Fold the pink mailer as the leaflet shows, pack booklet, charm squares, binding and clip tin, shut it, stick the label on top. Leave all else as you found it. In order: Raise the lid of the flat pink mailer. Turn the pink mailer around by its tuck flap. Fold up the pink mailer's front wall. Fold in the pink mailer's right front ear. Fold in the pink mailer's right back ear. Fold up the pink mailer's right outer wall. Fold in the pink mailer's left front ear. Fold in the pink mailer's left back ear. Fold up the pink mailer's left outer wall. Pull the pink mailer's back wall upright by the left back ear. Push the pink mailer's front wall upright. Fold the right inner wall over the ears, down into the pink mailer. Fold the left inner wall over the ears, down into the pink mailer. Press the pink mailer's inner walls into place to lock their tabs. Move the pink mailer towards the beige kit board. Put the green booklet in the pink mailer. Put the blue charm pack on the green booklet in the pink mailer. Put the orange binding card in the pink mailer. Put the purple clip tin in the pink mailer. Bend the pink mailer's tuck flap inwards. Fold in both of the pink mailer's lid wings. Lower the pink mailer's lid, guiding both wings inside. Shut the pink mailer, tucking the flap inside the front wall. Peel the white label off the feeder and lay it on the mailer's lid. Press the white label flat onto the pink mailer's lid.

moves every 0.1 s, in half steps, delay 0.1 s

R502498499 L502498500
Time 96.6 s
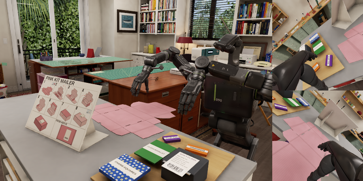C515 R512591577500600500435500424096t515488623i521606624m504606625r487607622l472604602e573534659 L562581482500600500565500576096t515512623i521394624m504394625r487393622l472396602e643548456

R502494500 L502494500
R504484501e496502507 L504484501e495504503
R504470501500500502500e493494513 L504470501500500502500e495500505
R504458501e488482516 L506458501e498490510
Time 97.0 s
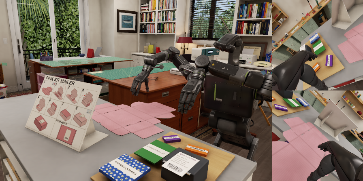C515 R512589577500600500435500424096t515488623i521606624m504606625r487607622l472604602e573534659 L562579482500600500565500576096t515512623i521394624m504394625r487393622l472396602e642548456

R503450503e488472514 L506450501e499478514
R504442501e489470512 L504442501e498472516
R502444499e490470508 L502446500e496472516
R502452499e490472508 L502452499e497472514
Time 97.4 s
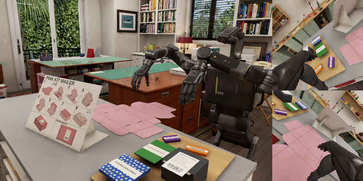C515 R512578578499600500435499424096t515488623i521606624m504606625r487607622l472604602e571529662 L562568482499600500565501576096t515512623i521394624m504394625r487393622l472396602e642544458

R500456498500500500500e490470508 L500456498e499470512
R500454498e492466506 L500454498e501466513
R502456499e493466504 L502458499e499470512
R502460499e493468504 L502462499e500472510
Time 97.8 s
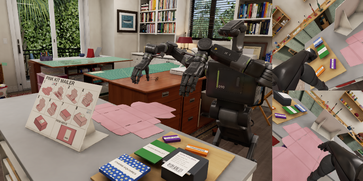C515 R512569578500600499434499424096t515488623i521606624m504606625r487607622l472604602e569523663 L562559482500600500566501576096t515512623i521394624m504394625r487393622l472396602e643538460

R502458499e493468504 L502460499e499470512
R500458498e493466504 L502460499e499468512
R500452498e493464504 L500454498e497466512
R503454497e493464502 L500456498e497468512
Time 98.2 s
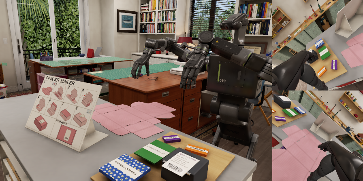C515 R512561578500600500435499424096t515488623i521606624m504606625r487607622l472604602e567516664 L562551482500600500565501576096t515512623i521394624m504394625r487393622l472396602e643532462

R503456497e493464502 L502456499e497468512
R500456498e495462503 L502460499e496470509
R500454498e496462501 L500456498e495470511
R502458499e496464501 L500460498e493474511
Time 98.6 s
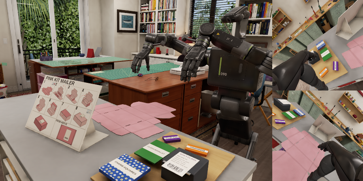C515 R512552577500600499434499424096t515488623i521606624m504606625r487607622l472604602e566508664 L562542482500600500565500576096t515512623i521394624m504394625r487393622l472396602e643525464

R502460499e496464501 L502460499e493476511
R502462499e496460501 L502462499e494478509
R500468498e496464499 L502470499e492484508
R503482497e498478500 L502484499e488500507
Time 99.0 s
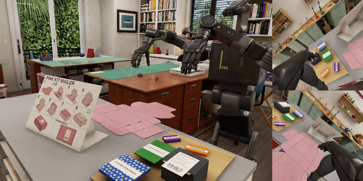C515 R512544577500600500434499424096t515488623i521606624m504606625r487607622l472604602e565500665 L562535482500600500565501576096t515512623i521394624m504394625r487393622l472396602e642520466

R502492499500500498500 L502494499500500498500e489512510
L502498499e492506506
R502496500
hold
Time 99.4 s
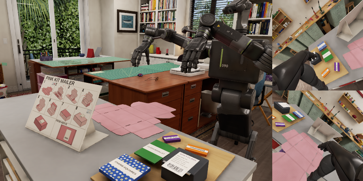C515 R512543577501600500435500424096t515488623i521606624m504606625r487607622l472604602e565498665 L562534482501600500565500576096t515512623i521394624m504394625r487393622l472396602e641521467

hold
hold
B500497500
B500492499
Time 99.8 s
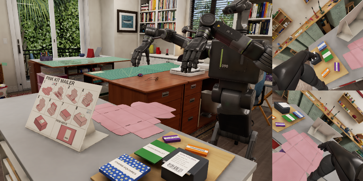C515 R512543577500600500435500424096t515488623i521606624m504606625r487607622l472604602e564498665 L562534482500600500565500576096t515512623i521394624m504394625r487393622l472396602e640521467

B500485498
B500478496
B499472496
B499467495
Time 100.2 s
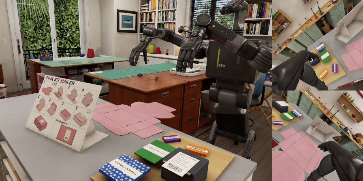C515 R507543583500600500434500425096t515488623i521606624m504606625r487607622l472604602e561498669 L556534487500600500566500575096t515512623i521394624m504394625r487393622l472396602e636521471

B499462494
B499457493
B499452493
B499449493
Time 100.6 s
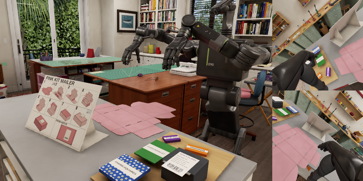C515 R494543597500600500433500426096t515488623i521606624m504606625r487607622l472604602e551498681 L542534501500600500567500574096t515512623i521394624m504394625r487393622l472396602e622521482

B499446493
B499445492
B499442491
B499441491
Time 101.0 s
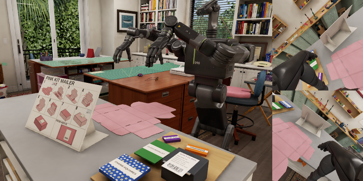C515 R478543617500600500431500428096t515488623i521606624m504606625r487607622l472604602e537498699 L523534519500600500569500572096t515512623i521394624m504394625r487393622l472396602e604521498

B499441492
B499443492
B499445492
B499446492
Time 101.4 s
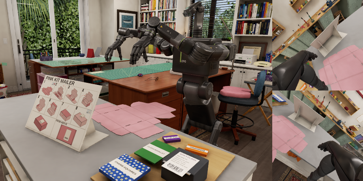C515 R458543641501600500429500430096t515488623i521606624m504606625r487607622l472604602e518498723 L501534542501600500571500570096t515512623i521394624m504394625r487393622l472396602e579521520

B499449492
B499453493
B499457494
B499462495
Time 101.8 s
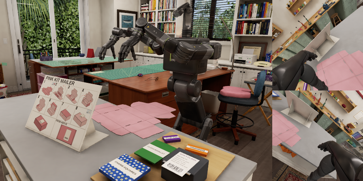C515 R446543657500600500428500431096t515488623i521606624m504606625r487607622l472604602e509498737 L487534557501600500572500569096t515512623i521394624m504394625r487393622l472396602e566521532

B499468495
B499473496
B500479497
B500486498
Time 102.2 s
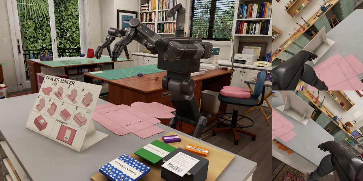C515 R437543669500600500427500432096t515488623i521606624m504606625r487607622l472604602e499498750 L477534569500600500573500568096t515512623i521394624m504394625r487393622l472396602e554521545

B500492498
hold
hold
hold
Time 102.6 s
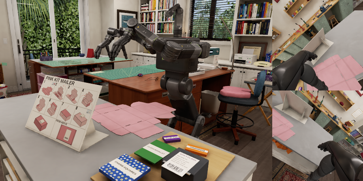C515 R436543671500600500426500432096t515488623i521606624m504606625r487607622l472604602e498498752 L475534571500600500574500568096t515512623i521394624m504394625r487393622l472396602e552521546

hold
hold
hold
Rt515509502i501506498m500502500
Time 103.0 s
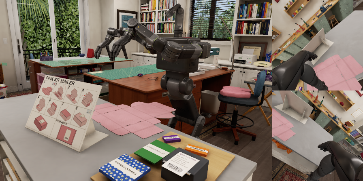C515 R436543671500600500426500432096t515488623i521606624m504606625r487607622l472604602e498498752 L475534571500600500574500568096t515512623i521394624m504394625r487393622l472396602e552521547

Rt545536498i502518491m500514497r499507498l499501499
Rt559566481i504527484m500523494r498516493l497504498 L505498497
Rt541586461i504530477m500535485r496530483l493511492
Rt501581454i503519483m501528484l490519483
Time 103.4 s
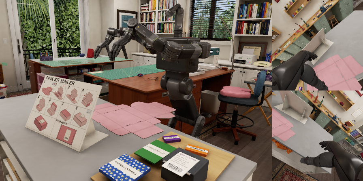C515 R436543671500600500426500432077t571534615i524627613m504625621r486618617l470605602e498498752 L475534571500600500574500568096t515512623i521394624m504394625r487393622l472396602e552521547

R502498499t479553469i502510490m501521484r497520484l492513488
Rt481524486m500509492
Rt490506498i501501499m500498502r499505495
Rt494495508i502491508m500456522r501480514l499495504
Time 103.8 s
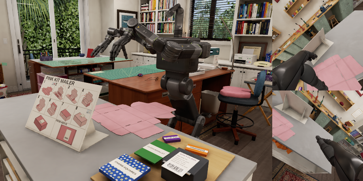C515 R436543671500600500426500432029t560601576i526639602m504651604r483643599l462619590e498498752 L475534571500600500574500568096t515512623i521394624m504394625r487393622l472396602e552521547

Rt490487515i502479515m500406507r504425518l505460516
Rt482481516i503481513m501400460r507397481l514425497
Rt481483510i501482509m501437439r506422445l516428461
Rt485490503i500489505m501482458r503468447l505460450
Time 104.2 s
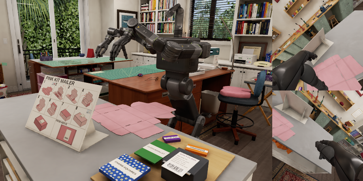C515 R436543671500600500426500432000t544586593i529619617m505545594r489550603l473559600e498498752 L475534571500600500574500568096t515512623i521394624m504394625r487393622l472396602e552521547

Rl506492469
Rt498497502m500501494r500500493
Rt500498501r500501495l501501496
Le506476493
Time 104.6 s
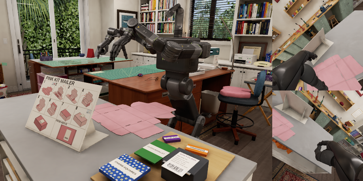C515 R436543671500600500426500432000t533579595i528610621m505540566r490537562l478536558e498498752 L475534571500600500574500568096t515512623i521394624m504394625r487393622l472396602e552521547

Rl500500498 Le516446487
Rt499500500l500500499 Le525426483
Le525420490
Le524422496
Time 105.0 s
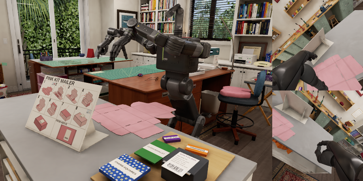C515 R436543671500600500426500432000t533578595i528610621m505540564r490538559l478537554e498498752 L475534571501600500574500568096t515512623i521394624m504394625r487393622l472396602e555512544

Le522424503
Le520422511
Le520422517
Le519424523
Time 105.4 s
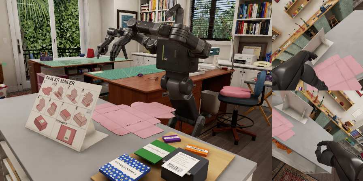C515 R436543671500600500426500432000t533578595i528610621m505540564r490538559l478537554e498498752 L475534571501600500574500568096t515512623i521394624m504394625r487393622l472396602e560496544

Lm500501500r500501500e517426529
R506514477500494500500 L523510483499506506500t500494501i500506501m500506500r500506500l500504502e537450501
R508542442500482500500 L555532460495514511500t500489501i500511501m500512500r500512500l500509504e571484454
R514562413502474500500 L583550440494520517500t500488501i500512501m500512500r500512500e598516421
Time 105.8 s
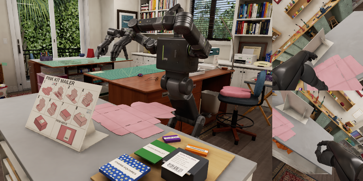C515 R437547667501600499430500429000t533578595i528610621m505540564r490538559l478537554e494501750 L479537568497600498576504564091t515506624i521401625m504400625r488400622l472400604e570482544

R514566404502474500500 L588554435495522519500t500487500i500512500m500512500r500512500l500504502e607532419
R513568406502474500500 L588554437495522519500t500488500i500511500m500512500r500512500l501506503e611544427
R510570410500472500500 L587556441494522517500t500488500i500511500m500512500r500512500l501510503e615552436
R512568412500472500500 L586554443494522517500t500488500i500511500m500512500r500512500l500515502e623558446
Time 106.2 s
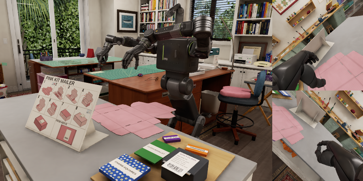C515 R439559650501600501443501418000t533578595i528610621m505540564r490538559l478537554e482514744 L495546556484599496583515553064t515493624i521414626m504414625r488414622l472406608e587488531

R512566412500474500500 L586554443494522517500t500489500i500511500m500512500r500512500l500514501e630564458
R514566409502474500500 L589554440493522519500t500490500i500512500m500512500r500512500l500511500e639574471
R514566409502474500500 L589554440493522519500t500491500i500506500m500505500r500505500l500506500e644576486
R514566409502472500500 L590554438493522519500t500498500i500505500m500505500r500504500l500504500
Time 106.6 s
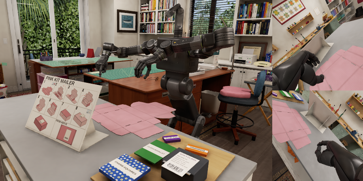C515 R441574632501600502460502409000t533578595i528610621m505540564r490538559l478537554e471539729 L511558544471596495588529539036t515479624i521428626m504429625r488429622l473424609e613501522

R514566411500472500500e481560419 L587554439494522517500t500497500r500502500l500504500
R514568411500472500500 L589556440494522517500t500497499i500504499
R512566412500474502500 L587554439493522519500t501486497i500508498m500504499
R512560420500476502500 L578548445496520517500t500497500i500502500m500501500l500501500
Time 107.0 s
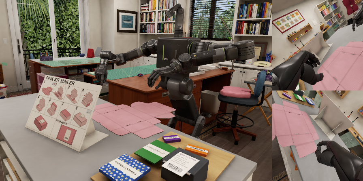C515 R443588613501600503478503402000t533578595i528610621m505540564r490538559l478537554e466552711 L528569532459591496588541523027t515475624i521433625m504432625r488431622l472428609e642515525

R509552432500480500500 L565540454497518514500t500502501i500498501m500499500
R506544442500482500500 L555534460497516514500
R503544453500486500500 L548528463495514513500
R504546468500490500500 L546528466495512511500
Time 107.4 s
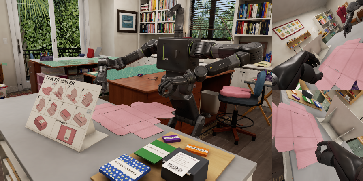C515 R445600598501600504494504400000t533578595i528610621m505540564r490538559l478537554e466561694 L542578521447585498584553510027t515474624i521432626m504432625r488431622l472429609e658519533

R503548480500494502500 L546532472498512508500
R503550486500496502500 L548532473498512508500
R502538490 L550538471497514512500e508516508
R500516498498498500500e505510495 L558552467496516516500e498516500
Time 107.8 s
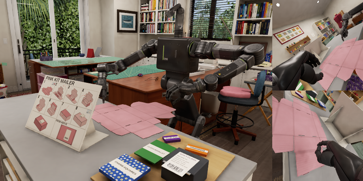C515 R445609595500600504497504400000t533578595i528610621m505540564r490538559l478537554e468564690 L550583515443582501582557502027t515474624i521432626m504432625r488431622l472429609e662522536

Re500498500 L551574484498514518500e479518486
R500496502 L534592513499512522500
L518610535500508525500
L507612545501504523500
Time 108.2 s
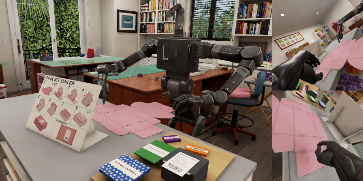C515 R445610594500600503498503400000t533578595i528610621m505540564r490538559l478537554e468565690 L558599514432573506573568494027t515474624i521432626m504432625r488431622l472429609e658525533

L503606546502504523500e434580477
R500498502 L501608548502504525500e431602489
L497608547503506530500
L488608547504506534500
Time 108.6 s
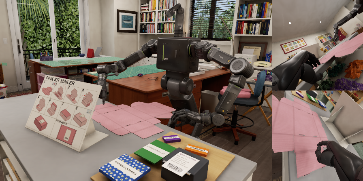C515 R445610594500600503498503400000t533578595i528610621m505540564r490538559l478537554e468565690 L558620523421560509560580494027t515474624i521432626m504432625r488431622l472429609e644540528

L480602547504506534500
L471592550502506532500
L455572557502504523500
L434548568501502511500e437568546
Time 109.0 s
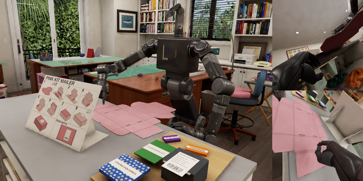C515 R445610594500600503498503400000t533578595i528610621m505540564r490538559l478537554e468565690 L553640533409540514539592494027t515474624i521432626m504432625r488431622l472429609e625569536

L422524573e454528519
L419508579e466510506
L420500581e470506505
L420494583e469508507
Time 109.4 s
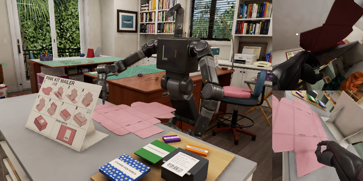C515 R445610594500600503498503400000t533578595i528610621m505540564r490538559l478537554e468565690 L537645548408537515537593494027t515474624i521432626m504432625r488431622l472429609e615579542

L421494583e466512512
L421494583e463516517
L421494583e457518522
L421492583e454520526
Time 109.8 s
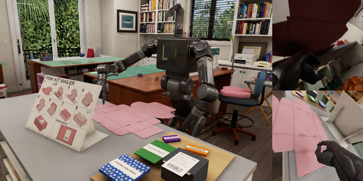C515 R445610594500600503498503400000t533578595i528610621m505540564r490538559l478537554e468565690 L521644565408537515537593494027t515474624i521432626m504432625r488431622l472429609e608581545

L421492583e453520532
L421492583e452522537
L421494585e448522545
L421494583e444522550
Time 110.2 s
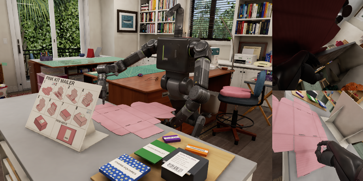C515 R445610594500600503498503400000t533578595i528610621m505540564r490538559l478537554e468565690 L504643582408537515537593494027t515474624i521432626m504432625r488431622l472429609e598585551

L440494566
L471496534
hold
hold
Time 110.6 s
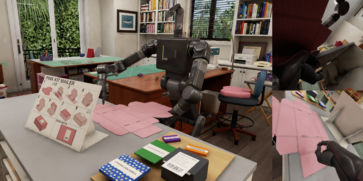C515 R445610595500600503498503400000t533578595i528610621m505540564r490538559l478537554e468565690 L494642593409538515537593494027t515474624i521432626m504432625r488431622l472429609e590588559

hold
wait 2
L502496500
R504496501
hold
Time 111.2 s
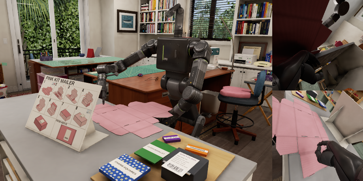C515 R445610594500600503498503400000t533578595i528610621m505540564r490538559l478537554e468565690 L494642593409538515537593494027t515474624i521432626m504432625r488431622l472429609e590588559

hold
hold
R493508494500498500500
R475528484502494500500
R471540483502492500500
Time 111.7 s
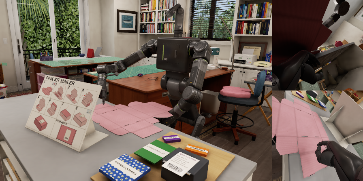C515 R445610594500600503498503400000t533578595i528610621m505540564r490538559l478537554e468565690 L494642593409538515537593494027t515474624i521432626m504432625r488431622l472429609e590588559

R483540494
R499530504
R504520507 L504496501
R504518509
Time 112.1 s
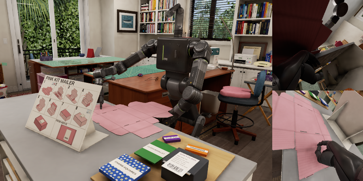C515 R440618592500600504502504400000t533578595i529610621m505540564r490538559l478537554e469567685 L494642592409538515537593494027t515474624i521432626m504432625r488431622l472429609e590588559

R504520509
R504522509
R504524507i501495502
R504524507
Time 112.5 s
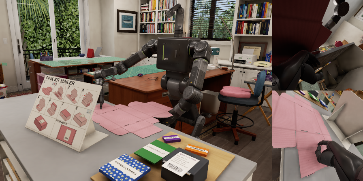C515 R440619593500600501501501400000t533578595i529614619m505540564r490538559l478537554e469568687 L495642593409538515537593494027t515474624i521432626m504432625r488431622l472429609e590588559

Ri500493503
Ri500492503
hold
Ri500490504
Ri500488505 L498494500
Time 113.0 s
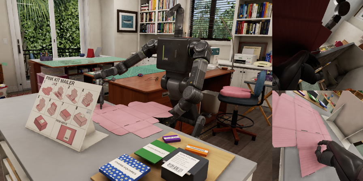C515 R440619594500600499501499400000t533578595i529616619m505540564r490538559l478537554e470568688 L495642593409538515537593494027t515474624i521432626m504432625r488431622l472429609e590588559

R505524505i500487505 L490468506500496500500
R504526507i500488504 L485438509500492498500
R506530510i500487504 L488416505499492496500e525472451
R506530510i500487505 L495412497500498494500
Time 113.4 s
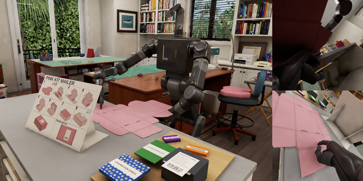C515 R440619594500600498501498400000t533578595i529615619m505540564r490538559l478537554e470568688 L493636594408538512538592495027t515474624i521432626m504432625r488431622l472429609e592587556

R506530510i500487505 L499412479500500492500
R506532510 L501418463499500489500
R506532510i499484506 L498426452497500481500r500497500e534446438
R506532510i498482507 L494436451497500472500e529442443
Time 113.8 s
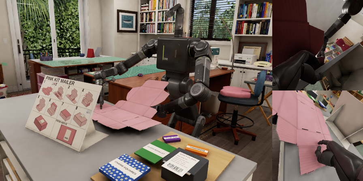C515 R440620594500600497501497400000t533578595i530619617m505540564r490538559l478537554e470569688 L493620591411544511544590495027t515474624i521432626m504432625r488434621l472429609e599579544

R505532512i498480507 L490448456496500466500r499496500e523444450
R505534514i498479508 L487458462495500462500r499497500e511444457
Ri498477508 L483466469495502462500e489436460
R502534515i498476509 L477470469495504462500
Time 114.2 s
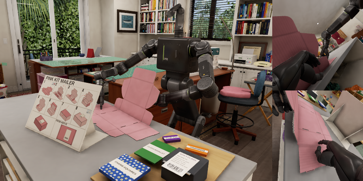C515 R441620594500600497501497400000t533578595i530620617m505540564r490538559l478537554e470569689 L492609581425566509565576492027t515474625i521432626m504432625r487431621l474431609e602564532

R503534513i498474509 L474480471495506462500l498498500
R502536515i497473509 L470484472493508461500r500499501l498497500
Ri497471509 L468488471493510461500
Ri497469509 L466492471493512461500r500501500l497496500e407360493
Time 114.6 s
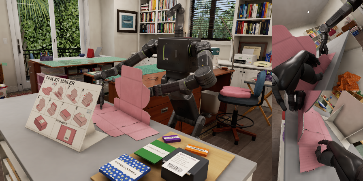C515 R441620594500600496501496400000t533578595i530620617m505540564r490538559l478537554e471569689 L489605577442581509580559487027t515474625i521432626m504432625r487430622l474431609e594550527

R502536515i497468509 L464496470493512461500l497496500e393346515
Ri496468509e500502490 L461502466491510461500e387346540
Ri496466509 L462508464489510460500l498496500e395372558
Ri496465509 L468506461488510464500e418410558
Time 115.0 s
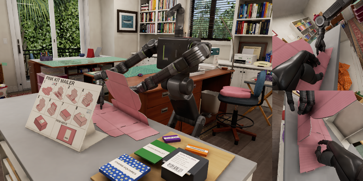C515 R441620594501600496501496400000t533578595i530618617m505540564r490538559l478537554e471569689 L483605572469594509591533476027t515474625i521432626m504432625r487431622l473430609e570516532

L506488452492510475500e480436522
L549468442495510488500
Ri495465509 L580458437499512498500l498499501
Ri495464509 L586456437500514500500l499500501e615496444
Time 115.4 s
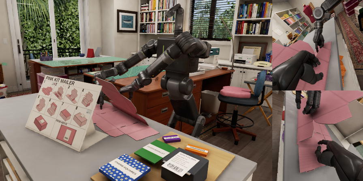C515 R440620594501600495501495400000t533578595i531618618m505540564r490538559l478537554e471569689 L487601562483598506593518468027t515474625i521432626m504432625r487431622l472427609e575506530

L583458438500516498500l499501501e627514447
L583462440499516498500l499502500e633532455
Ri496464508 L588466446500516500500
L591470449501518502500
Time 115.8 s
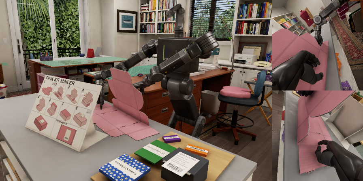C515 R441620593501600495501495400000t533578595i530617618m505540564r490538559l478537554e471569689 L502593552484598508589518459027t515474625i521432626m504432625r487431622l472427610e594509523

L596474454503520503500l500501500
L599480459503520505500e615536502
L604488472505520505500e609524511
L603494484505520505500
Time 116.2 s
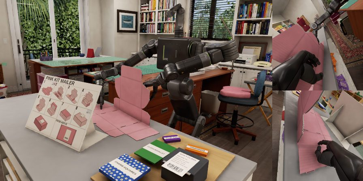C515 R441620593501600495501495400000t533578595i530616618m505540564r490538559l478537554e471569689 L522587543482598511582521448027t515474625i521432626m504432625r487431622l472429610e620517520

L603504501505520505500l500501499
L602504505505522505500
L589480489499524498500l501500500
L571450462492526490500
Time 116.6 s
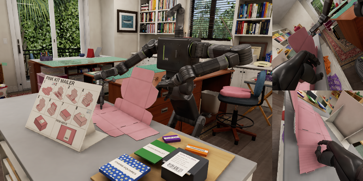C515 R441620593501600495501495400000t533578595i529617618m505540564r490538559l478537554e471569689 L543587542479596517573527437027t515474625i521432626m504432625r487431622l472430609e640522524

L557432446487526484500
L550434447485526484500
L532458465491516487500
L512482484
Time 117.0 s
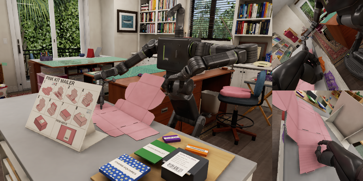C515 R441620593501600495501495400000t533578595i529617618m505540564r490538559l478537554e471569689 L559574532489599512560516422027t515474625i521432626m504432625r487431622l473430609e647518527

hold
L494500499
hold
R502528517514498501500 L498494508496508501500t500505500i500495500m500495500r500496500l500495500
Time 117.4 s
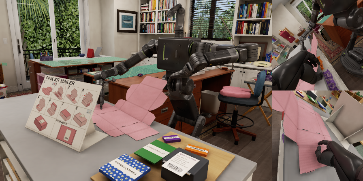C515 R441620593501600495501495400000t533578595i529617618m505540564r490538559l478537554e471569689 L560573531491599512560515421027t515474625i521432626m504432625r487431622l473430609e647518527

R506508510508498500500 L507484520490520506500t500506500i500494500r500495500l500494500e509488506
R503488519506502500500i497464507 L513472532487530509500e515486508
R501470544508506500500i497469504 L516468537485534511500m500498500e516492508
R497458571510510500500i498482501 L517468537485534511500
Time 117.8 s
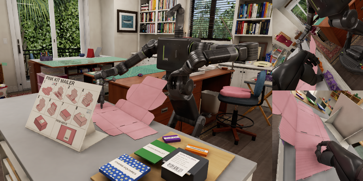C515 R441618594501600493501493400000t533578595i528597625m505540564r490538559l478537554e471569691 L561570534489599508550512414038t515479625i521427626m504427625r487426622l473424609e648517528

R494448589508514502500i501507500 L519468538485534511500
R493450601506516501500i502522497 L520470536485534511500
R494452608504516499500i502524496 L520470536485534511500
R492452605504516499500 L520470536487534511500
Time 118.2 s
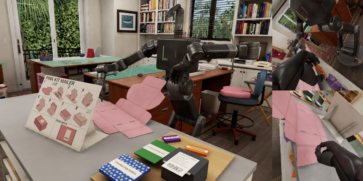C515 R440608614500600498490498401000t533578595i528598625m505540564r490538559l478537554e470560713 L564564542481598499523504403039t515480625i521426626m504426625r487426622l473424609e651516529

R493454603504516499500i501508498 L518470535487534509500
R493456603504518499500 L507476539485534509500
R493454603504518499500 L490484547485534511500
R494464581502512499500 L474492555485534511500
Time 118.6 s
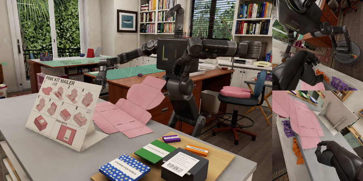C515 R439600632500600500479500402000t533578595i529610622m505540564r490538559l478537554e473549727 L567558548474597495502496400039t515480625i521426626m504426625r487426622l473424609e652515530

R496480540 L463496559487534511500
R498496510500502500500 L458498560487534509500
L459500558487534509500e433468479
L459500558485534511500
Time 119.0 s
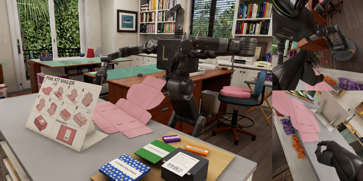C515 R438595643500600501474501403000t533578595i529610622m505540564r490538559l478537554e475537735 L560557560466594493479485403039t515480625i521426626m504426625r487426622l473424609e642512526

L460498560484534513500
L460498560487534511500
L460498560487534511500
L459498564487534511500e408466498
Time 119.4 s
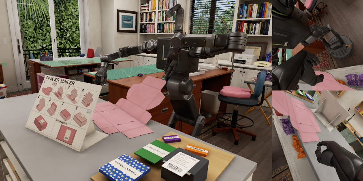C515 R438596643500600501474501404000t533578595i529610622m505540564r490538559l478537554e476537735 L551557572457590492458473413039t515480625i521426626m504426625r487426622l473424609e627505522

L459496574487534511500e397458507
R502498499 L457496582487534511500e387458515
L455496588485534511500e381458524
L455494590484534513500e378460535
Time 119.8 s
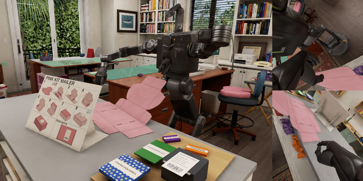C515 R438596643500600501474501404000t533578595i529610622m505540564r490538559l478537554e476537735 L541556590448585495440460431039t515480625i521426626m504426625r487426622l473424609e599495525

L457496588487534511500e383462547
L468496570489526510500
L485498535
L499498506500504502500
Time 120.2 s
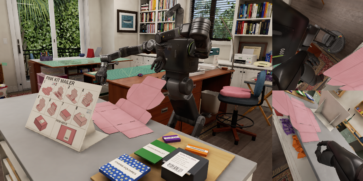C515 R438596643500600501474501404000t533578595i529610622m505540564r490538559l478537554e476537735 L533556605442582499431450448039t515480625i521426626m504426625r487426622l473424609e583489532

hold
hold
hold
hold
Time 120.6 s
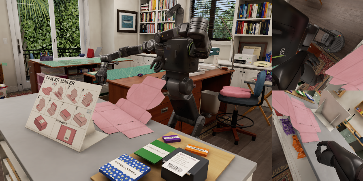C515 R438595643500600501474501404000t533578595i529610622m505540564r490538559l478537554e475537735 L533556606442581500430450449039t515480625i521426626m504426625r487426622l473424609e581489533

R500500502
R500500502 L500500500
hold
hold
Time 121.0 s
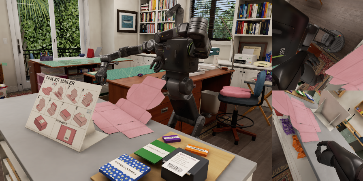C515 R438596643500600501474501404000t533578595i529610622m505540564r490538559l478537554e476537735 L532556606442581499430450449039t515480625i521426626m504426625r487426622l473424609e581489533

hold
B504502500
B513506501
B521511501
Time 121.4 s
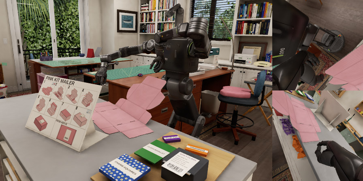C515 R437596643500600501474501404000t533578595i529610622m505540564r490538559l478537554e475537735 L532556606442581499430449449039t515480625i521426626m504426625r487426622l473424609e581490532

B521511501
B512506501
hold
hold
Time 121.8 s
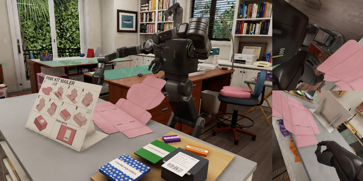C515 R434596632501600502474502403000t533578595i529610622m505540564r490538559l478537554e472537727 L529556595442581500430450448039t515480625i521426626m504426625r487426622l473424609e579490524

hold
R501498502500500500500
hold
hold
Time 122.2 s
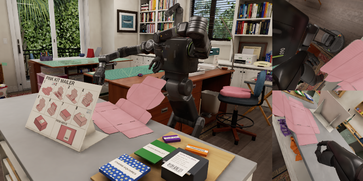C515 R435596636500600501474501403000t533578595i529610622m505540564r490538559l478537554e472537727 L530556599442581499430449449039t515480625i521426626m504426625r487426622l473424609e579490525

hold
hold
hold
hold
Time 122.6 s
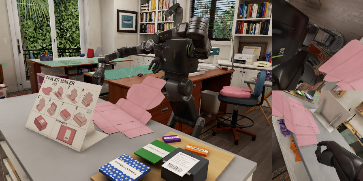C515 R434596634500600501474501403000t533578595i529610622m505540564r490538559l478537554e472537727 L529556598442581499430450449039t515480625i521426626m504426625r487426622l473424609e578490525

L514532512500510500500
L520564517500518500500
L505570505500516500500
L477554486e480532497
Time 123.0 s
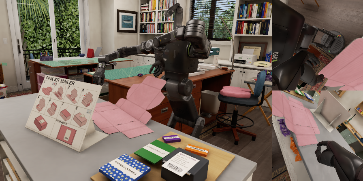C515 R434596635500600501474501403000t533578595i529610622m505540564r490538559l478537554e472537727 L532564601442581504427450454039t515480625i521426626m504426625r487426622l473424609e575493525

L463544476e486528497
L463540476e486530497
L477524484e490520500
L492508492500500500500e496506499
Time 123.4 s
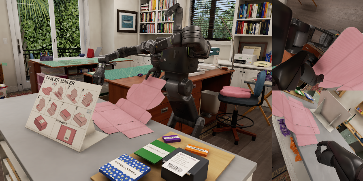C515 R434596635500600501474501403000t533578595i529610622m505540564r490538559l478537554e472537727 L524574596442581504426450455039t515480625i521426626m504426625r487426622l473424609e572501524

Le500498500
L504498499
hold
R502496499 Lt500494500i500506500m500505500r501505500l500504500
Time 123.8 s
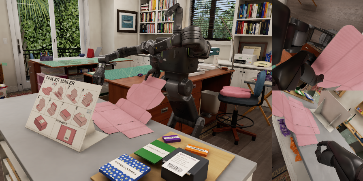C515 R434596635500600501474501403000t533578595i529610622m505540564r490538559l478537554e472538727 L524574596442581505426450455039t515480625i521426626m504426625r487426622l473424609e572500524

hold
Lt500494500i500506500m500505500r500505500l500504500
Lt500495500i500506500m500505500r500505500l500504500
Lt500496500i500506500m500505500r500505500l500504500
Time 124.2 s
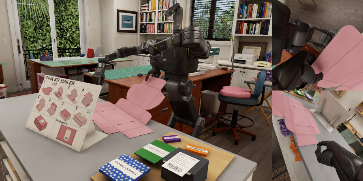C515 R434596635500600501474501403000t533578595i529610622m505540564r490538559l478537554e472538727 L524574596442581505426450455025t515473625i521434626m504432625r488432622l473428609e572500524

Lt500496500i500506500m500505500r500505500l500505500
Lt500496500i500507500m500505500r500505500l500505500
Lt499496500i500506500m500505500r500505500l500505500
Lt499495500i500507500m500505500r500505500l500505500
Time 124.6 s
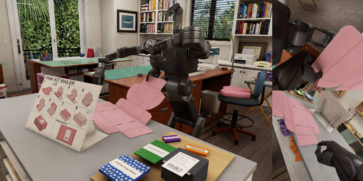C515 R434596635500600501474501403000t533578595i529610622m505540564r490538559l478537554e472538727 L524574596442581505426450455015t516469625i521441626m504438625r488437622l473434609e572500524

Lt500495500i500507500m500505500r500505500l500505500
Lt500495500i500506499m500505500r500505500l500505500
Lt500495500m500505500r500505500l500505500
Lm500505500r500505500l500505500
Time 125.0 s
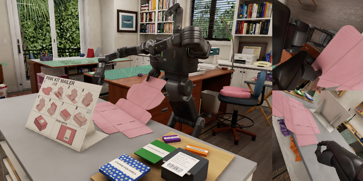C515 R434596635500600501474501403000t533578595i529610622m505540564r490538559l478537554e472538727 L524574596442581505426450455002t515464625i521448626m504445626r488444622l473440610e572500524

Lt500497499m500501500r500507500l500501500
Lt501489496i499506498m500501499r500502499l500501499
Lt502481493i499509497m500502498r500503498l500502499
Lt503477490i499511495m500504497r501505498
Lt503478491i499511495r501505498l500501500
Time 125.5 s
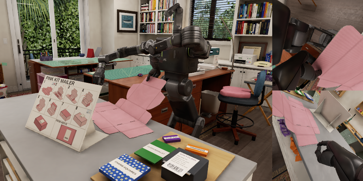C515 R434596635500600501474501403000t533578595i529610622m505540564r490538559l478537554e472538727 L524574596442581505426450456000t515463625i521450625m504447625r487446622l472442609e572500524

Li499512495m500504498l501501500
Lr501505498
hold
Lr501504498
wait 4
L504498499
hold
hold
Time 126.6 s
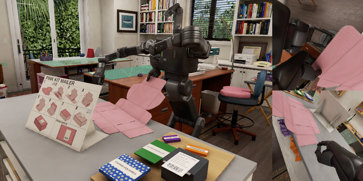C515 R434596635500600501474501403000t533578595i529610622m505540564r490538559l478537554e472538727 L524574596442581504426450456000t515462624i520450625m504448624r488446622l473442609e572500524

hold
L469486523506486493500
L437474546511472488500
L420468558512464486500e428494550
L419470554514462487500e436494550
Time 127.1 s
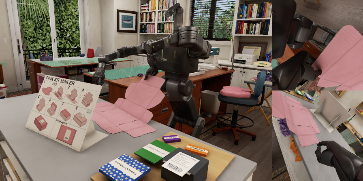C515 R435596634500600501474501403000t533578595i529610622m505540564r490538559l478537554e472538727 L516571602446584501430456445000t515462624i520450625m504448624r488447622l473443609e562500530

L419470544514464487500t502479492r500503499l499501500e445498546
L420470532515464489500e456508536
L423472520517464490500e463512532
L422472514516464492500i499513495m501503499l500502499e468512529
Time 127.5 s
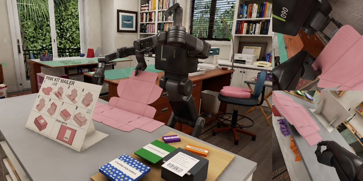C515 R434596635500600501474501403000t533578595i529610622m505540564r490538559l478537554e472538727 L499565610455589496443468424000t514462624i520450625m504448624r487446622l472443609e553501539

L424474506516464492500e470512528
L426476500516464494500e476512523
L428480492518464494500e481512518
L433482487517464496500e484512515
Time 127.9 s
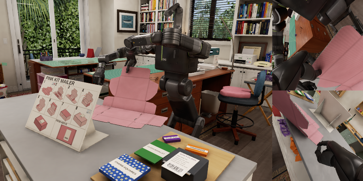C515 R434596635500600501474501403000t533578595i529610622m505540564r490538559l478537554e472537727 L486561612461592496460479411000t514462624i519450625m504448624r487447622l472444609e549502543

L436484484515462498500e484518513
L438486485513462499500e485528511
L443492490508462500500e482524516
L446496495504460501500e481520520
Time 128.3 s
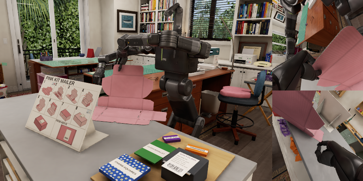C515 R434596635500600501474501403000t533578595i529610622m505540564r490538559l478537554e472538727 L472558609465594496484490402000t514463624i519450625m505448624r487447622l472444609e546506545

L450498494500460502500
L451500492500460502500e484506523
L452498486500460502500e484504523
L453500482502460500500e484502525
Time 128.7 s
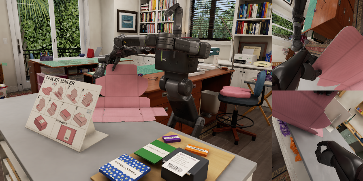C515 R434596635500600501474501403000t533578595i529610622m505540564r490538559l478537554e472538727 L460557608467594487512490401000t514463624i519450625m505448624r487447622l472444609e542508549

L456498477502460500500e486504521
L460498471500458502500e487504519
L463498466500458502500
L464498464500460502500i500513494l501500500
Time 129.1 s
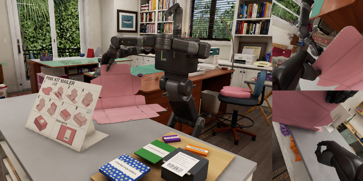C515 R434596635500600501474501403000t533578595i529610622m505540564r490538559l478537554e472538727 L451558603473594478540491409000t514463624i519450625m505448624r487447622l472444609e540509553

L467498461500460502500e489504518
L469498457500460502500e490508516
L474498454502460500500t504479492i503515493r500502499e493510513
L478496447500460500500e493508513
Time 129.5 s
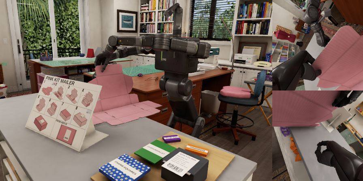C515 R434596635500600501474501403000t533578595i529610622m505540564r490538559l478537554e472538727 L443558594481594471567491426000t513462624i517450625m505448624r487447622l473444609e538509557

L481496446500460502500
L483496444500460502500
L486496441500460502500e493506511
L491498438500460500500e496508509
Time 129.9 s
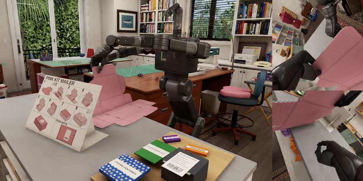C515 R434596634500600501474501403000t533578595i529610622m505540564r490538559l478537554e472538727 L439558582490594467585491448000t513462624i517450625m505448624r487447622l473443609e537510558

L495498437500460500500e496502509
L499496436498458501500e496500507
L503496437500460502500e495510503
L506498435500460500500
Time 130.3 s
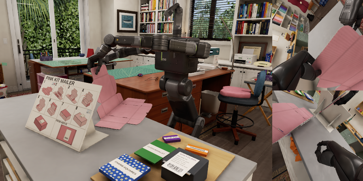C515 R434596635500600501474501403000t533578595i529610622m505540564r490538559l478537554e472537727 L437558571498594465595491471000t513462624i517450625m505448624r487447622l473444609e536510559

L513498433500460500500
L516498436500460502500
L522498435498460501500
L526498438498460500500t505479492r500501500l499500500
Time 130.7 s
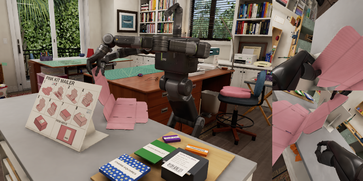C515 R434596635500600501474501403000t533578595i529610622m505540564r490538559l478537554e472537727 L439558558508594466600491499000t513462624i517450625m505448624r487447622l473443609e537511558

L531498442500460500500e502506490
L535498443500458500500
L539500444500460500500
L544500449500460500500
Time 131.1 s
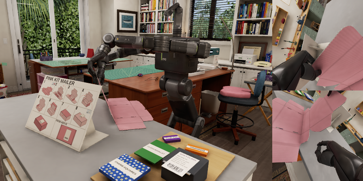C515 R434596635500600501474501403000t533578595i529610622m505540564r490538559l478537554e472537727 L445557545518594470596491527000t513462624i517450625m505448624r487446622l472443609e538511555

L547500452500460500500
L550500455500458500500
L554502458498460500500e514506477
L550502463498462500500e516508479
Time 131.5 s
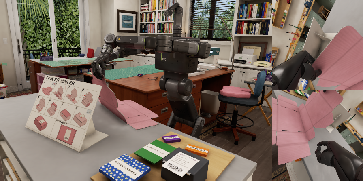C515 R434596634500600501474501403000t533578595i529610622m505540564r490538559l478537554e472537727 L453558535526594476584491553000t513462624i517450625m505448624r487446622l472443609e541511550

L534502478500476500500
L516498492
hold
hold
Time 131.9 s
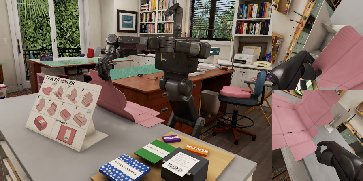C515 R434596634500600501474501403000t533578595i529610622m505540564r490538559l478537554e472537727 L460558530529594481573491567000t513462624i517450625m505448625r487446622l472443609e544512546

hold
hold
L502498500t504484494i503512495m500501499l500501500
Lt501495499i501504499m500501500r500501500
Lt500501500i499500500m500499500r500499500l500499500
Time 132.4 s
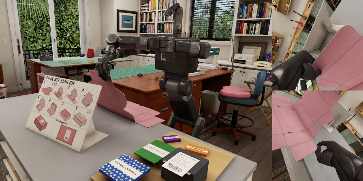C515 R434596634500600501474501403000t533578595i529610622m505540564r490538559l478537554e472537727 L460558530530594481573491567000t514462624i520450625m505447625r487446622l472443609e543512546

Lt499501500i497499500m500499500r500499500l500498500
Lt500502500i498498500m500498500r500498500l500497500
Lt500502500i499497500m500497500r500497500l500497500
Lt501505499i499492499m500494500r500492499l500495500
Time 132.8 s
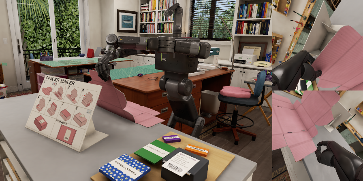C515 R434596635500600501474501403000t533578595i529610622m505540564r490538559l478537554e472537727 L460558531529594481573491567004t513465625i517447626m504445625r487444623l472440609e543512547

Lt501510500i500487500m500491500r501489499l500492500
Lt501514500i502483500m500486500r501486499l499487500
Li502485500l500489500
Lt501506500i503490500m500491500r500492500l500491500
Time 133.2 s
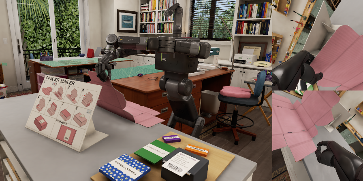C515 R434596634500600501474501403000t533578595i529610622m505540564r490538559l478537554e472537727 L460558530529594481573491567028t514476625i518433625m504433625r488431621l472429609e543512546

Li503496500
hold
hold
Lm500499500
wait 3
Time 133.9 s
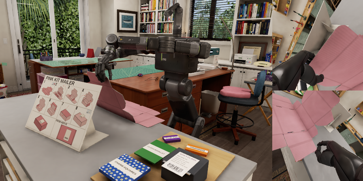C515 R434596635500600501474501403000t533578595i529610622m505540564r490538559l478537554e472537727 L460558530529594481573491567039t515480624i521426625m504426625r487426622l472423609e543512546

L502496499
L499482496
L496466493
L492454490
L493446488l500501500
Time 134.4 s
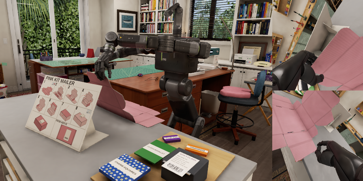C515 R434596634500600501474501403000t533578595i529610622m505540564r490538559l478537554e472537727 L459554529529594481573491567039t515480624i521426625m504426625r487425622l472423609e543510548

L491430487
L491420487
L496442493
L500476498
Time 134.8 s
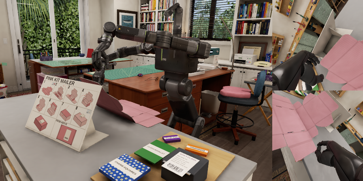C515 R434596634500600501474501403000t533578595i529610622m505540564r490538559l478537554e472537727 L456541527529594481573491567039t515480624i521426625m504426625r487425622l472423609e539505555

hold
hold
hold
hold
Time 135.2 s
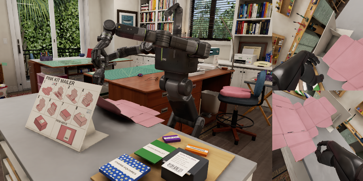C515 R434596634500600501474501403000t533578595i529610622m505540564r490538559l478537554e472537727 L456540527529594481573491567039t515480624i521426625m504426625r487425622l472423609e538504557

hold
L506496501
hold
L506498500
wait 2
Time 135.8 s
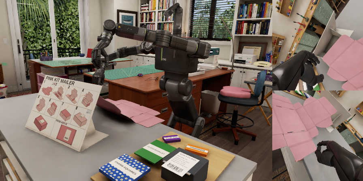C515 R434596635500600501474501403000t533578595i529610622m505540564r490538559l478537554e472537727 L456539527529594480573491567039t515480624i521426625m504426625r487425622l472423609e539504557

hold
B497497500
B488489501
B475479503
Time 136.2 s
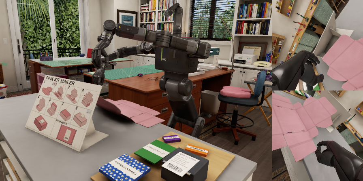C515 R434596635500600502474502403000t533578595i529610622m505540564r490538559l478537554e472537730 L456540527529594481573491567039t515480624i521426625m504426625r487425622l472423609e539504559

B465471504
B461468504
B464469504
B472476503
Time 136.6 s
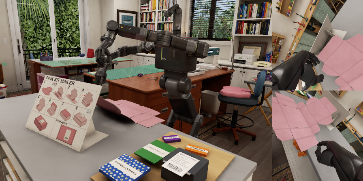C515 R437596651500600501475501403000t533578595i529610622m505540564r490538559l478537554e474536744 L460539543530594481573491568039t515480624i521426625m504426625r487425622l472423609e542503573

B485487501
hold
hold
hold
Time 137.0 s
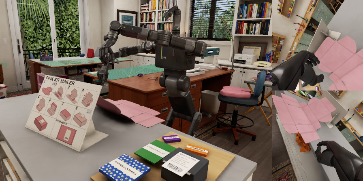C515 R438596660500600501475501403000t533578595i529610622m505540564r490538559l478537554e474538752 L461539553530594481572491568039t515480624i521426625m504426625r487425622l472423609e543504583

hold
hold
hold
hold
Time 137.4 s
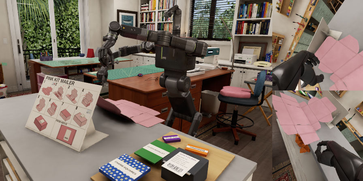C515 R438596659500600501475502403000t533578595i529610622m505540564r490538559l478537554e474537753 L461540552530594481572491568039t515480624i521426625m504426625r487425622l472423609e543504583

hold
hold
hold
Lt501500500i500499500
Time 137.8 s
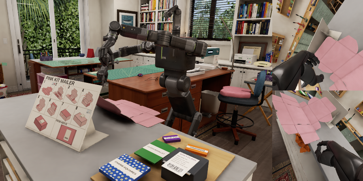C515 R438596660500600501475501403000t533578595i529610622m505540564r490538559l478537554e474538753 L461540552530594481572491568039t515480624i521426625m504426625r487425622l472423609e543504584

Lt518491500i501488501m500494502r500499500
Lt542473492i502463495m499473503r499486502l499495499
Lt551452476i504442480m500451497r498462498l495485497
Lt534439460i505447473m500439483r496445486l491469489
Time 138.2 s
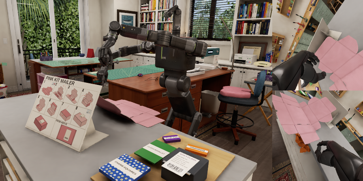C515 R438596660500600501475501403000t533578595i529610622m505540564r490538559l478537554e474537753 L461540553530594481572491568045t546465622i523401624m504409628r487417623l472421609e543504584

Lt502441457i503471480m501455481r496449477l490463480
Li501490491m500477485r497469479l494474484
Lt487483488i501496496m500493494r499487488l498489491
Lt495499502i501502502m500510507r500499498l500498498
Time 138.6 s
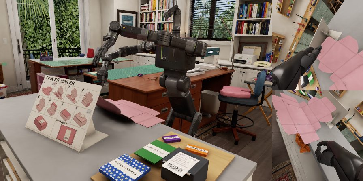C515 R438596660500600501475501403000t533578595i529610622m505540564r490538559l478537554e474537753 L461540552530594481572491568027t562400576i526360601m504354609r482359601l461382591e543504584

Lt495508511i502509509m500554518r502531519l501511508
Lt488515516i502523518m501597492r505584512l506546514
Lt478519515i502526517m501589451r507600470l514576490
Lt480516511m503548439r506568441l515566457
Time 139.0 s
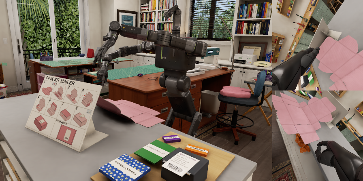C515 R438596660500600501475501403000t533578595i529610622m505540564r490538559l478537554e474537753 L461540552530594481572491568000t551409589i529375613m503434617r486419620l465413604e543504584

Lt486508502r503523451l514532454
Lt494503499i500504502l506504475
Lt498502499m500500497r500500496l500499492
R505498495 L508500500t500502501r500499496l500499496
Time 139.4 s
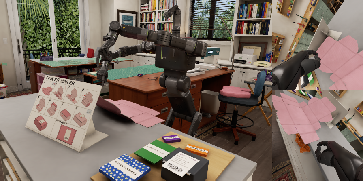C515 R438596660500600501475501403000t533578595i529610622m505540564r490538559l478537554e474537753 L461540552530594481572491568000t533420594i529389620m505460565r490464563l479463559e543504584

R516500479493500502500 L525506500505506503500t500502501m500500499r500500498l500500498
R526500463485498502500 L546514499509510504500r500499498l500500498
R532502454483498504500 L559518496511514505500l500500499
R535502449480498505500 L565522498513514505500
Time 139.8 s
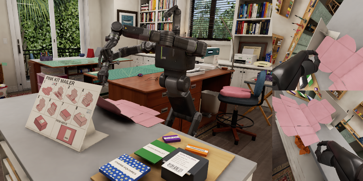C515 R440596656500600497476497403000t533578595i529610622m505540564r490538559l478537554e474539752 L465541553528595483575490566000t533422595i529390621m506460564r490463560l478463555e549504574

R545506435474496506500 L579528499517518506500
R553508420468496506500 L597536501521524507500
R557508411465496508500 L607538500522526510500e621536413
R560508408465496510500 L610540498524526510500
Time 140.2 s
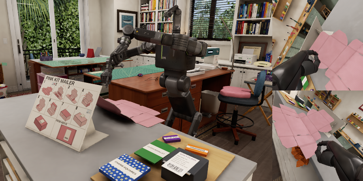C515 R448598642496598479479479405000t533578595i529610622m505540564r490538559l478537554e475547750 L480547552521597489583488554000t533422595i529390621m506460564r490463559l478463554e567509555

R562510410465496508500 L608540498525526508500
R564516423465494508500 L599542498523528508500
R574530461464490505500 L568548500515532506500
R585546498464486503500 L533556500508536502500
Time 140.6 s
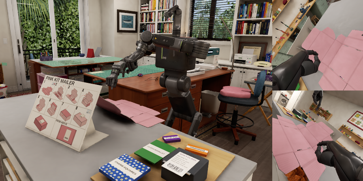C515 R461601622492588453485452413000t533578595i529610622m505540564r490538559l478537554e482567743 L503557552513599502594487533000t533422595i529390621m506460564r490463559l478463554e596521541

R591554516465484501500 L508562502504538499500
R590556518465484501500 L498562501502536499500
R590556518465484501500 L496564501500538500500
R591556516465484501500 L496564501500538500500
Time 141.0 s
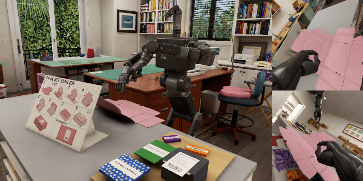C515 R480611624497573432494432427000t533578595i529610622m505540564r490538559l478537554e487569747 L504570553514599501599486507000t533422595i529390621m506460564r490463559l478463554e598528541

R593556515465484501500 L498564500500538500500e497526503
R588558510465486501500 L498562500500538500500
R569572495463490501500 L498562501500538502500
R548584479463494499500 L496564501500536502500
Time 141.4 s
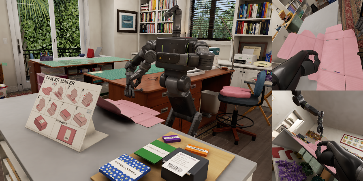C515 R498623626503555416502416446000t533578595i529610622m505540564r490538559l478537554e492578742 L503583552514599497597486480000t533422595i529390621m506460564r490463559l478463554e597534542

R533588467465496500500 L494568499500532500500
R522584462469500499500 L493570496500526500500
R499562446478500499500 L491580496500522500500
R471534425 L487592495500520500500
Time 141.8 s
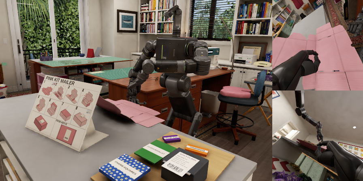C515 R504638619505535406502406465000t533578595i529610622m505540564r490538559l478537554e500591727 L502596552513599495591486462000t533422595i529390621m506460564r490463559l478463554e594540544

R463510435 L489574495500514500500
R479504470 L494534499
L500502502500502502500
hold
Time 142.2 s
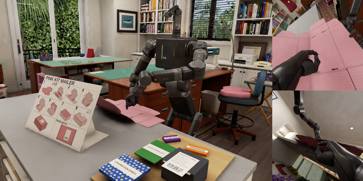C515 R499642608506530405502405470000t533578595i529610622m505540564r490538559l478537554e501595711 L500610551513599494587486453000t533422595i529390621m506460564r490463559l478463554e589547548

R501496502
hold
hold
L500498500
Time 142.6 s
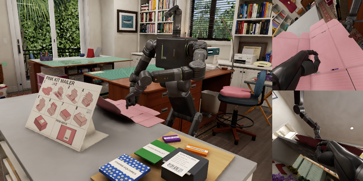C515 R499642608506531405502405469000t533578595i529610622m505540564r490538559l478537554e501595712 L500610551512599494587486452000t533422595i529390621m506460564r490463559l478463554e590547547

hold
L501510502
L500528502498500500500
L502538500
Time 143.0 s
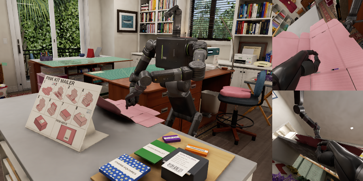C515 R499642608505531405502405469000t533578595i529610622m505540564r490538559l478537554e501595712 L500611551512599494587486452000t533422595i529390621m506460564r490463559l478463554e589549548

L504536499
L507526498
L509522498i499500500
L508522500
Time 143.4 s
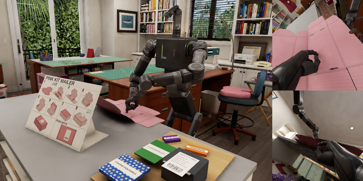C515 R499642608505531405502405469000t533578595i529610622m505540564r490538559l478537554e501595712 L500616551511599494587488452000t533422595i530389621m506460564r490463559l478463554e590551549

L508522500
L506522500
L506524500
L506524500
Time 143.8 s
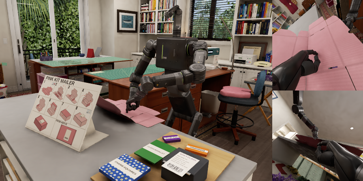C515 R499642608505531405502405469000t533578595i529610622m505540564r490538559l478537554e501595712 L501617550509599495587490452000t533422595i529387620m506460564r490463559l478463554e590552549

Li498504502
hold
hold
R497466505508500500500 Li498507503
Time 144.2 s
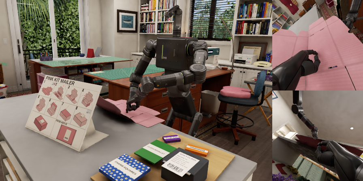C515 R499642608505531405502405469000t533578595i529610622m505540564r490538559l478537554e501595712 L501617550508600496587491452000t533422595i529387620m506460564r490463559l478463554e591552549

R496432509516500500500 L504526501
R490412508524506502500 L506526501i498508503
R482408498529512501500i500500499 L506528501i497509504
R479420493531514499500i500502499 L506528500
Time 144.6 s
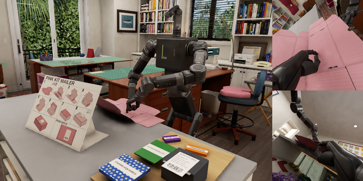C515 R499632610504541409502409459000t533578595i529607623m505540564r490538559l478537554e497590724 L501617550508600496587491452000t533422595i529387620m506460564r490463559l478463554e591552549

R482436489533514498500i499504498 Li498509504
R486452490536514497500 L509530498i499508503
R486456488538512497500i500508497
R485460486538512497500i500509497
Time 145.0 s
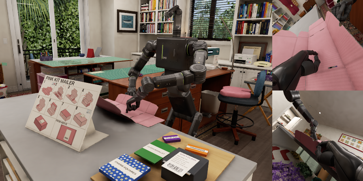C515 R495620609495562421496421438000t533578595i528600624m505540564r490538559l478537554e498586735 L501617550507600496587492452000t533422595i529387621m506460564r490463559l478463554e591553549

R482464483538512497500i500511497 L506530500493500488500i499510503
R480472483538512495500i499512496e573550448 L508530500
R476476480539512493500i499513496e546540433 L509532498i499512504
R475478477539512493500i499514495 Li498514505
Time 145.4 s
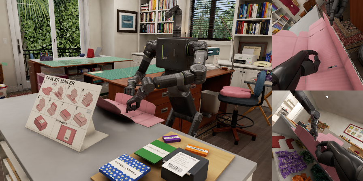C515 R492614608492581441490441420000t533578595i529602623m505540564r490538559l478537554e512594731 L501617550507600496588492453000t533422595i529386620m506460564r490463559l478463554e592553549

R473478477539510493500i499514495 Li498515505
R475484475539510491500i499513495 Li498516505
R476488473539510491500i498510495 Li498517505
R478494472539510491500 L509532498
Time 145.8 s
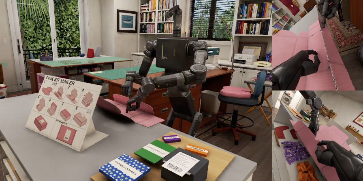C515 R488610605493594465483465408000t533578595i530614620m505540564r490538559l478537554e511598716 L501618550506600496588493453000t533422595i529386620m506460564r490463559l478463554e592553549

R480494474539508491500i498506497 Li498517505
R505488503526500494500i497504498
R535480542511488499500i497503499
R545486577506486500500i498500500 L513532499i497517505
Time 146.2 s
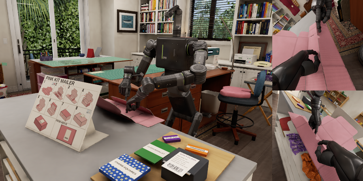C515 R486608604498599489478488403000t533578595i529617618m505540564r490538559l478537554e504597701 L500618550506600497588493452000t533422595i530387620m506460564r490463559l478463554e592553549

R530496594511490499500i500497502 Li496518506
R501502595515494498500i500497502
R473506590517496496500i501495502e481478569 Li497519506
R448506584517494496500i501494502e471470567 Li497521506
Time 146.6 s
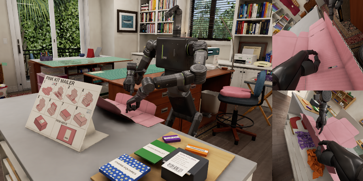C515 R492606622498600494486494401000t533578595i527616619m505540564r490538559l478537554e503595716 L501617551506600496588493453000t533422595i529387620m506460564r490463559l478463554e592553549

R435506581515492498500i501495502e467464566
R427506579513492499500e469458566 Li497522506
R426508574509494498500e478460565
R447506549 Li497522506
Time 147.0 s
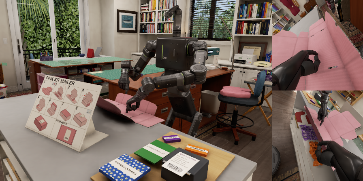C515 R480607640500600504491504401000t533578595i529610621m505540564r490538559l478537554e498588730 L500617551506600497588493452000t533422595i529388621m506460564r490463559l478463554e592553549

R477504519
R496500499502500500500 Li498522505
hold
hold
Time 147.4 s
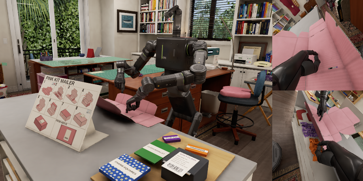C515 R474608647500600506492506400000t533578595i529610621m505540564r490538559l478537554e496585736 L500617551506600497588493453000t533422595i529389621m506460564r490463559l478463554e592553549

hold
Li497522505
R500502494 Li497522505
R500502492
Li497523505
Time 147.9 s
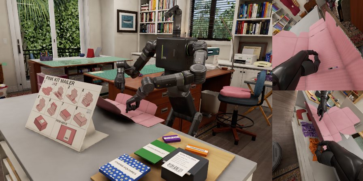C515 R474608646500600506492506400000t533578595i529610621m505540564r490538559l478537554e496585735 L500617551506600497588493453000t533422595i529389621m506460564r490463559l478463554e592553549

hold
hold
R476502471502500499500 L514534495
R451502447
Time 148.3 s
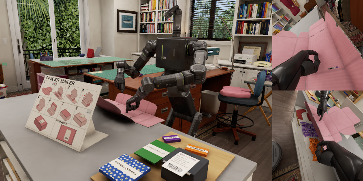C515 R474608646500600507492507401000t533578595i529610621m505540564r490538559l478537554e496585735 L500617551506600497588493453000t533422595i529390621m506460564r490463559l478463554e592553549

R441494430
R450486430 L516534494
R470480422
R492480418 L516532494
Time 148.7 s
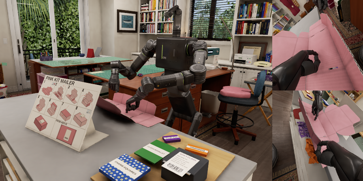C515 R463607633501600508493508401000t533578595i529609622m505540564r490538559l478537554e488585722 L500617551506600497588493453000t533422595i529390621m506460564r490463559l478463554e592553549

R518486418
R540496423
R555512437i501502499
R564524450
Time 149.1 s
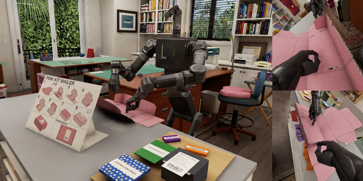C515 R469605616501600508492508401000t533578595i528609622m505540564r490538559l478537554e487586704 L500617551506600497588493452000t533422595i529390621m506460564r490463559l478463554e591553549

R572532468e539528483
R566530483i501502499
R507504496
R436472499498500500500
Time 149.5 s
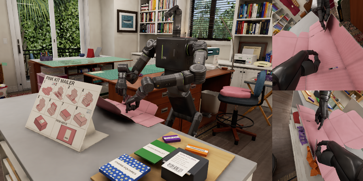C515 R480610612501600507492507401000t532578595i529611621m505540564r490538559l478537554e492590702 L500617551506600497588493452000t533422595i529390621m506460564r490463559l478463554e591553549

R394464488494502500500
R388476476489502501500i500499501
R390492485489502501500
R390498503489502501500
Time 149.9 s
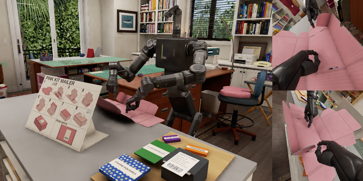C515 R457605609500600502491502400000t532578595i529611621m505540564r490538559l478537554e484584699 L500617551506600497588493452000t533422595i529390621m506460564r490463559l478463554e591553549

R392504527492502500500i500499500 Li497522505
R392504535491502502500
R395508509491502502500
R396510472491502502500
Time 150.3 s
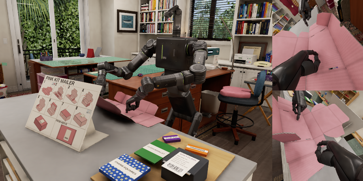C515 R438606614500600496490496401000t532578595i529610621m505540564r490538559l478537554e480581701 L500617551506600496588493452000t533422595i529390621m506460564r490463559l478463554e591553549

R409518436496502501500
R429524420
R480528431
R529524460
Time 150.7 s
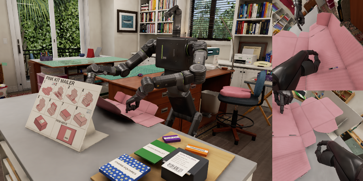C515 R421610603500600493489493401000t532578595i529610621m505540564r490538559l478537554e474572687 L500617551506600497588493452000t533422595i530390621m506460564r490463559l478463554e592553549

R559508502
R568484533 L517530498
R578470534 Li496522505
R588468512 Li496522505
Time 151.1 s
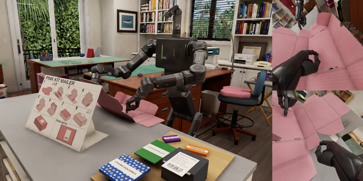C515 R431609604499600492488492401000t532578595i526613620m505540564r490538559l478537554e477577689 L500617551506600497588493452000t533422595i529391622m506460564r490463559l478463554e591553549

R592474480i503497501e526526502
R587486456 Li497521505
R575508438
R560526433 Li497521505
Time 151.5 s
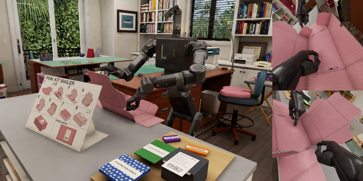C515 R450606598499600493489493401000t532578595i529608622m505540564r490538559l478537554e484583690 L500617551506600496588493453000t533422595i529390622m506460564r490463559l478463554e591553549

R537544427
R519548433i501501500
R497518479i501502500
R480480530
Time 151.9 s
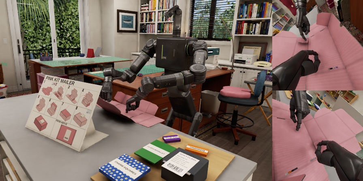C515 R455613587500600494489494401000t532578595i530609622m505540564r490538559l478537554e487584682 L500617551506600497588493452000t533422595i529390621m506460564r490463559l478463554e591553549

R472456561
R474450562i500502499 Li496522504
R483428543i499500499
R492410525i499500500
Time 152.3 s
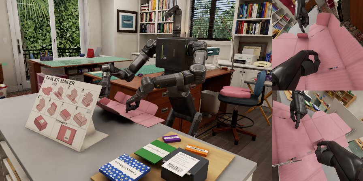C515 R450605598499600493489493401000t532578595i530610621m505540564r490538559l478537554e484583689 L500617551506600496588493452000t533422595i528391621m506460564r490463559l478463554e591553549

R494422532500502500500
R490454557498504500500
R489492586496506499500 Li497522505
R493516603492506500500
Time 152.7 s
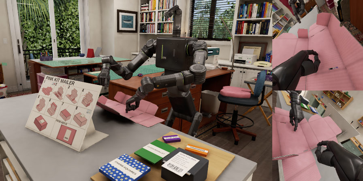C515 R448592610499600491486491401000t532578595i529610622m505540564r490538559l478537554e480581699 L500617551506600497588493452000t533422595i529390621m506460564r490463559l478463554e591553549

R519532604483510504500e560542622
R550540597474516506500e597552633
R568542591469518507500e625548636 Li497521505
R566538584472518505500e631532621
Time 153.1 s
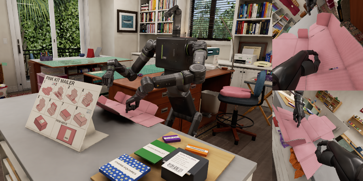C515 R454598628495597478479477405000t532578595i529610622m505540564r490538559l478537554e491587719 L500617551506600496588493452000t533422595i528391621m506460564r490463559l478463554e591553549

R542526556481512503500
R516512520
Li498521505
hold
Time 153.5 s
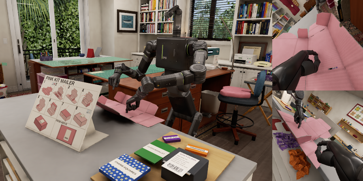C515 R461602637490594467473465410000t532578595i529610622m505540564r490538559l478537554e509592735 L500617551506600496588492453000t533422595i528390621m506460564r490463559l478463554e591553549

Li498521505
R510510502495506503500 Li498521505
R528528511486516507500
R545544519477524509500
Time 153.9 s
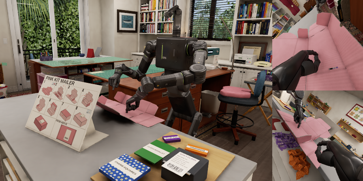C515 R462603637489593465471463412000t532578595i529610622m505540564r490538559l478537554e511592736 L500617551506600496588493453000t533422595i529391621m506460564r490463559l478463554e591553549

R549548525474528512500
R546548522474528512500
R539548516474528514500
R528552505473526516500
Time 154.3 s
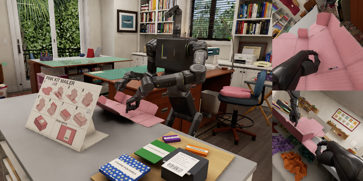C515 R471613642474584452460446426000t532578595i529610622m505540564r490538559l478537554e538594741 L500617551506600496588493453000t533422595i528390621m506460564r490463559l478463554e591553549

R516552492474522520500
R507554481474520522500
R503554480472520522500
R502554482472520522500
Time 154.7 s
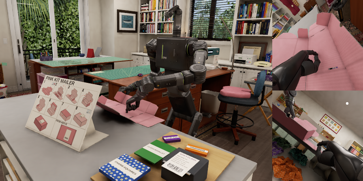C515 R473623640455569444458428445000t532578595i529610622m505540564r490538559l478537554e549592743 L500617551506600496588493453000t533422595i528390621m506460564r490463559l478463554e591553549

R504554483472518522500
R499552477474512522500
R490552473474500520500
R479550470476488521500 Li499521505
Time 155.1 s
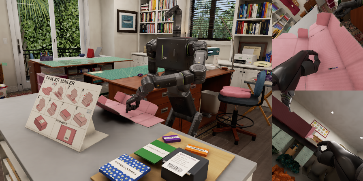C515 R473635636439547436468412466000t532578595i529610622m505540564r490538559l478537554e538596736 L500617551506600496588493453000t533422595i528390621m506460564r490463559l478463554e591553549

R470550470479478519500
R456540460484478515500 Li499522505
R436524441492486506500
R440490442502494499500
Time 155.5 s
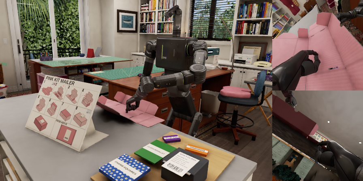C515 R467642629444532424481405474000t532578595i529610622m505540564r490538559l478537554e524599726 L500617551506600496588493453000t533422595i529390621m506460564r490463559l478463554e591553549

R466452471513496491500
R491430502522492485500
R503432511530488481500 Li497521505
R507440506532486479500i500502499
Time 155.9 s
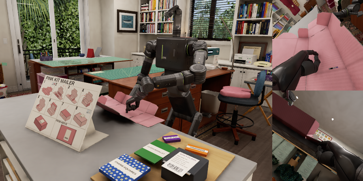C515 R461633624450543425476410464000t532578595i529609622m505540564r490538559l478537554e519598727 L500617551506600496588493453000t533422595i530390621m506460564r490463559l478463554e591553549

R506446500532486481500i499502499 Li497521505
R507448496533486482500
R511448488533486482500i500503498
R515450483535484484500
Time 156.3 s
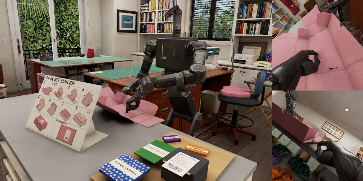C515 R463623625464566434469425442000t532578595i528608622m505540564r490538559l478537554e519593738 L500617551506600496588493453000t533422595i529390622m506460564r490463559l478463554e591553549

R515452481535484484500
R513456481535484484500
R514460477535484484500e468510461
R513466474536482488500
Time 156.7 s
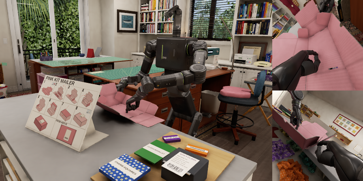C515 R466614622479583448469444423000t532578595i528609621m505540564r490538559l478537554e518594735 L500617551506600496588493453000t533422595i529390622m506460564r490463559l478463554e591553549

R513470472536482488500i501501500 Li498521504
R514476470535480490500
R513480466533478490500
R513486464533474492500i502503499
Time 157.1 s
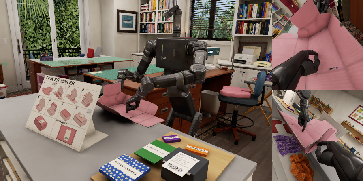C515 R470608617493595470479469407000t532578595i528608622m505540564r490538559l478537554e502593723 L500617551506600496588493453000t533422595i528391621m506460564r490463559l478463554e591553549

R514492462532472494500
R503478472528476497500i503505498
R484442492521480497500 L516532494
R469406507515484498500i504506498
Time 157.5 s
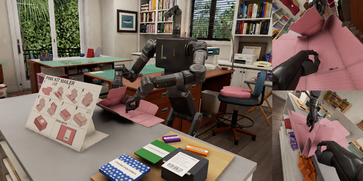C515 R470605613499599487492487401000t532578595i527608622m505540564r490538559l478537554e492589714 L500617551506600496588493453000t533422595i529391621m506460564r490463559l478463554e591553549

R467388510513486499500 Li498520505
R475388494516484500500e435442437
R487394468520480501500
R500426440524478502500
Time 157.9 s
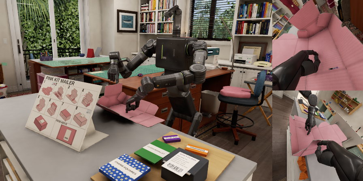C515 R465583615500600497503497400000t532578595i531612621m505540564r490538559l478537554e478578705 L500617551506600496588493453000t533422595i529391621m506460564r490463559l478463554e591553549

R512474418526474504500i500501499 Li497520505
R520520410528472505500i499498500
R524546411528472505500i498497501 Li497520505
R521564423523474506500
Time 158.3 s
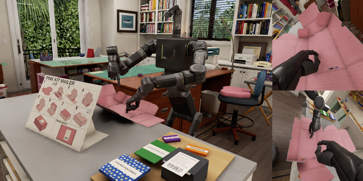C515 R467580600496599516521516404000t532578595i530612620m505540564r490538559l478537554e472567682 L500617551506600496588493453000t533422595i529390621m506460564r490463559l478463554e591553549

R515586438519478507500
R509604457513482505500
R504614474507488504500
R503596488 Li496520505
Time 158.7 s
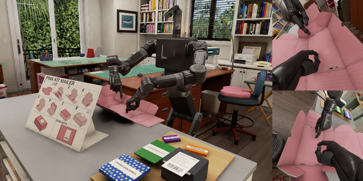C515 R470601588489595528535530411000t532578595i529610621m505540564r490538559l478537554e478566667 L500617551506600497588493452000t533422595i530390621m506460564r490463559l478463554e591553549

R501554496
R500514498
hold
R500500500500500500500
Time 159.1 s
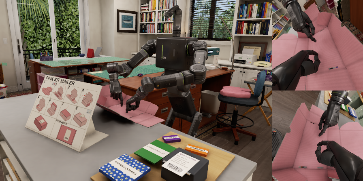C515 R470607588489595528536530411000t532578595i529610621m505540564r490538559l478537554e479569668 L500617551506600497588493452000t533422595i529390621m506460564r490463559l478463554e591553549

R500502500
R500516500
R500530502498500500500
R499538504
R497536505
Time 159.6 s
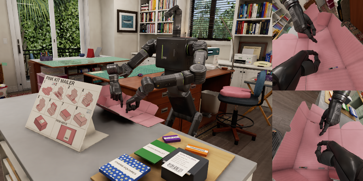C515 R470611588489595528536530411000t532578595i529610621m505540564r490538559l478537554e480570668 L500617551506600497588493452000t533422595i529390621m506460564r490463559l478463554e591553549

R497526505
R496524507 Li497521504
R498526508
R498526508
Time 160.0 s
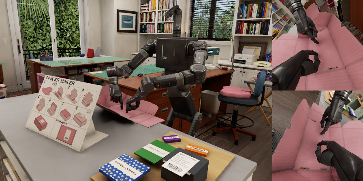C515 R470614588490596524536526411000t532578595i529610621m505540564r490538559l478537554e480572670 L500617551506600496588493452000t533422595i528390621m506460564r490463559l478463554e591553549

hold
R497526505 Li498521505
Ri499498501
hold
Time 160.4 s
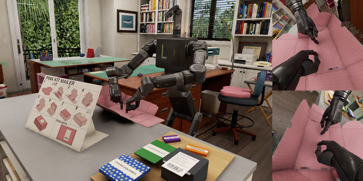C515 R469614589491597522536524410000t532578595i529611620m505540564r490538559l478537554e480572672 L500617551506600496588493453000t533422595i528391621m506460564r490463559l478463554e591553549

Ri498497502 Li499520505
hold
hold
R499526504 L506514501496500493500
R499528506i498497501 L500492508499500498500
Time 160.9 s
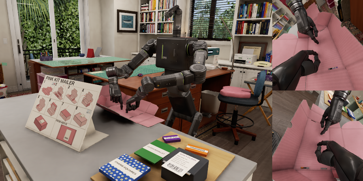C515 R469614589491597522537524410000t532578595i529611621m505540564r490538559l478537554e480573672 L500617551506600496588493453000t533422595i528390621m506460564r490463559l478463554e591553549

Ri498497501 L500462508
Ri498498501 L504432507497496495500
Ri497497501 L514404512498486493500i501488498
R498530510 L531400518498476493500i502483496e538442472
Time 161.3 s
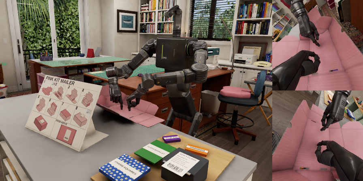C515 R469614588491597521537523410000t532578595i530610622m505540564r490538559l478537554e480573672 L501610553506600496588493454000t533422595i527410626m506460564r490463559l478463554e593550547

L555420526499472496500i502483496
L580454534500474498500i501491497
L599482539502474500500
L607494541502476500500
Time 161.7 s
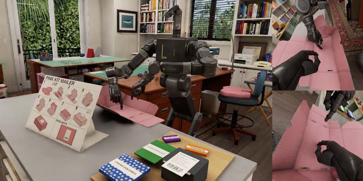C515 R469615589491597521537523410000t532578595i530611621m505540564r490538559l478537554e480573672 L511594558509599496595490470000t533422595i529391622m506460564r490463559l478463554e606541542

Ri496497501 L609500542502476500500
R498530508 L610500540502476500500
R498530510i497497501 L607510527502476500500
L601522509502476500500
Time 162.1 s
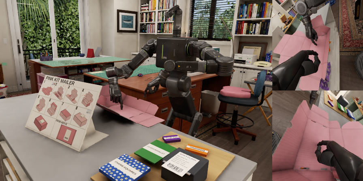C515 R470615588491597521537523410000t532578595i529610621m505540564r490538559l478537554e480573672 L537593567508600498599492489000t533422595i529390621m506460564r490463559l478463554e634538544

Ri497496502 L590544487502478500500
L575560471502484500500
R496532507 L538572462500490498500
L499570456
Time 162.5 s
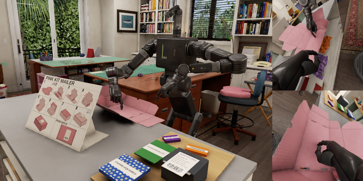C515 R470615589491597521537523410000t532578595i528611621m505540564r490538559l478537554e480573672 L553601565507600500600493502000t533422595i529390621m506460564r490463559l478463554e648536549

L461536451e465512485
Ri498496502 L439498446e451506480
L423468460
L415464487
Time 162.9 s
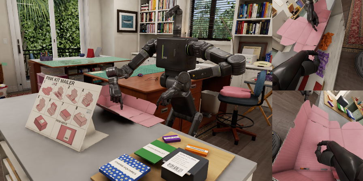C515 R470615588491597521537522410000t532578595i528610621m505540564r490538559l478537554e480573672 L549609556508600500600492504000t533422595i529391622m506460564r490463559l478463554e644538547

L411470517
Ri498497501 L414486538
L424506555i500498499
L438528565i501497498
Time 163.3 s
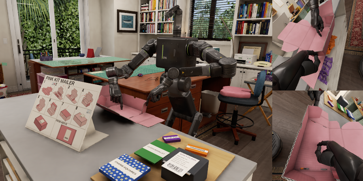C515 R470615588491597521537522410000t532578595i529609622m505540564r490538559l478537554e480573672 L531603559508600500600492504000t533422595i528392622m506460564r490463559l478463554e625544543

L462546571
L480548563i502497499
R498532510 L498508508i501499500
L503466447i501500500e521466489
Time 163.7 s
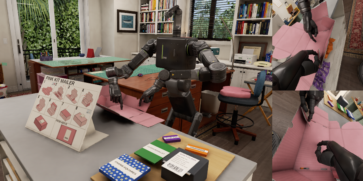C515 R469615589492597521537522410000t532578595i529610621m505540564r490538559l478537554e480573672 L524611572508600500600492504000t533422594i529388620m506460564r490463559l478463554e618550545

L484458405500500506500e516458487
Ri497496501 L464480396500500508500i500501501
L459496391500498510500i500501501
L470502389500498510500
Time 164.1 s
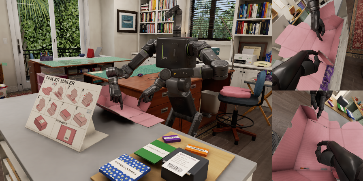C515 R470615589491597521537522410000t532578595i529610621m505540564r490538559l478537554e480573672 L522605557505600500600495504000t533422595i529389621m506460564r490463559l478463554e619545543

Ri497496502 L500504391500498508500
Ri497495502 L527504391500498508500
L527506393498498508500
L504510392498498508500
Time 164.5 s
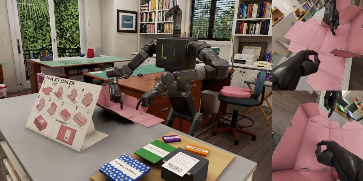C515 R470615588492597521537522410000t532578595i529610621m505540564r490538559l478537554e480573672 L521605535499600501600501505000t533422594i529390621m506460564r490463559l478463554e621544543

Ri497495502 L466518403499498506500
L439528415499498504500
Ri498495502 L417534436
L418536459
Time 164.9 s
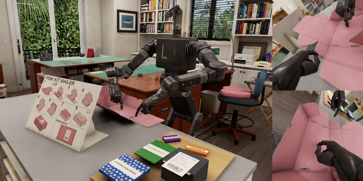C515 R470615588491597521537522410000t532578595i528609621m505540564r490538559l478537554e480573672 L517609515494600500600506507000t533422595i529390622m506460564r490463559l478463554e613547544

L452526502e450510510
L496510542e522494495
L532488564e572482485
Ri496495503 L546472571i501501500e582476485
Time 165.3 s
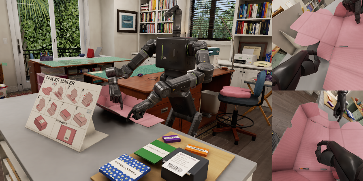C515 R469615588492598520537522410000t532578595i530609621m505540564r490538559l478537554e480573672 L507613513494600500600506507000t533422595i528389621m506460564r490463559l478463554e602550545

L533470582i503503501
Ri497497502 L508472591i505505502
Ri497497501 L475478591i504504501
Ri497495502 L457488582i504503501
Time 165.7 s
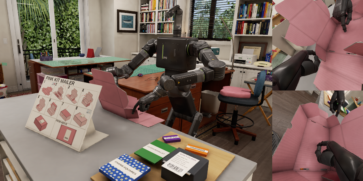C515 R470614588491597521537522410000t532578595i528609622m505540564r490538559l478537554e480573672 L513606530493600499599507508000t533422595i528390622m506460564r490463559l478463554e615545543

Ri497495502 L441510572
Ri497495501 L435530556i502500500
Ri497494502 L427546535i501498499
Ri497495501 L434550517e434522517
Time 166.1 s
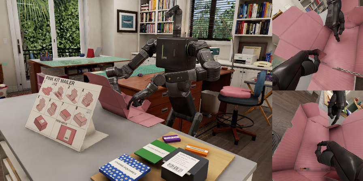C515 R470615589492597521537522410000t532578595i528610622m505540564r490538559l478537554e480573673 L504608543494600499600506507000t533422595i530393622m506460564r490463559l478463554e607548544

Ri497496501 L479520495i500497499
L530480479
L559456469i499498499
L563450472
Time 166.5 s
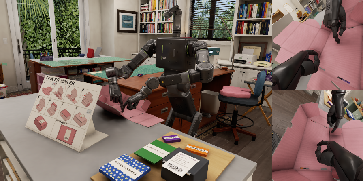C515 R469615589492598520537522410000t532578595i529610621m505540564r490538559l478537554e480573672 L499612544494600499600506507000t533422595i530391621m506460564r490463559l478463554e602549545

L540430479i499499500
L517414490i499500500
Ri498495502 L500434498
hold
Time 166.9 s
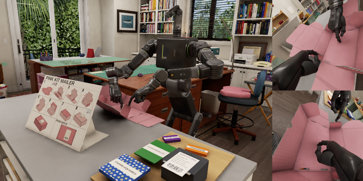C515 R470615588491597521537522410000t532578595i528610621m505540564r490538559l478537554e480573672 L508598539493600499600507507000t533422595i529390621m506460564r490463559l478463554e612543542

hold
Ri497495502
L499500498
hold
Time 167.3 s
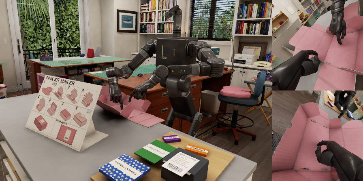C515 R470615588492597521537522410000t532578595i529610621m505540564r490538559l478537554e480573672 L508594540494600499600506507000t533422595i529390621m506460564r490463559l478463554e613541542

L521490489500498502500
L550480480501496504500
Ri497495503 L581490475500494506500e590482504
L599510481500492508500e606482512
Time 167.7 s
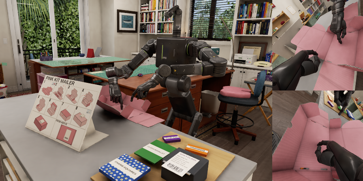C515 R470615588492598521537522410000t532578595i529610621m505540564r490538559l478537554e480573672 L513592538492600499599508508000t533422595i529390621m506460564r490463559l478463554e618540542

L605532508499488514500
Ri497497501 L600540537496484524500
Ri497496501 L582538551496486526500
Ri497497501 L565530547496488524500
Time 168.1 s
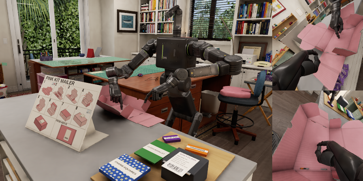C515 R470614588492597521537522410000t532578595i529609622m505540564r490538559l478537554e480573672 L534597539482598496597519516000t533422595i529390621m506460564r490463559l478463554e642538546

R496532509 L552526538497488520500
L540520531499492514500
Ri498497501 L521512516500496508500
Ri498497501 L503504503
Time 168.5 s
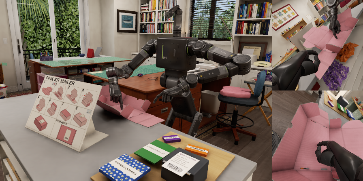C515 R470615589491597521537522410000t532578595i528610622m505540564r490538559l478537554e480573672 L546602547468594492592533523000t533422595i529390621m506460564r490463559l478463554e656538554

hold
hold
Ri498496501
hold
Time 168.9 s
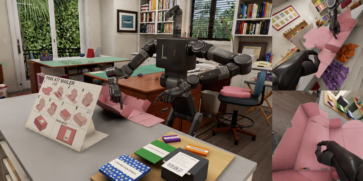C515 R470615589491597521537522410000t532578595i529610622m505540564r490538559l478537554e480573672 L547602548467594492591534523000t533422595i529390621m506460564r490463559l478463554e658538554

L494502499
L490502498
L488502497
hold
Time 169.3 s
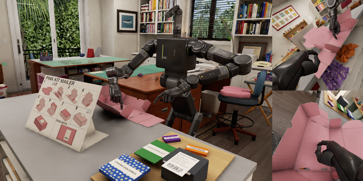C515 R470615588491597521537523410000t532578595i529610621m505540564r490538559l478537554e480573672 L546602548467594492591534523000t533422595i529390621m506460564r490463559l478463554e657539554

hold
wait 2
Ri498496502 Le505510505
Le507524512
Le509528515
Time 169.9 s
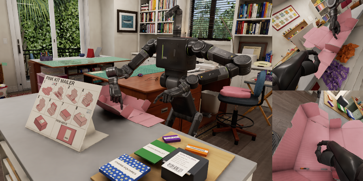C515 R470615588491597521537522410000t532578595i529610621m505540564r490538559l478537554e480573672 L545602548467594492591534523000t533422595i529390621m506460564r490463559l478463554e657540554

Le509526515
Le508530516
Le508534518
Le509540523
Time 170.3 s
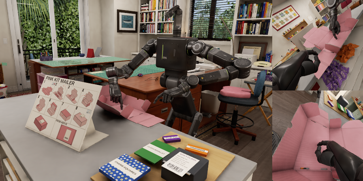C515 R470615589491597521537523410000t532578595i529610621m505540564r490538559l478537554e480573672 L546602548467594492591534523000t533422595i529390621m506460564r490463559l478463554e659545557

Le508542525
Le505546528
Le504554534
Le501560539
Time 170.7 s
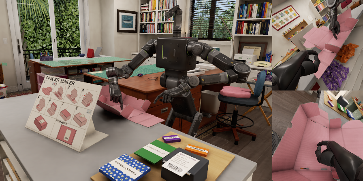C515 R470615589491597521537522410000t532578595i529610621m505540564r490538559l478537554e480573672 L546602548467594492591534523000t533422595i529390621m506460564r490463559l478463554e660554562

Ri498495502 Le497566545
Le492570549
Le484576556
Le477576560
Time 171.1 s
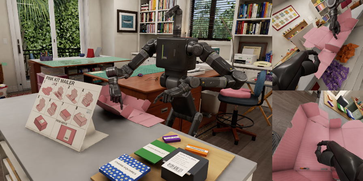C515 R470615589491597521537522410000t532578595i529610621m505540564r490538559l478537554e480573672 L546602548467594492591534523000t533422595i529390621m506460564r490463559l478463554e660567571

Ri498495501 Le468578564
Le456578567
Le451572566
Ri498494502 Le464546545
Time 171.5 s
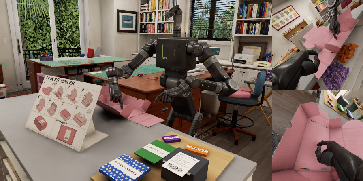C515 R470615588491597521537522410000t532578595i529610621m505540564r490538559l478537554e480573672 L546602548466594492591534523000t533422595i529390621m506460564r490463559l478463554e653583584

Ri498495502
hold
hold
Ri498495503 L508520518496490509500
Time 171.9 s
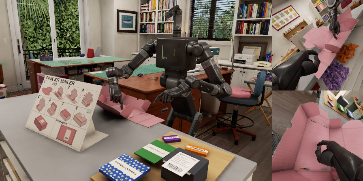C515 R470615588491597521537523410000t532578595i529610621m505540564r490538559l478537554e480573672 L546602548467594492591534523000t533422595i529390621m506460564r490463559l478463554e649588589

L521538538491478520500
Ri497494503 L531548551487472526500
Ri497495502 L529544548487470526500
L524546543487472526500
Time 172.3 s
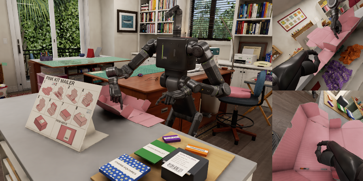C515 R470615589491597521537522410000t532578595i529610622m505540564r490538559l478537554e480573672 L549608554458589483583546532000t533422595i529390621m506460564r490463559l478463554e654592608

Ri498495502 L518548535485472525500
L502552523483476527500
L487556511481480528500
L481556503479480528500
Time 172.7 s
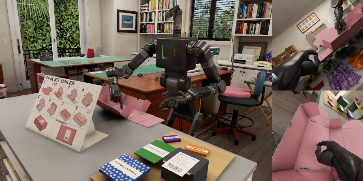C515 R470615589491597521537522410000t532578595i528611621m505540564r490538559l478537554e480573672 L553617561447577465566563541000t533422595i529390621m506460564r490463559l478463554e656591632

Ri498494502 L481556501479480528500
L481554503478480530500
Ri498495501 L479556503478484530500
L474554496479494528500
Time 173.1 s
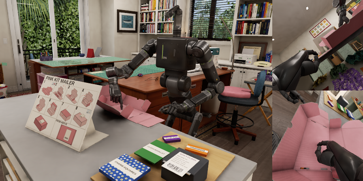C515 R470615589492597521537522410000t532578595i529610621m505540564r490538559l478537554e480573672 L549628561439559447546581537000t533422595i529390621m506460564r490463559l478463554e653593631

Ri498494502 L471552483480506524500
L468552471482518522500
L464548462484522521500
L448532446488518514500
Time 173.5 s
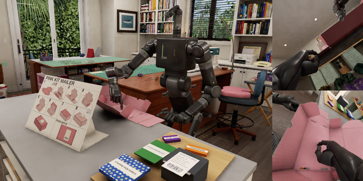C515 R470615589491597521537522410000t532578595i529610621m505540564r490538559l478537554e480573672 L544638559429539442530592524000t533422595i529390621m506460564r490463559l478463554e642598619

L434510434
L455472450506506491500
L489442479513506481500
L511432499517510473500
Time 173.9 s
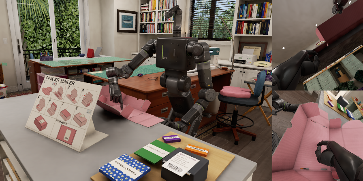C515 R469615588492597521537522410000t532578595i529610621m505540564r490538559l478537554e480573672 L533640549422533447527595518000t533422595i529390621m506460564r490463559l478463554e630600605

Ri497494502 L507436504518512469500i500500501
L501444504518514467500
L497448505518514467500i500498500
L492450508519514466500i500498499
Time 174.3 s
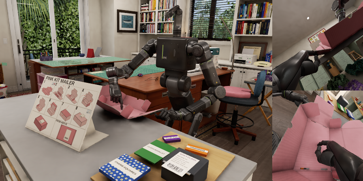C515 R470615588491597521537523410000t532578595i528610621m505540564r490538559l478537554e480573672 L535628549427554458547584526000t533422595i529392622m506460564r490463559l478463554e646595605

Ri498494503 L487452511517516465500
L484452513515516465500
L481454512515516467500i501497499e484502480
L478460513515516467500i501497498e474504471
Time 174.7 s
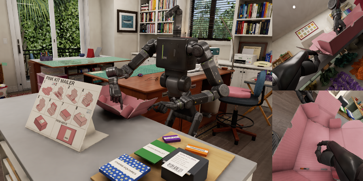C515 R470615588491597521537522410000t532578595i529610622m505540564r490538559l478537554e480573672 L534619552439574473569567528000t533422595i528392622m506460564r490463559l478463554e650593602

Ri498496502 L476464515513516464500e466500452
Ri498496501 L474466512511516464500i501497498e460494436
L481470512511516466500e461490433
L524478510507512481500e520474460
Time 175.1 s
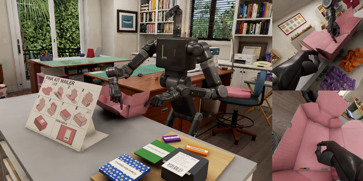C515 R470615589491597521537522410000t532578595i529610622m505540564r490538559l478537554e480573672 L530611556456589486585546525000t533422595i528391621m506460564r490463559l478463554e643593594

Ri498495502 L574482510502508499500e587454491
Ri497495502 L581462506501512502500i502499500e598436479
L552432499501520496500e562428443
L508412485500524492500e512434410
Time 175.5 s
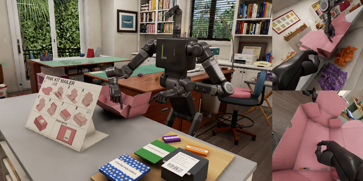C515 R470615589491597521537522410000t532578595i529610621m505540564r490538559l478537554e480573672 L541606558462592491590539519000t533422595i529389620m506460564r490463559l478463554e654585588

L476414473502526490500i499501501e473446403
L442432461502526492500e432470409
L414452450501524496500i499501501e399490425
L399466444500522498500i500501500e381500439
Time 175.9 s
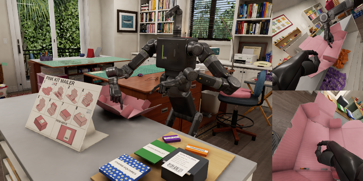C515 R470615588491597521537522410000t532578595i529610621m505540564r490538559l478537554e480573672 L539589554466594498594534503000t533422595i529389621m506460564r490463559l478463554e649574570

L395468443500522500500i500501500
L394468445500522500500
L400468448500520502500
L431478464500514502500
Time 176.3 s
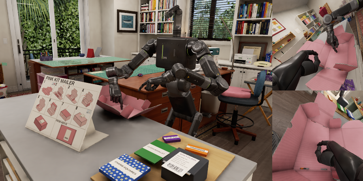C515 R470615588491597521537522410000t532578595i529610621m505540564r490538559l478537554e480573672 L519583543467594504594533488000t533422595i529390621m506460564r490463559l478463554e624573559

L469492484
R497532512
hold
hold
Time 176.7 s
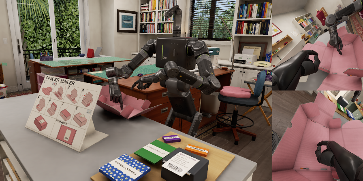C515 R470615588492597521537522410000t532578595i529610621m505540564r490538559l478537554e480573672 L510580539467594506592534482000t533422595i529390621m506460564r490463559l478463554e614571556

hold
hold
Lt503498500i500495498m500501505
Lt514492497i499484491m500498530r500503512l500500503
Ri497494501 Lt520485491i498478486m499461560r498484549l498497529
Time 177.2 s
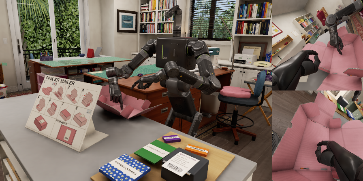C515 R470615588492597521537522410000t532578595i529610621m505540564r490538559l478537554e480573673 L510580539466594506592534482000t535421595i529387620m506461567r490463559l478463554e614571556

Lt519480484i498477484m499401543r494431559l489466549
Lt511481481i499482484m499396511r493397528l480421531
Ri498495502 Lt503487486i499489489r495415494l484419501
Ri498496502 Lt498493492m500478485l490449481
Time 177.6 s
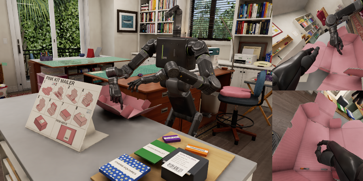C515 R470615588492597521537522410000t532578595i529610620m505540564r490538559l478537554e480573672 L510580539466594506592534482022t558399577i527360601m504364617r484383618l464409605e614571556

Lt498499499m500491491r499490492l500484487
L494502499t499500501m500492492r499493493l500496495
L474528504508506500500i501497496m500494494r499494495
Ri497495503 L450558512519512499500r500495495l500499499
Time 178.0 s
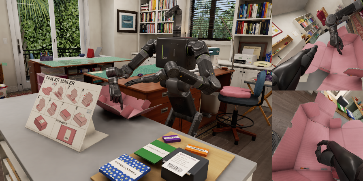C515 R470615589491597521537522410000t532578595i529611620m505540564r490538559l478537554e480573673 L510580539466594506592534482027t556396574i526360601m504348603r483359601l460378586e614571556

L432578516525516500500r500497497
Ri497494503 L430578518525516500500t501500500
Ri497493503 L432580516523514499500
L435578515521514499500
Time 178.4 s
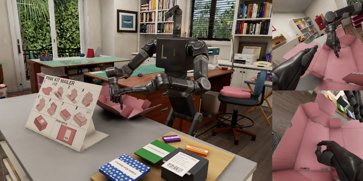C515 R469615589492597521537522410000t532578595i529610621m505540564r490538559l478537554e480573673 L497595543468591525590537478028t557396575i527360601m504347602r482355597l460377585e601574560

L462570503515510500500
L494556490t498499500
Ri497494502 L517550480
L521546481
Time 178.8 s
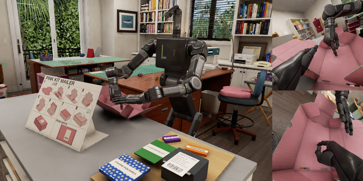C515 R469615589492598520537522410000t532578595i529610622m505540564r490538559l478537554e480573673 L492608544470589535589539476028t556396574i527360601m504347602r482355597l460377585e588573563

L527534499500502500500t501500500
Ri497493502 L530518520502504499500
L534502529507508496500
L536494530512512493500t499500500
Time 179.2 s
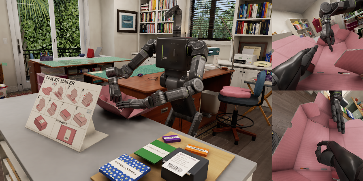C515 R469615588492598520537522410000t532578595i529610621m505540564r490538559l478537554e480573673 L498614545471589536588539475029t557397574i527360601m504347602r482355597l460377585e591576564

L536492530517514490500t498499500
L536490530520514486500
L535494532522514485500t500499500
L534500529520512486500t500500499
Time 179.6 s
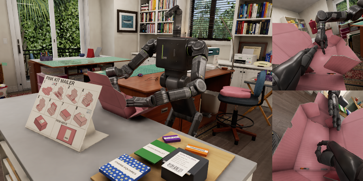C515 R470615588492598521537522410000t532578595i529610621m505540564r490538559l478537554e480573672 L505611551480586548588537471028t556396574i527360601m504347602r482355597l460377584e595577564

L524504520515508489500t501500500
L510504509l500502502
Ll499502502
Ri497493503 Lt499500500
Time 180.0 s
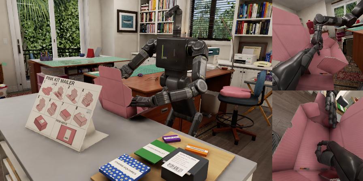C515 R470615588492597521537522410000t532578595i529610621m505540564r490538559l478537554e480573672 L510611555486582555589535470028t557396574i527359601m504347602r482355597l461377585e597578564

Ll499502502
L498508501t499500500
L499518504503502497500l499502502
L500524508503502495500l499501501
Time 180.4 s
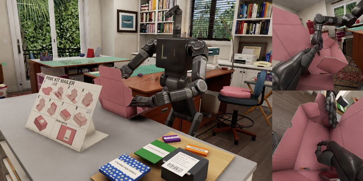C515 R470615589492597521537522410000t532578595i529610622m505540564r490538559l478537554e480573673 L510611555486582555589535469028t556396574i527359601m504347602r482355597l461378585e597578564

L502522509
L502520509l497501502
L500520506l496501502
L501522504l496503504
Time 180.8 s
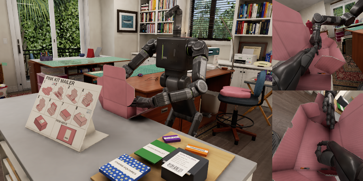C515 R470615589491597521537522410000t532578595i528611621m505540564r490538559l478537554e480573672 L511612557486583555588536468028t555396574i527359601m504347602r482355597l462375583e598579565

Ri498493502 L501524502l495503504
hold
Ri498492502 Ll494505506
hold
hold
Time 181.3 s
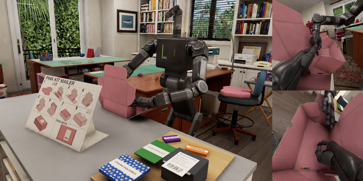C515 R470615589491597521537522410000t532578595i528611621m505540564r490538559l478537554e480573672 L510613557484583553587537468028t555396574i527359601m504347602r482355597l461374582e599579565

R502512500510500502500i499491503 L500524500l495505505
R508490494504500499500 L500526500l495506506
R510452492502502499500i500491503
R513416497500506500500i501499501 Ll494508507
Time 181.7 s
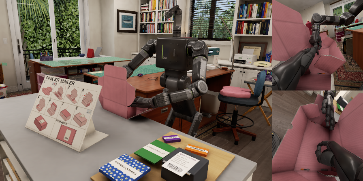C515 R471611588493598521537522410000t532578595i527602623m505540564r490538559l478537554e480573672 L510613557484583553587537468028t555396574i527359601m504347602r482355597l461375583e599580566

R522412510492512498500i501506498 Ll494508507
R535428525485516494500i501507498
R548448539477520492500i501505498 L501524502l493507506
R557466545473522491500
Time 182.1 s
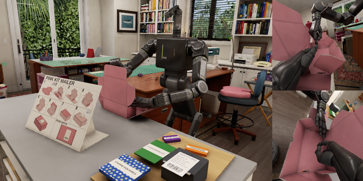C515 R478596592497599511528511405000t532578595i528609622m505540564r490538559l478537554e479575679 L510613557484583553587537467028t555396574i527359600m504347602r482355597l461378586e599580566

R574494551471520493500
R589516557469516492500 Ll493506505
R598528562469514492500
R595532559473514493500
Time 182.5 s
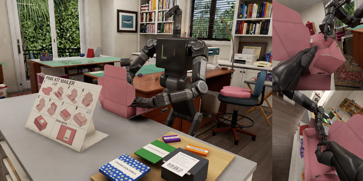C515 R493596601502600492517491402000t532578595i529609621m505540564r490538559l478537554e485584694 L510613557484583553587538467028t555396574i527359600m504347602r482355597l461379586e599580566

R585554540478516497500 L502526500
R568580517486516499500 Ll494505505
R539588499494510499500e574530543
R511578490
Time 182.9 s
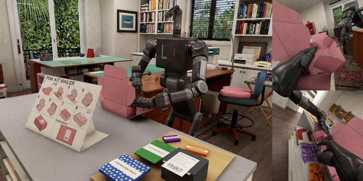C515 R510608608502597477506477403000t532578595i529609621m505540564r490538559l478537554e501595713 L510613558484583553587538467028t555396574i527359600m504347602r482355597l460378585e599580566

R490548483 Ll494506506
R481520479500500500500 Li500501500l494506506
R472488470 Ll494506506
R466474465 Li500497496
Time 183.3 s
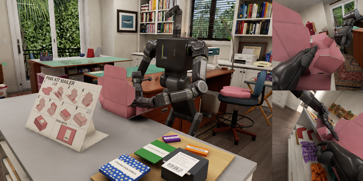C515 R508616605501597476505476403000t532578595i529609621m505540564r490538559l478537553e506597714 L510613557483584552587538467027t555396574i526361602m504347602r482355597l459376584e599580566

R459470459 Ll495506506
R459476459l500501502 Ll495506506
R472484472 Ll495506506
hold
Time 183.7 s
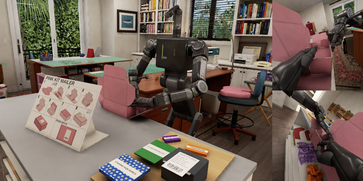C515 R501611598502597477505477403000t532578595i529609621m505540564r490537558l478537555e501595706 L510613557483584552587538467028t555396574i526360601m504347602r482355597l459375583e599580566

Rl501500500 L505526503
Rl500500499 Ll495507507
hold
hold
Ll496507506
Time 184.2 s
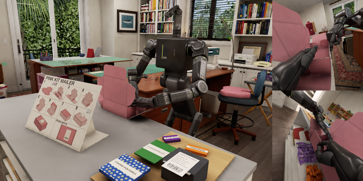C515 R501610598502597477505477403000t532578595i529609621m505540564r490537559l478538554e500595705 L510613557483584552587538467028t555396574i526360601m504347602r482355597l459376584e599580566

R497502497 Ll496507506
Ll496508507
Rr501501500
hold
L502526500l496506506
hold
L502532500506498491500
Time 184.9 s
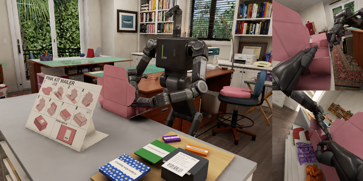C515 R501610598502597477505477403000t532578595i529609621m505540564r491538558l478538554e500595705 L510613557484583553587537467028t555396574i526360601m504347602r482355597l460378586e599580566

Rr499500501 L500538500496498499500
L498542500490498508500l495507507
Rr499499501 L496540499487500509500
L494536499487500509500l496506506
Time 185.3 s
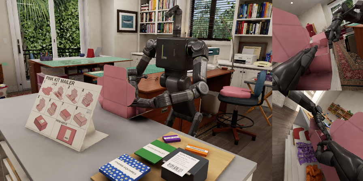C515 R500610598502597477505477403000t532578595i529609621m505540564r490538559l478538554e500595705 L509616557475586544583543464028t555396574i526360601m504347602r482355597l459378586e601582567

L494534499487500509500l498506506
L495530503493500504500
L497526505t501501501l499504504
Rr500500499 L496526509t501501502l499504504
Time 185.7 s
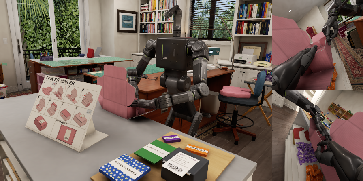C515 R500610598502597477505477403000t532578595i529609621m505540564r490537559l478538554e500595705 L507617555466587535578547460027t554395573i526360601m504347602r482355597l457381589e603584570

L495528511
R498500500 L498528510l500503503
hold
Lt502502501l501503503
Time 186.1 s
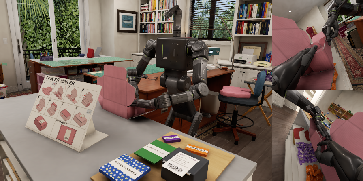C515 R500610598502597477505477403000t532578595i529609621m505540564r490537558l478538554e500595705 L506618556465587535578547460027t554395574i526359601m504347602r482355597l457380588e602584570

Ll501502502
Ll502501502
Lt502501502l502500501
Lt504502502l502501502
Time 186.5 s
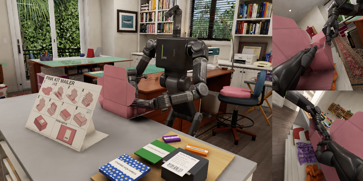C515 R500610598502597477505477403000t532578595i529609621m505540564r490537558l478538554e500595705 L506618556466587535579547460028t554396574i526359601m504347602r482355597l460377586e602584570

R497500505 Lt503502502l501504504
R486498540496502499500 L504528507
R475494576492502500500 L504528507
R458490593494504500500 Ll499502503
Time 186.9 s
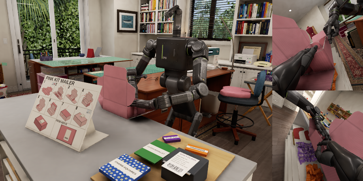C515 R499610602502597476504475403000t532578595i529609621m505540564r490537558l478538554e499594708 L506618556466587536579547460028t555396574i526359601m504347602r482355597l461378586e602584570

R447486590498506500500
R437484581502510500500 Ll499503503
R434484576504510501500e481458578 L505530505l499503503
R432482576504510499500e484452574 Ll499504505
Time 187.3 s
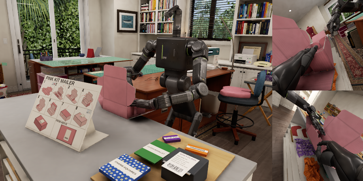C515 R488607621500596474499474404000t532578595i529609621m505540564r490537558l478538554e496587729 L506618556466587535578547460028t555396575i526359601m504347602r482355597l460375583e602584570

R432482574504510499500 Ll499505505
R427482570506508500500 Lt502501500
R422482563506506500500 Ll500503503
R416480555506506500500 Ll500503503
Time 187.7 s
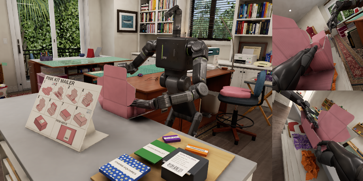C515 R474603636499597477494477403000t532578595i529609621m505540564r490537558l478538554e492577743 L506618556466587536579547460027t554395574i526359601m504347602r482355597l460378586e602584570

R415480543504506499500
R414484505 Lt503502502
R418486471 Ll499503503
R447490466502500500500 Lt504502502
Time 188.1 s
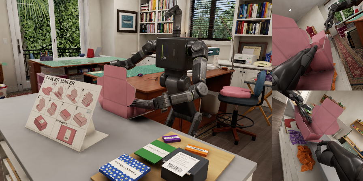C515 R454600641499598479490479403000t532578595i529609621m505540564r490537558l478538554e484567745 L506618557467587536579547460028t555396574i526359601m504347602r482355597l460378586e601584570

R480496483 L505528503
Ri500501500 Lt504503502l499502503
L507528506t502502502
Lt503502502
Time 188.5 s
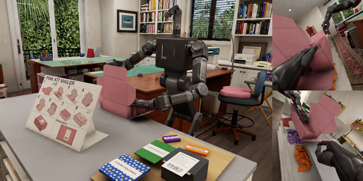C515 R452599639499598479490479403000t532578595i529610621m505540564r490537558l478538554e483568743 L506618556466587536579547460028t556396575i526359600m504347602r482355597l460376584e601584570

Ll499504505
Lt504502501
R501498496 Lt504502501l499505505
Ll499505505
Ll499505505
Lt504503501l499504505
Li500501500l499505505
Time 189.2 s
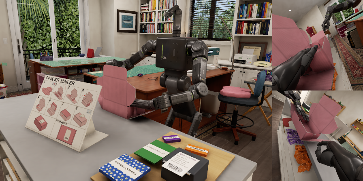C515 R452599639499598479490479403000t532578595i529610621m505540564r490537558l478538554e483568743 L506618556466587536579547460028t556396574i526359600m504347602r482355597l460378585e602584570

Lt503502502l499504505
Li500497496
Rt500497502i499499500m500499501 Lt504503502l499503503
Rt499482517i497499501m500498515r500500505l501499501 Lt502502502l499504504
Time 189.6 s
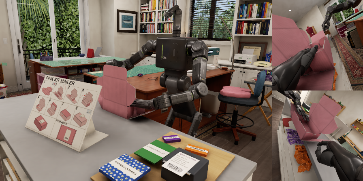C515 R452599639498598479490479403000t532578595i529610621m505540564r490537558l478538554e483568743 L506618556466587535579547460028t557397574i526361602m504347602r482355597l460377585e602584570

Rt493452530i495497502m500513543r500501532l502495515 Lt501501502i501496495l500504504
Rt488427527i494496503m499547557r498525557l500508543
Rt486433513i495497502m499558544r497561556l494544552
Rt488454499i497498501m499547518r498567530l493567532 Lt503502501l499504504
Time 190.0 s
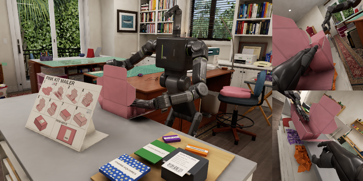C515 R452599639498598479490479403050t524521627i523607624m505565618r489546605l477536586e483568743 L506618556466587536579547460028t556396575i527359601m504347602r482355597l460378585e602584570

Rt493477495m499525501l495557505 Lt503502501
Rt497490497m500514499r500519497l498525494 Lt503502501l499504505
Rr500506499l500510495 Ll499504505
Ll499504504
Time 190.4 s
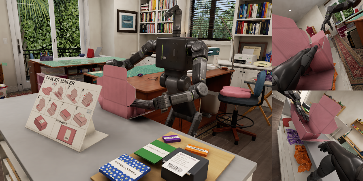C515 R452599639499598479490479403096t515489623i521606624m504604625r487605622l472600605e483568743 L505618556466587536579547460028t555396574i527359600m504347602r482355597l460377585e601584570

Ll499504504
hold
hold
Ll500503504
hold
Ll500503504
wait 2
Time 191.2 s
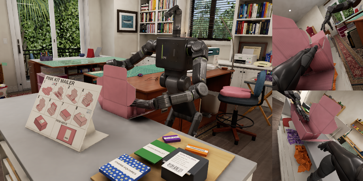C515 R452599639498598479490479403096t515488623i521606624m504606625r487607622l472604602e483568743 L505618556466587535579547460028t556396574i527359600m504347602r482355597l460376584e602584570

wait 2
Ll499505506
hold
Ll499506506
Ll499507507
hold
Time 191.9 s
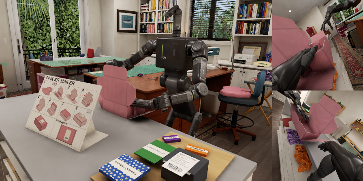C515 R452599639498598479490479403096t515488623i521606624m504606625r487607622l472604602e483568743 L505618556465587535578547460029t556396575i527359600m504347602r482355597l460376584e602584570

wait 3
Lt501501501
hold
Ll500503503
hold
R502498490t500508501i500497501m500497500r500497500l500499501 Li500501500
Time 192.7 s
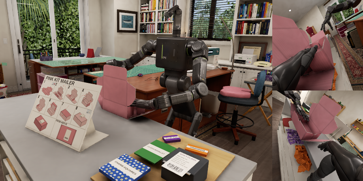C515 R452599639498598479490479403096t515488623i521606624m504606625r487607622l472604602e483568743 L506618556466587535579547460028t555396574i527359600m504347602r482355597l460379586e602584570

R511488455500498500500t500510501i500492501m500491500r500492500l500495503
R522478419500496500500t500509501i500489501m500487500r500489500l500492504 Li500497496
R534474403502494500500t500507500i500495500m500495500r500490500l500492504e480538408
R541478409502492500500i500496500m500495500r500496500l500498501
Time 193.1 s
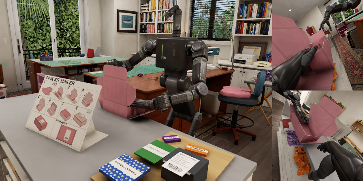C515 R454597632499598479492479403085t515497624i521597626m504598625r487599622l472599605e480571736 L506618557466587536579547460026t555396574i526362603m504347602r482355597l461379586e601584570

R548482423502492500500t500505500m500498500r500497500l500497501 Lt503502502
R552486433502492500500t500513501i500493501m500494500
R550492440504492501500t500500501i500498499m500498500 Ll498502503
R545496445504492501500t500497500i500500499
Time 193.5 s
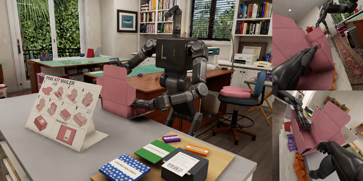C515 R463593616500598481497481402073t515505624i521592626m504592625r488593622l473592608e478576719 L506618556467587536579547460028t555396574i526360601m504347602r482355597l461379586e601584570

R535500449504484501500 Lt503502501
R524502452504476499500i502507500 Lt503502501l499503504
R511506455506468500500i503510500 Lt502502501
R500508459508464500500i503511500 Ll500505506
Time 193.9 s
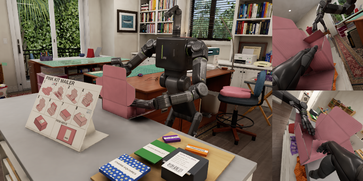C515 R470593606501599484507484402071t515502624i519585625m504591625r488593622l473590609e476577708 L505618556466587535578547460028t555396575i526360601m504347602r482355597l460375583e602584570

R495510464508462502500 Ll500506507
R492512465506462501500i502507499 Lt504502500
R490514467506462501500i501504499 L507530506l499505505
R488516466506462501500 Lt505502500l499504505
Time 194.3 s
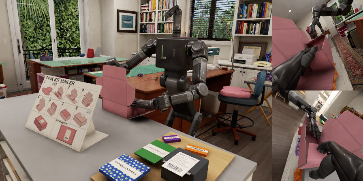C515 R469595598504599490535489407077t515502624i522595625m504592625r488593622l473590609e473572694 L505618556466587535578547460028t555396574i526360601m504347602r482355597l460377585e602584570

R488518466505462503500i499500500
R487522468505462503500i499498500 Lt504502501
R485524469505462503500i499496501m499503501 Lt502502501l499504505
R484524471503466503500i499496501 Lt500501502l499505506
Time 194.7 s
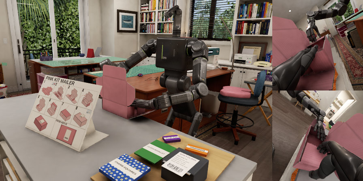C515 R467598593504600494557492418076t515502624i522596625m505590625r488593622l473590609e472569684 L505618556465587535578547459029t558397574i526360601m504347602r482355597l460375583e602584570

R490516481503478503500 Lt499501502
Lt499500502l499506506
Lt497500501
L506530508t497500501l499505505
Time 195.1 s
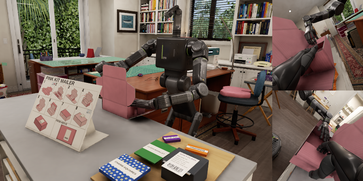C515 R465601589504600496570495428076t515502624i521592626m504593625r488593622l473590609e472565675 L506618556465587535578547459028t555396575i526360601m504347602r482355597l460377585e602584570

Lt496499501l499505505
Lt498500501l499505506
Lt498500501
Ll499505505
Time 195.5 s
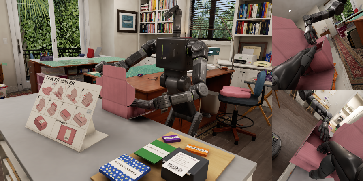C515 R465601589504600496569495428076t515502624i521592626m504593625r488593622l473590609e472565676 L506618556466587535578547459026t550394574i526360601m504347602r482355597l460377585e602584570

Rm500499500
Ll499505505
R498502500500498502500t500504500i500497500m500496500r500496500l500496500
R496508499497496505500t500510500i500491500m500490500r500491500l500490500 Ll500503503
R494516499496494509500t500512500i500490500m500488500r500489500l499490500 Ll500504504
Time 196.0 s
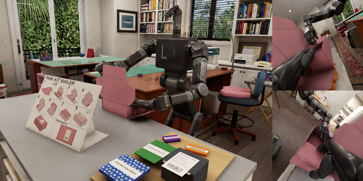C515 R465601589503600496570495429073t515504624i521590626m504593625r488590622l473587610e472565676 L506618556466587535578547460026t548394574i526360601m504347602r482355597l460378586e602584570

R494522499495496511500t500511500i500490500m500488500r500489500 Ll500503504
R496524499497500514500t500510500i500489500m500488500r500488500l499498499 L505526505
R494524499497500514500t500498500i500489500m500488500r500495500l500496500 Ll500503504
R494522500499500514500t500505499i500498499m500500499r500499500l500501500 L505528505
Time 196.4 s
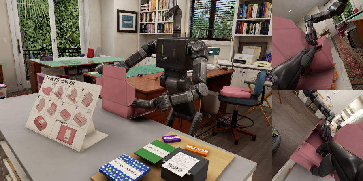C515 R464605589495600492572499430049t515515625i521579626m504579626r488576622l472578609e473567678 L506618556466587535578547459026t548394574i526359601m504347602r482355597l460377585e602584570

R492520500499500514500t500506499i500502499m500504499r500502500
R491518502497500514500t500510499i500498499m500500499r500497500l500498500
R491518502497500512500r500496500l500496500
R493518502497500512500t500504500i499494500 Ll500505506
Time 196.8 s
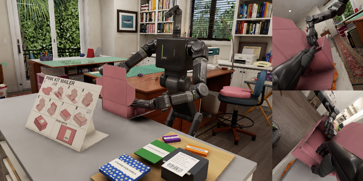C515 R462608589487599491572503431045t515520624i521579625m504580625r488576622l472578609e473568679 L506618556465587535578547459026t548394574i526359601m504347602r482355597l460377584e602584570

R492516500497500514500t500503500i499495500m500497500r500497500l500497500
R492516500497500514500i500495500 Ll500505506
R492514500499500514500t500503500m500497500r500497500l500497500 Ll500504505
R494512500499498512500t500504500m500497500
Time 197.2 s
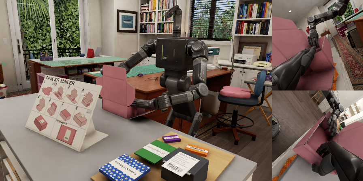C515 R461612589477597488571509430035t515524624i521573625m504575625r488571622l472573609e474570682 L506618556465587535578548459026t548394575i526359601m504347602r482355597l460376584e602584570

R494510500497498512500i500497500r500498500l501497500 Ll500505506
R494508500498498510500t500503499i500496500m500498500r500497500
Rt500496501i500499501m500499501r500502500l500502500 Ll500506507
Ll499507507
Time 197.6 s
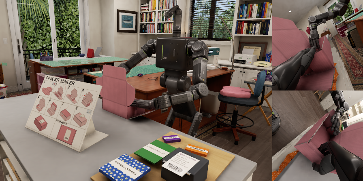C515 R459614590470594487571513431028t516528623i521571625m504572625r488568622l473570609e474571684 L506618556465587534578548459026t548394575i526359601m504347602r482355597l460375583e602585570

Rl500503500
Lt501500500l499506506
Rt500499500i499498499 Ll500506505
R498502500 Ll500505504
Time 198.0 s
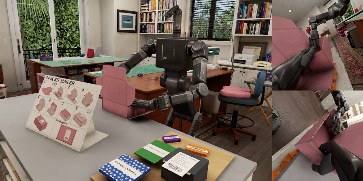C515 R459614590470594487571513431034t515523625i521572626m504571626r488571622l473573609e474571684 L506618556466587535578547460026t549394574i526359601m504347602r482355597l460378586e602584570

R498502500500500502500 Lt500500501l500504504
hold
Ri500497500 Ll499501503
Lt501502502
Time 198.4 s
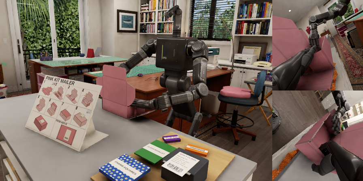C515 R459614590469594486571514431034t515523625i521572625m504571626r488571622l473573609e474571684 L506618556466587535578547460026t551394573i526359600m504347602r482355597l460379586e602584570

hold
Lt502502502l500506506
R497500497t500504500m500497500r500497500l500497500 Li500501500
R494498492t500506500i500499500m500494500r500494500l500495500
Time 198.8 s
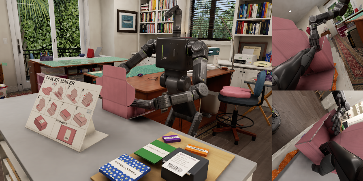C515 R459614590469594487571514431033t515523625i521571626m504571626r488571622l473573609e474571684 L506618556465587535578547459027t551395575i526359600m504347602r482355597l460378586e602584570

R490496489502500499500 Li500497496l500504504
R492496490t500505500m500499500r500494500l500495500 Lt500501501
R495498495t500505500r500494500l500495500 Ll500503503
Rr500494500l500495500 Lt501501501i501496495
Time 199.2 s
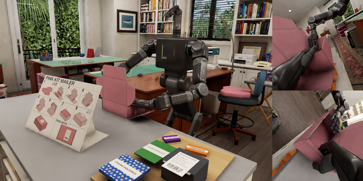C515 R458613588470594487571514431025t515529625i521571626m504568626r488564622l472567609e474570681 L506618556466587535578547460027t551395575i526360601m504347602r482355597l461379587e602584570

Rt500505498i500496499m500496499r500498499l500498500 Ll499502503
R498502501495500497500t501518493i500489497m500493497r500500499 Lt501501501
R496502501492500492500t503529487i500483495m500490496
R498500501488500489500t504531486i500484495r500496498
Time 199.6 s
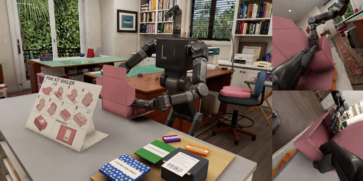C515 R457614588471595486572512431015t515535623i521565624m504564624r487563622l472564609e474570682 L506618556466587535578547460027t551395575i527359601m504347602r482355597l461376584e602584570

R502498499489500487500m501494499 Lt500500501
R505498495489500487500t503524489i499491497m501495499l500499500
R505498495488500489500i499489497m500493498l500498500 Lt500501500l499505506
R505498495488500489500t503524488l500497500
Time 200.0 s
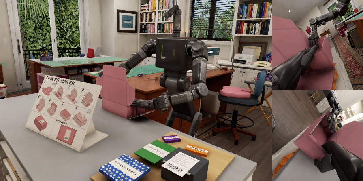C515 R456614589479595478572499430004t515541622i521560623m504560624r487561621l472563609e474572685 L505618556465587535578547459027t552395574i527359601m504347602r482355597l460376584e602584570

R503500497489498487500t504525488m500492497 Lt499500500l499505505
R503500497489498487500 Lt499499500l499505505
R503500497488500489500r501497499l501498499 Lt501500501
R503500495492500492500l501497499 Lt499500501l499505505
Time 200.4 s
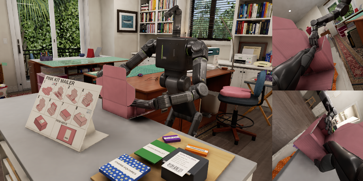C515 R456614589486595471572490431004t515541622i521559624m504560624r487561621l472562610e475573686 L506618556466587535578547459026t550394573i527359601m504347602r482355597l460377585e602584570

R503500495t504524488
Rl500497499 L505528503t499501502l500505506
Ll500504505
Ll500505505
Ll500505505
Rt504523489m501491496
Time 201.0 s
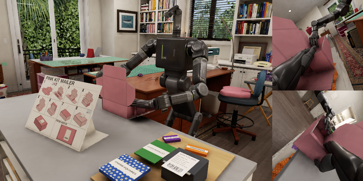C515 R456614589488594469572487432004t515541622i521559624m504560624r488561621l472563609e475574687 L506618556465587535578547459026t549394574i527359600m504347602r482355597l460379587e602584570

R508506492500502502500t504517493i500493497m500493496r500497499l501498500 Li500501500l500504505
R511514490503502505500t503513496i500495499m500494497r500498499 Ll500504504
R513522489505502505500t502510497i500498499 Li500497496l500503504
R513526491t502508498i500499500m500496498r500499500 Ll500503503
R510522492t503508497i500502500m500498499r500501501
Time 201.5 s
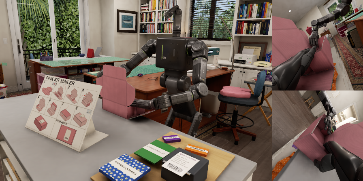C515 R457615589484594471571491430005t515538623i521558623m504558623r488560620l473561609e476574686 L506618557466587535578547460025t549394574i526361603m504347602r482355597l460378585e602584570

Rt504508498
R508510494t504507498i499500500m500499500 Ll499503504
R508514494i500499500
Rt503508498r500499500
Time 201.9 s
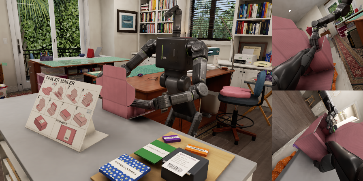C515 R457617589484595471571491430007t515537623i521560624m504558623r488561621l473561609e476575686 L506618557466587535578547460026t549394574i526360601m504347602r482355597l460377585e602584570

R508512494t503507498i500501500m501500500 Ll500504505
Ll500505506
Rt502507498
Rt502508498i500502501m500499500
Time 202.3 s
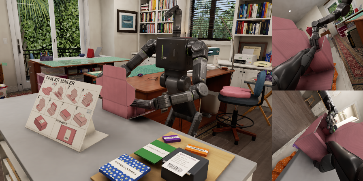C515 R457617589484594471571490430008t515536624i520559623m505559623r488560621l473561609e476575686 L506618556465587535578547459026t549394575i526360601m504347602r482355597l460375583e602584570

L505526503
R507514496 L506504501503500495500l500506506
R507516496 L513480499501500496500l500506506
R507518496 L539458491t501500500l500505505
L566442483l500499499
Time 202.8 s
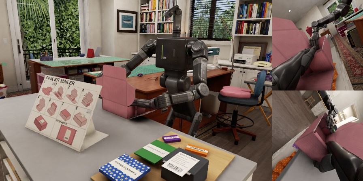C515 R457617589485594471571490430008t515535624i520559623m504559623r488560621l473561609e476575686 L507617557466588534579546459027t549395575i526360601m504347602r482355597l460381589e604585570

Rt501509497i500501501m500501501 L574446485500490500500t505501499l500496496
L562454491496478501500t505501499
L548462498494468500500
L537464499494464500500
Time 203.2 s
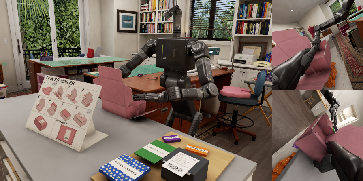C515 R457617588485594471571490430009t515535624i520558623m504560624r488560621l473561609e476575686 L520606554464588530581546464027t553395574i526360601m504347602r482355597l460378586e619584569

L535466500494464500500l500499499
R505520497 L535466500491464502500
L535468500491462502500
L534470502491462502500
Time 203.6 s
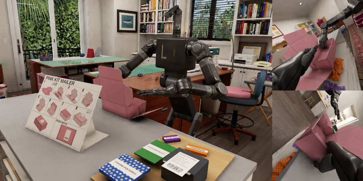C515 R457617588485594471571490430009t515535624i520558623m504560624r488560621l473561609e476575686 L528598553456589513588545486028t555396574i526360601m504347602r482355597l460377585e639584575

L538480505494462500500
L543494509496462499500
L550510515499462498500
L555522518501462496500
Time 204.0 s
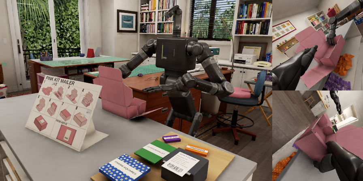C515 R457617588485594471571490430009t515535624i520558623m504560624r488560621l473561609e476575686 L537595554455589497589545509028t555396574i526360601m504347602r482355597l460377585e650585585

L555526520501462496500
L551526517501464496500
L533518510499476496500
L512508503
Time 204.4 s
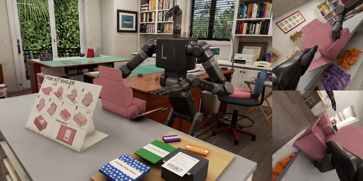C515 R457617588485594471571490430009t514535624i520558623m504560624r488560621l473561609e476575686 L548600558459590486584544532028t555396574i526360601m504347602r482355597l460377585e656589603

hold
hold
Lt504502501i500497496
L499502498t524522509i499500499m500503502r500501501l501500500
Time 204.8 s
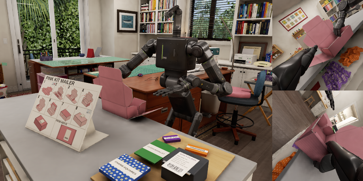C515 R457617588485594471571490430009t514535624i520558623m504560624r488560621l473561609e476575686 L549600558460590485584543533028t555396574i526360601m504347602r482355597l460377585e656590603

Lt530554525i497506503m500510505r502504503l502500500
Lt509585537i496509505m500516506r503506504l505499499
Lt466601532i496506503m500515503r504511505l507498499
Lt435589510i498504502m500512501r503507503l507499499
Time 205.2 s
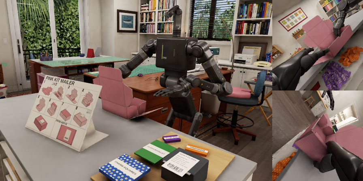C515 R457617588485594471571490430009t514535624i520558623m504560624r488560621l473561609e476575686 L549600558460590485584543533068t584445599i523366605m504357608r484359600l462377585e656590603

Lt443556495l505499499
Lt468527488r501503501l502499499
Lt493510493i500501500
Lt497504496
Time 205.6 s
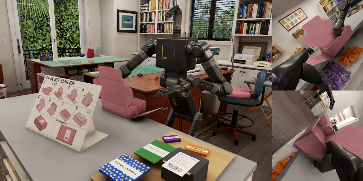C515 R457617588485594471571490430009t514535624i520558623m504560624r488560621l473561609e476575686 L549600558460590485584543533096t519533611i521370607m504369609r487367604l468376584e656590603

L499502498500500502500t498498500i500504503m500504503r500504503l501502503
L503518497495494511500t497492506i500510508m500510507r500509507l503507508
L507536496488490522500t499488509i500512510m500513510r500512510l503510511
L512546495485486527500t500490508i500512509m500512509r500511509l502511510
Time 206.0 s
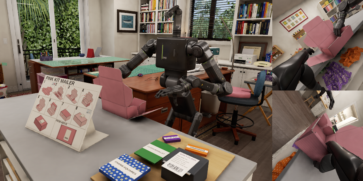C515 R457617588485594471571490430009t514535624i520558623m504560624r488560621l473561609e476575686 L549602558456588482581548534096t515532611i521377612m504376613r487375609l471379589e658590610

L512546495483486529500t500492505i500512508m500512508r500511508l501511509
L510546494483486529500t500495503i500513508m500512507r500512507l500511508
L510548494483486529500t500496502i500512506m500512505r500513505l500511507
L510548494484486529500t500496502i500513503m500512502r500512503l500509506
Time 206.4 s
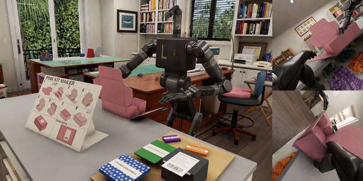C515 R457617588485594470571490430009t514535624i520558623m504560624r488560621l473561609e476575686 L551610557443576469568565534096t515522618i521390622m504389623r488388619l472392599e662588618

L508548492484484529500t500494503i500511501m500511500r500510501l500506504
L499546481483484529500t500492504i500506500m500510500l500504502
L487544470483486527500t500490504i500505500m500506500r500505500
L475540459485488525500t500489503r500506500l500502501
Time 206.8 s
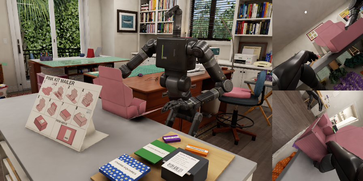C515 R457617588485594470571490430009t514535624i520558623m504560624r488560621l473561609e476575686 L552620554432557453548582531094t515514622i521404625m504405625r488402621l472402606e660589617

L466536452488490522500t500490501
L459522451493494513500t500493500
L458502454t500494500l500502501
L465462475503504495500t500495501i500503500m500502500l500502501
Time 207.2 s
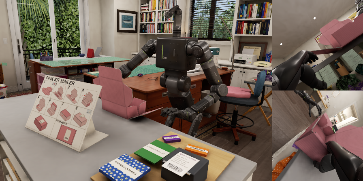C515 R457617588485594471571490430009t514535624i520558623m504560624r488560621l473561609e476575686 L546626546429545446535590527080t515503624i521407625m504407625r488407621l472403606e651594611

L473430500510512486500t500498500i500500501m500501500
L481422512514518479500i500499500
L482432514516522475500
L480440516517522473500
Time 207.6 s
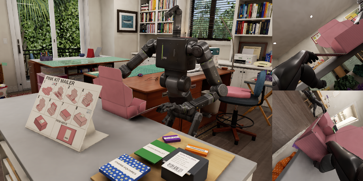C515 R457617588485594470571490430009t514535624i520558623m504560624r488560621l473561609e476575686 L540614545430555455547583529076t515499624i521408626m504408625r488407621l472405607e653593608

L475442518518522469500
L470444521516520469500
L468446523516518467500e455518483
L465456524515518467500e444518468
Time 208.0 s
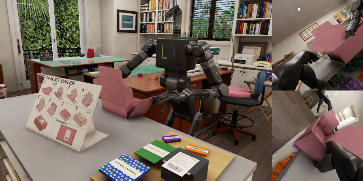C515 R457617588485594471571490430009t514535624i520558623m504560624r488560621l473561609e476575686 L536604550436571470564570530076t515499624i521408625m504408625r488407621l472405607e650593606

L463464526513518466500
L460470527513518466500
L458472527513518466500
L459478525511518466500
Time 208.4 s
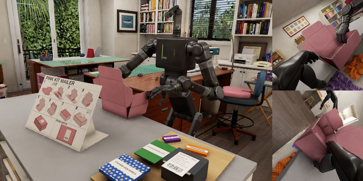C515 R457617588485594471571490430009t514535624i520558623m504560624r488560621l473561609e476575686 L530596556452586484582551526076t515499624i521408625m504408625r488407621l472405607e638596597

L460484521509520465500
L459492515506524467500
L461496509505528472500i501498500
L460502502503532478500
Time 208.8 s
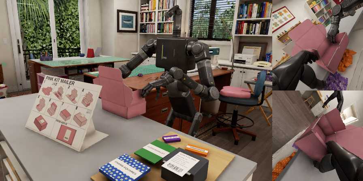C515 R457617588485594471571490430009t514535624i520558623m504560624r488560621l473561609e476575686 L522593561472596495595528516075t515499624i520410625m504408625r488407621l472405607e623593581

L460504496502536482500i502494500
L461506492501538488500i502493500
L463508491500538492500
L463510491500538492500i501495499
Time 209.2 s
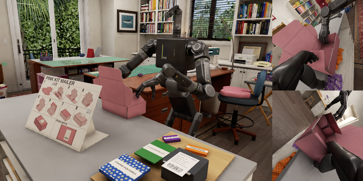C515 R457617588485594471571490430009t514535624i520558623m504560624r488560621l473561609e476575686 L516593561485599501599515493076t515499624i521409626m504408625r488407621l472405607e612586571

L464510489500540494500
L464514487500540494500
L467516485499540496500
L467518484497538495500i500499500
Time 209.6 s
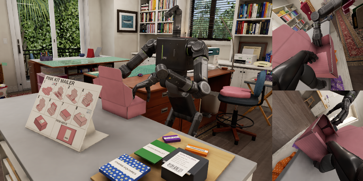C515 R457617588485594471571490430009t514535624i520558623m504560624r488560621l473561609e476575686 L509595559490599504593511466078t515499624i522405625m504408625r488407621l472405607e602581566

L469522482497538495500i499501500
L469524482497538495500i499503500
L473524483497536495500m499498500
L482516489497524497500m499498501
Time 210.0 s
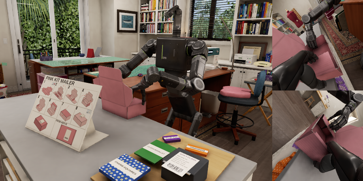C515 R457617588485594471571490430009t514535624i520558623m504560624r488560621l473561609e476575686 L503599556495600505581507442077t515499624i521405625m505409625r488407621l472405607e591574563

L493508494m499498501
hold
hold
hold
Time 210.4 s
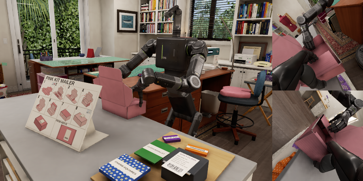C515 R457617588485594471571489430009t515535624i520558623m504560624r488560621l473561609e476575686 L500601555496600504574506433077t515499624i521407625m504406625r488407621l472405607e586572562

L501508496496502501500t500493500i500508500m500505500r500506500l501505502
L500516494491506502500t500487500i500513500m500511500r500512500l501510502
L500522494487504503500t500487500i500514500m500512500r500512500l500511502
L498524493487500503500t500488500i500513500m500512500r500512500l500512500
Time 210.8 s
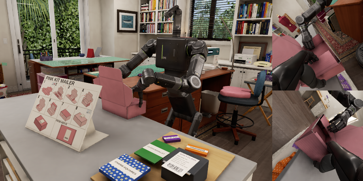C515 R457617588485594471571489430009t515535624i520558623m504560624r488560621l473561609e476575686 L500602555495600501573504432066t515493624i521414625m504410625r488413621l473411609e587572563

L500524494487500503500t500490500i500511500m500512499r500510500l500510500
L502522492487500501500t500503500i500501500m500511500r500505500l500503500
L502522492487500501500t500496500i500501500m500499500r500501500l499500500
L502520490487500503500r500498500l500499500
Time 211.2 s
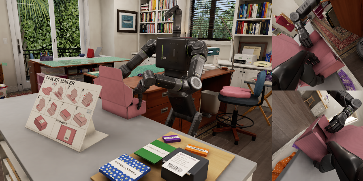C515 R457617588485594470571489430009t515535624i520558623m504560624r488560621l473561609e476575686 L500607553493599491573499431046t515485624i521423625m504424625r488426621l473423610e589574563

L502518490487500503500
L502516490487500501500t500494499i499506499m500503499r500503500l500504500
L502510492492500500500t500495499r500504500
L501504496496500501500i500506500m500504500r500504500l500504500
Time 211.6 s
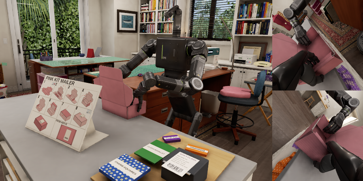C515 R457617588485594470571489430009t515535624i520558623m504560624r488560621l473561609e476575686 L501610552492598483573494431043t516480624i521423625m504421625r488425621l472423609e591575564

Lt500497500i500505500m500503500r500503500l500503500
hold
L500500498t500497500i500505500m500502500r500502500l500502500
L501504496496500501500t500496500i500506500m500502500r500502500l500502500
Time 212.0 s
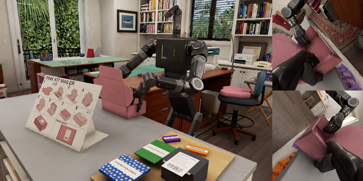C515 R457617588485594470571489430009t515535624i520558623m504560624r488560621l473561609e476575686 L501611552491598481572493431036t516477624i521426625m504426625r488430621l472428609e591576564

L502514490485502502500m500502500r500503500l500502500
L503518486481502503500t500494499i499507499m500503500l500503500
L503516488483502504500t500494499i499506499m500503500r500503500l500503500
L502510492489502503500t499506501i500498500m500500501r500495500l501495500
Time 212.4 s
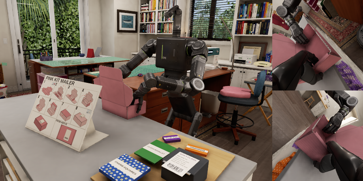C515 R457617588485594470571489430009t515535624i520558623m504560624r488560621l473561609e476575686 L501612550490596474572489432029t516473624i521430625m504428625r488433621l472430609e593576564

L501506494
L501504494498500500500i500497500
Li500499500m500499500
hold
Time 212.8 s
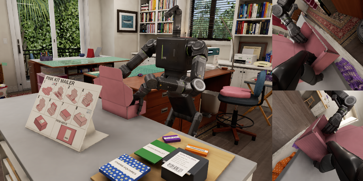C515 R457617588485594470571489430009t515535624i520558623m504560624r488560621l473561609e476575686 L501614549488594469572487432035t515478625i521427625m504428626r488428621l473426610e595577564

hold
Li500501500
hold
Li500502500
Lm500501499
Li500503500
hold
Lt500498500i500501500m500501500r500501500
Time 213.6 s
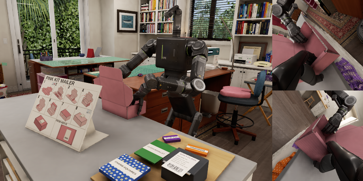C515 R457617588485594470571489430009t515535624i520558623m504560624r488560621l473561609e476575686 L501614549488594469572486432036t515479625i521427626m504428625r488428621l473425609e595577564

L497500495t500494500m500504501r500505500l500504500
L492498490
L490498489t500495500m500499500r500505500
Lt500495500r500505500l500504500
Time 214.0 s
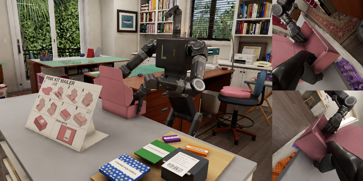C515 R457617588485594470571489430009t515535624i520559623m504560624r488560621l473561609e476575686 L500613548488594469572486432030t515473625i521427626m504430626r488432621l473429609e593576564

Lt500495500r500505500l500504500
Lt500495500r500499500l500505500
L501500496503500503500t500495500r500499500l500505500
L503500495506500508500t500498499i500502500m500501500l500499500
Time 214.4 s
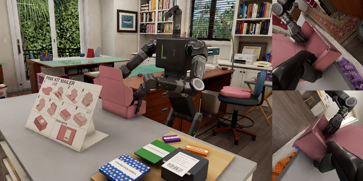C515 R457617588485594470571489430009t515535624i520558623m504560624r488560621l473561609e476575686 L500613548488594469572486432026t515469625i521427626m504428625r488434622l473433610e593576564

L503502495510500511500t501485495i500510498m500504499r500503499
L503502495512500511500t503474489i499517496m500508498r500505498
L503500495512500511500t504469485i499519494m500509497r500507498
L503500497512500511500t504471486
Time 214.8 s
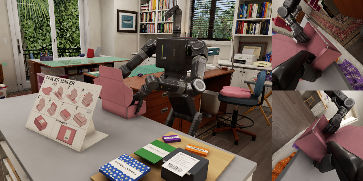C515 R457617588485594470571489430009t515535624i520558623m504560624r488560621l473561609e476575686 L500614547482595474572495431020t515465624i521430625m504430625r488433622l473432610e595578564

L500500498511500513500t504472487i500516495m501507498l500501500
L500500502511500513500t504476488r501506498
L497498503512500511500t504477489i500510497m500504499r501506498l500502500
L497498503512500511500i499510497m500504499
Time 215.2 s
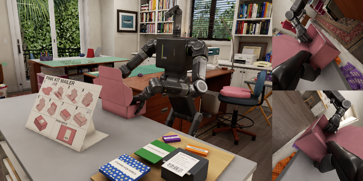C515 R457617588485594471571490430009t515535624i520558623m504560624r488560621l473561609e476575686 L501614546475595481572506431004t515457621i521438623m504437623r488437621l473433610e598579565

L495498503508500510500l500502500
L495498503505500505500t504477489m500505498
Li500510497r500507498l500503499
Lt505477489
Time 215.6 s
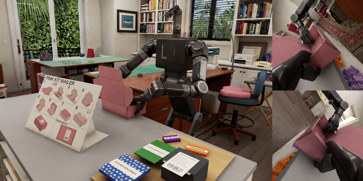C515 R457617588485594471571490430009t515535624i520558623m504560624r488560621l473561609e476575686 L501614546470594486572513432004t514457621i520439624m504437623r488437621l472434610e599580566

hold
Lm500505498
Lr501507498
R503520497 L493498502
R496518491 L487498495
R490516483 L483498487m500505498r500508497
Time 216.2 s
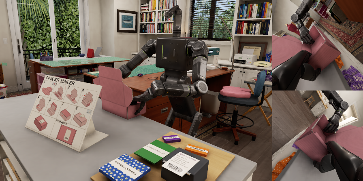C515 R457617588485594471571490430009t515535624i520558623m504560624r488560621l473561609e476575686 L501614546470594487572513432004t515457622i521439624m504438623r488437621l472435609e599580566

R487514478 L478498480
R485512478 L478498480500500500500
R485512478 L478498480t505477489m501506497
R488510481 L482498483
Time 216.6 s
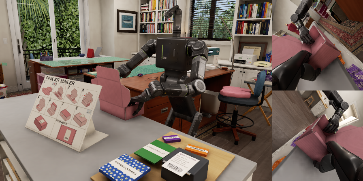C515 R454617584485595471571490430009t515536623i520559623m504560624r488560621l473561609e476573681 L498614542470595487571513431004t515457622i521439624m504438623r487437621l472435609e595578565

R493510488 L488498491
hold
Lt504478490
hold
Rt501509497i500499500m500499499 Lt504479490i499509497l501502500
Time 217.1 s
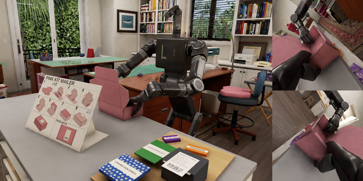C515 R452617582485595471571490431009t515536623i520559623m504560624r488560621l473561609e476571678 L496614540470595487571513431004t515458622i521439624m505438623r487437621l472435609e592576564

R506510501496500507500t502513495i500497499m500498499r500499500 L495504505490498506500t504483493i499507498m500505498
R510512502487502517500t502514495 L494510509478498513500t503487495i500505498m500504498r501507498
R513516505483502527500 L495516511469496517500t503489496i500503499m500503498l500501500
R515524506482502533500r500499500 L499522514467496518500t503490497i500502500r501506498
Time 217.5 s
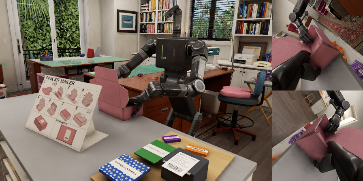C515 R452617582478591466571491430008t515536623i520558623m504559624r488560621l473561609e477573681 L496614540465591477571510431005t515458622i521440624m505438623r487438621l473436609e594578565

R513526505480502532500 L499526512468498521500t503490497i500501500m500502499
R513528507476500529500 L501526513472498522500t503490497i500499500m500501500l500501500
R513532507480498522500t501516494m500499500r500499500 L501528511481500518500t502486495i500502499m500498502r500501500
Rt499517494 L502532509489502510500
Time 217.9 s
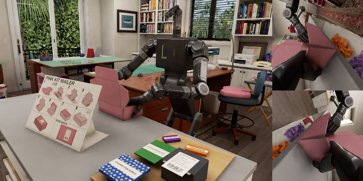C515 R453616582461581456570495429009t518534624i520557623m504558623r488559621l473561609e479578689 L495615540454579459573506431007t517461624i521440624m505439622r488439621l473436609e602584569

R507536506
R507536504r500499500 Lt500486494r500501500l500499500
R507534504490494508500 Li500501500
R507532504
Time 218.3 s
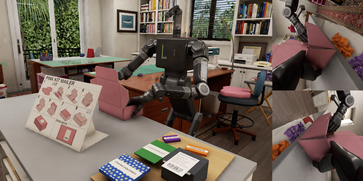C515 R453616582460581457569496428008t518534624i520557623m504557624r488558621l473561609e479579690 L495615540455579459573506432007t517461623i521440623m505437624r488439622l473436609e603584570

Rr500499500 L500532506r500500499
L500532506492504506500t500487495l500501500
Lr500501500
Lr500501500
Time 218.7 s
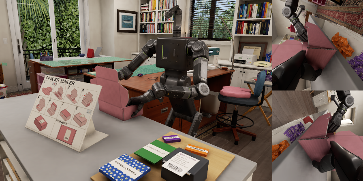C515 R453616583460581457569496428008t518534624i520557623m504557624r488557621l473561609e479579690 L495615541455579458573506432007t517461623i521440624m505437624r488438621l473436609e603584570

hold
R505530503t499523491i500497499m500499499 Lr500502499
R505526503t501533484i500491497m500496498r500498499l500499500
R506520501t501534484
R506518501t501534484i500491497m500495499r500496499 Lr500501500
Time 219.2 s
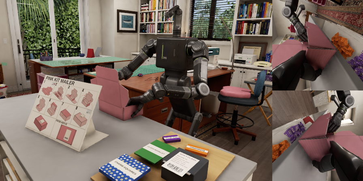C515 R453615583459580457569497428006t519535624i520556623m504557623r488557621l473560609e479579691 L495615541454579459573506432007t517461623i521440624m505437624r488438621l473437609e603585570

R506516500l500499500
R506514500m500495498
Rr500498499
R506514500r500499499l500499500
L501532504
Rr501498499
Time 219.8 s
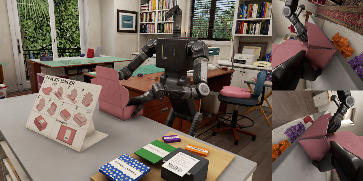C515 R453615583459580456570497428006t519535624i521555623m504556623r487557621l473558609e479579691 L495615541454579458573506432007t517461623i521440624m505437624r488438621l473437609e604585570

Rr501497499
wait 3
R506520500
R506526500
R506528500
R506530500
R506532500
hold
hold
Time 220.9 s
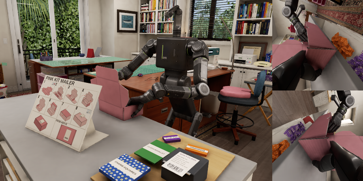C515 R453615583459580457569497428006t519535624i521555623m504556623r488556621l473558609e479579691 L495615541454579458573506432007t517461623i521440624m505437624r488438621l473437609e604585570

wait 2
R509530513491494502500t500532485i499493497m500497499
R513528524492494498500t500529487i500494498m500498499r500498499
R513524524484496496500t500526489i500496498 Lt500486495i500502499m500501500
R508520518476494496500t500524490m500498499
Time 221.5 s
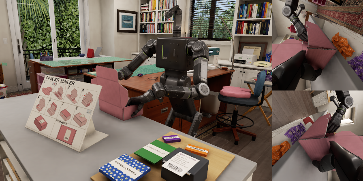C515 R454615585461581457569495428006t518535624i521556623m504556624r488556621l473558609e479579692 L495615541454579459573507432007t517460623i521440624m505437624r488437622l473436609e603585570

R507520514478494499500t500524490i500497498m500499499
Rt500524490i500498499
R503524511t500523491
Rr500498499
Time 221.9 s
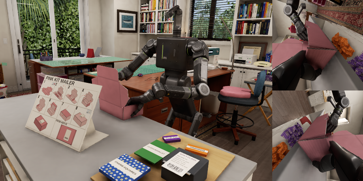C515 R454615585461580454567490426008t517534625i521555622m504557623r488557621l473558609e480581695 L495615541454578459572507431006t517460623i521440624m505437624r488437622l473436609e604585570

Rt500522492i500499500
R503528511m500499500
R503534511487490503500
R503538511486490505500
R503538513487490503500t500522492
Rr500499500
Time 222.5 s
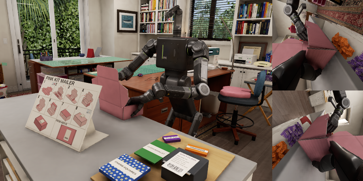C515 R454615585460578452568491427008t519533625i521555623m504556624r487556621l473558609e481581695 L495615541454578458573507431006t517459623i521440624m505437624r488437622l473436609e604585570

R503538513
hold
R505536514
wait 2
R505534514
hold
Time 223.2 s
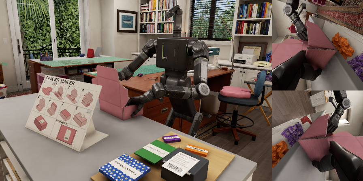C515 R454615585460578453568491427008t519533625i521556623m504556624r487557621l473558609e481581695 L495615541454578459573507431006t517459623i521440624m505437624r488437622l473436609e603585570

hold
R504536517496494493500t500530486i499494497m500497498r501498499
R505538522505498489500t501535483i499491496m501496498r501497499
R504538526509498488500t502536483i499489496m501494498r501496499l500499500
R502534525513496491500
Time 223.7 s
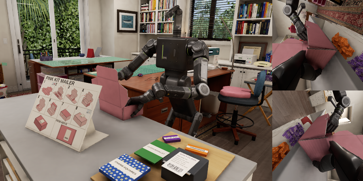C515 R454616586462582457566492425006t516535624i520556623m504557623r488558621l473559609e480580695 L495615541454579459573507432006t517459623i521439624m505437624r488437622l473435609e603585570

R501532521515494489500m500493497r500495498
R500530516515494489500t507532484
R499526514517494490500
R501526513521496489500
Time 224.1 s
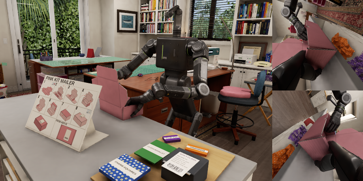C515 R455617588467588466566496425004t511539623i519557624m504558624r487558622l473559609e478578692 L495615541454579459572506431006t517459623i521439624m505437624r488436622l473435609e603585570

R500526510529498484500
R500526508530500481500
R500526510517500480500
R499528514501498480500
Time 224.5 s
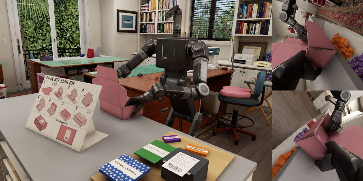C515 R455616588475594478567500426004t511539623i519558624m504558624r487558621l473558609e476574685 L495615541454579459572507431006t517459623i521439624m505437624r488436622l473435609e603585570

R498528516490498481500
R496528516490500483500
R499526514495502486500
R499526512
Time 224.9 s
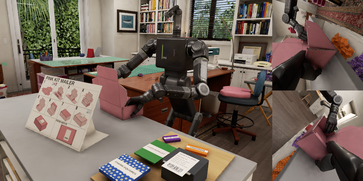C515 R455617588486595472567488427003t510540623i519558624m504559624r487559622l473561610e476575685 L495615541454579459572506431006t517459623i521439624m505437624r488436622l473435609e603585570

hold
hold
R502526509503502505500t509528486r501494498
R504530509498506518500t508527487i501487495l500496499
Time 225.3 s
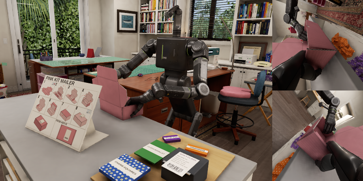C515 R455617589488595470567485427003t510541622i519559624m504559624r487560622l473562610e477575686 L495615541454579459572506431006t517459623i521439624m505437624r488436622l473435609e603585570

R504532507493506529500
R504532507490506533500t508526488i500488495m501492497
R504534507490504533500
R502534509486502530500
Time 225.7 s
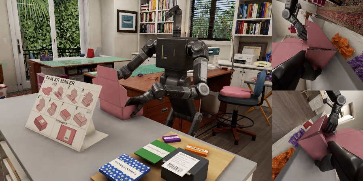C515 R455617588472589465566492425004t511539623i521558624m504559625r487559622l472560610e478578692 L495615542454578459572506431006t517459623i521439624m505437624r488436622l473435610e603585570

R501534511485500527500 L505532497
R501536511484500525500
R501538511484498521500t505527487i500490496 L503534497
hold
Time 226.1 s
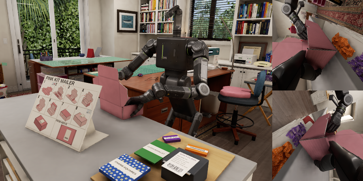C515 R455616588459582461564496424004t514539624i520557624m505558625r487559622l473560609e480581696 L495615542453578458572507431006t516459623i521439624m505437624r487436622l473435609e604585570

R501538511
hold
R501536511
hold
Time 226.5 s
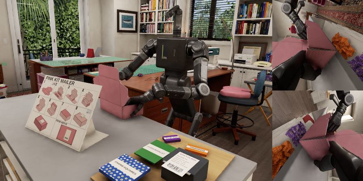C515 R455616588457581460564496423004t514539624i521557624m505558625r487559622l473560609e481581697 L495615542453577458572507431006t516459623i521439624m505437624r487436622l473435610e604585570

hold
R500534508t504525488 Lt501487495
R500526508t504523490i499492497m500494497r501496498 L503526495i500504499
R500518508t504521491i499493498m499495498 L503516495
R500512508t504520492i500494498 L503512495t502487495
R500510508489496512500t503519492r500497499 L501508496m500502499
R498506508t503518493 L501506496
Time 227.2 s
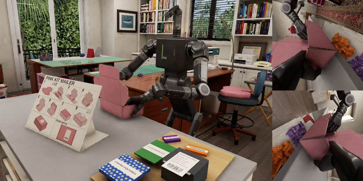C515 R455615589456581460565497424005t514539624i521558624m504559625r488559622l473559609e481581698 L495614542453577458572506431006t516458623i521439624m505436624r487435622l473434610e605585570

R498506508i499494498 L503504497t501487495
Rt502517493m501496498
hold
hold
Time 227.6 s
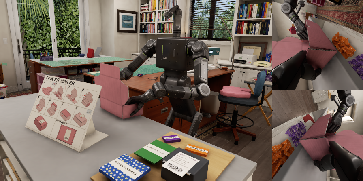C515 R455615589455579459565497424005t515538624i521558624m504559625r488559622l473559609e481582699 L495614542452576457571506430006t515458623i521439624m504436624r487435622l473434610e605585570

R501504513497498503500i500495498 L506498500
R503500519501498502500 L511490505499498498500
R507496522500496502500i500494498m500495498 L518486511499494498500m500503499
R509490521498494501500 L523484516500492500500i499506498
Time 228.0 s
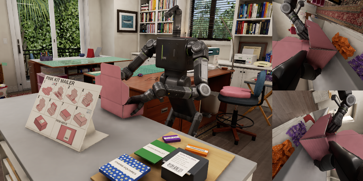C515 R456615590455580460565499424005t515539623i521559624m504559625r488559622l473559609e481582700 L496613543452576457571505430006t516458623i521438624m504436624r487435622l473434610e606585570

R509488521496492501500t501515494i500491497 L526486519501492502500l499503499
R508488518498492501500 L525486516501492502500
R505492514 L518492509l499503500
Ll499502500
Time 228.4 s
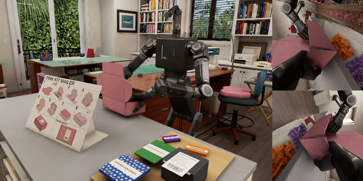C515 R458613593456579457568499427005t515540623i521559625m504560625r488559622l473559609e480581703 L500611547454576455574505433006t516458623i521438624m504436625r487434622l473433609e611587572

hold
Ll499503500
hold
B500502499
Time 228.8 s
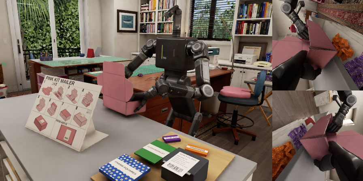C515 R458612593456579457569499427005t515540623i521559625m504560625r488559622l473559609e480581703 L500610548454576454574505433006t516458623i521438624m504436625r487434622l473433610e611587572

B501507496
B503515492
B505524487
B507532483
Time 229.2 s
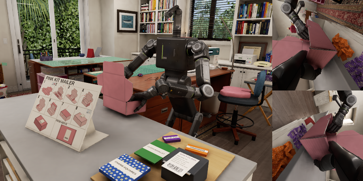C515 R459612593456579457568498427005t515540623i521559625m504560625r488559622l473559609e482581702 L500610547453576455574505433006t516458623i521438624m504436625r487434622l473433610e612587569

B509539479
B510545475
B512551472
B513555469
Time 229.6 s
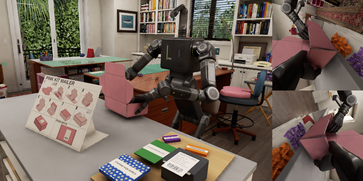C515 R463612585453579460563499423005t515540623i521559625m504559625r488559622l473559609e493581694 L502610537451576458570505428006t516458623i521438624m504436625r487434622l473433610e615587553

B514559467
B514563465
B515565464
B516567463
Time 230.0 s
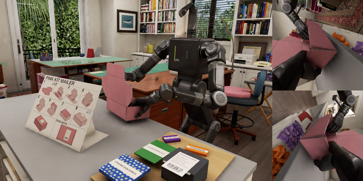C515 R470612573449579466555499416005t515540623i521559625m504559625r488559622l473559609e513581675 L503610521446576464561505421006t516458623i521438624m504436625r487434622l473433610e617587521

B516568463
B515566464
B515564465
B514561466
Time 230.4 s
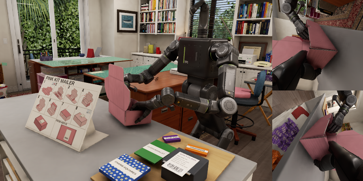C515 R475612559446579472545499411005t515540623i521559625m504560625r488559622l473559609e529581657 L502610503443576470552505415006t516458623i521438624m504436625r487434622l473433610e615587492

B514558468
Rt500514495i499491497m500493498r501496498l500499500 B512554470
B511547474
Lt500488495r500505498l500504499 B509542477
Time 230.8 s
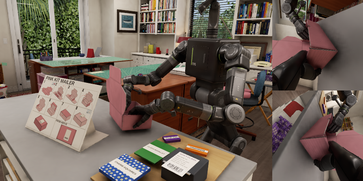C515 R477612549444579476537499407005t515540623i521559625m504559625r488559622l473559609e538581644 L500610491440576475545506411006t516458623i521438624m504436625r487434622l473433610e612587473

Rt500515494r500497499 B508535481
B506528485
Lr501504499l499502500 B504520489
B502512493
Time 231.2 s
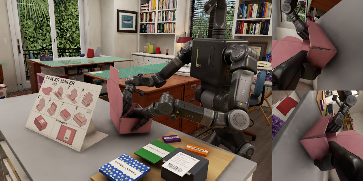C515 R479612541442579480532499405005t514540624i521559625m504559626r488559622l473559609e545581632 L498611482439576478539506408006t515458623i521438624m504436625r487434622l473433609e609587458

hold
hold
hold
hold
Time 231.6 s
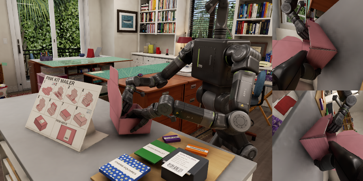C515 R479612540442579480531499405005t514540624i521559625m504559626r488559622l473559609e546581630 L497610481439576479538505408006t515457623i521438624m504436625r488434622l473433609e608587455

hold
R503502497 L502506499500500500500
R503508497 L501512502
R505512497 L501516504i500506498
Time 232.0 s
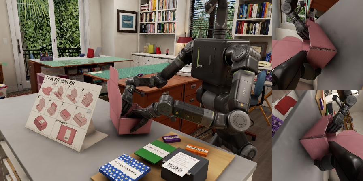C515 R479613540442579480531499405005t514539624i521559624m504559626r488559622l473559609e546581630 L497611481439576479538505408006t515458623i521438624m504436625r488434622l473433609e608587455

R505510497 L500514506r500503499l499503500
R504508499
hold
R504506499 L501502504i500505499l500503499
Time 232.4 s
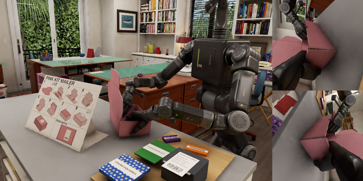C515 R479614540443580481530499405005t514538624i521557624m504558625r488558621l473559609e546581629 L497614481439576479539505408006t515459623i521439624m504437624r488435622l472435610e608588456

hold
hold
R502498500500500500500 L502498500500500500500l501502500
Lt501486495l501501500
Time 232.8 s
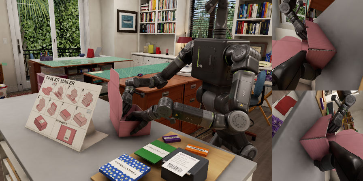C515 R479614540444580481530499405005t514538624i521558624m504558625r488558621l473559609e546581629 L497614481439577479538505408006t515459623i521439624m504437624r488435621l472435609e608588456

Lr500502500
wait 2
Rt501512496i500495498m500496498r500499500 Lt500490496i500504499m500502500l500501500
Rt500504499i500499500m500499500 Lt500497499i500501500m500501500r500501500
Rt500499500i500501500m500501500r500501500l500501500 Lt500501500i500499500m500499500r500499500l500499500
Rt500499500i500501500m500501500r500502500l500502500 Lt500501500i500499500r500498500l500498500
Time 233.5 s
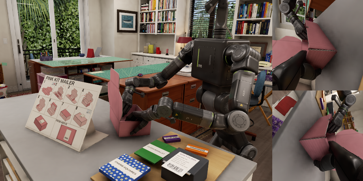C515 R479614540444580481530499405006t514538624i521558624m504558625r488559622l473559609e546581629 L497614481440577479538505408006t515459623i521439624m504436625r488435622l473434610e608588456

Rt500498500i500502500m500502500r500502500l500503500 Lt500502500i500498500m500498500r500497500l500497500
Rt500498500i500503500m500503500r500503500l500503500 Lt500502500i500497500m500497500r500497500l500497500
Rt500493499i500507500m500507499r500506500l500508500 Lt500509500i500493500m500493500r500494500l500494500
Rt500487500i500513501m500511500r500510500l500509500 Lt500517501i500487501m500488501r500490500l500490500
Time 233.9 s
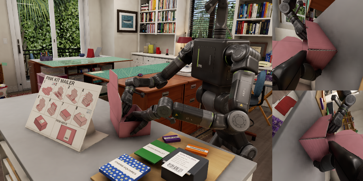C515 R479615540443580481530499405012t514534624i521561624m504561626r488562622l473562609e546581629 L497614481440577479539505408012t515462624i521436625m504434625r487432622l473431609e608588456

Rt501483500i500517501m500515500r500511500l499516500 Lt500522501i500483501m500484501r500488500l500486500
Rt501486500i500514500m500513500r500511500l500513500 Li500489500m500489500l500491500
Ri500507500r500509500l500510500 Li500496500m500496500r500497499
Rt500496500i500501500r500506500 Lt500504500i500501500m500502500
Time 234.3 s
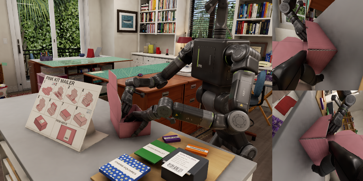C515 R479614540443580481530499405046t515518624i521579625m504577625r488575622l473579610e546581629 L497614481439577479539505408050t515483625i521419625m504418625r487420622l473418610e608588456

hold
hold
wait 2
R502496500 L502494500
R508486502499498504500 L507484504500500502500
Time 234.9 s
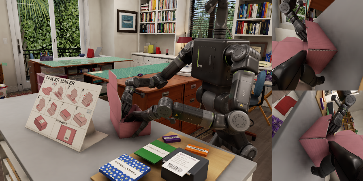C515 R479614540443580481530499405049t515515624i521579625m504579625r488579622l473581610e546581629 L497614481439577479539505408050t515486625i521421625m504420625r487420621l473418610e608588456

R514472503 L511470507
R521452507 L518450509
R523432508 L524432510
R527412509 L531412510
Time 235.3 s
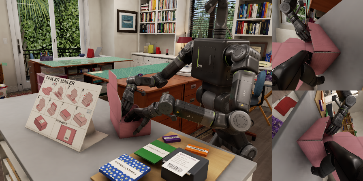C515 R481610540442579480531499405049t515515624i521579625m504579625r488579622l473581610e546580632 L499608482439576479538505408050t515486625i521421625m504420625r487420621l473418610e609587455

R531404516500502498500 L532406506500500498500
R529416534498508493500 L532418489504498491500
R523436557495514486500 L530442472508496484500
R519458579495520480500 L527462451512494476500e490472473
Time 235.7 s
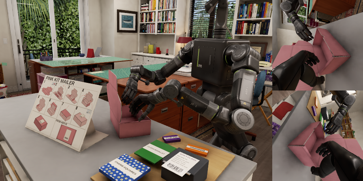C515 R487591545444580481527497404049t515515624i521579625m504579625r488579622l473581610e545575640 L506590482442579480540505408050t515486625i521421625m504420625r487420621l473418610e608582448

R516470593494526476500 L526478438514494470500e490470473
R513476598494528476500 L526484430514492468500e489468470
R512478600494528476500 L524484430515492467500
R513478598494528476500e543468568 L524486430515492467500
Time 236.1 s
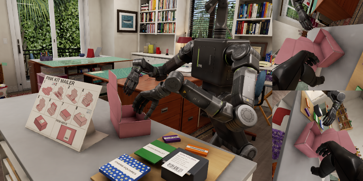C515 R490585562453587486511490401049t515515624i521579625m504579625r488579622l473581610e550571651 L511586471457589484544505410050t515486625i521421625m504420625r487420621l473418610e607577444

R513476598492528475500 L524486430512492468500
R512478600492528473500 L524486428512492468500
R514478600494528474500 L524486428515492467500
R512478600494528476500 L524486430515492467500
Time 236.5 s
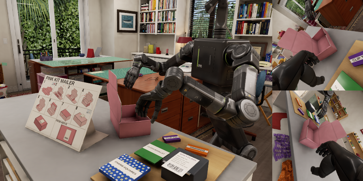C515 R494581585468594489487484402049t515515624i521579625m504579625r488579622l473581610e562560668 L517584455483598493551503414050t515486625i521421625m504421625r487420621l473418610e603568437

R513480590495524478500e548456547 L522488435512494470500
R507486555497514487500 L514492460506496483500
R503494519500506494500
hold
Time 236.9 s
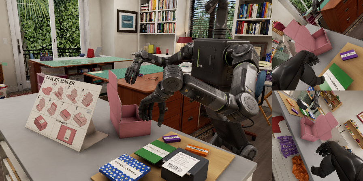C515 R496578600478597489472483406049t515515624i521579625m504579625r488579622l473581610e569554675 L521582445499600500554500416050t515486625i521421625m504421625r487420621l473418610e600563435

L500498500500500500500
hold
L502498500
hold
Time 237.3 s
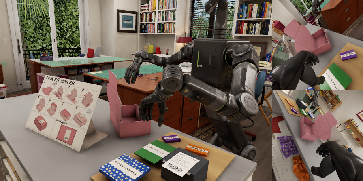C515 R496578600479597489471484406049t515515624i521579625m504579625r488579622l473581610e569554675 L521582445500600500554500416050t515486625i521421625m504421625r487420621l473418610e600563435

hold
R504498501 L505498497
L507498498
R504498501
hold
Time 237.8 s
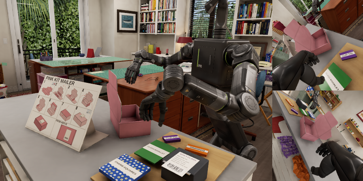C515 R496578600479597489471484406049t515515624i521579625m504579625r488579622l473581610e569554675 L521582445499600500554500416050t515486625i521421625m504421625r487420621l473418610e601563435

hold
L502502499500498500500
L505516487500486500500t500506500i500494500m500494500r500494500l500495500
L509532473500474500500t500511500i500488500m500488500r500488500l500492499
L513540466500466498500t500516500i500484500m500484500r500485500l500489497
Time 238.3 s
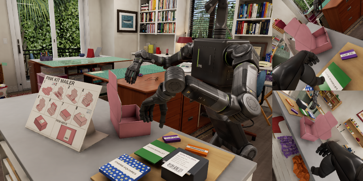C515 R496578600479597489471484406049t515515624i521579625m504579625r488579622l473581610e569554675 L522584444500600500559500419056t515489625i521418626m504417626r487417621l473414610e602564435

L512538468500466498500t500518500i500483500m500483500r500484500l500487495
L509524482500478500500t500518498i500484498m500483499r500486500l499485493
Lt500517494i500484494m500483495r500483496l499486492
Lt500516492i500488493m500485493r500483493l499486490
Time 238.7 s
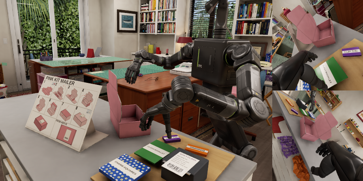C515 R496578600479597489471484406049t515515624i521579625m504579625r488579622l473581610e569554675 L524591438500600500573500432096t515510624i521395625m504396625r487397621l472397603e609567434

L500498500t500511494m500490494r500488494l500490493
Li500493495
Lm500498499
L500528500
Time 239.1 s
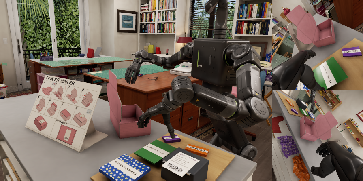C515 R496578600479597489471484406049t515515624i521579625m504579625r488579622l473581610e569554675 L524591439500600500573500432096t515523617i521384618m504383618r487382615l472386595e610568434

L498566500
L500586500
L500578500
L502562500
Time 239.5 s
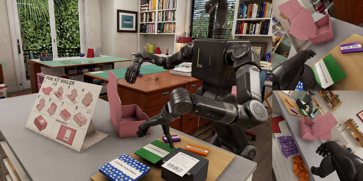C515 R496578600479597489471484406049t515515624i521579625m504579625r488579622l473581610e569554675 L523603438500600500573500432096t515524617i521383618m504383618r487382615l472386595e611571436

L502546500
L502526500
L500510500
hold
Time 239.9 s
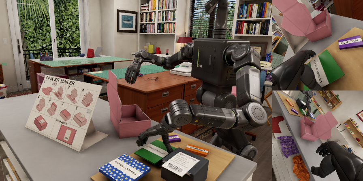C515 R496578600479597489471484406049t515515624i521579625m504579625r488579622l473581610e569554675 L523612439500600500573500432096t515524617i521383618m504383618r487382615l472386595e612574438

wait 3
Lt500496502i500504503m500503503r500503502l500504503
Lt500495503i500506503m500504503r500504503l500505504
Li500506504m500505503r500504503
Li500506503m500506503r500505503l500505503
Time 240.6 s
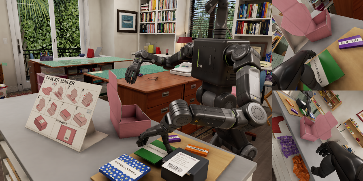C515 R496578600479597489471484406049t515515624i521579625m504579625r488579622l473581610e569554675 L523612439500600500573500432096t515521618i521386620m504385621r487385617l472389597e612574438

Lt500498501i500505503m500505503r500505503l500504503
Lt500498501i500506503m500505503r500505503l500504503
Lt500495503i500505502m500505502r500505502l500504503
Li500505502m500505501r500505501l500504503
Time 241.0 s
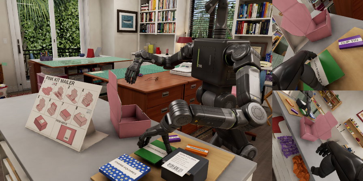C515 R496578600479597489471484406049t515515624i521579625m504579625r488579622l473581610e569554675 L523612439500600500573500432096t515518620i521393623m504391624r487390620l472394601e612574438

Lt500495502i500504501m500505500r500505501l500504502
Lt500498500i500498499m500505500r500506500l500502501
Lm500505500r500505500
Lt500493502i500501500m500501500l500502501
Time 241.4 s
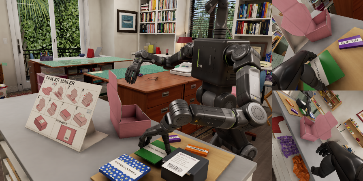C515 R496578600479597489471484406049t515515624i521579625m504579625r488579622l473581610e569554675 L523612439500600500573500432096t515516622i521395624m504397625r487397622l472399604e612574438

Lt500485505i500505502m500502501l500502501
Lt500478506i500508503m500504501r500503501
Lm500506501
Lt499481504i500508502
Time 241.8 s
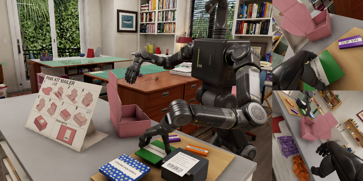C515 R496578600479597489471484406049t515515624i521579625m504579625r488579622l473581610e569554675 L523612438500600500573500432096t515514622i521395624m504397625r487398621l472400605e612574438

hold
hold
hold
L502472500
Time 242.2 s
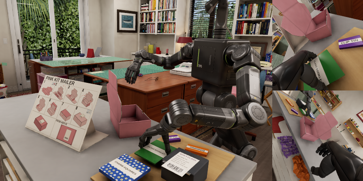C515 R496578600479597489471484406049t515515624i521579625m504579625r488579622l473581610e569554675 L523612438500600500573499432096t515514622i521396625m504397625r487398621l472401605e612574438

L502440500501498502500
L500404500
L499390504
L494390515
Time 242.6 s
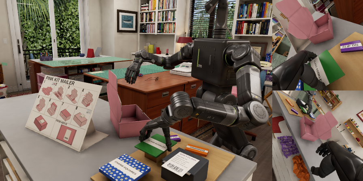C515 R496578600479597489471484406049t515515624i521579625m504579625r488579622l473581610e569554675 L523599439499600500574501432096t515513623i521396625m504397625r487397621l472401605e611570435

L489406534500502500500
L479442567500508502500
L470478596497516505500
L467502609496522507500
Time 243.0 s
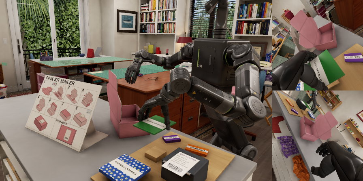C515 R496578600479597490471484406049t515515624i521579625m504579625r488579622l473581610e569554675 L521583446499600500572501431096t515513623i521396625m504397625r487397621l472401605e606567435

L468506612496524509500
L469508610496524509500
L469508610494524509500
L468508612494526509500
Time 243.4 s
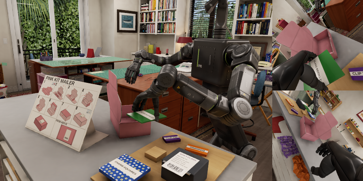C515 R496578600479597489471484406049t515515624i521579625m504579625r488579622l473581610e569554675 L514584468493600497560502420096t515513623i521396625m504397625r487397621l472401605e598570442

L469508610496526509500
L469510610496526509500
L469508608496524509500t498482504r501504501
L469506610496524509500
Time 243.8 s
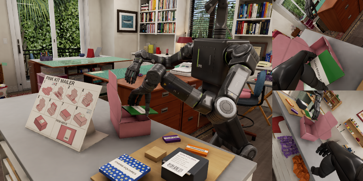C515 R496578600479597489471484406049t515515624i521579625m504579625r488579622l473581610e569554675 L507587491487599494545501410096t515513623i521396625m504397625r487397621l472401605e587572451

L472508602496524509500
L484504564
L496500524499506504500
hold
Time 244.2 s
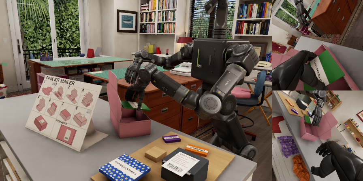C515 R496578601479597489471484406049t515515624i521579625m504579625r488579622l473581610e569554675 L501589511480598494530500405096t514513622i521396625m504397625r488397621l472401605e578572461

hold
hold
hold
L479520509497502514500
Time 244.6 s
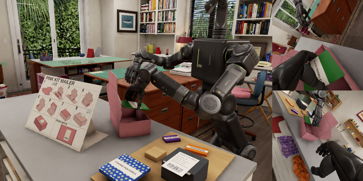C515 R496578600479597489471484406049t515515624i521579625m504579625r488579622l473581610e569554675 L501588511480598494530500405096t514513622i521396625m504397625r488397621l472401605e579572461

L463542516492502525500
L470558513493502521500e515528524
L485562502
L496562499
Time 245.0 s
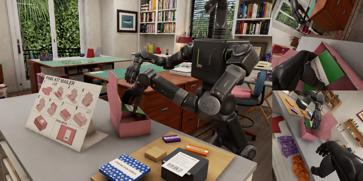C515 R496578600479597489471484406049t515515624i521579625m504579625r488579622l473581610e569554675 L495596513469595490529500404096t514513622i521396625m504397625r488397621l472401605e580575464

L499558496501500496500
L500550498505500489500
L499542498507500481500
L497532497509500473500
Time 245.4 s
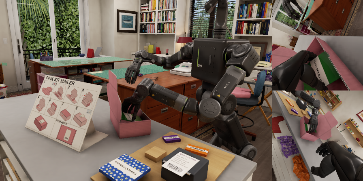C515 R496578600479597489471484406049t515515624i521579625m504579625r488579622l473581610e569554675 L494608513472596491529500404096t514513622i521396625m504397625r488397621l472401605e582579466

L495524497510500469500
L497522497510500467500t500483504i499506502m501506501
L499520498510500469500
L500512498507500481500
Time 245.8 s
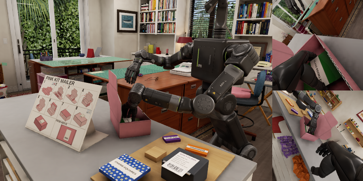C515 R496578600479597489471484406049t515515624i521579625m504579625r488579622l473581610e569554675 L494615513492600498529500404096t514513623i521395624m504397625r488397621l472401605e576575471

hold
hold
hold
hold
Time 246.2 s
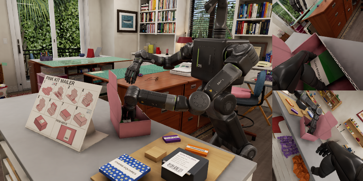C515 R496578600479597489471484406049t515515624i521579625m504579625r488579622l473581610e569554675 L494616513501600501529501404096t515513623i521395624m504397626r488397621l472401605e573573473

hold
Lt499488503i499506502m500505500r500504501
Lt500496501i500502501m500502500r500501500
Lt500501500i500499500m500499500r500499500
Lt500501499i500498499m500498500r500498500l500498499
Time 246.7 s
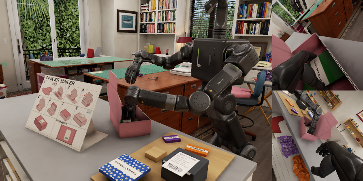C515 R496578600479597489471484406049t515515624i521579625m504579625r488579622l473581610e569554675 L494617513500600501529500404096t515514622i521395624m504397625r487397622l472401605e573573473

Lt500501499i500497499m500497500r500497500l500497498
Lt500503498i500495498m500493498r500494498l500494496
Lt500508496i500491495m500488494r500489495l500489492
Lt502513493i500487491m500488492r500484490l499485489
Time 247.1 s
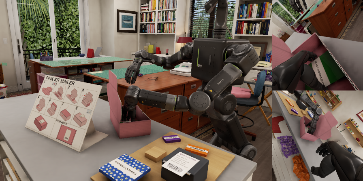C515 R496578600479597489471484406049t515515624i521579625m504579625r488579622l473581610e569554675 L494616513500600501529501404096t515516621i521391623m504393625r487394621l472398603e573573473

Lt500516490i500482487m500484488r500483488l498485488
Lm500489491r500489492
Lt498505495i500492493m500491493r500492494l498493493
Lt500503496
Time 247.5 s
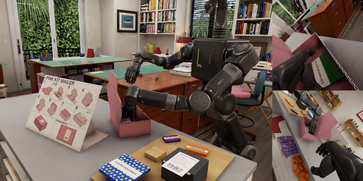C515 R496578600479597489471484406049t515515624i521579625m504579625r488579622l473581610e569554675 L494616513500600501529500404096t515533611i521373611m504375612r487374609l471379589e573573473

hold
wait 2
Ll500499499
L502496499
L502478499
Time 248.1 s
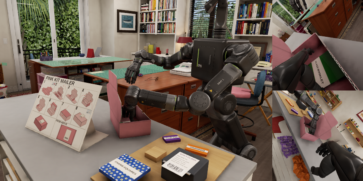C515 R496578600479597489471484406049t515515624i521579625m504579625r488579622l473581610e569554675 L494616513500600501529500404096t515535608i521372609m504372610r487371606l470377586e573573473

L502458499
L504432501
L508416500
L516404494
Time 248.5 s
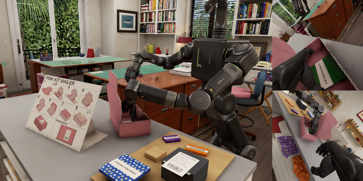C515 R496578600479597489471484406049t515515624i521579625m504579625r488579622l473581610e569554675 L494607513500600501529501404096t515535608i521372609m504372610r487371606l470376585e572571471

L525404482
L536410462
L541422450
L532452463
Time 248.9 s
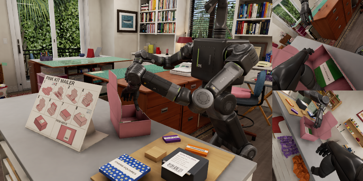C515 R496578600479597489471484406049t515515624i521579625m504579625r488579622l473581610e569554675 L501587507500600500529501404096t515535608i521372609m504372610r487371606l470376585e573567463

hold
hold
hold
hold
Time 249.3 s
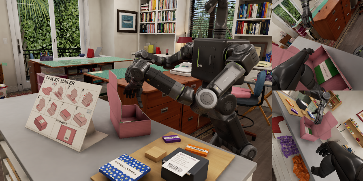C515 R496578600479597489471484406049t515515624i521579625m504579625r488579622l473581610e569554675 L502585505500600501529500404096t515535608i521372609m504372610r487371606l470376585e574567462

L515496454500484500500
L530494411500470500500
L539494386500462500500
L541494386500462500500
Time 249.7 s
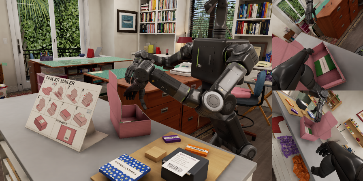C515 R496578600479597489471484406049t515515624i521579625m504579625r488579622l473581610e569554675 L507584491500600501545500410096t515535608i521372609m504372610r487371606l470376585e582569453

L538494390500460500500
L537494392500460500500
L536494389500462500500
L538496390498462500500
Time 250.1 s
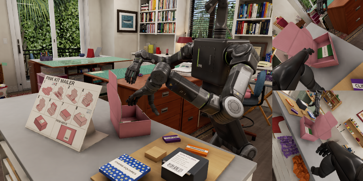C515 R496578600479597489471484406049t515515624i521579625m504579625r488579622l473581610e569554675 L513583471500600501565501424096t515535608i521372609m504372610r487371606l470376585e593570445

L538496390498462500500
L535494393500462500500
L519494408500462500500
L501496428500462500500
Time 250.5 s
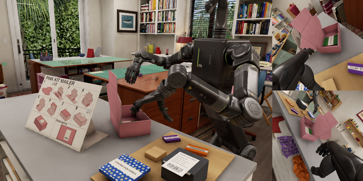C515 R496578600479597489471484406049t515515624i521579625m504579625r488579622l473581610e569554675 L520582448499600501585501447096t515535608i521372609m504372610r487371606l470376585e608568435

L484496447500460498500
L474494456500460500500
L470496462498460500500
L470498462498462500500
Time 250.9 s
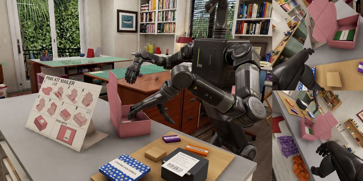C515 R496578600479597489471484406049t515515624i521579625m504579625r488579622l473581610e569554675 L516582439500600501595500470096t515535608i521372609m504372610r487371606l470376585e608567435

L470496462498462500500
L472494462500460500500
L472494462500460500500
L472494462500460502500
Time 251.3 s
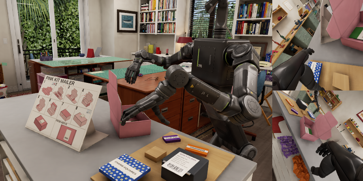C515 R496578600479597489471484406049t515515624i521579625m504579625r488579622l473581610e569554675 L509581430501600501600499501096t515535608i521372609m504372610r487371606l470376585e602566436

L472496462498462501500
L473496460498462500500
L472496462500462500500
L472496462500460500500
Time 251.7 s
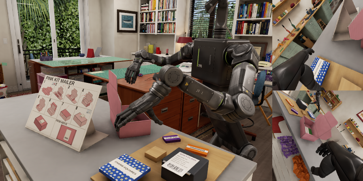C515 R496578600479597489471484406049t515515624i521579625m504579625r488579622l473581610e569554675 L504580423500600501597499525096t515535608i521372609m504372610r487371606l470376585e598565437

L472502462498460500500
L473512460498460500500
L473524460498462501500
L472534462500462502500
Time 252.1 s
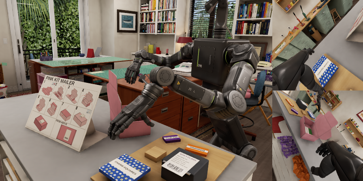C515 R496578600479597489471484406049t515515624i521579625m504579625r488579622l473581610e569554675 L498582415501600501586499551096t515535608i521372609m504372610r487371606l470376585e591562440

L472542462500460500500
L474538465498464500500
L483524477498476500500
L494508490
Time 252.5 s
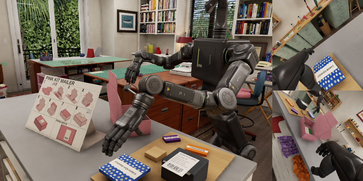C515 R496578600479597490471484406049t515515624i521579625m504579625r488579622l473581610e569554675 L492590407501600501569499572096t515535608i521372609m504372610r487371606l470376585e583560445

hold
hold
hold
L502538499500498502500
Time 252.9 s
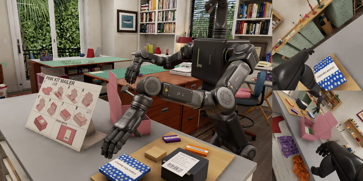C515 R496578600479597489471484406049t515515624i521579625m504579625r488579622l473581610e569554675 L492591407501600500569500573096t515535608i521372609m504372610r487371606l470376585e583560445

L502576499
L506592500
L502572499
L502556499
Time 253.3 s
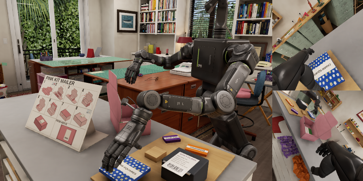C515 R496578600479597489471484406049t515515624i521579625m504579625r488579622l473581610e569554675 L492604407500600500568500573096t515535608i521372609m504372610r487371606l470376585e584564447

L502540500
L504520501
hold
L502498499
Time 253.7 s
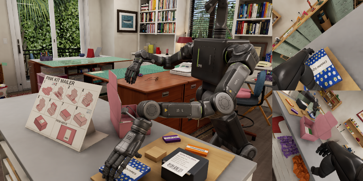C515 R496578600479597489471484406049t515515624i521579625m504579625r488579622l473581610e569554675 L492612407500600500568500573096t515535608i521372609m504372610r487371606l470376585e584567449

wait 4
L502496500
hold
hold
L502498499
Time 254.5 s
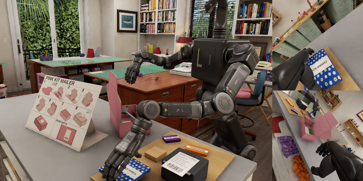C515 R496578600479597489471484406049t515515624i521579625m504579625r488579622l473581610e569554675 L492612407500600500568500573096t515535608i521372609m504372610r487371606l470376585e584567449

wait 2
Lt500494505i500507505m500505504r500505504l502505505
hold
Li500506505m500505504r500505504l501504504
Lt500497502i500505504m500505504r500505504l501502502
Li500505504m500504504r500505504
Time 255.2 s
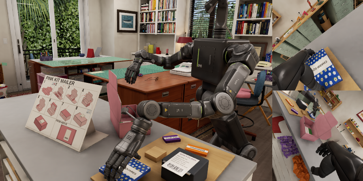C515 R496578600479597489471484406049t515515624i521579625m504579625r488579622l473581610e569554675 L492612407500600500568500573096t515529613i521379614m504377614r487376611l471381590e584566449

Li500506504m500505504r500505504l500502502
Lt500498501i500501500m500505503r500505504l500502503
Li500499499m500506504r500505504
Lt500500501m500505503r500506504l500504504
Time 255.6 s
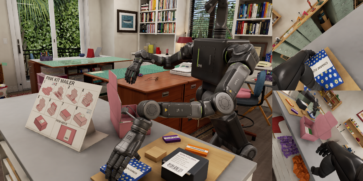C515 R496578600479597489471484406049t515515624i521579625m504579625r488579622l473581610e569554675 L492611407500600500568500573096t515528614i521382617m504384620r487383616l472384593e584566449

Lt500503498i501500500m500500499l500506505
Lt499498501i500504502m500500499r500503501l500505504
Lt500492504i500507503m500502500r500504501
Lt500487506i500508503m500504501r500504501
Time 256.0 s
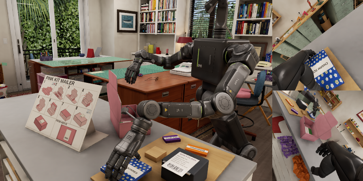C515 R496578600479597489471484406049t515515624i521579625m504579625r488579622l473581610e569554675 L492611407500600500568500573096t515528614i521384618m504385620r487386618l472390598e584566449

Lt500489505
Lt499489504i500510504m500507503l500504502
Lt497491503m500508503r501505502
Li500510505
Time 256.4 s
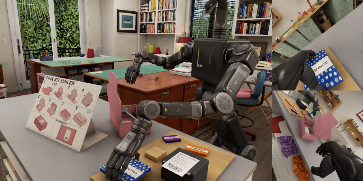C515 R496578600479597489471484406049t515515624i521579625m504579625r488579622l473581610e569554675 L492611407500600500568500573096t517522617i521386618m504386621r487387618l472394600e584566449

Lm500507502r501505502
hold
L502494499
L502470499500498500500t497493502r501506502
L502438500
L503410505500504500500
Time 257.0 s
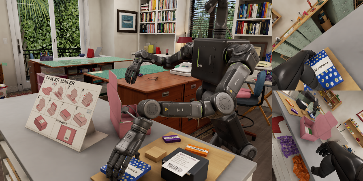C515 R496578600479597489471484406049t515515624i521579625m504579625r488579622l473581610e569554675 L492608407500600500567500574096t516522617i521386619m504387621r487387619l472394601e584566448

L512398511500512500500
L521402524500524500500
L529416534498534500500
L532446539498540500500
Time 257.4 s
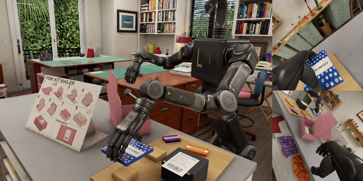C515 R496578600479597489471484406049t515515624i521579625m504579625r488579622l473581610e569554675 L494591409499600500573501568096t516522617i521386619m504387621r487387619l472394601e586563444

L532474539498540500500t496494502r500507502
L532492539500540500500
L532494537500540500500
L532496539500540500500
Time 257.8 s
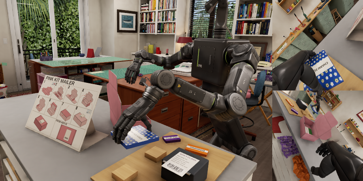C515 R496578600479597489471484406049t515515624i521579625m504579625r488579622l473581610e569554675 L500584417499600498589502545096t516523617i521386620m504387622r487388619l472394601e594565440

L533496539498540500500
L533496539498540500500
L532496539500540500500
L532496539500540500500
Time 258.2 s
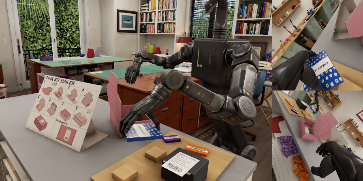C515 R496578600479597489471484406049t515515624i521579625m504579625r488579622l473581610e569554675 L506583425498600496598502518096t515523617i521387620m504387622r487388619l472394601e601568438

L532496539500540500500
L532496539498540501500
L532496539500540502500
L532496539500540500500
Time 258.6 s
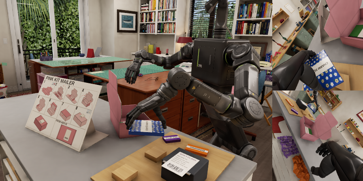C515 R496578600479597489471484406049t515515624i521579625m504579625r488579622l473581610e569554675 L512583433497600496599503490096t515523617i521387620m504387622r487388619l472394601e607568436

L532496539498540500500t496494501m501505501r501506502
L532496539498540500500
L529498542498540500500
L510500560500538500500r501508503
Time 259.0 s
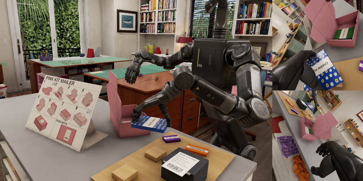C515 R496578600479597489471484406049t515515624i521579625m504579625r488579622l473581610e569554675 L519582442495600496591502459096t516522617i521386620m504387621r487387619l472394601e612568434

L492504582500536500500
L475506599500536500500
L467508607498536500500i499510503r501509503
L466508613498536500500
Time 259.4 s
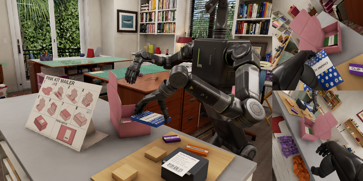C515 R496578600479597490471484406049t515515624i521579625m504579625r488579622l473581610e569554675 L517584460494600496577502436096t516522617i521386620m504387621r488387619l472394601e603570439

L466508611498536500500
L467508609500536502500
L467508609500534502500
L469508610500534502500
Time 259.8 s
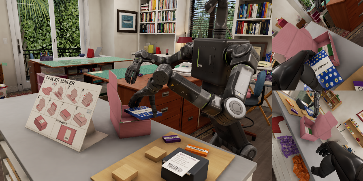C515 R496578600479597489471484406049t515515624i521579625m504579625r488579622l473581610e569554675 L511586480494600496561501421096t516522617i521386619m504387621r488388619l472394601e593571445

L469508610500536502500t497495501m500506501r501510503
L469508610500536500500
L471508600500532500500
L482504565500522502500
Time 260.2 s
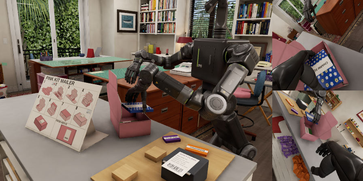C515 R496578600479597489471484406049t515515624i521579625m504579625r488579622l473581610e569554675 L504588503493600497539500408096t516522617i521386619m504387621r488388619l472394601e580570457

hold
hold
L503498495
hold
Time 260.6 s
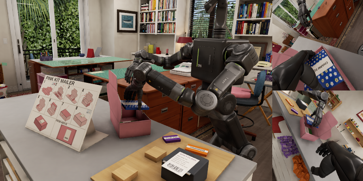C515 R496578600479597489471484406049t515515624i521579625m504579625r488579622l473581610e569554675 L501589511492600498530500405096t516522617i521386619m504387621r487388619l472394601e575569462

L489516503500500498500
L465546510501502494500
L458572510502504490500
L472582503502502490500
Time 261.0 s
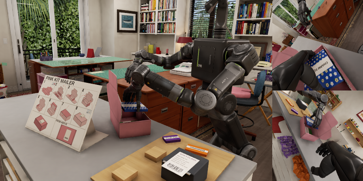C515 R496578600479597489471484406049t515515624i521579625m504579625r488579622l473581610e569554675 L498593512494600498529500404096t516522617i521386619m504387621r487388619l472394601e574569465

L488578497501500494500
L499570496501500496500
L501556496
L502542499t495495502i501510504m501506502
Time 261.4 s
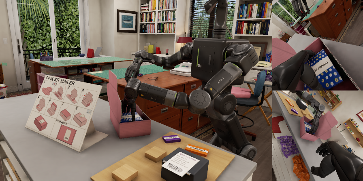C515 R496578600479597489471484406049t515515624i521579625m504579625r488579622l473581610e569554675 L494609513500600500528500404096t516522617i521386619m504387621r487388619l472394601e572570470

L502528499
L502512500502500500500
L502500499
L502496499500500500500
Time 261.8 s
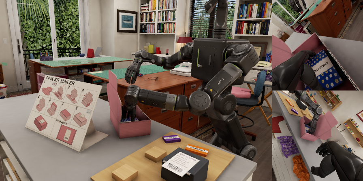C515 R496578600479597489471484406049t515515624i521579625m504579625r488579622l473581610e569554675 L494616512500600500528500404096t515524617i522388620m505388622r488389620l472394601e572572472

hold
Lt497494502i500506502m500503500r500506502l500500501
Lt498498501i500502501m500501500r500502501
Lt500501500i500499500m500499500r500499500l500500499
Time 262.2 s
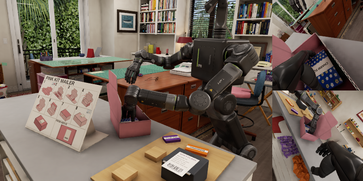C515 R496578600479597489471484406049t515515624i521579625m504579625r488579622l473581610e569554675 L494616512500600500528500404096t515524617i522388620m505388622r488389620l472394601e572572472

Lt500501499i500499499m500499499r500499499l500497498
Lt498501499i500499499m500498499r500499499
Lt501502498i500498498m500498498r500498498
Lt499504496i500495496m500493495r500493495l500496497
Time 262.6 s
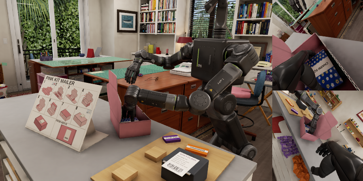C515 R496578600479597489471484406049t515515624i521579625m504579625r488579622l473581610e569554675 L494616512500600500528500404096t515527616i522385619m505385621r488386618l472392599e572572472

Lt497507494i500491493m500490493r500489491l500492493
Lt499504497i499493495l500492493
Lt501501499
Lt502499501m499499499l499496496
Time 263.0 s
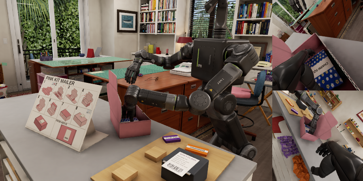C515 R496578600479597489471484406049t515515624i521579625m504579625r488579622l473581610e569554675 L494616512500600500528500404096t513533611i522377613m505376615r488376611l472386595e572572472

Ll499496496
L502496499
L502480499t500499500
L502458499l499496496
L504432499l499497497
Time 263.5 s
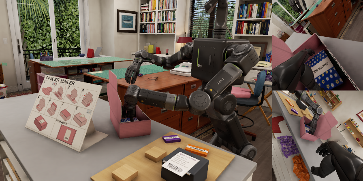C515 R496578600479597489471484406049t515515624i521579625m504579625r488579622l473581610e569554675 L494615512500600500528500404096t515531612i521376612m504375614r488375609l472382592e572572471

L508414500
L516406492
L525404482
L536410464
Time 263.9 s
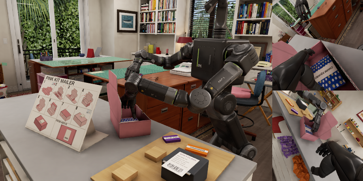C515 R496578600479597489471484406049t515515624i521579625m504579625r488579622l473581610e569554675 L495599512500600500528500404096t515531612i521376612m504375614r488375609l471379589e571568468

L541424452
L530452462
L515480483
hold
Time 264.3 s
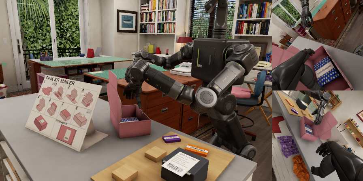C515 R496578600479597489471484406049t515515624i521579625m504579625r488579622l473581610e569554675 L502584505499600500528500404096t515531612i521376612m504375614r488375609l471379589e574565460

hold
hold
hold
hold
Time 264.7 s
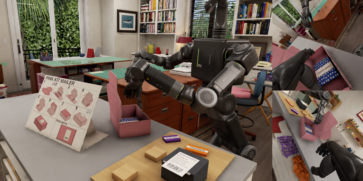C515 R496578600479597489471484406049t515515624i521579625m504579625r488579622l473581610e569554675 L502584505500600500528500404096t515530612i521376612m504375614r488375609l471379589e574565460

hold
hold
L525500473500484500500t500499501i500503502m500503502r500502502l501503503
L546502450500468500500t500493505i500508506m500509506r500508506l501508507
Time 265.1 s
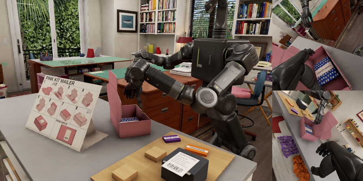C515 R496578600479597489471484406049t515515624i521579625m504579625r488579622l473581610e569554675 L502584504500600500529500404096t515530612i521376612m504376614r488375609l471380589e574565460

L560504434500460500500t500489507i500512508m500512508r500512509l501511510
L559502436500458500500t500490506i500511508m500512508r500512508l500511508
L557502438500460500500i500512507m500512506r500512507l500510507
L554502439500460500500t500496502i500512505m500512504r500512504l500510506
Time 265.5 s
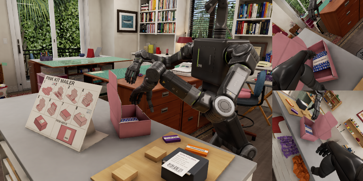C515 R496578600479597489471484406049t515515624i521579625m504579625r488579622l473581610e569554675 L515585490500600500557500418096t515519619i521390622m504391624r488389619l472394600e591572448

L554504439500460500500t500496502i500514503m500512501r500512502l500508505
L557504438500460500500t500494503i500510501m500510500r500511501
L557504438500460498500t500492504i500506500m500511500r500512500l500503502
L557502438500460498500t500490503i500505500m500506500r500505500l500503501
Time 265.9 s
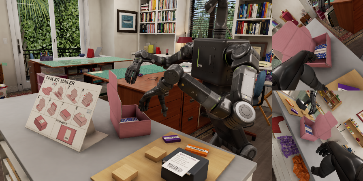C515 R496578600479597489471483406049t515515624i521579625m504579625r488579622l473581610e569554675 L525586479499600500576500435095t515514622i521404625m504403625r488402622l472401605e604574442

L555504437500460500500t500490502i500505500m500505500r500504500l500506503
L555504435500460500500t500491500r500502500l500502501
L555504437500460500500t500495500l500503502
L554502439500460500500t500495500
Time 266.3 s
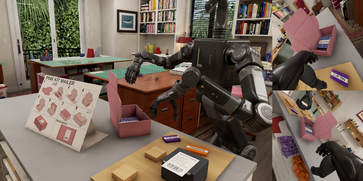C515 R496578600479597489471483406049t515515624i521579625m504579625r488579622l473581610e569554675 L536586466500600500591500459077t515502624i521409625m504409625r488409622l472405607e621574436

L554504439500460500500i500502500m500501500e579492491
L555504437500460498500t500492501i500505501m500502501e575492496
L555504437500460498500t500499500i500501500m500500501
L555502437499460498500t500499500i500499500m500499500
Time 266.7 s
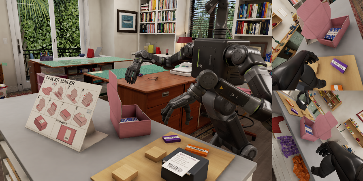C515 R496578600479597489471483406049t515515624i521579625m504579625r488579622l473581610e569554675 L547587454500600501599501487069t515496625i521412626m504411625r488409622l472407608e637572434

L554504439498460500500
L554504439500460500500
L555504437500460500500i500499500
L552504439500460498500
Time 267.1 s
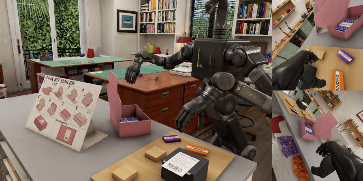C515 R496578600479597489471483406049t515515624i521579625m504579625r488579622l473581610e569554675 L559588440499600500598501519071t515496625i521410625m504410625r488409622l472407608e655571437

L552506439499460498500
L552504439499460498500
L555504437500460498500
L555504437500460500500
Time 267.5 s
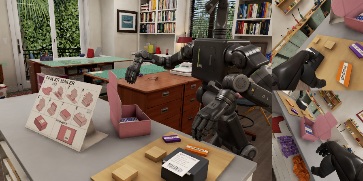C515 R497578600479597489471483406049t515515624i521579625m504579625r488579622l473581610e569554675 L569589429500600500591500542071t515496625i521410625m504410625r488409622l472407608e662572441

L552504439498460500500
L552504439499460498500
L552504439500460498500
L552504439500460500500
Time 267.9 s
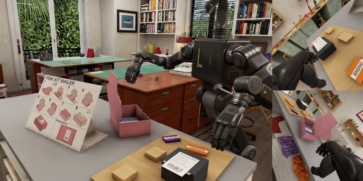C515 R497578600479597489471483406049t515515624i521579625m504579625r488579622l473581610e569554675 L580590416500600500575500566071t515496625i521410625m504410625r488409622l472407608e667575447

L552504439500460500500
L552504439499460498500
L553504437499460498500
L547504442500462500500
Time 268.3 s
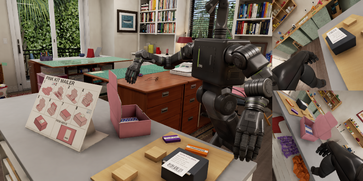C515 R497578600479597489471483406049t515515624i521579625m504579625r488579622l473581610e569554675 L592591404500600500553500585071t515496625i521410625m504410625r488409622l472407608e670577451

L530502462500476500500
L510500486
hold
hold
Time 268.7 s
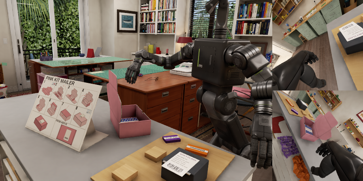C515 R497578600479597489471484406049t515515624i521579625m504579625r488579622l473581610e569554675 L597591397500600500541500591071t515496625i521410625m504410625r488409622l472407608e670578452

hold
hold
L496500499
L494500500
hold
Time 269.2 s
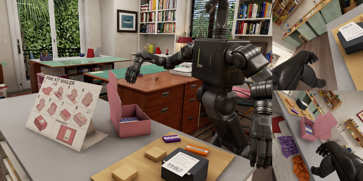C515 R497578600479597489471484406049t515515624i521579625m504579625r488579622l473581610e569554675 L597591398500600500541500591071t515496625i521410625m504410625r488409622l472407608e670578452

hold
hold
B500499500
B500492498
B501480495
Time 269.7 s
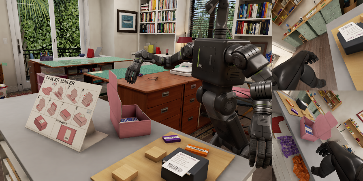C515 R497578600479597489471484406049t515515624i521579625m504579625r488579622l473581610e569554675 L596591398500600500541500591071t515496625i521410625m504410625r488409622l472407608e669578452

B502467491
B503456488
B503448486
B502443485
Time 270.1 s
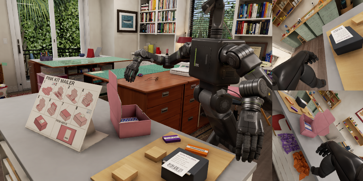C515 R493577614479597490469484406049t515515624i521579625m504579625r488579622l473581610e568554688 L589592409500600500543500590071t515496625i521410625m504410625r488409622l472407608e663578462

B502442484
B502445485
B502450486
B502459489
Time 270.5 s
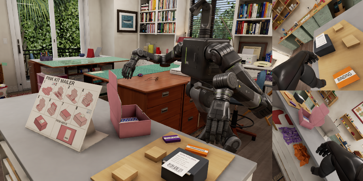C515 R488578644478597491464483408049t515515624i521579625m504579625r488579622l473581610e565554713 L573591435500600500547500588071t515496625i521410625m504410625r488409622l472407608e650578484

B502469492
B501482495
hold
hold
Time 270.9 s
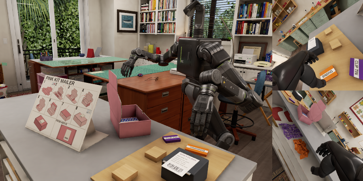C515 R485578661478597491462483409049t515515624i521579625m504579625r488579622l473581610e565554727 L565591450500600499549501587071t515496625i521410625m504410625r488409622l472407608e643578496

hold
hold
hold
hold
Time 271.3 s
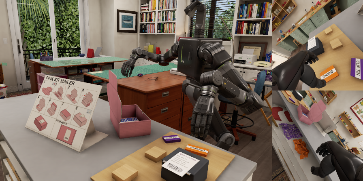C515 R486577659478597492462484409049t515515624i521579625m504579625r488579622l473581610e565554727 L566592448500600500549500587071t515496625i521410625m504410625r488409622l472407608e643578496

hold
hold
hold
L501544496
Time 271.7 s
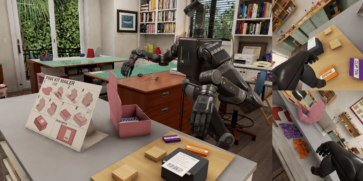C515 R485578660478597491462483409049t515515624i521579625m504579625r488579622l473581610e565554727 L565591449500600500550500587071t515496625i521410625m504410625r488409622l472407608e643578496

L501586496
L502602499
L500586500
L498564500
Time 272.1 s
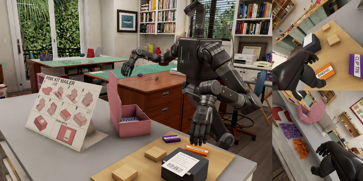C515 R486578660478597492462484409049t515515624i521579625m504579625r488579622l473581610e565554727 L566605448500600500550500587072t515496625i521410625m504409625r488409622l472407608e645581502

L498546500
L498524500
hold
L498500500
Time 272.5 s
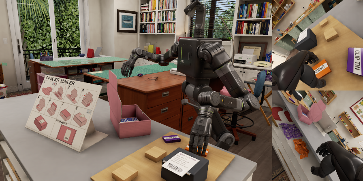C515 R486578660478597492462484409049t515515624i521579625m504579625r488579622l473581610e565554727 L566615448500600500550500587072t515496625i521410625m504409625r488409622l472407608e646584506

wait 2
Lt500496500i500505500m500505500r500505500l500508501
hold
Li500505500m500505500r500505500l500507501
Lt500497500i500505500m500505500r500505500l500506500
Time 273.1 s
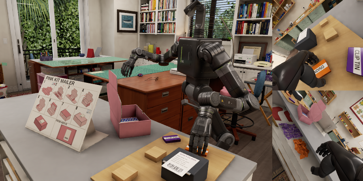C515 R486578660478597492462484409049t515515624i521579625m504579625r488579622l473581610e565554727 L566615448500600500550500587063t515493625i521415625m504414625r488414622l472415609e646584506

Lt500496500i500505500m500505500r500505500l500505500
Li500505500m500505500r500505500l500505500
Lt500496500i500505500m500505500r500505500l500505500
Lt500496500i500505500m500505500r500505500l500505500
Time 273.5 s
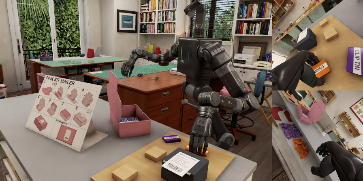C515 R486578660478597492462484409049t515515624i521579625m504579625r488579622l473581610e565554727 L566615448500600500549500587055t515489625i521420625m504420625r488419622l472421609e646584506

Lt500496500i500505500m500505500r500505500l500505500
Lt500496500i500505500m500505500r500505500l500505500
Lt500500499i501500500m500505500r500505500l500505500
Lt500496500i500502500m500500499r500505500l500501500
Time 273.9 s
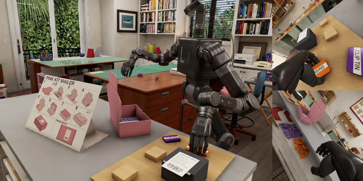C515 R486578660478597492462484409049t515515624i521579625m504579625r488579622l473581610e565554727 L566615448500600500549500587047t515487625i521425626m504425625r488425622l472428609e646584506

Lt500488498i500505499m500500499r500501500l500499500
Lt500480497i500508498m500502499r500501500
Li500509498r500502499
Lt500482497i500511498m500506499l500501500
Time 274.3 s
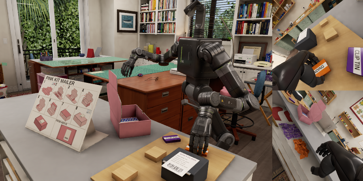C515 R486578660478597492462484409049t515515624i521579625m504579625r488579622l473581610e565554727 L566615448500600500550500587045t516485624i521425625m504425625r488426622l473428609e646584506

hold
hold
L498472500500498498500
L496440501e499482471
L492412500500504500500
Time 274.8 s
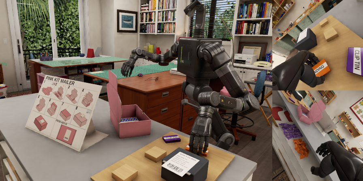C515 R486578660478597492462484409049t515515624i521579625m504579625r488579622l473581610e565554727 L566614448500600500549500587045t516485624i521425625m504425625r487426622l473429609e645584505

L488402499500510500500
L476406498500522500500
L464418497500534500500
L458442496498540500500
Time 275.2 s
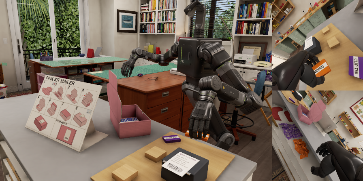C515 R486578660478597491462483409049t515515624i521579625m504579625r488579622l473581610e565554727 L564595448500600500555500583045t516485624i521425625m504425625r487426622l473429609e644578496

L458462496498540500500
L458480496498540500500
L457488498498540500500
L457494498498540500500
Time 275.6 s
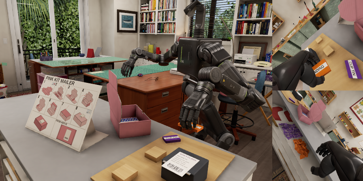C515 R485578660478597492462484409049t515515624i521579625m504579625r488579622l473581610e565554727 L555586448500600498576501565045t516485624i521425625m504425625r487426622l473429609e640572488

L457494498500540502500
L458494496500540502500
L458494496498540501500t499482497m500505499
L457494498498540501500
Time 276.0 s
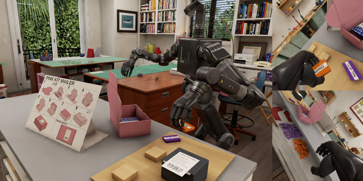C515 R485578660478597492462484409049t515515624i521579625m504579625r488579622l473581610e565554727 L547585447499600498591501540045t516485624i521425625m504425625r487426622l473429609e636567483

L457494498498540501500
L457494498498540500500
L460494496498540500500
L458494496498540501500
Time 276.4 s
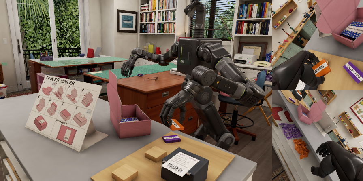C515 R485578660478597492462484409049t515515624i521579625m504579625r488579622l473581610e565554727 L538584446499600496599502513045t515485624i521425625m504425625r487426622l473429609e631561477

L457494498498540501500
L457494500498540501500
L459494498498540501500
L460494496498540500500
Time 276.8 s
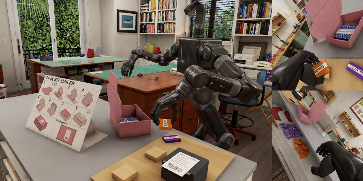C515 R485578660478597492462484409049t515515624i521579625m504579625r488579622l473581610e565554727 L529583446497600495598502481045t515485624i521425625m504425625r487426622l473429609e620553471

L461494501498540500500
L461496525500540502500
L462500554500540502500
L466502578498540501500
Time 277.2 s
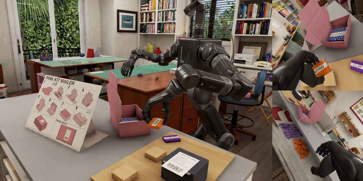C515 R485578660478597492462484409049t515515624i521579625m504579625r488579622l473581610e565554727 L522583447496600496590502457045t515485624i521425625m504425625r487426622l473429609e611552469

L469504591498540501500
L471504600498540501500
L471506600498540500500
L469506599498540500500
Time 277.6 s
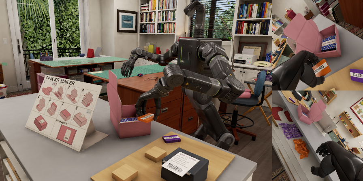C515 R485578660478597492462484409049t515515624i521579625m504579625r488579622l473581610e565554727 L515584467493600495572501431045t515485624i521425625m504425625r487426622l473429609e602557472

L467506599500540500500
L470506598500540500500
L470506596498538500500
L470506598498540501500
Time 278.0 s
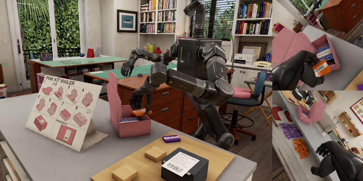C515 R485578660478597492462484409049t515515624i521579625m504579625r488579622l473581610e565554727 L509585484493600496553500415045t515485624i521425625m504425625r487426622l473429609e594560475

L473504592500538502500
L483502560500524500500
L494500523
hold
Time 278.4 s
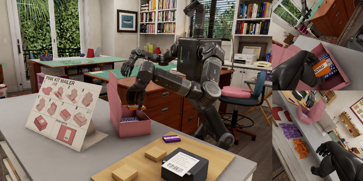C515 R485578660478597492462484409049t515515624i521579625m504579625r488579622l473581610e565554727 L504586502492600496530499405045t515485624i521425625m504425625r487426622l473429609e584563480

L503498497502500500500
hold
hold
L475528508501502496500
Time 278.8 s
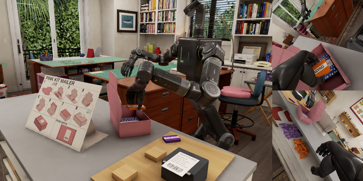C515 R485578660478597492462484409049t515515624i521579625m504579625r488579622l473581610e565554727 L504586502492600497530500405045t515485624i521425625m504425625r487426622l473429609e583563480

L455560514504504493500
L460578513504504491500
L477576502502500490500
L492568498502500492500
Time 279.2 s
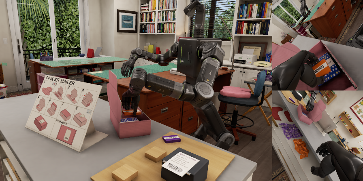C515 R485578660478597492462484409049t515515624i521579625m504579625r488579622l473581610e565554727 L497596504496600499528500404045t515485624i521425625m504425625r487426622l473429609e577566485

L499554498501500496500
L502540499
L502532499
L502518500
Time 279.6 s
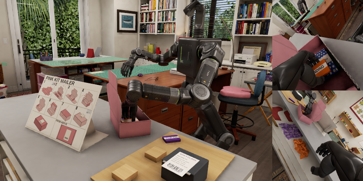C515 R485578660478597492462484409049t515515624i521579625m504579625r488579622l473581610e565554727 L496608504500600500528500404045t515485624i521425625m504425625r487426622l473429609e575568488

L500506500
hold
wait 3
L502498499
L504496499
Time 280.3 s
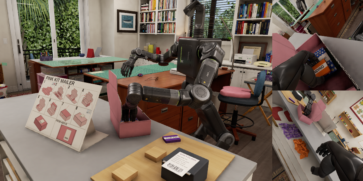C515 R485578660478597492462484409049t515515624i521579625m504579625r488579622l473581610e565554727 L496611504500600500528500404045t515485624i521425625m504425625r487426622l473429609e575569488

hold
L504498499
hold
hold
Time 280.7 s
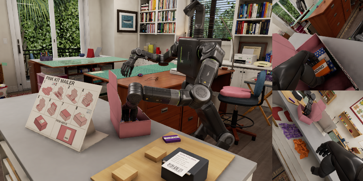C515 R485578660478597492462484409049t515515624i521579625m504579625r488579622l473581610e565554727 L497611504500600500528500404045t515485624i521425625m504425625r487426622l473429609e576569488

hold
Lt499491499i499505499m500502499r500502500
Lt501500500i500501500m500501500r500501500
Lt500501500i500499500m500499500r500499500l500499500
Lt500501500i500498500m500498500r500498500l500498500
Lt500501500i500497500m500497500r500497500l500497500
Lt500502500i500497500m500497500r500497500l500496500
Lt500507500i500491500m500491500r500489500l500487500
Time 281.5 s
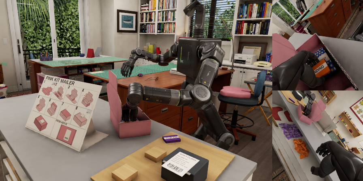C515 R485578660478597492462484409049t515515624i521579625m504579625r488579622l473581610e565554727 L497611504500600500528500404050t515488624i521422625m504423625r487423622l473427609e576569488

Li500491500m500490500r500489500l501487500
Li500493500
hold
hold
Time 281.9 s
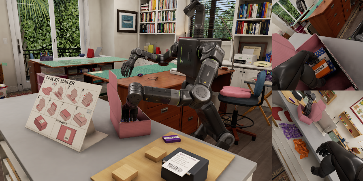C515 R485578660478597492462484409049t515515624i521579625m504579625r488579622l473581610e565554727 L497611504500600500528500404067t515495624i521413625m504412625r487412622l474413609e576569488

Ll499499500
hold
Lt500499500
L500488500l500499500
L500470500
L502444499l500498500
L506424500
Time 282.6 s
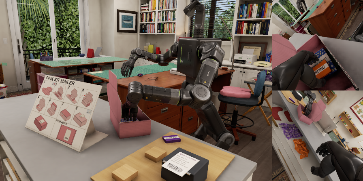C515 R485578660478597492462484409049t515515624i521579625m504579625r488579622l473581610e565554727 L497607504500600500528500404066t515494624i521413625m504412625r487412622l473411609e575568487

L511408497
L519404488
L530406472
L542414455
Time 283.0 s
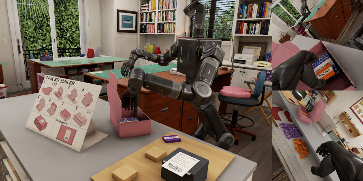C515 R485578660478597491462484409049t515515624i521579625m504579625r488579622l473581610e565554727 L499591503499600500528500404066t515494624i521413625m504412625r487412622l473411609e575564484

L538438456
L521468474
hold
hold
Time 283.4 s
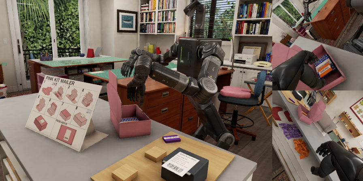C515 R485578660478597492462484409049t515515624i521579625m504579625r488579622l473581610e565554727 L505579496499600500528500404066t515494624i521413625m504412625r487412622l473411609e579558479

L500500502
L503502505
L517510531500504500500
L531522557500506500500
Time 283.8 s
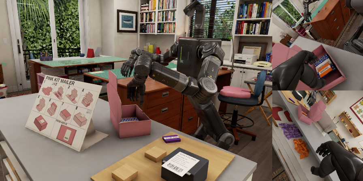C515 R485578660478597492462484409049t515515624i521579625m504579625r488579622l473581610e565554727 L505579496500600500528500404066t515494624i521413625m504412625r487412622l473411609e579559479

L539528574500508498500
L541528576500508500500
L540528578500510500500
L539530576500510500500
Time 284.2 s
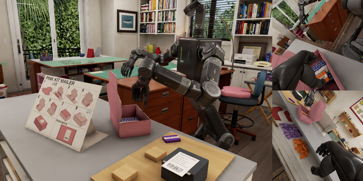C515 R485578660478597492462484409049t515515624i521579625m504579625r488579622l473581610e565554727 L512584509500600500523500403066t515494624i521413625m504412625r487412622l473411609e584564480

L537530575502510499500
L536528569502508499500
L524516545
L510506517
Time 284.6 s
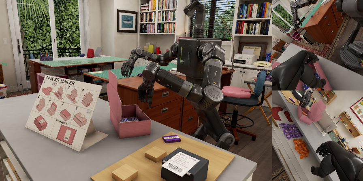C515 R485578660478597491462484409049t515515624i521579625m504579625r488579622l473581610e565554727 L520590525500600500517500401066t515494624i521413625m504412625r487412622l473411609e589570482

hold
hold
hold
hold
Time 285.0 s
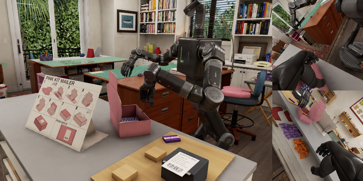C515 R485578660478597491462484409049t515515624i521579625m504579625r488579622l473581610e565554727 L521591527500600500516500401066t515494624i521413625m504412625r487412622l473411609e590570483

hold
L499498498
hold
hold
L500500500
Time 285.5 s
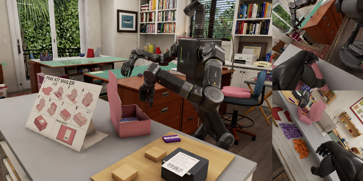C515 R485578660478597491462484409049t515515624i521579625m504579625r488579622l473581610e565554727 L521591527501600500516500401066t515494624i521413625m504412625r487412622l473411609e589570483

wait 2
B500503501
B499512503
B497525506
B495538508
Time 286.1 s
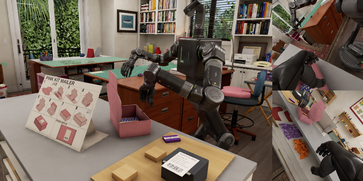C515 R485578659478597491462483409049t515515624i521579625m504579625r488579622l473581610e565554725 L521591526501600500517500401066t515494624i521413625m504412625r487412622l473411609e590570481

B494549511
B493556512
B493560514
B493559513
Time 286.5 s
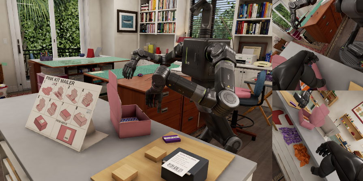C515 R491578635479597491465484408049t515515624i521579625m504579625r488579622l473581610e567554706 L530591504501600500520500402066t515494624i521413625m504412625r487412622l473411609e601570462

B493554513
B494548511
B495539509
B497528506
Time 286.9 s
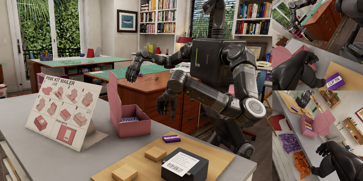C515 R498578608479597490469484406049t515515624i521579625m504579625r488579622l473581610e572554682 L542591479500600501523500403066t515494624i521413625m504412625r487412622l473411609e614570440

B498514503
hold
hold
hold
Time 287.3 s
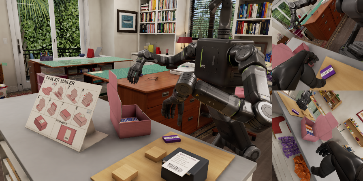C515 R500578600479597490470484406049t515515624i521579625m504579625r488579622l473581610e574554674 L547591471500600501524501403066t515494624i521413625m504412625r487412622l473411609e618571433

hold
L504500493500500500500
hold
hold
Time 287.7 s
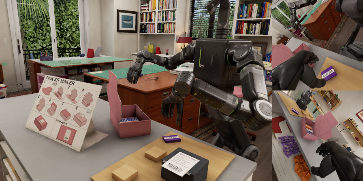C515 R500578601479597490470483406049t515515624i521579625m504579625r488579622l473581610e574554675 L546591472501600500524500403066t515494624i521413625m504412625r487412622l473411609e618570433

hold
hold
L500542502500502500500
L500584502
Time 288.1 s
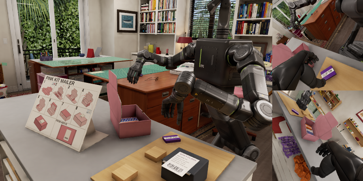C515 R500578601479597490470484406049t515515624i521579625m504579625r488579622l473581610e574554675 L546591472500600500524500403066t515494624i521413625m504412625r487412622l473411609e618570433

L500602502500502500500
L500586500500502502500
L500564498
L500544498
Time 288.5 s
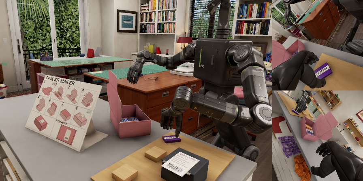C515 R500578601479597490470484406049t515515624i521579625m504579625r488579622l473581610e574554675 L546610472500600500522500403066t515494624i521413625m504412625r487412622l473411609e622576437

L500522500
L500508500
hold
hold
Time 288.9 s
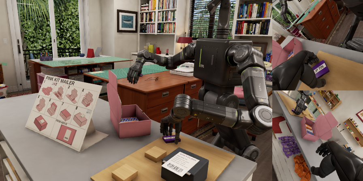C515 R500578601479597490470484406049t515515624i521579625m504579625r488579622l473581610e574554675 L546615472500600500522500403066t515494624i521413625m504412625r487412622l473411609e623577438

Lt500496500i500503500m500503500r500503500l500501500
Lt500494500i500505500m500505500r500505500l500503500
Li500505500r500505500l499502500
Lt500495500i500505500m500505500r500505500l499499499
Lt500495500i500505500m500505500r500505500
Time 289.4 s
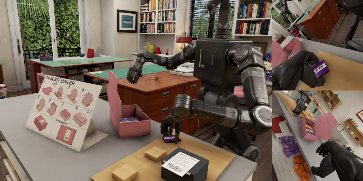C515 R500578601479597490470484406049t515515624i521579625m504579625r488579622l473581610e574554675 L546615472500600500522500403057t515489624i521417625m504416625r487416622l474417611e623577438

Li500505500m500505500r500505500l499497498
Lt500496500i500505500m500505500r500505500l499492498
Lt499496500i500505500m500504500r500505500
Li500505500m500504500r500505500
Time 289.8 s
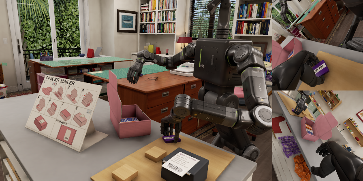C515 R500578601479597490470484406049t515515624i521579625m504579625r488579622l473581610e574554675 L546615472500600500522500403047t516484624i521423625m504422625r487422622l473416611e623577438

Lt500501500i500502500m500504500r500505500
Li500499500m500504500r500505500
Li500499500m500505500r500500499
Lt500498500i500501500m500499500r500501500
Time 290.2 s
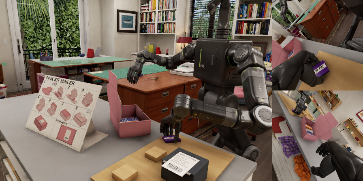C515 R500578601479597490470484406049t515515624i521579625m504579625r488579622l473581610e574554675 L546615472500600500522500403044t515485624i521426625m504427625r487428622l473409609e623577438

Lt500491499i500505499m500500499r500501500
Lt500484498i500508499m500502499l500501500
Lt500482497i500509498m500504499r500503499
Lm500505499
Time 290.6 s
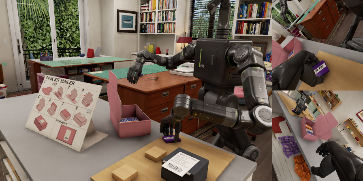C515 R500578601479597490470484406049t515515624i521579625m504579625r488579622l473581610e574554675 L546615472500600500522500403041t516483624i521427625m504427625r487428622l473410609e623577438

Li500510498m500506499l500502501
Lt500483497
hold
Lm501505499l500499500
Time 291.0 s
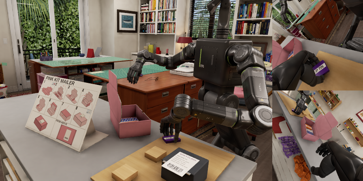C515 R500578601479597490470484406049t515515624i521579625m504579625r488579622l473581610e574554675 L546615472500600500522500403040t516483624i521427625m504428625r487428621l473412610e623577438

hold
L500484498
L501458496
L499428498
L495406505502500500500
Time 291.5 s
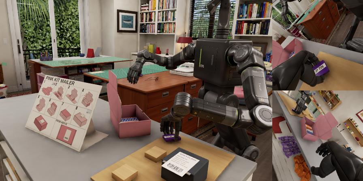C515 R500578601479597490470484406049t515515624i521579625m504579625r488579622l473581610e574554675 L546611472500600500523500403040t516483624i521427625m504428625r487428621l473412610e622576437

L481400518502498500500
L464404536
L445426556500498502500
L431458569499496504500
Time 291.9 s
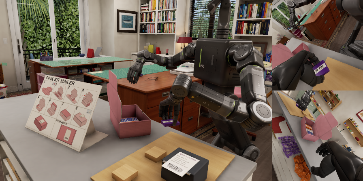C515 R500578601479597490470484406049t515515624i521579625m504579625r488579622l473581610e574554675 L542592475499600500523500403040t516483624i521427625m504428625r487428621l473412610e614572435

L425486576499496504500
L422496580499496504500
L421496579499496506500
L421496579
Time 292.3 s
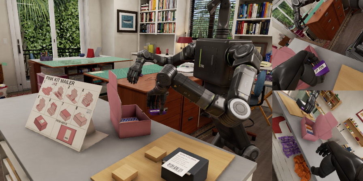C515 R500578601479597490470484406049t515515624i521579625m504579625r488579622l473581610e574554675 L527587491498600499526500403040t516483624i521427625m504428625r487428621l473412610e597572444

L422496580499498506500
L422498580500496506500
L423498578500496506500
L423498578500496506500
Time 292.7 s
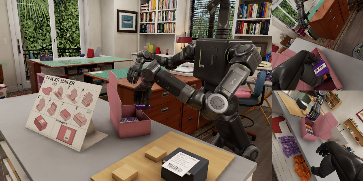C515 R500578601479597490470484406049t515515624i521579625m504579625r488579622l473581610e574554675 L511587507495600498528500404040t516483624i521427625m504428625r487428621l473412610e581570456

L439496563
L469498532499498504500
L493498504
hold
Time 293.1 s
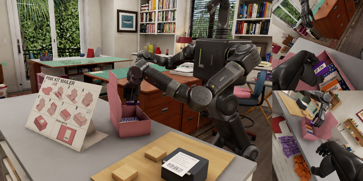C515 R499578601479597490470484406049t515515624i521579625m504579625r488579622l473581610e574554675 L498587520492600498530500404040t516483624i521427625m504428625r487428621l473412610e571566467

hold
hold
hold
L504498501
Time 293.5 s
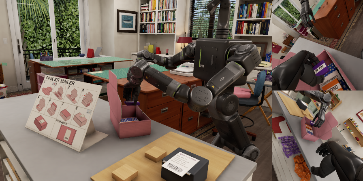C515 R500578601479597490470484406049t515515624i521579625m504579625r488579622l473581610e574554675 L498587519492600498530500405040t516483624i521427625m504428625r487428621l473412610e572566467

hold
hold
hold
L478526505501504496500
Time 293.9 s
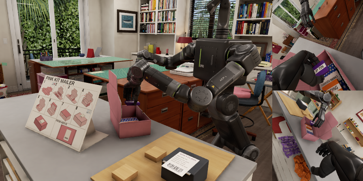C515 R500578601479597490470484406049t515515624i521579625m504579625r488579622l473581610e574554675 L498587520492600498530500405040t516483624i521427625m504428625r487428621l473412610e572566467

L456556512502506492500
L460574511502504490500
L479574501502502490500
L495566497
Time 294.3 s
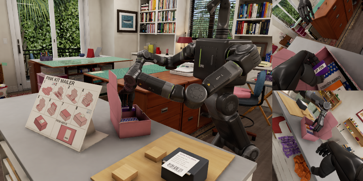C515 R499578601479597490470484406049t515515624i521579625m504579625r488579622l473581610e574554675 L491600522498600499527500404040t516483624i521427625m504428625r487428621l473412610e568565474

L499554496503500497500
L500540498
L500530498
L502516500
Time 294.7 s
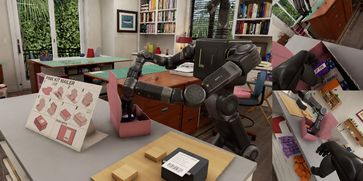C515 R500578601479597490470484406049t515515624i521579625m504579625r488579622l473581610e574554675 L491609521500600501527501404040t516483624i521427625m504428625r487428621l473412610e568566476

L502506499
L502498499
hold
Lt499483497i499509499r501503500
hold
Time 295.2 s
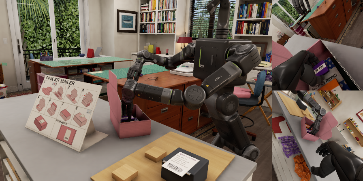C515 R500578601479597490470484406049t515515624i521579625m504579625r488579622l473581610e574554675 L491611521500600500527500404040t516483624i521427625m504428625r487428621l473412610e568567477

Lt499487498i499507499m500504499r501502500
Lt500496499i500502499m500501499r500501499
Lt501500500i501499500m500499500r499500500
Lt501501500i501499500r499499500
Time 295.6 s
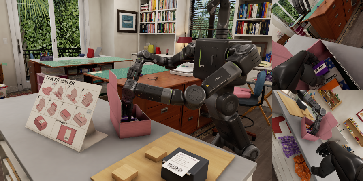C515 R500578601479597490470484406049t515515624i521579625m504579625r488579622l473581610e574554675 L491611521500600500527500404042t515484624i521427625m504427625r488428621l473412610e568567477

Lt500501500i500498500m500498500r500498500l500498499
Lt500502500i500498500m500497500r500497500l500497499
Lt500505500i500494500m500493500r500492500l500493498
Lt499506500i500492500m500491500r500490500l499492497
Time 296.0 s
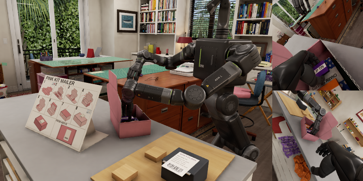C515 R500578601479597490470484406049t515515624i521579625m504579625r488579622l473581610e574554675 L491610521500600500527500404048t516486624i522423625m504423625r487424622l473410609e568567477

Lt499504500r500492500
Ll500497499
Ll500499500
Ll500501501
Ll500503501
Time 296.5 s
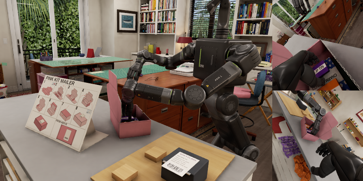C515 R500578601479597490470484406049t515515624i521579625m504579625r488579622l473581610e574554675 L491610521500600500527500404059t515491624i521417625m504416625r487416622l473405607e568567477

Ll500504501
L502494499l500503501
L502478499l499501500
L502458499l499502500
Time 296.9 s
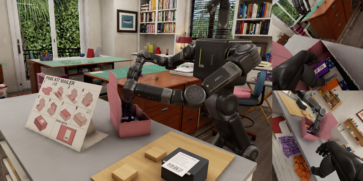C515 R500578601479597490470484406049t515515624i521579625m504579625r488579622l473581610e574554675 L491610521500600500527500404059t515491624i521417625m504416625r487416622l473412610e568567477

L506434500l499500499
L510416500
L516404494
L525402482
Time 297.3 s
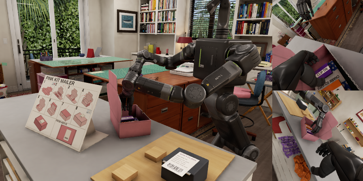C515 R500578601479597490470484406049t515515624i521579625m504579625r488579622l473581610e574554675 L492596521500600500527500404059t515491624i521417625m504416625r487416622l473417611e567563473

L536410462
L543422451e513484450
L532452463e510486461
hold
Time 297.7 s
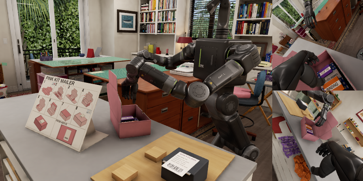C515 R500578601479597490470484406049t515515624i521579625m504579625r488579622l473581610e574554675 L498581515500600500527500404059t515491624i521417625m504416625r487416622l473417611e569561466

hold
hold
hold
Ri500501500
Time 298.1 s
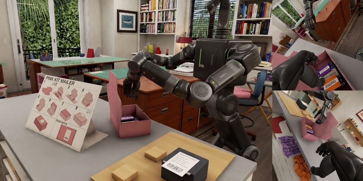C515 R500578601479597490470484406049t515515624i521579625m504579625r488579622l473581610e574554675 L499579513500600500527500404059t515491624i521417625m504416625r487416622l473417611e569560464

Rt516508501i501511500m500504501r500501500
Rt541527494i502533495m500520502r499512501l498504499
Rt552549478i504547485m500543497r497534497l495513496
Rt537564461i505549474m501561482r496550486l491529487 L502498499
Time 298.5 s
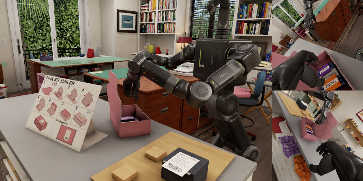C515 R500578601479597490470484406051t533523625i522592625m504586627r488582622l472582609e574554675 L499579513500600500527500404059t515491624i521417625m504416625r487416622l473417611e569560464

Rt501566454i504532478m501547480r496544482l491529484
Rt485545468i502515487r497532478l493525482
Rt488518488m500510491r499510492l497508493
Rt495501502i500497503m500497503l499504497
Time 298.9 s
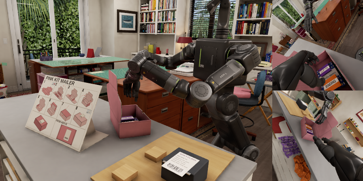C515 R500578601479597490470484406027t561602574i527641599m505647608r483640602l462617591e574554675 L499579513500600500527500404059t515491624i521417625m504416625r487416622l473417611e569560464

Rt496491511i501488511m500450520r501477515l500492507
Rt489485516i502476518m500402500r505423512l505459515
Rt479481516i503479515m501404457r507401473l514425494
Rt478485510i501481511m502444442r506428445l516431459
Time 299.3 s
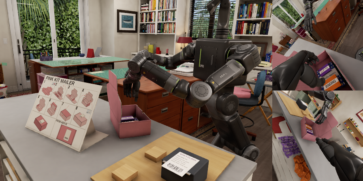C515 R500578601479597490470484406003t554595585i528629610m503595626r484610618l463605600e574554675 L499579513500600500527500404059t515491624i521417625m504416625r487416622l473417611e569560464

Rt485493503r503473449l519466454
Rt494496500m500499488l506496470
Rt499497501m500500494r500500495l500500491
R497496495498502501500t500497501i500499500m500501495r500501495l500500495 L504494499500498500500t500497500i500503500m500503500r500503500l499495498
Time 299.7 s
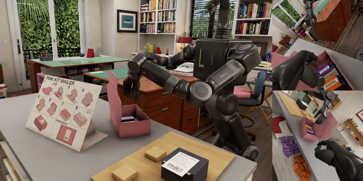C515 R500578601479597490470484406000t533581594i529611621m505539569r490537563l479537559e574554675 L499579513500600500527500404059t515491624i521417625m504416625r487416622l473417611e569560464

R475496477489508503500t500498500 L509478496503486503500t500491500i500508500m500508500r500508500l499501498
R450498461478516507500r500500498 L515458491509472506500t500498500i500501500m500501500r500506500l499504498
R434498449471520509500r500500499 L517448490513464507500t500493500i499503500m500501500r500505500l500507499
R433496446469522509500 L517448490513464507500t500497500i500504500m500504500r500503500l500497499
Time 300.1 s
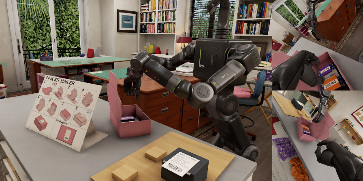C515 R494578597476596484465476409000t533578594i529610621m506540564r490537559l478537555e571557672 L500575513498600503536503407048t515485624i521422625m504421625r487422622l473419610e571561462

R433496448469522509500 L517450490511464507500t500496500i500505500m500505500r500504500l500501500
R433498448469524509500 L518448492511464507500t500496500i500504500m500505500l500504500
R434498449469524509500 L518448492511466505500t500497500m500501500
R433498448468524511500 L516448492513466507500t501491498i500505499m500502499
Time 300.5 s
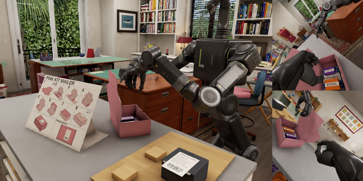C515 R480578586468589468454456423000t533578594i529610621m506540564r490537558l478537554e566569661 L503564511491599510558513420041t515481624i521426625m504425625r487426622l473421609e576564457

R433498448470522511500 L506454491513464507500t500499500i500501500m500501500
R438498450471520509500 L498458493513464507500t500494499i500504499m500502500
R461498468482514506500 L491462494511464507500t499503501i500498501
L491464494511464507500i500498500
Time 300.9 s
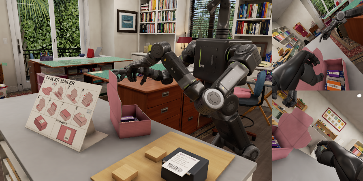C515 R464577574456578455446437444000t533578594i529610621m506540564r490537558l478537554e561580646 L504554510483597516577523441032t515475624i521430625m504427625r487427622l473424609e578565456

L491462496511464507500
L491462496511466507500t500502500
L489462495511466507500
L487464493511464507500
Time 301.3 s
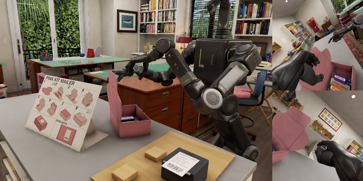C515 R463577574455577455446436445000t533578594i529610621m506540564r490537558l478537554e561580646 L501547509474595518588531464037t515479624i521427625m504427625r487427622l473424609e576564457

L487466493513464507500
L489464493513464507500
L491464494511464507500
L485464494511464507500
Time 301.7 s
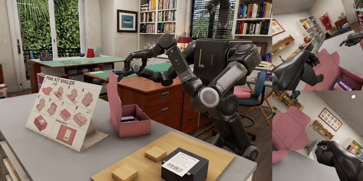C515 R463577574455577455446436445000t533578594i529610621m506540564r490537558l478537554e561580646 L498541508466592518592536486037t515479624i521427625m504427625r487427622l473424609e574564460

L456472485511466507500e477476511
L422480474511466507500e477464502
L402486465509468506500e473452500
R501496496 L405488468509470506500e474446496
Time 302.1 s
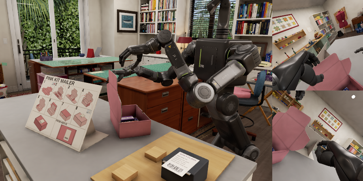C515 R463577574455577455446436445000t533578594i529610621m506540564r490537558l478537554e561580646 L488535506458590516591540512037t515479624i521427625m504427625r487427622l473424609e569559462

L440492477505480505500e485462492
hold
hold
L504498499
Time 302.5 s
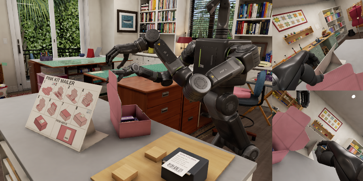C515 R463577574455577455446436445000t533578594i529610621m506540564r490537558l478537554e561580645 L474534501454588513587542527037t515479624i521427625m504427625r487427622l473424609e566551461

hold
hold
hold
hold
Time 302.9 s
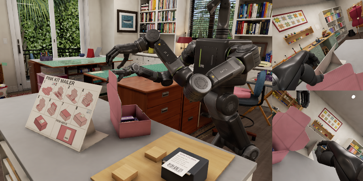C515 R463577574455577455446436445000t533578594i529610621m506540564r490537558l478537554e561580645 L475534501453588513587542527037t515479624i521427625m504427625r487427622l473424609e566551462

R502496499
hold
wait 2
L500532498
L499564498502498500500
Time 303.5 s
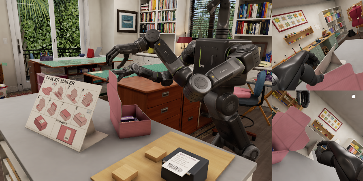C515 R463577574455577455446436445000t533578594i529610621m506540564r490537558l478537554e561580645 L474534501453588513587542526037t515479624i521427625m504427625r487427622l473424609e566551462

L500574498
L502554499
L504528501
L504510499
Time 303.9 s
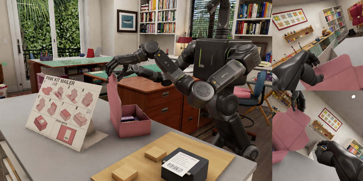C515 R463577574455577455446436445000t533578594i529610621m506540564r490537558l478537554e561580645 L474547501453587513586542528037t515479624i521427625m504427625r487427622l473424609e570559461

L502498499
hold
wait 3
L505496497
hold
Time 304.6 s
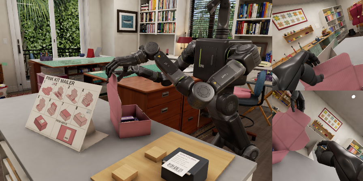C515 R463577574455577455446436445000t533578594i529610621m506540564r490537558l478537554e561580645 L474548501453587513586542528037t515479624i521427625m504427625r487427622l473424609e571560462

hold
hold
Lt500497500i500502500m500502500r500503500l500502500
Lt500495500i500504500m500504500r500505500l500505500
Lm500504500r500505500
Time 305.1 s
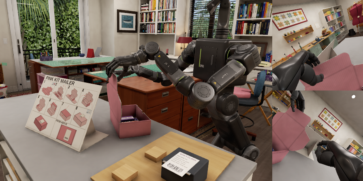C515 R463577574455577455446436445000t533578594i529610621m506540564r490537558l478537554e561580645 L474548501453587513586542527035t515478624i521428625m504428625r487428622l473425609e571560461

Lt500496500i500504500m500504500r500505500l500505500
Lt500496500i500504500m500504500r500505500l500505500
Lt500496500i500504500m500504500r500505500l500505500
Lt500496500i500504500m500504500r500506500l500505500
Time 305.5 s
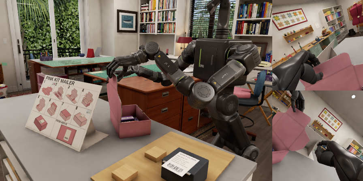C515 R463577574455577455446436445000t533578594i529610621m506540564r490537558l478537554e561580645 L474548501453587513586542527024t515473624i521433625m504434625r487435622l472432609e571560461

Lt500496500i500504500m500504500r500506500l500505500
Lt500496500i500504500m500504500r500506500l500505500
Lt500496500i500504500m500504500r500506500l500505500
Lt500496500i500504500m500504500r500506500l500506500
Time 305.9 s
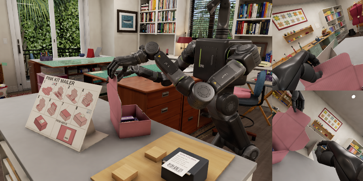C515 R463577574455577455446436445000t533578594i529610621m506540564r490537558l478537554e561580645 L474548501453587513586542528013t515467624i521439625m504439625r487443622l472439609e571560461

Lt500496500i500504500m500504500r500506500l500506500
Lt500496500i500504500m500504500l500506500
Lt500496500i500505500m500504500
Lt499500500i500505500m500504500
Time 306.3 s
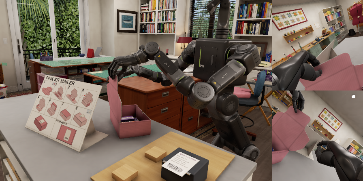C515 R463577574455577455446436445000t533578594i529610621m506540564r490537558l478537554e561580645 L474548501453587513586542527005t515464625i521444625m504444625r487448622l472445610e571560461

Lt500501500i500505500m500505500l501501500
Lt500497499i500501500m500499500r500502499l501502499
L502498499t501491498i500502499m500500499
Lt501486496i499504498m500500499r501502499
Lt501484495i499506497m500502499r501502499
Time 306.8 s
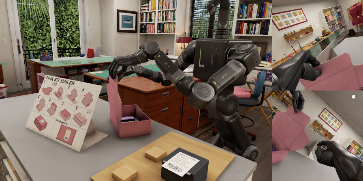C515 R463577574455577455446436445000t533578594i529610621m506540564r490537558l478537554e561580645 L474548501453587513586542527001t515463625i521446625m504446625r487449622l472446609e571560461

Lr501503499
Li500507497m500502499
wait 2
L525500506495498513500
L548504514491498529500
L553508517489498536500e550552482
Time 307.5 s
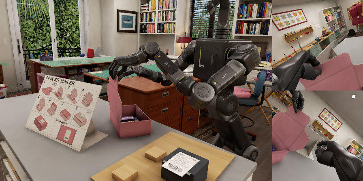C515 R463577574455577455446436445000t533578594i529610621m506540564r490537558l478537554e561580645 L477548502449585511584547526000t515462624i521447625m504447624r488449622l472446609e574564460

L542510513489498534500
L529514509489498534500
L519518505489500534500
L514526503489500536500
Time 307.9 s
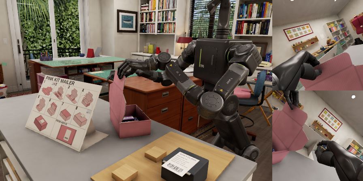C515 R463577574455577455446436445000t533578594i529610621m506540564r490537558l478537554e561580645 L483548504431572505571566523000t515462624i521446625m504447624r488449622l472445609e581571458

L510534502489500536500l502503499
L506544501489498534500
L500556500490498533500e555556526
L493566496492498533500e557556537
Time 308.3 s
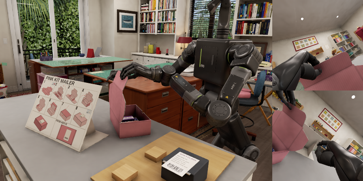C515 R464577574455577455446436445000t533578594i529610621m506540564r490537558l478537554e561580645 L486551505415552500552584516000t516459624i521445625m504446625r488448623l473444610e591581459

L487574495492498533500t500490497m500504499r501506497l501503499e551554544
L475580492490498533500e530534536
L466580489491500529500e500508515
L487536495498500510500i499505498m500505498r501508496l499499500e498498501
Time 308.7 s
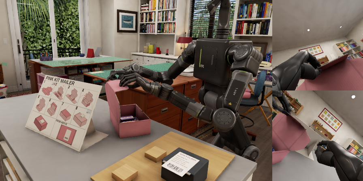C515 R463577574455577455446436445000t533578594i529610621m506540564r490537558l478537554e561580645 L483562504405531496530595510000t515461624i521447625m504446625r487446623l474447609e600590465

L517484504506500485500t502486495r501507497e507502496
L529448507512500468500t502486495r501509496e499494487
L518438502513502464500e473474475
L508454502511502472500e467468475
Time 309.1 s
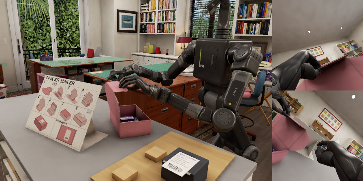C515 R463577574455577455446436445000t533578594i529610621m506540564r490537558l478537554e561580645 L484561504406533496532594511000t515461624i521447625m503446625r487446623l473446609e600589464

L502480500506500485500e481480487
Le494494499
L502498499
hold
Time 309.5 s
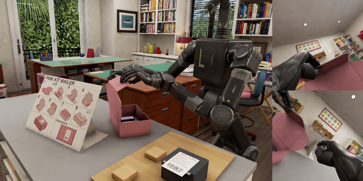C515 R463577574455577455446436445000t533578594i529610621m506540564r490537558l478537554e561580645 L485555505411545498544588514000t515460624i521447625m503446625r487447622l473446609e595584461

Lt501492497i500504499m501503498r501504498
L500498498500500500500t500498499i500501499m500501499r500501499
Lt500501500i500499500m500499500r500499500l500499500
Lt500501500m500498500r500498500l500498500
Lt500502500i500498500m500498500r500498500l500497500
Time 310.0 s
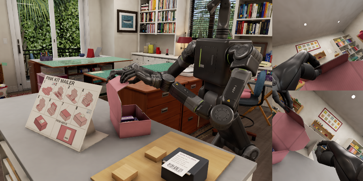C515 R463577574455577455446436445000t533578594i529610621m506540564r490537558l478537554e561580645 L485555505411545499545588514001t515461624i521446625m504446625r487446622l473445609e595584461

Lt500502500i500497500m500497500r500497500l500497500
Lt500506500i500493500m500494500r500492500l500493500
Lt500511500i500488500m500489500r500488500l500489500
Lr501491499l499489500
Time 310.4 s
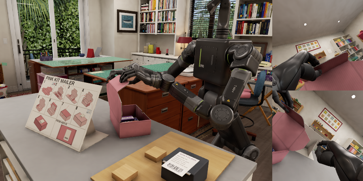C515 R463577574455577455446436445000t533578594i529610621m506540564r490537558l478537554e561580645 L485555505411545498545588514007t514464624i521442625m504442625r487442622l473441609e595584461

Li500495500r500494500l500493500
Lr500498500
Lr500499500
L506496500
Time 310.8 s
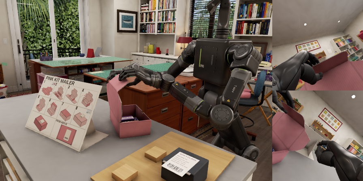C515 R463577574455577455446436445000t533578594i529610621m506540564r490537558l478537554e561580645 L485555505411545498545588514026t515473624i521433625m504433625r487432622l473430609e595584461

L518488502i500499500
L533478508
L554466515
L567464511500502498500
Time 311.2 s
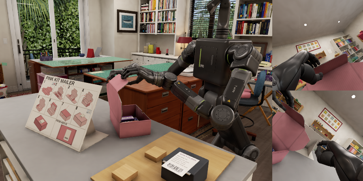C515 R463577574455577455446436445000t533578594i529610621m506540564r490537558l478537554e561580645 L489553506411545498545588515026t515474624i521432625m504433625r487432622l473430609e596585461

L574480475500508492500
L573500438498512485500e563466404
L573514415499514481500e582446384
L572516409499514481500e596430386
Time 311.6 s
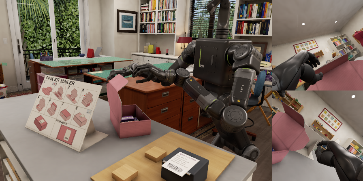C515 R463577574455577455446436445000t533578594i529610621m506540564r490537558l478537554e561580645 L504550500414551503551585511026t515474624i521432625m504433625r487432622l473430609e604582451

L572518409497514481500e607414393
L563520413497514481500
L528530412496512483500
L493540412494512484500
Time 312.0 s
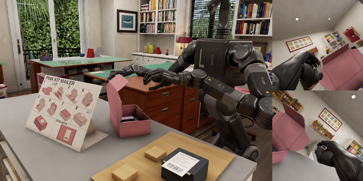C515 R463577573455577455446436445000t533578594i529610621m506540564r490537558l478537554e561580645 L517555482423563510563577504026t515474624i521432625m504433625r487432622l473430609e625566429

L467550407493510486500
L460552405491510487500
L459554409491508487500
L461552410493508488500
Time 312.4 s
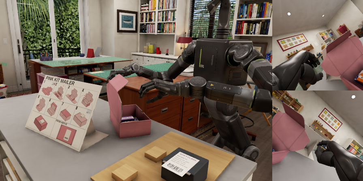C515 R463577574455577455446436445000t533578594i529610621m506540564r490537558l478537554e561580645 L511566463430570512570571495026t515474624i521432625m504433625r487432622l473430609e632554422

L461552410493510488500
R502498500498500500500 L465546417492508490500
L478526447
L492510482
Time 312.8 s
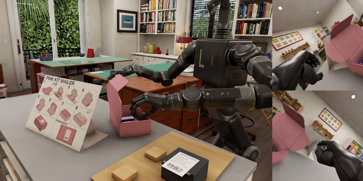C515 R463577573455577454446436446000t533578594i529610621m506540564r490537558l478537554e561580645 L503576446436576512575565487026t515474624i521432625m504433625r487432622l473430609e627544419

hold
hold
hold
hold
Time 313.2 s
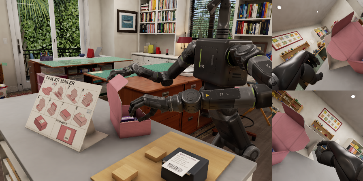C515 R463577573455577454446436446000t533578594i529610621m506540564r490537558l478537554e561581645 L503577445436576512575565487026t515474624i521432625m504433625r487432622l473430609e626543418

L501498504
L500498506
hold
hold
hold
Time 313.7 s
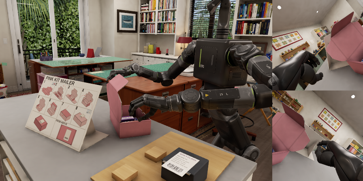C515 R463577573455577454446436446000t533578594i529610621m506540564r490537558l478537554e561580645 L503577446436576512575565487026t515474624i521432625m504433625r487432622l473430609e626543419

Lt503499500i500497501m500499500
Lt526487498i501484501m500489503r500496501l499499500
Lt546468487i503457494m500465504r498477502l497490500
Lt547450470i505435477m500437493r496448494l492473495
Lt523442458i504450478m501431476r496436480l490462487
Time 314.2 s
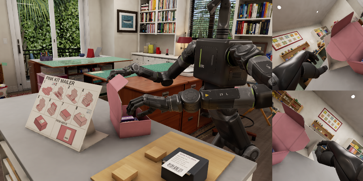C515 R463577573455577454446436446000t533578594i529610621m506540564r490537558l478537554e561580645 L503577446436576512575565487038t560446613i523389620m503396629r486407624l469419609e626543419

Lt496451461i503473482m501457479r497455480l491460478
Li501491492
Lt493490492i501495495m500494494r500491492l499492493
Lt497502504i501504504m500517511r500502502
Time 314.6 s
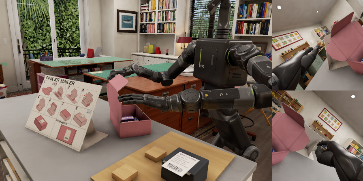C515 R463577573455577454446436446000t533578594i529610621m506540564r490537558l478537554e561580645 L503577446436576512575565487026t559398575i526361602m504353608r483362604l461380588e626543419

Lt495511513i502514512m500568517r503546518l502518512
Lt485517517i503521516m501603485r506594500l510561510
Lt478519514i502522514m501584449r507591458l516578479
Lt482513507m501538442r505552438l512558455
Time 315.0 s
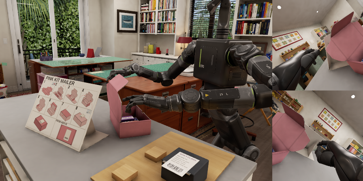C515 R463577573455577454446436446000t533578594i529610621m506540564r490537558l478537554e561580645 L503577446437576512575565487000t548411591i529377615m505442612r487433615l468424604e626543419

Lt489505501i500510504l508520458
Lt496502500l503501480
Lt499502501m500500497l501499493
R497512487 L492512508t500503501l501500497
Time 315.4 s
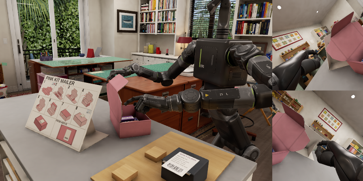C515 R463577573455577454446436446000t533578594i529610621m506540564r490537558l478537554e561580645 L503577446436576512575565487000t533420594i529390621m505460565r490462559l478463556e626543419

R487540460500502500500 L473540526499496498500t500502500m500500499
R484558440500504500500 L463558542499494498500
R491554438500506500500 L464554547500494500500
R508536452500506502500 L483536545500494500500
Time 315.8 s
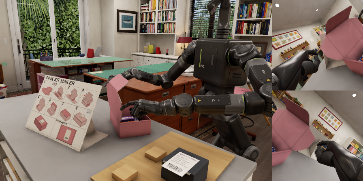C515 R461585565454577455445436447000t533578594i529610621m506540564r490537558l478537554e560584639 L497585451437577510576564488000t533422594i529391621m505460564r490463559l478463554e621551422

R532520473500506502500 L510520542500494500500
R548510491500506500500 L533508539500494502500e523534514
R555506501500506500500 L545506534500494502500e534528511
R560508500500506500500 L547508534500494500500i501500501e536530513
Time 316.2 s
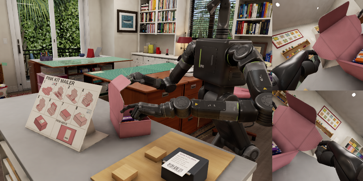C515 R467589560452576457443435449000t533578594i527610621m506540564r490537558l478537554e565590633 L500590459436577507576564492000t533422594i527391621m505460564r490463559l478463554e621562427

R559510494500508500500 L544508540500492500500e534534519
R557508485502508500500 L538506547498492500500e525536523
R553502470502508500500 L527502556498490500500e510538527
R547500460502510499500 L516500560498490500500e494542532
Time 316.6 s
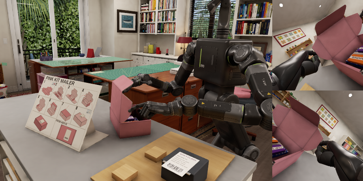C515 R479591559448576460440434455000t533578594i525611621m506540564r490537558l478537554e580597628 L509591467436577502576564498000t533422594i526389621m505460564r490463559l478463554e629570432

R538500454502510500500i505499501 L503500561500490500500i504501500
R527504457499510506500i505499501e540520446 L495502554499492506500i505500500
R514508462490508516500i505499501e538512472 L487506544497494520500i504500500
R507510463486506521500e532508485 L485508537498494526500i503501500
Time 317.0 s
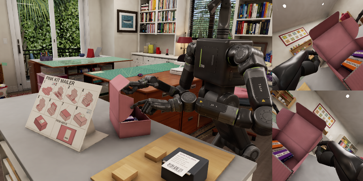C515 R485591551443573463438432460000t533578594i529610622m506540564r490537558l478537554e586601618 L509591476433574498574567503000t533422594i529390622m505460564r490463559l478463554e628578438

R510508459489504518500i503501499e526506478 L483508543497496520500i502499499
R503502478495502511500i502501499e509502488 L488502524497498512500
R484496525i501501499e486494530 L500496473
R469490560500494498500e457480580 L508490434500506500500i501499499
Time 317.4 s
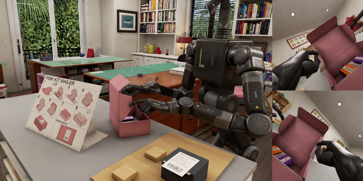C515 R485592546435564460445423467000t533578594i531610621m506540564r490537558l478537554e592603614 L506592481424565495565576505000t533422594i530391622m505460564r490463559l478463554e629589451

R465484566505486495500i499499500e430458615 L509484430500516492500
R466480553509478490500e414436629 L504482441499522487500i499499500
R470480546511474488500i498500500 L501480447498526483500
R471480542512472486500 L502482451498528483500i498500500
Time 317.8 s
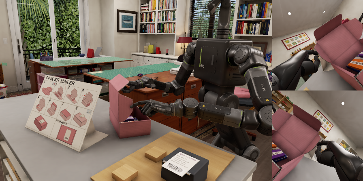C515 R479589558442569456446427458000t533578594i530609621m506540564r490537558l478537554e580595634 L508589468428569502569572497000t533422594i530390621m505460564r490463559l478463554e632577437

R473480541512470486500 L502480449498528483500
R476484539509478488500 L505482456500522485500
R486490530504490493500 L503486470
hold
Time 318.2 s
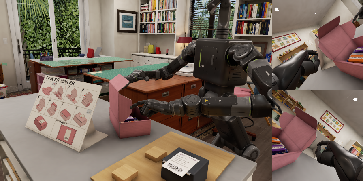C515 R474586565456576452449435444000t533578594i529610621m506540564r490537558l478537554e562571657 L508586459437577513575564484000t533422594i529390621m505460564r490463559l478463554e629554422

hold
hold
hold
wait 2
L500500500
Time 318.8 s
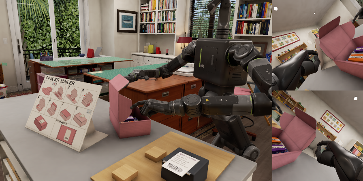C515 R474586566457576452449435444000t533578594i529610621m506540564r490537558l478537554e561568659 L508586458437577514575564484000t533422594i529390621m505460564r490463559l478463554e629552421

hold
R500498500
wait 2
R498496493493500486500 L493494504514500493500
R493492486484502473500 L486492507530498487500
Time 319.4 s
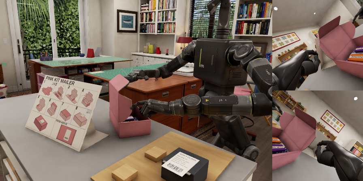C515 R474586566457576452449435444000t533578594i529610621m506540564r490537558l478537554e561568658 L508586458437577514575564484000t533422594i529390621m505460564r490463559l478463554e629552421

R490490483480502466500 L482488508537498483500
R490492483480502464500 L484492508537498483500
R489490485480502464500 L484490506537496484500
R492490484480502464500 L485492509537496484500
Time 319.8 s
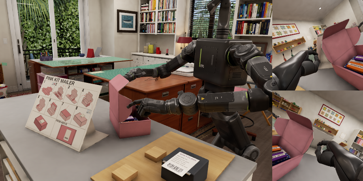C515 R473585562473577443435441452000t533578594i529610621m506540564r490537558l478537554e557568656 L505584460445578531582558499000t533422594i529390621m505460564r490463559l478463554e623546420

R492490484480502466500 L483490510537498484500
R492492484480502466500 L483490510537498484500
R491492485480502466500 L483492510537498484500
R492492484480502466500 L485492509537498484500
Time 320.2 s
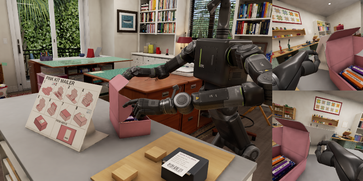C515 R471583558493572431419455461000t533578594i529610621m506540564r490537558l478537554e552569650 L502583463454572552588545516000t533422594i529390621m505460564r490463559l478463554e615537419

R492492484480504466500 L485492509537498484500
R492494484480502464500 L485492509535496484500
R493494486482502465500 L485492511535498484500
R494494484482502467500 L485492511537498484500
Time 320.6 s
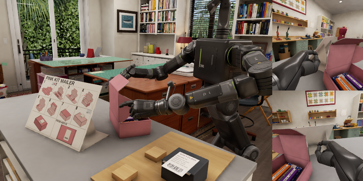C515 R469581554509561421410472468000t533578594i529610621m506540564r490537558l478537554e549570645 L498581465460561568592529527000t533422594i529390621m505460564r490463559l478463554e607529420

R497494481481502468500 L484492515535498484500
R501494471483502471500 L485496525532498485500
R520496451488502481500 L486496554521498491500
R540498430 L490500580
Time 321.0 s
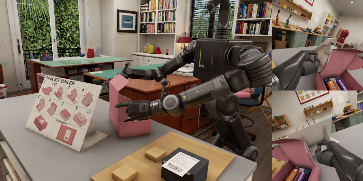C515 R469580550519549415405487472000t533578594i529610621m506540564r490537558l478537554e547571642 L495580469465548580593513533000t533422594i529390621m505460564r490463559l478463554e602525422

R546498431500500502500 L498500584500500502500
R544500449499500506500 L506502567497500505500
R544508474497500514500 L519510548495500513500
R547520493493500519500t500500501 L533518533493500519500t500501501
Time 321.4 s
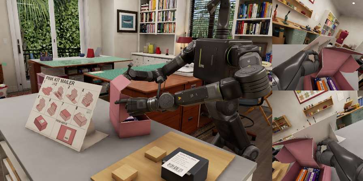C515 R476580537519546413405488472000t533578594i529610621m506540564r490537558l478537554e547574639 L494580484465546581593512534000t533421594i529390621m505460564r490463559l478463554e602538424

R549530508492500525500 L546528522492500525500t500502503
R552536515494498525500t500498504 L549532518491502527500i500501501
R546536515498492518500t500497505 L546534515491506518500t500503505
R535528517503486511500 L537526509492514508500t500504505
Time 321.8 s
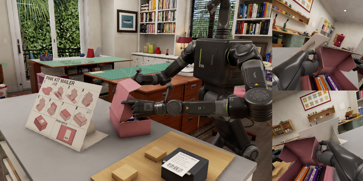C515 R485585538512544411408472474000t532580592i529611621m506540564r490537558l478537554e556579643 L502585488458544579590528533000t532420592i529389621m505460564r490463559l478463554e614559427

R520520517509478506500t500496505 L526518502489522501500t500503505
R510514517513472505500i499497501 L518512494488526497500t501503504i499503501e460410471
R504512517514468503500t501497504i498497502 L514510487487530495500t501503504i499504501e456410479
R503512521516466504500i498496502 L516512485485536492500e451412488
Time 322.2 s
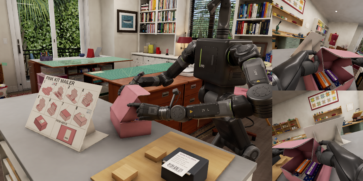C515 R490590541520549415414468461000t532578594i530612620m506540564r490537558l478537554e559580643 L508590488465548581592533520000t532422595i530389621m505460564r490463559l478463554e613551424

R507514522521468505500 L520514486478532490500i498504502
R516520520529480507500t501499501i498496502 L525518492470520486500t501500500
R522524518537490509500t500501498i498496501 L527524499465510485500t500498498i498504502
R523526516538498512500t500502497 L528526503462504486500t500498497
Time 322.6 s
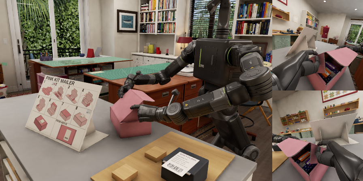C515 R493594546533563430425473440000t533576597i529611621m506540564r490537558l478537554e554575645 L512594486486564576596527495000t533424597i529390621m505460564r490463559l478463554e604532422

R514518510527500509500i498497501 L516518502473500491500
R500498502500500500500i498496501 L500498498500500500500
R486480497477500492500 L487482495523500508500
R479472493467502490500i499497501 L482472491533498510500
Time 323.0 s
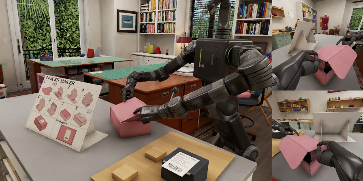C515 R495597548531573439426478436000t533578595i528609621m506540564r490537558l478537554e553572647 L515597486489573567597522492000t533423595i528391622m505460564r490463559l478463554e603529422

R475468494469504490500i500498501 L476468488533494510500
R467462494471510491500 L469462484528490511500i500499499
R459462498475518492500i501502500e498508485 L466462479522484510500i501498499
R458468504483526494500i501503499 L469466476517476504500
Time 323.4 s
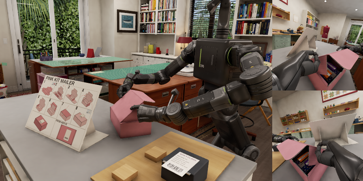C515 R489590546533556424423470444000t533578595i527606623m506540564r490537558l478537554e554577642 L509591483482556581596530501000t533422595i528393622m505460564r490463559l478463554e605537422

R459474508489530493500i501503499 L472474470515468500500
R461476509492532492500 L475476469513466499500i500499500
R469480507494528492500 L480482472511472499500
R484488504495516497500 L489488487
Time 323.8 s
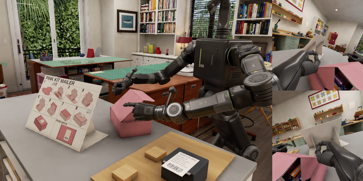C515 R480585547520547414412470463000t533578595i528609622m506540564r490537558l478537554e554577643 L502585478465547581593530523000t533422595i529390622m505460564r490463559l478463554e610542422

R495496503498506500500 L497496497502494500500
hold
hold
hold
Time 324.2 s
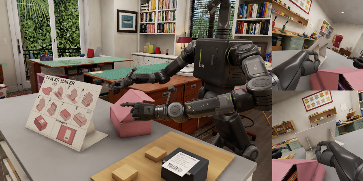C515 R477584547514545412409471470000t533578595i528610622m506540564r490537558l478537554e554576644 L500584476460545580591529530000t533422595i529390622m505460564r490463559l478463554e611545422

hold
R504498501 L504496501
R506498501
L504496501
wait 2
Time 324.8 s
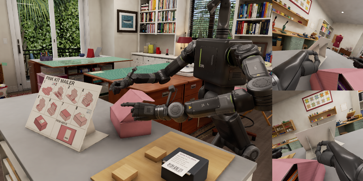C515 R477584547514545412409471470000t533578595i528610622m506540564r490537558l478537554e554576644 L501583476460545580591529530000t533422595i529390622m505460564r490463559l478463554e612545422

hold
Lt500501501
Lt499513514i498501501m500502510r500501503l500500501
Lt494540529i495502502m500492538r499502525l501504512
Lt489568529i494504502m499464556r498479554l500496538
Lt486570516i495504502m501441548r496444558l496464552
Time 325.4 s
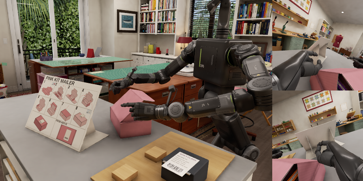C515 R477584547514545412409471470000t533578595i528610622m506540564r490537558l478537554e554576644 L501583476460545580591529530021t528459623i524392623m505453602r490465587l483466570e612545422

Lt487553500m501449523r498431535l489433534
Lt492528495m498471504r499450509l495443512
Lm499484499l502469495
Lr500493498l502490495
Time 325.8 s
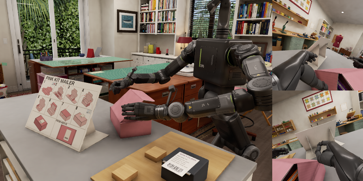C515 R477584547514545412409471470000t533578595i528610622m506540564r490537558l478537554e554576644 L501583476460545580591529530096t516510623i522394624m505402625r487397623l471404607e612545422

Ll500493496
hold
Lr500499500l500497499
hold
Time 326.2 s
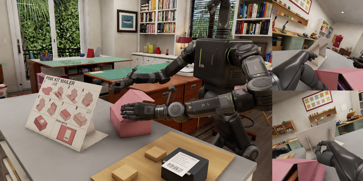C515 R477584547514545412409471470000t533578595i528610622m506540564r490537558l478537554e554576644 L501583476460545580591529530096t515512623i522394624m504394625r487393621l472396602e612545422

hold
hold
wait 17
R490506498503500486500 L502468499483500502500t500491502i499502501m500503500r500503500l500502501
R479514495509502471500 L504440499468500502500t500485502i499508501m500509500r500509500l500506503
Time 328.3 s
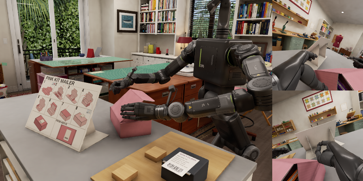C515 R477584547514545412409471470000t533578595i528610622m506540564r490537558l478537554e554576644 L501583476460545580591529530096t515512623i522394624m504394625r487393621l472395602e612545422

R471518493511504464500 L505424497460500504500t500483501i500511501m500513500r500512500l500508504
R473520493511504464500 L504430507460500502500t500487500i500513500m500513500r500512500
R475526492510504467500 L504444540462498503500t500490500i500511500m499512500r500512500l500504502
R482536489511504472500 L505464578466498504500i500512500m499511500r500512500l501507503
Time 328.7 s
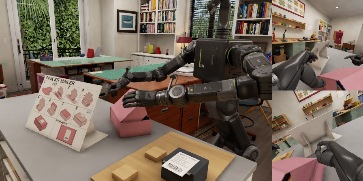C515 R473588546524546415405495471000t533578595i528610622m506540564r490537558l478537554e547571641 L501571475458562567590537522073t515494624i521406625m505407625r487405621l472403606e612533419

R496562483506502483500 L507478605468500504500t500493500i500501500m500501500r500507500l501510503
R512584476 L506478617468500504500t500490499i500501500m500499500r500504500l500509502e436512523
R524580479 L507482621468500502500t499500500i500503500m500503500r500502500l500506501e420502532
R526554486 L507482621468500502500t500499500i500504500m500504500l500502500e406500545
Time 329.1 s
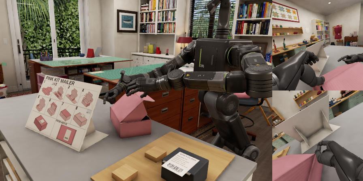C515 R471600542529546416404509472000t533578595i528610622m506540564r490537558l478537554e545573635 L502566493456575550589544513057t515485624i521414625m504413625r487416621l473413609e605534422

R529524493 L505484619468498502500t500505500i500501500m500502500e400496553
R530508495502500500500 L505486619468498504500i500501500m500501500e392492570
R521498499 L506496609466498504500m500501500e396488579
L508508599462500503500
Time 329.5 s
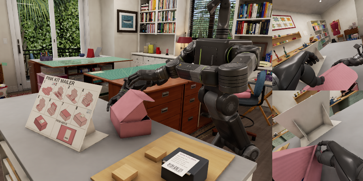C515 R477607540528547416404508472000t533578595i528610622m506540564r490537558l478537554e548577635 L503563517454583532588547504055t515487624i521417626m504417625r487417621l473416609e585533432

L506514590460500502500
L506518582462498503500
L505510553476498504500
L505504520491500502500
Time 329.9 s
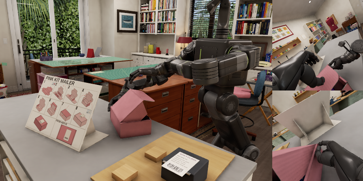C515 R478607540528547416404509472000t533578595i529610621m506540564r490537558l478537554e548576636 L503566535452587509587549491055t515488624i521418626m504418625r487417621l473415609e567532451

hold
hold
hold
hold
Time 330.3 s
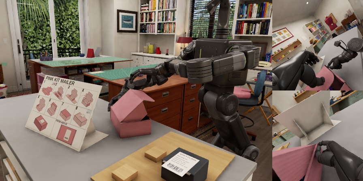C515 R478607540528547416404509472000t533578595i528610621m506540564r490537558l478537554e548576636 L504567538451587505587549489055t515488624i521418626m504418625r487417621l473415609e565532454

L502498500
L500500498e500496498
Le500496500
hold
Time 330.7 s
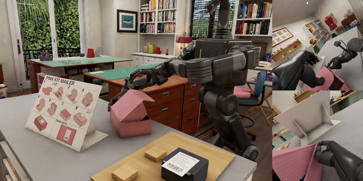C515 R478607540528547416404509472000t533578595i529610621m506540564r490537558l478537554e548576636 L504567538452587506587549489055t515488624i521418626m504418625r487417621l473415609e565532454

L502498499
hold
hold
L498514500499500487500
L494528499499500479500
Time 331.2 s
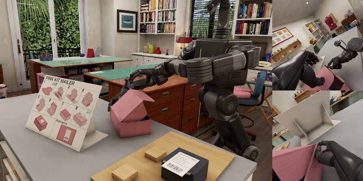C515 R478607540528547416404509472000t533578595i529610621m506540564r490537558l478537554e548576636 L503568538452588506587548489055t515488624i521418626m504418625r487417621l473415609e565531454

L497522495500500498500
L505508495503500521500e508522492
L510502492503500536500
L512498495504500540500
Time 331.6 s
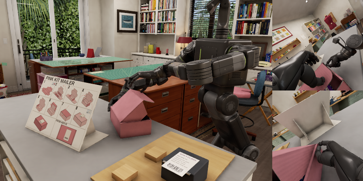C515 R478607540528547416404509472000t533578595i529610622m506540564r490537558l478537554e548576636 L503571537450586506586550489055t515488624i521418626m504418625r487417621l473415609e565534454

L510500494506500541500
L510500494506500541500t500500501
L508502494504500540500e515542498
L507502496504500540500e512538501
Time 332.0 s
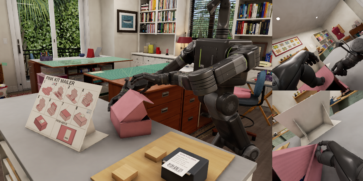C515 R478607540528547416404509472000t533578595i528610621m506540564r490537558l478537554e548576636 L504571537428569509569572492056t515488624i521418626m504418625r487417621l473415609e568543452

L505504495505500538500
L501508494504500532500t499500500
Ri501499500 L492518492502500515500
L482526491499500496500
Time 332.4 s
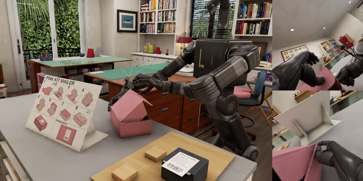C515 R478607540528547416404509472000t533578595i529610621m506540564r490537558l478537554e548577636 L503572536414550511550586494055t515488625i521418626m504418625r487417621l473415609e571551453

L477522494497498479500t499500499e491482502
L476516496496498466500t499501499e485466500
L478512497495500462500e484458500
Ri500499500 L480512497495500462500t499502500
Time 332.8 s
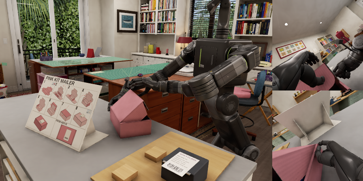C515 R478607540528547416404509472000t533578595i529610621m506540564r490537558l478537554e548576636 L499577535424564509564576493054t516487624i521418626m504418625r487417621l473415609e570548453

L482512498495500462500t498502500
L482516498495500462500t498502500
L481518495495500462500
L481518495495500464500t497500500e483460512
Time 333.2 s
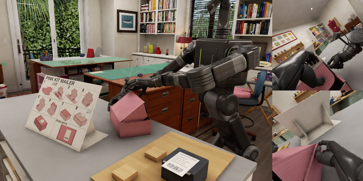C515 R478607540528547416404509472000t533578595i529610621m506540564r490537558l478537554e548576636 L496581535445583507582556490057t516490624i521418626m504418625r487417621l473415609e566540454

Ri499498501 L488510497498500477500
Lt497498501
Ri499497501 Lt498497501
Lt498496501
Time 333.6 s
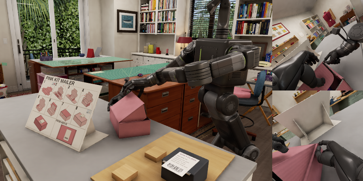C515 R477607540528547416404509472000t533578595i529611621m506540564r490537558l478537554e548576636 L495582535457590506590543490058t515491625i521418626m504418625r487417621l473415609e564535456

Ri500497502 Lt498496500
Ri500496502 L500510498499500496500t498496500
Ri500496502 L500528500497500487500t498495500
L504540501497502481500
Ri500495502 L512544503497502481500t498495499
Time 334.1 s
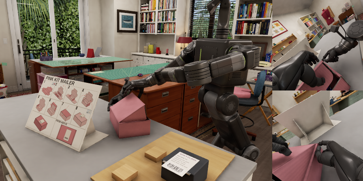C515 R477607540528547416404509472000t533578595i529611621m506540564r490537558l478537554e548576636 L495586536463593505592537489057t515490625i521418626m504418625r487417621l473415609e564535457

L522538503497500481500e493498513
L536526503496500483500t499497499r500502500l500501500
L539518501497500479500t501493500i500506500m500504500r500506500l500506500
Ri500499500 L534522502497500472500m500504500
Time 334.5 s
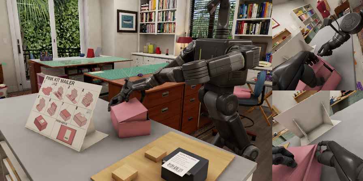C515 R478607540529547416404509472000t533578595i529607623m506540564r490537558l478537554e548576636 L500592536476597503596525488056t514487624i521416625m504417625r487418621l473416609e563535458

Ri500502499 L524526504497500472500t501494500r500498500l500498500
Ri500503499 L514528503497500479500t501493499i500506499m500505499r500504500l500503500
L506522501499500487500t500496500i500505500m500504500l500504500
L504512499m500504500r500506500l500507500
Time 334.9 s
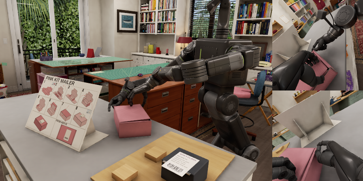C515 R478607540528547416404509472000t533578595i529609622m506540564r490537558l478537554e548576636 L504598537492600502599508489045t516482624i521422625m504421625r487424622l473422610e561534461

R495496497 L504492499499502498500i500503500m500503500r500504500l500504500
R479496495 L503466497t500499500r500503500l500503500
R473494500503498505500 L501452494t500504500i500497500m500497500r500491500l500491500e500468492
R481488510508490516500 L503458488500500502500t500507500i500494500m500495500l500492500e503472486
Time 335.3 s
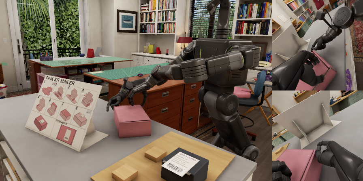C515 R475607540529547416404508472000t533578595i529609622m506540564r490537558l478537554e547576634 L504594537493600501599507488042t516482624i521425625m504424625r487428622l472426610e561533460

R493482519514484526500 L506476483501500504500l500492499e505482487
R499478522516482529500 L509484482e509490482
R501478523516482529500 L509484482
R499478522516482529500 L509486480500500502500l500499500
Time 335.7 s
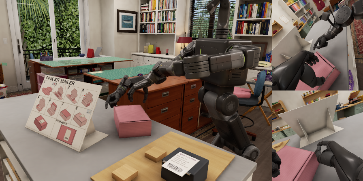C515 R473605544528559424408496462000t533578595i529609622m506540564r490537558l478537554e545574635 L505589534491600502599509488054t515488624i521419625m504419625r487418622l472416609e562528457

R499478522515480531500 L507484479499500504500
R499480520515480531500 L507486481501500504500
R501480521516480529500 L507486481
R501480521516482529500 L509486482501500502500
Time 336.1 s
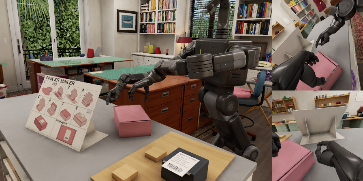C515 R472601549524572435416482449000t533578595i529609622m506540564r490537558l478537554e544571637 L506587530489599502599511488055t515489624i521419625m504419625r487418622l472416609e564527453

R501478521515482531500e494478517 L509484480
R501480521515482531500 L509484482499500504500
R501480523516480529500 L507484481499500504500
R503482521516480529500 L509486482501500504500
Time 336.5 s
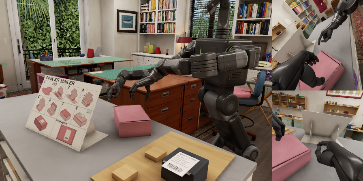C515 R471598555514584448430471434000t533578595i529609622m506540564r490537558l478537554e543567642 L507584526487599501598513488055t515489624i521419625m504419625r487418622l472416609e567526449

R501480523516482529500 L509486482
R503480521516482529500 L507486479501500502500
R503480521516482529500 L507486481500500502500
R503482521515480531500 L509486482499500504500
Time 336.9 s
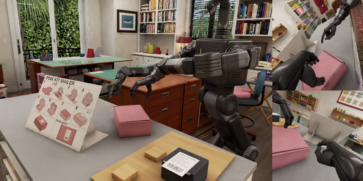C515 R471595559504590457444467424000t533578595i529609622m506540564r490537558l478537554e543564644 L508581523485599502598515488055t515489624i521419625m504419625r487418622l472416609e570525446

R501482521515480531500 L509486482
R501482523516482529500 L509486480501500502500
R502484517513486522500 L506488483501500502500
R502490507507492512500
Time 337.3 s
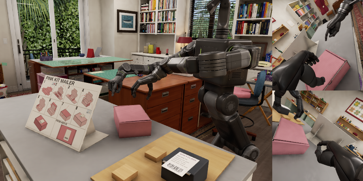C515 R470592565489594468463466414000t533578595i529609622m506540564r490537558l478537554e544561648 L509579519483599502598517488055t515489624i521419625m504419625r487418622l472416609e573524442

hold
R502498499
hold
hold
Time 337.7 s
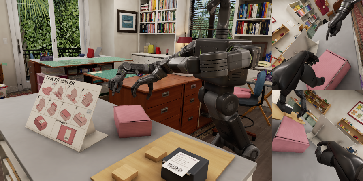C515 R470592565487594468465466413000t533578595i529609622m506540564r490537558l478537554e544561648 L509578519483598502598517488055t515489624i521419625m504419625r487418622l472416609e573524442

hold
L505498497
R503496497
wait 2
R502498499
hold
R507496504 L504498493500502500500t500497500i500503500m500502500r500503500l500504500
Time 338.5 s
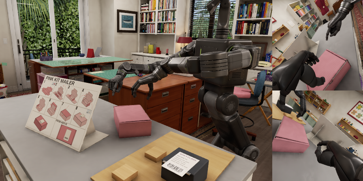C515 R470591565488594468465466413000t533578595i529609622m506540564r490537558l478537554e544561648 L509579518483598502598517488055t515489624i521419625m504419625r487418622l472416609e574524442

R532484531505500503500 L506498458499514498500t500491500i500508500m500508500r500508500l500509500e533486467
R558470564511498507500 L510500420497528495500t500488500i500512500m500511500r500512500l500513500e564474440
R576462583516498508500e555444592 L514502396497536495500t499489500i500511500m500511500r500511500l500507500e583470430
R580462584517498506500e560430589 L516502395497540495500t500498499i500501500m501500500r500505500l500504500
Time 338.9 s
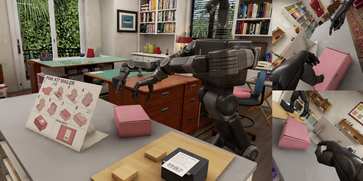C515 R477588573485595473466469411000t533578595i529609622m506540564r490537558l478537554e548558655 L510579508486599503596515475036t515479625i521428625m504428625r487427622l472427609e580521436

R576462583515498506500 L512500396495540495500t500493499i500503500m500501500r500503500l500503500
R574468582515498506500 L510506395495538495500t500498500m500503500
R573466580515498506500 L508502401495536495500t500498500i500502500m500502500
R570466575515498506500 L509502405497536495500t500502500
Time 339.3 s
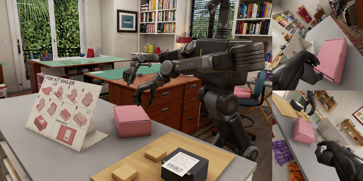C515 R492581591480597483468478408000t533578595i529609622m506540564r490537558l478537554e561542673 L513580487490599503586510450027t515474624i521432625m504431625r487432622l472430609e595515425

R548476549510498502500 L509502405497536495500t500499500i500501500m500500501
R522488520 L512504402495538495500t500493499i500504499m500502500
L511504398495540495500t500501500i500501500m500501500
L509504399496540493500t500499500i500501500m500501499
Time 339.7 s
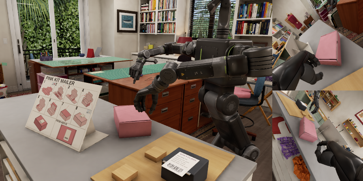C515 R500577599478597489470482406000t533578595i529609622m506540564r490537558l478537554e571523681 L515581465495600502569505428023t515471624i521434625m504432625r487432622l472430609e604520421

L510504402496540493500t500503501i500498501m500501500
L512504402497538495500
L523502409501526502500e509510498
R502498500 L537500418508508510500e536508486
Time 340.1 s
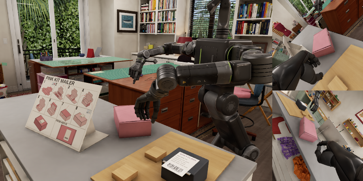C515 R500577599479597489470482406000t533578595i529609622m506540564r490537558l478537554e571524681 L517582447499600502551502414026t515474624i521433626m504433625r487432622l472430609e603524421

L551498426512492517500e576510476
L558498432517482521500e595514476
L562500435521478524500e594518480
L559496436521478524500e592512488
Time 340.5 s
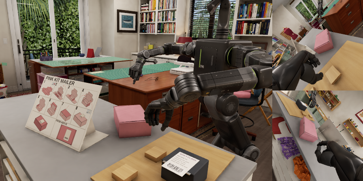C515 R500577599479597489470482406000t533578595i529609622m506540564r490537558l478537554e571524681 L526582433486598511555517418026t515474625i521433626m504433625r487432622l472430609e615526418

L559502436521478524500e586510493
L557500438521478524500
L553500445519480521500
L545498453516482518500
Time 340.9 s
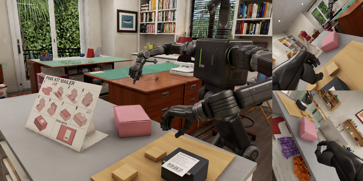C515 R500578599479597489470482406000t533578595i529609622m506540564r490537558l478537554e571524681 L537582420467592522562538431026t515474625i521433626m504433625r487432622l472430609e633528416

L539500458515486516500
L531502467512488511500
L525500475510490509500
L519500480508492508500
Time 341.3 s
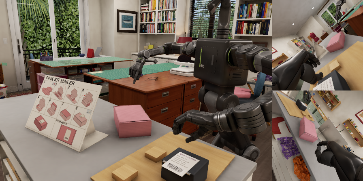C515 R500577599478597489470482406000t533578595i529609622m506540564r490537558l478537554e571524681 L545581412455585527564552443026t515474625i521433626m504433625r487432622l472430609e644530416

L519500480506494508500
L519500480506494508500
L520500478508492508500e522536510
L526500471510490511500e529544516
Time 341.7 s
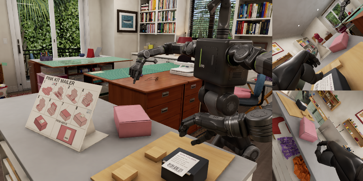C515 R500577599478597489470482406000t533578595i529609622m506540564r490537558l478537554e571524681 L548581408449581528563557448026t515474625i521433626m504433625r487432622l472430609e647534417

L534500463513486514500e533548518
L542498457515484516500e529548517
L548502450518482519500e527556523
L553500443519480521500e524560527
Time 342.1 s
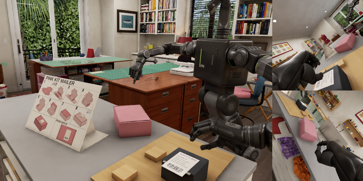C515 R500577599478597489470482406000t533578595i529609622m506540564r490537558l478537554e571524681 L555581401439573530561568460026t515474625i521433626m504433625r487432622l472430609e653543421

L556502440521478524500e519564532
L553502443519478523500e509560529
L533502465513486516500e501540519
Le500516508
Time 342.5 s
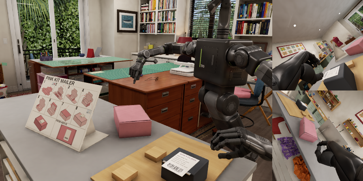C515 R500577599478597489470482406000t533578595i529609622m506540564r490537558l478537554e571524681 L566581389424558529554581479026t515474625i521433626m504433625r487432622l472430609e657555426

hold
L496496501
hold
hold
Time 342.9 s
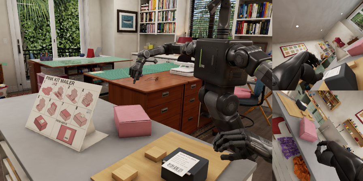C515 R500577599478597489470482406000t533578595i529609622m506540564r490537558l478537554e571524681 L566581388423557529553582480026t515474625i521433626m504433625r487432622l472430609e656557427

hold
L498498501
R495502503 L495498503
R495502505 L493498502
R495502503
hold
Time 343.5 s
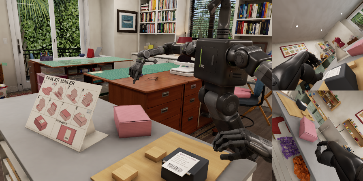C515 R500578600478597489470482406000t533578595i529609622m506540564r490537558l478537554e571524680 L565581388423557529553582480026t515474625i521433626m504433625r487432622l472430609e656557427

hold
hold
B498503497
B493510490
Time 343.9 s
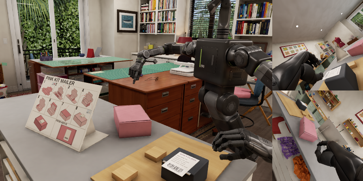C515 R500578600478597489470482406000t533578595i529609622m506540564r490537558l478537554e571524680 L565581388423557529553582480026t515474625i521433626m504433625r487432622l472430609e656557427

B486520478
B478531467
R510492492501500502500 B472540458
B468547451
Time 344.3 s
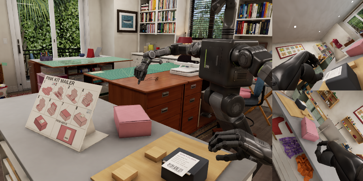C515 R512578602478597490463482409000t533578595i529609622m506540564r490537558l478537554e586524677 L562581386426558534552582476026t515474625i521433626m504433625r487432622l472430609e656557419

B466552446
B465554444
B465553445
R496502501 B468549449
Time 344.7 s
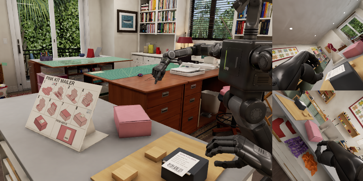C515 R543577600476597494449482416000t533578595i529609622m506540564r490537558l478537554e625524664 L558581379432557546547582468026t515474625i521433626m504433625r487432622l472430609e655557398

B471544453
B476536462
B481526472
B489516483
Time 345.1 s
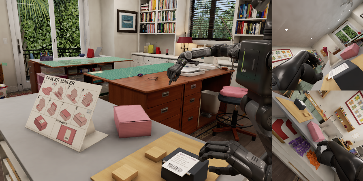C515 R566577595475597498439482423000t533578595i529609622m506540564r490537558l478537554e658524647 L552581374438557555543582462026t515474625i521433626m504433625r487432622l472430609e650557380

hold
hold
hold
hold
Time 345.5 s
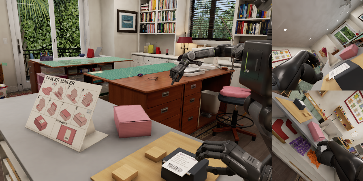C515 R568578596476597498437482424000t533578595i529609622m506540564r490537558l478537554e665524643 L550581375440557555542582461026t515474625i521433626m504433625r487432622l472430609e649557376

hold
hold
hold
hold
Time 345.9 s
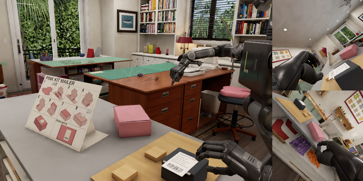C515 R569578595475597498437482424000t533578595i529609622m506540564r490537558l478537554e665524643 L551581374439557556542582461026t515474625i521433626m504433625r487432622l472430609e649557376

hold
L489532512e485534519
L479566517e465564541
L474588522500498500500e452576552
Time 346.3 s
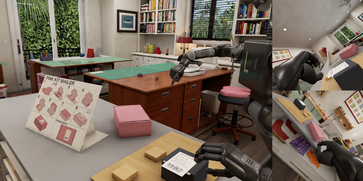C515 R569578595475597498437482424000t533578595i529609622m506540564r490537558l478537554e665524643 L549588376439557556542582461026t515474625i521433626m504433625r487432622l472430609e646564380

L474580520e451560550
L484554515e467536533
L492518506e486512513
Le498502501
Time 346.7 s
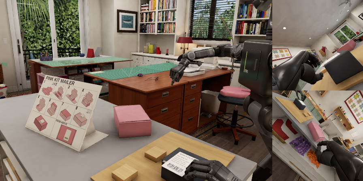C515 R568578595475597498437482424000t533578595i529609622m506540564r490537558l478537554e665524643 L545599379439557555542582462026t515474625i521433626m504433625r487432622l472430609e639572387

hold
hold
L484498515500502498500
L468498527
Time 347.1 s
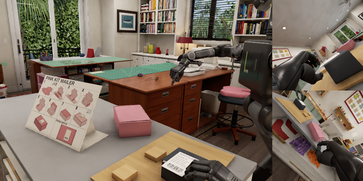C515 R569578595475597498437482424000t533578595i529609622m506540564r490537558l478537554e665524643 L545599379439557555542582462026t515474625i521433626m504433625r487432622l472430609e639572387

L463498532
L470500528
L476500523
L478498521
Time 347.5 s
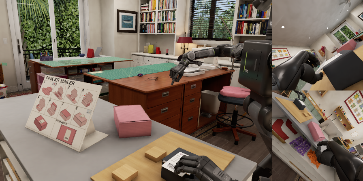C515 R568578595475597498437482424000t533578595i529609622m506540564r490537558l478537554e665524643 L538599385440558556543582461026t515474625i521433626m504433625r487432622l472430609e635573389

L484498513
hold
hold
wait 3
L502498500
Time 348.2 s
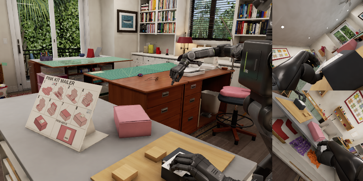C515 R569578595475597498437482424000t533578595i529609622m506540564r490537558l478537554e665524643 L536599387440557556543582461026t515474625i521433626m504433625r487432622l472430609e634574390

hold
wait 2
Lt500494500i500506500m500505500r500505500l500505500
hold
Lt500494500i500507500m500505500r500505500l501505500
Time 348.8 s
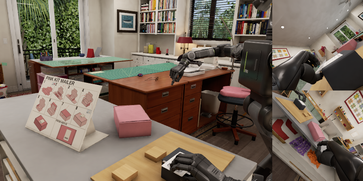C515 R569578595475597498437482424000t533578595i529609622m506540564r490537558l478537554e665524643 L537599387440557556543582461024t515473625i521434626m504434625r487433622l472431609e634574390

Lt500495500i500507500m500505500r500505500l501505500
Lt500495500i500507500m500505500r500505500l500505500
Lt500495500i500507500m500505500r500505500l500505500
Lt500495500i500507499m500505500r500505500l500505500
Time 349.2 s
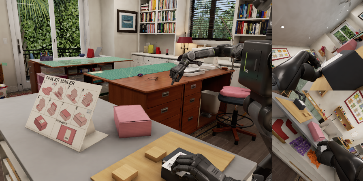C515 R569578595475597498437482424000t533578595i529609622m506540564r490537558l478537554e665524643 L537599387440557556543582461009t515466625i521443626m504441625r487440622l473438609e634574390

Lt500495500m500505500r500505500l500505500
Lt500494500i500502499m500505500r500505500l500505500
L500500500t500497499i500504499m500500499r500507500l500507500
Lt501493497i500507498m500501499r500506500
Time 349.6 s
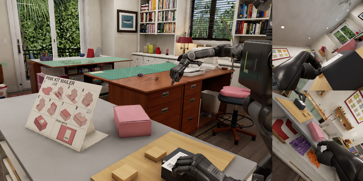C515 R569578595475597498437482424000t533578595i529609622m506540564r490537558l478537554e665524643 L537599387440557556542582461000t515461625i521446626m504446626r487446622l472445609e634574390

Lt501488495i499511497m500503498
Lt501487495i499511496m500504498
hold
hold
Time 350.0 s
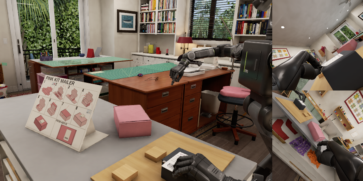C515 R569578595475597498437482424000t533578595i529609622m506540564r490537558l478537554e665524643 L537598387440557556542582461000t515459624i521447626m504446625r487452622l472450609e634574390

Lt501490496
hold
L500500498i499511495
L497486495498502500500
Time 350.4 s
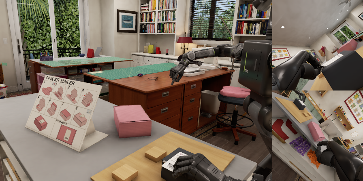C515 R569578595475597498437482424000t533578595i529609622m506540564r490537558l478537554e665524643 L537598387440557556542582462000t515458623i521447626m504446625r487452622l472450609e634574390

L492470490
L484452480
L478444474t501492497i499508497
L474438473t501494498i499507498m501502499
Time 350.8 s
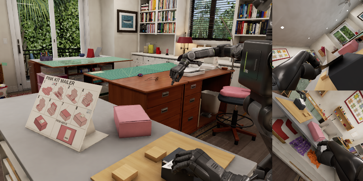C515 R569578595475597498437482424000t533578595i529609622m506540564r490537558l478537554e665524643 L535592384440558556542582460000t515458623i522448625m504446625r487452622l472450609e633572389

L473432475
L479414478e487458478
L484404490e504462474
L486424530497494505500
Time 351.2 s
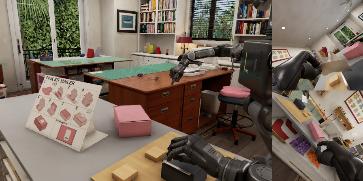C515 R568578595475597498437482424000t533578595i529609622m506540564r490537558l478537554e665524643 L530577379440558556542581460000t515459624i522449626m505446625r487452622l472450609e627564385

L488460573496488509500
L488478604495482513500t501491497i499508497m500503499
L486482612495482513500t501490496i499508496
L486482616492482515500t501489496i499509496m500504498e545538519
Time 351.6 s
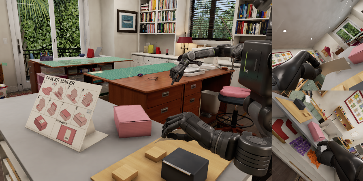C515 R569578595475597498437482424000t533578595i529609622m506540564r490537558l478537554e665524643 L527568394432556548541583461000t515459624i522449626m505446625r487452622l472450609e637568384

L486482616492482515500
L486490614492482515500
L486498616495482513500
L486502614495482513500e501522519
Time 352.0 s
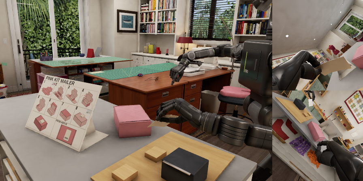C515 R569578595475597498437482424000t533578595i529609622m506540564r490537558l478537554e665524643 L523566420421551534538584462000t515459623i522449625m504446625r487452622l472450609e644576390

L486504614494482515500t501491497i498508497e491510512
L484504614492480515500t502490496i498509496
L484502615492480515500t501493498i498507497m500503499
L484504614494482515500
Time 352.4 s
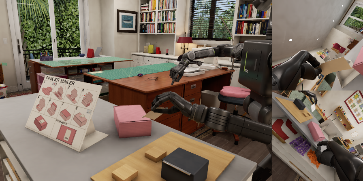C515 R569578595475597498437482424000t533578595i529609622m506540564r490537558l478537554e665524643 L520567440413545522535586462000t515459623i521449625m504446625r487452622l472450609e642576390

L485506612495482513500t502492497
L484508615493482513500e433532555
L484508614493482513500t502491497m500503498
L486508616493482513500t502494498
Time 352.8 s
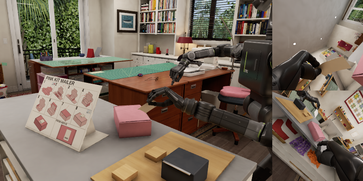C515 R568578595476597498437482424000t533578595i529609622m506540564r490537558l478537554e665524643 L516568466407536507531588463000t515459623i520449625m504447625r487452622l472450609e626579399

L484506614493482513500i500506498
L484506614493482513500m500502499
L485508612493482513500
L485506612493482513500
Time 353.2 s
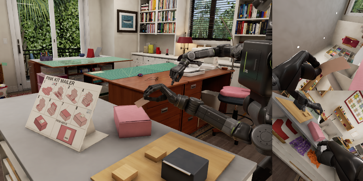C515 R568578595475597498437482424000t533578595i529609622m506540564r490537558l478537554e665524643 L513569486404528495528588462000t515459624i521448626m504447625r487452622l472450609e618587416

L485506612493482513500
L485506612493482513500
L485506610495482513500
L491502576496488509500
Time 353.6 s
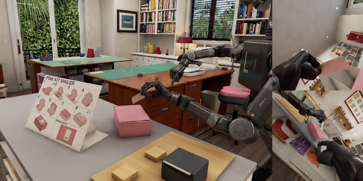C515 R568578595476597498437482424000t533578595i529609622m506540564r490537558l478537554e665524643 L510570512404517479525589461000t515459624i521449626m504447625r487452622l472450609e610591448

L496500532
L500500500
hold
Li500507497
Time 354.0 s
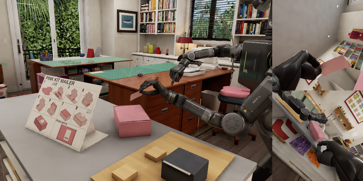C515 R568578595476597498437482424000t533578595i529609622m506540564r490537558l478537554e665524643 L509570516404516477524589460000t515459624i521449626m504447625r487452622l472450609e609590453

hold
R499500498 L500500498
R473500475499496498500 L494516490500500502500
R442502444499494496500 L485538478501498504500
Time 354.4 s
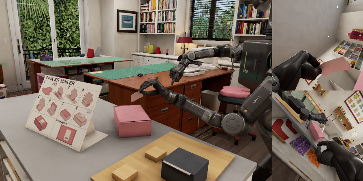C515 R568578595476597498437483424000t533578595i529609622m506540564r490537558l478537554e665524643 L509570516404516477524589460000t515459624i521449625m504446625r487452622l472450609e609590453

R417504426498492493500 L485548476
R411504420498492493500 L492546484
R411502418498490493500 L500544485
R417502420499490496500 L504540484
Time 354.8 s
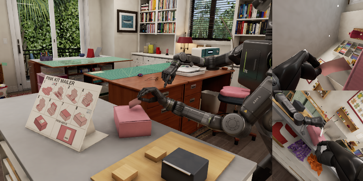C515 R552579581481598494441484421000t533578595i529609622m506540564r490537558l478537554e645548637 L507580512404514476523589461000t515459624i521449625m504446625r487452622l472450609e609590452

R416504423499490496500 L507538479
R415508429499492496500 L508534477e503502486
R411516437497492495500 L507524481e501500488
R405522441497490495500
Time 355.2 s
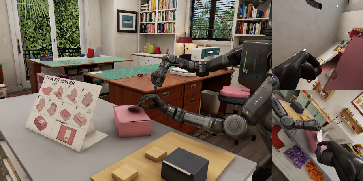C515 R534581566485599492446485417000t533578595i529609622m506540564r490537558l478537554e622557623 L508588508404514476523589461000t515459624i521449625m504446625r487452622l472450609e610591450

R402526447497490495500
R403524449497492495500
R413522453497492495500
R422518458499492496500
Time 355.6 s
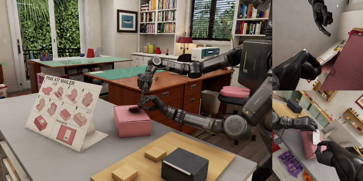C515 R512587554492599488452486414000t533578595i529609622m506540564r490537558l478537554e599554599 L508588508404514476523589461000t515459624i521449625m504446625r487452622l472450609e610591449

R434516465499494498500
R460510478 L502498499
hold
R500498502501500502500
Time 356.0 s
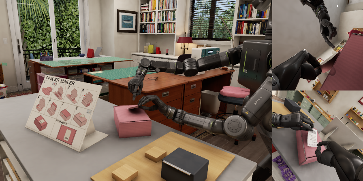C515 R503590549494599487454486412000t533578595i529609622m506540564r490537558l478537554e591549587 L508589508404514476523589461000t515459624i521449625m504446625r487452622l472450609e610591449

hold
R502498500500500500500
hold
hold
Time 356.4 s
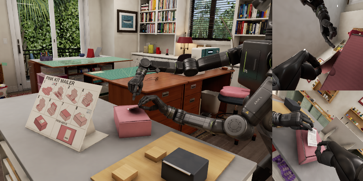C515 R503590549494599488454486412000t533578595i529609622m506540564r490537558l478537554e590548586 L508588508404514476523589461000t515459624i521449625m504446625r487452622l472450609e610591449

hold
hold
R507496498 L503496497
R507496496
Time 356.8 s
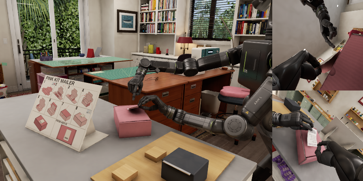C515 R503590549494599487454486412000t533578595i529609622m506540564r490537558l478537554e590548586 L508588508404514476523589461000t515459624i521449625m504446625r487452622l472450609e610591449

hold
L502498499
hold
hold
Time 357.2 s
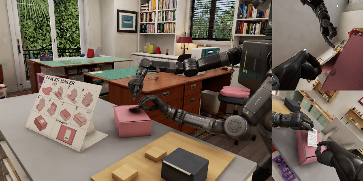C515 R503590549494599487454486412000t533578595i529609622m506540564r490537558l478537554e591549587 L508588508404514476523589461000t515459624i521449625m504446625r487452622l472450609e610591449

R499512465
R496528435
R499540440
R501540469
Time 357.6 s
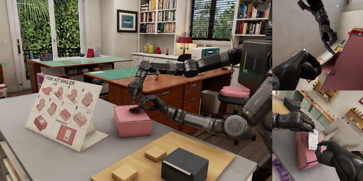C515 R502594541494599487454486412000t533578595i529609622m506540564r490537558l478537554e590550583 L508588508404514476523589461000t515459624i521449625m504446625r487452622l472450609e610591449

R503538486
R504530493
R503514495
hold
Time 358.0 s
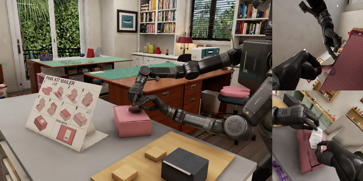C515 R502601538494599487454486412000t533578595i529611621m506540564r490537558l478537554e590552579 L508588508404514476523589461000t516460624i521449625m504446625r487452622l472450609e610591449

R504502499502500500500i500499500
hold
Ri500498500
hold
R504502499i500497501
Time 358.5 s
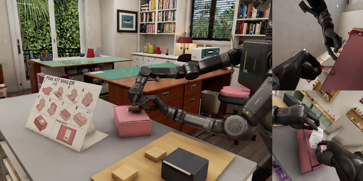C515 R502601538493599487454485412000t533578595i529611620m506540564r490537558l478537554e590553579 L508588508404514476523589461000t516460624i521449625m504446625r487452622l472450609e610591449

R504504499
R504506499
hold
R504506499i499496502
R504508499
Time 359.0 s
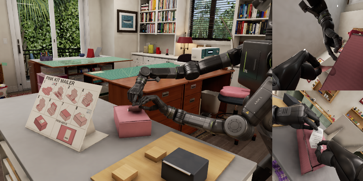C515 R502601538493599487454485412000t533578595i529612620m506540564r490537558l478537554e590553579 L508588508404514476523589461000t516460624i521449625m504446625r487452622l472450609e610591449

hold
Ri500495502
hold
Ri500494503
R504508501
hold
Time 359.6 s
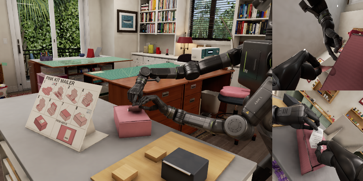C515 R502601538493599486454484413000t533578595i529611621m506540564r490537558l478537554e590553579 L508588508404514476523589461000t516460624i521449625m504446625r487452622l472450609e610591449

R504510499i500495502
Ri500496502 Lt500494498m500503498
hold
Ri499496501
R504510499i499494502
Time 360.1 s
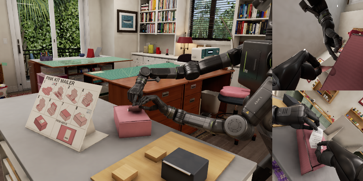C515 R502601538492599486454484413000t533578595i529612622m506540564r490537558l478537554e590553579 L508588508404514476523589461000t515460624i521449625m504447624r487452622l472450609e610591449

Ri499495501 Lt500495499i499504499m500502499
Ri499494502 Lt500498500i500501500m500501500
Lt500501500i500499500m500499500r500499500l500499500
Ri499493502 Li500499500m500499500r500498500l500498500
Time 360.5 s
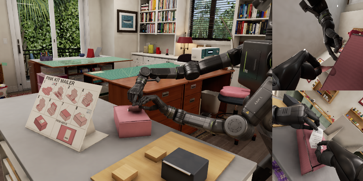C515 R502601538492599485454484413000t533578595i529611621m506540564r490537558l478537554e590553579 L508588508404514476523589461000t515460624i521449626m504446625r487452622l472450609e610591449

Lt500502500i500498500m500498500r500497500l500497500
Ri500493502 Lt500503500i500497500m500497500r500497500l500497500
Ri500493502 Lt500507500i500492500m500494500r500493500l500495500
Lt500511500i500489500m500492500r500486500l500489500
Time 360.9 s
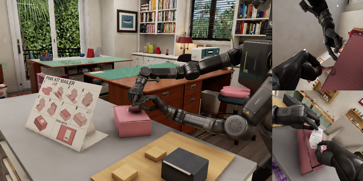C515 R502601538492599486454484413000t533578595i529610621m506540564r490537558l478537554e590553578 L508588508404514476523589461003t515463624i521446625m504444625r487449622l472447609e610591449

Ri500492503 Lt500511500r500489500
Lt500509500m500496501r500492500l500493500
Ll500495500
hold
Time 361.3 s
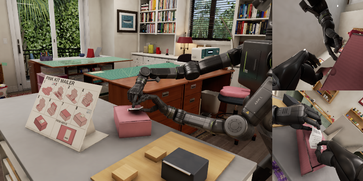C515 R502601538492599486454484413000t533578595i529610621m506540564r490537558l478537554e590553578 L508588508404514476523589461024t515475624i521436625m504436625r487436622l472436609e610591449

L501498496
L504496484t500499500
L510496469
L517494455t499498500
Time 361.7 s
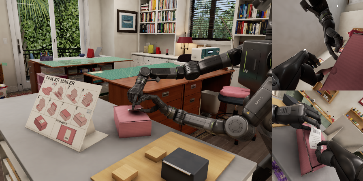C515 R502601538493599485454484413000t533578595i530611621m506540564r490537558l478537554e590553578 L509588505404514477523589461025t519476624i521436625m504436625r487435622l472433609e611591446

L528488445t496497500
Ri496491503 L549474450t493497500
Ri496490504 L570458466t493497500e544514447
Ri496490503 L584450486t498497500e548516458
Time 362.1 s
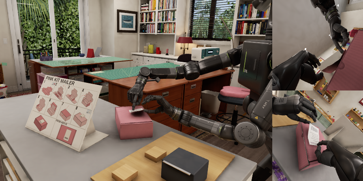C515 R502601537493599486455484412000t533578595i530611621m506540564r490537558l478537554e590553578 L516585497404514476523589461022t515473624i521436625m504436625r487435622l472433609e616593438

L580448495t501498500e542514471
Ri498491503 L551464500
L520484501
hold
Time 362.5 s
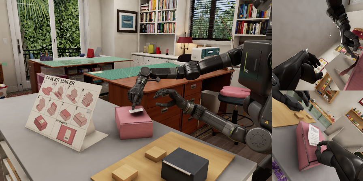C515 R503601537493599486454484413000t533578595i528610621m506540564r490537558l478537554e590553578 L529577496404514476523589461020t515471624i521436625m504436625r487435622l472433609e625596431

hold
hold
hold
hold
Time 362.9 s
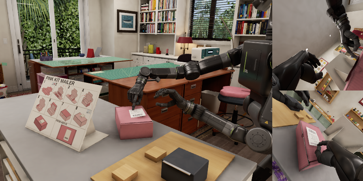C515 R502601537493599486454484412000t533578595i528610621m506540564r490537558l478537554e590553578 L529577496404514476523589461020t515471624i521436625m504436625r487435622l472433609e625596431

L500500502
Ri499492503
hold
hold
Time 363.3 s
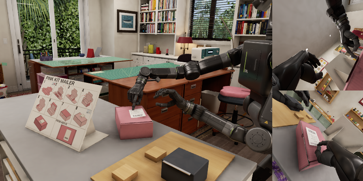C515 R502601537492599486454484413000t533578595i529610622m506540564r490537558l478537554e590553578 L528577496404514476523589461020t515471624i521436625m504436625r487435622l472433609e624596432

R513486491505502497500
R525476482507504498500i499492502
R534482471505504497500i500493502
R532494469i501504499
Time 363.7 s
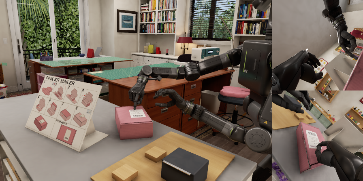C515 R505599535493599488453486413000t533578595i528602624m506540564r490537558l478537554e591555581 L528577496404514476523589461020t515471624i521436625m504436625r487435622l472433609e624596432

R522506477i501507498
R509512490i501507497
R502518499
R500516500i500502499
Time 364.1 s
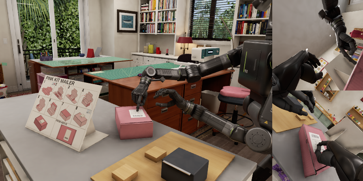C515 R508600531494599488452487413000t533578595i529608622m506540564r490537558l478537554e594558583 L528577496404514476523589461020t515471624i521436625m504436625r487435622l472433609e625596432

R502514500
R503508497
R501492488
R501476478
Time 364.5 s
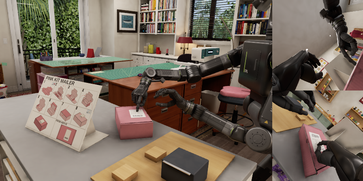C515 R509601531493599487452485413000t533578595i529610621m506540564r490537558l478537554e594559583 L529577497404514476523589461020t515471624i521436625m504436625r487435622l472433609e624596432

R502478467
R507490465
R508506475
R504514491
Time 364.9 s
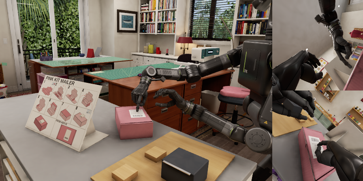C515 R509599525494599488452487413000t533578595i529610621m506540564r490537558l478537554e593558581 L528577496404514476523589461020t515471624i521436625m504436625r487435622l472433609e625596432

R502516500
R502516500500502500500
R502512500
R502508500
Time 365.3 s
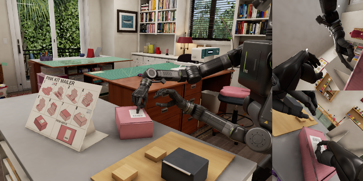C515 R509601525493599487452486414000t533578595i529611621m506540564r490537558l478537554e593559580 L528577496404514476523589461020t515471624i521436625m504436625r487435622l472433609e625596432

R502492490i500498501
R505476479
R508478469i500498501
R508490467
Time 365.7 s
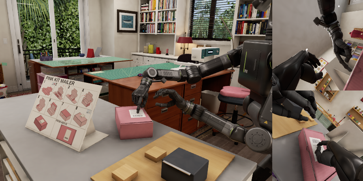C515 R509599522494599488451486414000t533578595i529610621m506540564r490537558l478537554e593559579 L528577496404514476523589461020t515471624i521436625m504436625r487435622l472433609e625596432

R508506477i500501500
R505514489i500501500
R502518500
R501516502
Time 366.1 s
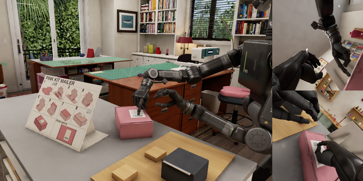C515 R510600518494599488451487414000t533578595i529611621m506540564r490537558l478537554e593560577 L528577496404514476523589461020t515471624i521436625m504436625r487435622l472433609e625596432

R503512503
R504508499i499499500
R504492491
R506476483i499497501
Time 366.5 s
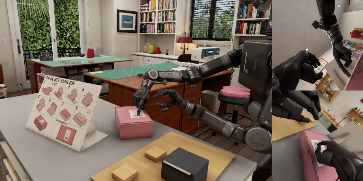C515 R510601518493599487451486414000t533578595i529612620m506540564r490537558l478537554e593560577 L528577496404514476523589461020t515471624i521436625m504436625r487435622l472433609e625596432

R509478473i500497501e493488496
R509490471i500499500
R507506479
R504514491
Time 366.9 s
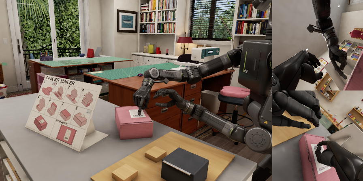C515 R511599513494599488451487414000t533578595i528609621m506540564r490537558l478537554e592559576 L528577496404514476523589461020t515471624i521436625m504436625r487435622l472433609e625596432

R502518499
R502516500
Ri500499501
R504506501
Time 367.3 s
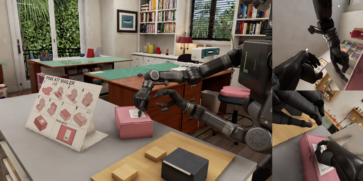C515 R511601513493599487451486414000t533578595i529611620m506540564r490537558l478537554e593560575 L529577496404514476523589461020t515471624i521436625m504436625r487435622l472433609e625596432

R502484500
R502458500
R502428500
R505416505
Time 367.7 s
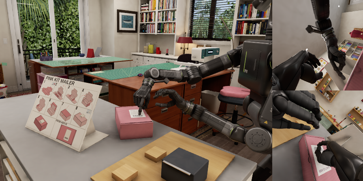C515 R511596513494599488451487414000t533578595i529609622m506540564r490537558l478537554e592559576 L528577496404514476523589461020t515471624i521436625m504436625r487435622l472433609e625596432

R515426532i500501500
R523444565500504500500
R527456589500506500500
R530462596500506500500e527494581
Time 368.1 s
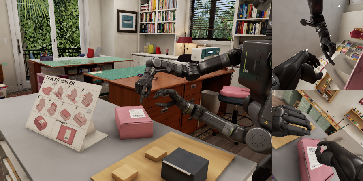C515 R515582524493599489450487415000t533578595i529610622m506540564r490537558l478537554e594556587 L528577496404514476523589461020t515471624i521436625m504436625r487435622l472433609e625596432

R532462597500506500500
R532464595500506498500
R530464594500506498500
R528466587500506498500
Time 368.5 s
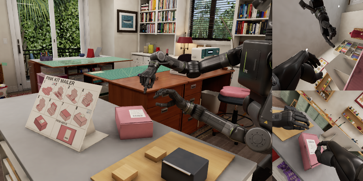C515 R521574544493599489446487417000t533578595i529610622m506540564r490537558l478537554e601554603 L528577496404514476523589461020t515471624i521436625m504436625r487435622l472433609e625596432

R519478554
R509490521
hold
hold
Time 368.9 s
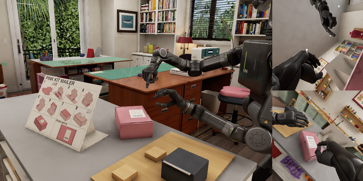C515 R523572551493599489444487418000t533578595i529610622m506540564r490537558l478537554e604553607 L528577496404514476523589461020t515471624i521436625m504436625r487435622l472433609e625596432

hold
hold
hold
hold
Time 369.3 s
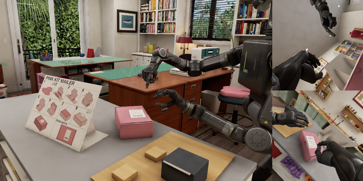C515 R523572551493599489444487418000t533578595i529610622m506540564r490537558l478537554e603553607 L528577496404514476523589461020t515471624i521436625m504436625r487435622l472433609e625596432

hold
hold
hold
hold
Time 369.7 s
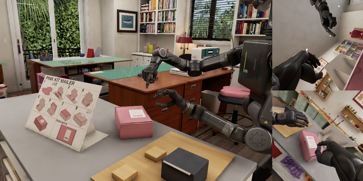C515 R523572551493599489444487418000t533578595i529610622m506540564r490537558l478537554e603553607 L528577496404514476523589461020t515471624i521436625m504436625r487435622l472433609e625596432

hold
hold
hold
hold
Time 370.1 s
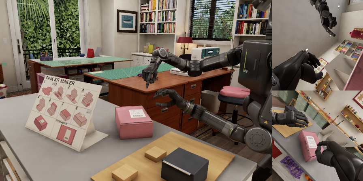C515 R523572551493599489444487418000t533578595i529610622m506540564r490537558l478537554e603553607 L528577496404514476523589461020t515471624i521436625m504436625r487435622l472433609e625596432

done
